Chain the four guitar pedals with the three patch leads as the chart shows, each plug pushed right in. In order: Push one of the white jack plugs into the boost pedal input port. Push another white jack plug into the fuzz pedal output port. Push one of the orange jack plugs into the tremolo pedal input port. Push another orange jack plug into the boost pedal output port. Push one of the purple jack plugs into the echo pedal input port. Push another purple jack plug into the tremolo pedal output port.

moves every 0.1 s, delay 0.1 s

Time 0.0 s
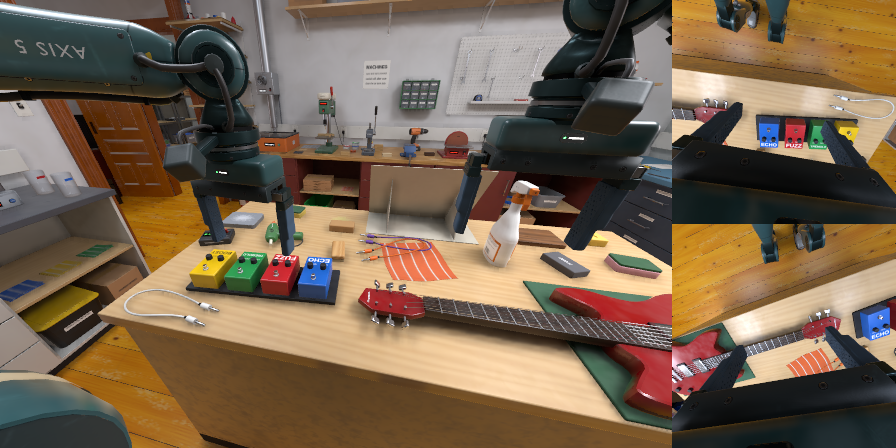C529 R550536309500600501405500531110e598495254 L464549321499600500405500530110e398493287

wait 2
L498498503501498499500
L496495507502495499500
L493492511504492498500
L489490515505488497500
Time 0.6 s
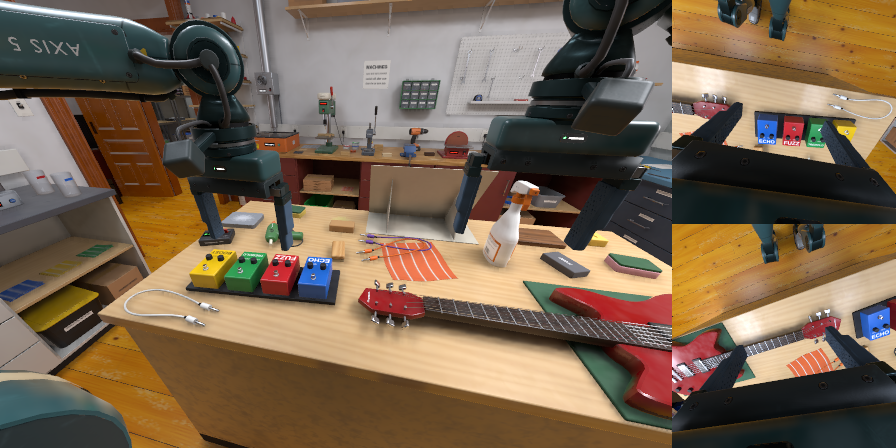C529 R550536310500600501405500531110e598495254 L463547323500600502403500526110e397493287

L485487518506485495500
L481483522507482494500e487504486
L476481525508479493500e485505484
L471479527509476492500e484507483
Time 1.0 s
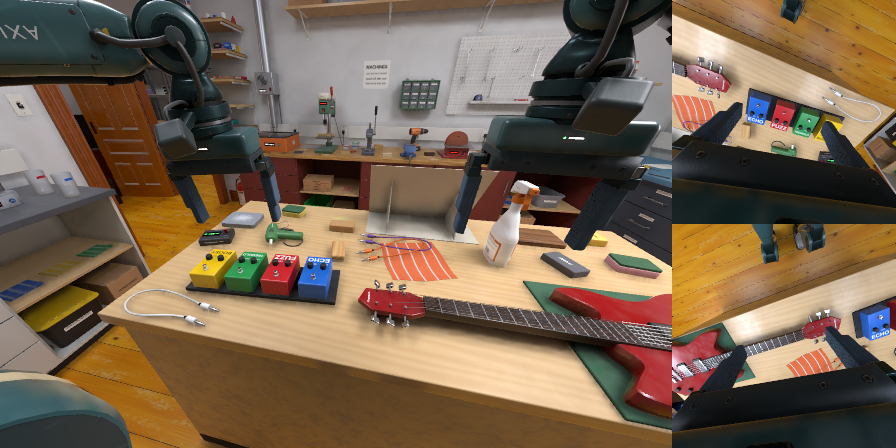C529 R550536310500600501405500531110e598495254 L456541331507599512400506503110e393495283

L465477528509474490500e481510483
L459475529510471488500e480513482
L453475528510469486500e480516482
L448477527509467485500e480519482
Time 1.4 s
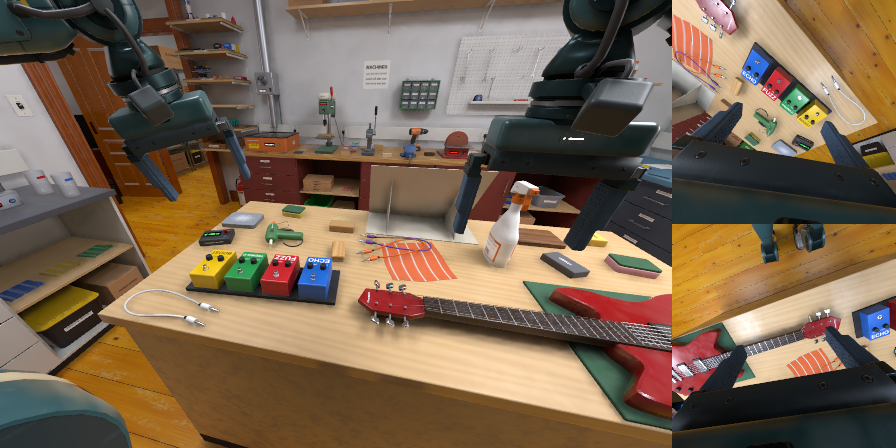C529 R550537310500600501405500531110e598495254 L441532343514595529409524467110e385499276

L442479526508465483500e480522484
L437482524507464482500e481525486
L434487522506464480500e482528488
L432493521506464478500e483530490
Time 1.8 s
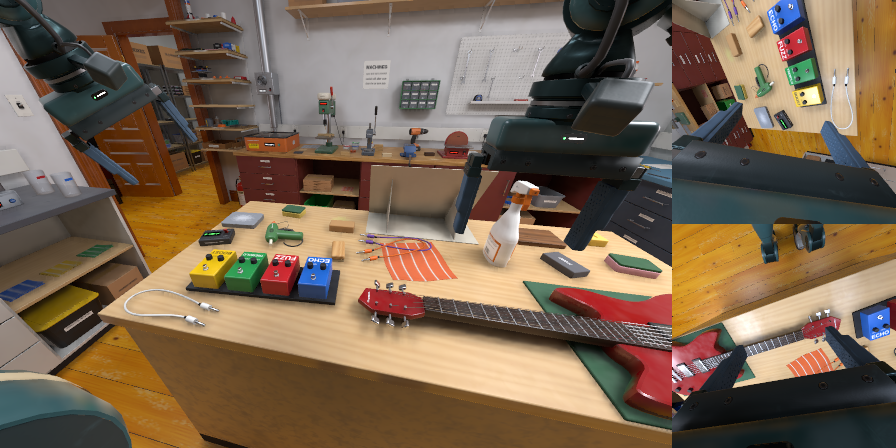C529 R550537310500600501405500531110e598495254 L417523354518586547444549433110e377508269

L432500520505463477500
L433507519503464476500
L437514519501465475500
L442520519500466474500e493532507
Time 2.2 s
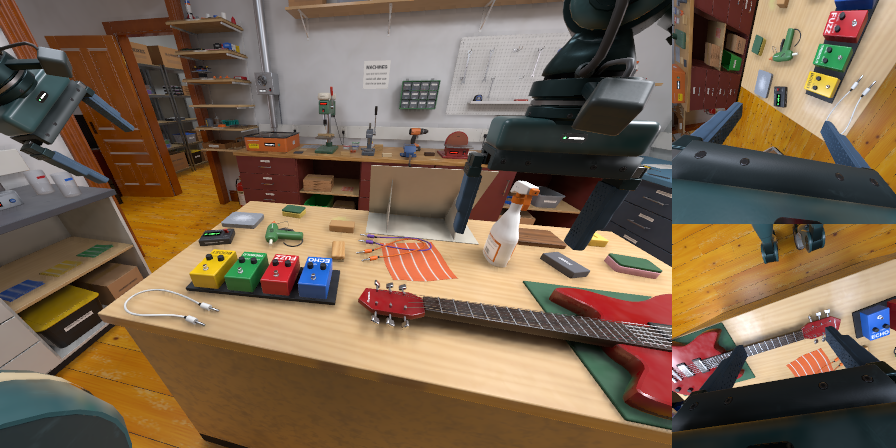C529 R550536310500600501405500531110e598495254 L389524362519577561503562422110e370522266

L448525520499467475500e495534512
L455529522498469476500e498532516
L464530525497470476500e501527519
L471532526496472477500e503522522
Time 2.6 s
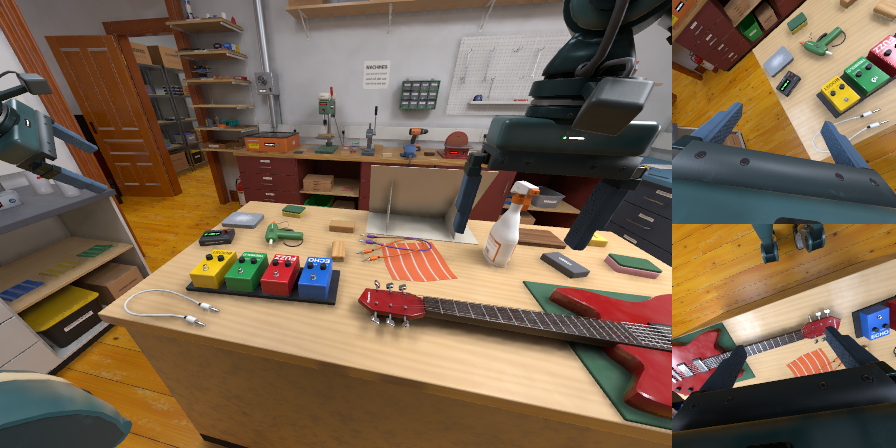C529 R550536310500600501405500531110e599495254 L369534371516572568558549435110e368535271

L479529528496473479500e507519525
L485526529496475481500e509515527
Re500497500 L491522530496476483500e512510528
Re500499500 L495516530496477485500e513504528
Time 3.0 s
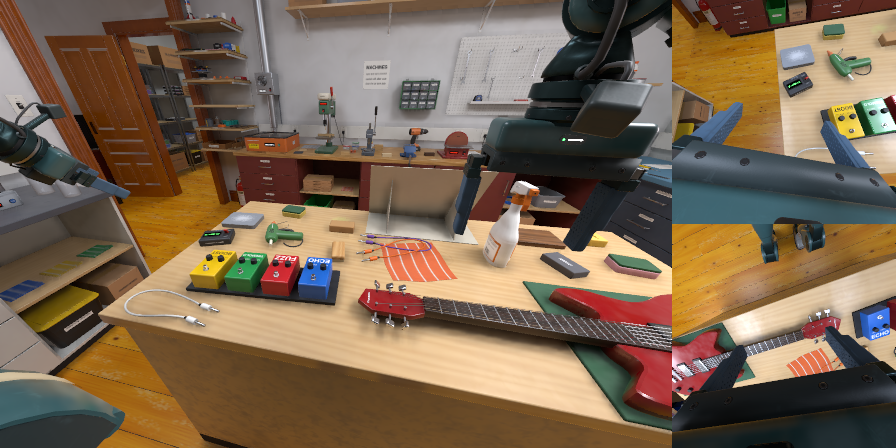C529 R550537310500600501405500531110e599496254 L361547383512572569589523460110e371545281

Re499501500 L499509529497478487500e514500528
Re499501500 L502503528498479489500e515496526
Re499501499 L503497525498480491500e515492524
L503491523499481492500e516488521
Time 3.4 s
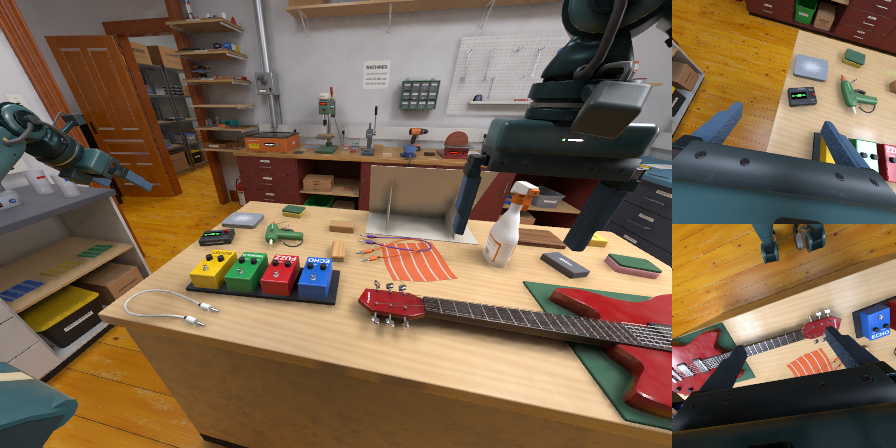C529 R550537310501600501405500531110e598495254 L361549395504573568599504489110e377544292

L502486520500482494500e516487519
L501483518501483496500e515484517
L500479515502484497500e514483514
L499476512503485497500e513483511
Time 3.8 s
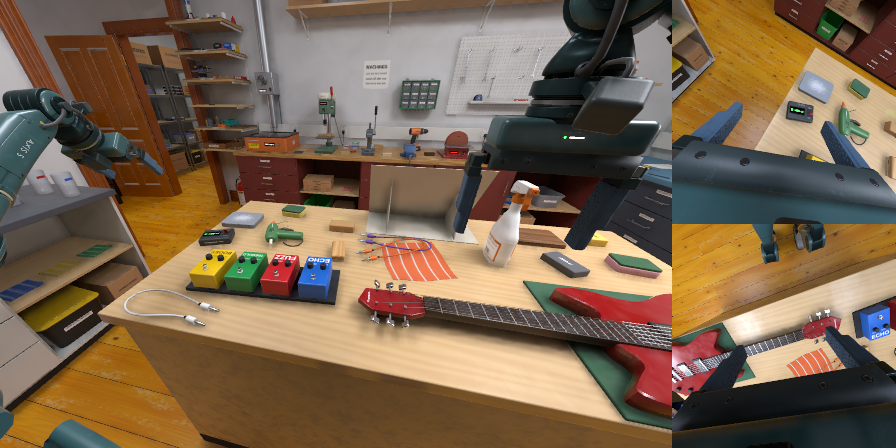C529 R550536309501600501405500531110e598495254 L362543403493573567599496515110e383538301

L499475509503486498500e513484509
L498476506503487498500e511484507
L497476504504488499500e508486504
L496478502504490499500
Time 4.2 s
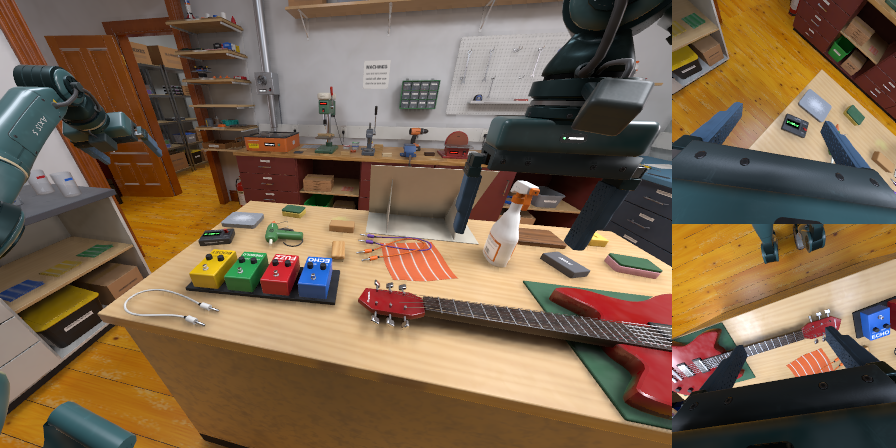C529 R550537310501600501405500531110e598495254 L361533406482571568594491534110e389531305

L497481501503492500500
L497484501502493500500
L498487501502494500500
L499491500
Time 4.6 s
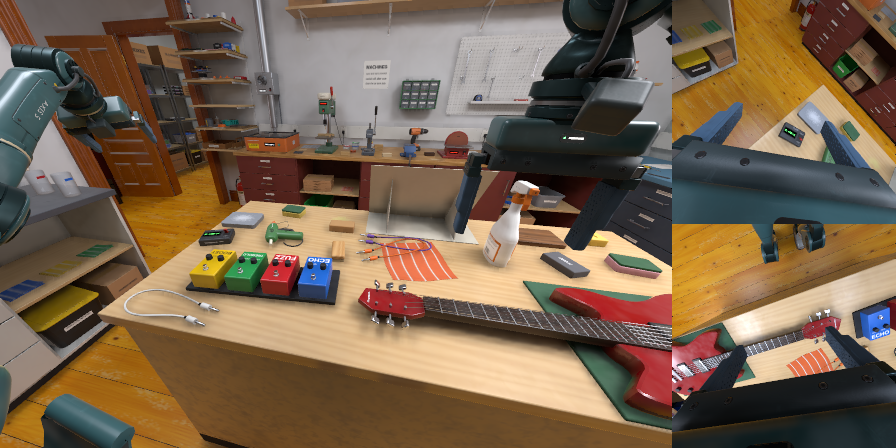C529 R550536310501600501405500531110e598495254 L360525407475568569589489544110e392526307

L499496500501498500500
hold
L500500500
hold
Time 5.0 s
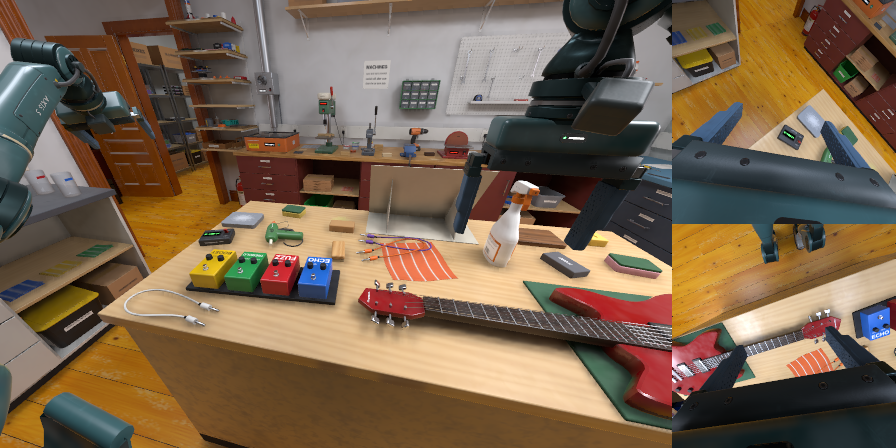C529 R550536310500600501405500531110e598495254 L359523407473567569588488546110e393525307

hold
B500500498
B500501492
B501503481
B501504470
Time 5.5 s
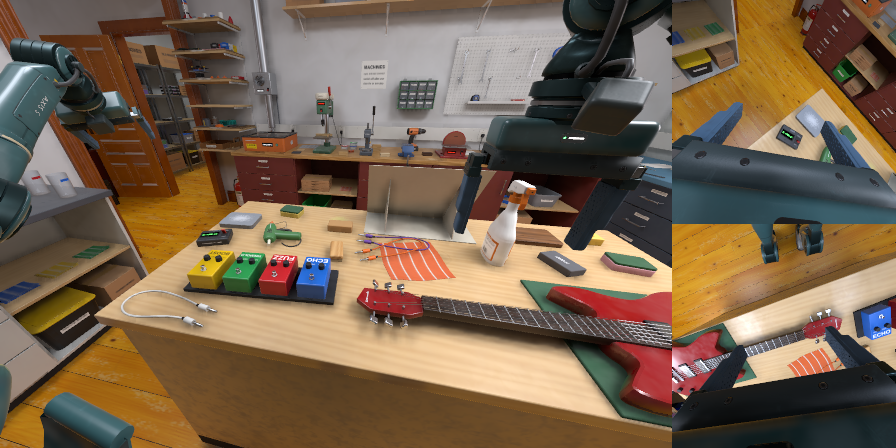C529 R550536310501600501405500531110e598495254 L359523407473567569588488546110e392525306

B502505460
B502506451
B502508442
B502509434
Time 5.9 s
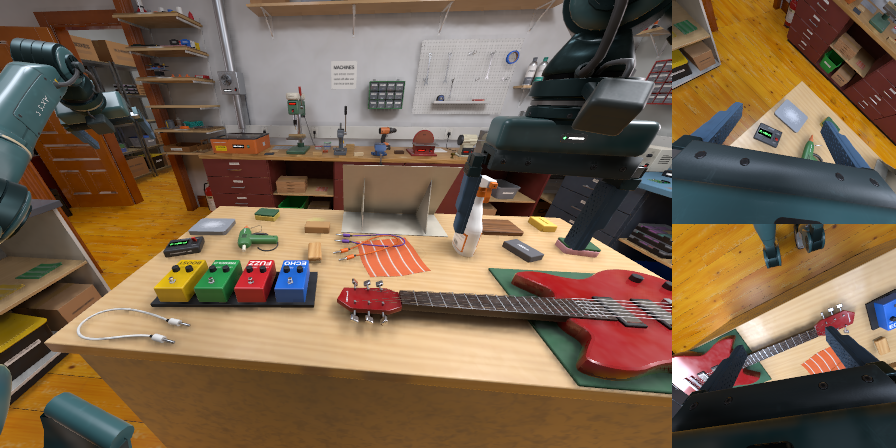C529 R550536310500600501405500531110e598495256 L359523407473567569588488546110e391525305

B503510428
B503510423
B503511420
B504511417
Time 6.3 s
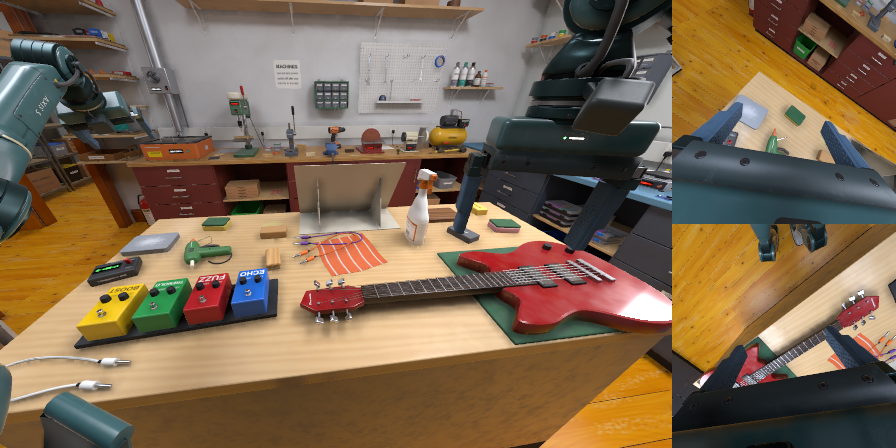C529 R550537309500600501405500531110e598495256 L359523407473567569588488546110e391525304

B504511417
B504511417
B503510419
B503510424
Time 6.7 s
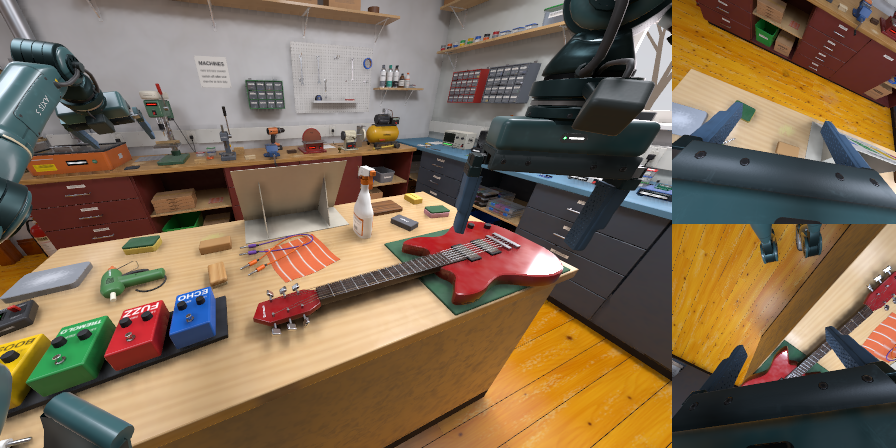C529 R550537309500600501405500531110e598495256 L359523407473567569588488546110e391525304

B503509429
B503509436
B502508443
B502506452
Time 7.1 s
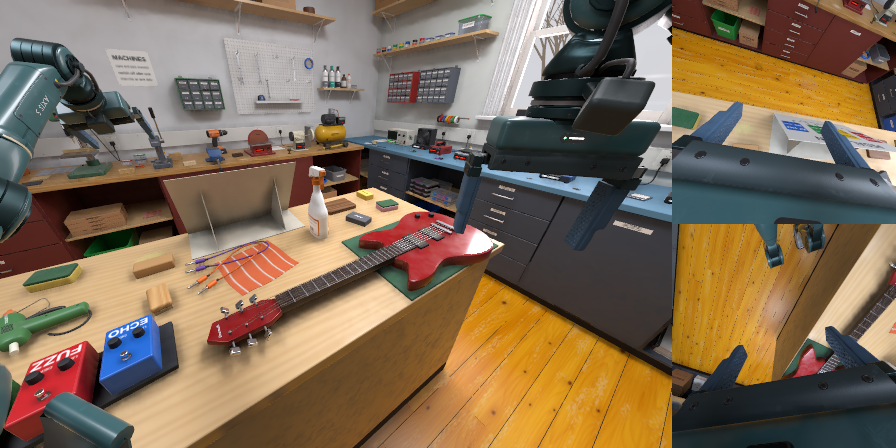C529 R550537309500600501405500531110e598495255 L359523407473567569588488547110e391525305

B501505461
B501504471
B500503482
B500501492
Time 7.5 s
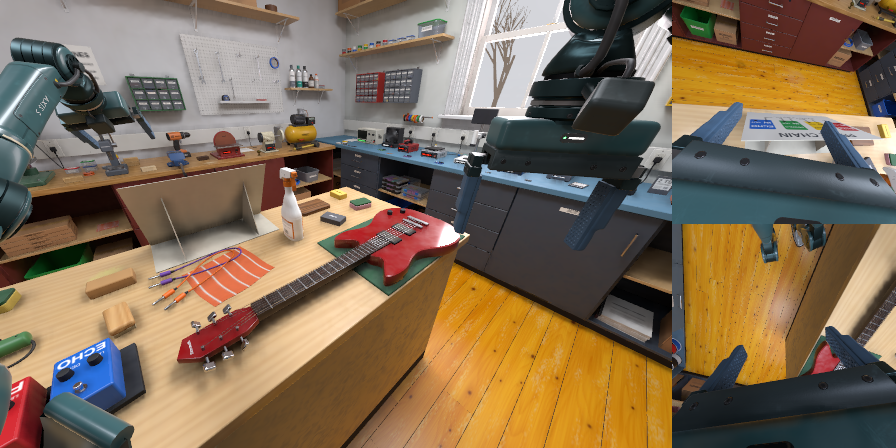C529 R550537310500600501405500531110e598495254 L359523407473567569588488547110e392525306

hold
hold
hold
hold
B499500503
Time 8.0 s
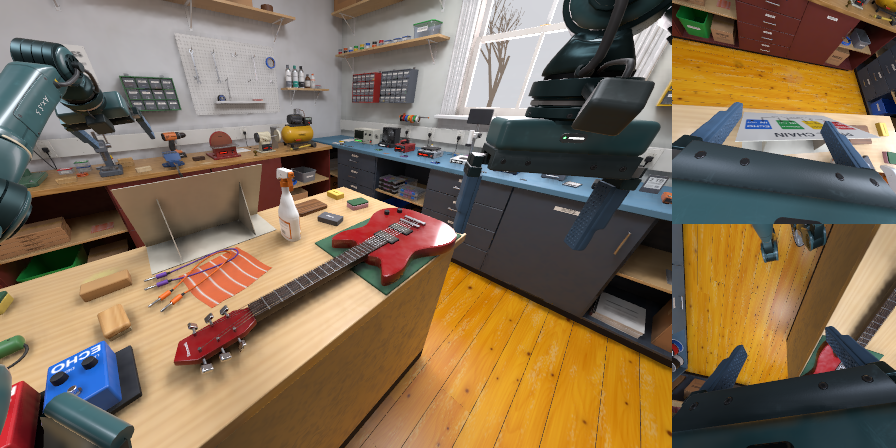C529 R550536310500600501405500531110e598495254 L359523407473567569588488546110e393525307

B497502512
B494504525
B490505538
B487506550
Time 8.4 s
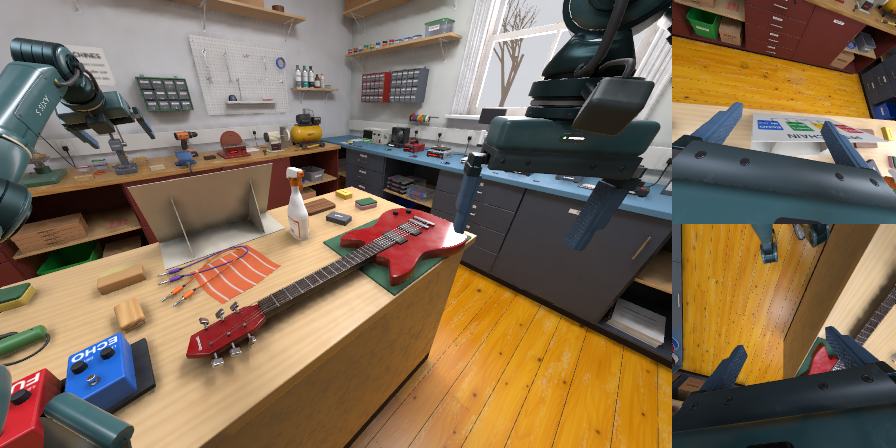C529 R550537310500600500405500531110e599495252 L359523407473567569588488546110e394525309

B484508561
B483509569
B481509574
B480509578
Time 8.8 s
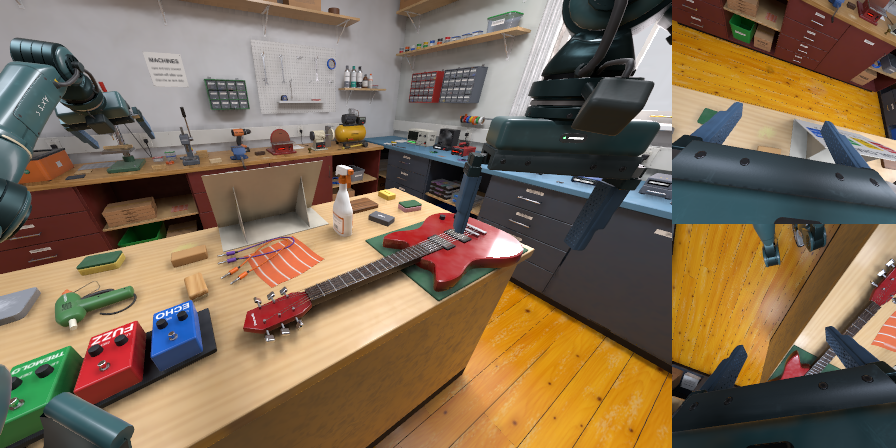C529 R550536310501600500405500531110e600495251 L359523407473567569588488546110e396525310

B479509579
B480509577
B481509574
B483508567
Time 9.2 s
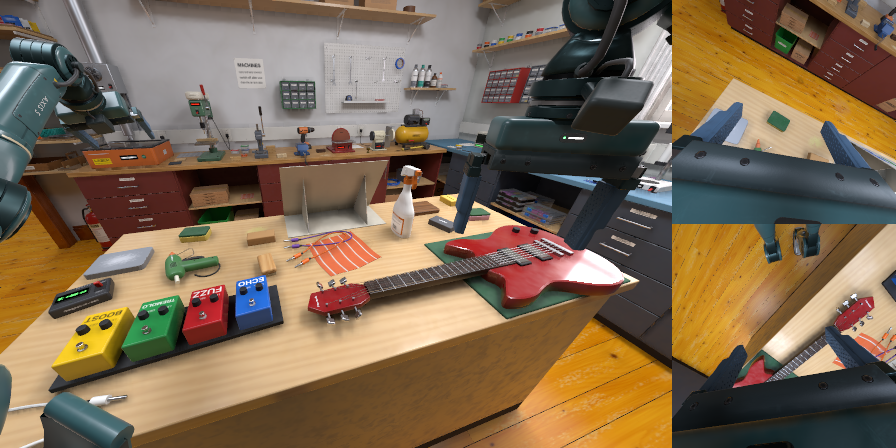C529 R550536310501600500405500531110e600495252 L359523407473567569588488546110e396525310

B485507559
B488506548
B492505535
B495503523
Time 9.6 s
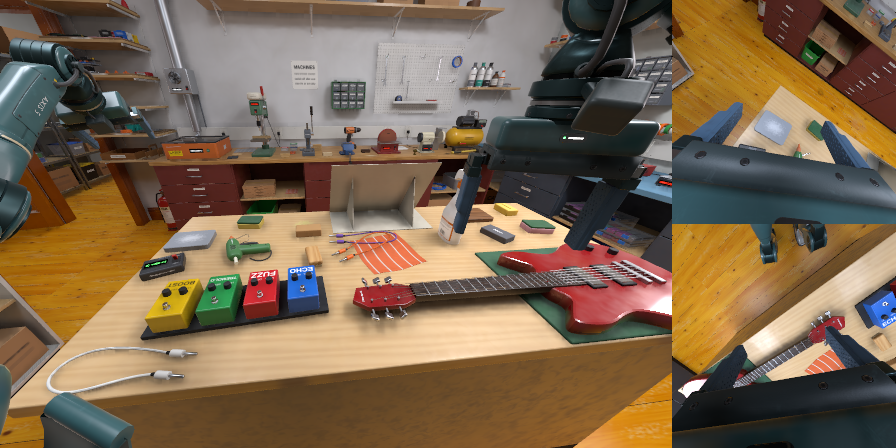C529 R550536310501600501405500531110e599495253 L359523407473567569588488546110e394525309

B498502511
B500504510
B503509520
B505515536
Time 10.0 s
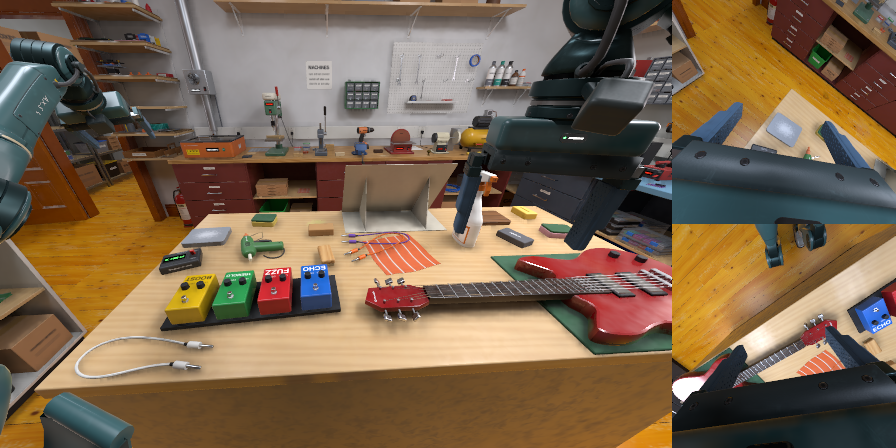C529 R550537310500600501405500531110e598495253 L359523407473567569588488546110e393525308

B506521551
B507526562
B508529570
B508531574
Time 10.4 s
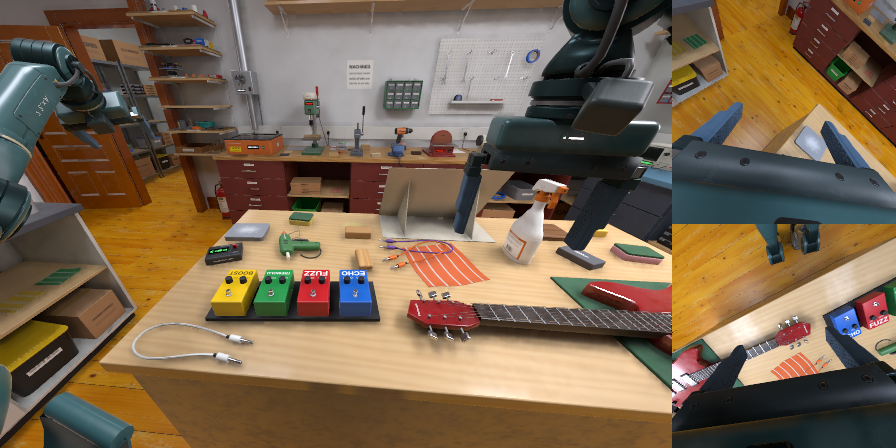C529 R550537310500600501405500531110e600495250 L359523407473567569588488547110e396525309

B508532574
B507530571
B507527565
B506523556
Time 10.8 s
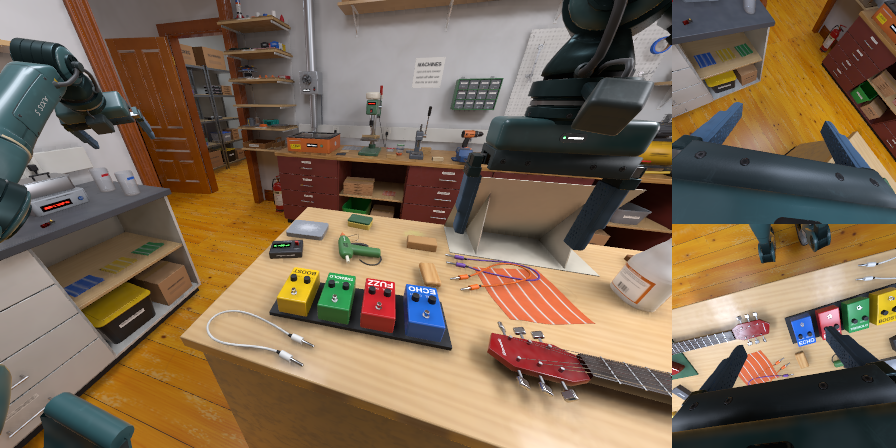C529 R550536309501600500405501531110e600495250 L359524407473567569588488546110e396525308

B505518543
B503511528
B502505513
hold
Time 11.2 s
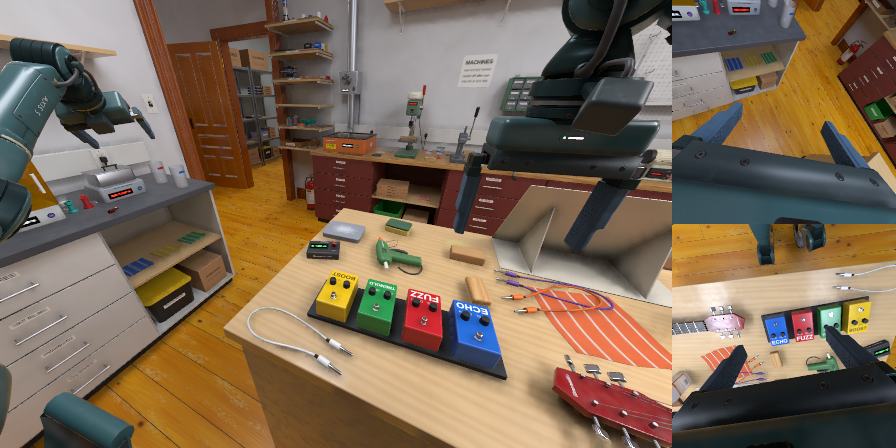C529 R550536309501600500405501531110e599495253 L359524407473567569588488546110e394525307

hold
hold
hold
hold
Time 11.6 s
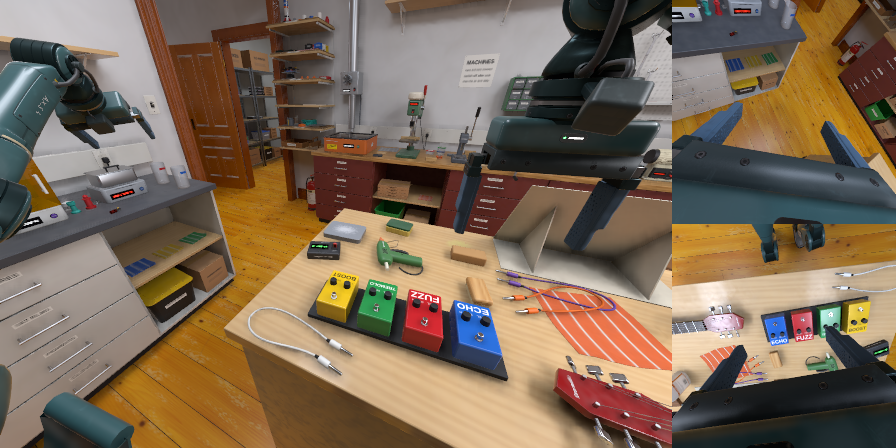C529 R550536310501600501405500531110e598495254 L359523407473567569588488546110e393525307

hold
R496507506499507500460 L510505494499499500460
R490515513498515501460 L520511486497498499460
R484523521497523501460 L530518479496497498460
R482528526497529502460 L537522474495497498460
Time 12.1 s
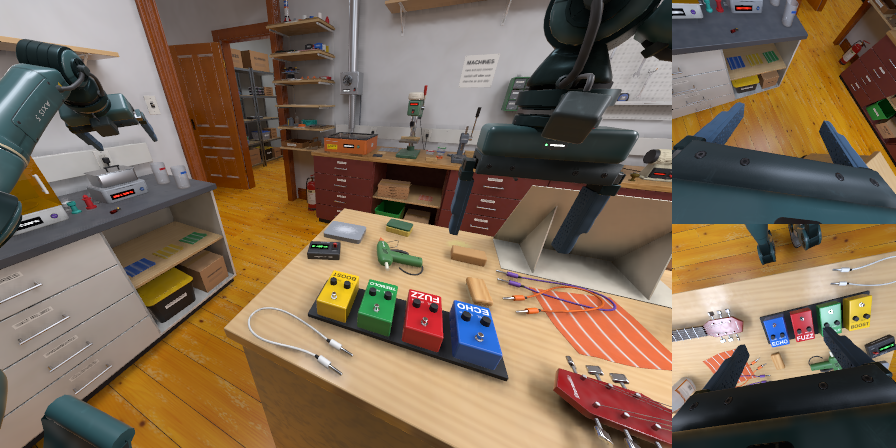C529 R548539312500600499408500540099e596495256 L363525404472568567587489548101e389529305

R480531528497532503460e479505524 L543525471494496498460
R479532529497533503460e478506524 L544525470494496497460
R478532530497533503460e478508524 L545526470494496497460
R478532530498533504467e479511524 L544526470494496497465
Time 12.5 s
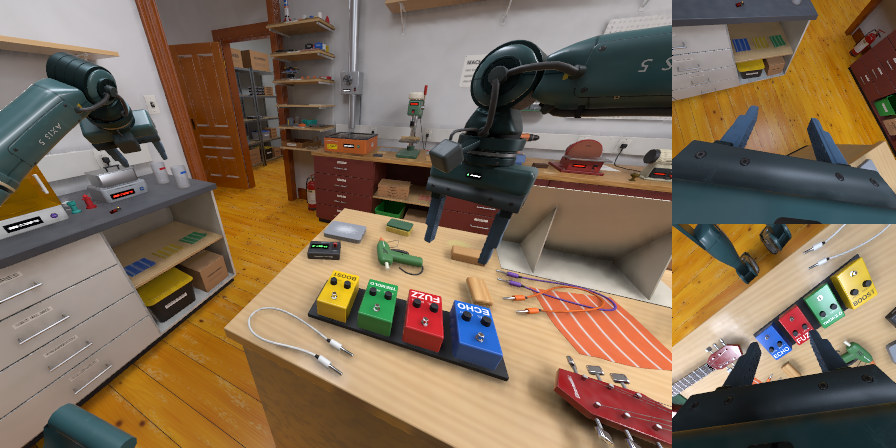C529 R540551323495600495434500575063e588497266 L380534392470573561584490553065e381536298

R479532530499533504500 L545526470494496497500
R479531530499533504500 L545525469494496497500
R478531531500533504500 L544525470493496497500
R478531531500533505500 L544525470493496497500
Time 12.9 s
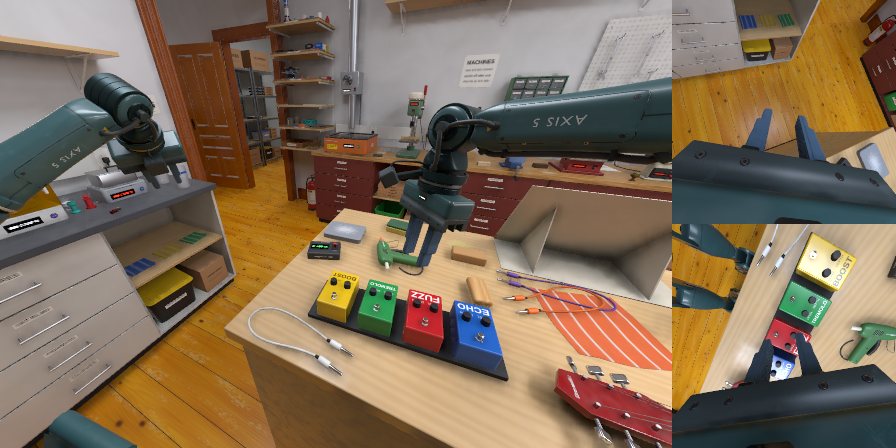C529 R531565336488599496476501597030e579503276 L398545380469578554580491559030e379539295

R479532532501533505500 L545525470494496496500
R479531532501533504500 L545525469494495496500
R480531531502532504500e475515515 L546525469494495497500
R481529529502530504500 L546525470494496497500e510499513
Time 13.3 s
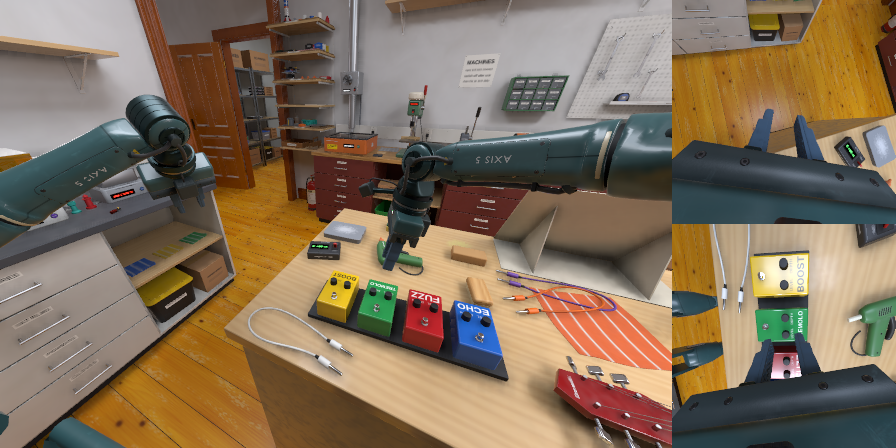C529 R522578349482598504523501597030e570511284 L416555367470584546576493564030e380540297

R486522523502523503500 L545525470494496496500
R490514516502516502500 L545524470494496496500e514498516
R495507509502509501500 L546525469494496496500e517491517
Re501504502 L546524470495496496500e519485517
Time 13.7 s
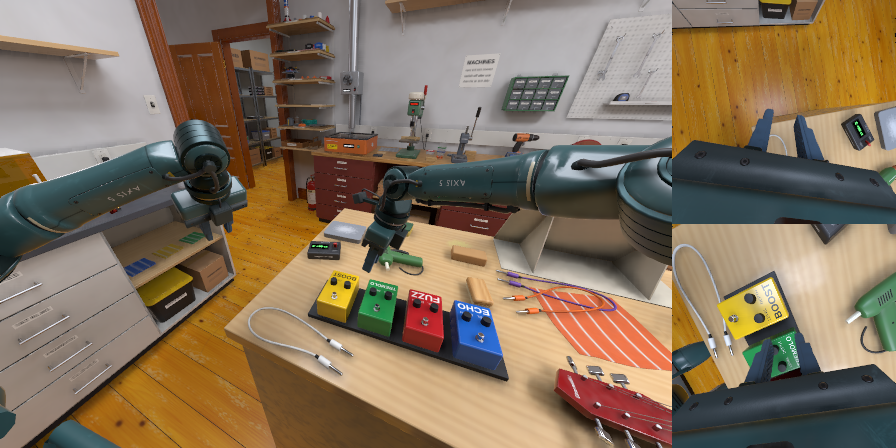C529 R516587359480597512554501584030e562516288 L434565355471588537572495569030e385539303

L546523469495496496500e522480517
L545524469494496496500e526480518
L544524470494496496500e529483519
L544524470495496496500e533491521
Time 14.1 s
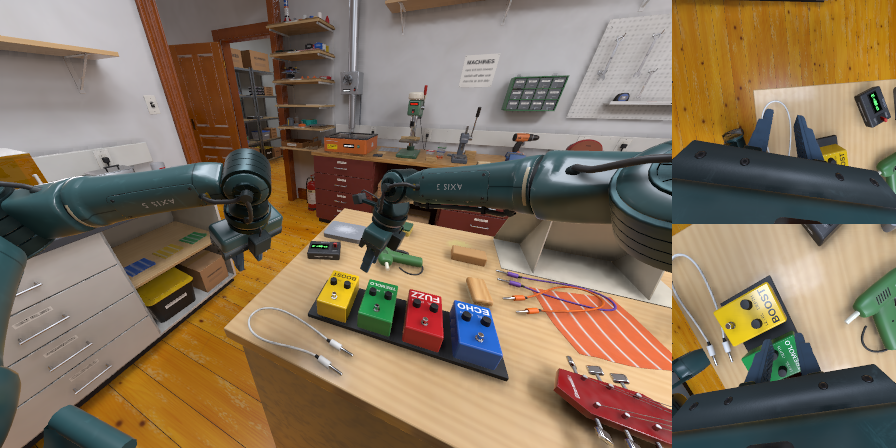C529 R516588359480597514557500582030e562517289 L453575342473592530568496574030e394532311

L545524470495496496500
L545524470495495496500
L544525470495495496500
L543526472495496496500
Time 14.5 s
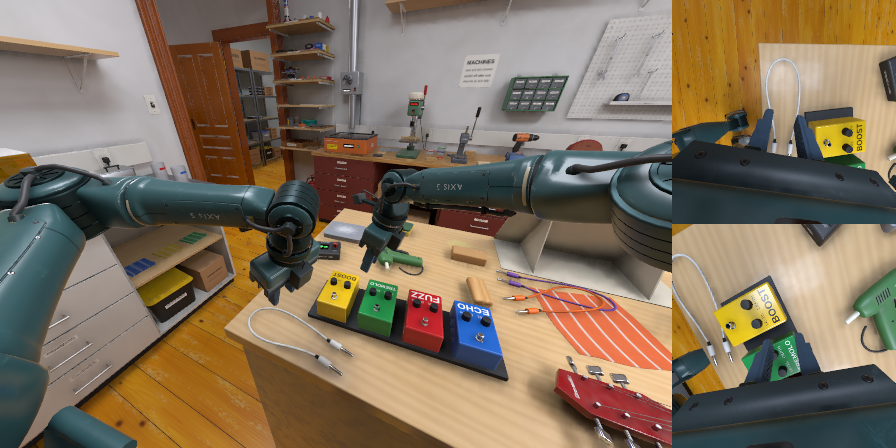C529 R516588359480597514557500582030e562517289 L471585329476595521563498578030e409531320

L536527476495497496500
L529527481497497497500
L518524488
L509520494e512506503
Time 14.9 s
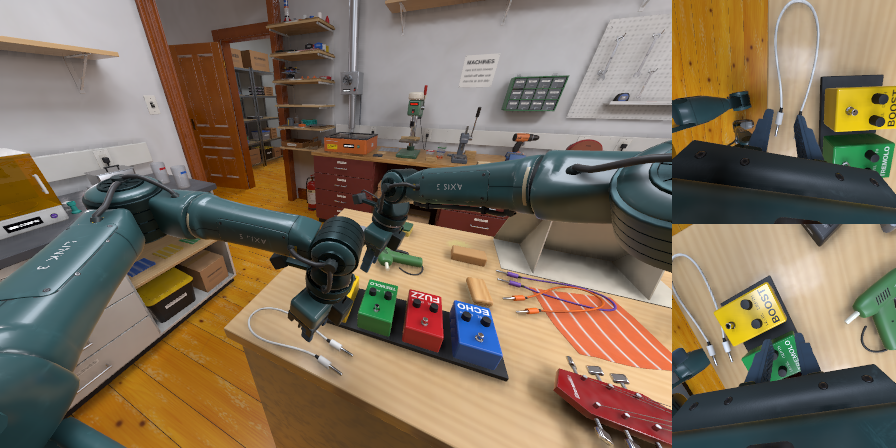C529 R516588359480597514557500582030e562517289 L486597319479597515558500581030e424536326

L503512498499500499500e502504501
L501505499e500502500
L501502500
R500501500
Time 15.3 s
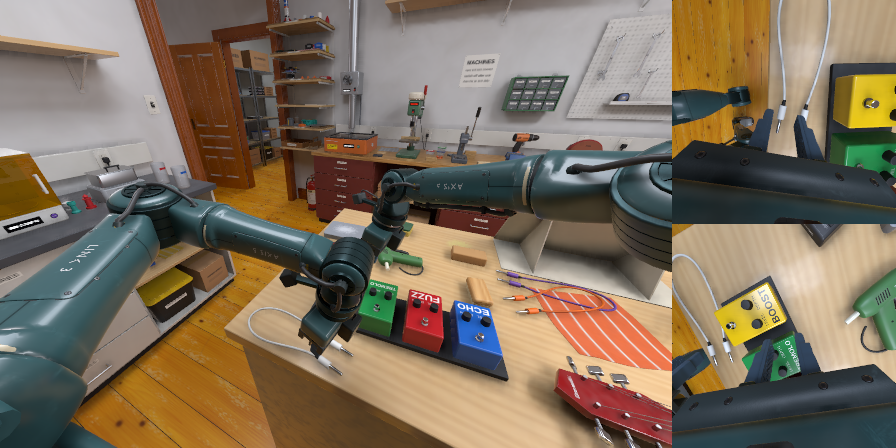C529 R515588359480597514557500582030e562517289 L489602317480597514558500582030e427538327

hold
hold
hold
L498510501
L497522502
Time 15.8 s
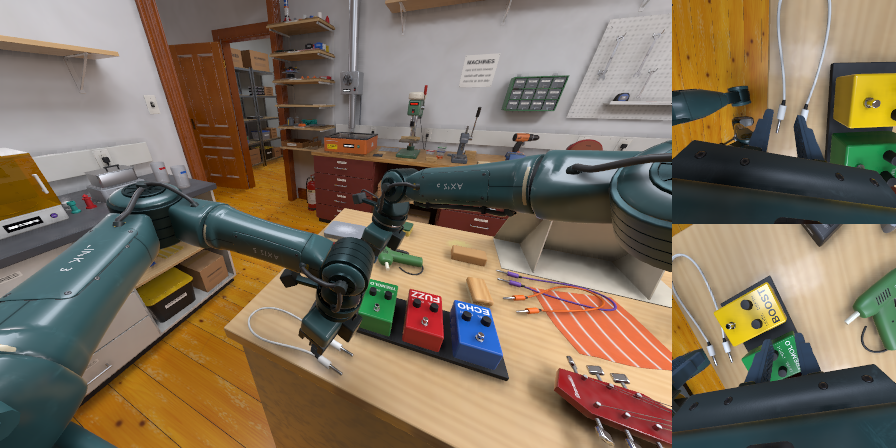C529 R515588360480597514557500582030e562517289 L489603317480597514558500582030e427538327

L497529502
L498528501
L499522500
L500514500
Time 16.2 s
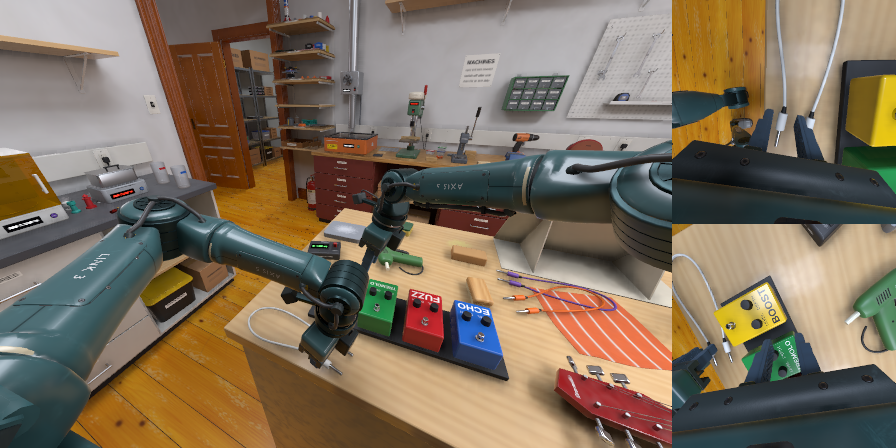C529 R515588359480597514557500582030e562517289 L488614318480597513558501582030e427544327

L500509500501500500500
L500506500
L500504500
L500502500
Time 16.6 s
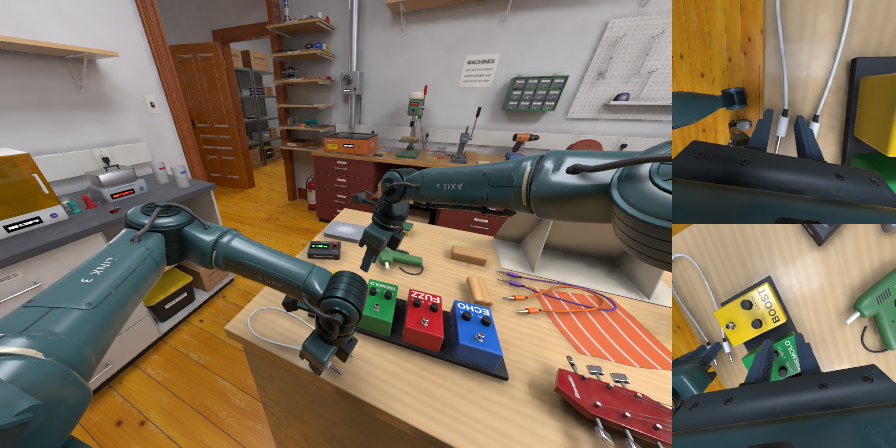C529 R515588360480597514557500582030e562517289 L488617318480597514558500582030e428546327

hold
hold
L500502500500500500470
hold
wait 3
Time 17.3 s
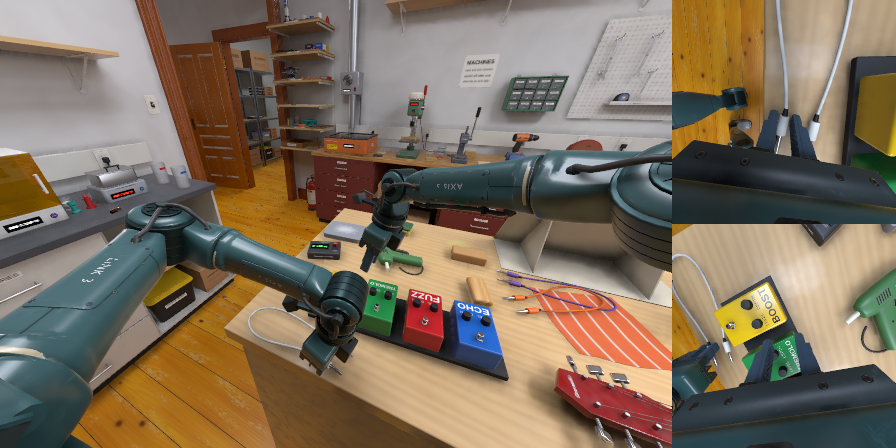C529 R515588360480597514557500582030e562517289 L488617318480597514558500582013e428547327

hold
R504500495 L500496501
R510500486500501500500 L500484501
R518499475501501500500 L500467501500496500500
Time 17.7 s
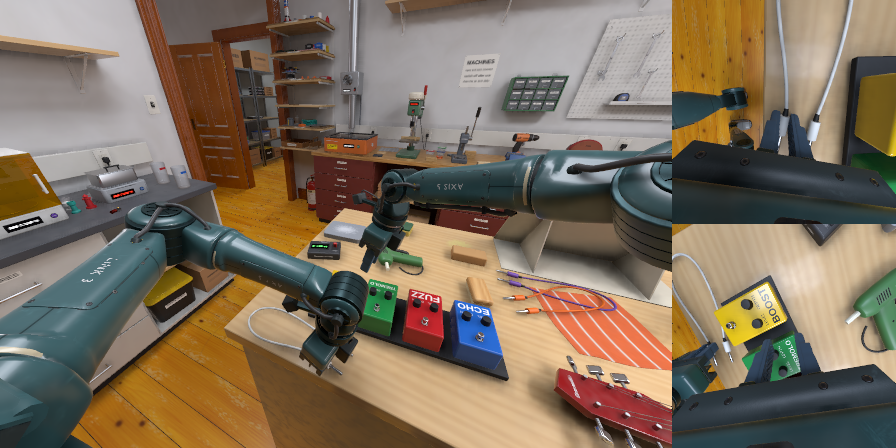C529 R516588359480597514557500582030e563516288 L488617318480597514558500582013e428546327

R524498465504502501500 L499454500500490500500e496474498
R528498460510502502500e546470468 L494453509500485500500
R530497458516503503500e552473460 L485460524499482500500
R526497460518502503500e546478459 L479474535499481500500
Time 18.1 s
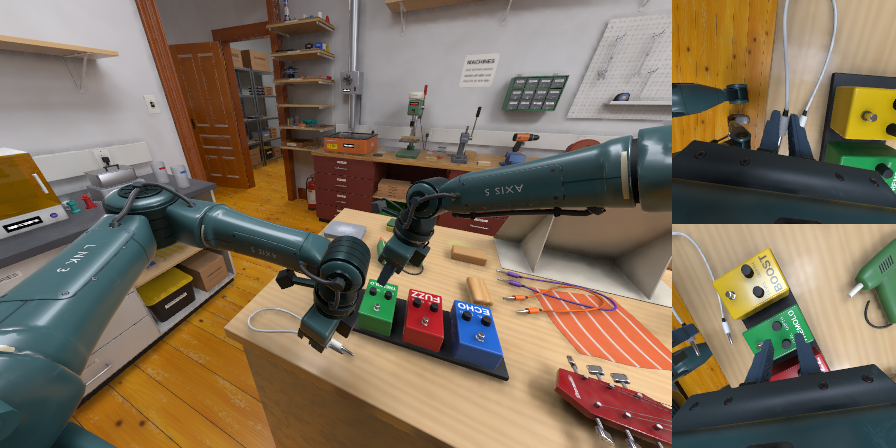C529 R525588346480596522559494580030e578506279 L487601319479597512548499588012e425537326

R521499462517502503500e534481462 L479486539500484500500
R516499465516502502500e520481466 L481493540501486501500
R499504468512502504500e512493482 L488495546501485501500
R477509474508503506500e514515503 L496495551500483500500
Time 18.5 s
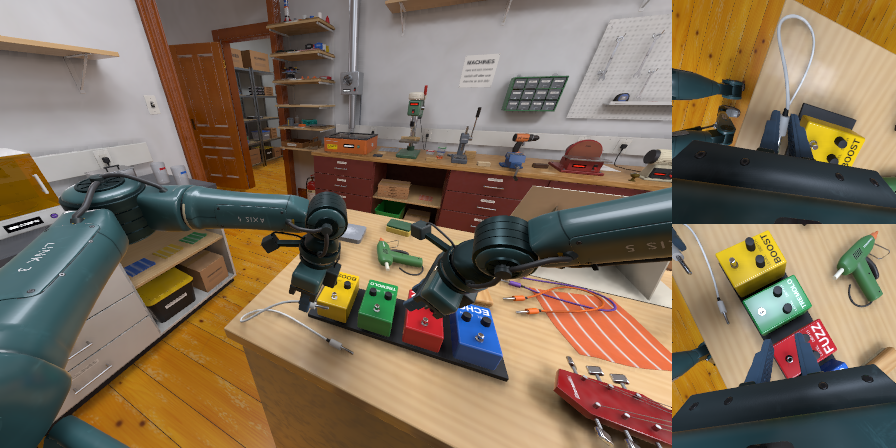C529 R535587331477586546562476574030e592497263 L479593335477597506525500597012e417535324

R460512490500503506500e499523524 L506496554500482500500
R453512505492503504500e474515534 L514498554501482500500
R449513512484502500500e461515539 L520498551501483500500
R449513512480502497500e459522539 L521498546501485500500
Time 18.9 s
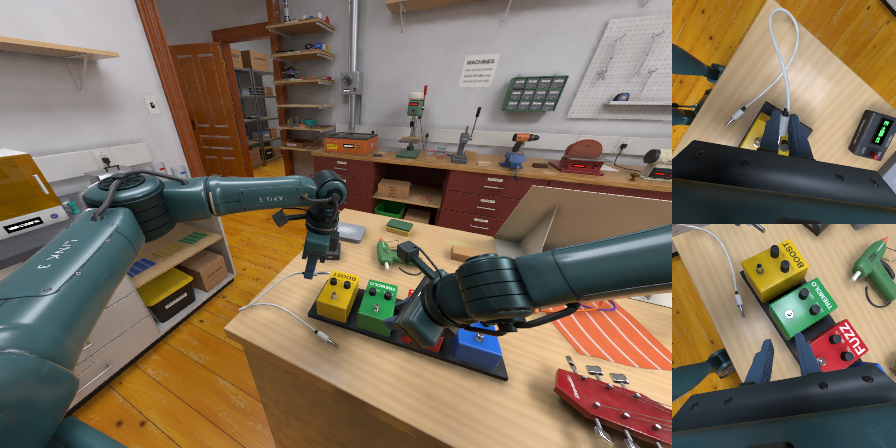C529 R521591325473583549567480571030e590503269 L481591356476597499499501600012e425535326

R450513511479502495500 L519498535501489500500
R450512510481501494500 L514499524501493500500
R450511510486501496500 L507500513501496500500
R453510511492502497500 L503500506501498500500
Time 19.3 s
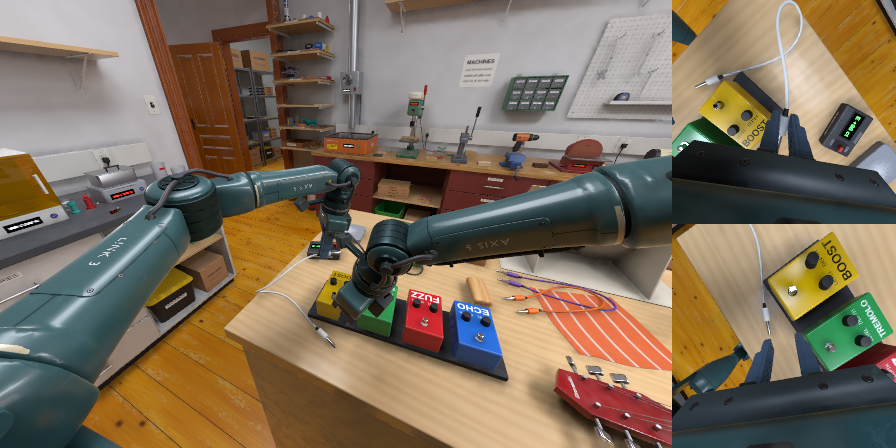C529 R500596330480595523568496573030e571513285 L488590371476597495482501598012e441536328

R464508511 L502500502
R476505508500501500500
R488502505
R495501503
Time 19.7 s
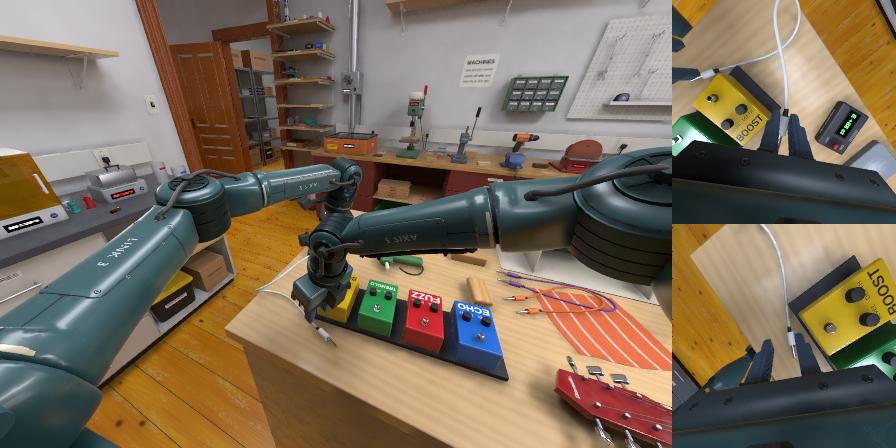C529 R485600334483597516570500572030e556521291 L489590373477597495480500598012e444536328

R498500501
hold
R500500500
hold
hold
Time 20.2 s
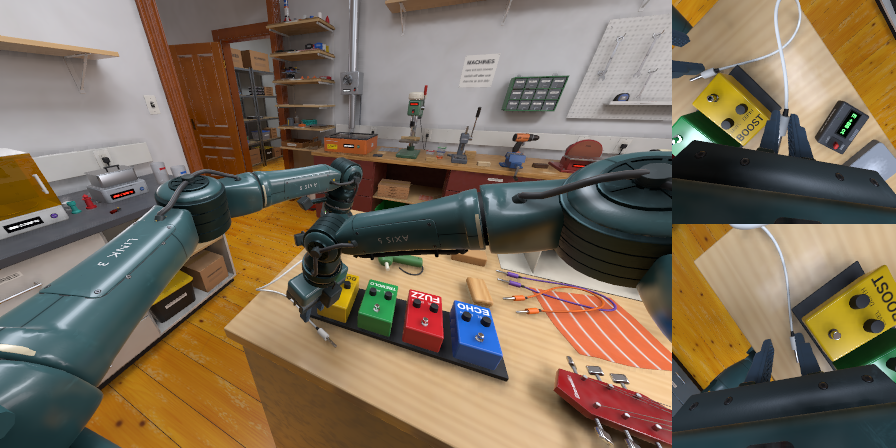C529 R483600335483597517570500572030e554521291 L489590373477597495481500598012e444536328

hold
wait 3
R504509500500501500500
R509518499500502500500
R511525499500502500500
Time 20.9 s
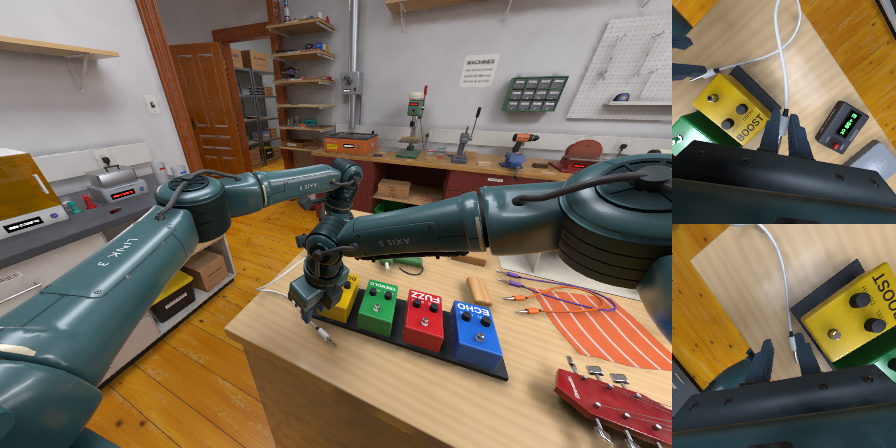C529 R484602335483597517570500571030e554522291 L489590373477597495481500598012e444536328

R509527500500502500500
R505526499
R502523499
R500516500
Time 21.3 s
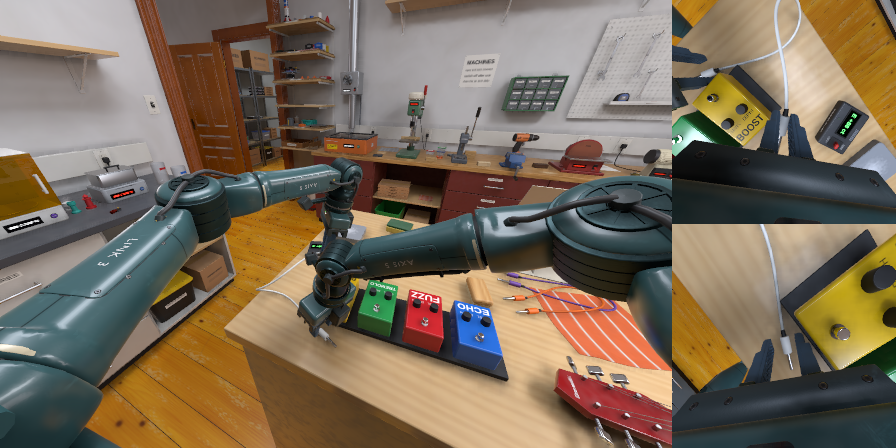C529 R487613334483597517572500569030e556526292 L489590373477597495481500598012e444536328

R500511500
R500506500
R500504500
R500503500
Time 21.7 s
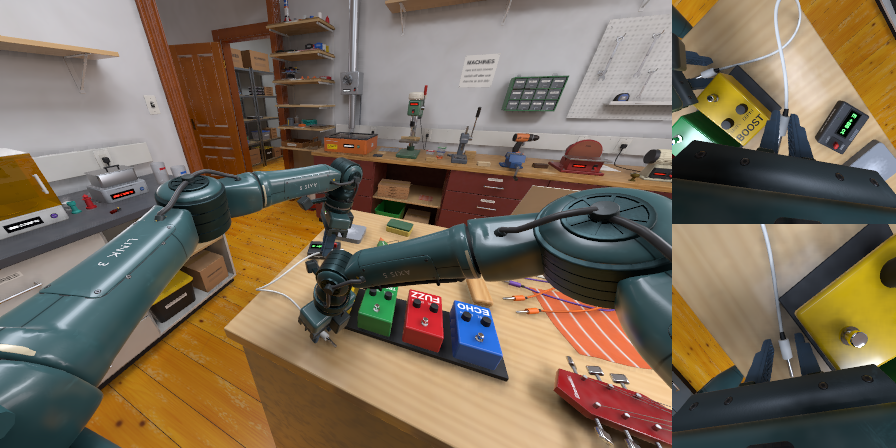C529 R487617334483597517572500570030e555529293 L489590373477597495481500598012e444536328

R500504500
hold
hold
R500504500500500500470
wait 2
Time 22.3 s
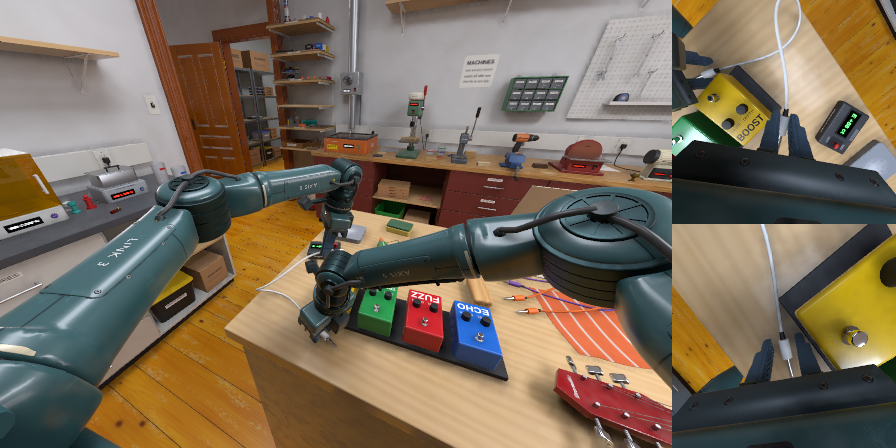C529 R487617335484597518572499569027e555529293 L489590373477597495481500598012e443536328

hold
hold
hold
R499498499 L500498501500503500500
R499488499 L500495501500508500500
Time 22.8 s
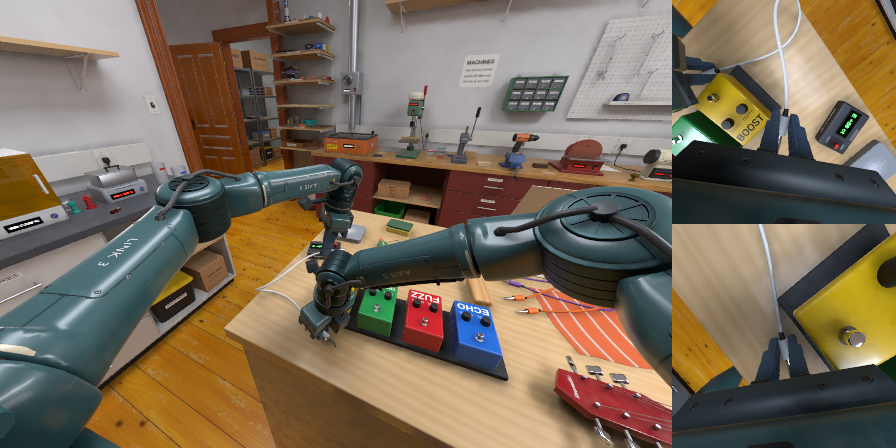C529 R488617335484597518572499569013e555529293 L489590373477597495481500598012e443536328

R500472501500503501500e503480495 L500492501500514500500
R500459501502508501500 L500488501500520500500
R500452502505511503500 L500486501501524500500
R500450503507513505500 L500486501501525500500
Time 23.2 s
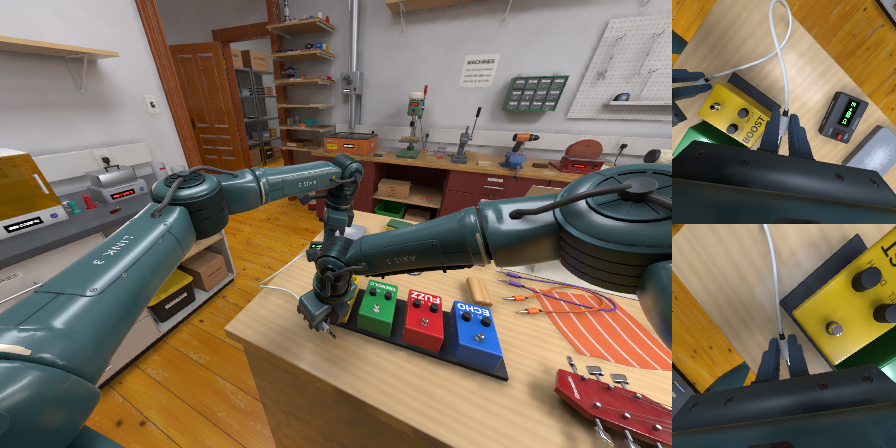C529 R487607335483597520575500566013e556522291 L489587373476597499499500600012e442534328

R501449505509514507500 L501487501500525500500
R503449506511515509500 L501487501500525500500
R509452509513516510500 L501488501500525500500
R517457513512517509500 L502490500500525500500
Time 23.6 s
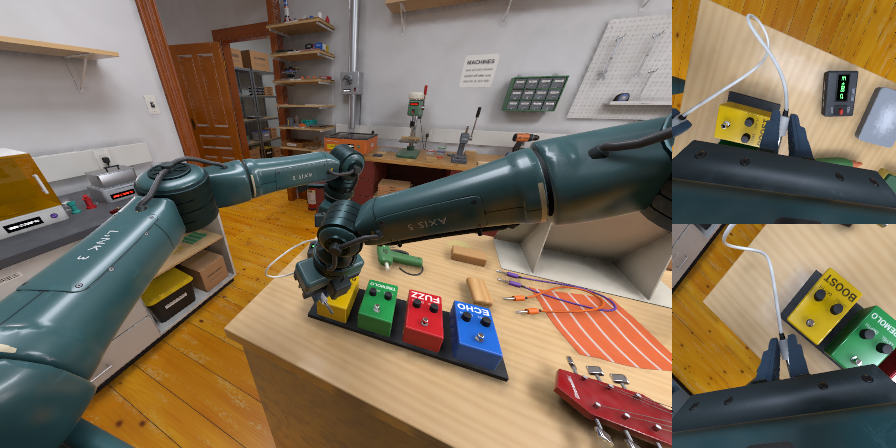C529 R488586336480591536587500549013e559506284 L489582374478597508535500594012e439531327

R527466517511517508500 L503490500500526500500
R535475521509516507500 L502490501500525500500
R541485523507516506500e515488485 L503491500500525500500
R545492524504516504500e514494490 L503492500500525500500
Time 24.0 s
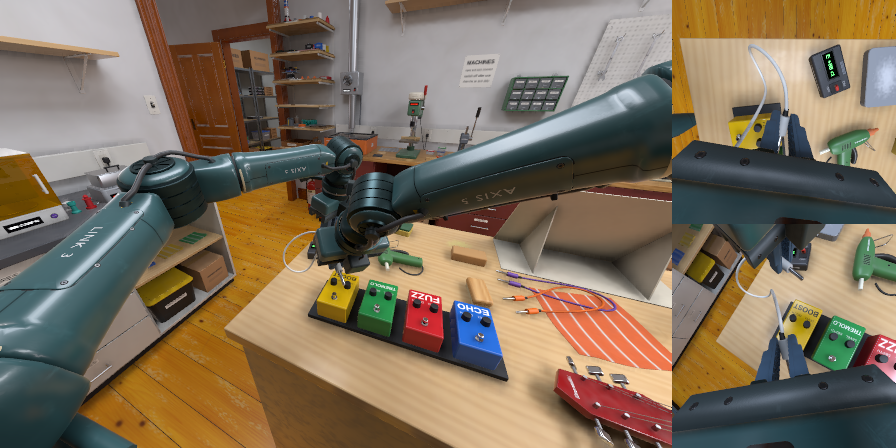C529 R498571343480581555596505528013e566495275 L490577374482597516567500575012e436529327

R547497524502515502500e515499495 L504491499501525500500
R548499525501514501500e516504498 L506488497501526500500
R547501523498514501500e515508501 L508488495500525500500
R547501523496514500500 L509490494499525500500
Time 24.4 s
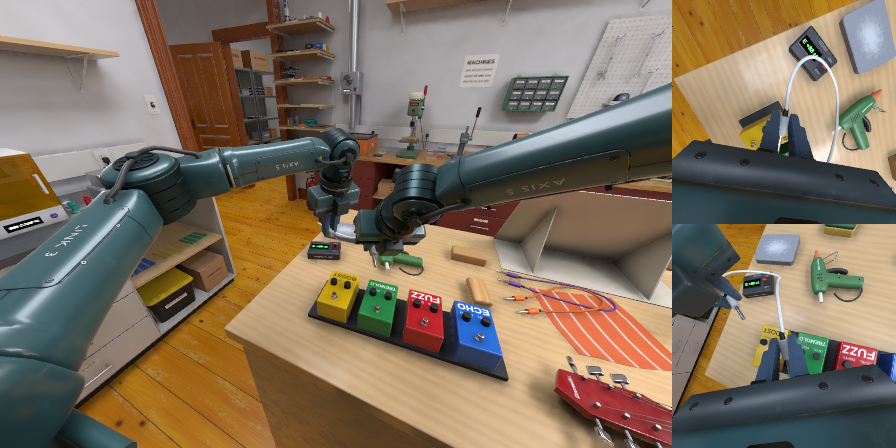C529 R517569353489578561599509507013e572494272 L492573373489597522589500545012e432527326

R548501522493514500500 L511493492500525500500
R547503521490514500500 L512497491500525500500
R546506520487514500500 L511501492500525500500
R543510517485514500500 L511505492500525500500
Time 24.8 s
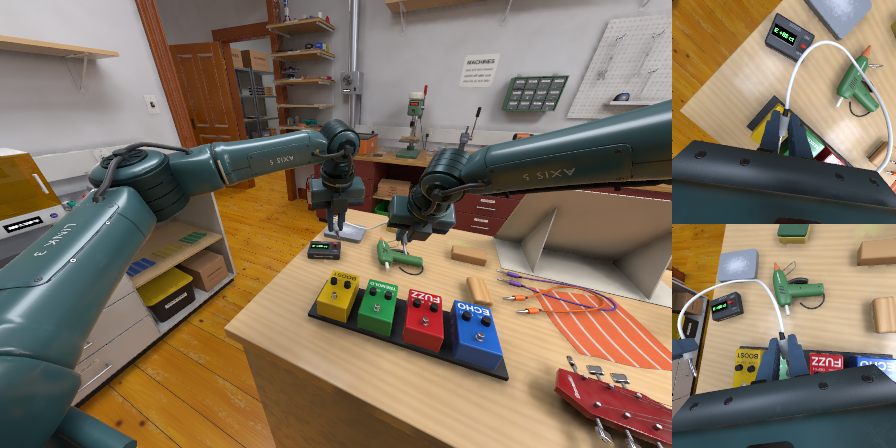C529 R537569362500584555599509486013e578500274 L496570370497597524599500511012e430527325

R539517513485513500500 L510508493500525500500
R532525509486510499500 L509511493500525500500
R521534502487506499500 L507517494500519499500
R509542495489503500500e501530514 L506525494500511499500
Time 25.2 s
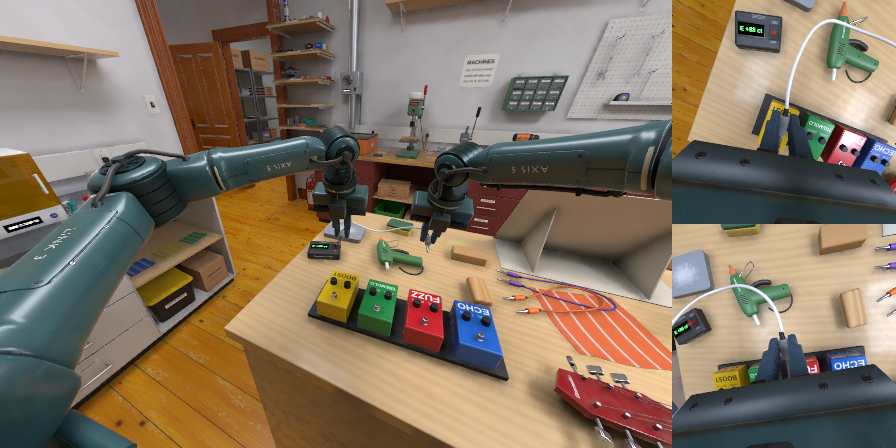C529 R553576368508593535594504467013e578511281 L500573367506597523597500474013e428529326

R499542489492501500500 L505532495
R496537486 L504535497500501500500
R495528486499500500500 L502533498
R495520487 L500526499
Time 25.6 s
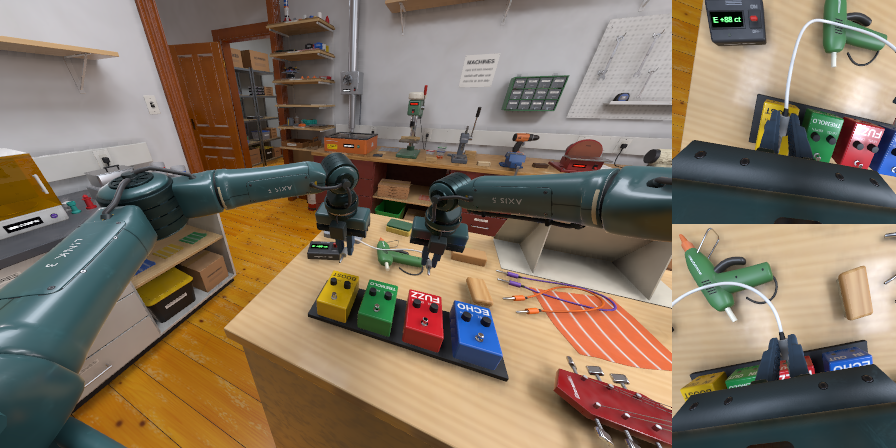C529 R555593364509597523593500464013e579520285 L503585365509597523594500465013e427535326

R497513491 L500517500
R498506495 L500509500
R499502498 L500504500
hold
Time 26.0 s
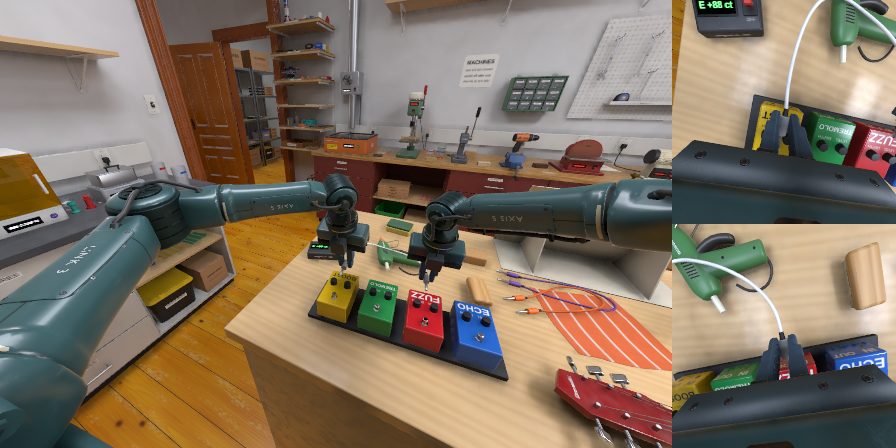C529 R553599360509597523593500464013e581521285 L503593365509597523594499465013e427539327

hold
hold
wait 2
R498502506 L500506500
R496503512 L500513500
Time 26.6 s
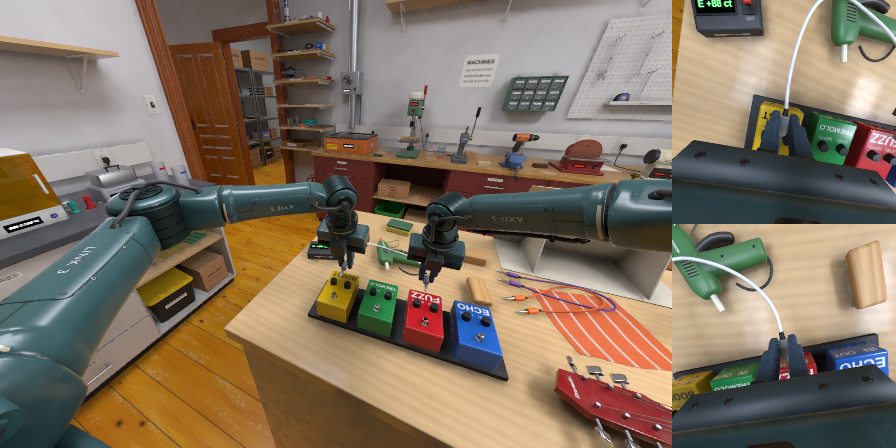C529 R553599360509597523593500464013e581521285 L503594365509597523594499465013e427539327

R495506515 L500517500
R496507514 L500515500
R498512508 L500511500
R499516503 L500509500
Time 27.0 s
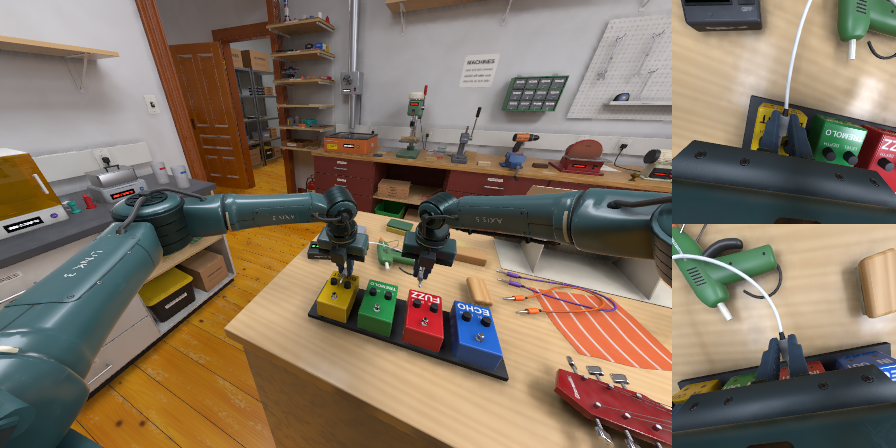C529 R552602366508597522593500464013e577525288 L503600365509597523594499465013e427542327

R500518501 L500508500e501498500
R499516500e502514503 L500508500e500499501
R498512497e505509500 L500509500
R498506495e505502499
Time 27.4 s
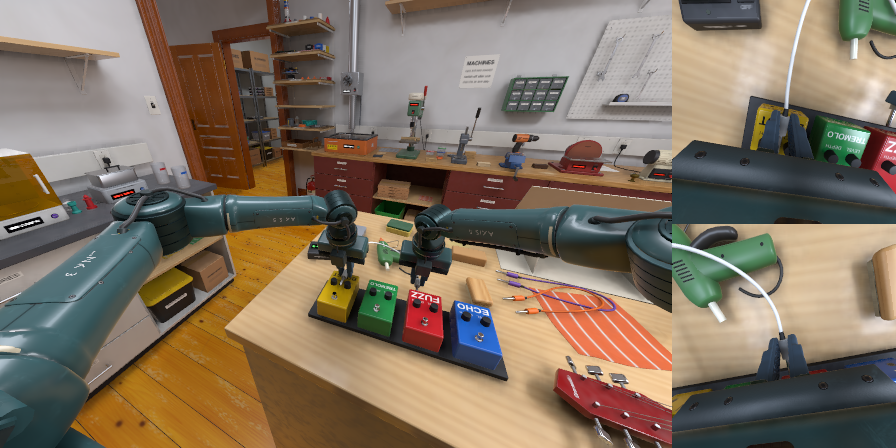C529 R551609366509597523593500464013e576531290 L503601366509597523594500465013e427542327

R498501493
R497500493
R497501491
R496501490
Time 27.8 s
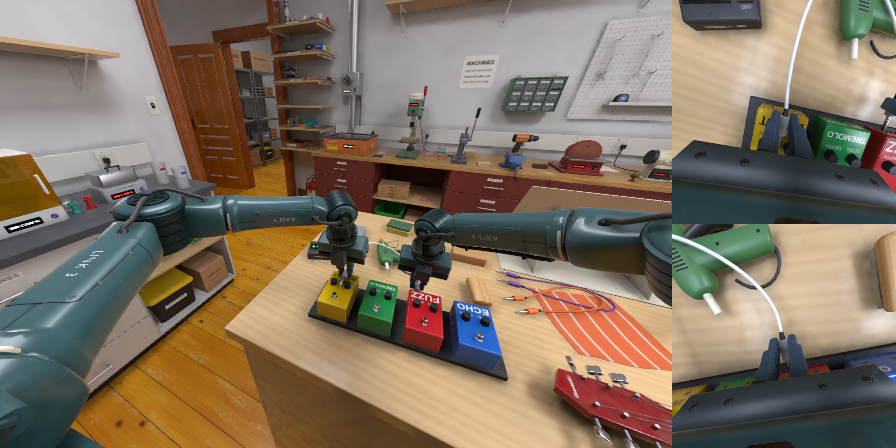C529 R550609364509597523593500464013e578530289 L503601365509597523594500465013e427542327

R498500493499500500500
hold
hold
R499500497
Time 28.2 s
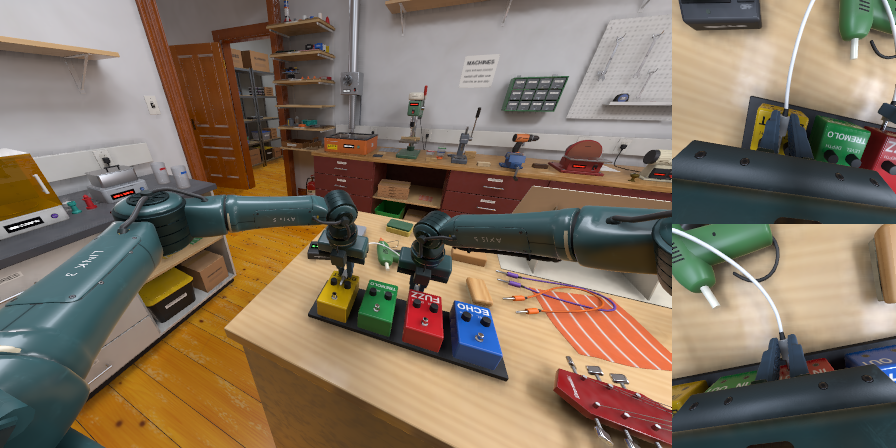C529 R549609361509597523593500464013e579528288 L503601365509597523594500465013e427542327

R498500494
R497501493
R498501494498500500500
R498501495493500502500
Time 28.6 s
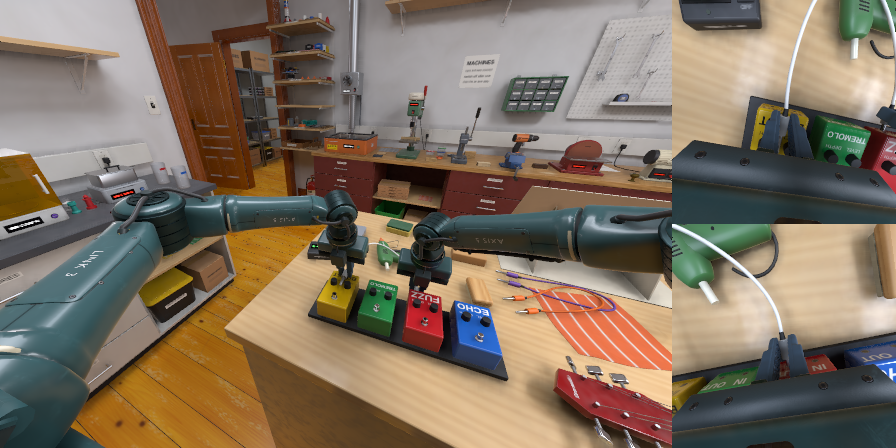C529 R549609360509597524593500464013e579528288 L503601365509597523594500465013e427542327

R499501496488500504500
R499501496485500505500
R498501496485500505500
R497501493490499504500
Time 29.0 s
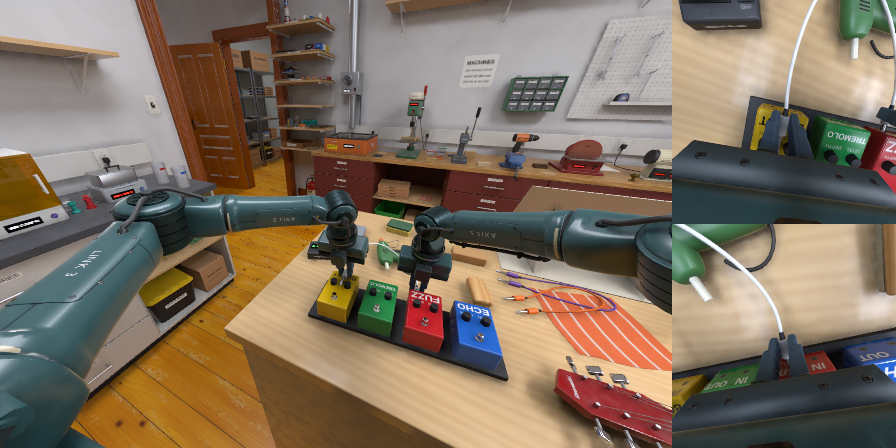C529 R549609359504599510593500463013e578532289 L503601365509597523594500465013e427542327

R496501489
R494500486
R494501485 L500509500500500500500
R496501489
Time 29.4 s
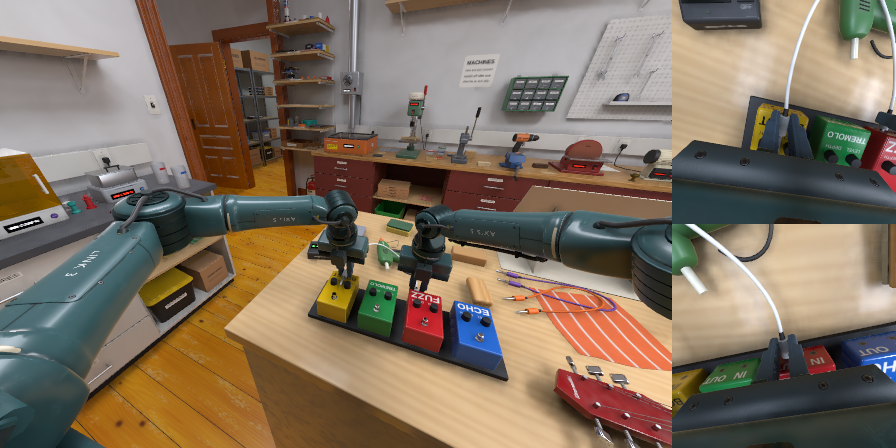C529 R548609357502600506593500464013e578533289 L503601365509597523594500465013e427542327

R497501493
R499501497
R500501501
hold
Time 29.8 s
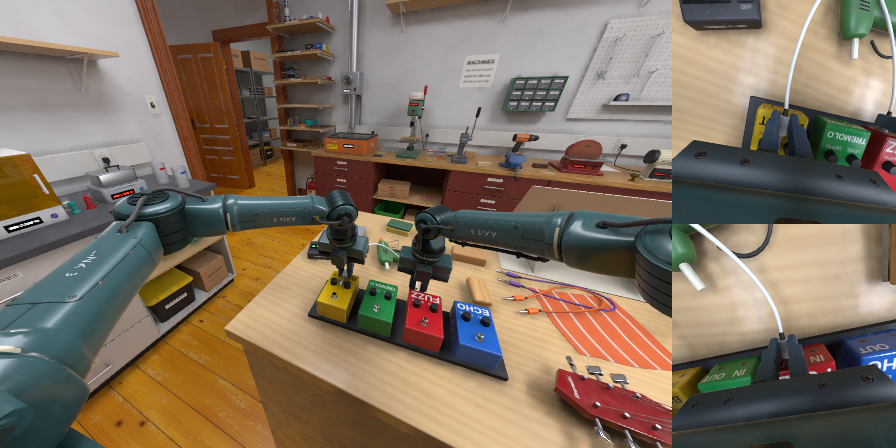C529 R548609357502600505593500464013e578532289 L503601365509597523594500465013e427542327

R501501501
hold
hold
hold
R501500501499500500516
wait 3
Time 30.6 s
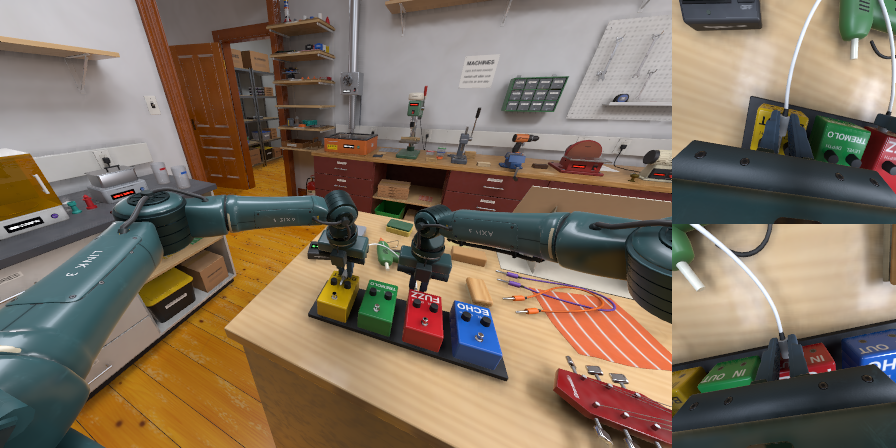C529 R548609357501600504593500464013e577533290 L503601366509597523594500465013e428542328

hold
R500501501
hold
hold
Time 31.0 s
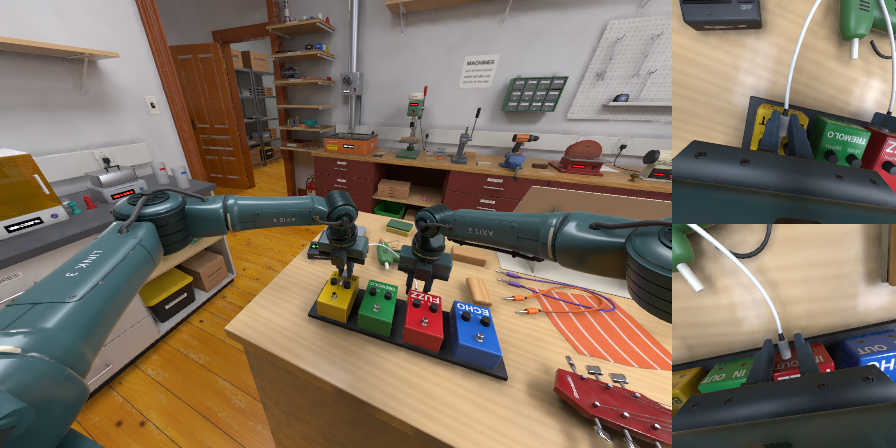C529 R548609357501600504593500464029e577533290 L503601366509597523594500465013e427542328

R501496502 L500503500
R502486505 L500492500
R502475501502500499500 L502482504503500498500
R501467491506500498500 L505477512511500494500
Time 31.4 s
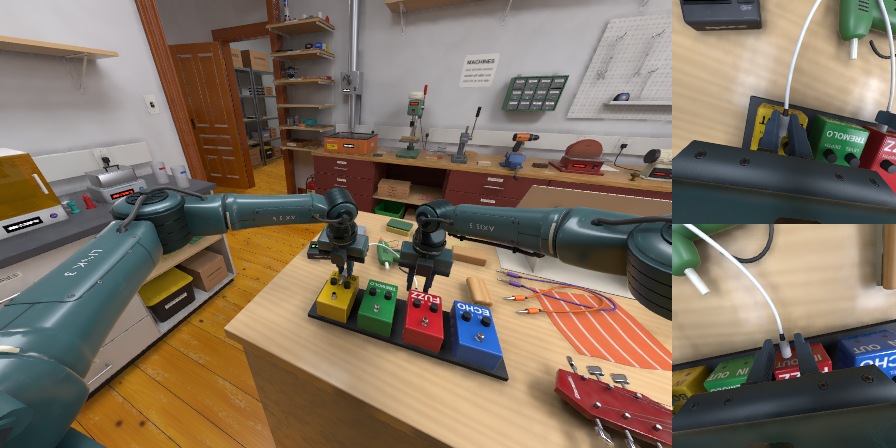C529 R548606358502600503593500464029e577533289 L503599365509597523594500465013e427541327

R501465481511500496500 L507483517511500494500
R501469475514500495500 L508490520504500498500
R500481475511500496500 L508498521496500503500
R499496482506500498500 L508505520491500505500
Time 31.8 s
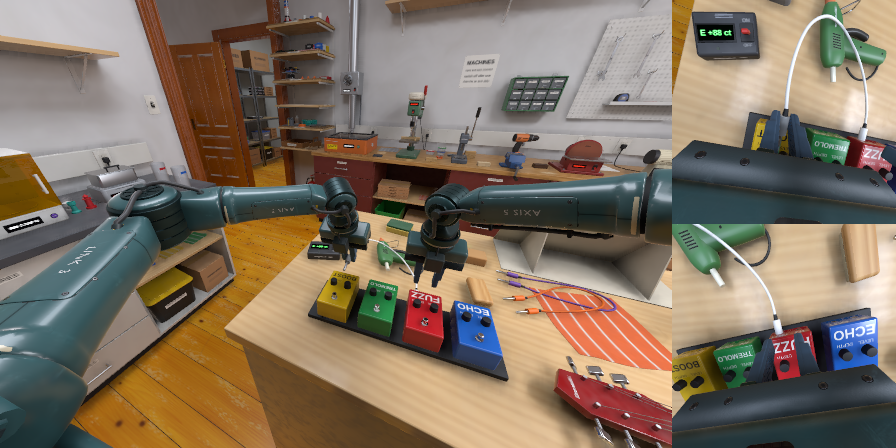C529 R549592350508598520593500464029e585518282 L506593373514594532593498465013e427539327

R499505491 L506512516491500504500
R499505497 L504516510
R500502499 L501515504499500501500
L500508501
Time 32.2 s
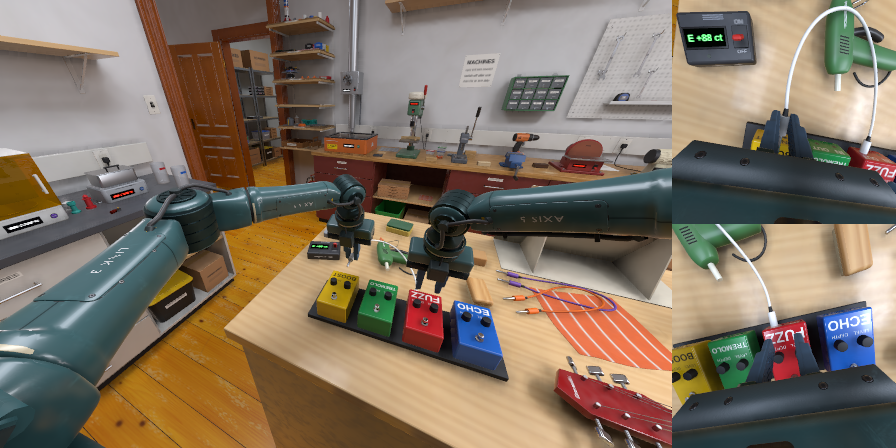C529 R548593346509597523593500464029e587514278 L508598378509597522593499464012e437541328

L500503501
hold
hold
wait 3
R500507500e497500501 L506503502
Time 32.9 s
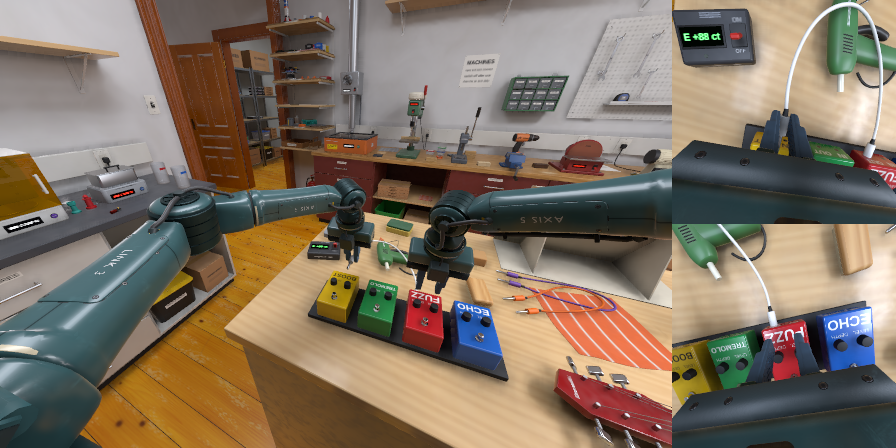C529 R548593346509597522593500464029e587514279 L508599378509597523593500464012e438542329

R500513499 L512507504501501500500
R500516499 L514512504
R500514500 L509515503
R499512500 L504518501
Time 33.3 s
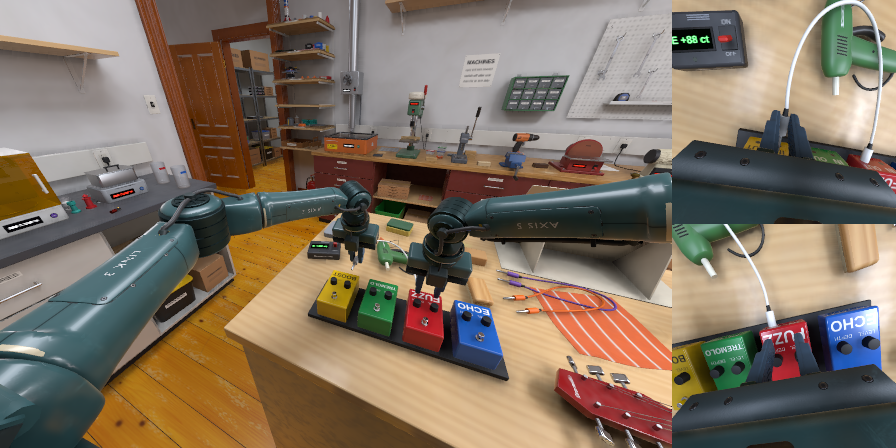C529 R548597346509597523593500464029e587515279 L512602380509597523593500464012e442544329

R500510500 L501519501
R500508500 L500515498
R501509500 L499509495
R501510500 L497505493
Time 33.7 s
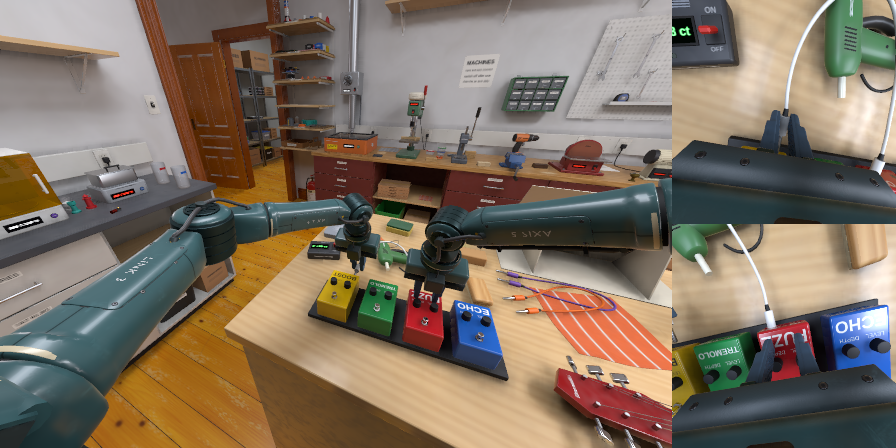C529 R548600346509597523593500464029e586516281 L513609380509597523593500464012e444547329

L496503493
L496501491
L497501490
L497501494
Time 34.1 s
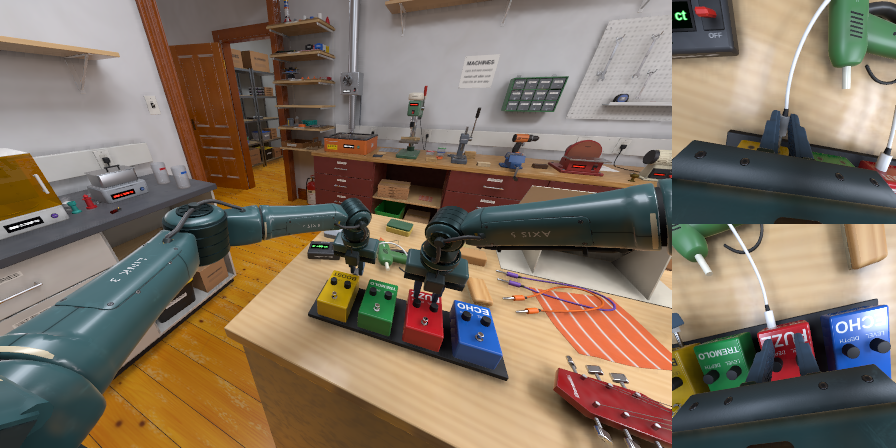C529 R548600346509597523593500464029e586516281 L512610376509597524593500464012e440547329

hold
hold
L499501497
L498501495
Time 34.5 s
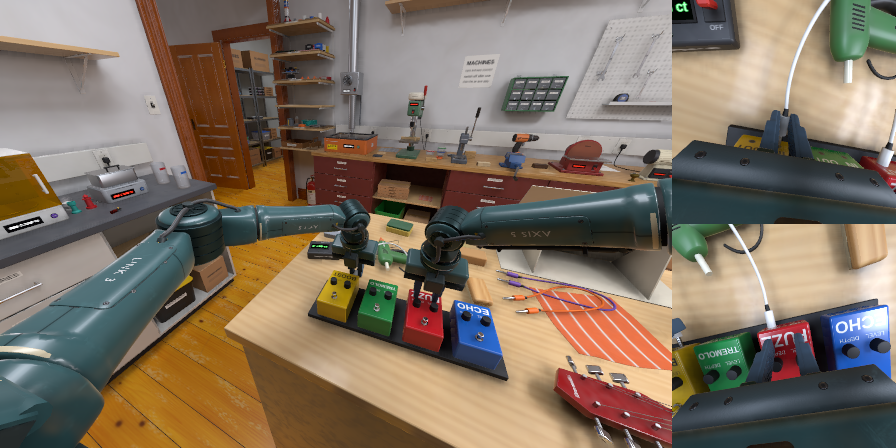C529 R548600346509597523593500464029e586516281 L511610375510597524593500464012e439547329

L497501494
L497501495
L497501496494500502500
L498502495488500505500
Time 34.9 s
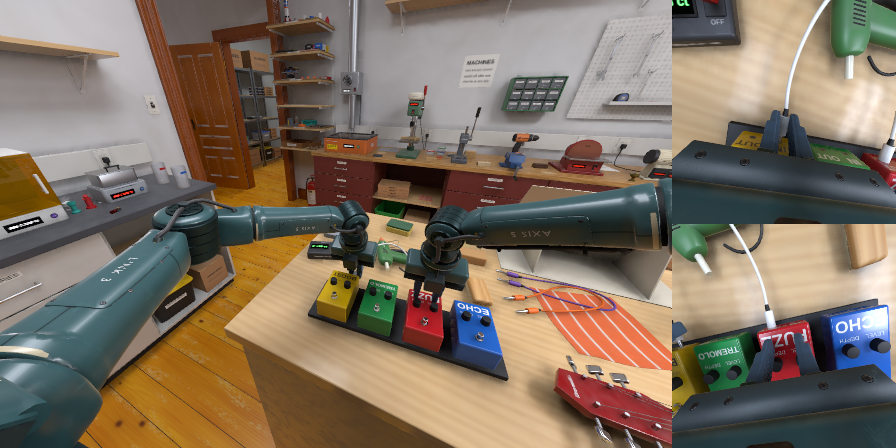C529 R548600346509597523593500464029e586516281 L510610373510596524593500464012e437547329

R501510500 L498501496485500507500
L498500496485501506500
L497500493490501504500
L496500489
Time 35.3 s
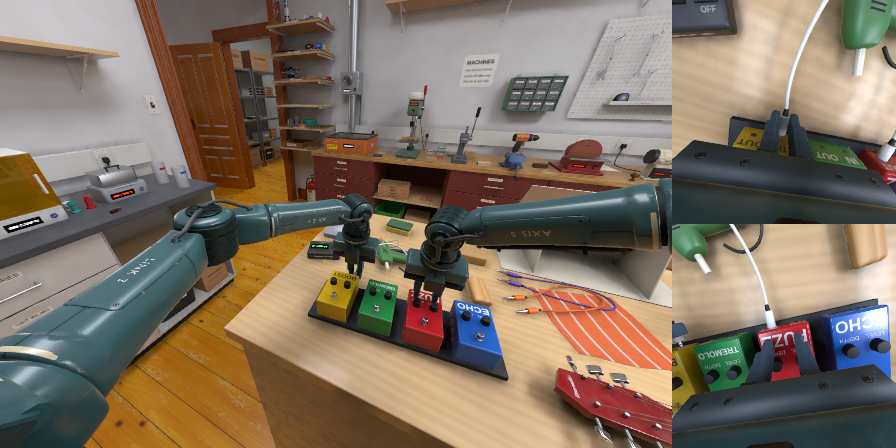C529 R548600346509597523593500464029e586516280 L510610373503600507593500464013e444548329

L494500486497500501500
L494500487
L496500491
L497501493
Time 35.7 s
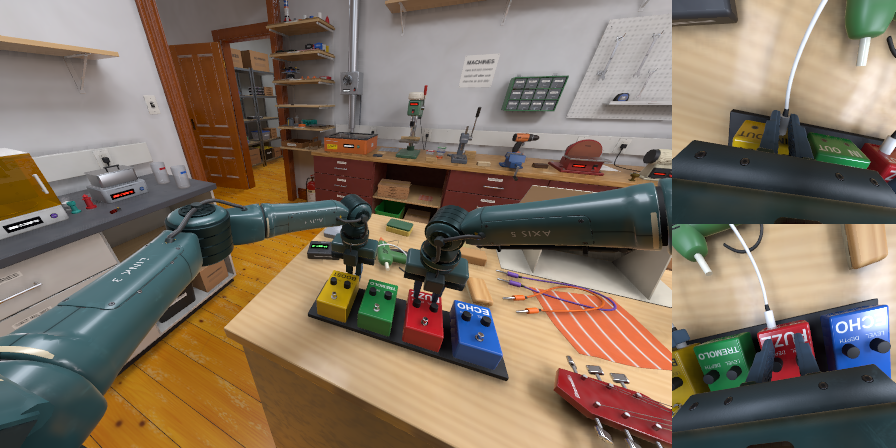C529 R548600346509597523593500464029e586516280 L509610370504600507593499464013e442548329

L499501498
L501501502
L501500503
hold
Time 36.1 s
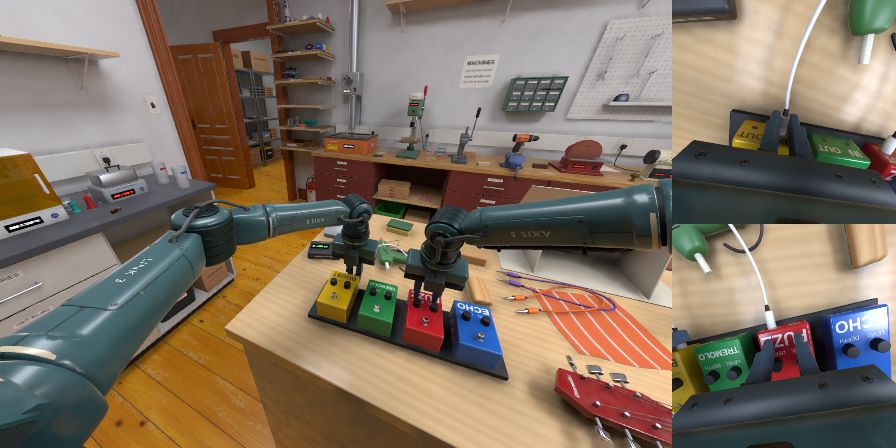C529 R548600346509597523593500464029e586516281 L509610370502600505593500464013e444548329

L500500503
hold
hold
L501500503500500500515
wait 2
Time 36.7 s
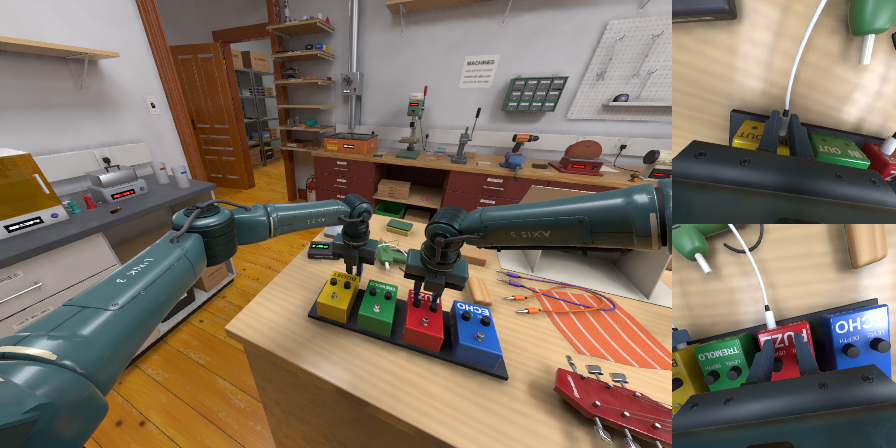C529 R548600346509597523593500464029e586516281 L509610370502600505593500464019e444548329

hold
R501504501 L501495503
R501494501 L502483506
R511485501500504500500 L496474498
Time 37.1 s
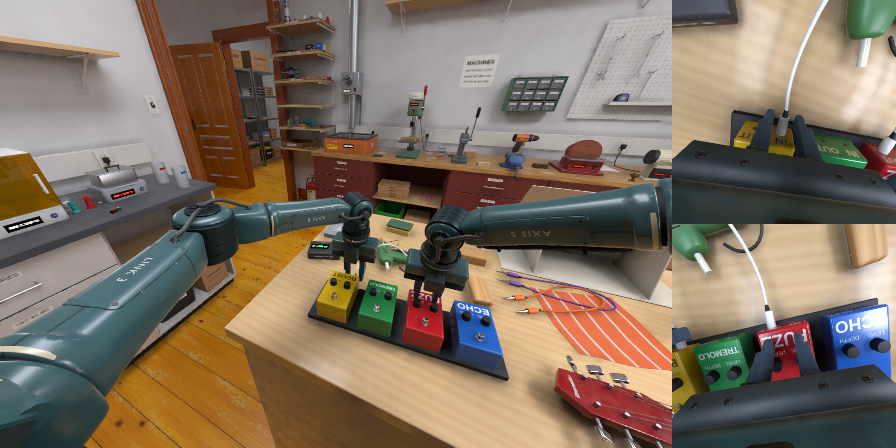C529 R548600346509597522593500464029e586516280 L509608371502600505593500464027e444547329

R527481501500512500500 L484469482501499499500e473480500
R542486500500518500500 L474470469502498499503
R550495501500522500500e522505489 L470473464502498499500
R553500502500523500500e522509490 L469475461502497499500
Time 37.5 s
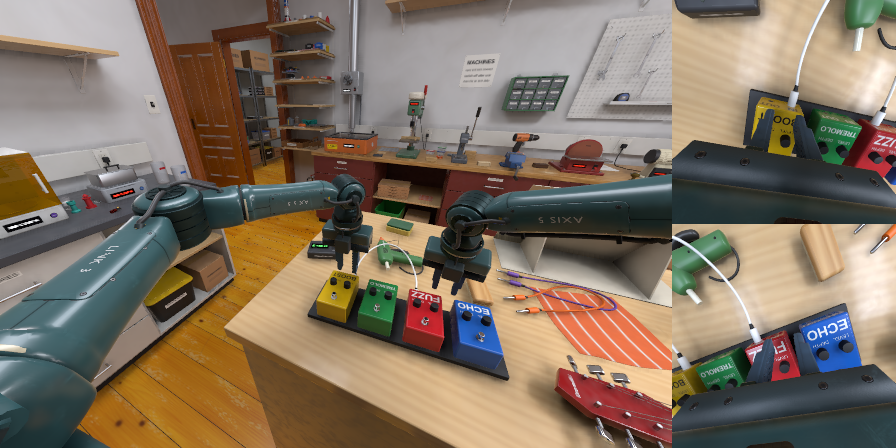C529 R560593346513597521585500448029e590514277 L502596363503600507594499465031e435540328

R554502501500524499500e521513491 L469475460502497498500
R554501501500524499500e519514491 L469476461502498498500
R554501501500524500500 L470476463501498499500
R554501501500523500500 L474480468501498499500
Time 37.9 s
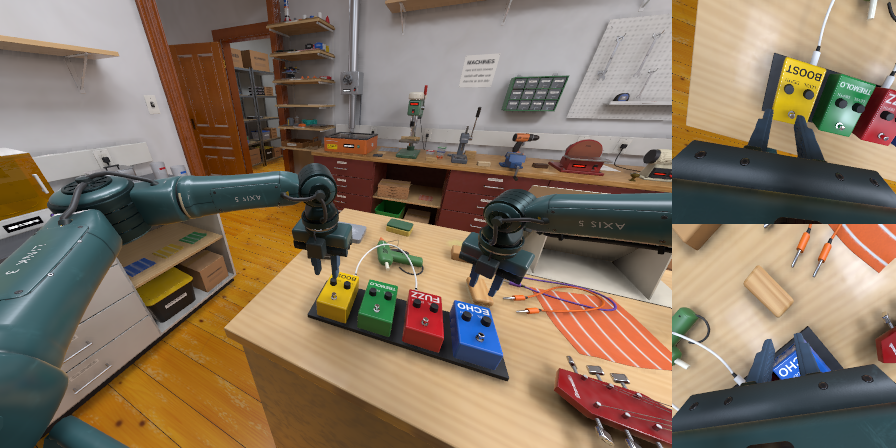C529 R583594347519597515562500422029e599519272 L489585347506599511595498468030e415535323

R553501501500523499500e512514495 L481485476
R553502501500524499500 L488492485500499500500
R553504500500526499500 L495497493
R547507500500524499500
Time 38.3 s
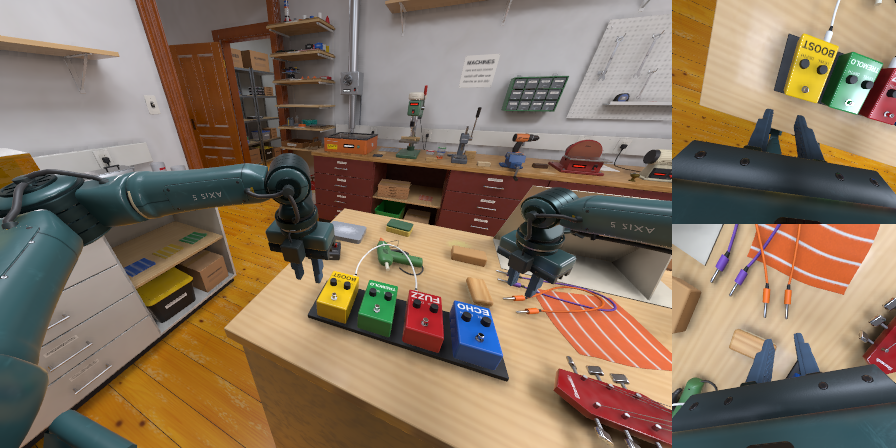C529 R605595347523597508532500405029e604524270 L482580338506599513595498470030e405533318

R539510501500518500500
R527514501500510500500
R515515501
R507513500500501499500
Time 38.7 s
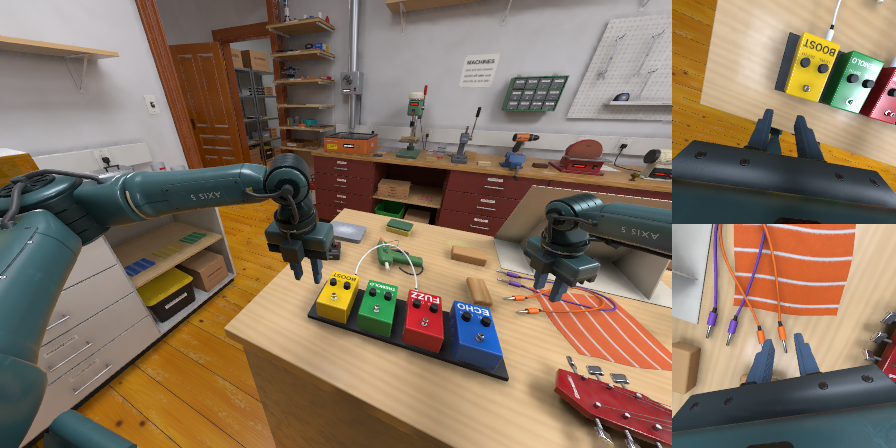C529 R620599347523597502510500400029e604530272 L482580338506599513595498470030e405533318

R502508500
hold
hold
R500500500
hold
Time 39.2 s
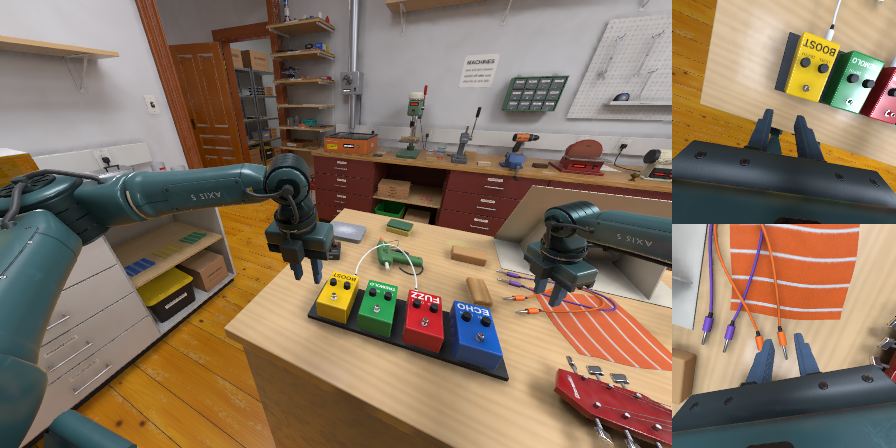C529 R621602347524597502509500400029e604532273 L482580338506599512595498470030e405533318

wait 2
R501511503500501500500
R502521505
R501529505500501500500
R501527503
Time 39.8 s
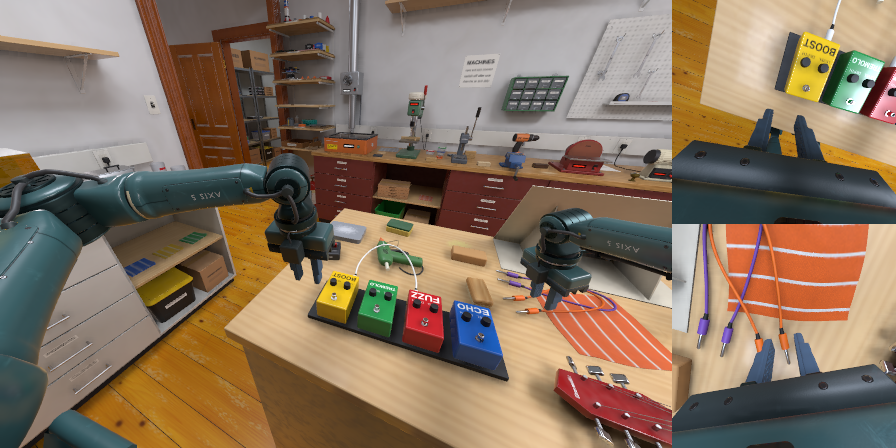C529 R621608348524597502508500400029e603535274 L482580338506599512595498470030e405533318

R500521501
R501514500
R500509500
R500507500
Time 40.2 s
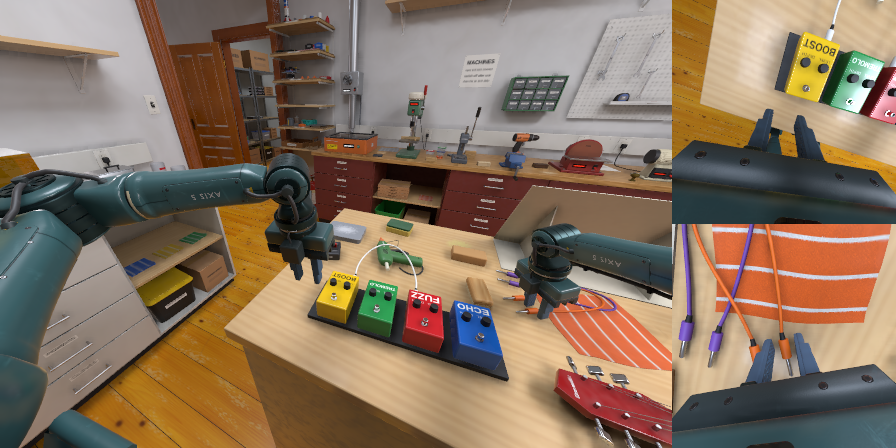C529 R621616349524597502508500400029e602541276 L482580338506599513595498470030e405533318

R500504500
hold
R500504500
hold
R500504500499500500503
R500504500499500500503
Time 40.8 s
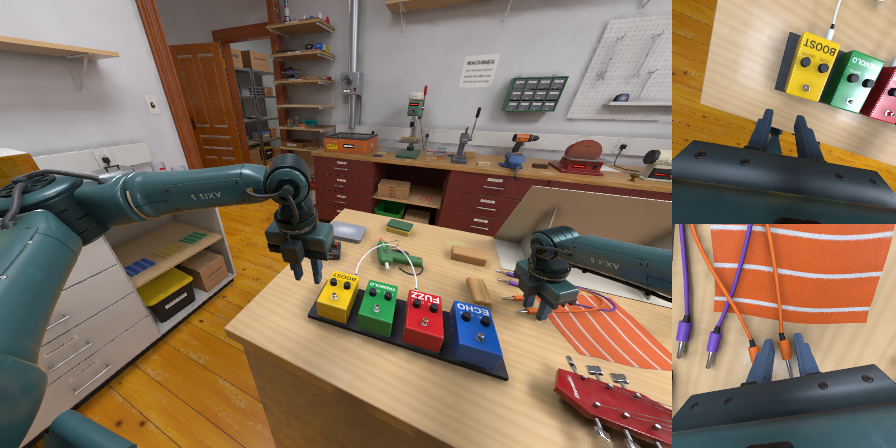C529 R622616349524597502508500400028e602541277 L482580338506599513595498470030e405533318

hold
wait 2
R500504501500500500470
hold
hold
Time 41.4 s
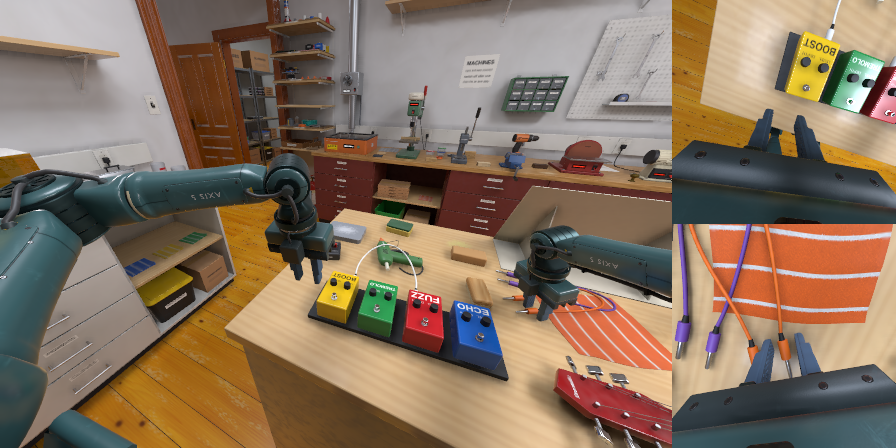C529 R622616349524597502508500400029e602541277 L482580338506599513595498470030e405533318

hold
hold
hold
R501498498 L498501505500502500500
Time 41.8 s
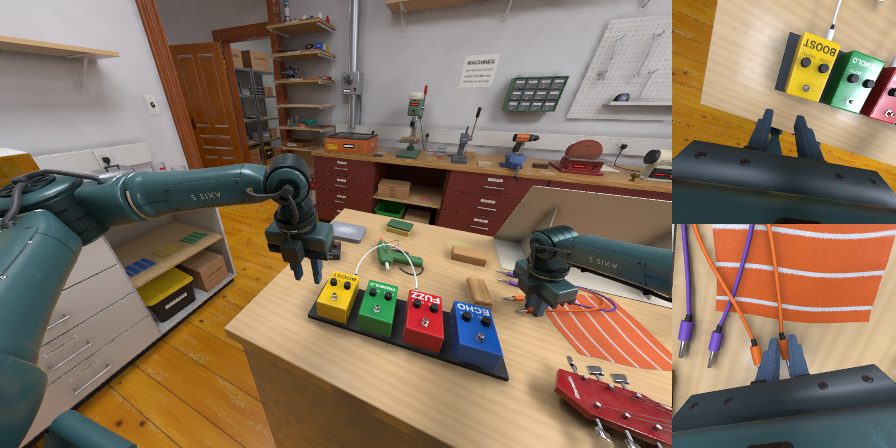C529 R621616349524597502508501400013e602541277 L482580338506599513595498470030e405533318

R501487498 L492504514501505500500
R503475495500496499500 L486507525501508500500
R507469487499489497500 L480509534502512500500
R513474480499483495500e525481472 L476511540502514499500
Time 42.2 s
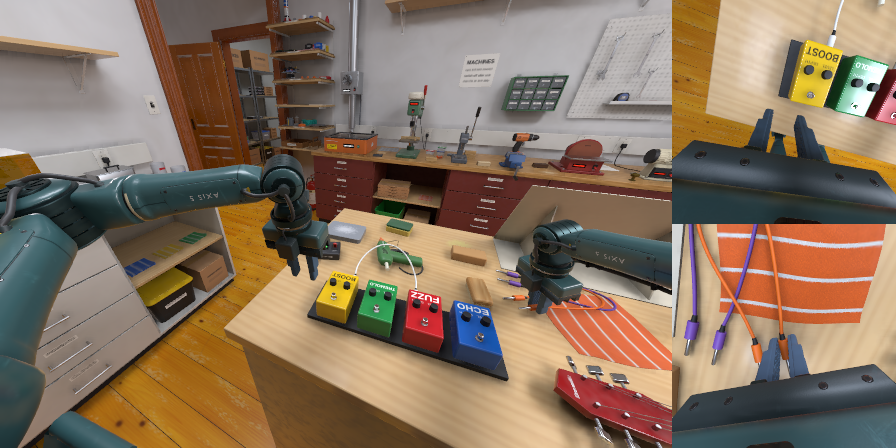C529 R622612348525597502510500400013e603538275 L479582343507599513593498464030e403534317

R515484478499479493500 L475512543503515499500
R516491475499477492500 L474512545503516499500
R517494472500476492500e528497460 L475512543503516499500
R520494468501476493500 L475512543503516499500
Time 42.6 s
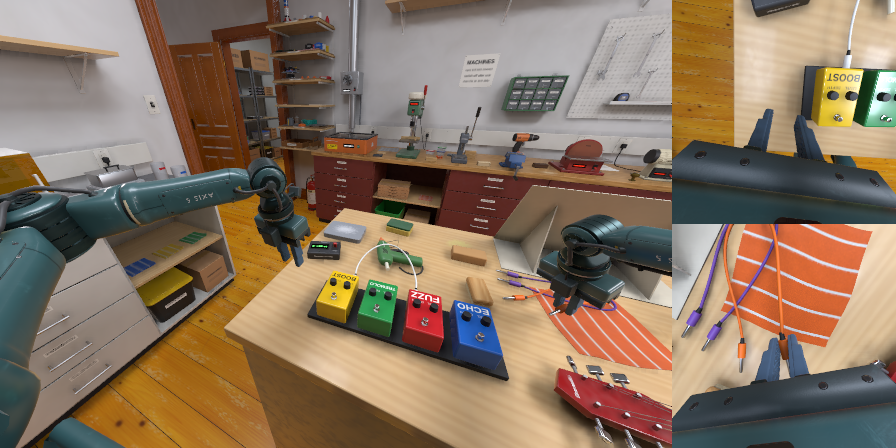C529 R628603339533594509537496407013e613531262 L469586361511598514583498445030e399538315

R522495465502476493500 L475512543503516499500
R521495465502477493500e524509444 L476511543502516499500
R521495464502477493500 L475512544502516499500
R521495465503477493500 L476512543503516499500
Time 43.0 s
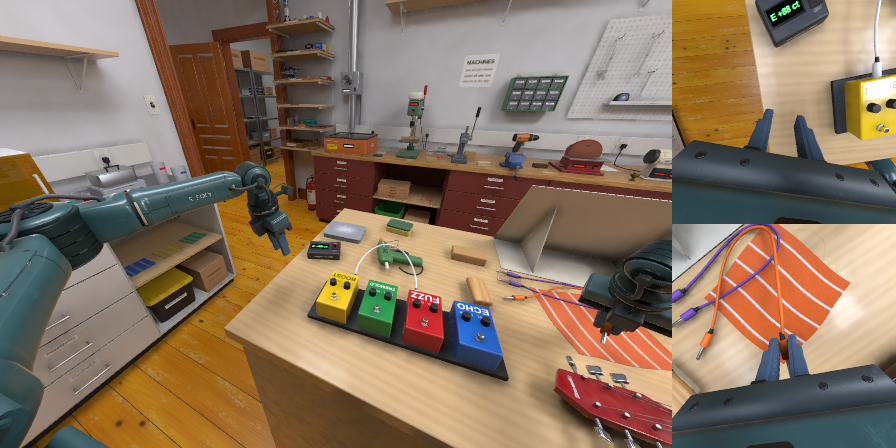C529 R636601325537590524566492425013e625532240 L459591379516598513569498427030e400542316

R519495467504478494500 L477511540503515499500
R516495472504481495500 L481509534502512499500
R512497480503486497500 L487506524501509499500
R507498488502492498500 L493504514501505500500
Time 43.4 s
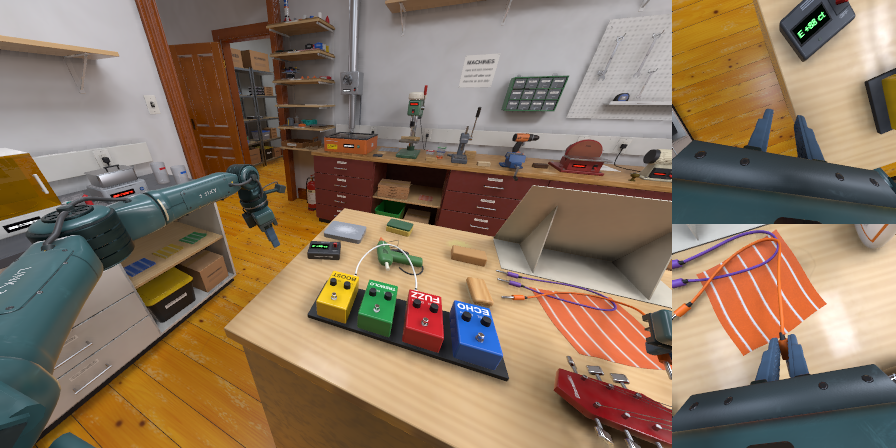C529 R644599312535585539585489449013e629538216 L449596395520597511552499415030e407545320

R503499494501496499500 L497502507501503500500
L499500503
hold
L501500501
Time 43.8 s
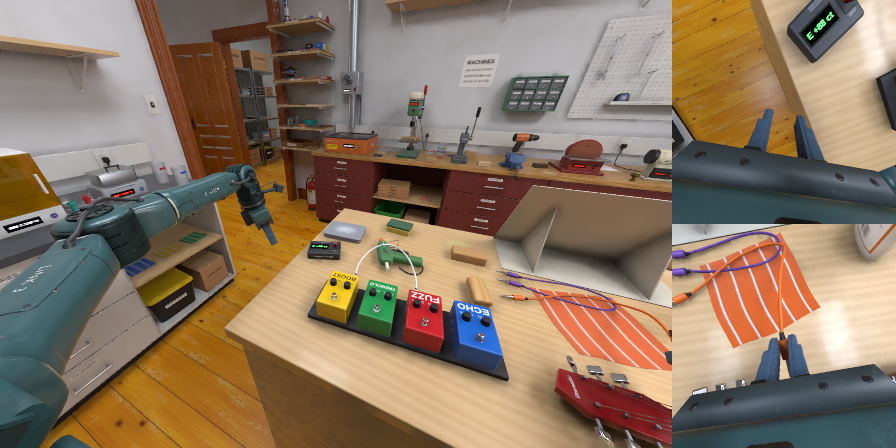C529 R646599308533583544589488456013e629541210 L447597399522597511547499412030e411545322

hold
hold
hold
R500500501
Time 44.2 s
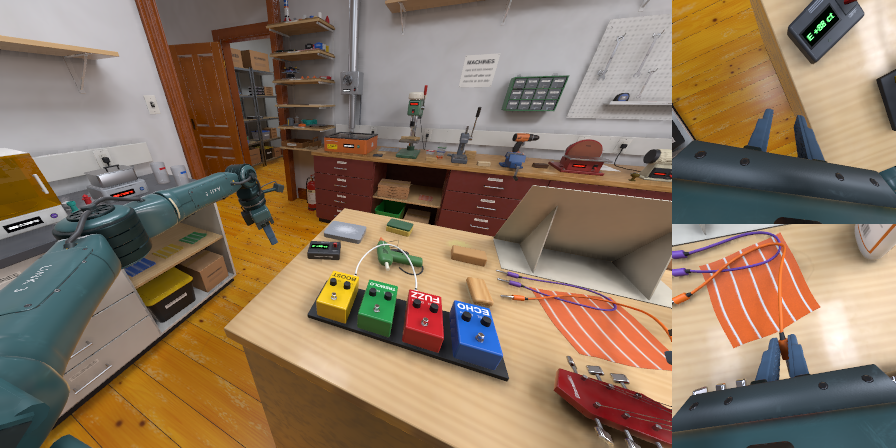C529 R646599308533583544589488455013e629541210 L447597399521597511548500412030e411545322

R498500503 B500499498
R496500505500499500500 B499498496
R495500508 B499497494
R493500510500498500500 B499497493
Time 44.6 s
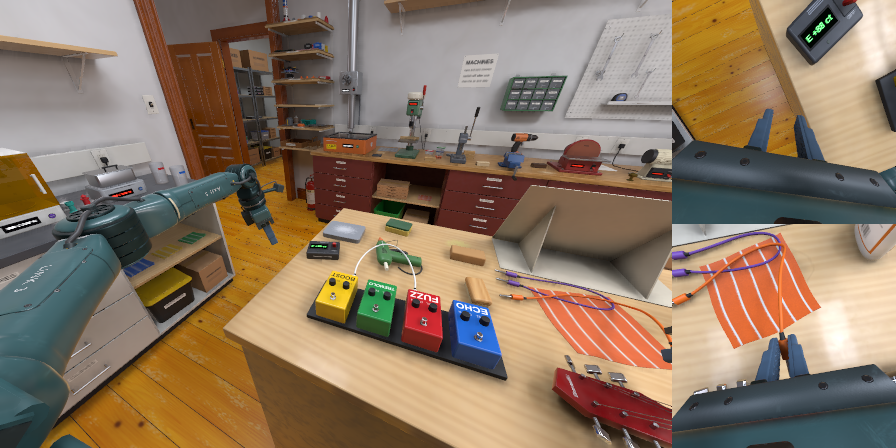C529 R645599309533584544589488456013e629540211 L447597399522597511548500412030e411545322

R490500513500498500500 B498496491
R489501515500498500500 B498495489
R487500517500497500500 B498495487
R485500519500497500500 B498494485
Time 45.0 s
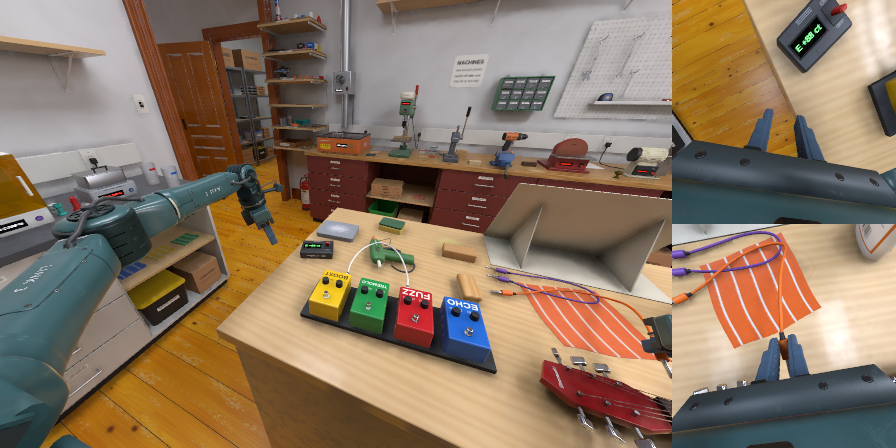C529 R641599314532584544590488458013e629539216 L447597399521597511548500412030e411545322

R483500521500497500500 B497493484
R481500523501496500500e497491524 B497492482
R480500524501496500500 B496492481
R478499526500496500500 B496492480
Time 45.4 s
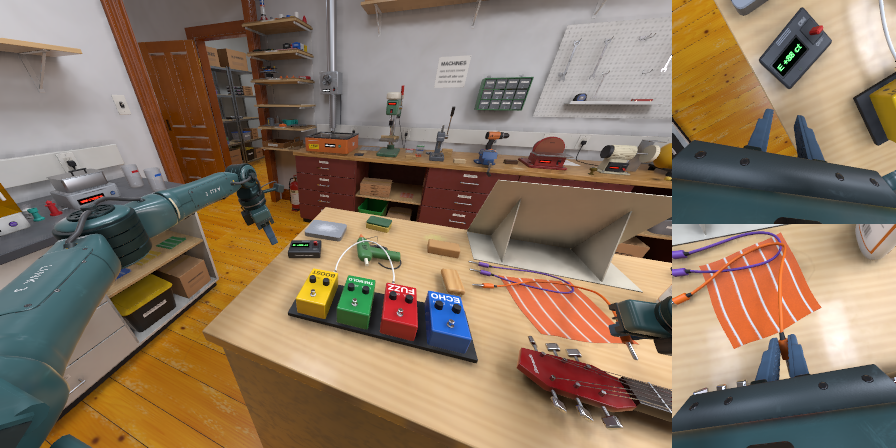C529 R634599323530583546592488462013e628536225 L447597400521597511548500412030e411545322

R476500526500496500500 B496491479
R475500527500495500500 B496490478
R473501528500495500500 L500500500 B496490477
R472500528500495500500 B496490476
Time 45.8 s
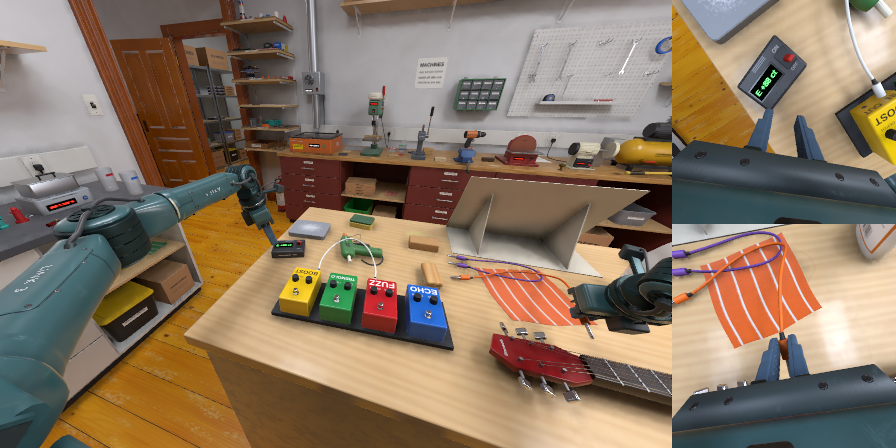C529 R625599334527583548594487468013e626534237 L447597399521597511548500412030e411545322

R470500528500495500500e487494531 B496490475
R469499529500495500500 B496489475
R469499528501495500500 B495489475
R469500527501495500500 B495489475
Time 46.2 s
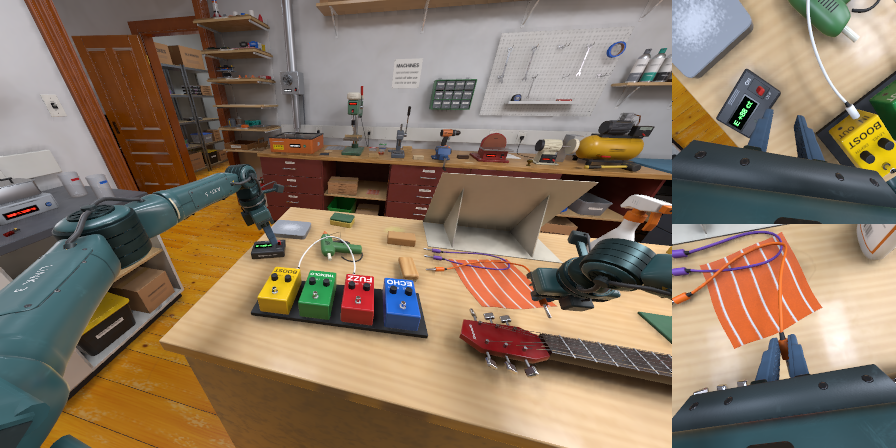C529 R612599346524584549596487475013e621532250 L447597399521597511548500412030e411545322

R468500527500494500500 B495490475
R468500526500494500500 B496490475
R467500525500495500500 B496490475
R468500524500495500500e479498525 B496489476
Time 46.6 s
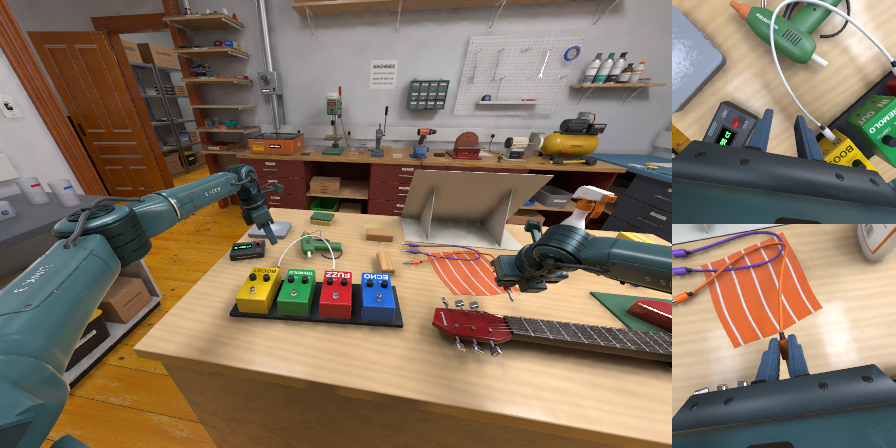C529 R599599358520584551598487483013e614533262 L447597399521597511548500412030e411545322

R468500523500495500500e479501524 B496490477
R468499522501495500500e479502523 B496490477
R469500520500496501500 B496491477
R471499519500496500500 B496491479
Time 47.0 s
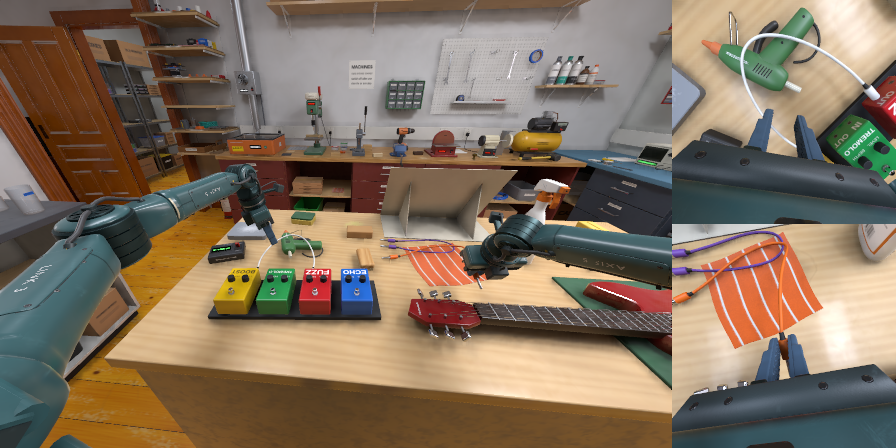C529 R586599367516584552599487490013e605533272 L447597399521597511548500412030e411545322

R472500517500496500500 B496491480
R473500516501496500500 B497492482
R476500515501497500500 B497493483
R478500513500497500500 B497494484
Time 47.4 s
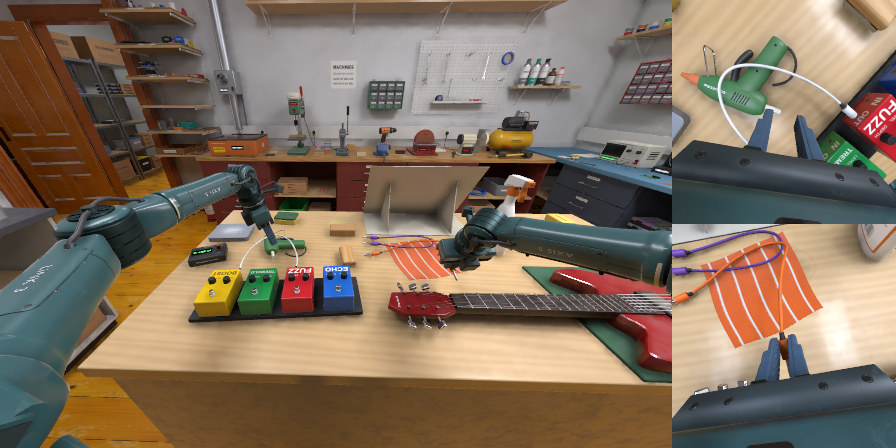C529 R574599375513584553599488495013e597535279 L447597399521597511548500412030e411545322

R479500511500497500500 B498494486
R482499509501497500500 B498494488
R485500509 B498495490
R488500507500498500500 B498496491
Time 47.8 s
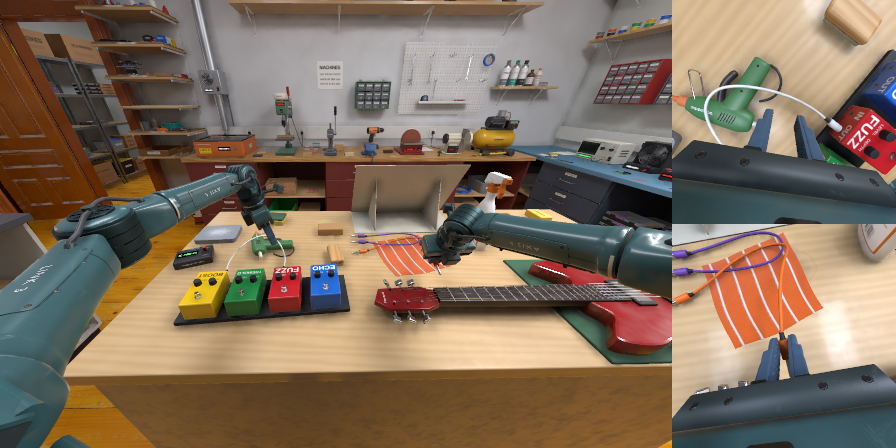C529 R565599380511583554599488500013e590536284 L447597399521597511548500412030e411545322

R490500505 B499497493
R492500504 B499498495
R496500502 B500499497
R499500499
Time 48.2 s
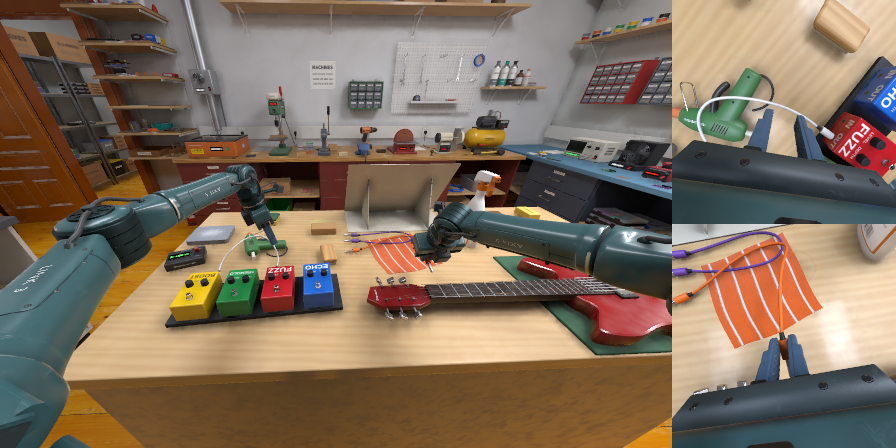C529 R561599382510583554599488501013e587537286 L447597399521597511548500412030e411545322

R500500498 B501499499
R497500499 B501498497
R492499500500499500500 B503497495
R486500500 B504495494
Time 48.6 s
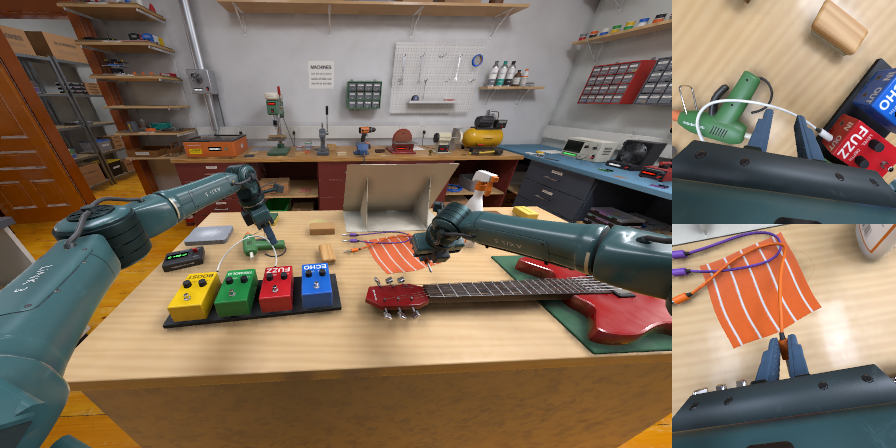C529 R560599382510583554599488501013e587537286 L447597399522597511548500412030e411545322

R483500501500498500500 B506493493
R480500500500498500500 B506492491
R478500500500498500500 B507491489
R473500500500497500500 B508490487
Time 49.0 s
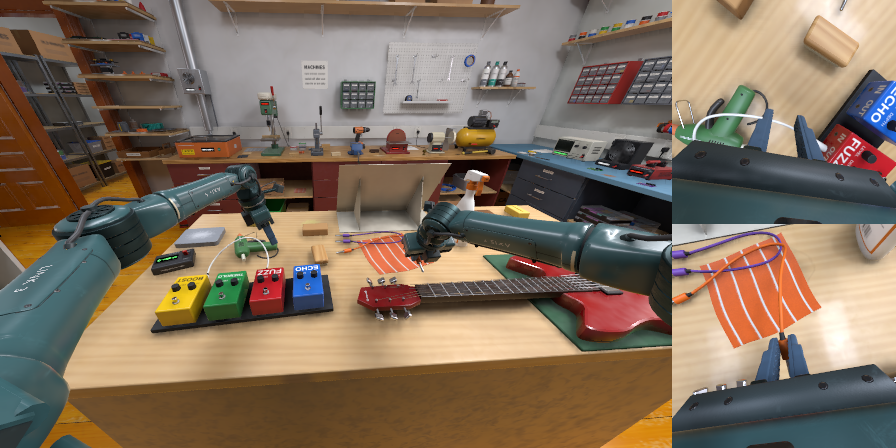C529 R554599382509583554599487503013e584537287 L447597399521597511548500412030e411545322

R472500500500497500500 B509489486
R471501500500497501500 B510489486
R469500499500497500500e482498506 B510488485
R468500498500497500500e481497506 B510488485
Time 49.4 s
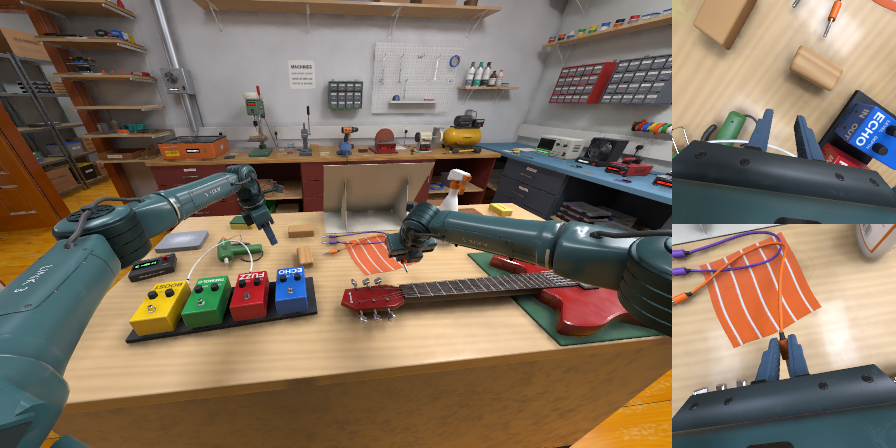C529 R542599382506583555599488508013e578538290 L447597399521597511548500412030e411545322

R466499498500497500500 B510487484
R466499497500497500500 B511487484
R467500497500497500500 B511487484
R467500497500496500500 B511487484
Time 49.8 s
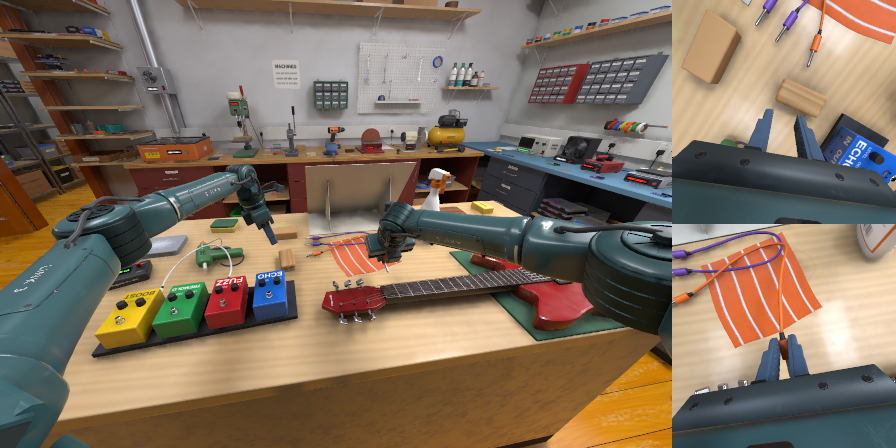C529 R528599381504584555599487512013e569537292 L447597399521597511548500412030e411545322

R468500497500496500500 B510487484
R469500496500497500500 B509488485
R472500496500498500500 B509489486
R474500497500498500500 B509490488
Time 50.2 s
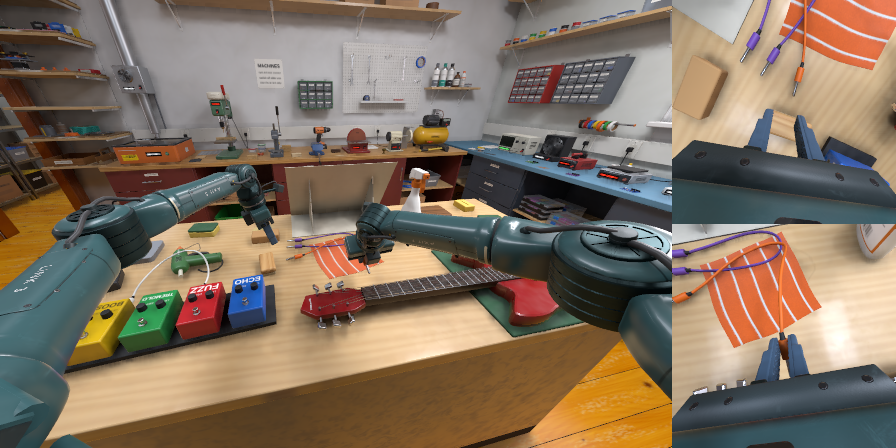C529 R514599380501584555598487517013e561537294 L447597399521597511548500412030e411545322

R476500497500497500500 B508490489
R479500497 B507491490
R482499497501498501500 B506493491
R485499497 B505495492
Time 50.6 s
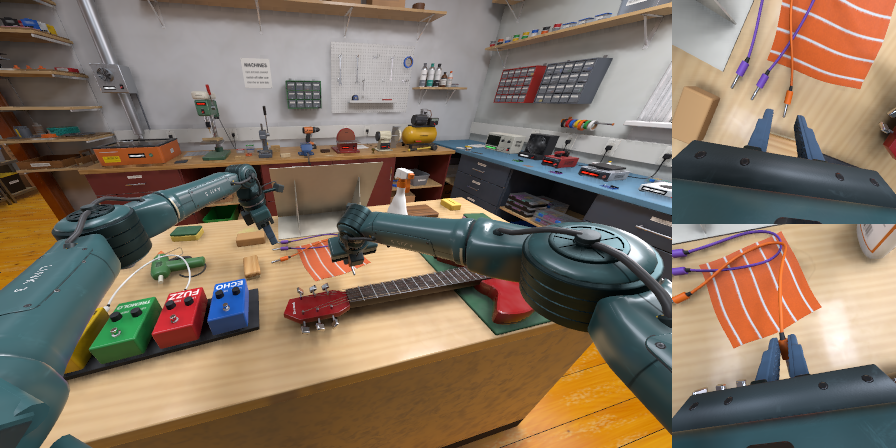C529 R505599378500584555597487520013e555538294 L447597399521597511548500412030e411545322

R489500498500499500500 B503496494
R492500498 B502497496
R496499499
hold
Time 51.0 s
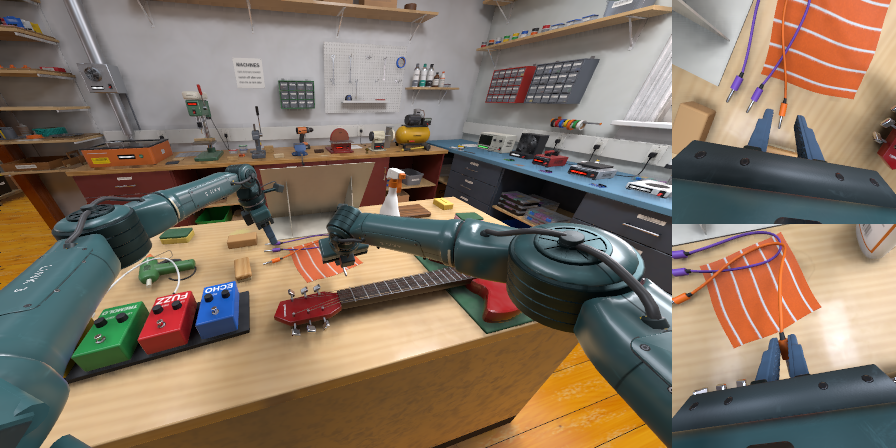C529 R500599377498584555597488521013e552539294 L447597399521597511548500412030e411545322

hold
R499500500
hold
hold
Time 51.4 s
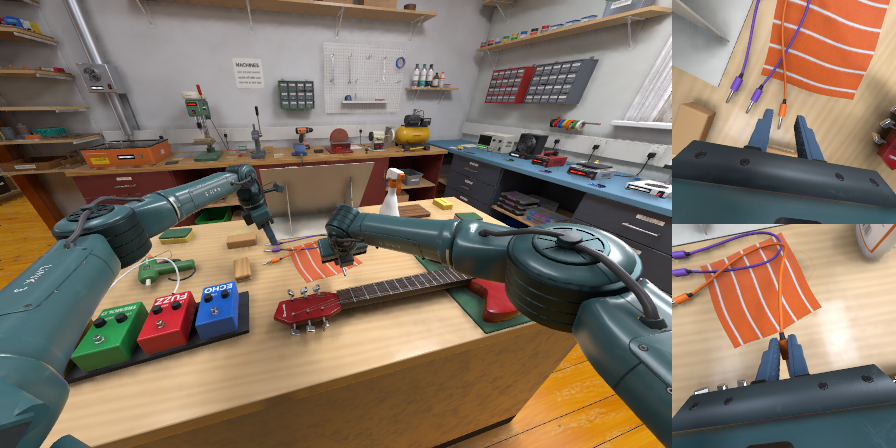C529 R499599377499583555597488521013e551539294 L447597399521597511548500412030e411545322

L500502500
L501510500
L502520500
L503529500
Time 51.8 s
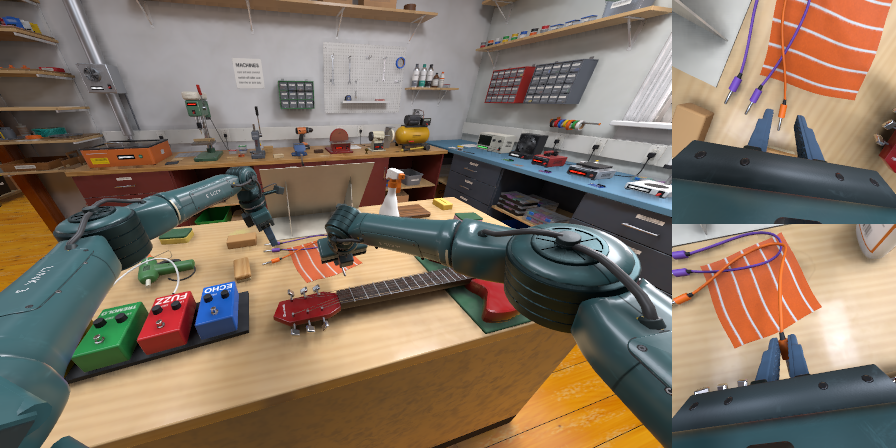C529 R499599377498583555597488521013e551539294 L447600400522597511548500412030e411546322

L503533500
L502531500
L500526500
L500519500501499500500
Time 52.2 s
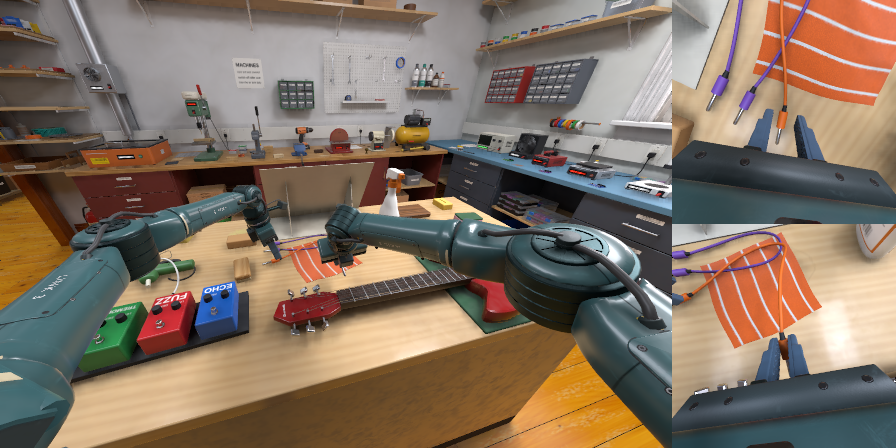C529 R499599377498584555597488521013e551539294 L448612399522597511548499412030e412551322

L500513499
L500507500
L499505500
L500503500
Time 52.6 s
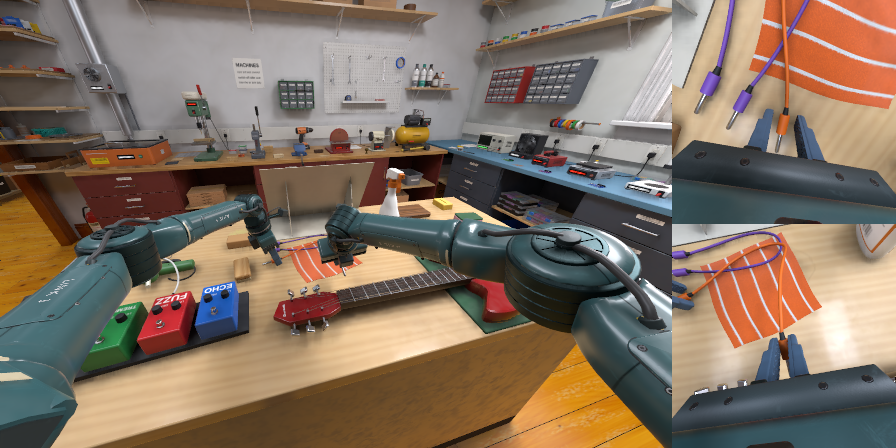C529 R499599377498584555597488521013e551539294 L448617399521597512548500412030e413554322

hold
L500503500
hold
hold
L500503500500500501469
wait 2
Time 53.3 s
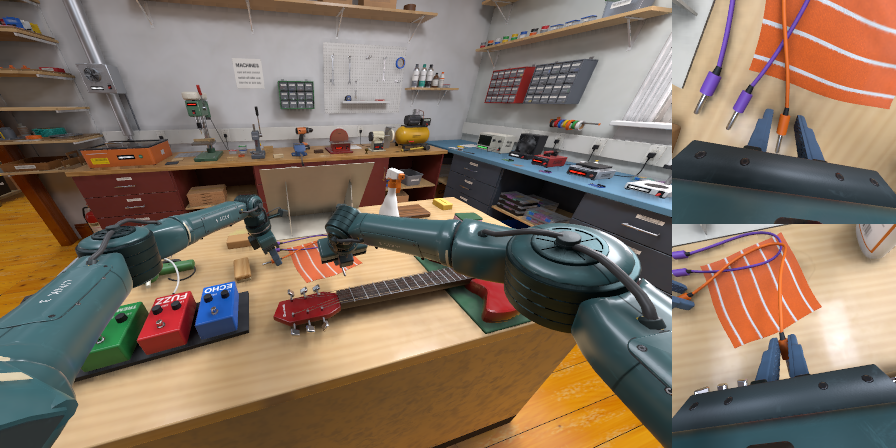C529 R499599377498583555597488521013e551539295 L448617399521597512548500412029e413554322

L499503502500500500500
hold
hold
R500495500499501500500 L499497501
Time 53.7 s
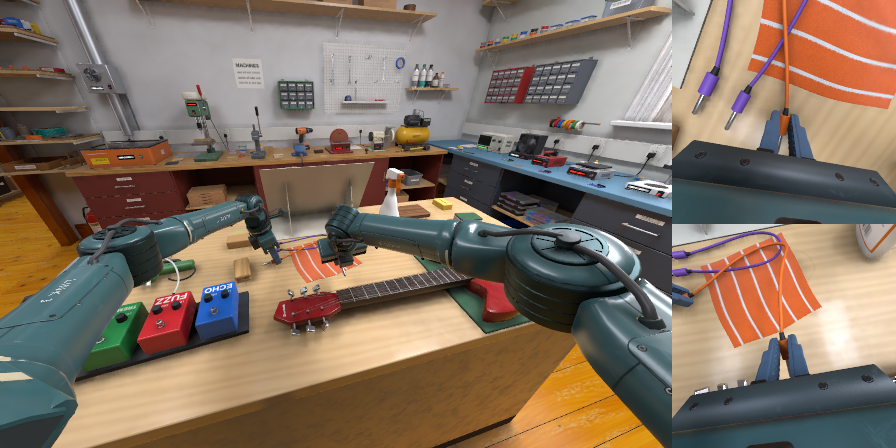C529 R499599377498583555597488521013e551539295 L449617399521597512548500412013e413554323

R500485500498502500500 L499486501
R501474499498504501500 L500469500500498500500
R504465496497505501500 L500455499500495500500
R509461491495506501500 L500448500499492499500
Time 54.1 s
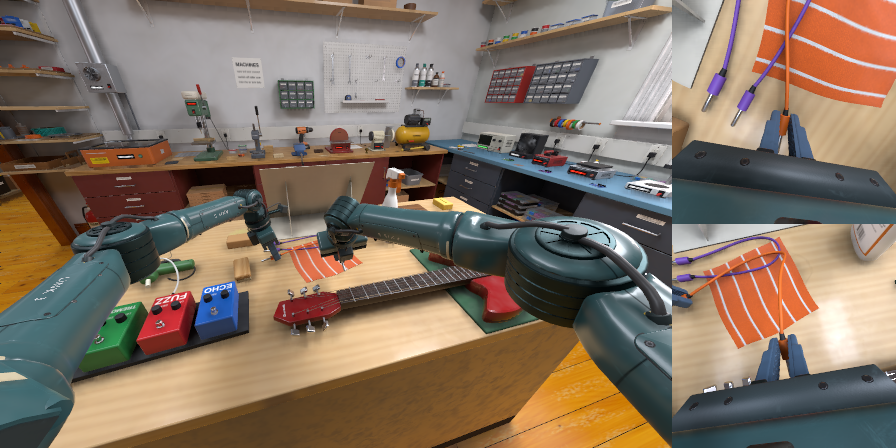C529 R499593377500585553598489519013e551536294 L448612399521597512549500413013e412552322

R513462486494507502500 L500447500499491499500
R518466480494508502500 L503447497499490500500
R523472475494508502500 L507448491499489500500
R527477470495508502500 L514453482498488499500
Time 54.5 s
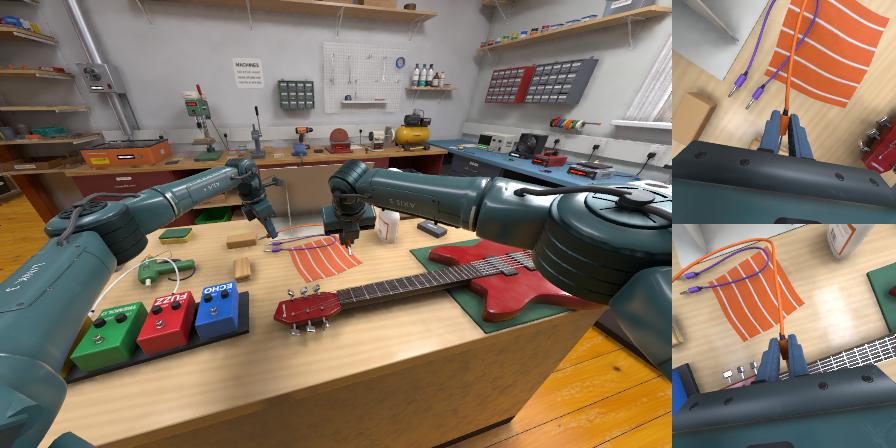C529 R504578371502588547599492510013e556526292 L448590399520597514560499420013e410543321

R529484467495507502500 L519462473498488499500
R530488465495507502500 L525471465499488500500
R531491465495507502500 L528480460499489500500e485490490
R532492465495507503500 L530487457498490499500e489490492
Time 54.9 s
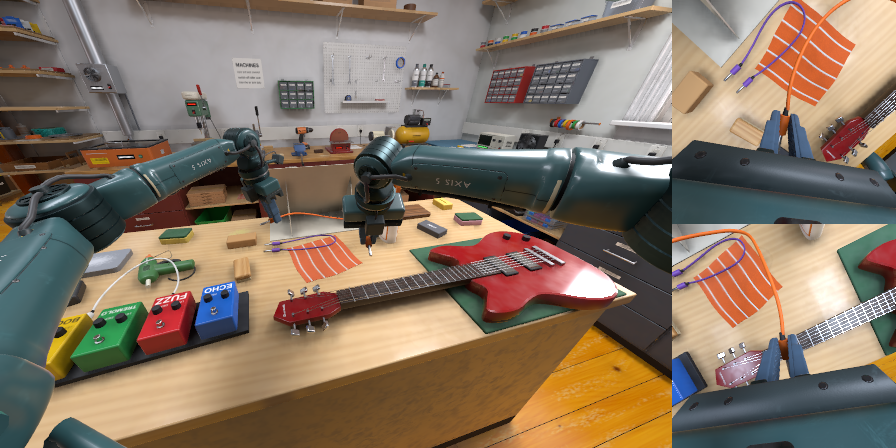C529 R516570358504591541600496500013e571519287 L456573389518597516573498431013e405536319

R532493464495507503500 L530490456498491499500
R532494464495507502500 L531491456498491499500
R531493464495506502500 L531491457499490499500
R531493464495506503500 L531491456499490499500
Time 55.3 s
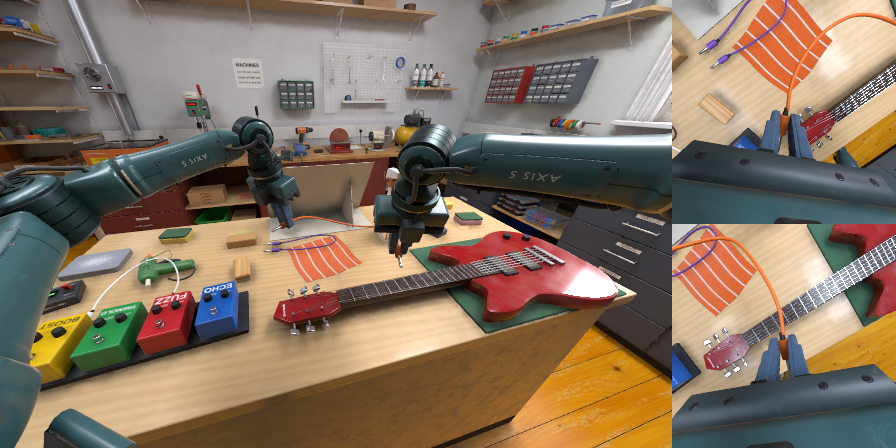C529 R529566343504594535599499490013e587515279 L468568371516597517582497442013e402532316

R531492464495506503500e533495473 L531491456498491499500
R532493465495507503500e531495471 L532490456498491499500
R531493466496507503500 L531490457499490499500
R529494467496506503500 L530491457499490499500
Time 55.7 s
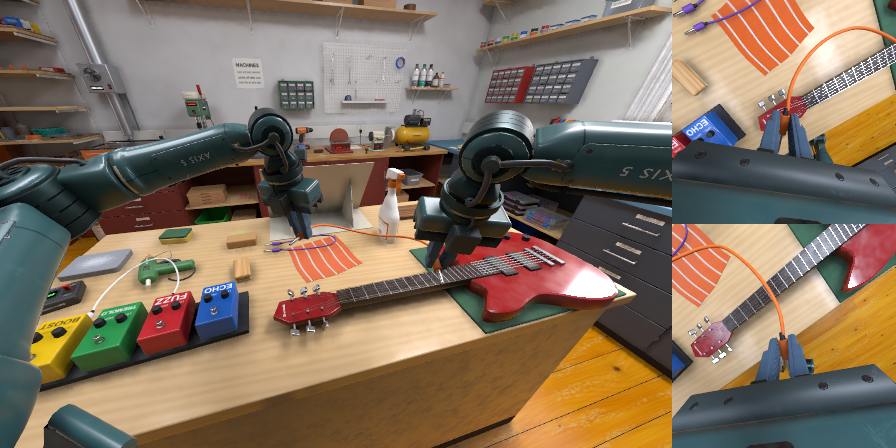C529 R542563328503596529598503481013e601513268 L480564352514597518589495455013e404529317

R527493469496506502500 L529491459499491499500
R523494474496505502500 L524493465499493500500
R517496481497503501500 L517494475499495500500
R510497488499502501500 L510497485499496499500
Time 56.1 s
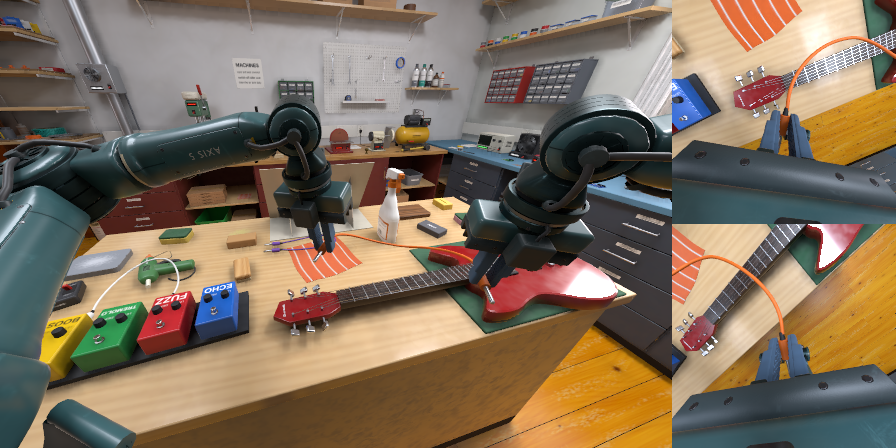C529 R553560316501597524596505473013e611514257 L492561336513597520594495466013e412524319

R505499494 L505499493
R501500498499501500500 L502500498
hold
R500500500
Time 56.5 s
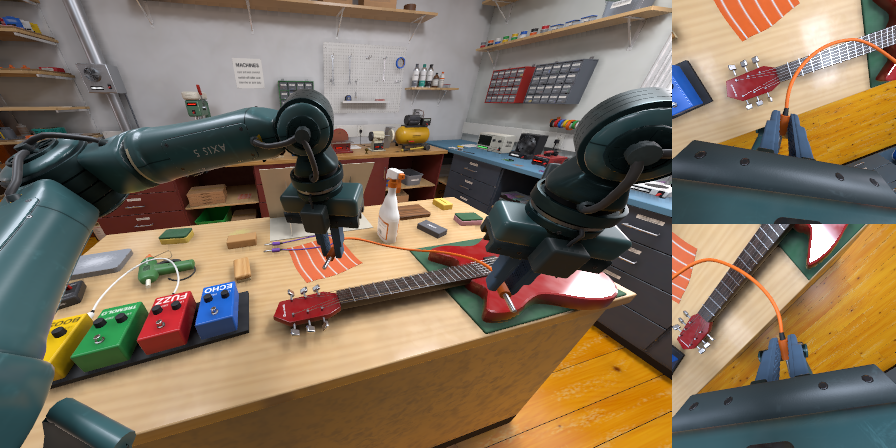C529 R556560312501597523595506471013e613515253 L495560331513597519595494470013e414523320

hold
hold
hold
B499501500
B495504504
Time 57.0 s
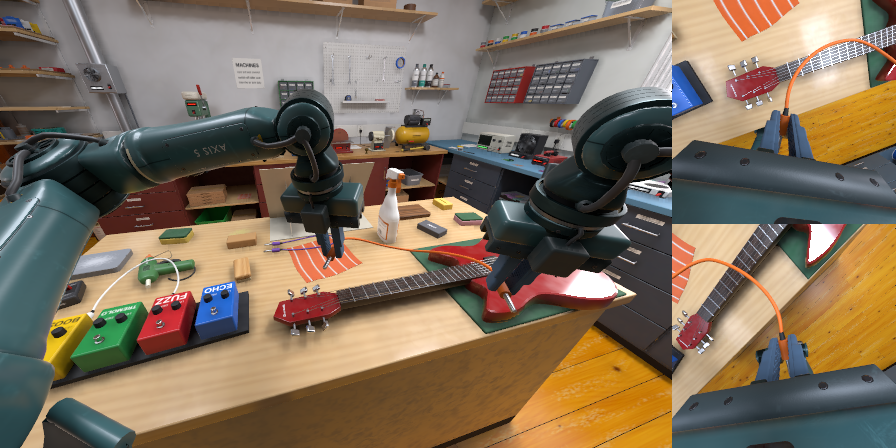C529 R556560312501597522595506471013e613514253 L495560331513597519595494470013e414523320

B487510510
L499499499 B478518518
B469525524
B463529528
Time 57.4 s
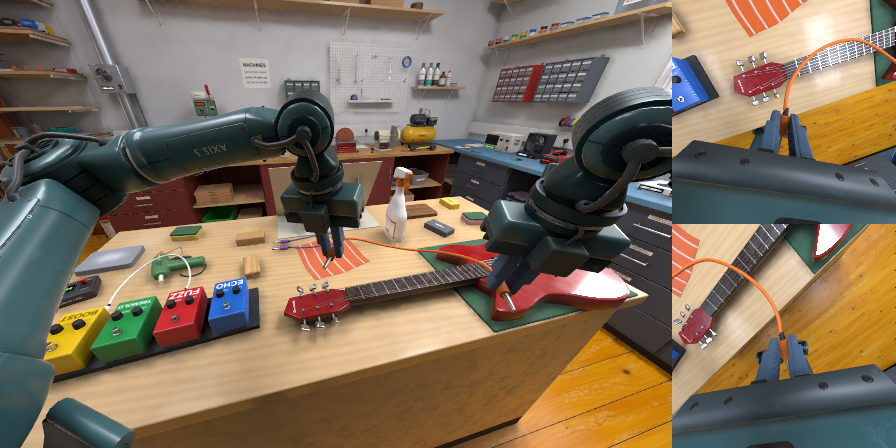C529 R556560312501598522595506471013e613514253 L495560331512597519595494470013e414522319

B459532531
B458533532
B459532531
B463529528
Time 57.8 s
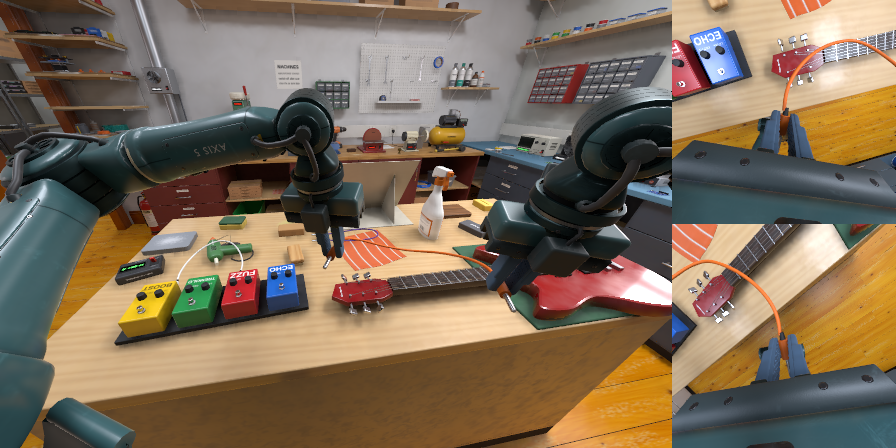C529 R556560312501597522595506471013e613514253 L495560331513597519595493470013e414523320

B469524524
B478517518
B487510511
B496504505
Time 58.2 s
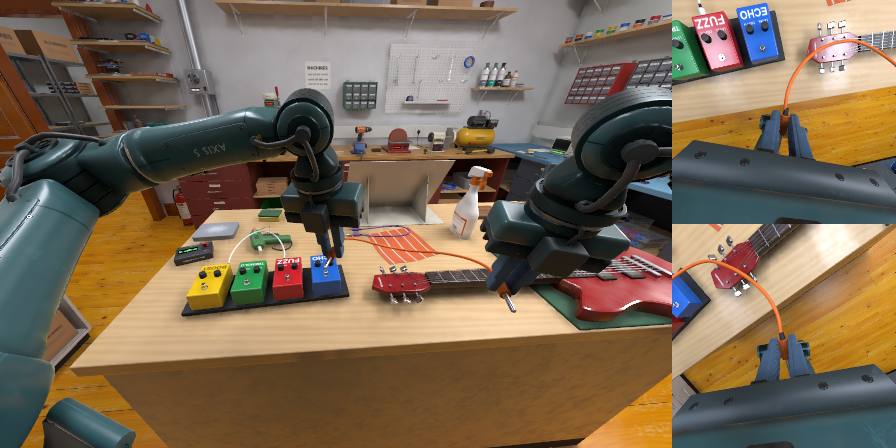C529 R556559312502597522595505471013e614514253 L495560331513597520595493469012e415523320

B502505505
B505509511
R499500501 B506516520
B508522528
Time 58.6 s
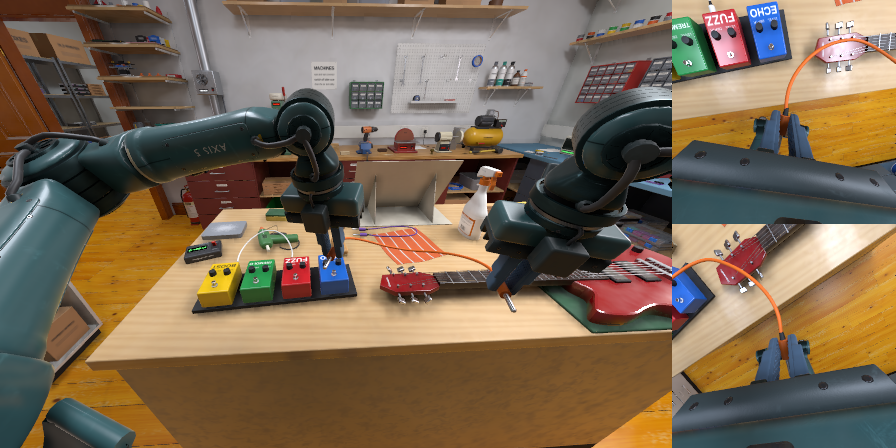C529 R556560312501597522595506471013e613514253 L495560331512597519595494469012e414522320

B509528534
B511532538
B512535542
L499500500 B513537545
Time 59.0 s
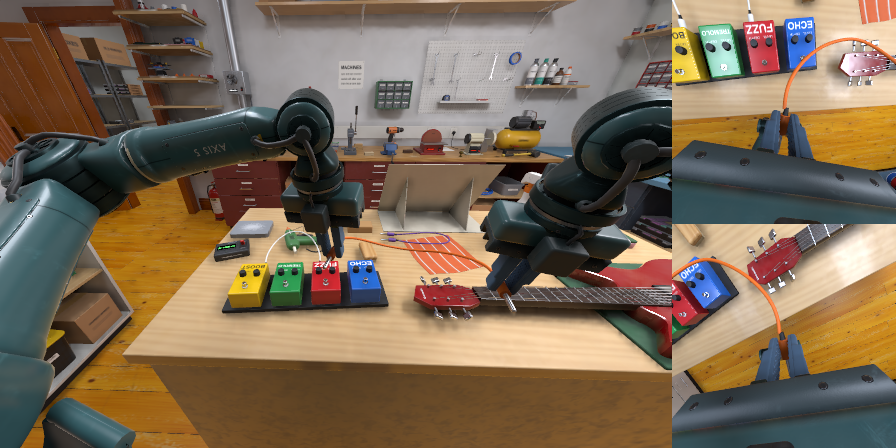C529 R556560312501597522595506471013e613514253 L495560331513597519595494470012e414522320

B513538547
B512537547
B512536545
B512534542
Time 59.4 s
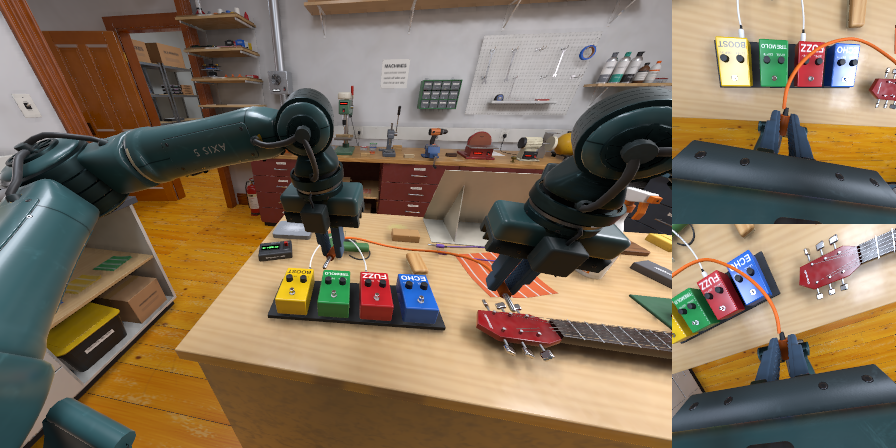C529 R556560312501598522595505471013e613514253 L495560331513597519595493470012e414523319

B511532539
B510528535
B508523529
B507517522
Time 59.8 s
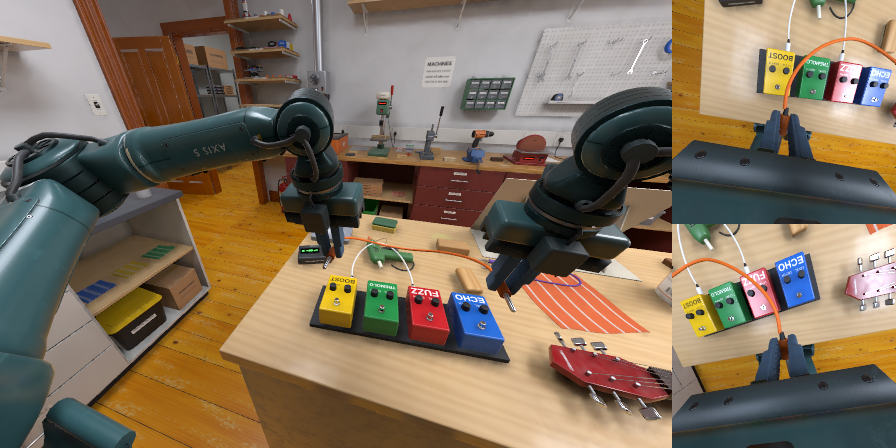C529 R556560312501598522595505471013e613514253 L495560331513597519595493469012e414523319

L501500500500500501500 B504511514
hold
hold
hold
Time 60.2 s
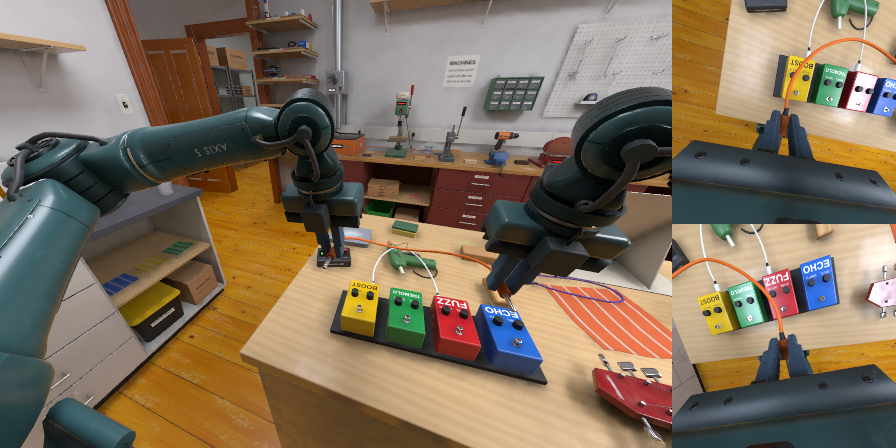C529 R556560312501598522595505471013e614514253 L495560331512597519595494469012e415522319

hold
hold
hold
hold
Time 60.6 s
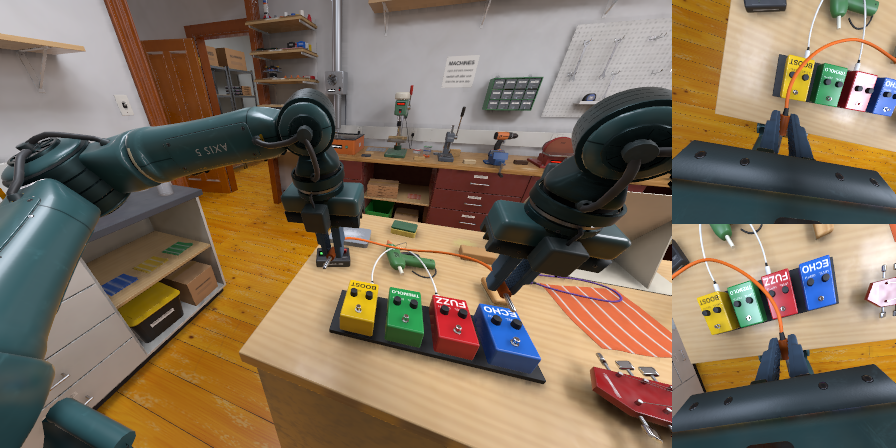C529 R556560312501597522595506471013e613514253 L495560332512597519595494469012e415522320

R499506510 L504506505499500497500
R497514521500500499500 L508512511499499494500
R496522533 L512519517498499492500
R495526540501499498500 L515522520498499490500
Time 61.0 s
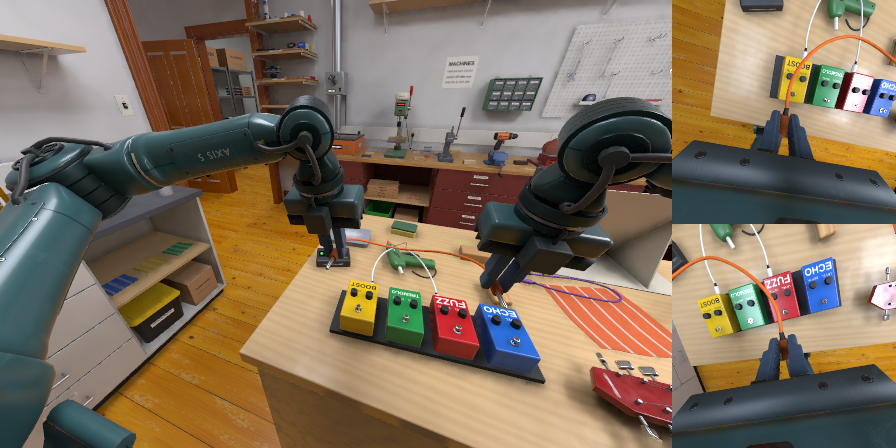C529 R555562316502598522595505471013e612515257 L496562334516597518595490470012e414525320

R495529544 L518525522497498488500
R494530545501499498500 L519527524497498486500
R494530545501499498500 L519527525497498486500
R494530546 L518527525498498485500
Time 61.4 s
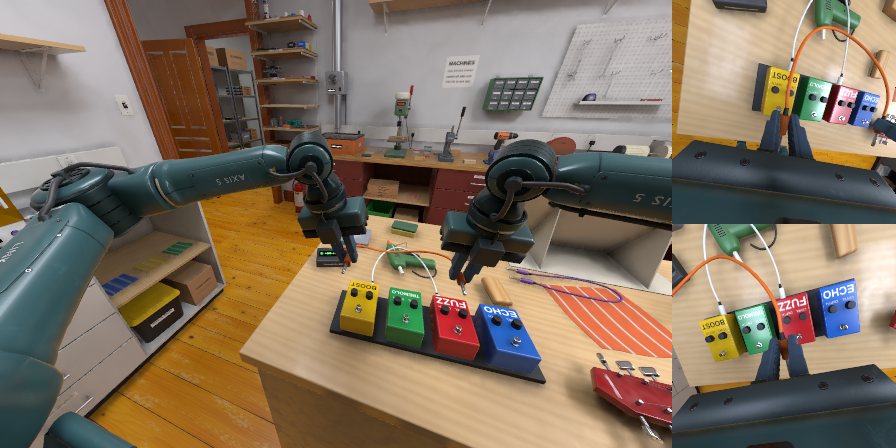C529 R553574334503598522596503472013e604520269 L504572342531594514593474473012e413533322

R495531545501499498500 L517526523498498486500
R495532542501499498500 L516525520498499487500
R496531535 L513523516499499490500
R497529527502500499500 L510521513499499494500
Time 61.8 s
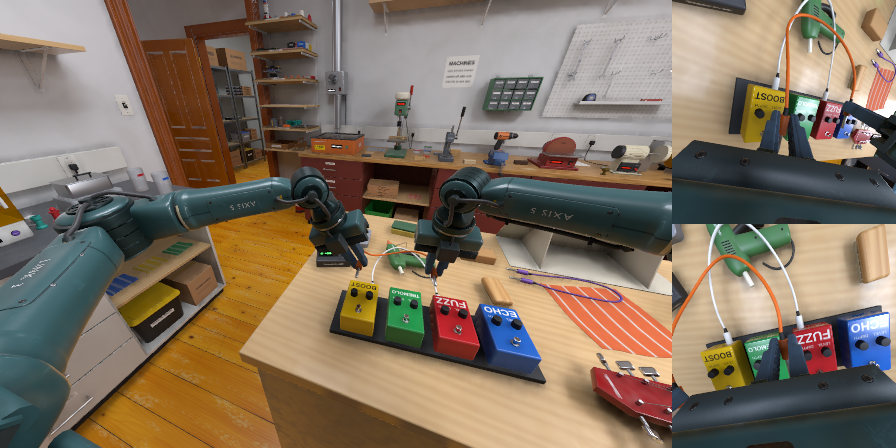C529 R551587352506597522596500473013e593528280 L511583352549587511586455476012e413543323

R498525517 L507517508
R499519508 L504513504500500499500
R500511503 L501508502
R500506501 L500504501
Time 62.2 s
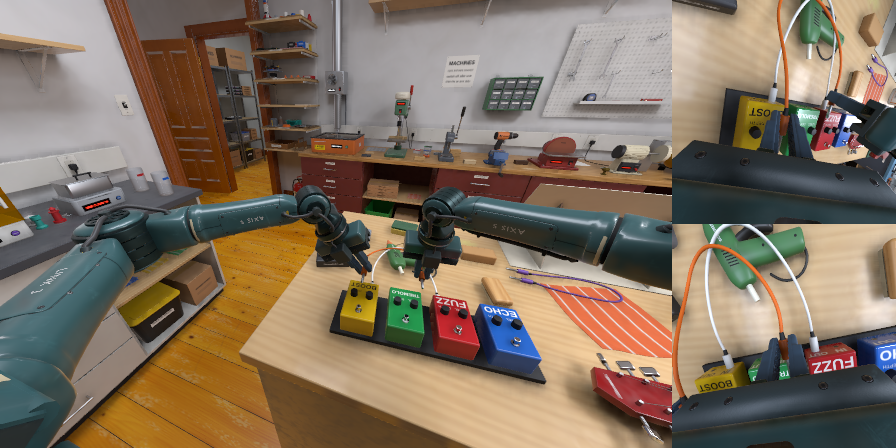C529 R550597360507597523596500473013e588535285 L514591356553584511584450477012e414548323

hold
hold
hold
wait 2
R498501506 L500506500
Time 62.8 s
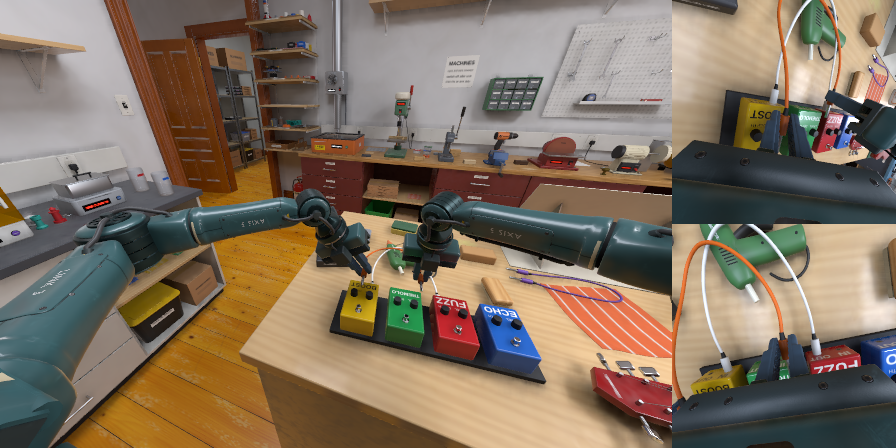C529 R550599360507597524596500473013e587536285 L514592356553584511583450477012e414549323

R495503512 L500513500
R493506515 L500517500
R494508514 L500515500
R496512509501500500500 L500511500e500501500
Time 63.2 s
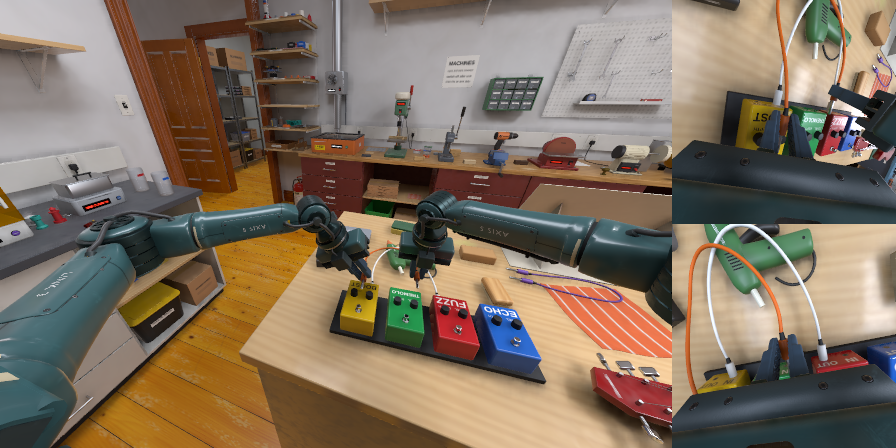C529 R548600364507597523596500473013e583537288 L514596356553584511583450477012e414551323

R498516504 L499509500
R500518500e499507501 L500507500
R500516499e499504501 L500508500
R499512497 L500509500
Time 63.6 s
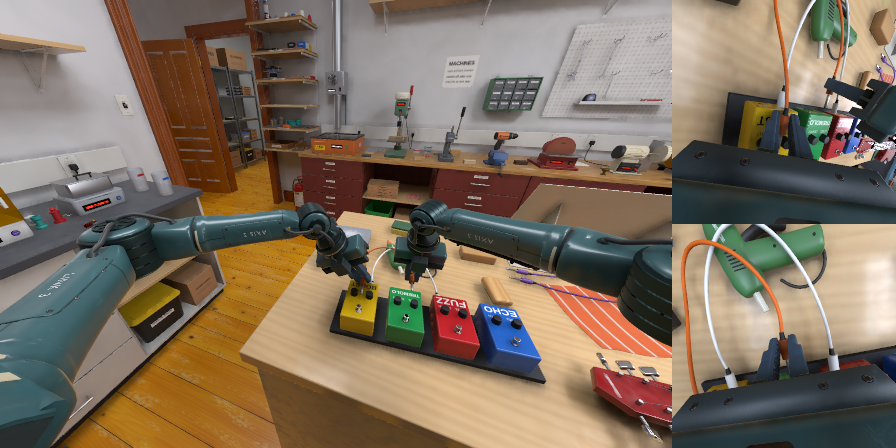C529 R547606367507597524596500473013e580541289 L514599356554583511583449477012e414551323

R498507495
R499502493
R499500492
R498500491
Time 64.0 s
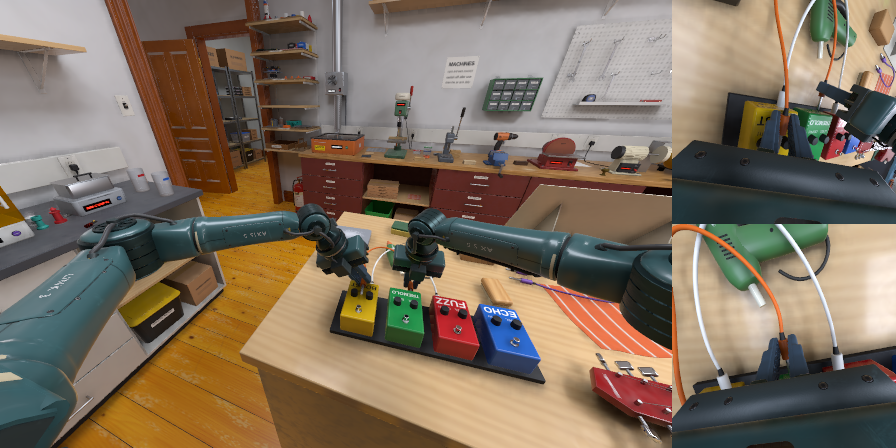C529 R546609365507597524596500473013e582541289 L514599356554583512583449477012e414551323

R497501491
R499500494
hold
hold
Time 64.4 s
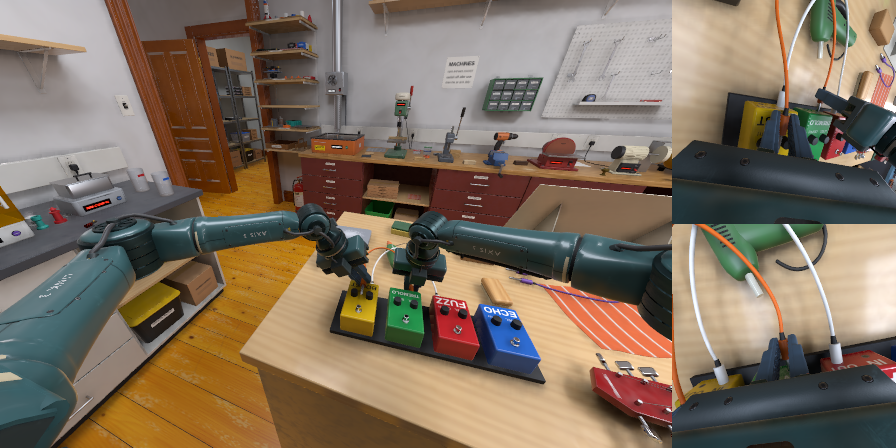C529 R546609361507597525596500473013e584540288 L514599356554583511583449477012e414551323

R499501496
R498501494
R498501493
R498501494498500500500
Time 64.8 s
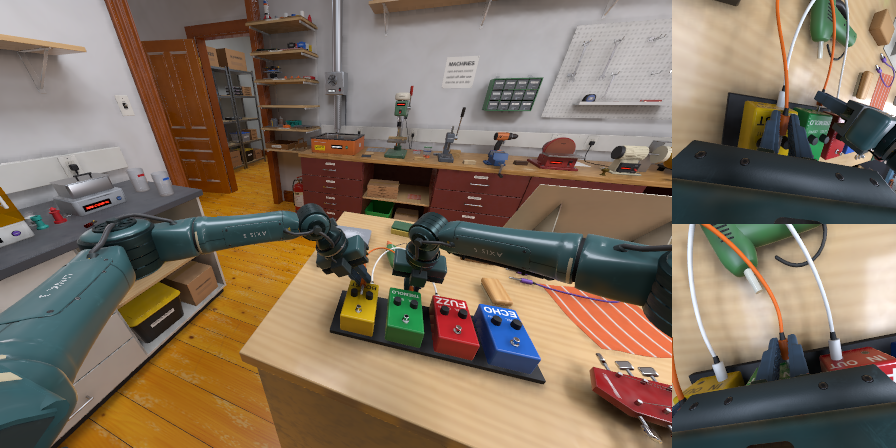C529 R545609360507597525596500473013e585540288 L514599356554583512583449477012e414551323

R499501495493500501500
R499502496488499503500
R499501496485499504500
R499501496485500504500
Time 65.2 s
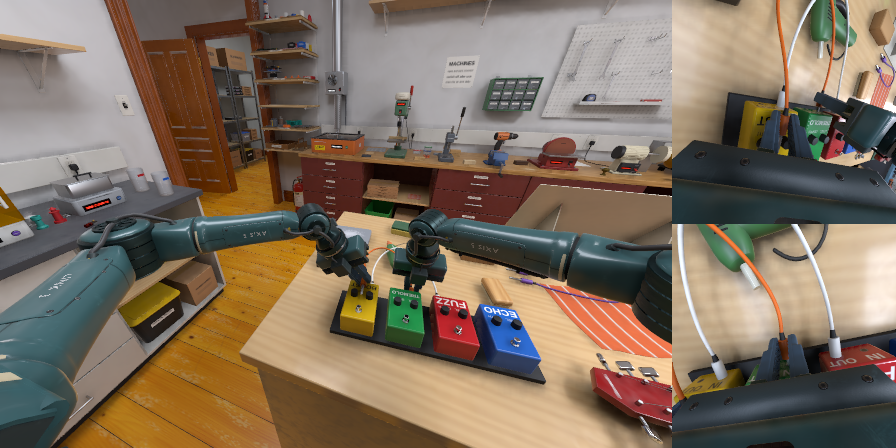C529 R545609359504599516596500473013e583541288 L514599356554583511583449477012e414551323

R498501493489500503500
R497501489
R496500485
R495501483
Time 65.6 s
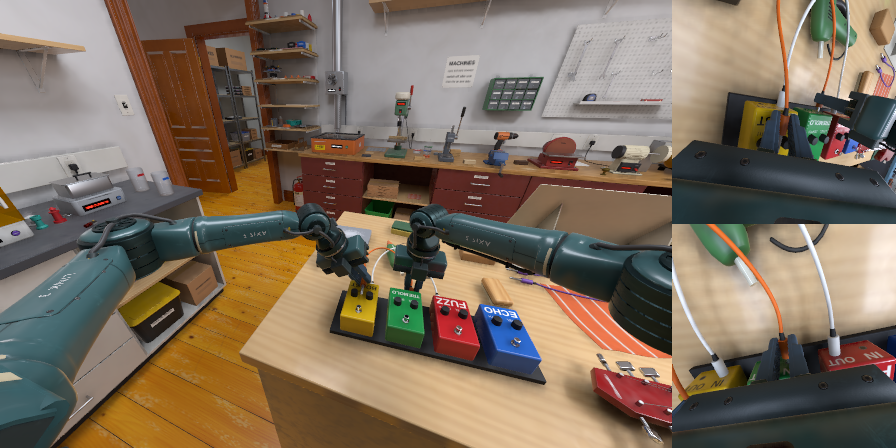C529 R545609358501600507596501472013e580543289 L514599356554583511583449477012e414551323

hold
hold
R499501496
R500501500
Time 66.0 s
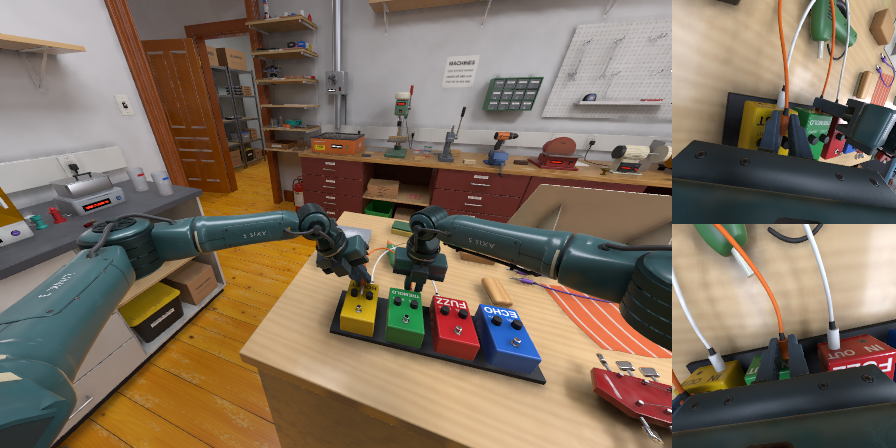C529 R544609356501600507596501472013e582542289 L514599356554583511583449477012e414551323

R500501501
hold
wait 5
R501501502
hold
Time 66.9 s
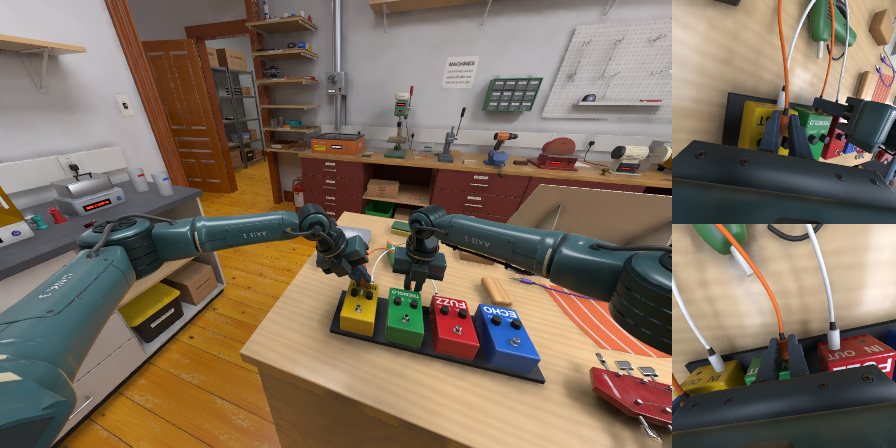C529 R544609357501600505596500473013e580543290 L514599356554583512583449477012e414551323

hold
R501501502500500500516
hold
hold
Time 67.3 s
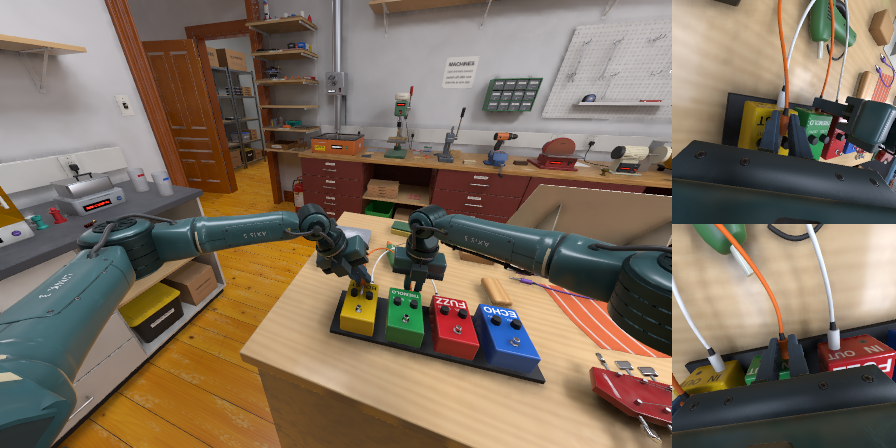C529 R544609357501600504596500473015e580543290 L514599356554583512583449477012e414551324

hold
R500499501 L500507500
R501492504 L500499500
R503483505 L499490501500500502500
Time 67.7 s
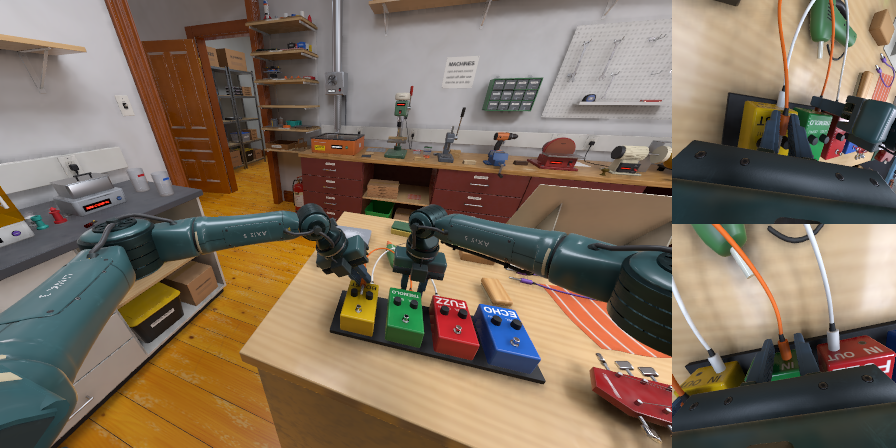C529 R545609357501600504596500473029e580543290 L514599356554583512583449477012e414551323

R509475497503500499500 L498482506501500506500
R517471487506500498500 L497480512503500511500
R524473478508500498500 L496488518504500517500
R527476474508500498500 L494496522506500521500
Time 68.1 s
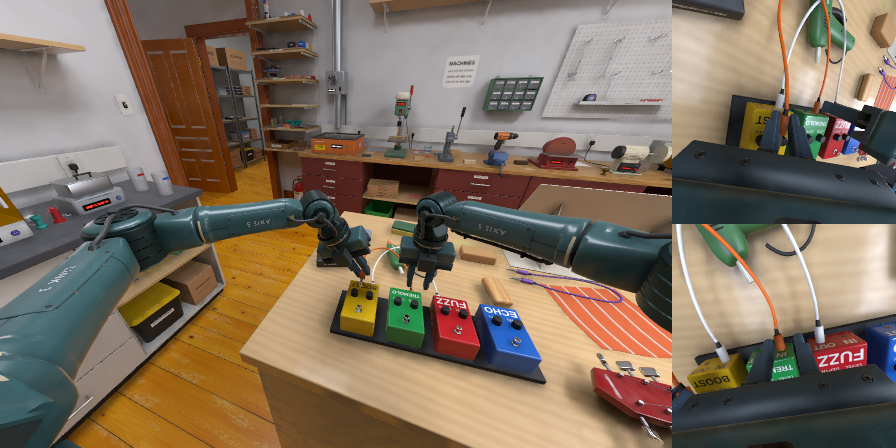C529 R548600355503600509596500473029e585537287 L514594358547587513587457476012e418547325

R526481473509500498500 L493501522506500522500
R524486475509500498500 L493502520506500521500
R517496481 L494507518505500518500
R509505489501500499500 L495511515504500513500
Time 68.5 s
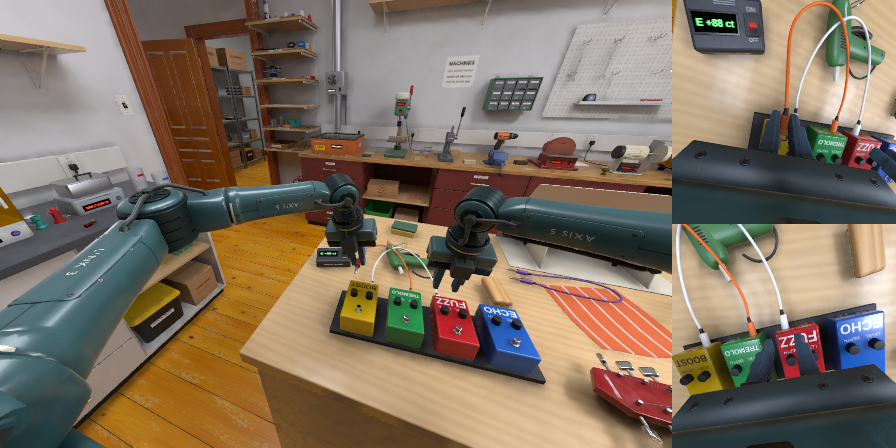C529 R559592345506597522596500473029e602530274 L511593367519596520596487474012e431540328

R504507496 L496515510502500508500
L498515505
R501501500 L500511501
hold
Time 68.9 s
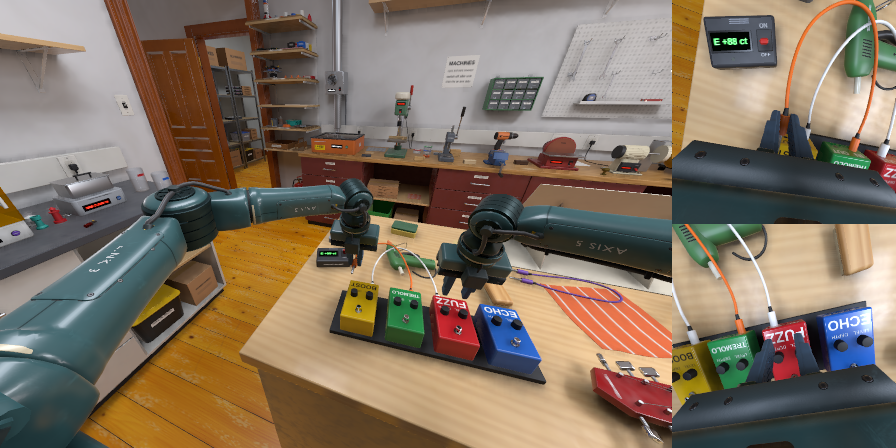C529 R561593342507597523596500473029e605530271 L509598372506597524596500473012e437541328

L501501500
hold
L500500500
hold
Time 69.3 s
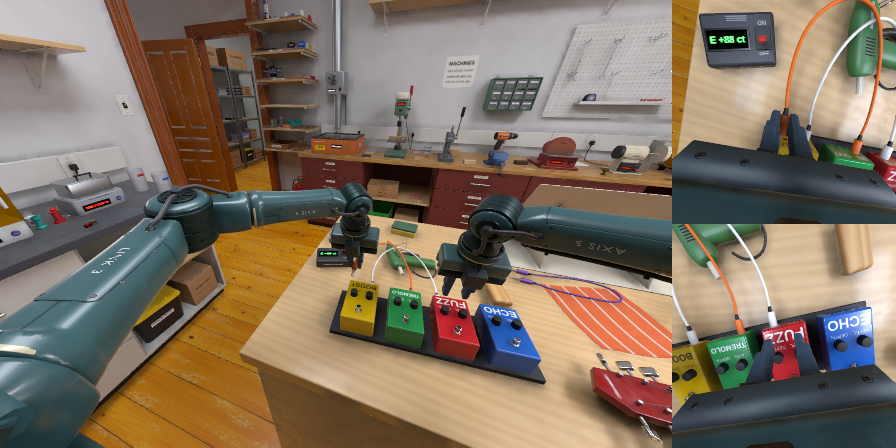C529 R562593342507597523596500473029e605530272 L510600372506597524596500473012e437541328

hold
hold
hold
R500500499
R500500498
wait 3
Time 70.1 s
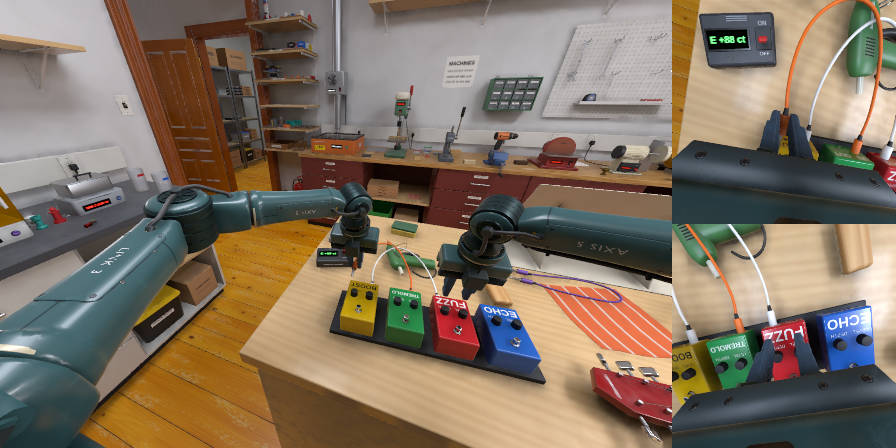C529 R562593341507597523596500473029e605530271 L510599372506597524596500473012e437541328

R499506500 L506503503
R499513500 L512507506501501500500
R500517500e499505502 L512512506
R500515499e500502500 L508515504
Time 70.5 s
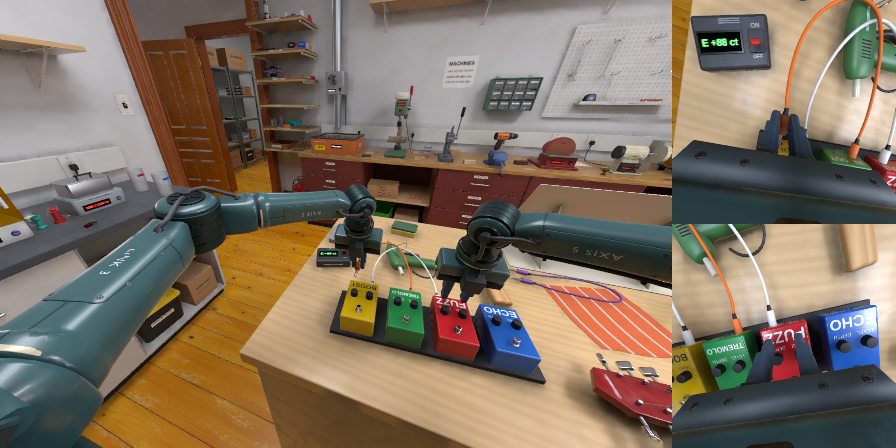C529 R561597341507597523596500473029e605531272 L513601373507597524596500472012e440542329

R500511500 L504518502
R500508500 L502519500
R500508500 L499515498
R500510500 L498510496
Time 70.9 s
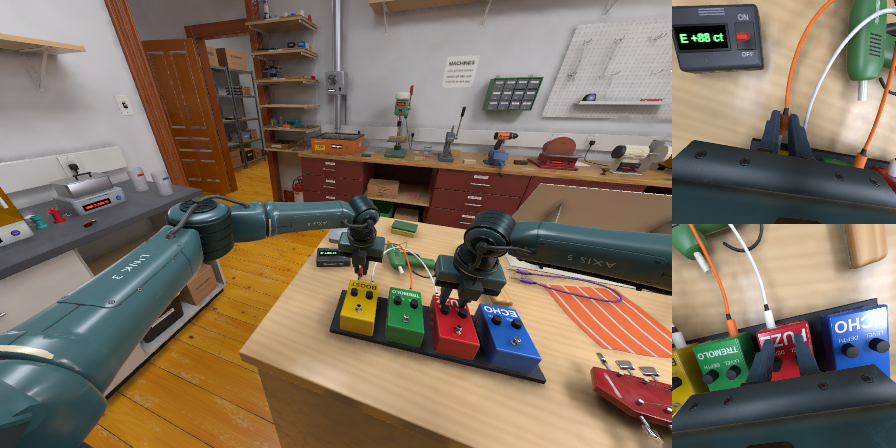C529 R561600342507597523596500473029e605532272 L514608374507597524596500472012e443546329

L498504494
L498502492
L498501490
L497500490
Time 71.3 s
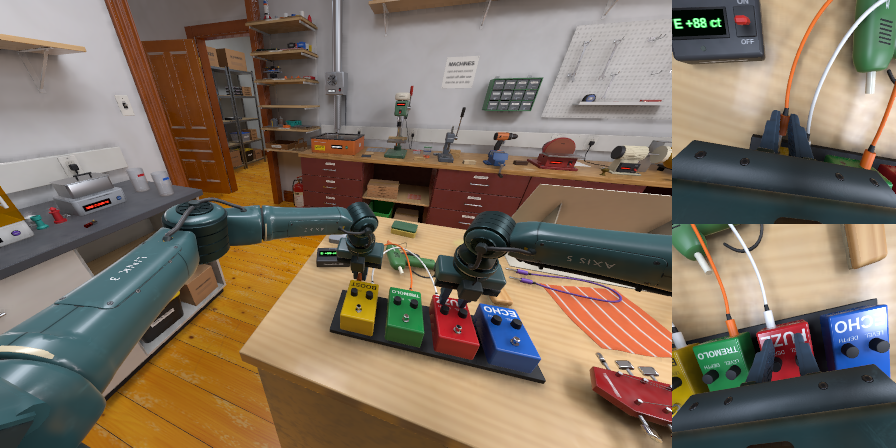C529 R561600342507597524596500473029e605532273 L513610371507597525596500472012e441547329

L498501494
L499501498499500500500
hold
hold
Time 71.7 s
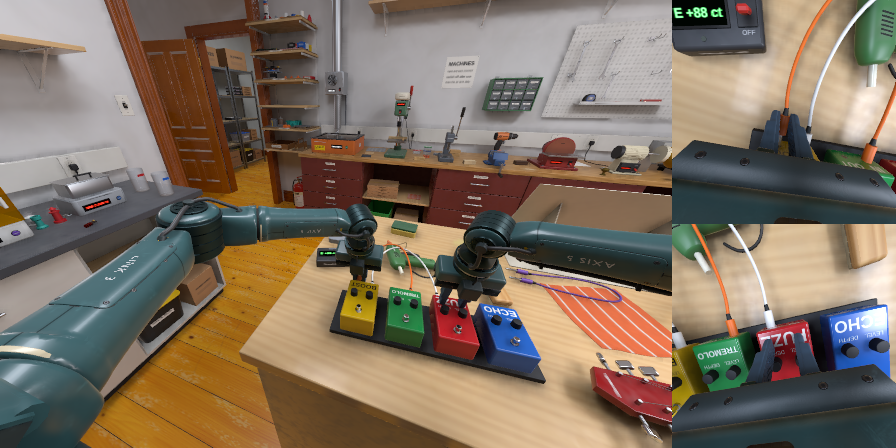C529 R561600342507597523596500473029e605532273 L513610369507597525596500473012e439546329

L499501497
L498501494
L498500493
L498500494498500501500
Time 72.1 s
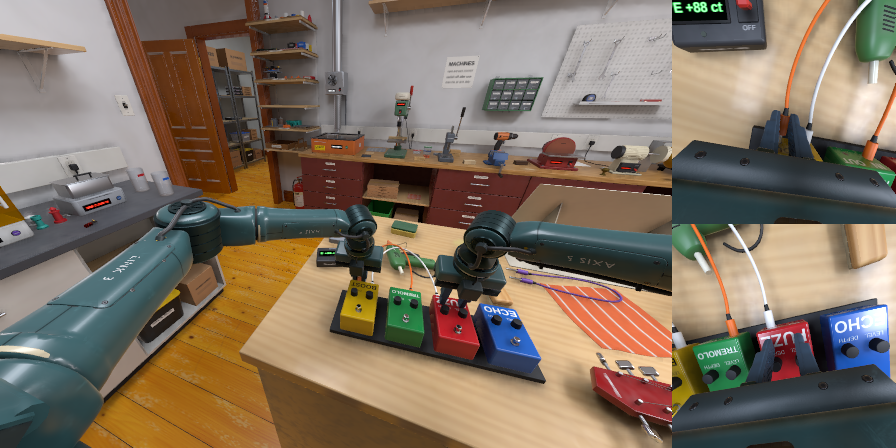C529 R561600342507597523596500473029e605532273 L512610368507597525596500473012e438546329

L498501495493500502500
L498501496488500504500
L498500496485501505500
L499500496485501505500
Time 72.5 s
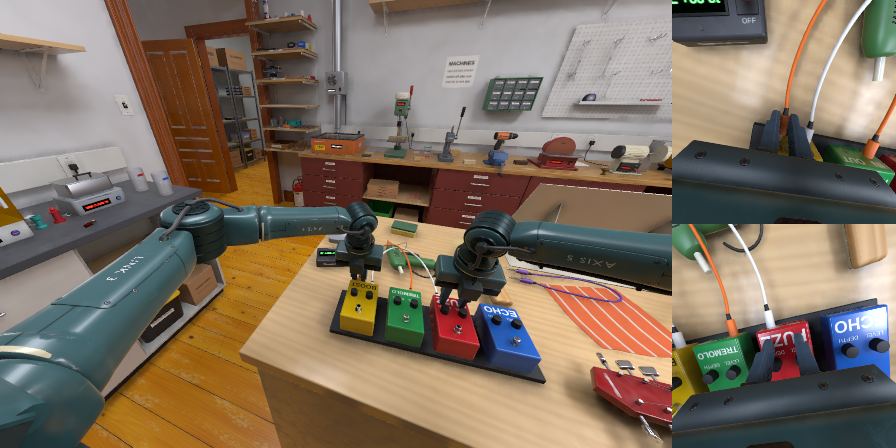C529 R561600342507597523596500473029e605532272 L512610367505599516596500473013e440547329

L498500493489501503500
L497500489
L496500485
L496500486
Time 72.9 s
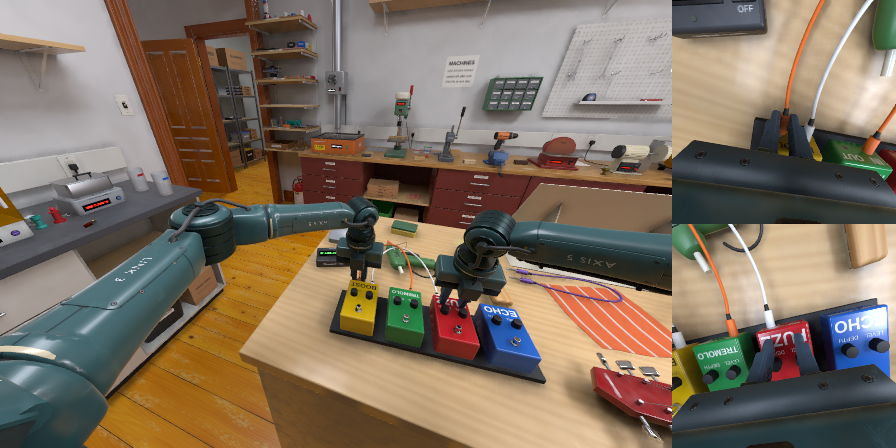C529 R561600341507597523596500473029e605532272 L512610365502600506596499473013e443547329

L497500491e497495500
hold
L499501497
L501501502
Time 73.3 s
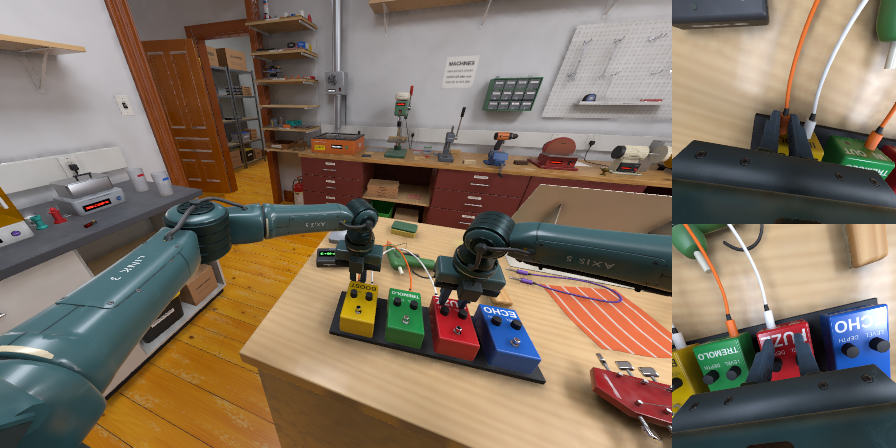C529 R561600341507597523596500473029e605532272 L511610363502600506596499473013e442546329

L501500503
hold
L500500503
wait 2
L500500503500500500515
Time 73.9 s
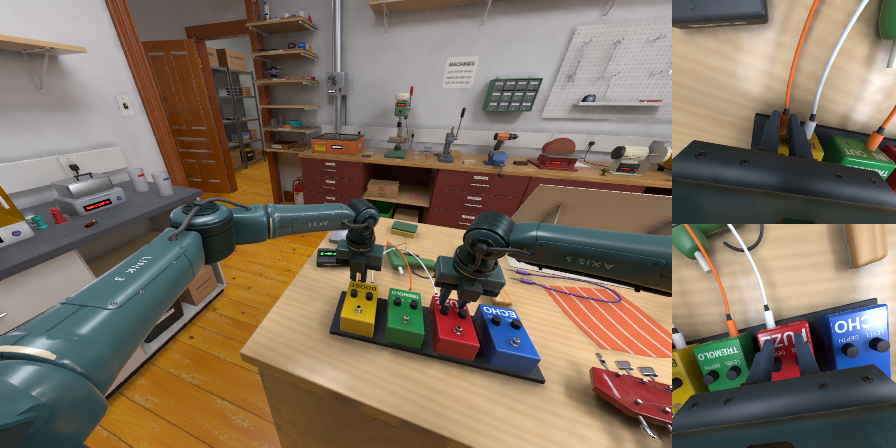C529 R561600342507597523596500473029e605533273 L511610364501600504596500472013e443547329

hold
hold
hold
R501505500 L502495503
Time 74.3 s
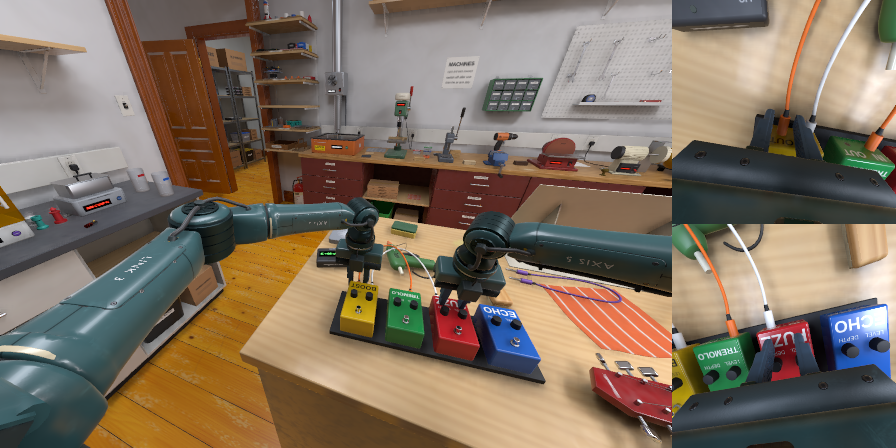C529 R561600342507597523596500473029e605533273 L511610364501600504596500472028e443547329

R501494500 L502484506
R501483493 L499474501500501500500
R500472479499501501500 L492469489501503500500
R500472464497501502500 L484469476502506499503
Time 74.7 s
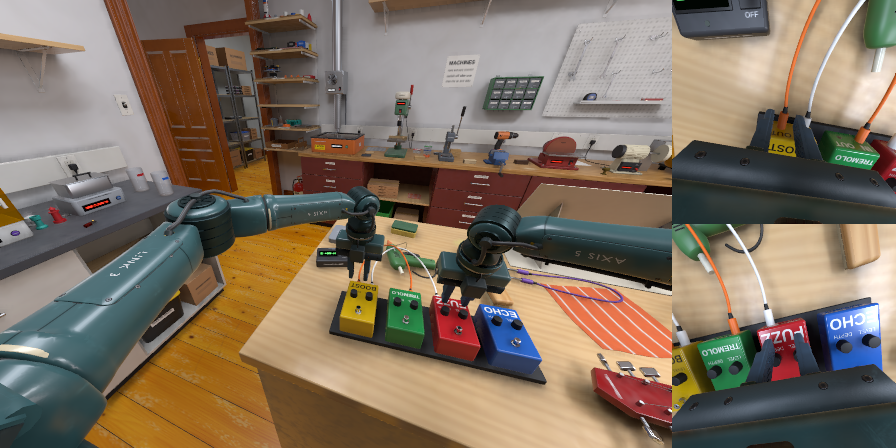C529 R561596339506597523596500473029e605531271 L511603364501600504596500471028e443544328

R501477456496501503500 L478473466503509499500
R501482453495501503500 L476477461503511499500
R501483454495501503500 L475479459503511499500
R501486461496501502500 L475480459502510499500
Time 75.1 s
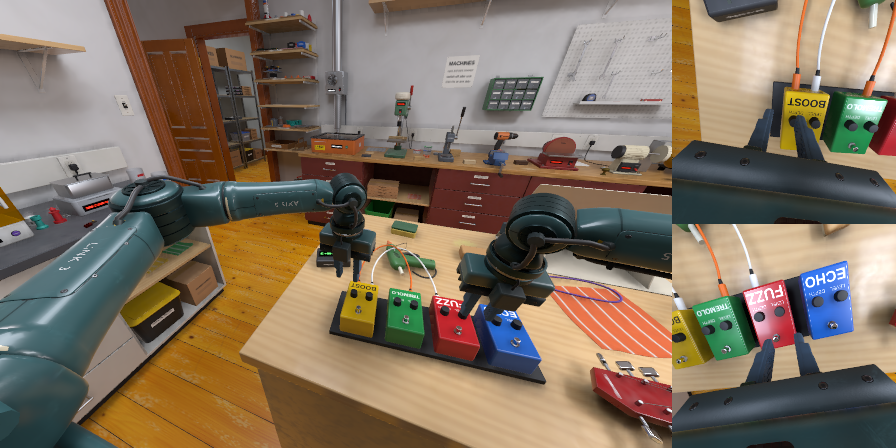C529 R562587321503598517596502472029e613526261 L502591350504600509591500459031e429537327

R501490472497501501500 L476481460502509499500
R500494483 L480483467502508499500
R500497492 L486489476501505500500
R500499497499500501500 L491493486500503500500
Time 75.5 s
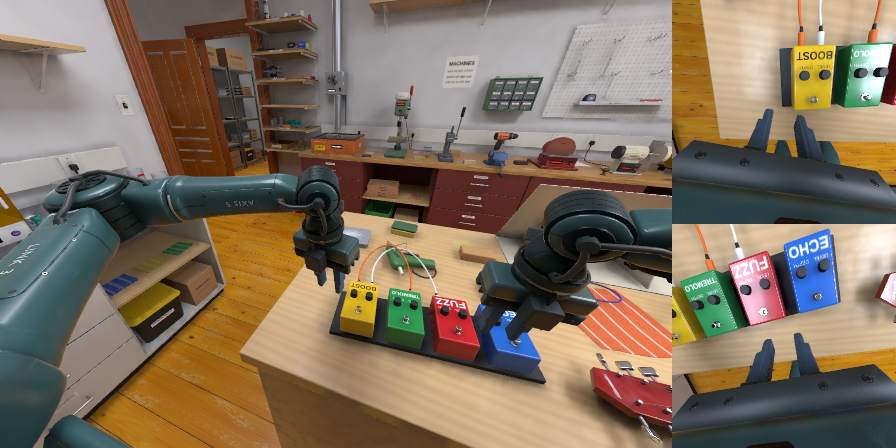C529 R562583311502599515596503471029e617525254 L493584336507599513586501448031e415534323

L496497493
hold
L500500499
hold
hold
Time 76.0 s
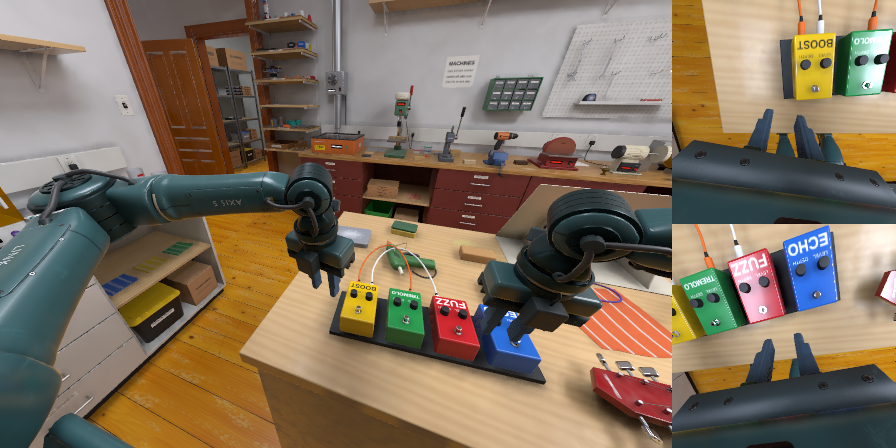C529 R562583310501599514596503471029e618525253 L491582333507599512585501447031e412533321

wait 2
B500499497
B500496489
B499491477
B499486465
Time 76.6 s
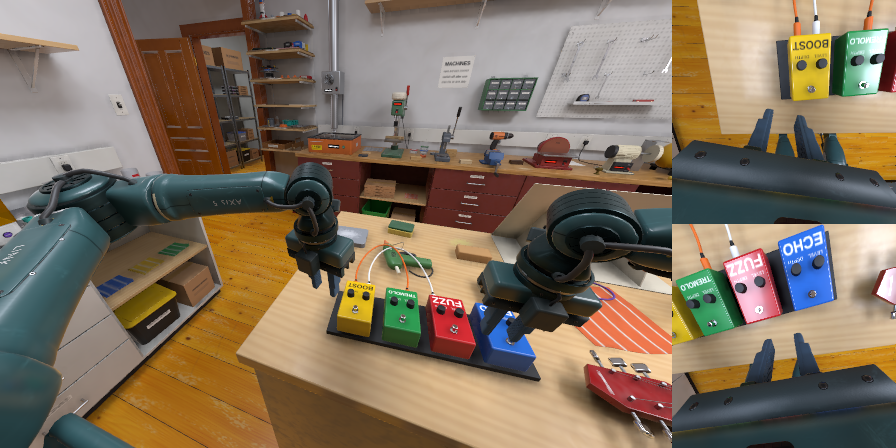C529 R562583310501599514596503471029e617525254 L491582333507599512585500447031e411533321

B499481453
B499477443
B498474435
B497472428
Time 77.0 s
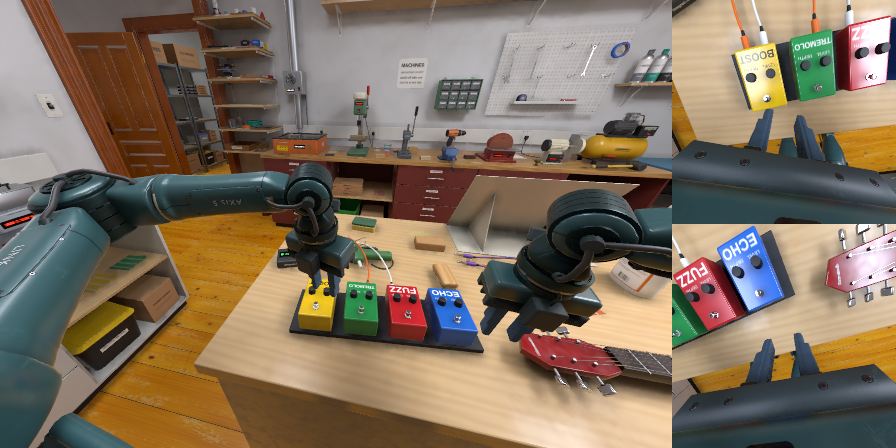C529 R562583310501599514595503471029e616525256 L491583333507599512585500447031e408533320

B496470423
B497469420
B497469419
B497469420
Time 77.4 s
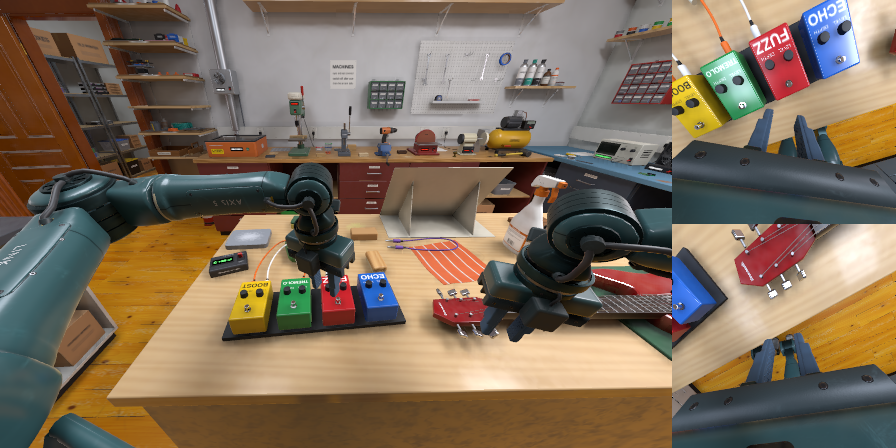C529 R562583310501599514595503471029e615525257 L491582333507599512585501447031e408533319

B497470424
B497472429
B497475436
B498479445
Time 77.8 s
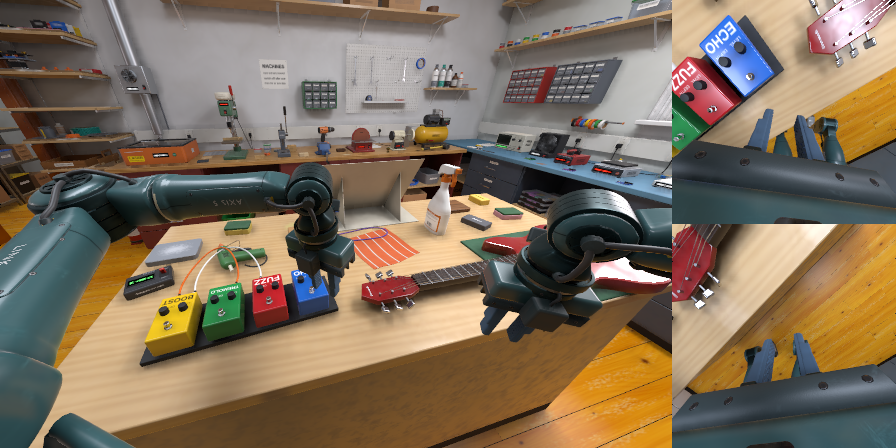C529 R562583310501599514595504471029e615525256 L491582333507599512585501447031e408533320

B499483454
B499487466
B500491478
B501496489
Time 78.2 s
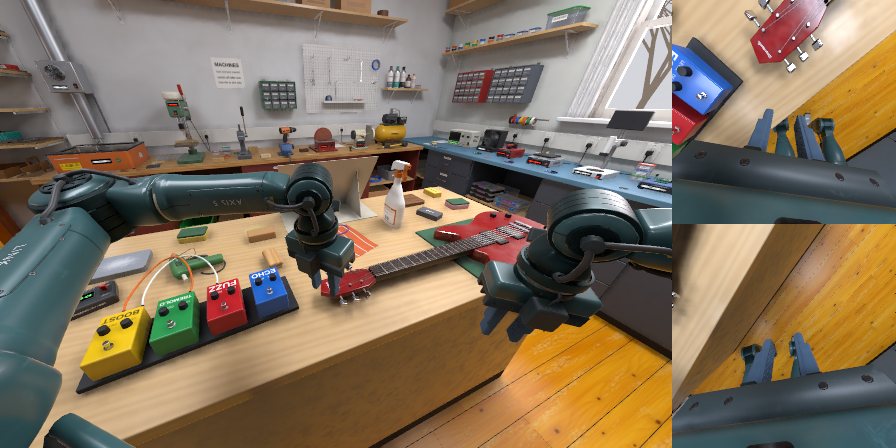C529 R562583310501599514596504471029e617525254 L491582333507599512585501447031e411533321

B505497490
B514495479
B526490462
B536486446
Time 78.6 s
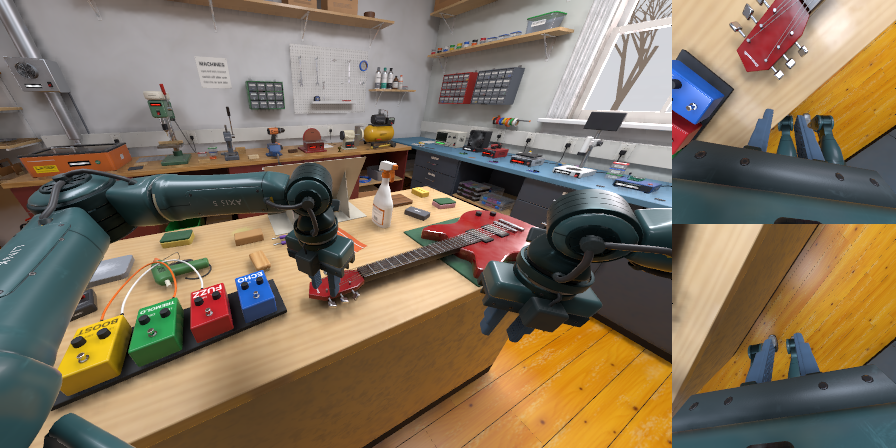C529 R562582310501599514596503471029e617525254 L491582333507599512585500447031e411534320

B543482435
B546480429
B546480428
B543482433
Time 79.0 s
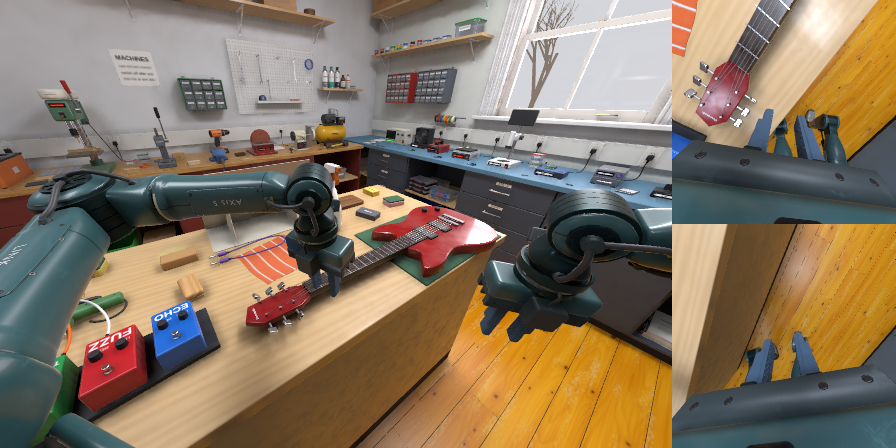C529 R562583310501599514595503470029e615525254 L491583333507599512585501447031e408533317

B538484442
B530487454
B519492469
hold
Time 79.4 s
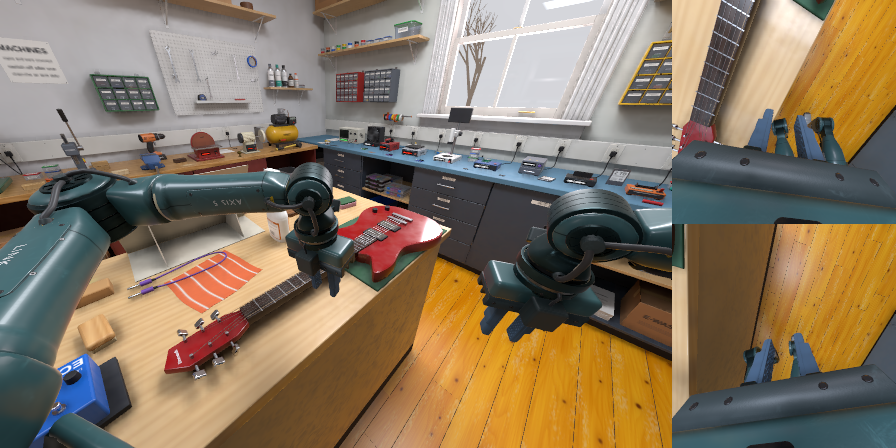C529 R562583310500599514595504471029e616525253 L491583333507599512585501447031e410533319

hold
hold
hold
hold
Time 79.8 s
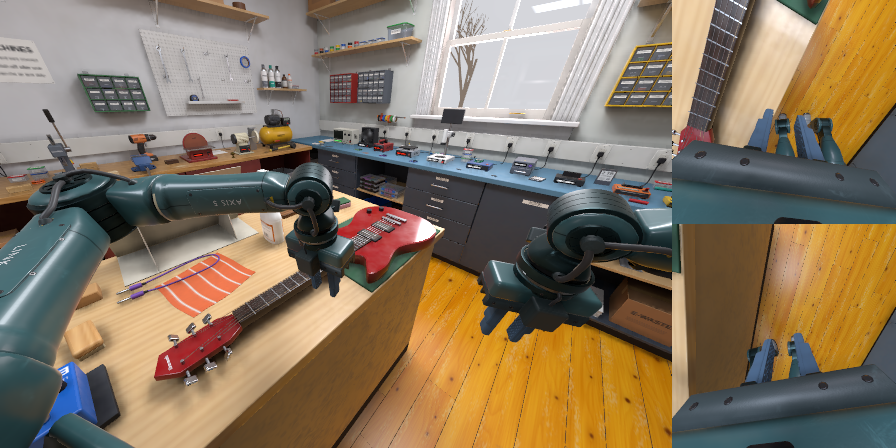C529 R562583310501599514596503471029e618525253 L491582333507599512585501447031e412533322

hold
hold
L499488500500501500500
L496476501501502500500
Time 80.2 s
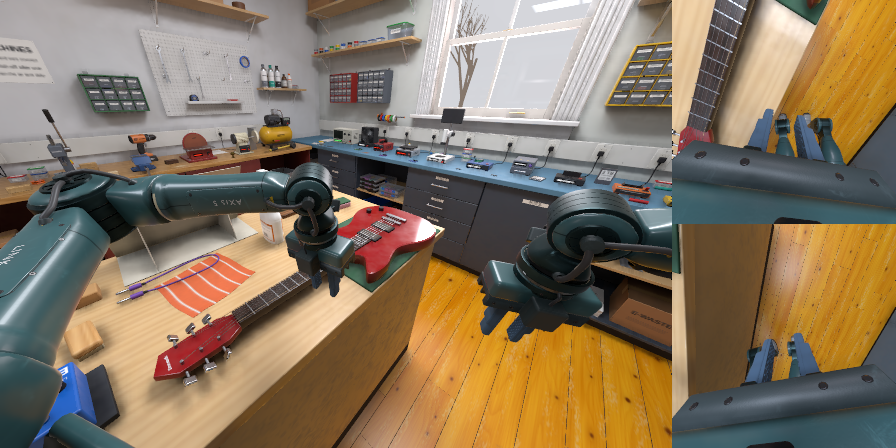C529 R562583310501599514596503471029e618525253 L491582333507599512585501447031e412533321

L484468505502503499500
L470468508503503498500
L457476511505503498500
L450487513507504498500
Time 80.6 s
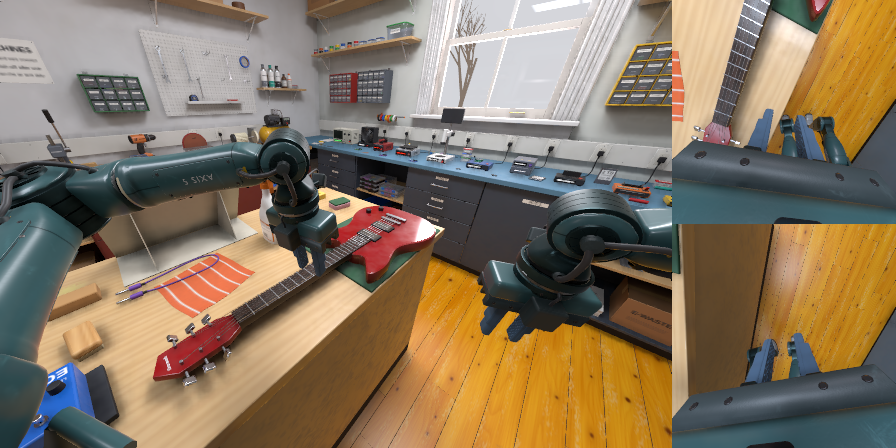C529 R562583310501599514596503471029e618525253 L482570335509598515582501443031e406530318

L447494514509504498500
L447498514509503499500
L446499514509503500500
L446500515509503502500
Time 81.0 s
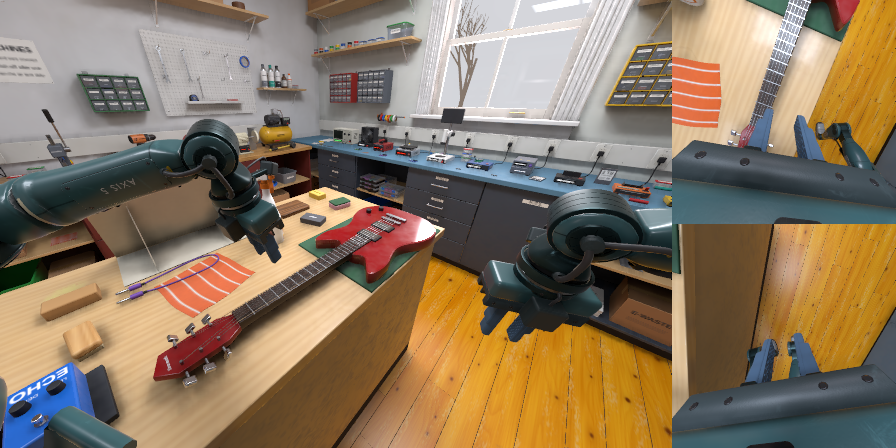C529 R562583310501599514596503471029e618525253 L461567341513596526579506439031e387535304

L445500514507503503500
L446500513505503503500
L446500513502503503500
L446500513501503504500
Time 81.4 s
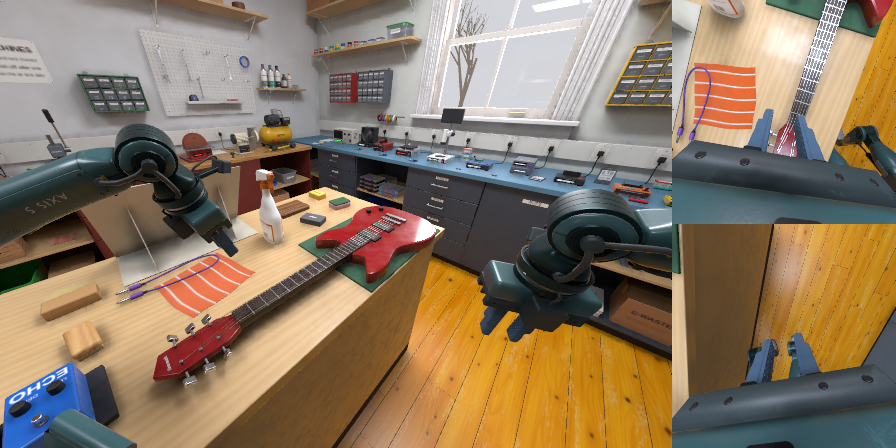C529 R562583310501599514596503471029e618525253 L438567347512593535576514437031e375540288

L445501512500503504500
L446501511500503504500
L446500511500503503500
L446500512500503503500
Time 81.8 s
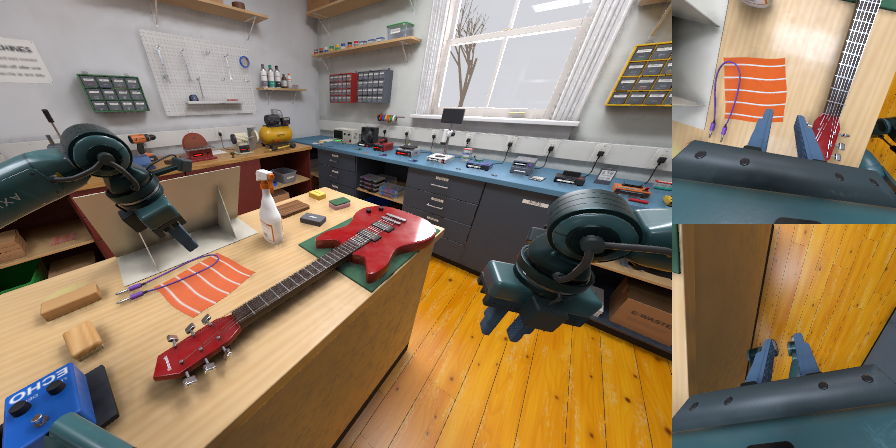C529 R562583310501599514595503471029e618525253 L416567352509594534572518433031e370543278

L446500512500503502500
L447500512500503502500
L446500512498503501500
L446502511496503500500
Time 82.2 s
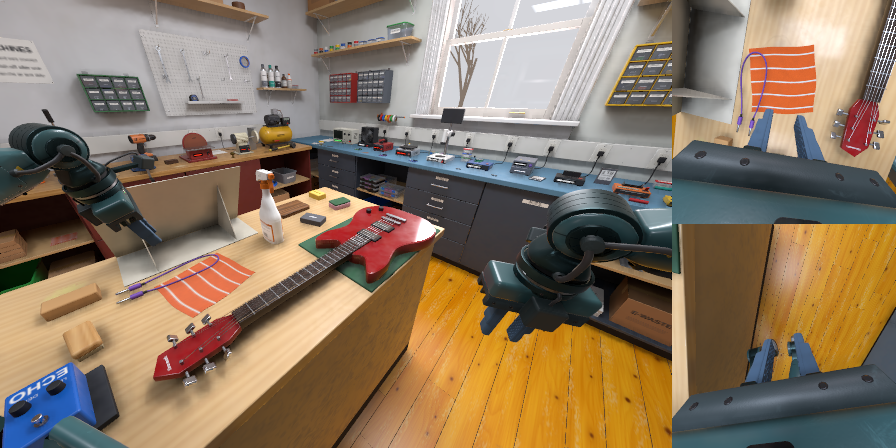C529 R562583310501599514596503471029e618525253 L393567357508594533569519430031e368544272

L448505510495503499500
L451509510494503498500
L459516508494503497500
L467524506494502497500
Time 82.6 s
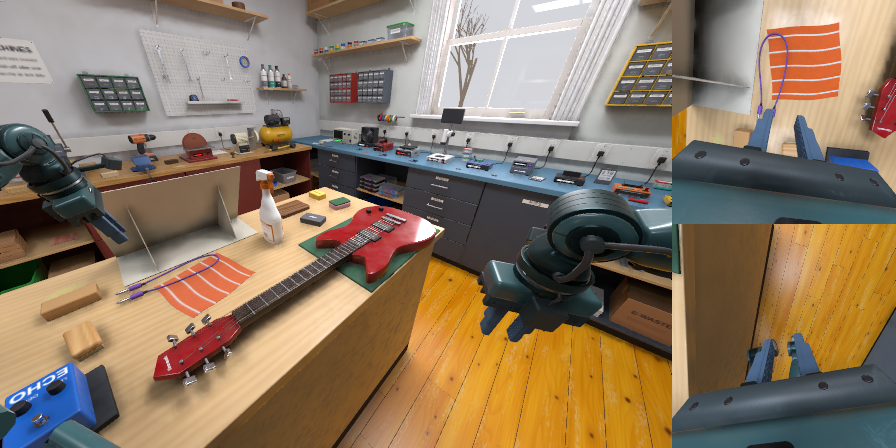C529 R562583310501599514596503471029e618525253 L372570361512596525566511426031e369544276

L478530504495501498500
L486533503496500498500
L492535501497500498500
L497535501498500498500
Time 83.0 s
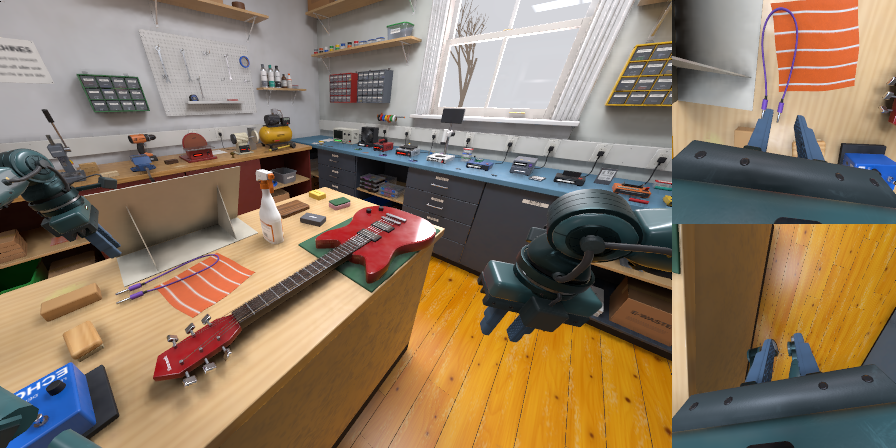C529 R562583310501599514596503471029e618525253 L363582363517597518565502424031e371544281

L499536500
L500535500499500500500
L500529499
L500521500
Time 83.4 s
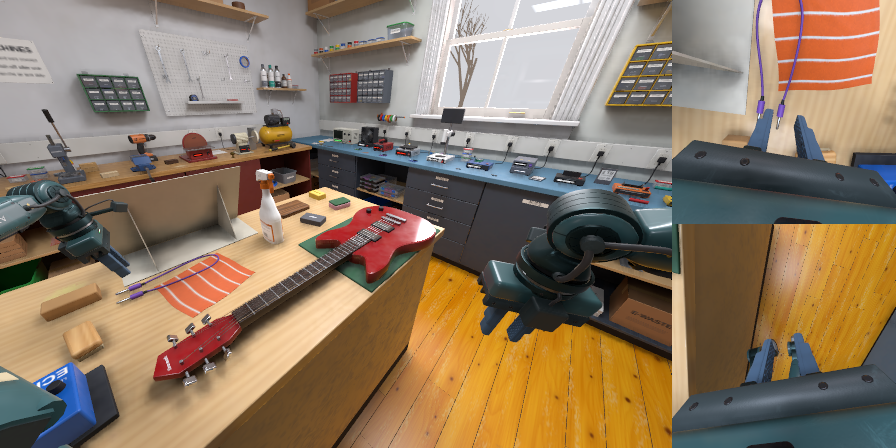C529 R562583310501599514596503471029e618525253 L363597363518597515565500424031e371545281

L500512500
L500506500
hold
hold
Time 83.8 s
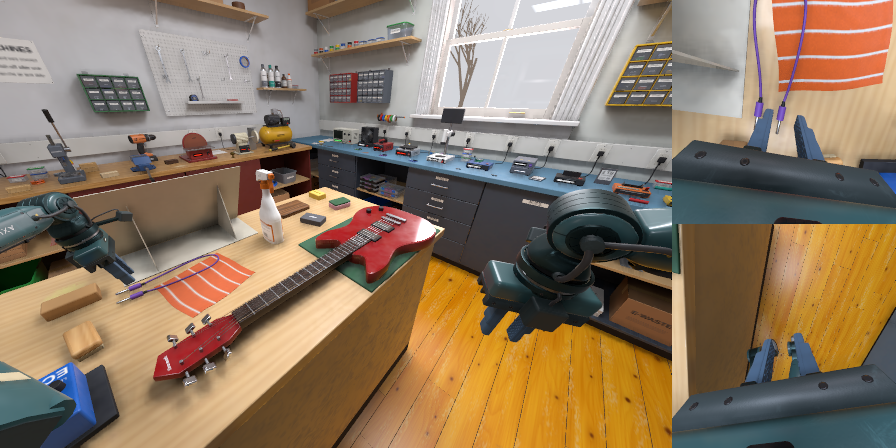C529 R562583310501599514595503471029e618525253 L363602363518597515565500424031e371546281

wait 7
L500511500
L500522501
L500530501
L500529501
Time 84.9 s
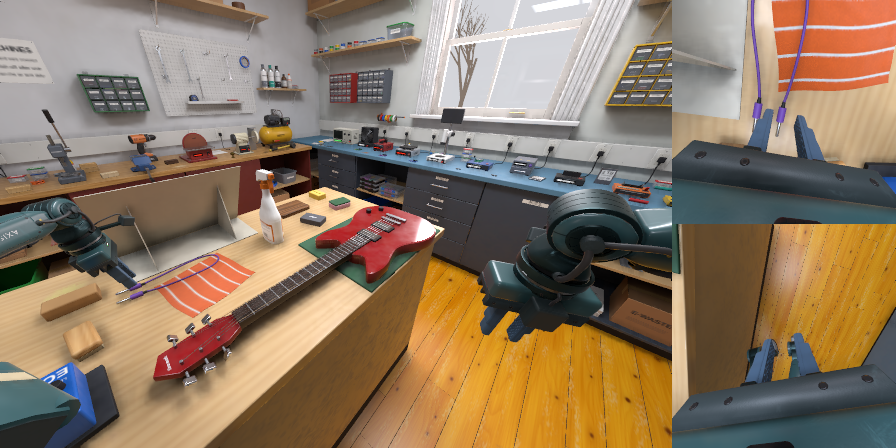C529 R562583310501599514596503471029e618525253 L363607363518597515565500424031e371546282

L499523500
L500515500
L500509501
L500507500
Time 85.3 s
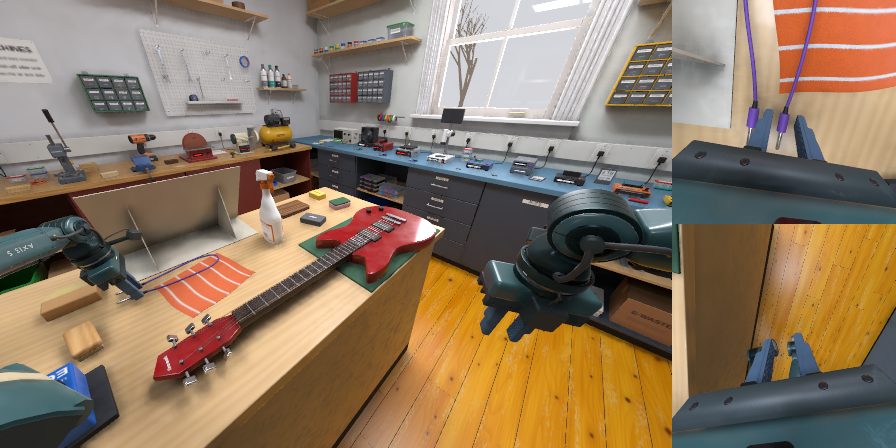C529 R562583310501599514596503471029e618525253 L363616363519597515565500424031e372548283

L500504500
L500502500
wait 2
L500502500500500500469
hold
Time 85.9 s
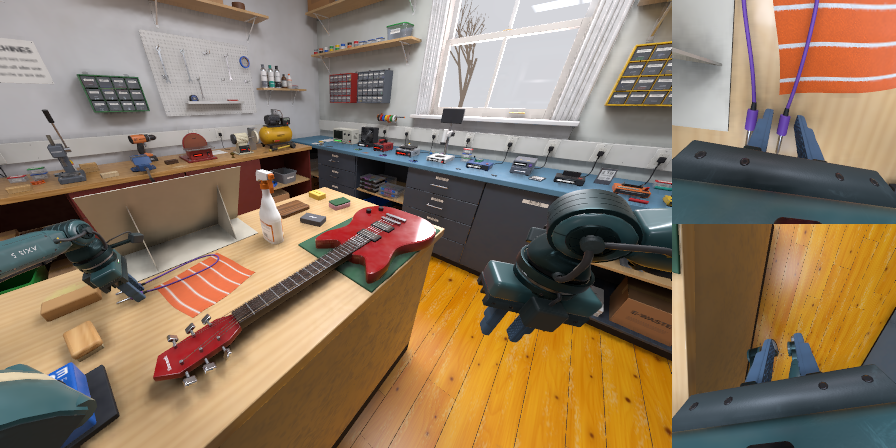C529 R562583310501599514595503471029e618525253 L363618363519597515565500424030e372548284

hold
hold
hold
hold
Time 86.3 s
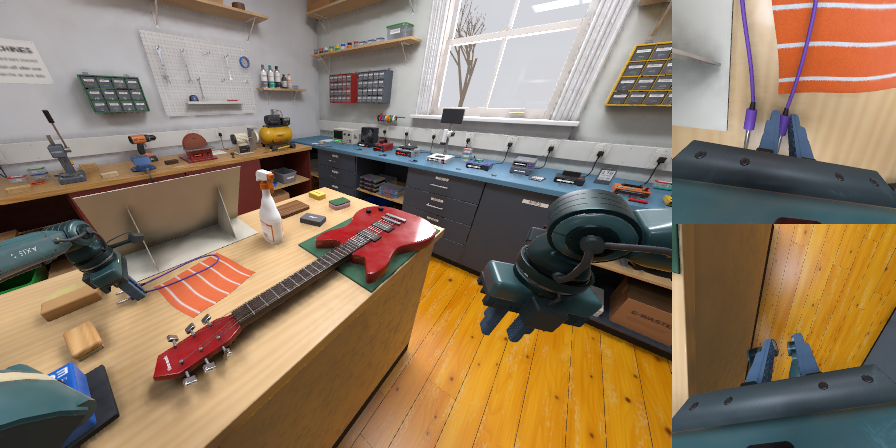C529 R562583310501599514595503471029e618525253 L363618363519597515565500424013e372548284

L500496500
L502485499
L508478497500495500500
L517480493500486500500
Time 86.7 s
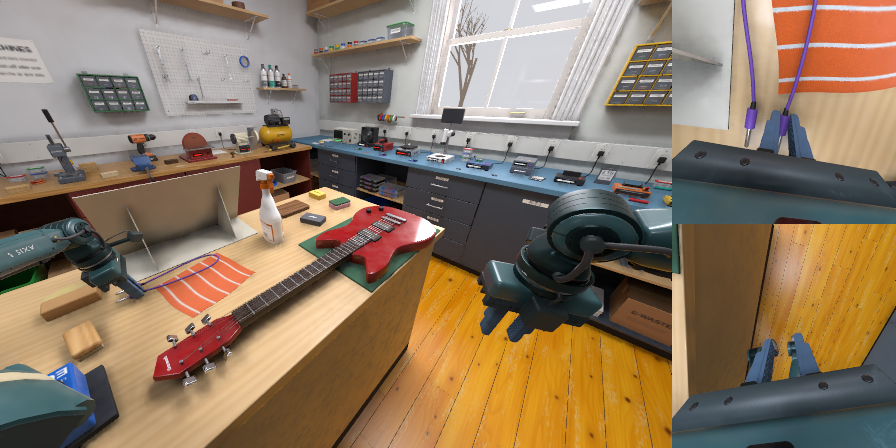C529 R562583310501599514596503471029e618525253 L363615363518597515565500424013e372547282

L524487490500479500500
L529493488500475499500
L532496488500474499500
L534498490500474499500
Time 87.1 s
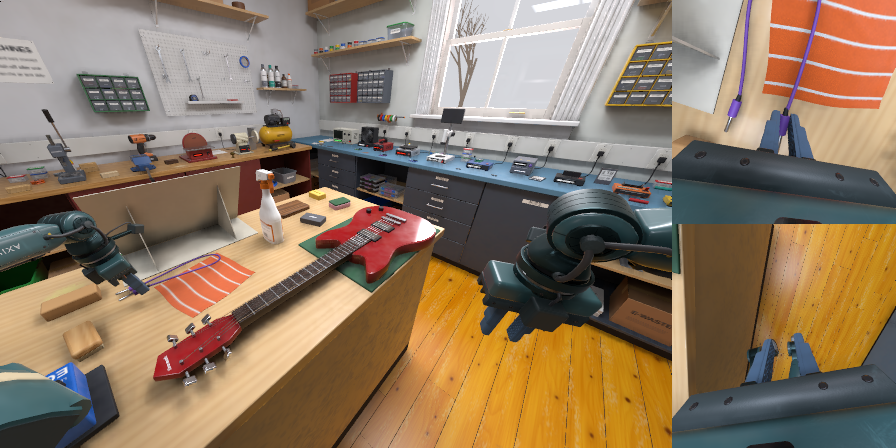C529 R562583310501599514596503471029e618525253 L372609359513597520583500444013e368545274

L534499494500474500500
L534499497500474500500
L534500500500474499500
L533501503500474499500
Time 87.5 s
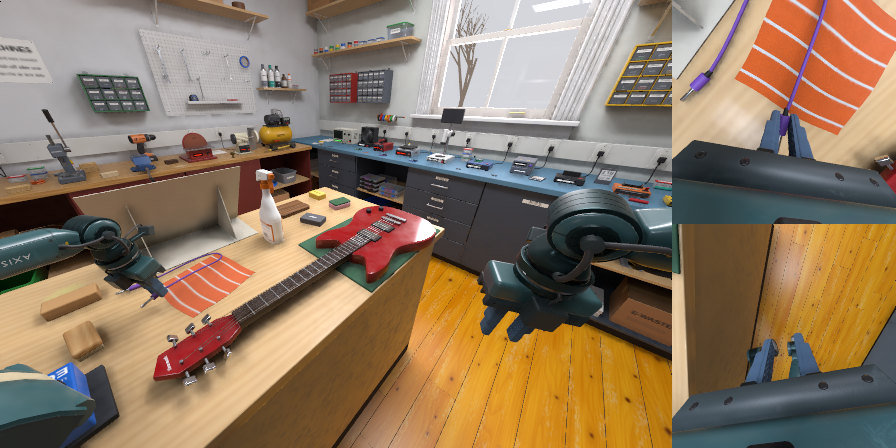C529 R562583310501599514595503471029e618525253 L386609356505597524597501478013e367543270

L534502506500474499500
L535502507500474499500
L531503506499475500500
L524504505499478500500
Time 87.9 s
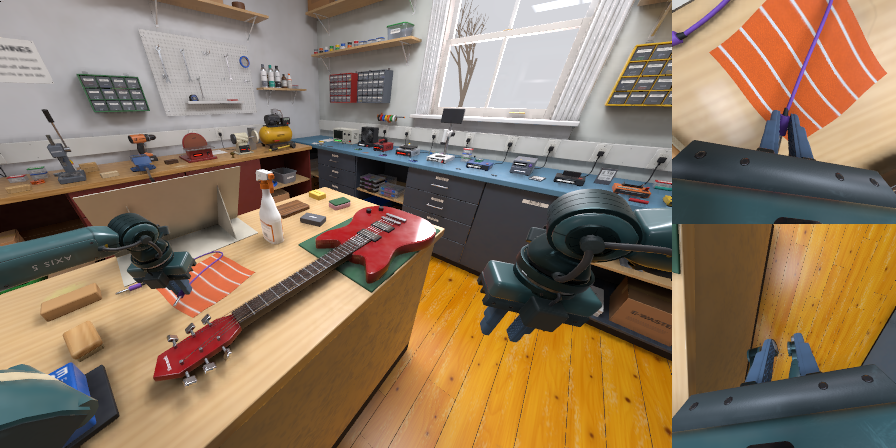C529 R562583310501599514596503471029e618525253 L400609358497597524599500514012e369545277

L516508504500485500500
L510514502
L506517501500498500500
L502515500
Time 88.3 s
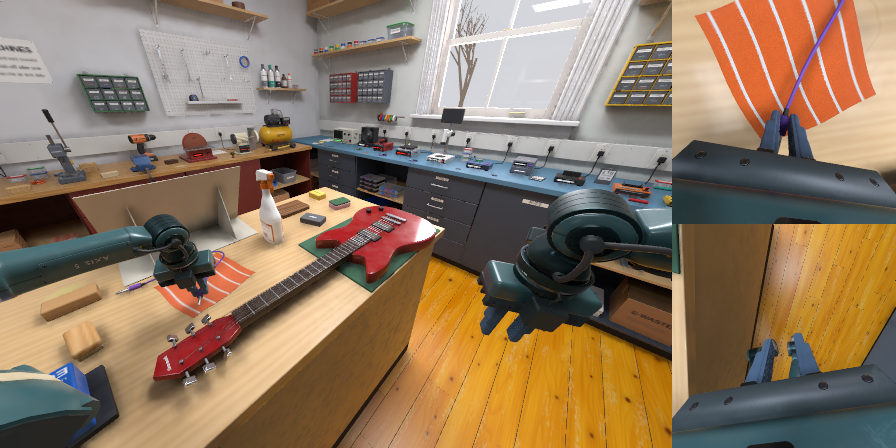C529 R562583310501599514596503471029e618525253 L408613359491597522593500536012e372548284

L501510500
L500505500
L500501500
hold
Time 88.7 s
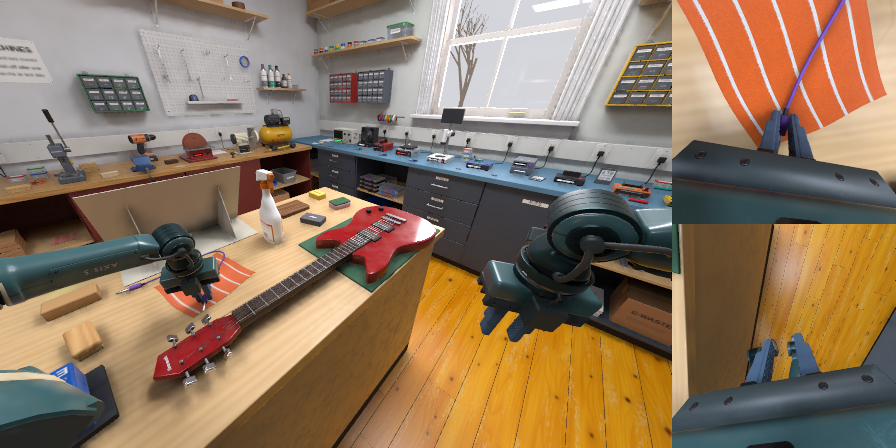C529 R562583310501599514596503471029e618525253 L409617359491597522593500537012e373549285

hold
L500500500500500500513
hold
hold
hold
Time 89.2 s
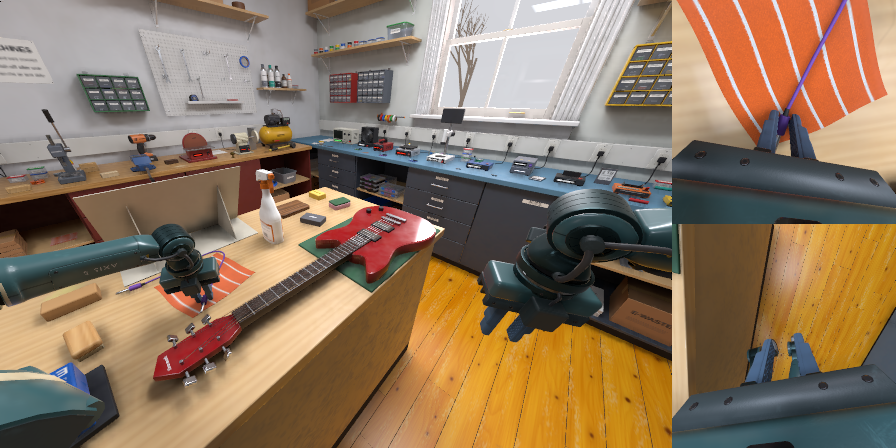C529 R562583310501599514595503471029e618525253 L409617359491597522593500537021e373549285

L500494500
L500483500
L498471501500505500504
L495462502500513500500
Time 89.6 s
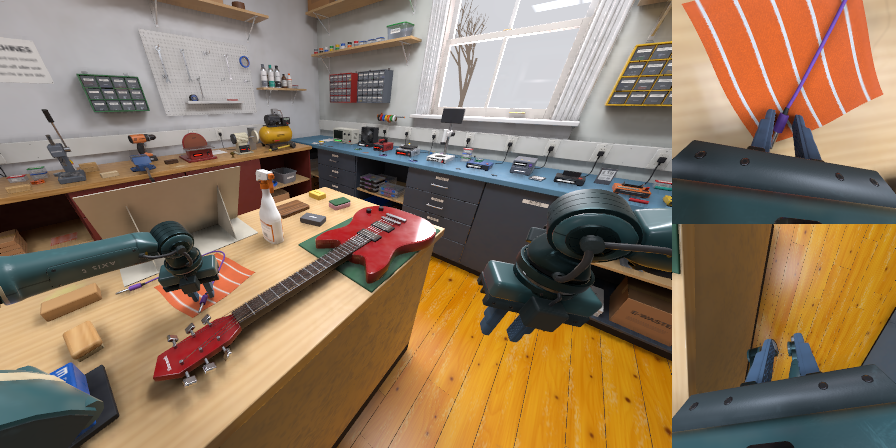C529 R562583310501599514595503471029e618525253 L409614359491597522593500537025e373548285

L487464503500520500500
L475475505500524500500
L466487507500527500500
L460493509500529500500
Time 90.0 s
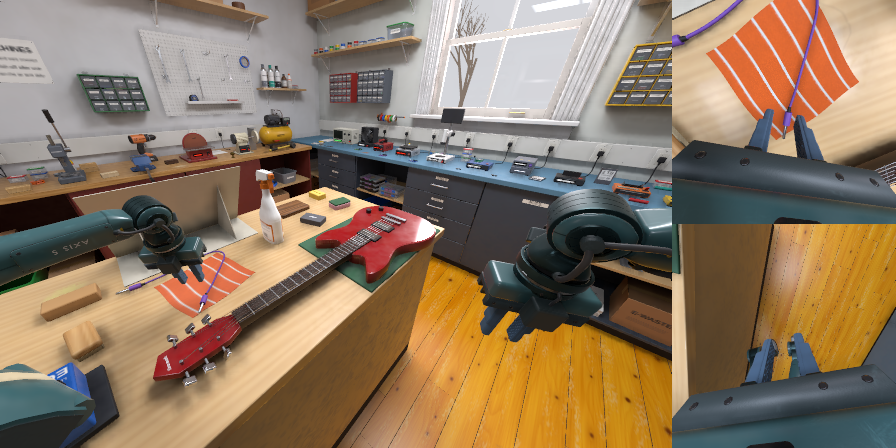C529 R562583310501599514595503471029e618525253 L403601361497597524599500512029e371546280

L456495509500530500500
L453496510500530500500
L451496510500530500500
L451497509501530501500
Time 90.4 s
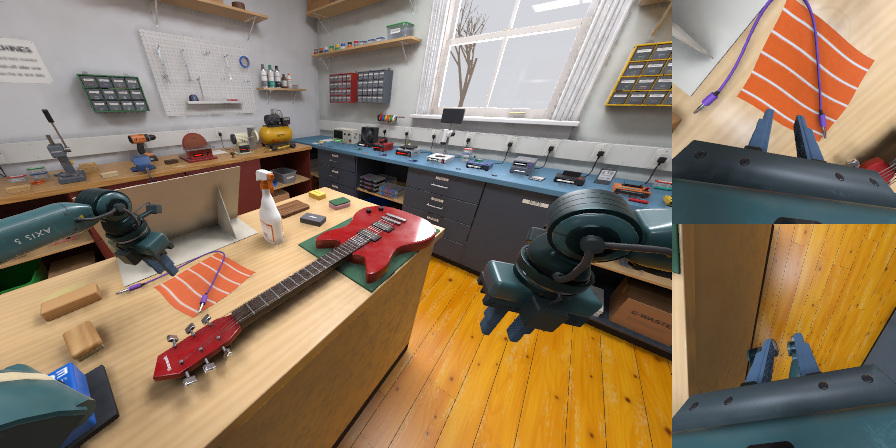C529 R562583310501599514596503471029e618525253 L385598364508597522596499470029e370545278

L454498508501531501500
Re500501500 L458500508500531501500e511502525
L464503507500527500500
L469506506501519501500
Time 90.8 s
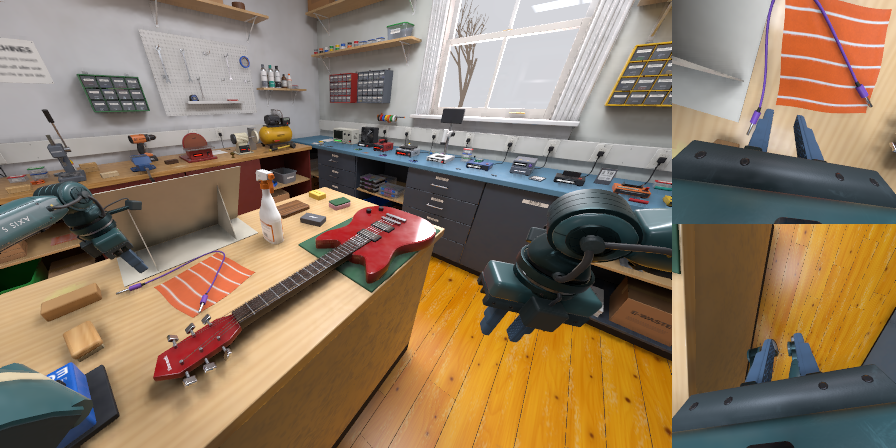C529 R562583310501599514596503471029e618525253 L366598368517597517574499433029e373546285

L476512503500511501500
L485514503
L493513502500501501500
L497508500
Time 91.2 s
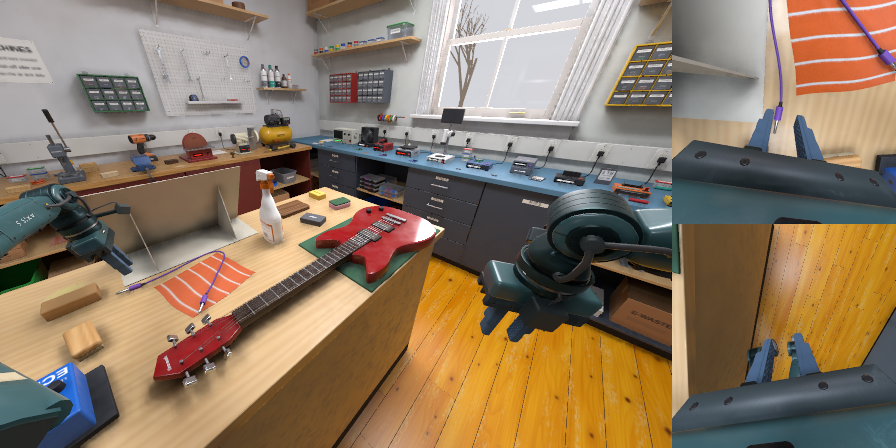C529 R562583310501599514595503471029e618525253 L356601370520597514560499420029e378547295

hold
hold
hold
hold
hold
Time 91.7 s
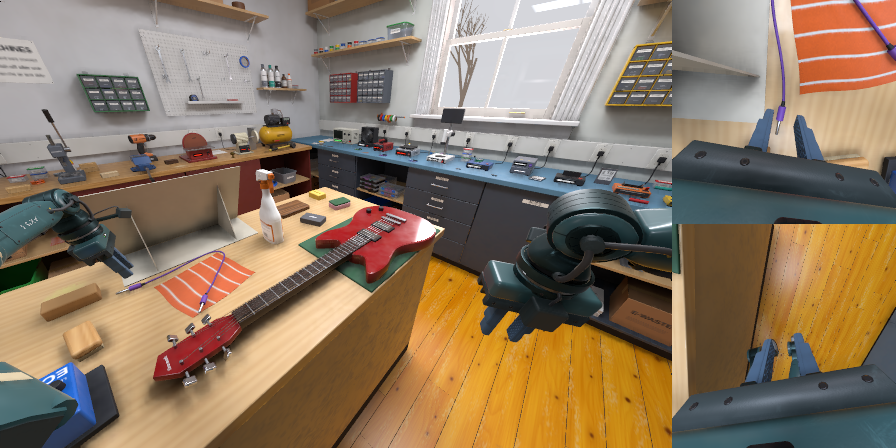C529 R562583310501599514595503471029e618525253 L356603370519597515560500420029e378548295

hold
L500511501
L501522502
L501528502
L500527501
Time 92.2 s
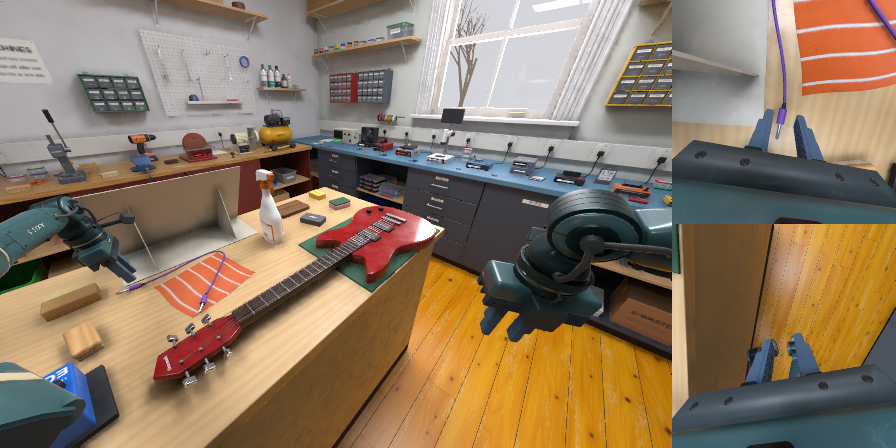C529 R562583310501599514596503471029e618525253 L356609371520597515560500420029e379549296

L499520500
L500513500
L501508500
L501506500
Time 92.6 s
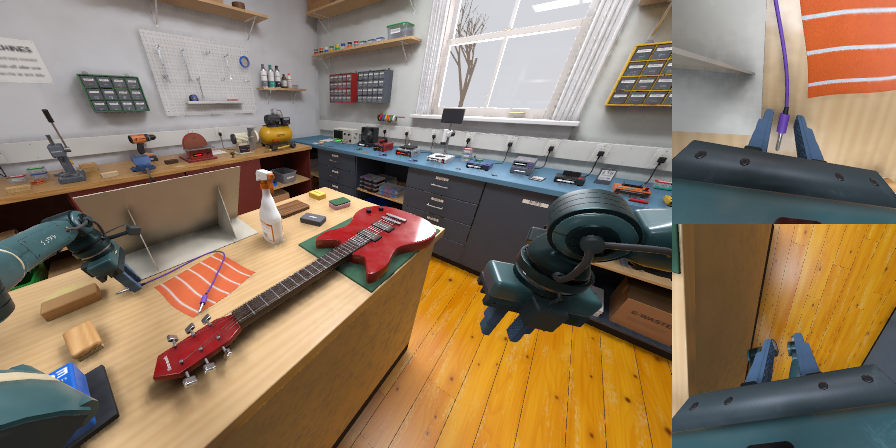C529 R562583310501599514596503471029e618525253 L356617371520597514560500420029e381553297

L500504500
hold
hold
L499503500500500501470
hold
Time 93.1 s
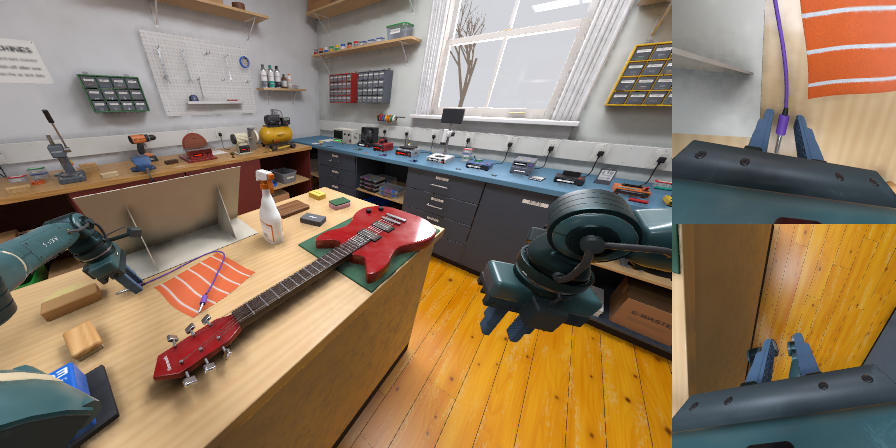C529 R562583310501599514595503471029e618525253 L356618371520597515560500420029e381553298

hold
hold
hold
L499503502500500500500
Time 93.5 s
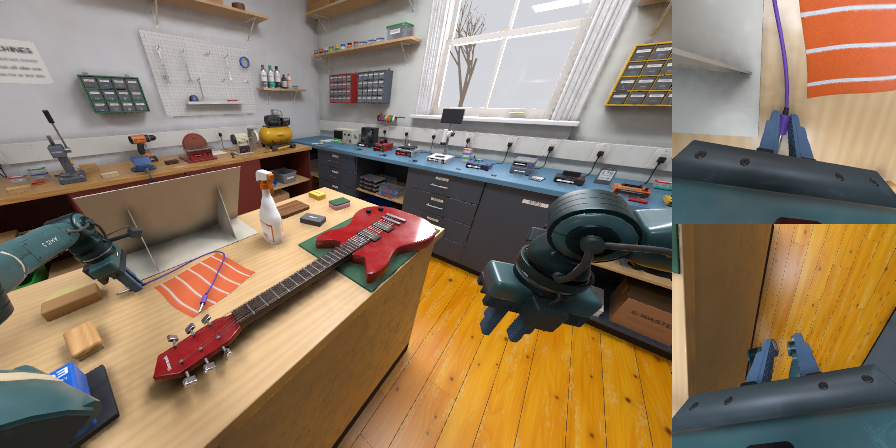C529 R562583310501599514595503471029e617525253 L356618371519597515560500420013e380553297

R501500502 L499501502
R508501509500499500500 L499490502
R517501517501498499500 L499478500501499500500
R526502523502497499500 L500470492502494500500
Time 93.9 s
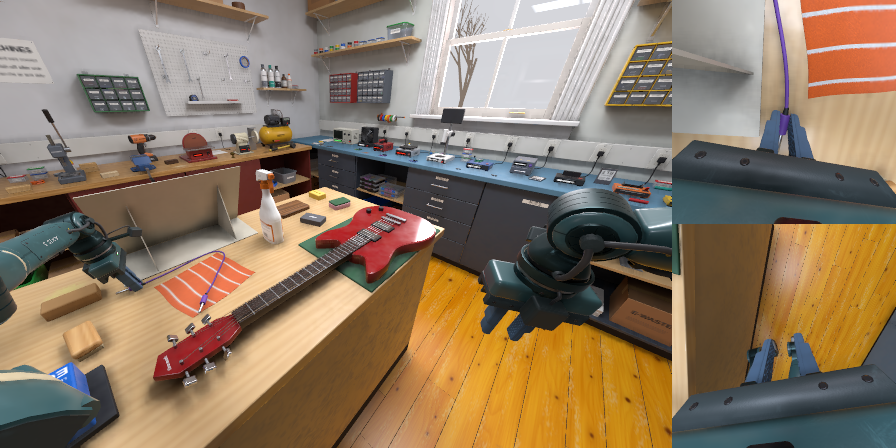C529 R563583312501599514596503471029e618526253 L356617371519597514560500420013e381553297

R530502526502496499500 L500471483504490501500
R532503529502496499500 L499476475506486502500
R534502532502495498500 L500483468508483502500
R536503534503495498500e498503505 L501489460509480502500
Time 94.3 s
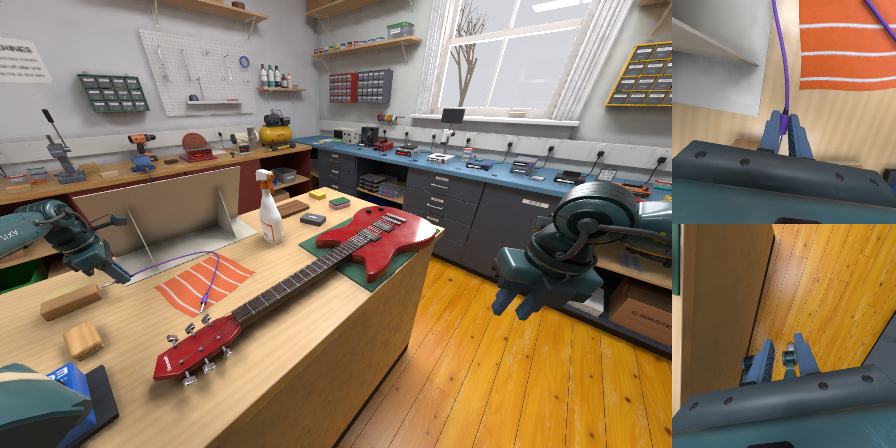C529 R575583322501599516597503476029e619528253 L355605365515596522570506429013e371546282

R538503535503495499500e496502508 L500491452508480503500
R540503537503495499500 L500491447508480504500
R541503538503495498500 L500492446507480504500e502479432
R540503538503495498500 L501492446507480504500e508482437
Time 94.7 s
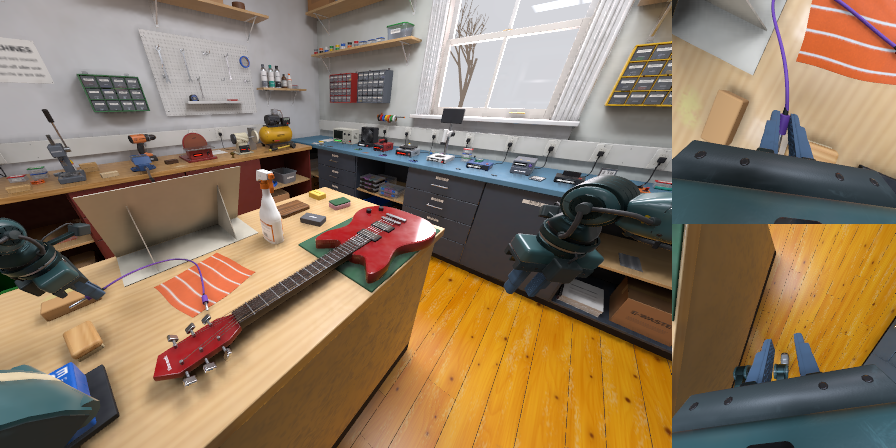C529 R591585337501598519599502483029e617530256 L355601346501593536587517453013e365537252

R539502537503495498500 L500492447506481505500e513482441
R535503533503495499500 L500493451505483505500e516482449
R527502525502496499500 L500495464503487504500e513489466
R518501518502498499500 L500497476502491503500e510492477
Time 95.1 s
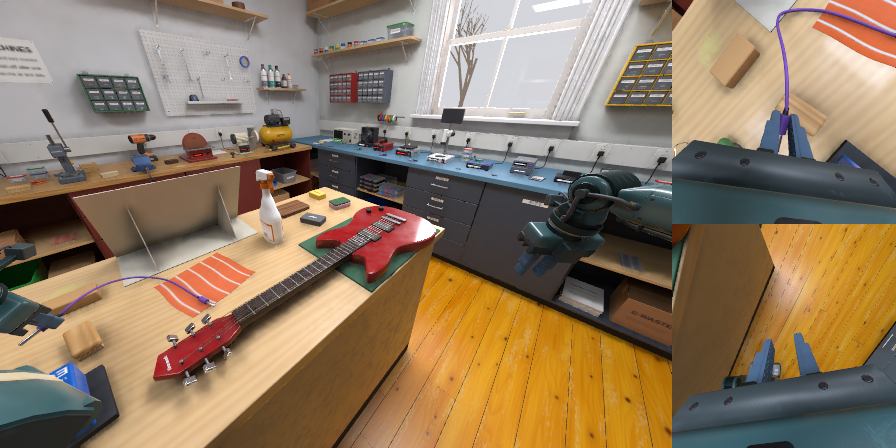C529 R607586352501597523600501491029e612533264 L355597324483589543594527480012e370529228

R508500509 L499499488e505497489
L499500495
L500500499500499500500
hold
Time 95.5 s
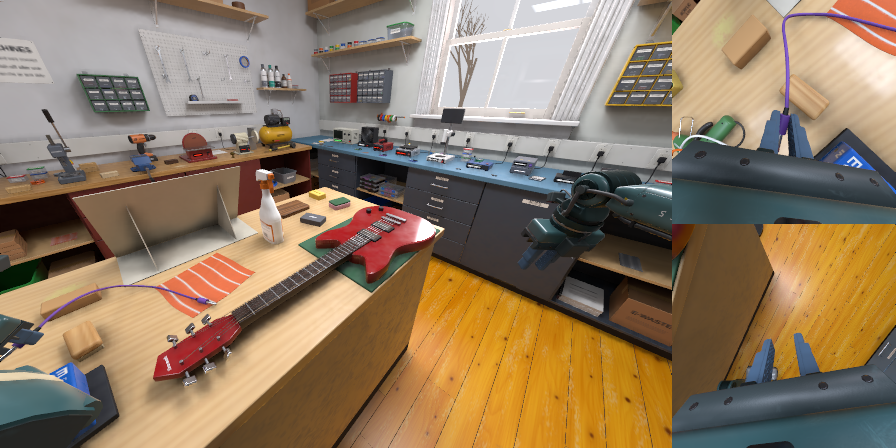C529 R611586356501597524600500493029e610535268 L355597318477587543595530488012e373528222

L500500500500500500500
hold
hold
hold
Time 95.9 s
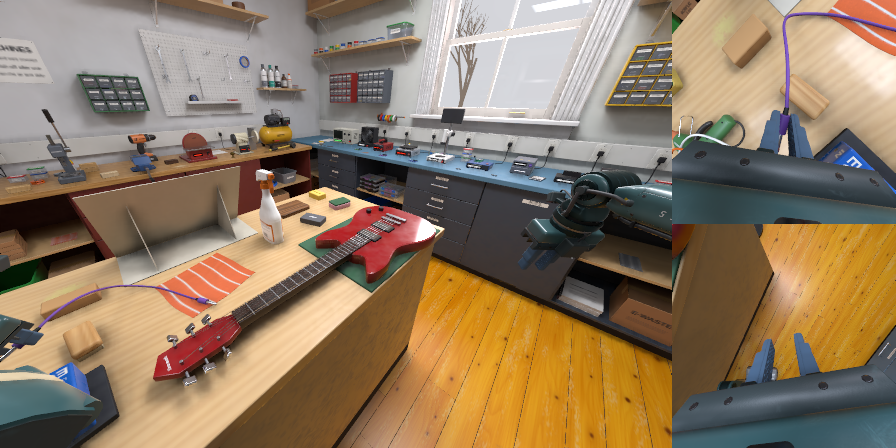C529 R611586356502597524600500492029e610534268 L355597317477587543595530489012e373528222

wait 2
L500500501
L501500502 B499500502
L503500504500501500500 B499500503
L504500505 B499501504
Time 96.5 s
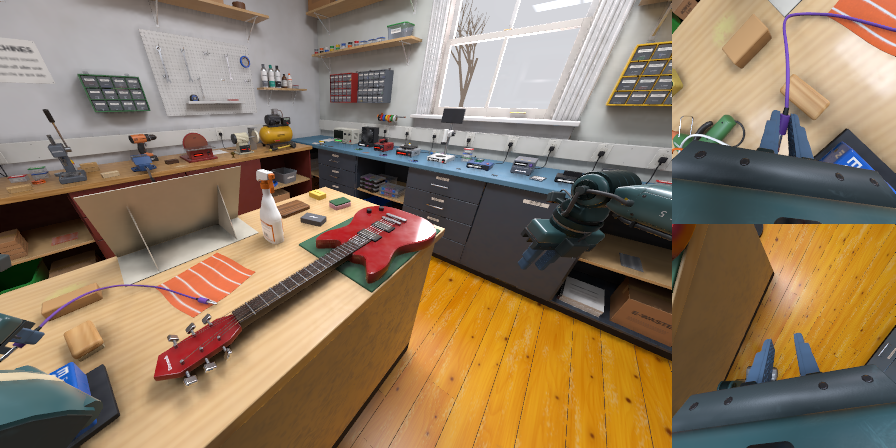C529 R611586356502597524600500492029e610534267 L355597318477587543595530489012e373528222

L505500507500501500500 B499501505
L506500508500501500500 B498501507
L507500509500502500500 B498501508
R500500500 L508499510500502500500 B498501509
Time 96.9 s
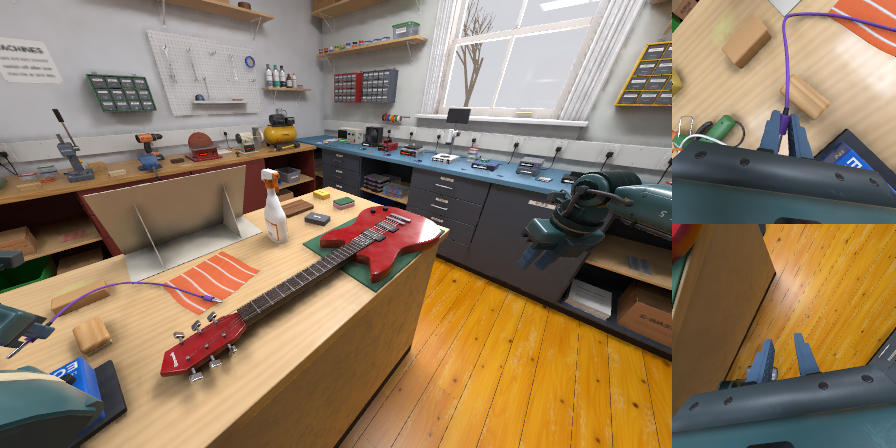C529 R611586356502597524600500492029e610534267 L358597321478587543594530487012e372528225

L509500512500502500500 B497501510
L511500514500502500500 B497502512
L512500515500503500500 B497502513
L513500516500503500500 B497502514
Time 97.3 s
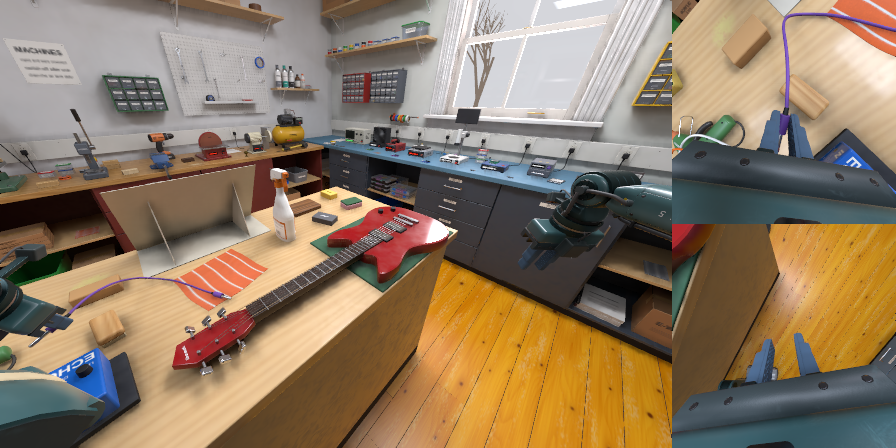C529 R611586356502597524600500492029e610535267 L362597326479587544594530484012e370528230

L514500517500503500500 B496502515
L516500517501503500500 B496502516
L516500518501504500500 B495502517
L518500519500504500500e495509518 B495502518
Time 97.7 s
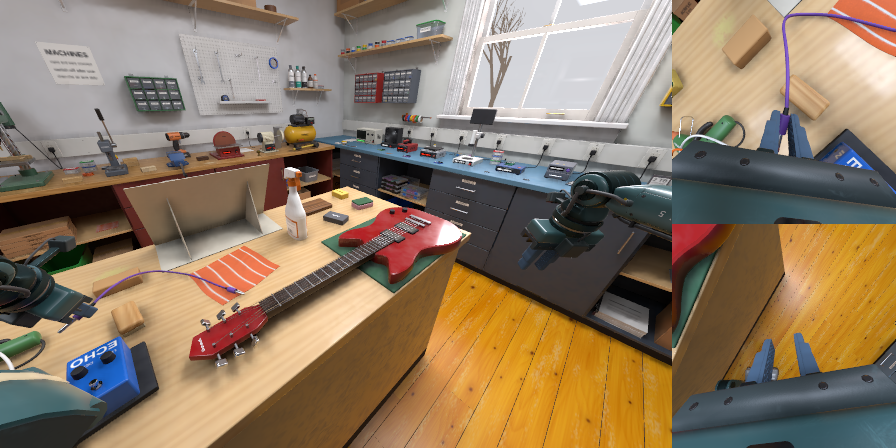C529 R611586356502597524600500492029e610535267 L368597333481587545593530480012e368530236

L519500521500504500500 B495502520
L520500522500504500500 B495503520
L522500521500504500500 B495503521
L523500522500504500500 B495503522
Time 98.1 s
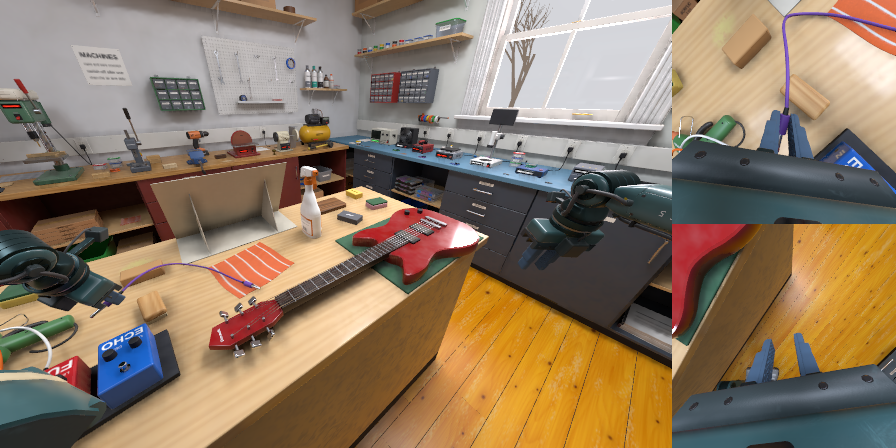C529 R611586356502597524600500492029e610534267 L376597342484587546592530474012e367533245

L524500522500504500500 B494503523
L525500523500505500500 B494503523
L525500522500505500500 B494503523
L526500522500505499500 B494503524
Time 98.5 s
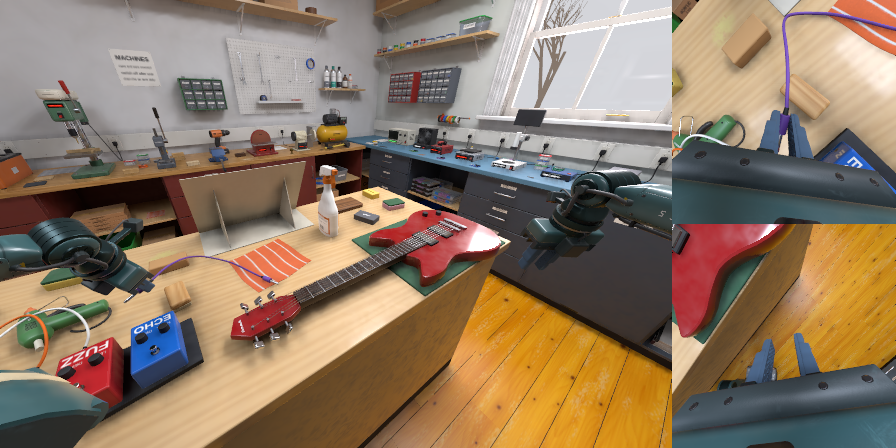C529 R611586356502597524600500492029e610534267 L386597351487587547590530468012e366536256

L529500523500505500500 B494503525
L528500522501505500500 B494503525
L530500522501505500500 B494503525
L530500522500505500500 B493503525
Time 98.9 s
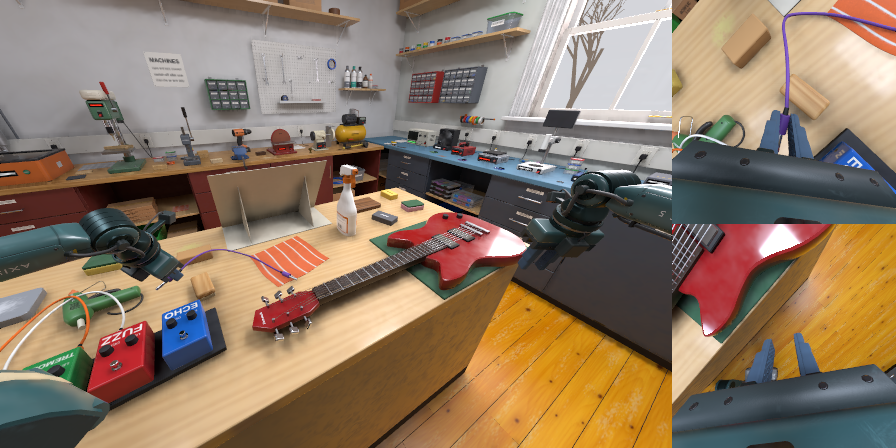C529 R611586356502597524600500492029e610534267 L398597360491587548587530462012e367540268

L530500522500505500500 B493503526
L531500521500505500500 B493504526
L531500520500505500500 B494504526
L533500520500505500500 B494503526
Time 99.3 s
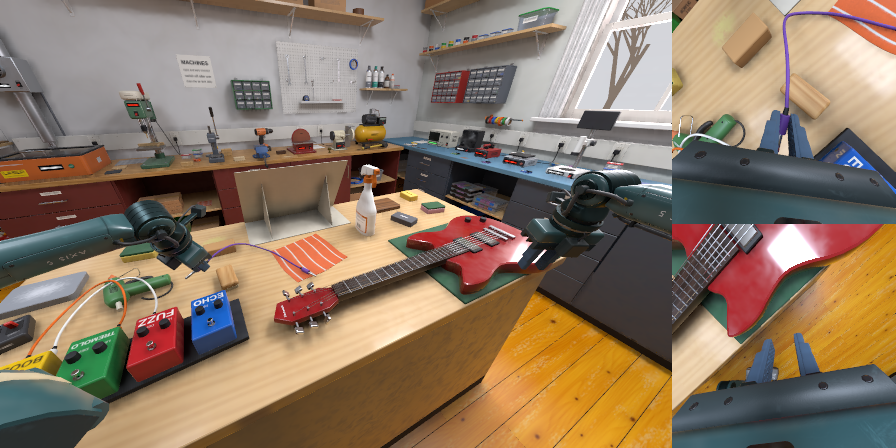C529 R611586356502597524600500492029e610534267 L410597369494587548584530456012e371545281

L532500519500505500500 B494503526
L533500518501505500500 B493503526
L532500518501506499500 B493503526
L532500517500505500500e517505525 B493503525
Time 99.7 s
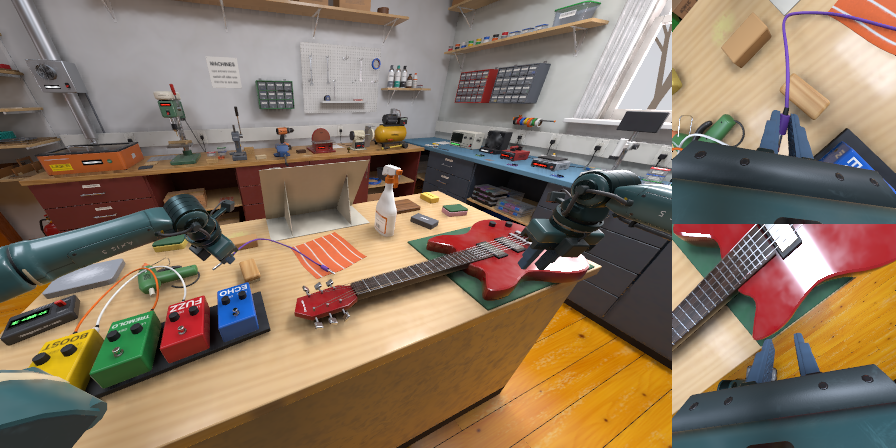C529 R611586356502597524600500492029e610534267 L424597377498587549581530450012e377550292

L533499516500505500500 B494503525
L533499516500505500500 B494503525
L531501514500505500500 B494503524
L531500513500505500500 B494504523
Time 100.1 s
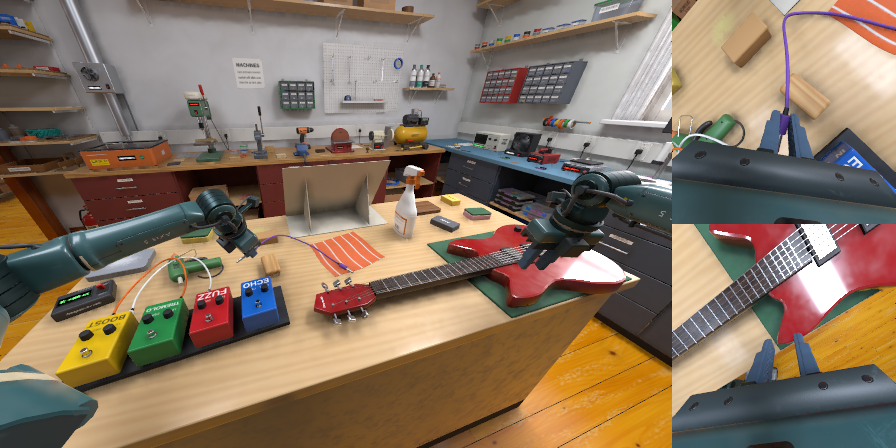C529 R611586356502597524600500492029e610534267 L437597384501588548577530444012e385553302

L530500512501504500500 B494503523
L530500512501504500500 B495503523
L529500511500504500500 B495503522
L528499510500505500500 B495503520
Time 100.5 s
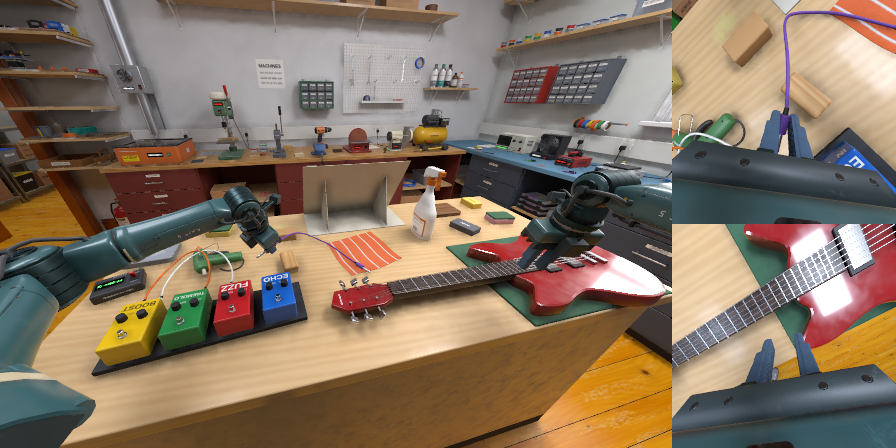C529 R611586356502597524600500492029e610534267 L450597389504587549573531439012e393555310

L527500509500504500500 B495502520
L526500508500504500500 B495502519
L525500508500504500500 B495502518
L523500507500503500500 B495502517
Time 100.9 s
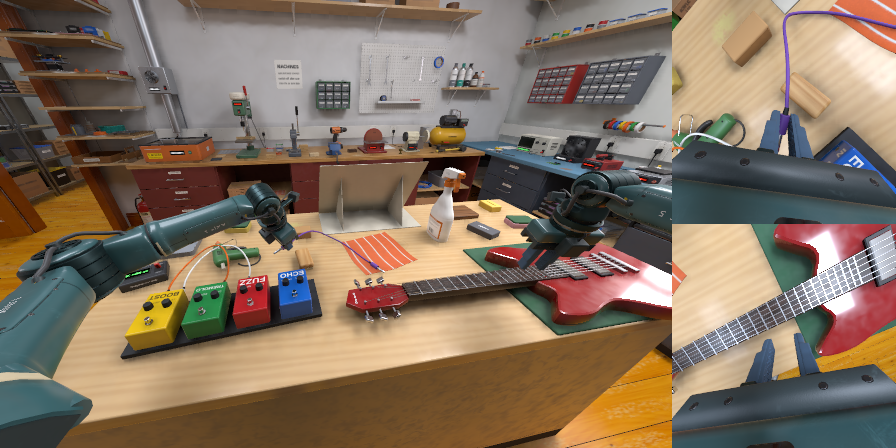C529 R611586356502597524600500492029e610534267 L461597392507588548569530435012e401556316

L522500506501503500500 B496502516
L521500506501503500500 B497502515
L519500506500503500500 B497502514
L517500505 B497502512
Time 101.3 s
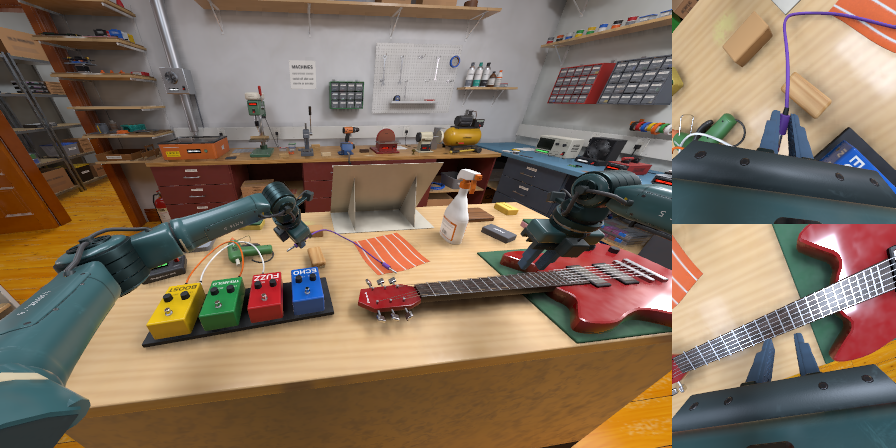C529 R611586356502597524600500492029e610534267 L470597395509587548566531432012e408557320

L516500503500502499500 B497502511
L514500503500502500500 B497501510
L513500503500502500500 B498501509
L512499502500502500500 B498501508
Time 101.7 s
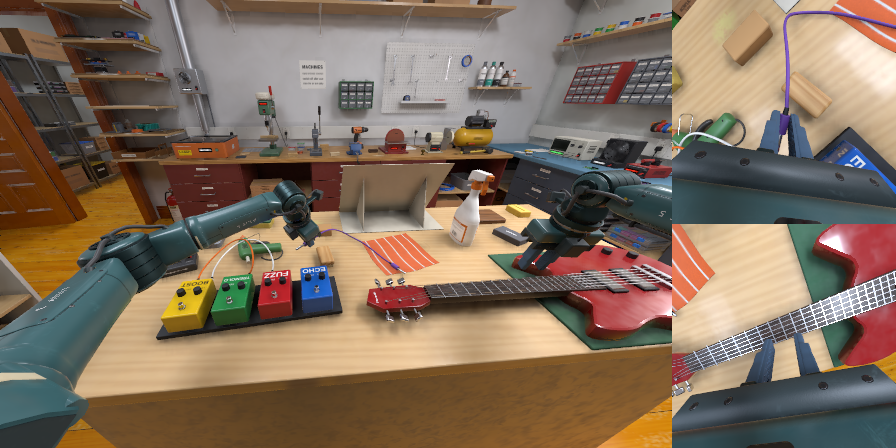C529 R611586356502597524600500492029e610534267 L477597396511588547564530430012e413557322

L509499502 B498501507
L507500502 B498501505
L505500501500501500500 B499501504
hold
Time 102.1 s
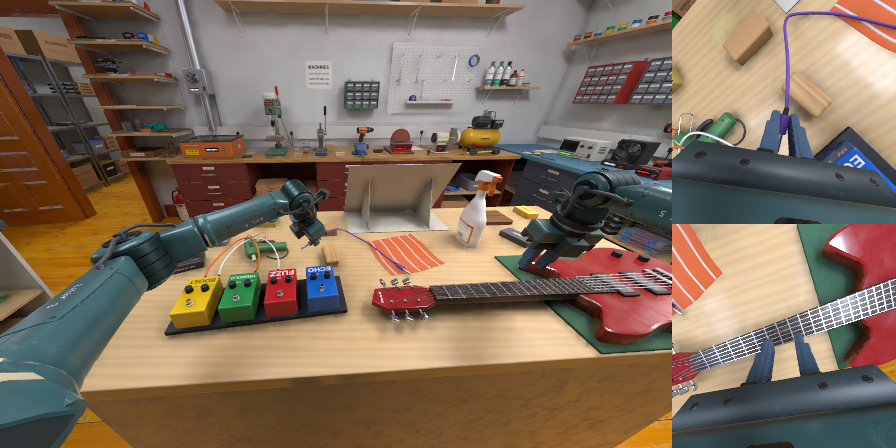C529 R611586356502597524600500492029e610534268 L480597397511587547563530429012e417557323

L503500500
L507500500500501500500 B500500501
L510500500 B500501503
L512500499500501500500 B501503506
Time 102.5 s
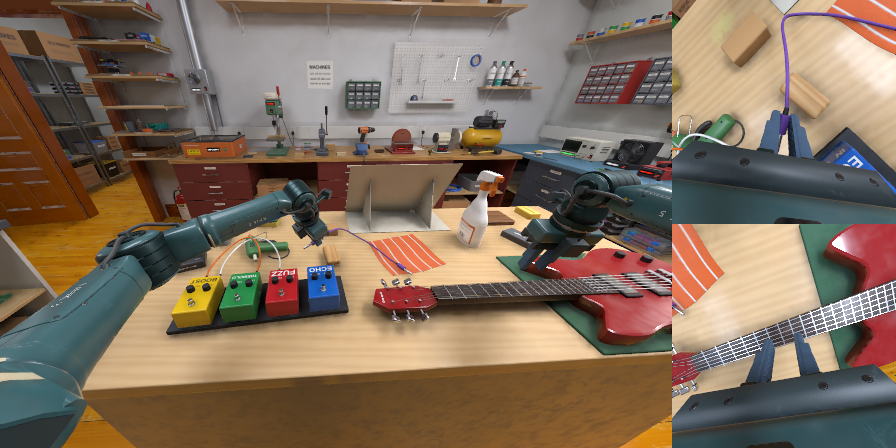C529 R611586356502597524600500492029e610534268 L482597397512588547562530428012e418557324

L514500499500502500500 B501505508
L518500498 B501507510
L523500497500503500500 B501508513
L527500496501503500500 B501509515
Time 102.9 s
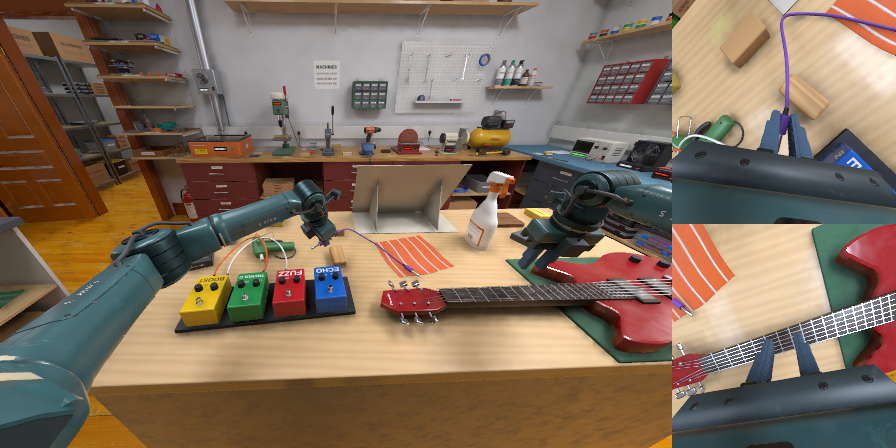C529 R611586356502597524600500492029e610534267 L489597397513588546561530426012e423557325

L529500495501503499500 B502510517
L533500494500504499500 B502511518
L536499494500505500500 B502513520
L539500493500505500500 B502514522
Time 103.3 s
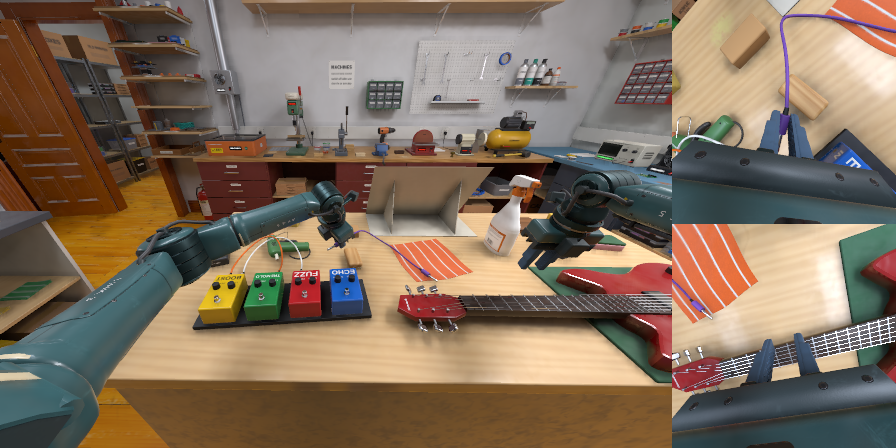C529 R611586356502597524600500492029e611534267 L502597394516587546557530423012e431557327

L539500491500504500500 B502514523
L540500490500504500500 B502514523
L543500489500505500500 B502514524
L543500488500505500500 B502515525
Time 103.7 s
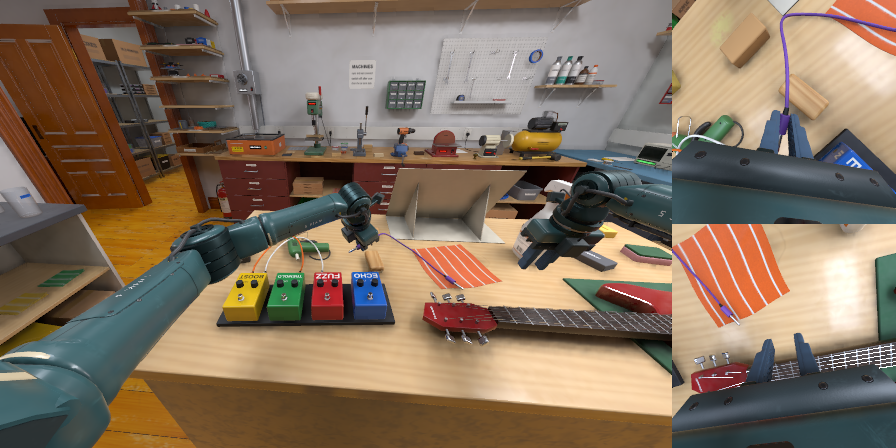C529 R611586356502597524600500492029e611534266 L519597391519587545551530420012e444557328

L542500488500505500500 B502515525
L542499487501505499500 B502515524
L540499486501505499500 B503514524
L539500486500505500500 B503514523
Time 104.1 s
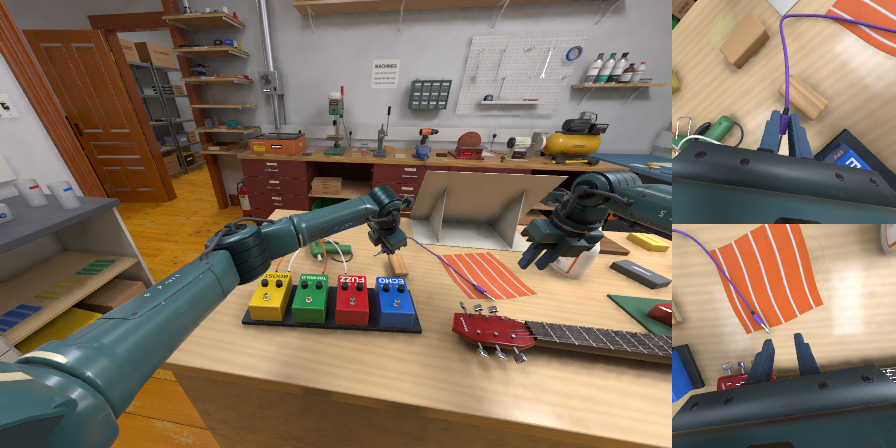C529 R611586356502597524600500492029e611534266 L536597385522587544546530416012e458556327

L537500487500505500500 B502514522
L535500486500504500500 B501513521
L532499486500503500500 B502512520
L530499487500503500500 B502511518
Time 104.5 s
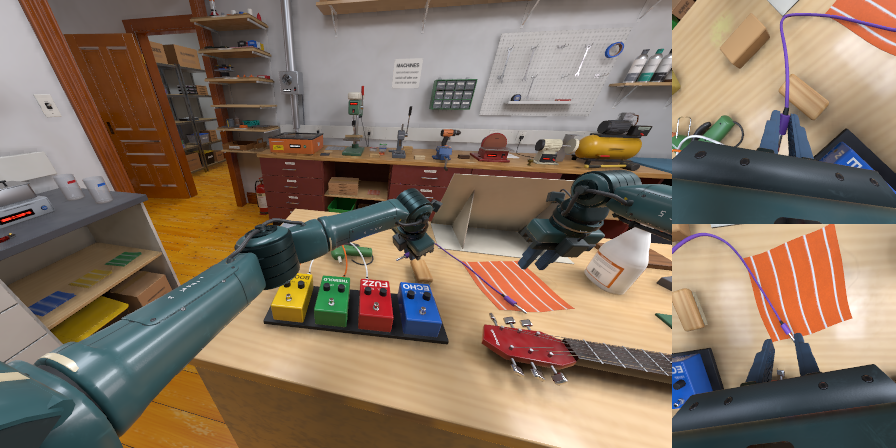C529 R611586356502597524600500492029e611534267 L552597379525587542540530413012e471555323

L526500489500503500500 B502510516
L522500490501503500500 B501508514
L519499491501503500500 B501507512
L515500493500502500500 B501506509
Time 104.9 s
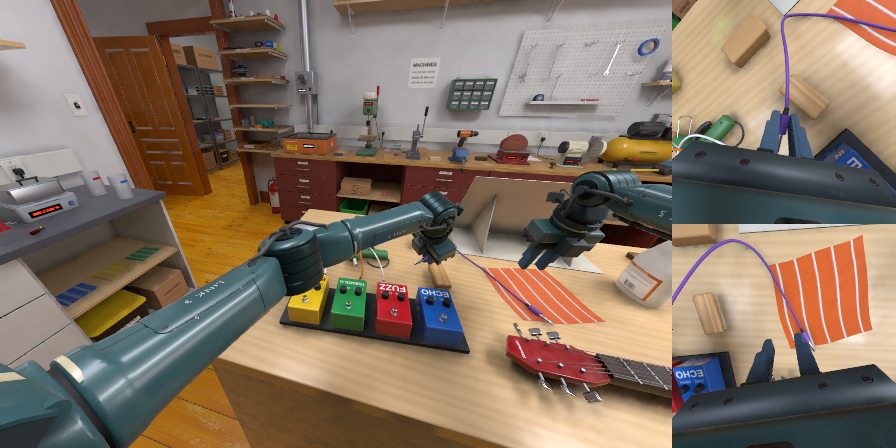C529 R611586356502597524600500492029e610534267 L562597375526587541536531412012e480553319

L511500495 B501504507
L507500497500501500500 B500503504
hold
hold
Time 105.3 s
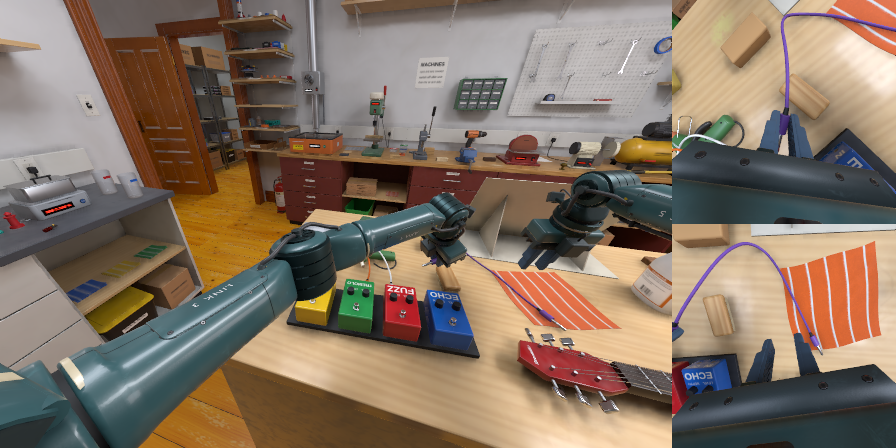C529 R611586356502597524600500492029e610534268 L566597373527587540534530411012e484552316

hold
hold
R505508496500496500500 L500500500
R511516492500492500500
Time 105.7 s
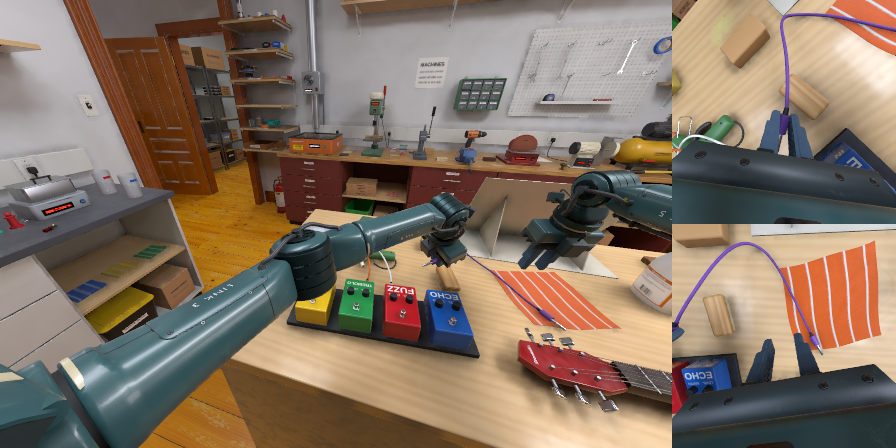C529 R611586356502597524600500493029e610534268 L566597373527587540534530411012e484552316

R518524488500489500500
R519527487500488500500
R520528486500487500500
R520528486500487500500
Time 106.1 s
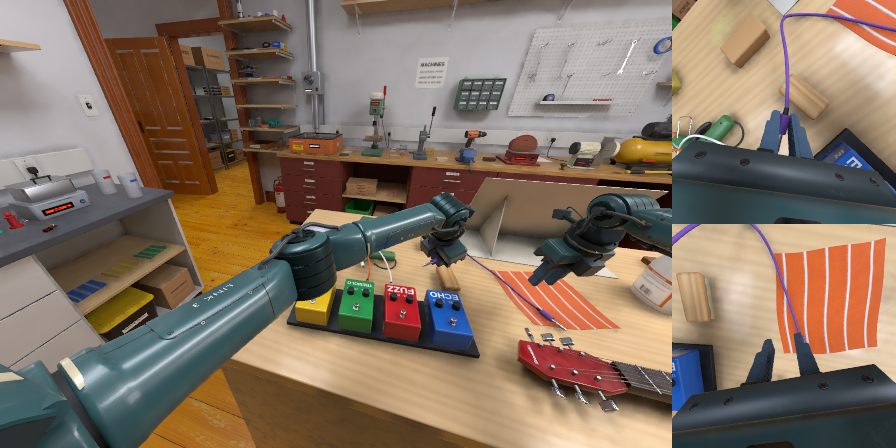C529 R618596351498597524600500509029e614539264 L566597373527587540534530411012e484552316

R517529488500489500500
R512530492500492500500
R505528496
R502526498
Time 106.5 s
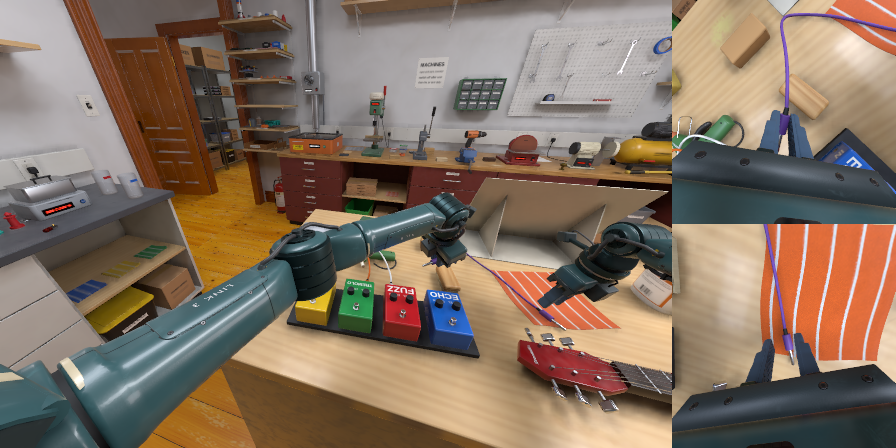C529 R625608347494597523597500523029e616545260 L566597373527587540534530411012e484552316

R501519499
R500513500
R500507500
R500505500
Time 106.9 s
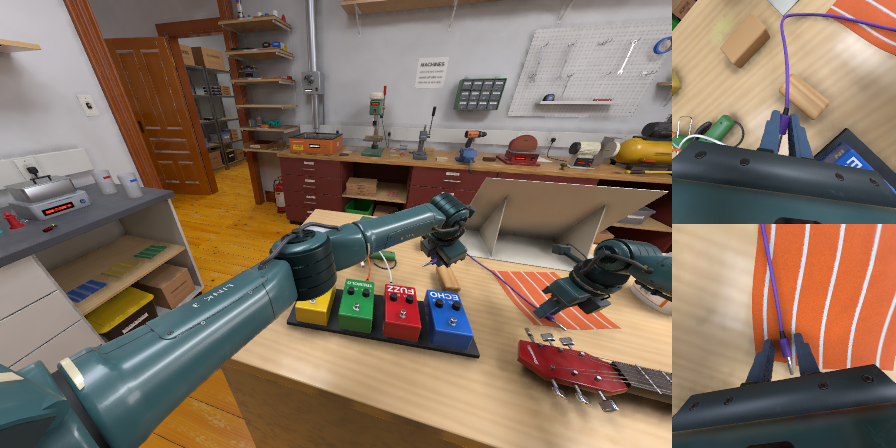C529 R625616347494597524597500523029e616549261 L566597373527587540534530411012e484552316

R500503500
hold
R500502500
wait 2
R500500500
R500499500
R500498500
hold
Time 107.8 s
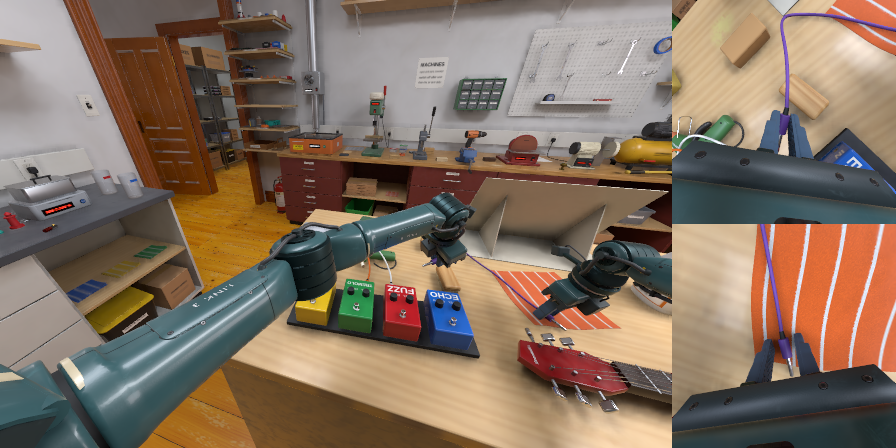C529 R625616347494597523597500523029e616550261 L566597373527587540534530411012e484552316

hold
hold
R500500500500500500471
hold
hold
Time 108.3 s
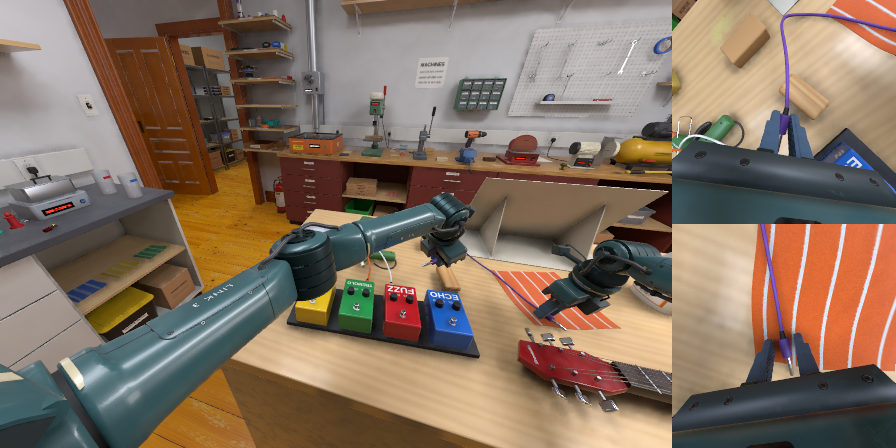C529 R625616347494597524597500523023e616550261 L566597373527587540534530411012e484552316

hold
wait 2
R500498500 L500498500500499500500
R500488500 L498490499498495500500
R500474501 L495482498497491500500
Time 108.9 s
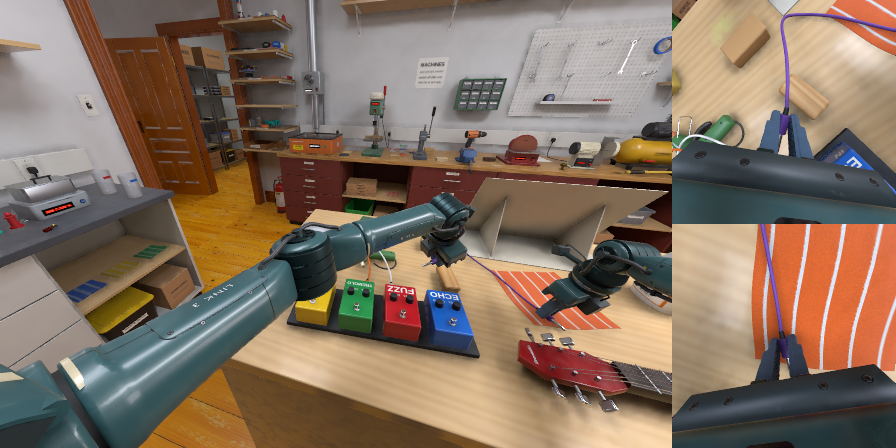C529 R625616347494597524597500523013e616549261 L566596373527587540535530411012e484552316

R500459501500503500500 L486477496495486500500
R499449501500507500500 L477479494494482500500
R490447503500509500500 L469483492493480499500
R478453507500510500500 L466489490493479499500
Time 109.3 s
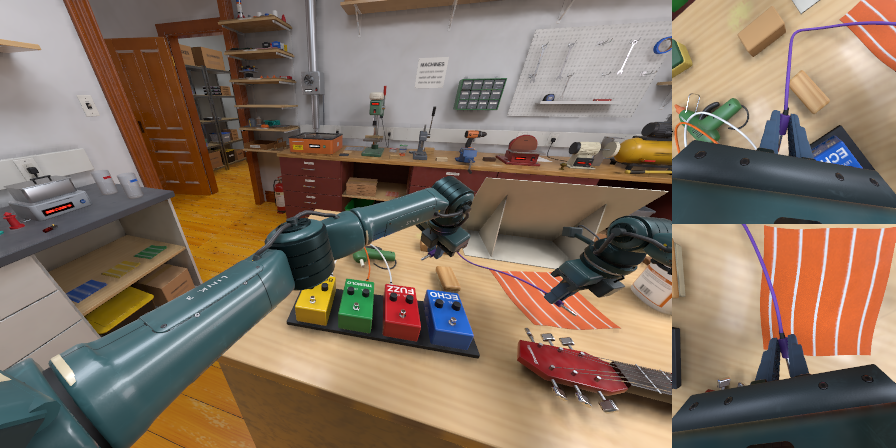C529 R625600347496597524598500518013e617543259 L560588371520590539551525418012e482548318

R464467512499511500500e490478510 L461493489492478499500
R454480516499511500500 L457497488492478498500
R448492518500510500500 L454500487492479497500
R446498518500509500500 L453502487493478497500
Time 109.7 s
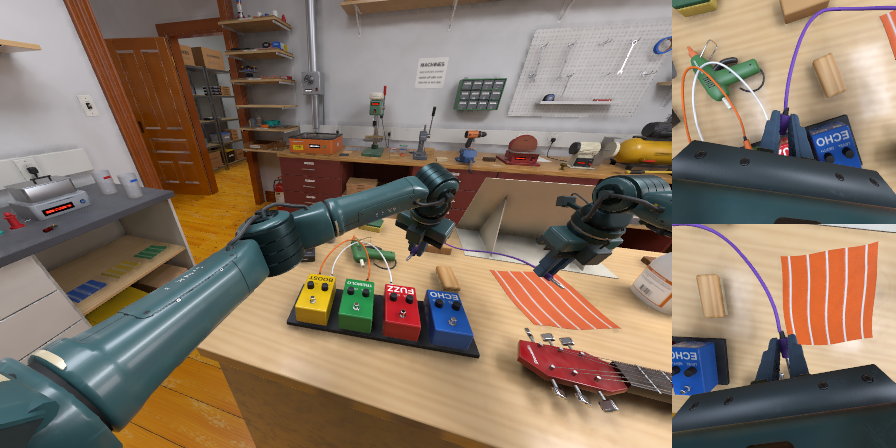C529 R612586351499597524600500503013e613534263 L545584367511593535574516435012e469548324

R446500517500509500500 L455502486493478497500
R446501517500509501500 L457503487493479497500
R445502517501510501500 L462505489494480496500
R448506515501510500500 L466508490495482496500
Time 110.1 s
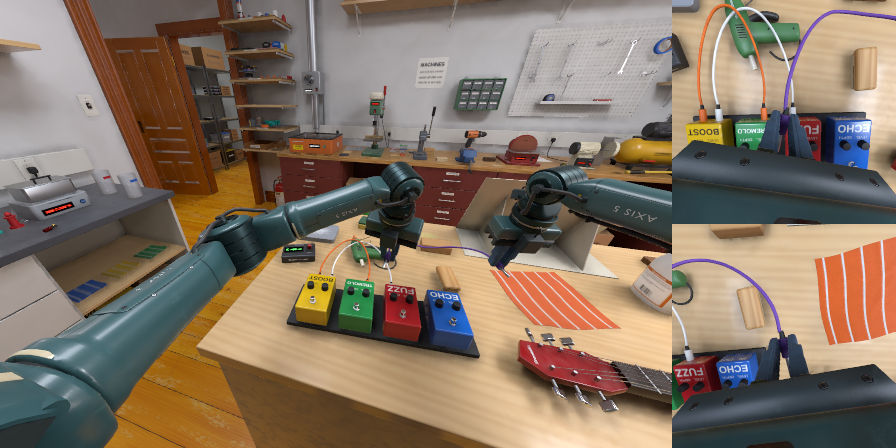C529 R589585359502597524599500490013e605532272 L526585362506596529591506460012e453553328

R461517505 L472511491496486497500
R477528496500502500500 L477514493497491499500
R490530492 L486516495
R497522492 L492515498500499500500
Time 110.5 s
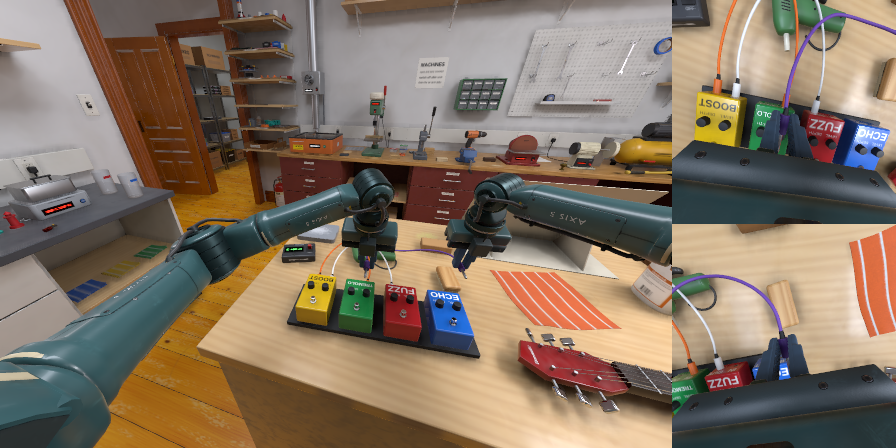C529 R572592361505597524598500481013e598534279 L514589358505597524598500479012e441558328

R499513494 L497511499
L498506500
R500502499
L500500500
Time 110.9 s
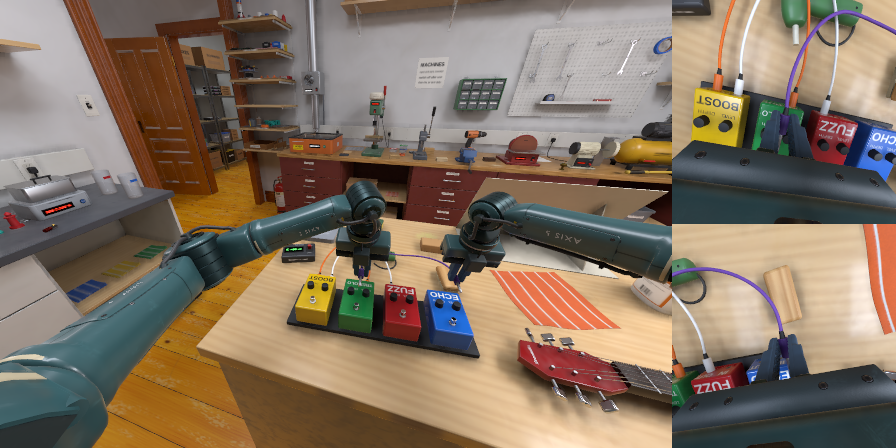C529 R571598359505597524598500481013e599536278 L512594358505597524598500480012e438560327

hold
hold
hold
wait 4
R497501506 L500507501
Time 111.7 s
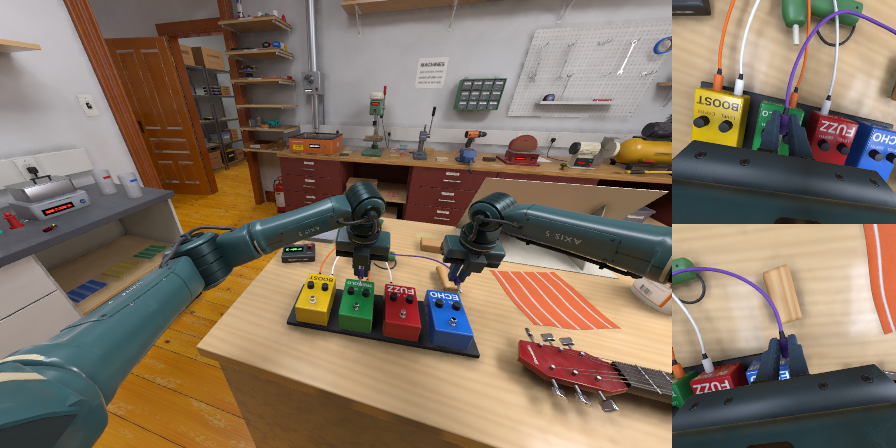C529 R571598359505597524598500481013e599537278 L512594358505597524598500480012e438560327

R494503512500501500500 L499513501500501500500
R492505515 L498517501
R494507514 L498515500e497511497
R496511509 L499511499
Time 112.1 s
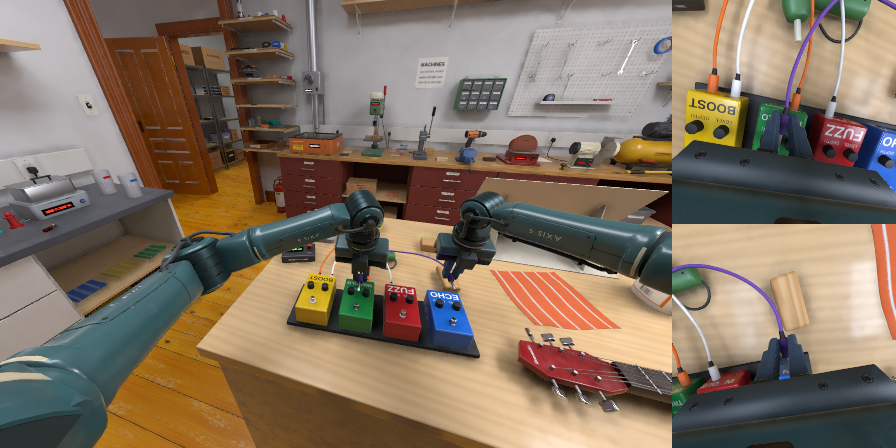C529 R569600364505597524598500480013e595538281 L511599358505597524598500479012e438562327

R498515504 L500509500
R499518501500500500500 L500508500
R500517500 L500510500
R500513498 L500511500
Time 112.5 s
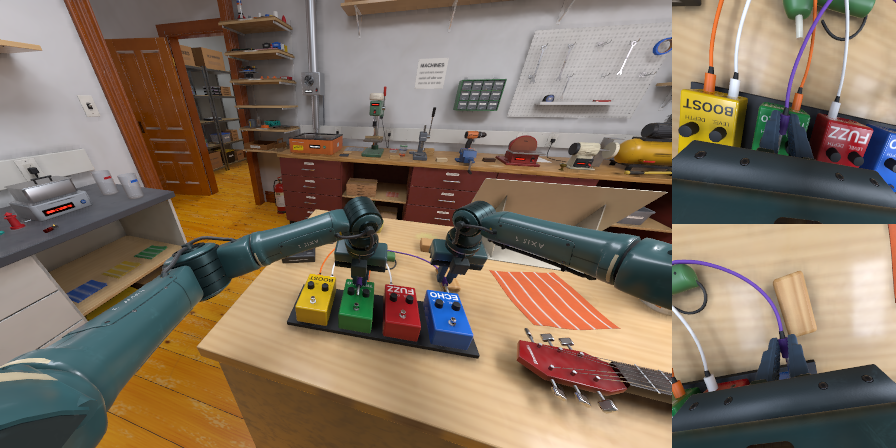C529 R568606366505597524598500480013e593541283 L511601358505597525598500479013e437565326

R499506495
R499502493
R499501492
R499501491
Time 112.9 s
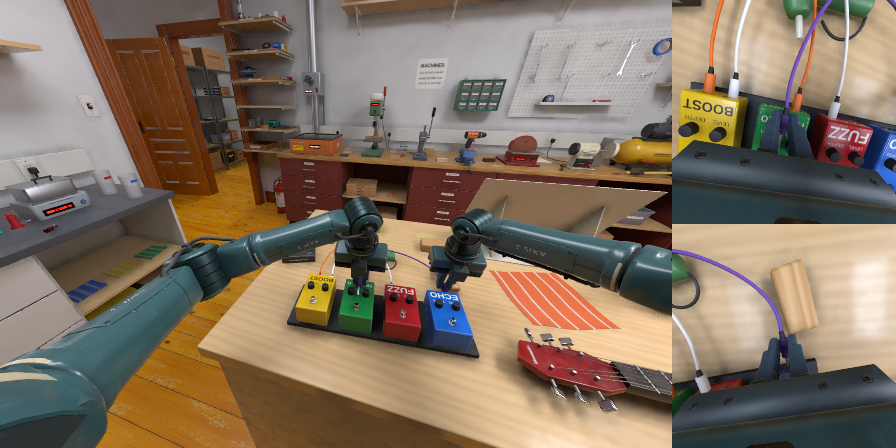C529 R568608363505597524598500480013e594543283 L511601358505597525598500479013e437565326

R498501490
R499500493
R500500497
hold
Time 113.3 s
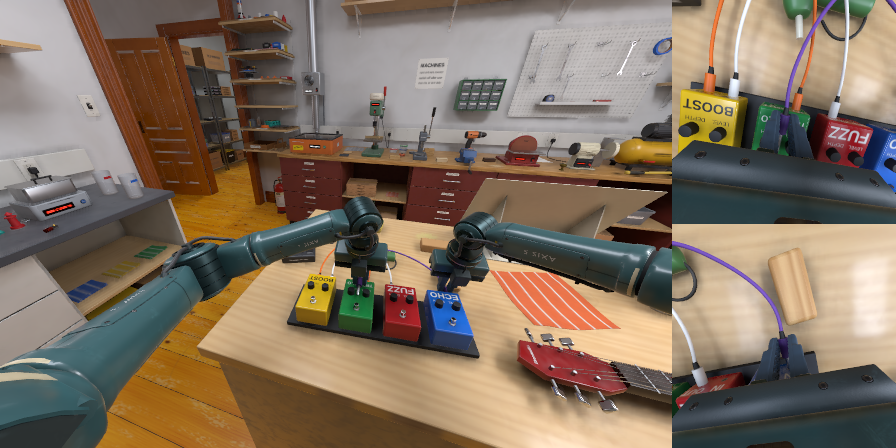C529 R567609360505597525598500480013e597542281 L511601358505597525598500479013e437565326

hold
R500500497
R499500494
R499500493
R500500494498500501500
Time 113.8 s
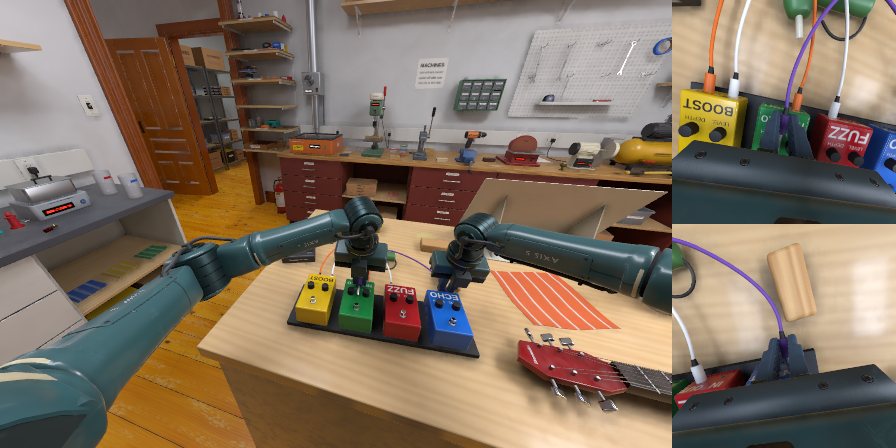C529 R567609359505597525598500480013e598541280 L511601358505597525598500479013e437565326

R500501495492500501500
R500501496487500502500
R500500497484500503500
R500500496485500503500
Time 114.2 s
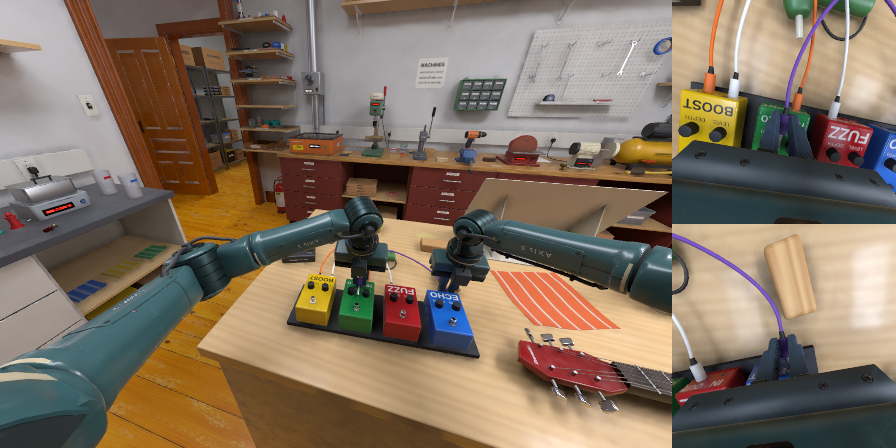C529 R567609358503599515598500479013e596542281 L511601358505597525598500479013e437565326

R499500493489499502500
R498500489
R497500485
R498500486
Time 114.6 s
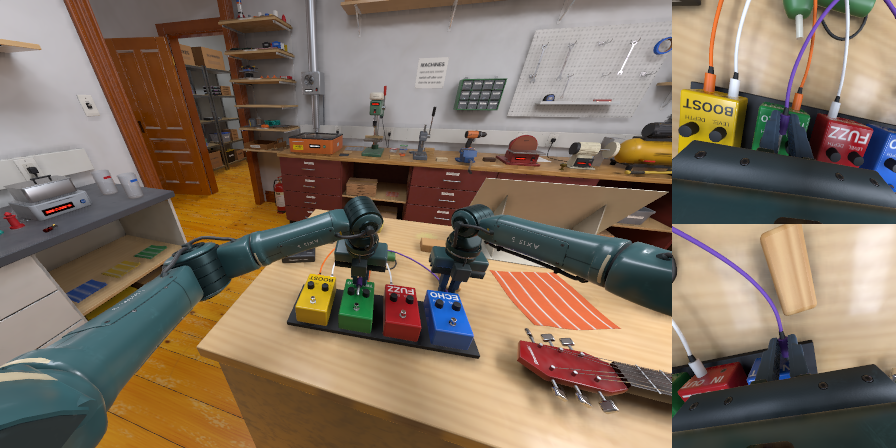C529 R566609356501600505598500480013e591543284 L511601358505597525598500479013e437565326

R499500490
R499500493
R500501497
R501501502497500500500 L500511501500500500500
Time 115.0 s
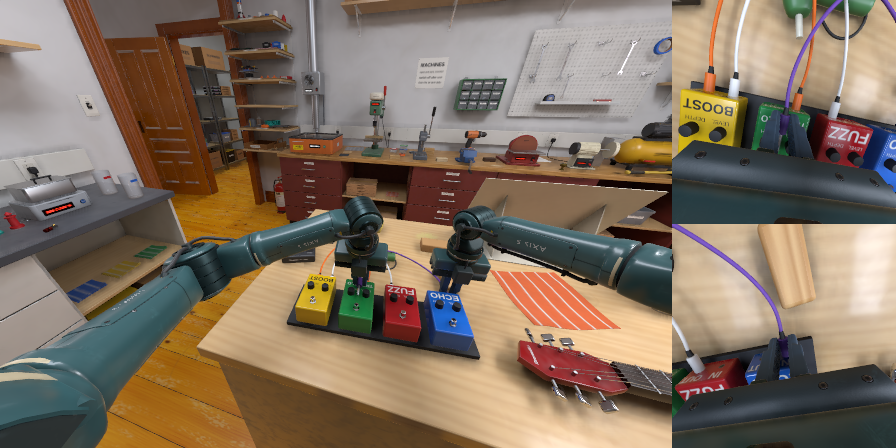C529 R566609355501600506598500480013e593543283 L511601358505597524598500479013e437565326

R501500503
hold
hold
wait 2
R501500503500500500515
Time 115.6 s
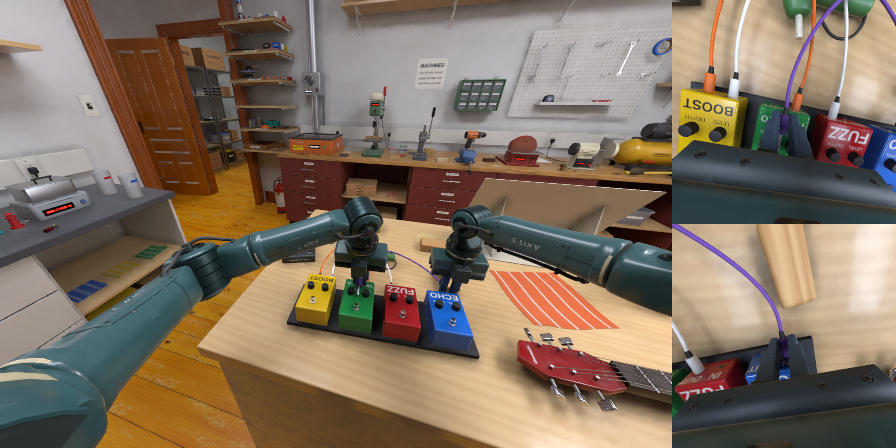C529 R566609355501600503598500480013e592543284 L511601358505597525598500479013e437565326

hold
hold
R500501501
R501496502 L500504501
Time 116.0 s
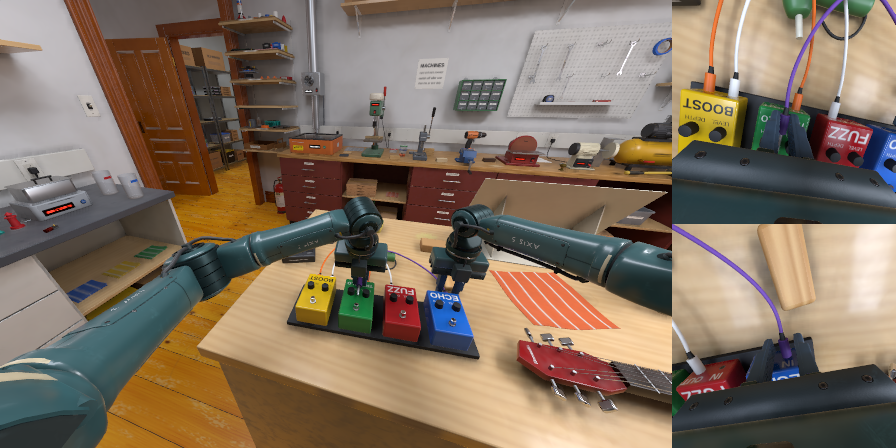C529 R566609356501600504598500480028e592543284 L511601358505597525598500479013e437565326

R501487505 L500493501
R499476503502500500500e502483497 L501475502502500498500
R493467493507500499500 L502456502507500495500
R489466482511500497500 L502448503513500492500
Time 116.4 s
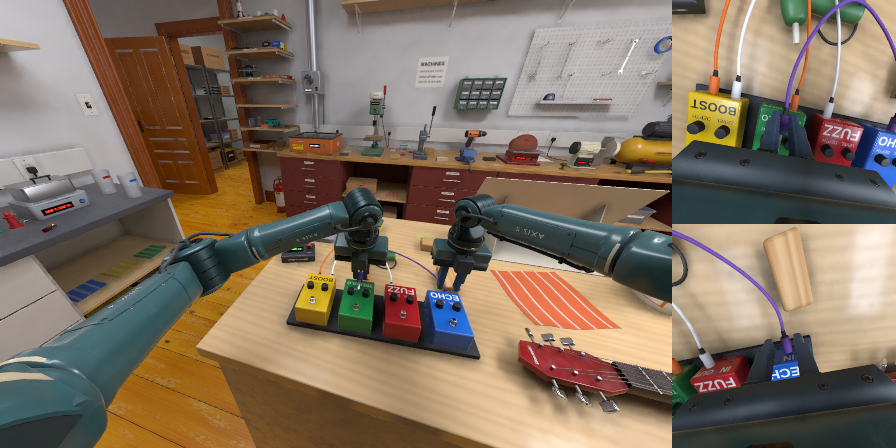C529 R566601356501600506598500480028e591540283 L512594358507596527598499479012e437563326

R486471477514501497500 L502450505518500489500
R487482479512501498500 L501452511520500487500
R491496485507500499500 L498454519519500489500
R495505492 L494468528
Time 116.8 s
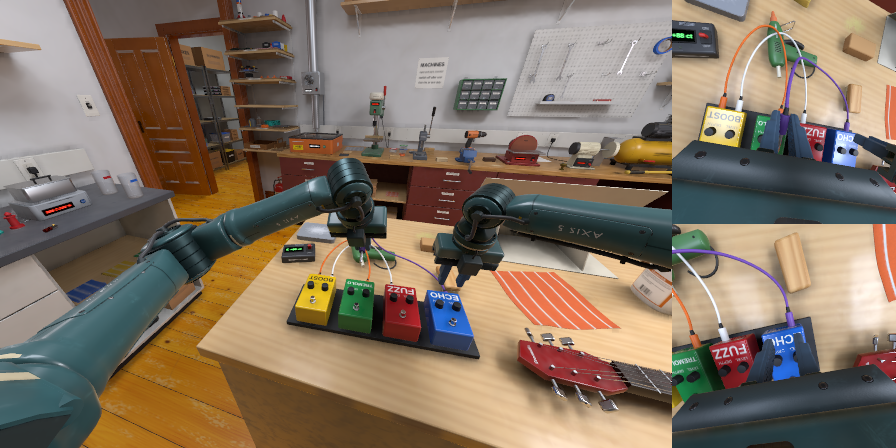C529 R561591348505597523598500479028e601530275 L512573361522584550597489477012e432557327

R498505497 L489495535500500502500
R499503499 L488519532490499508500
L490533518484500510500
L494538506482500510500
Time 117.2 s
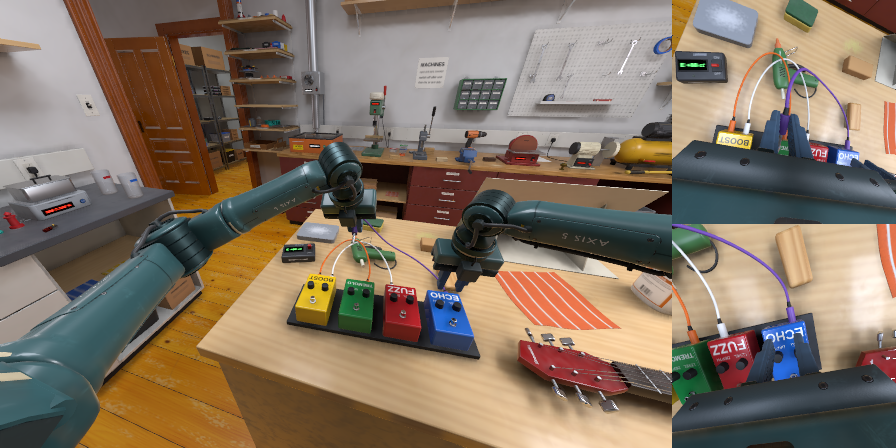C529 R560593346505597524598500479028e603530274 L508573374518587547597492478012e431553327

L496539500483500510500
L498539498487500508500
L499538498492500505500
L499534499496500502500
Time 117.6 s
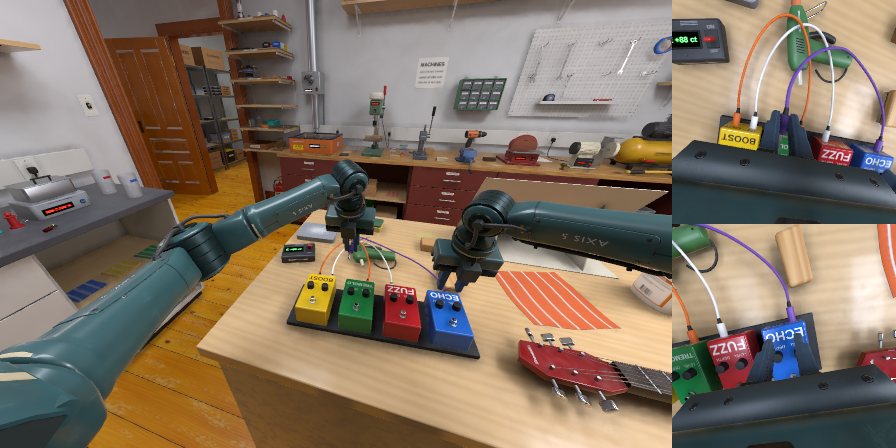C529 R560593346505597524598500479028e602530274 L507589374506596526598499479012e438556328

L500527499
L500518500
L500509500
hold
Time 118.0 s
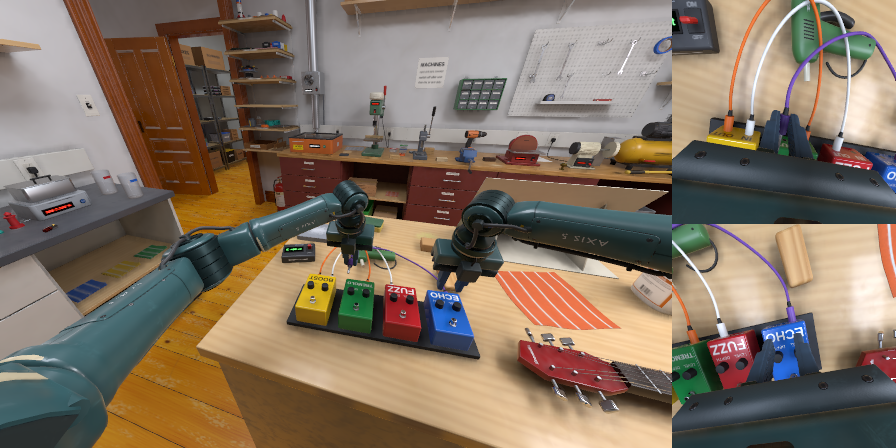C529 R560593346505597524598500479028e602530274 L507599374505597524598500479012e438561327

hold
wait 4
R500506500 L506503503
R500513500 L511507506
R500517500 L511512506
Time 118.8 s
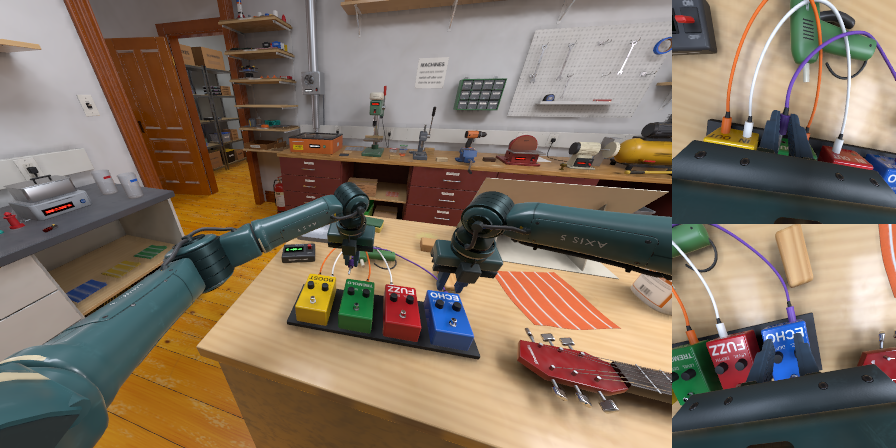C529 R560594346505597524598500479028e603530274 L508600375505597524598500479012e439561327

R500515500 L507515504500500500500
R500511500 L503519501
R500509500 L501519500
R500509500 L500514497
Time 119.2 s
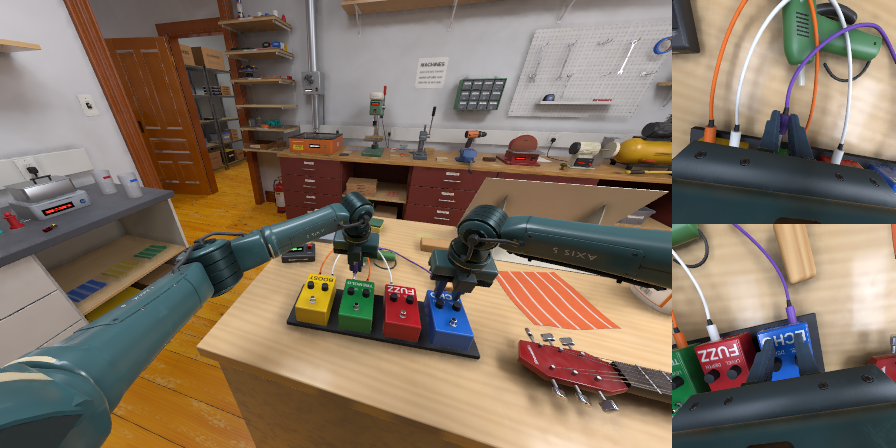C529 R560600346505597524598500479028e602533275 L511607376505597524598500479012e443563327

R500508500 L499508495
R500509500 L498504493
L498502492
L498501491
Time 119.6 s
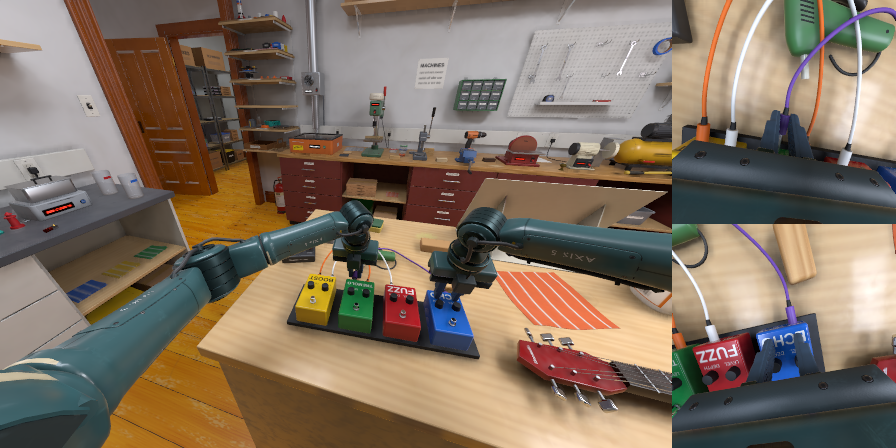C529 R560600347505597524598500479028e603534275 L510610374506597524598500479012e441566326

L498501490
L498501493
hold
hold
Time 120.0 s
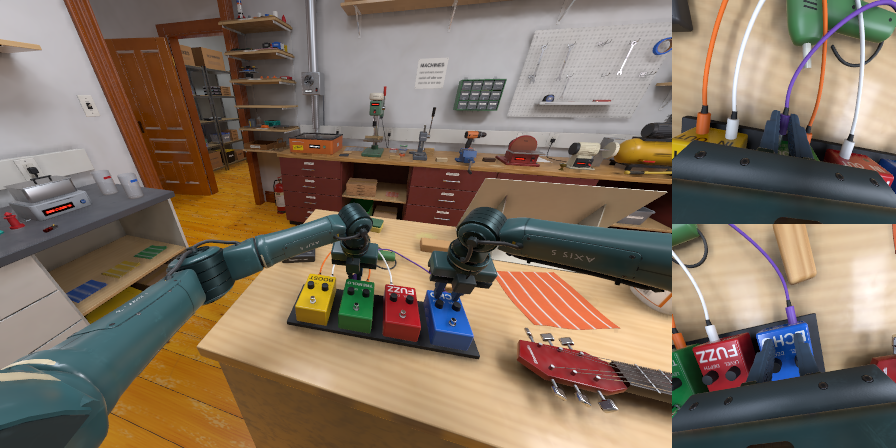C529 R560600347505597524598500479028e602534275 L510610371506597525598499479012e439566326

L499501497
L498501495
L498501493
L498501494498500501500
L499501496493500502500
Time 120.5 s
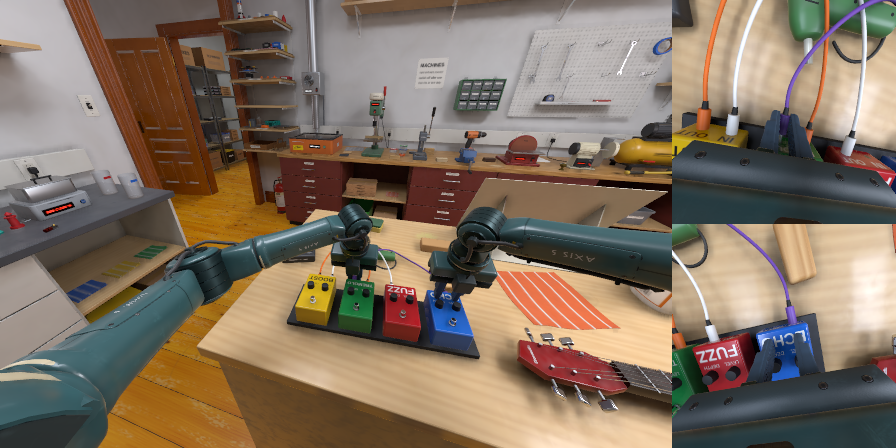C529 R560600347505597524598500479028e602534275 L509610369506597525598499479012e438567326

L499501496488501503500
L499500497485501504500
L499500496484500504500
L499500493489500502500
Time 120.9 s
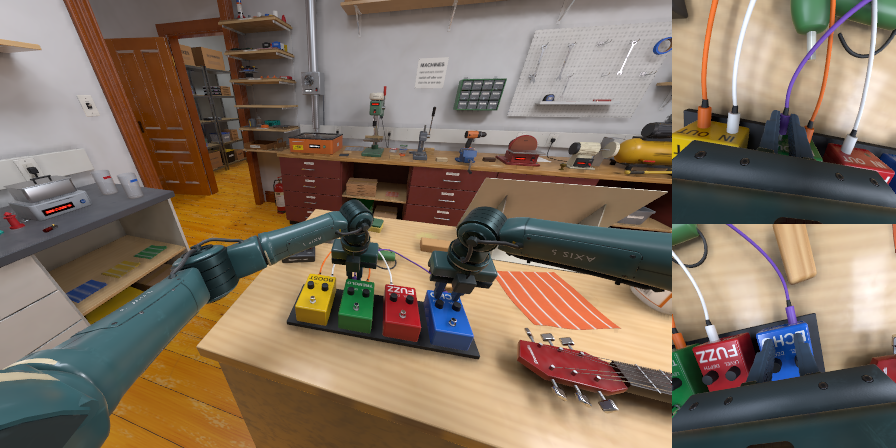C529 R560600346505597524598500479028e602534275 L509610368503599513598500479013e442565326

L498500490
L497500486497501501500
L497500485
L497500489
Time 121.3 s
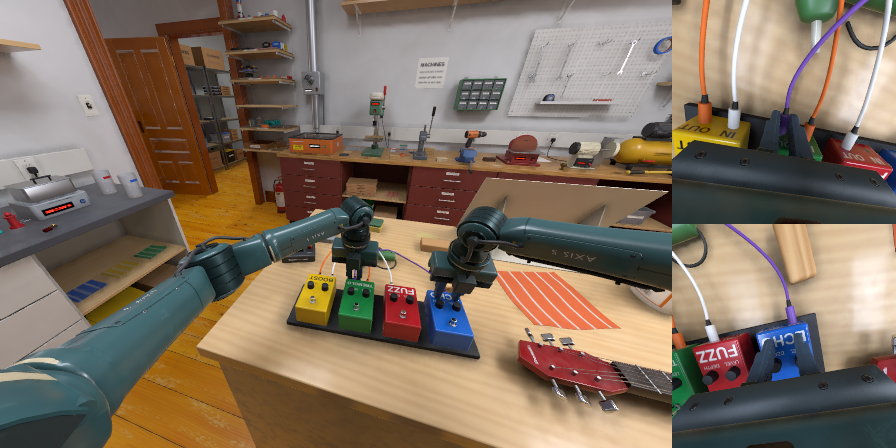C529 R560600346505597524598500479028e602534275 L509610366502600506598499479013e443565326

L498501493
L499501498
L500501502
L500501503
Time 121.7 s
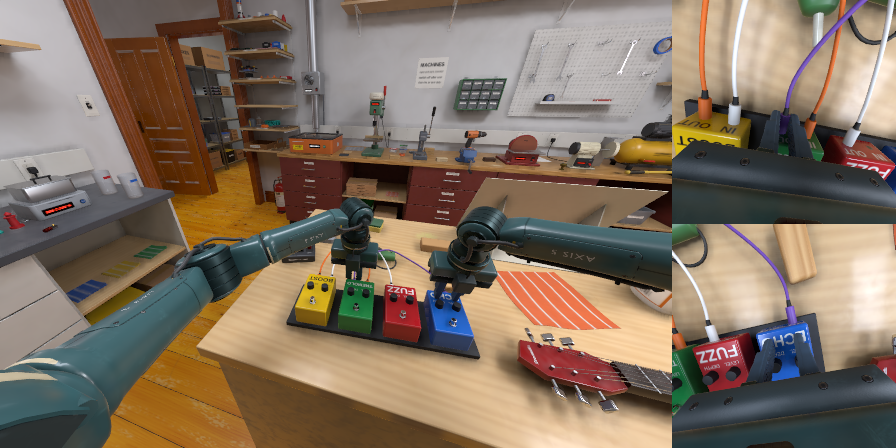C529 R560600346505597524598500479028e602534275 L508610365502600506598500479013e442565326

hold
hold
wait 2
L500500503500500500515
hold
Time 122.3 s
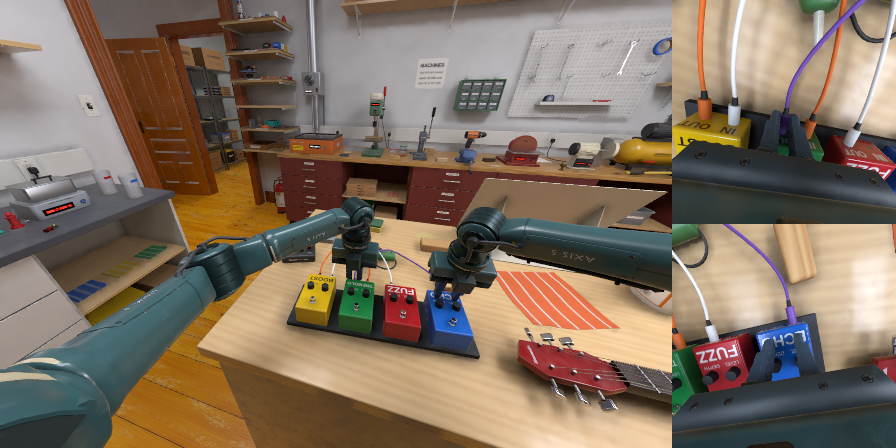C529 R560600347505597524598500479028e602534275 L509610366501600504598500479012e443565327

hold
hold
hold
hold
R500502500 L501495502
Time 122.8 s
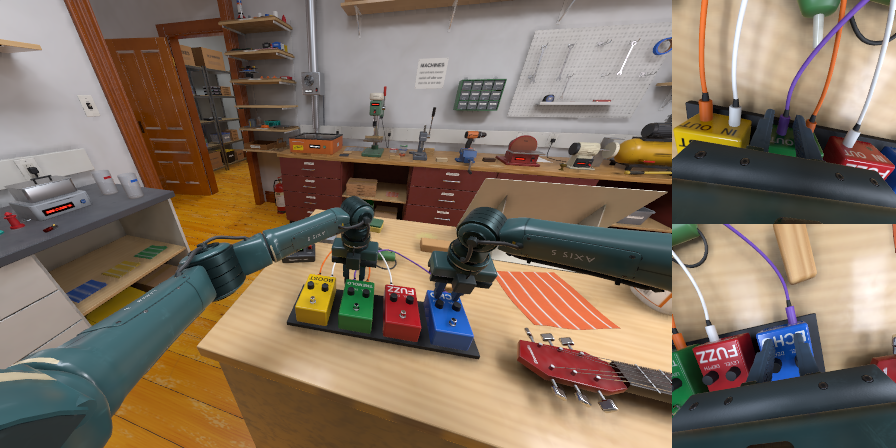C529 R560600347505597524598500479028e603534275 L509610366501600504598500479027e443565327

R500490500 L502485505
R498475492500500500503 L500474500500500500503
R493463479 L496465488
R490461468500500500500 L493460478e485479504
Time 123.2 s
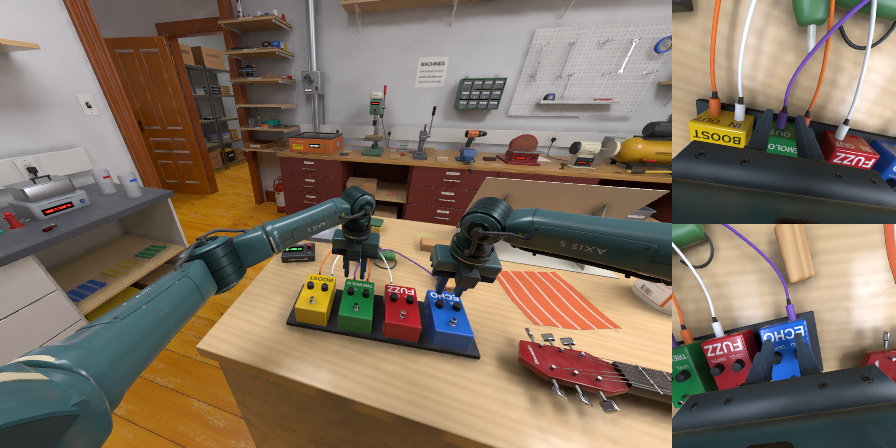C529 R559594344505597524598500479031e603531274 L508602366501600504598500479031e444562327

R489463463 L492460472e480470504
R490470466 L491462469e478462503
R492479474 L490464468499500500500e478462501
R495488485e502494495 L491470474e484469499
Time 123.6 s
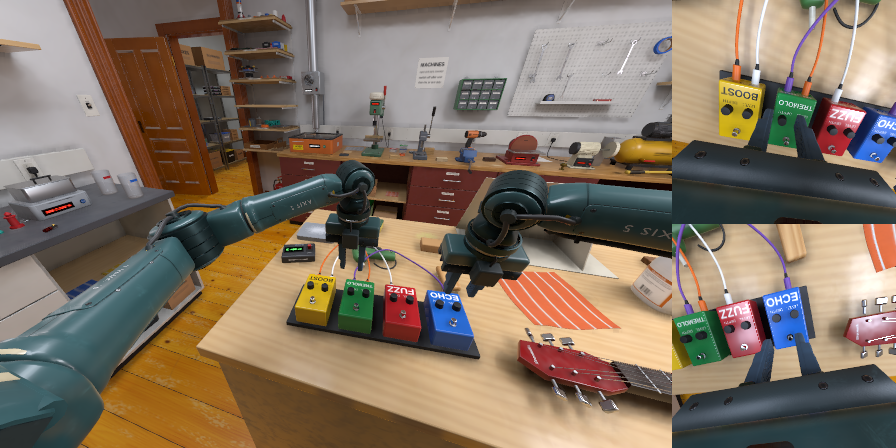C529 R555580330505597524598500480031e607523267 L505586354501600505598500478030e436551328

R498494493e501494496 L494479482e489476498
L497488489e493482498
R500500499 L499494494e497492499
hold
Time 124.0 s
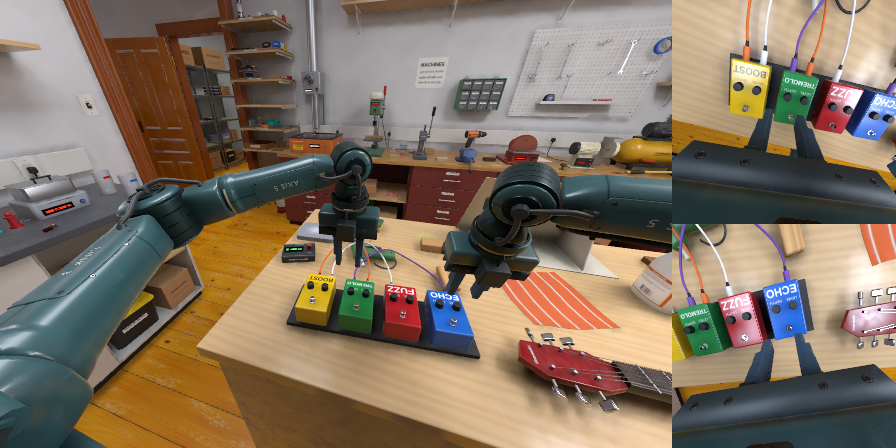C529 R554577327505597524598500479031e608520265 L503578347501600505598500478030e431540328

hold
hold
R500500500 L500500500
hold
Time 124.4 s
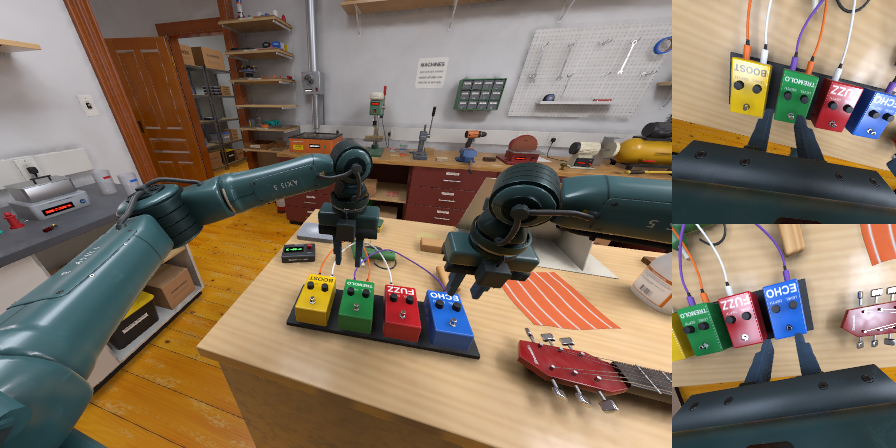C529 R554578327505597524598500479031e608521265 L503578347501600504598500478030e431539328

hold
hold
hold
hold
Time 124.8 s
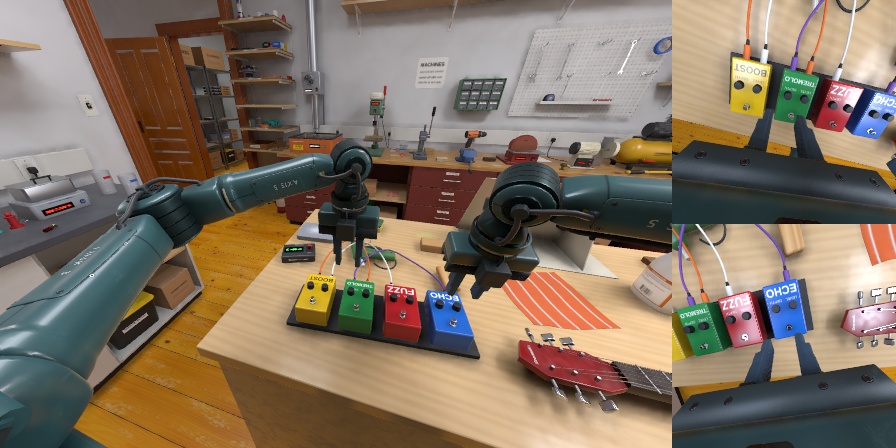C529 R554577327505597524598500479031e608521265 L503578347501600504598500478030e431539328

done
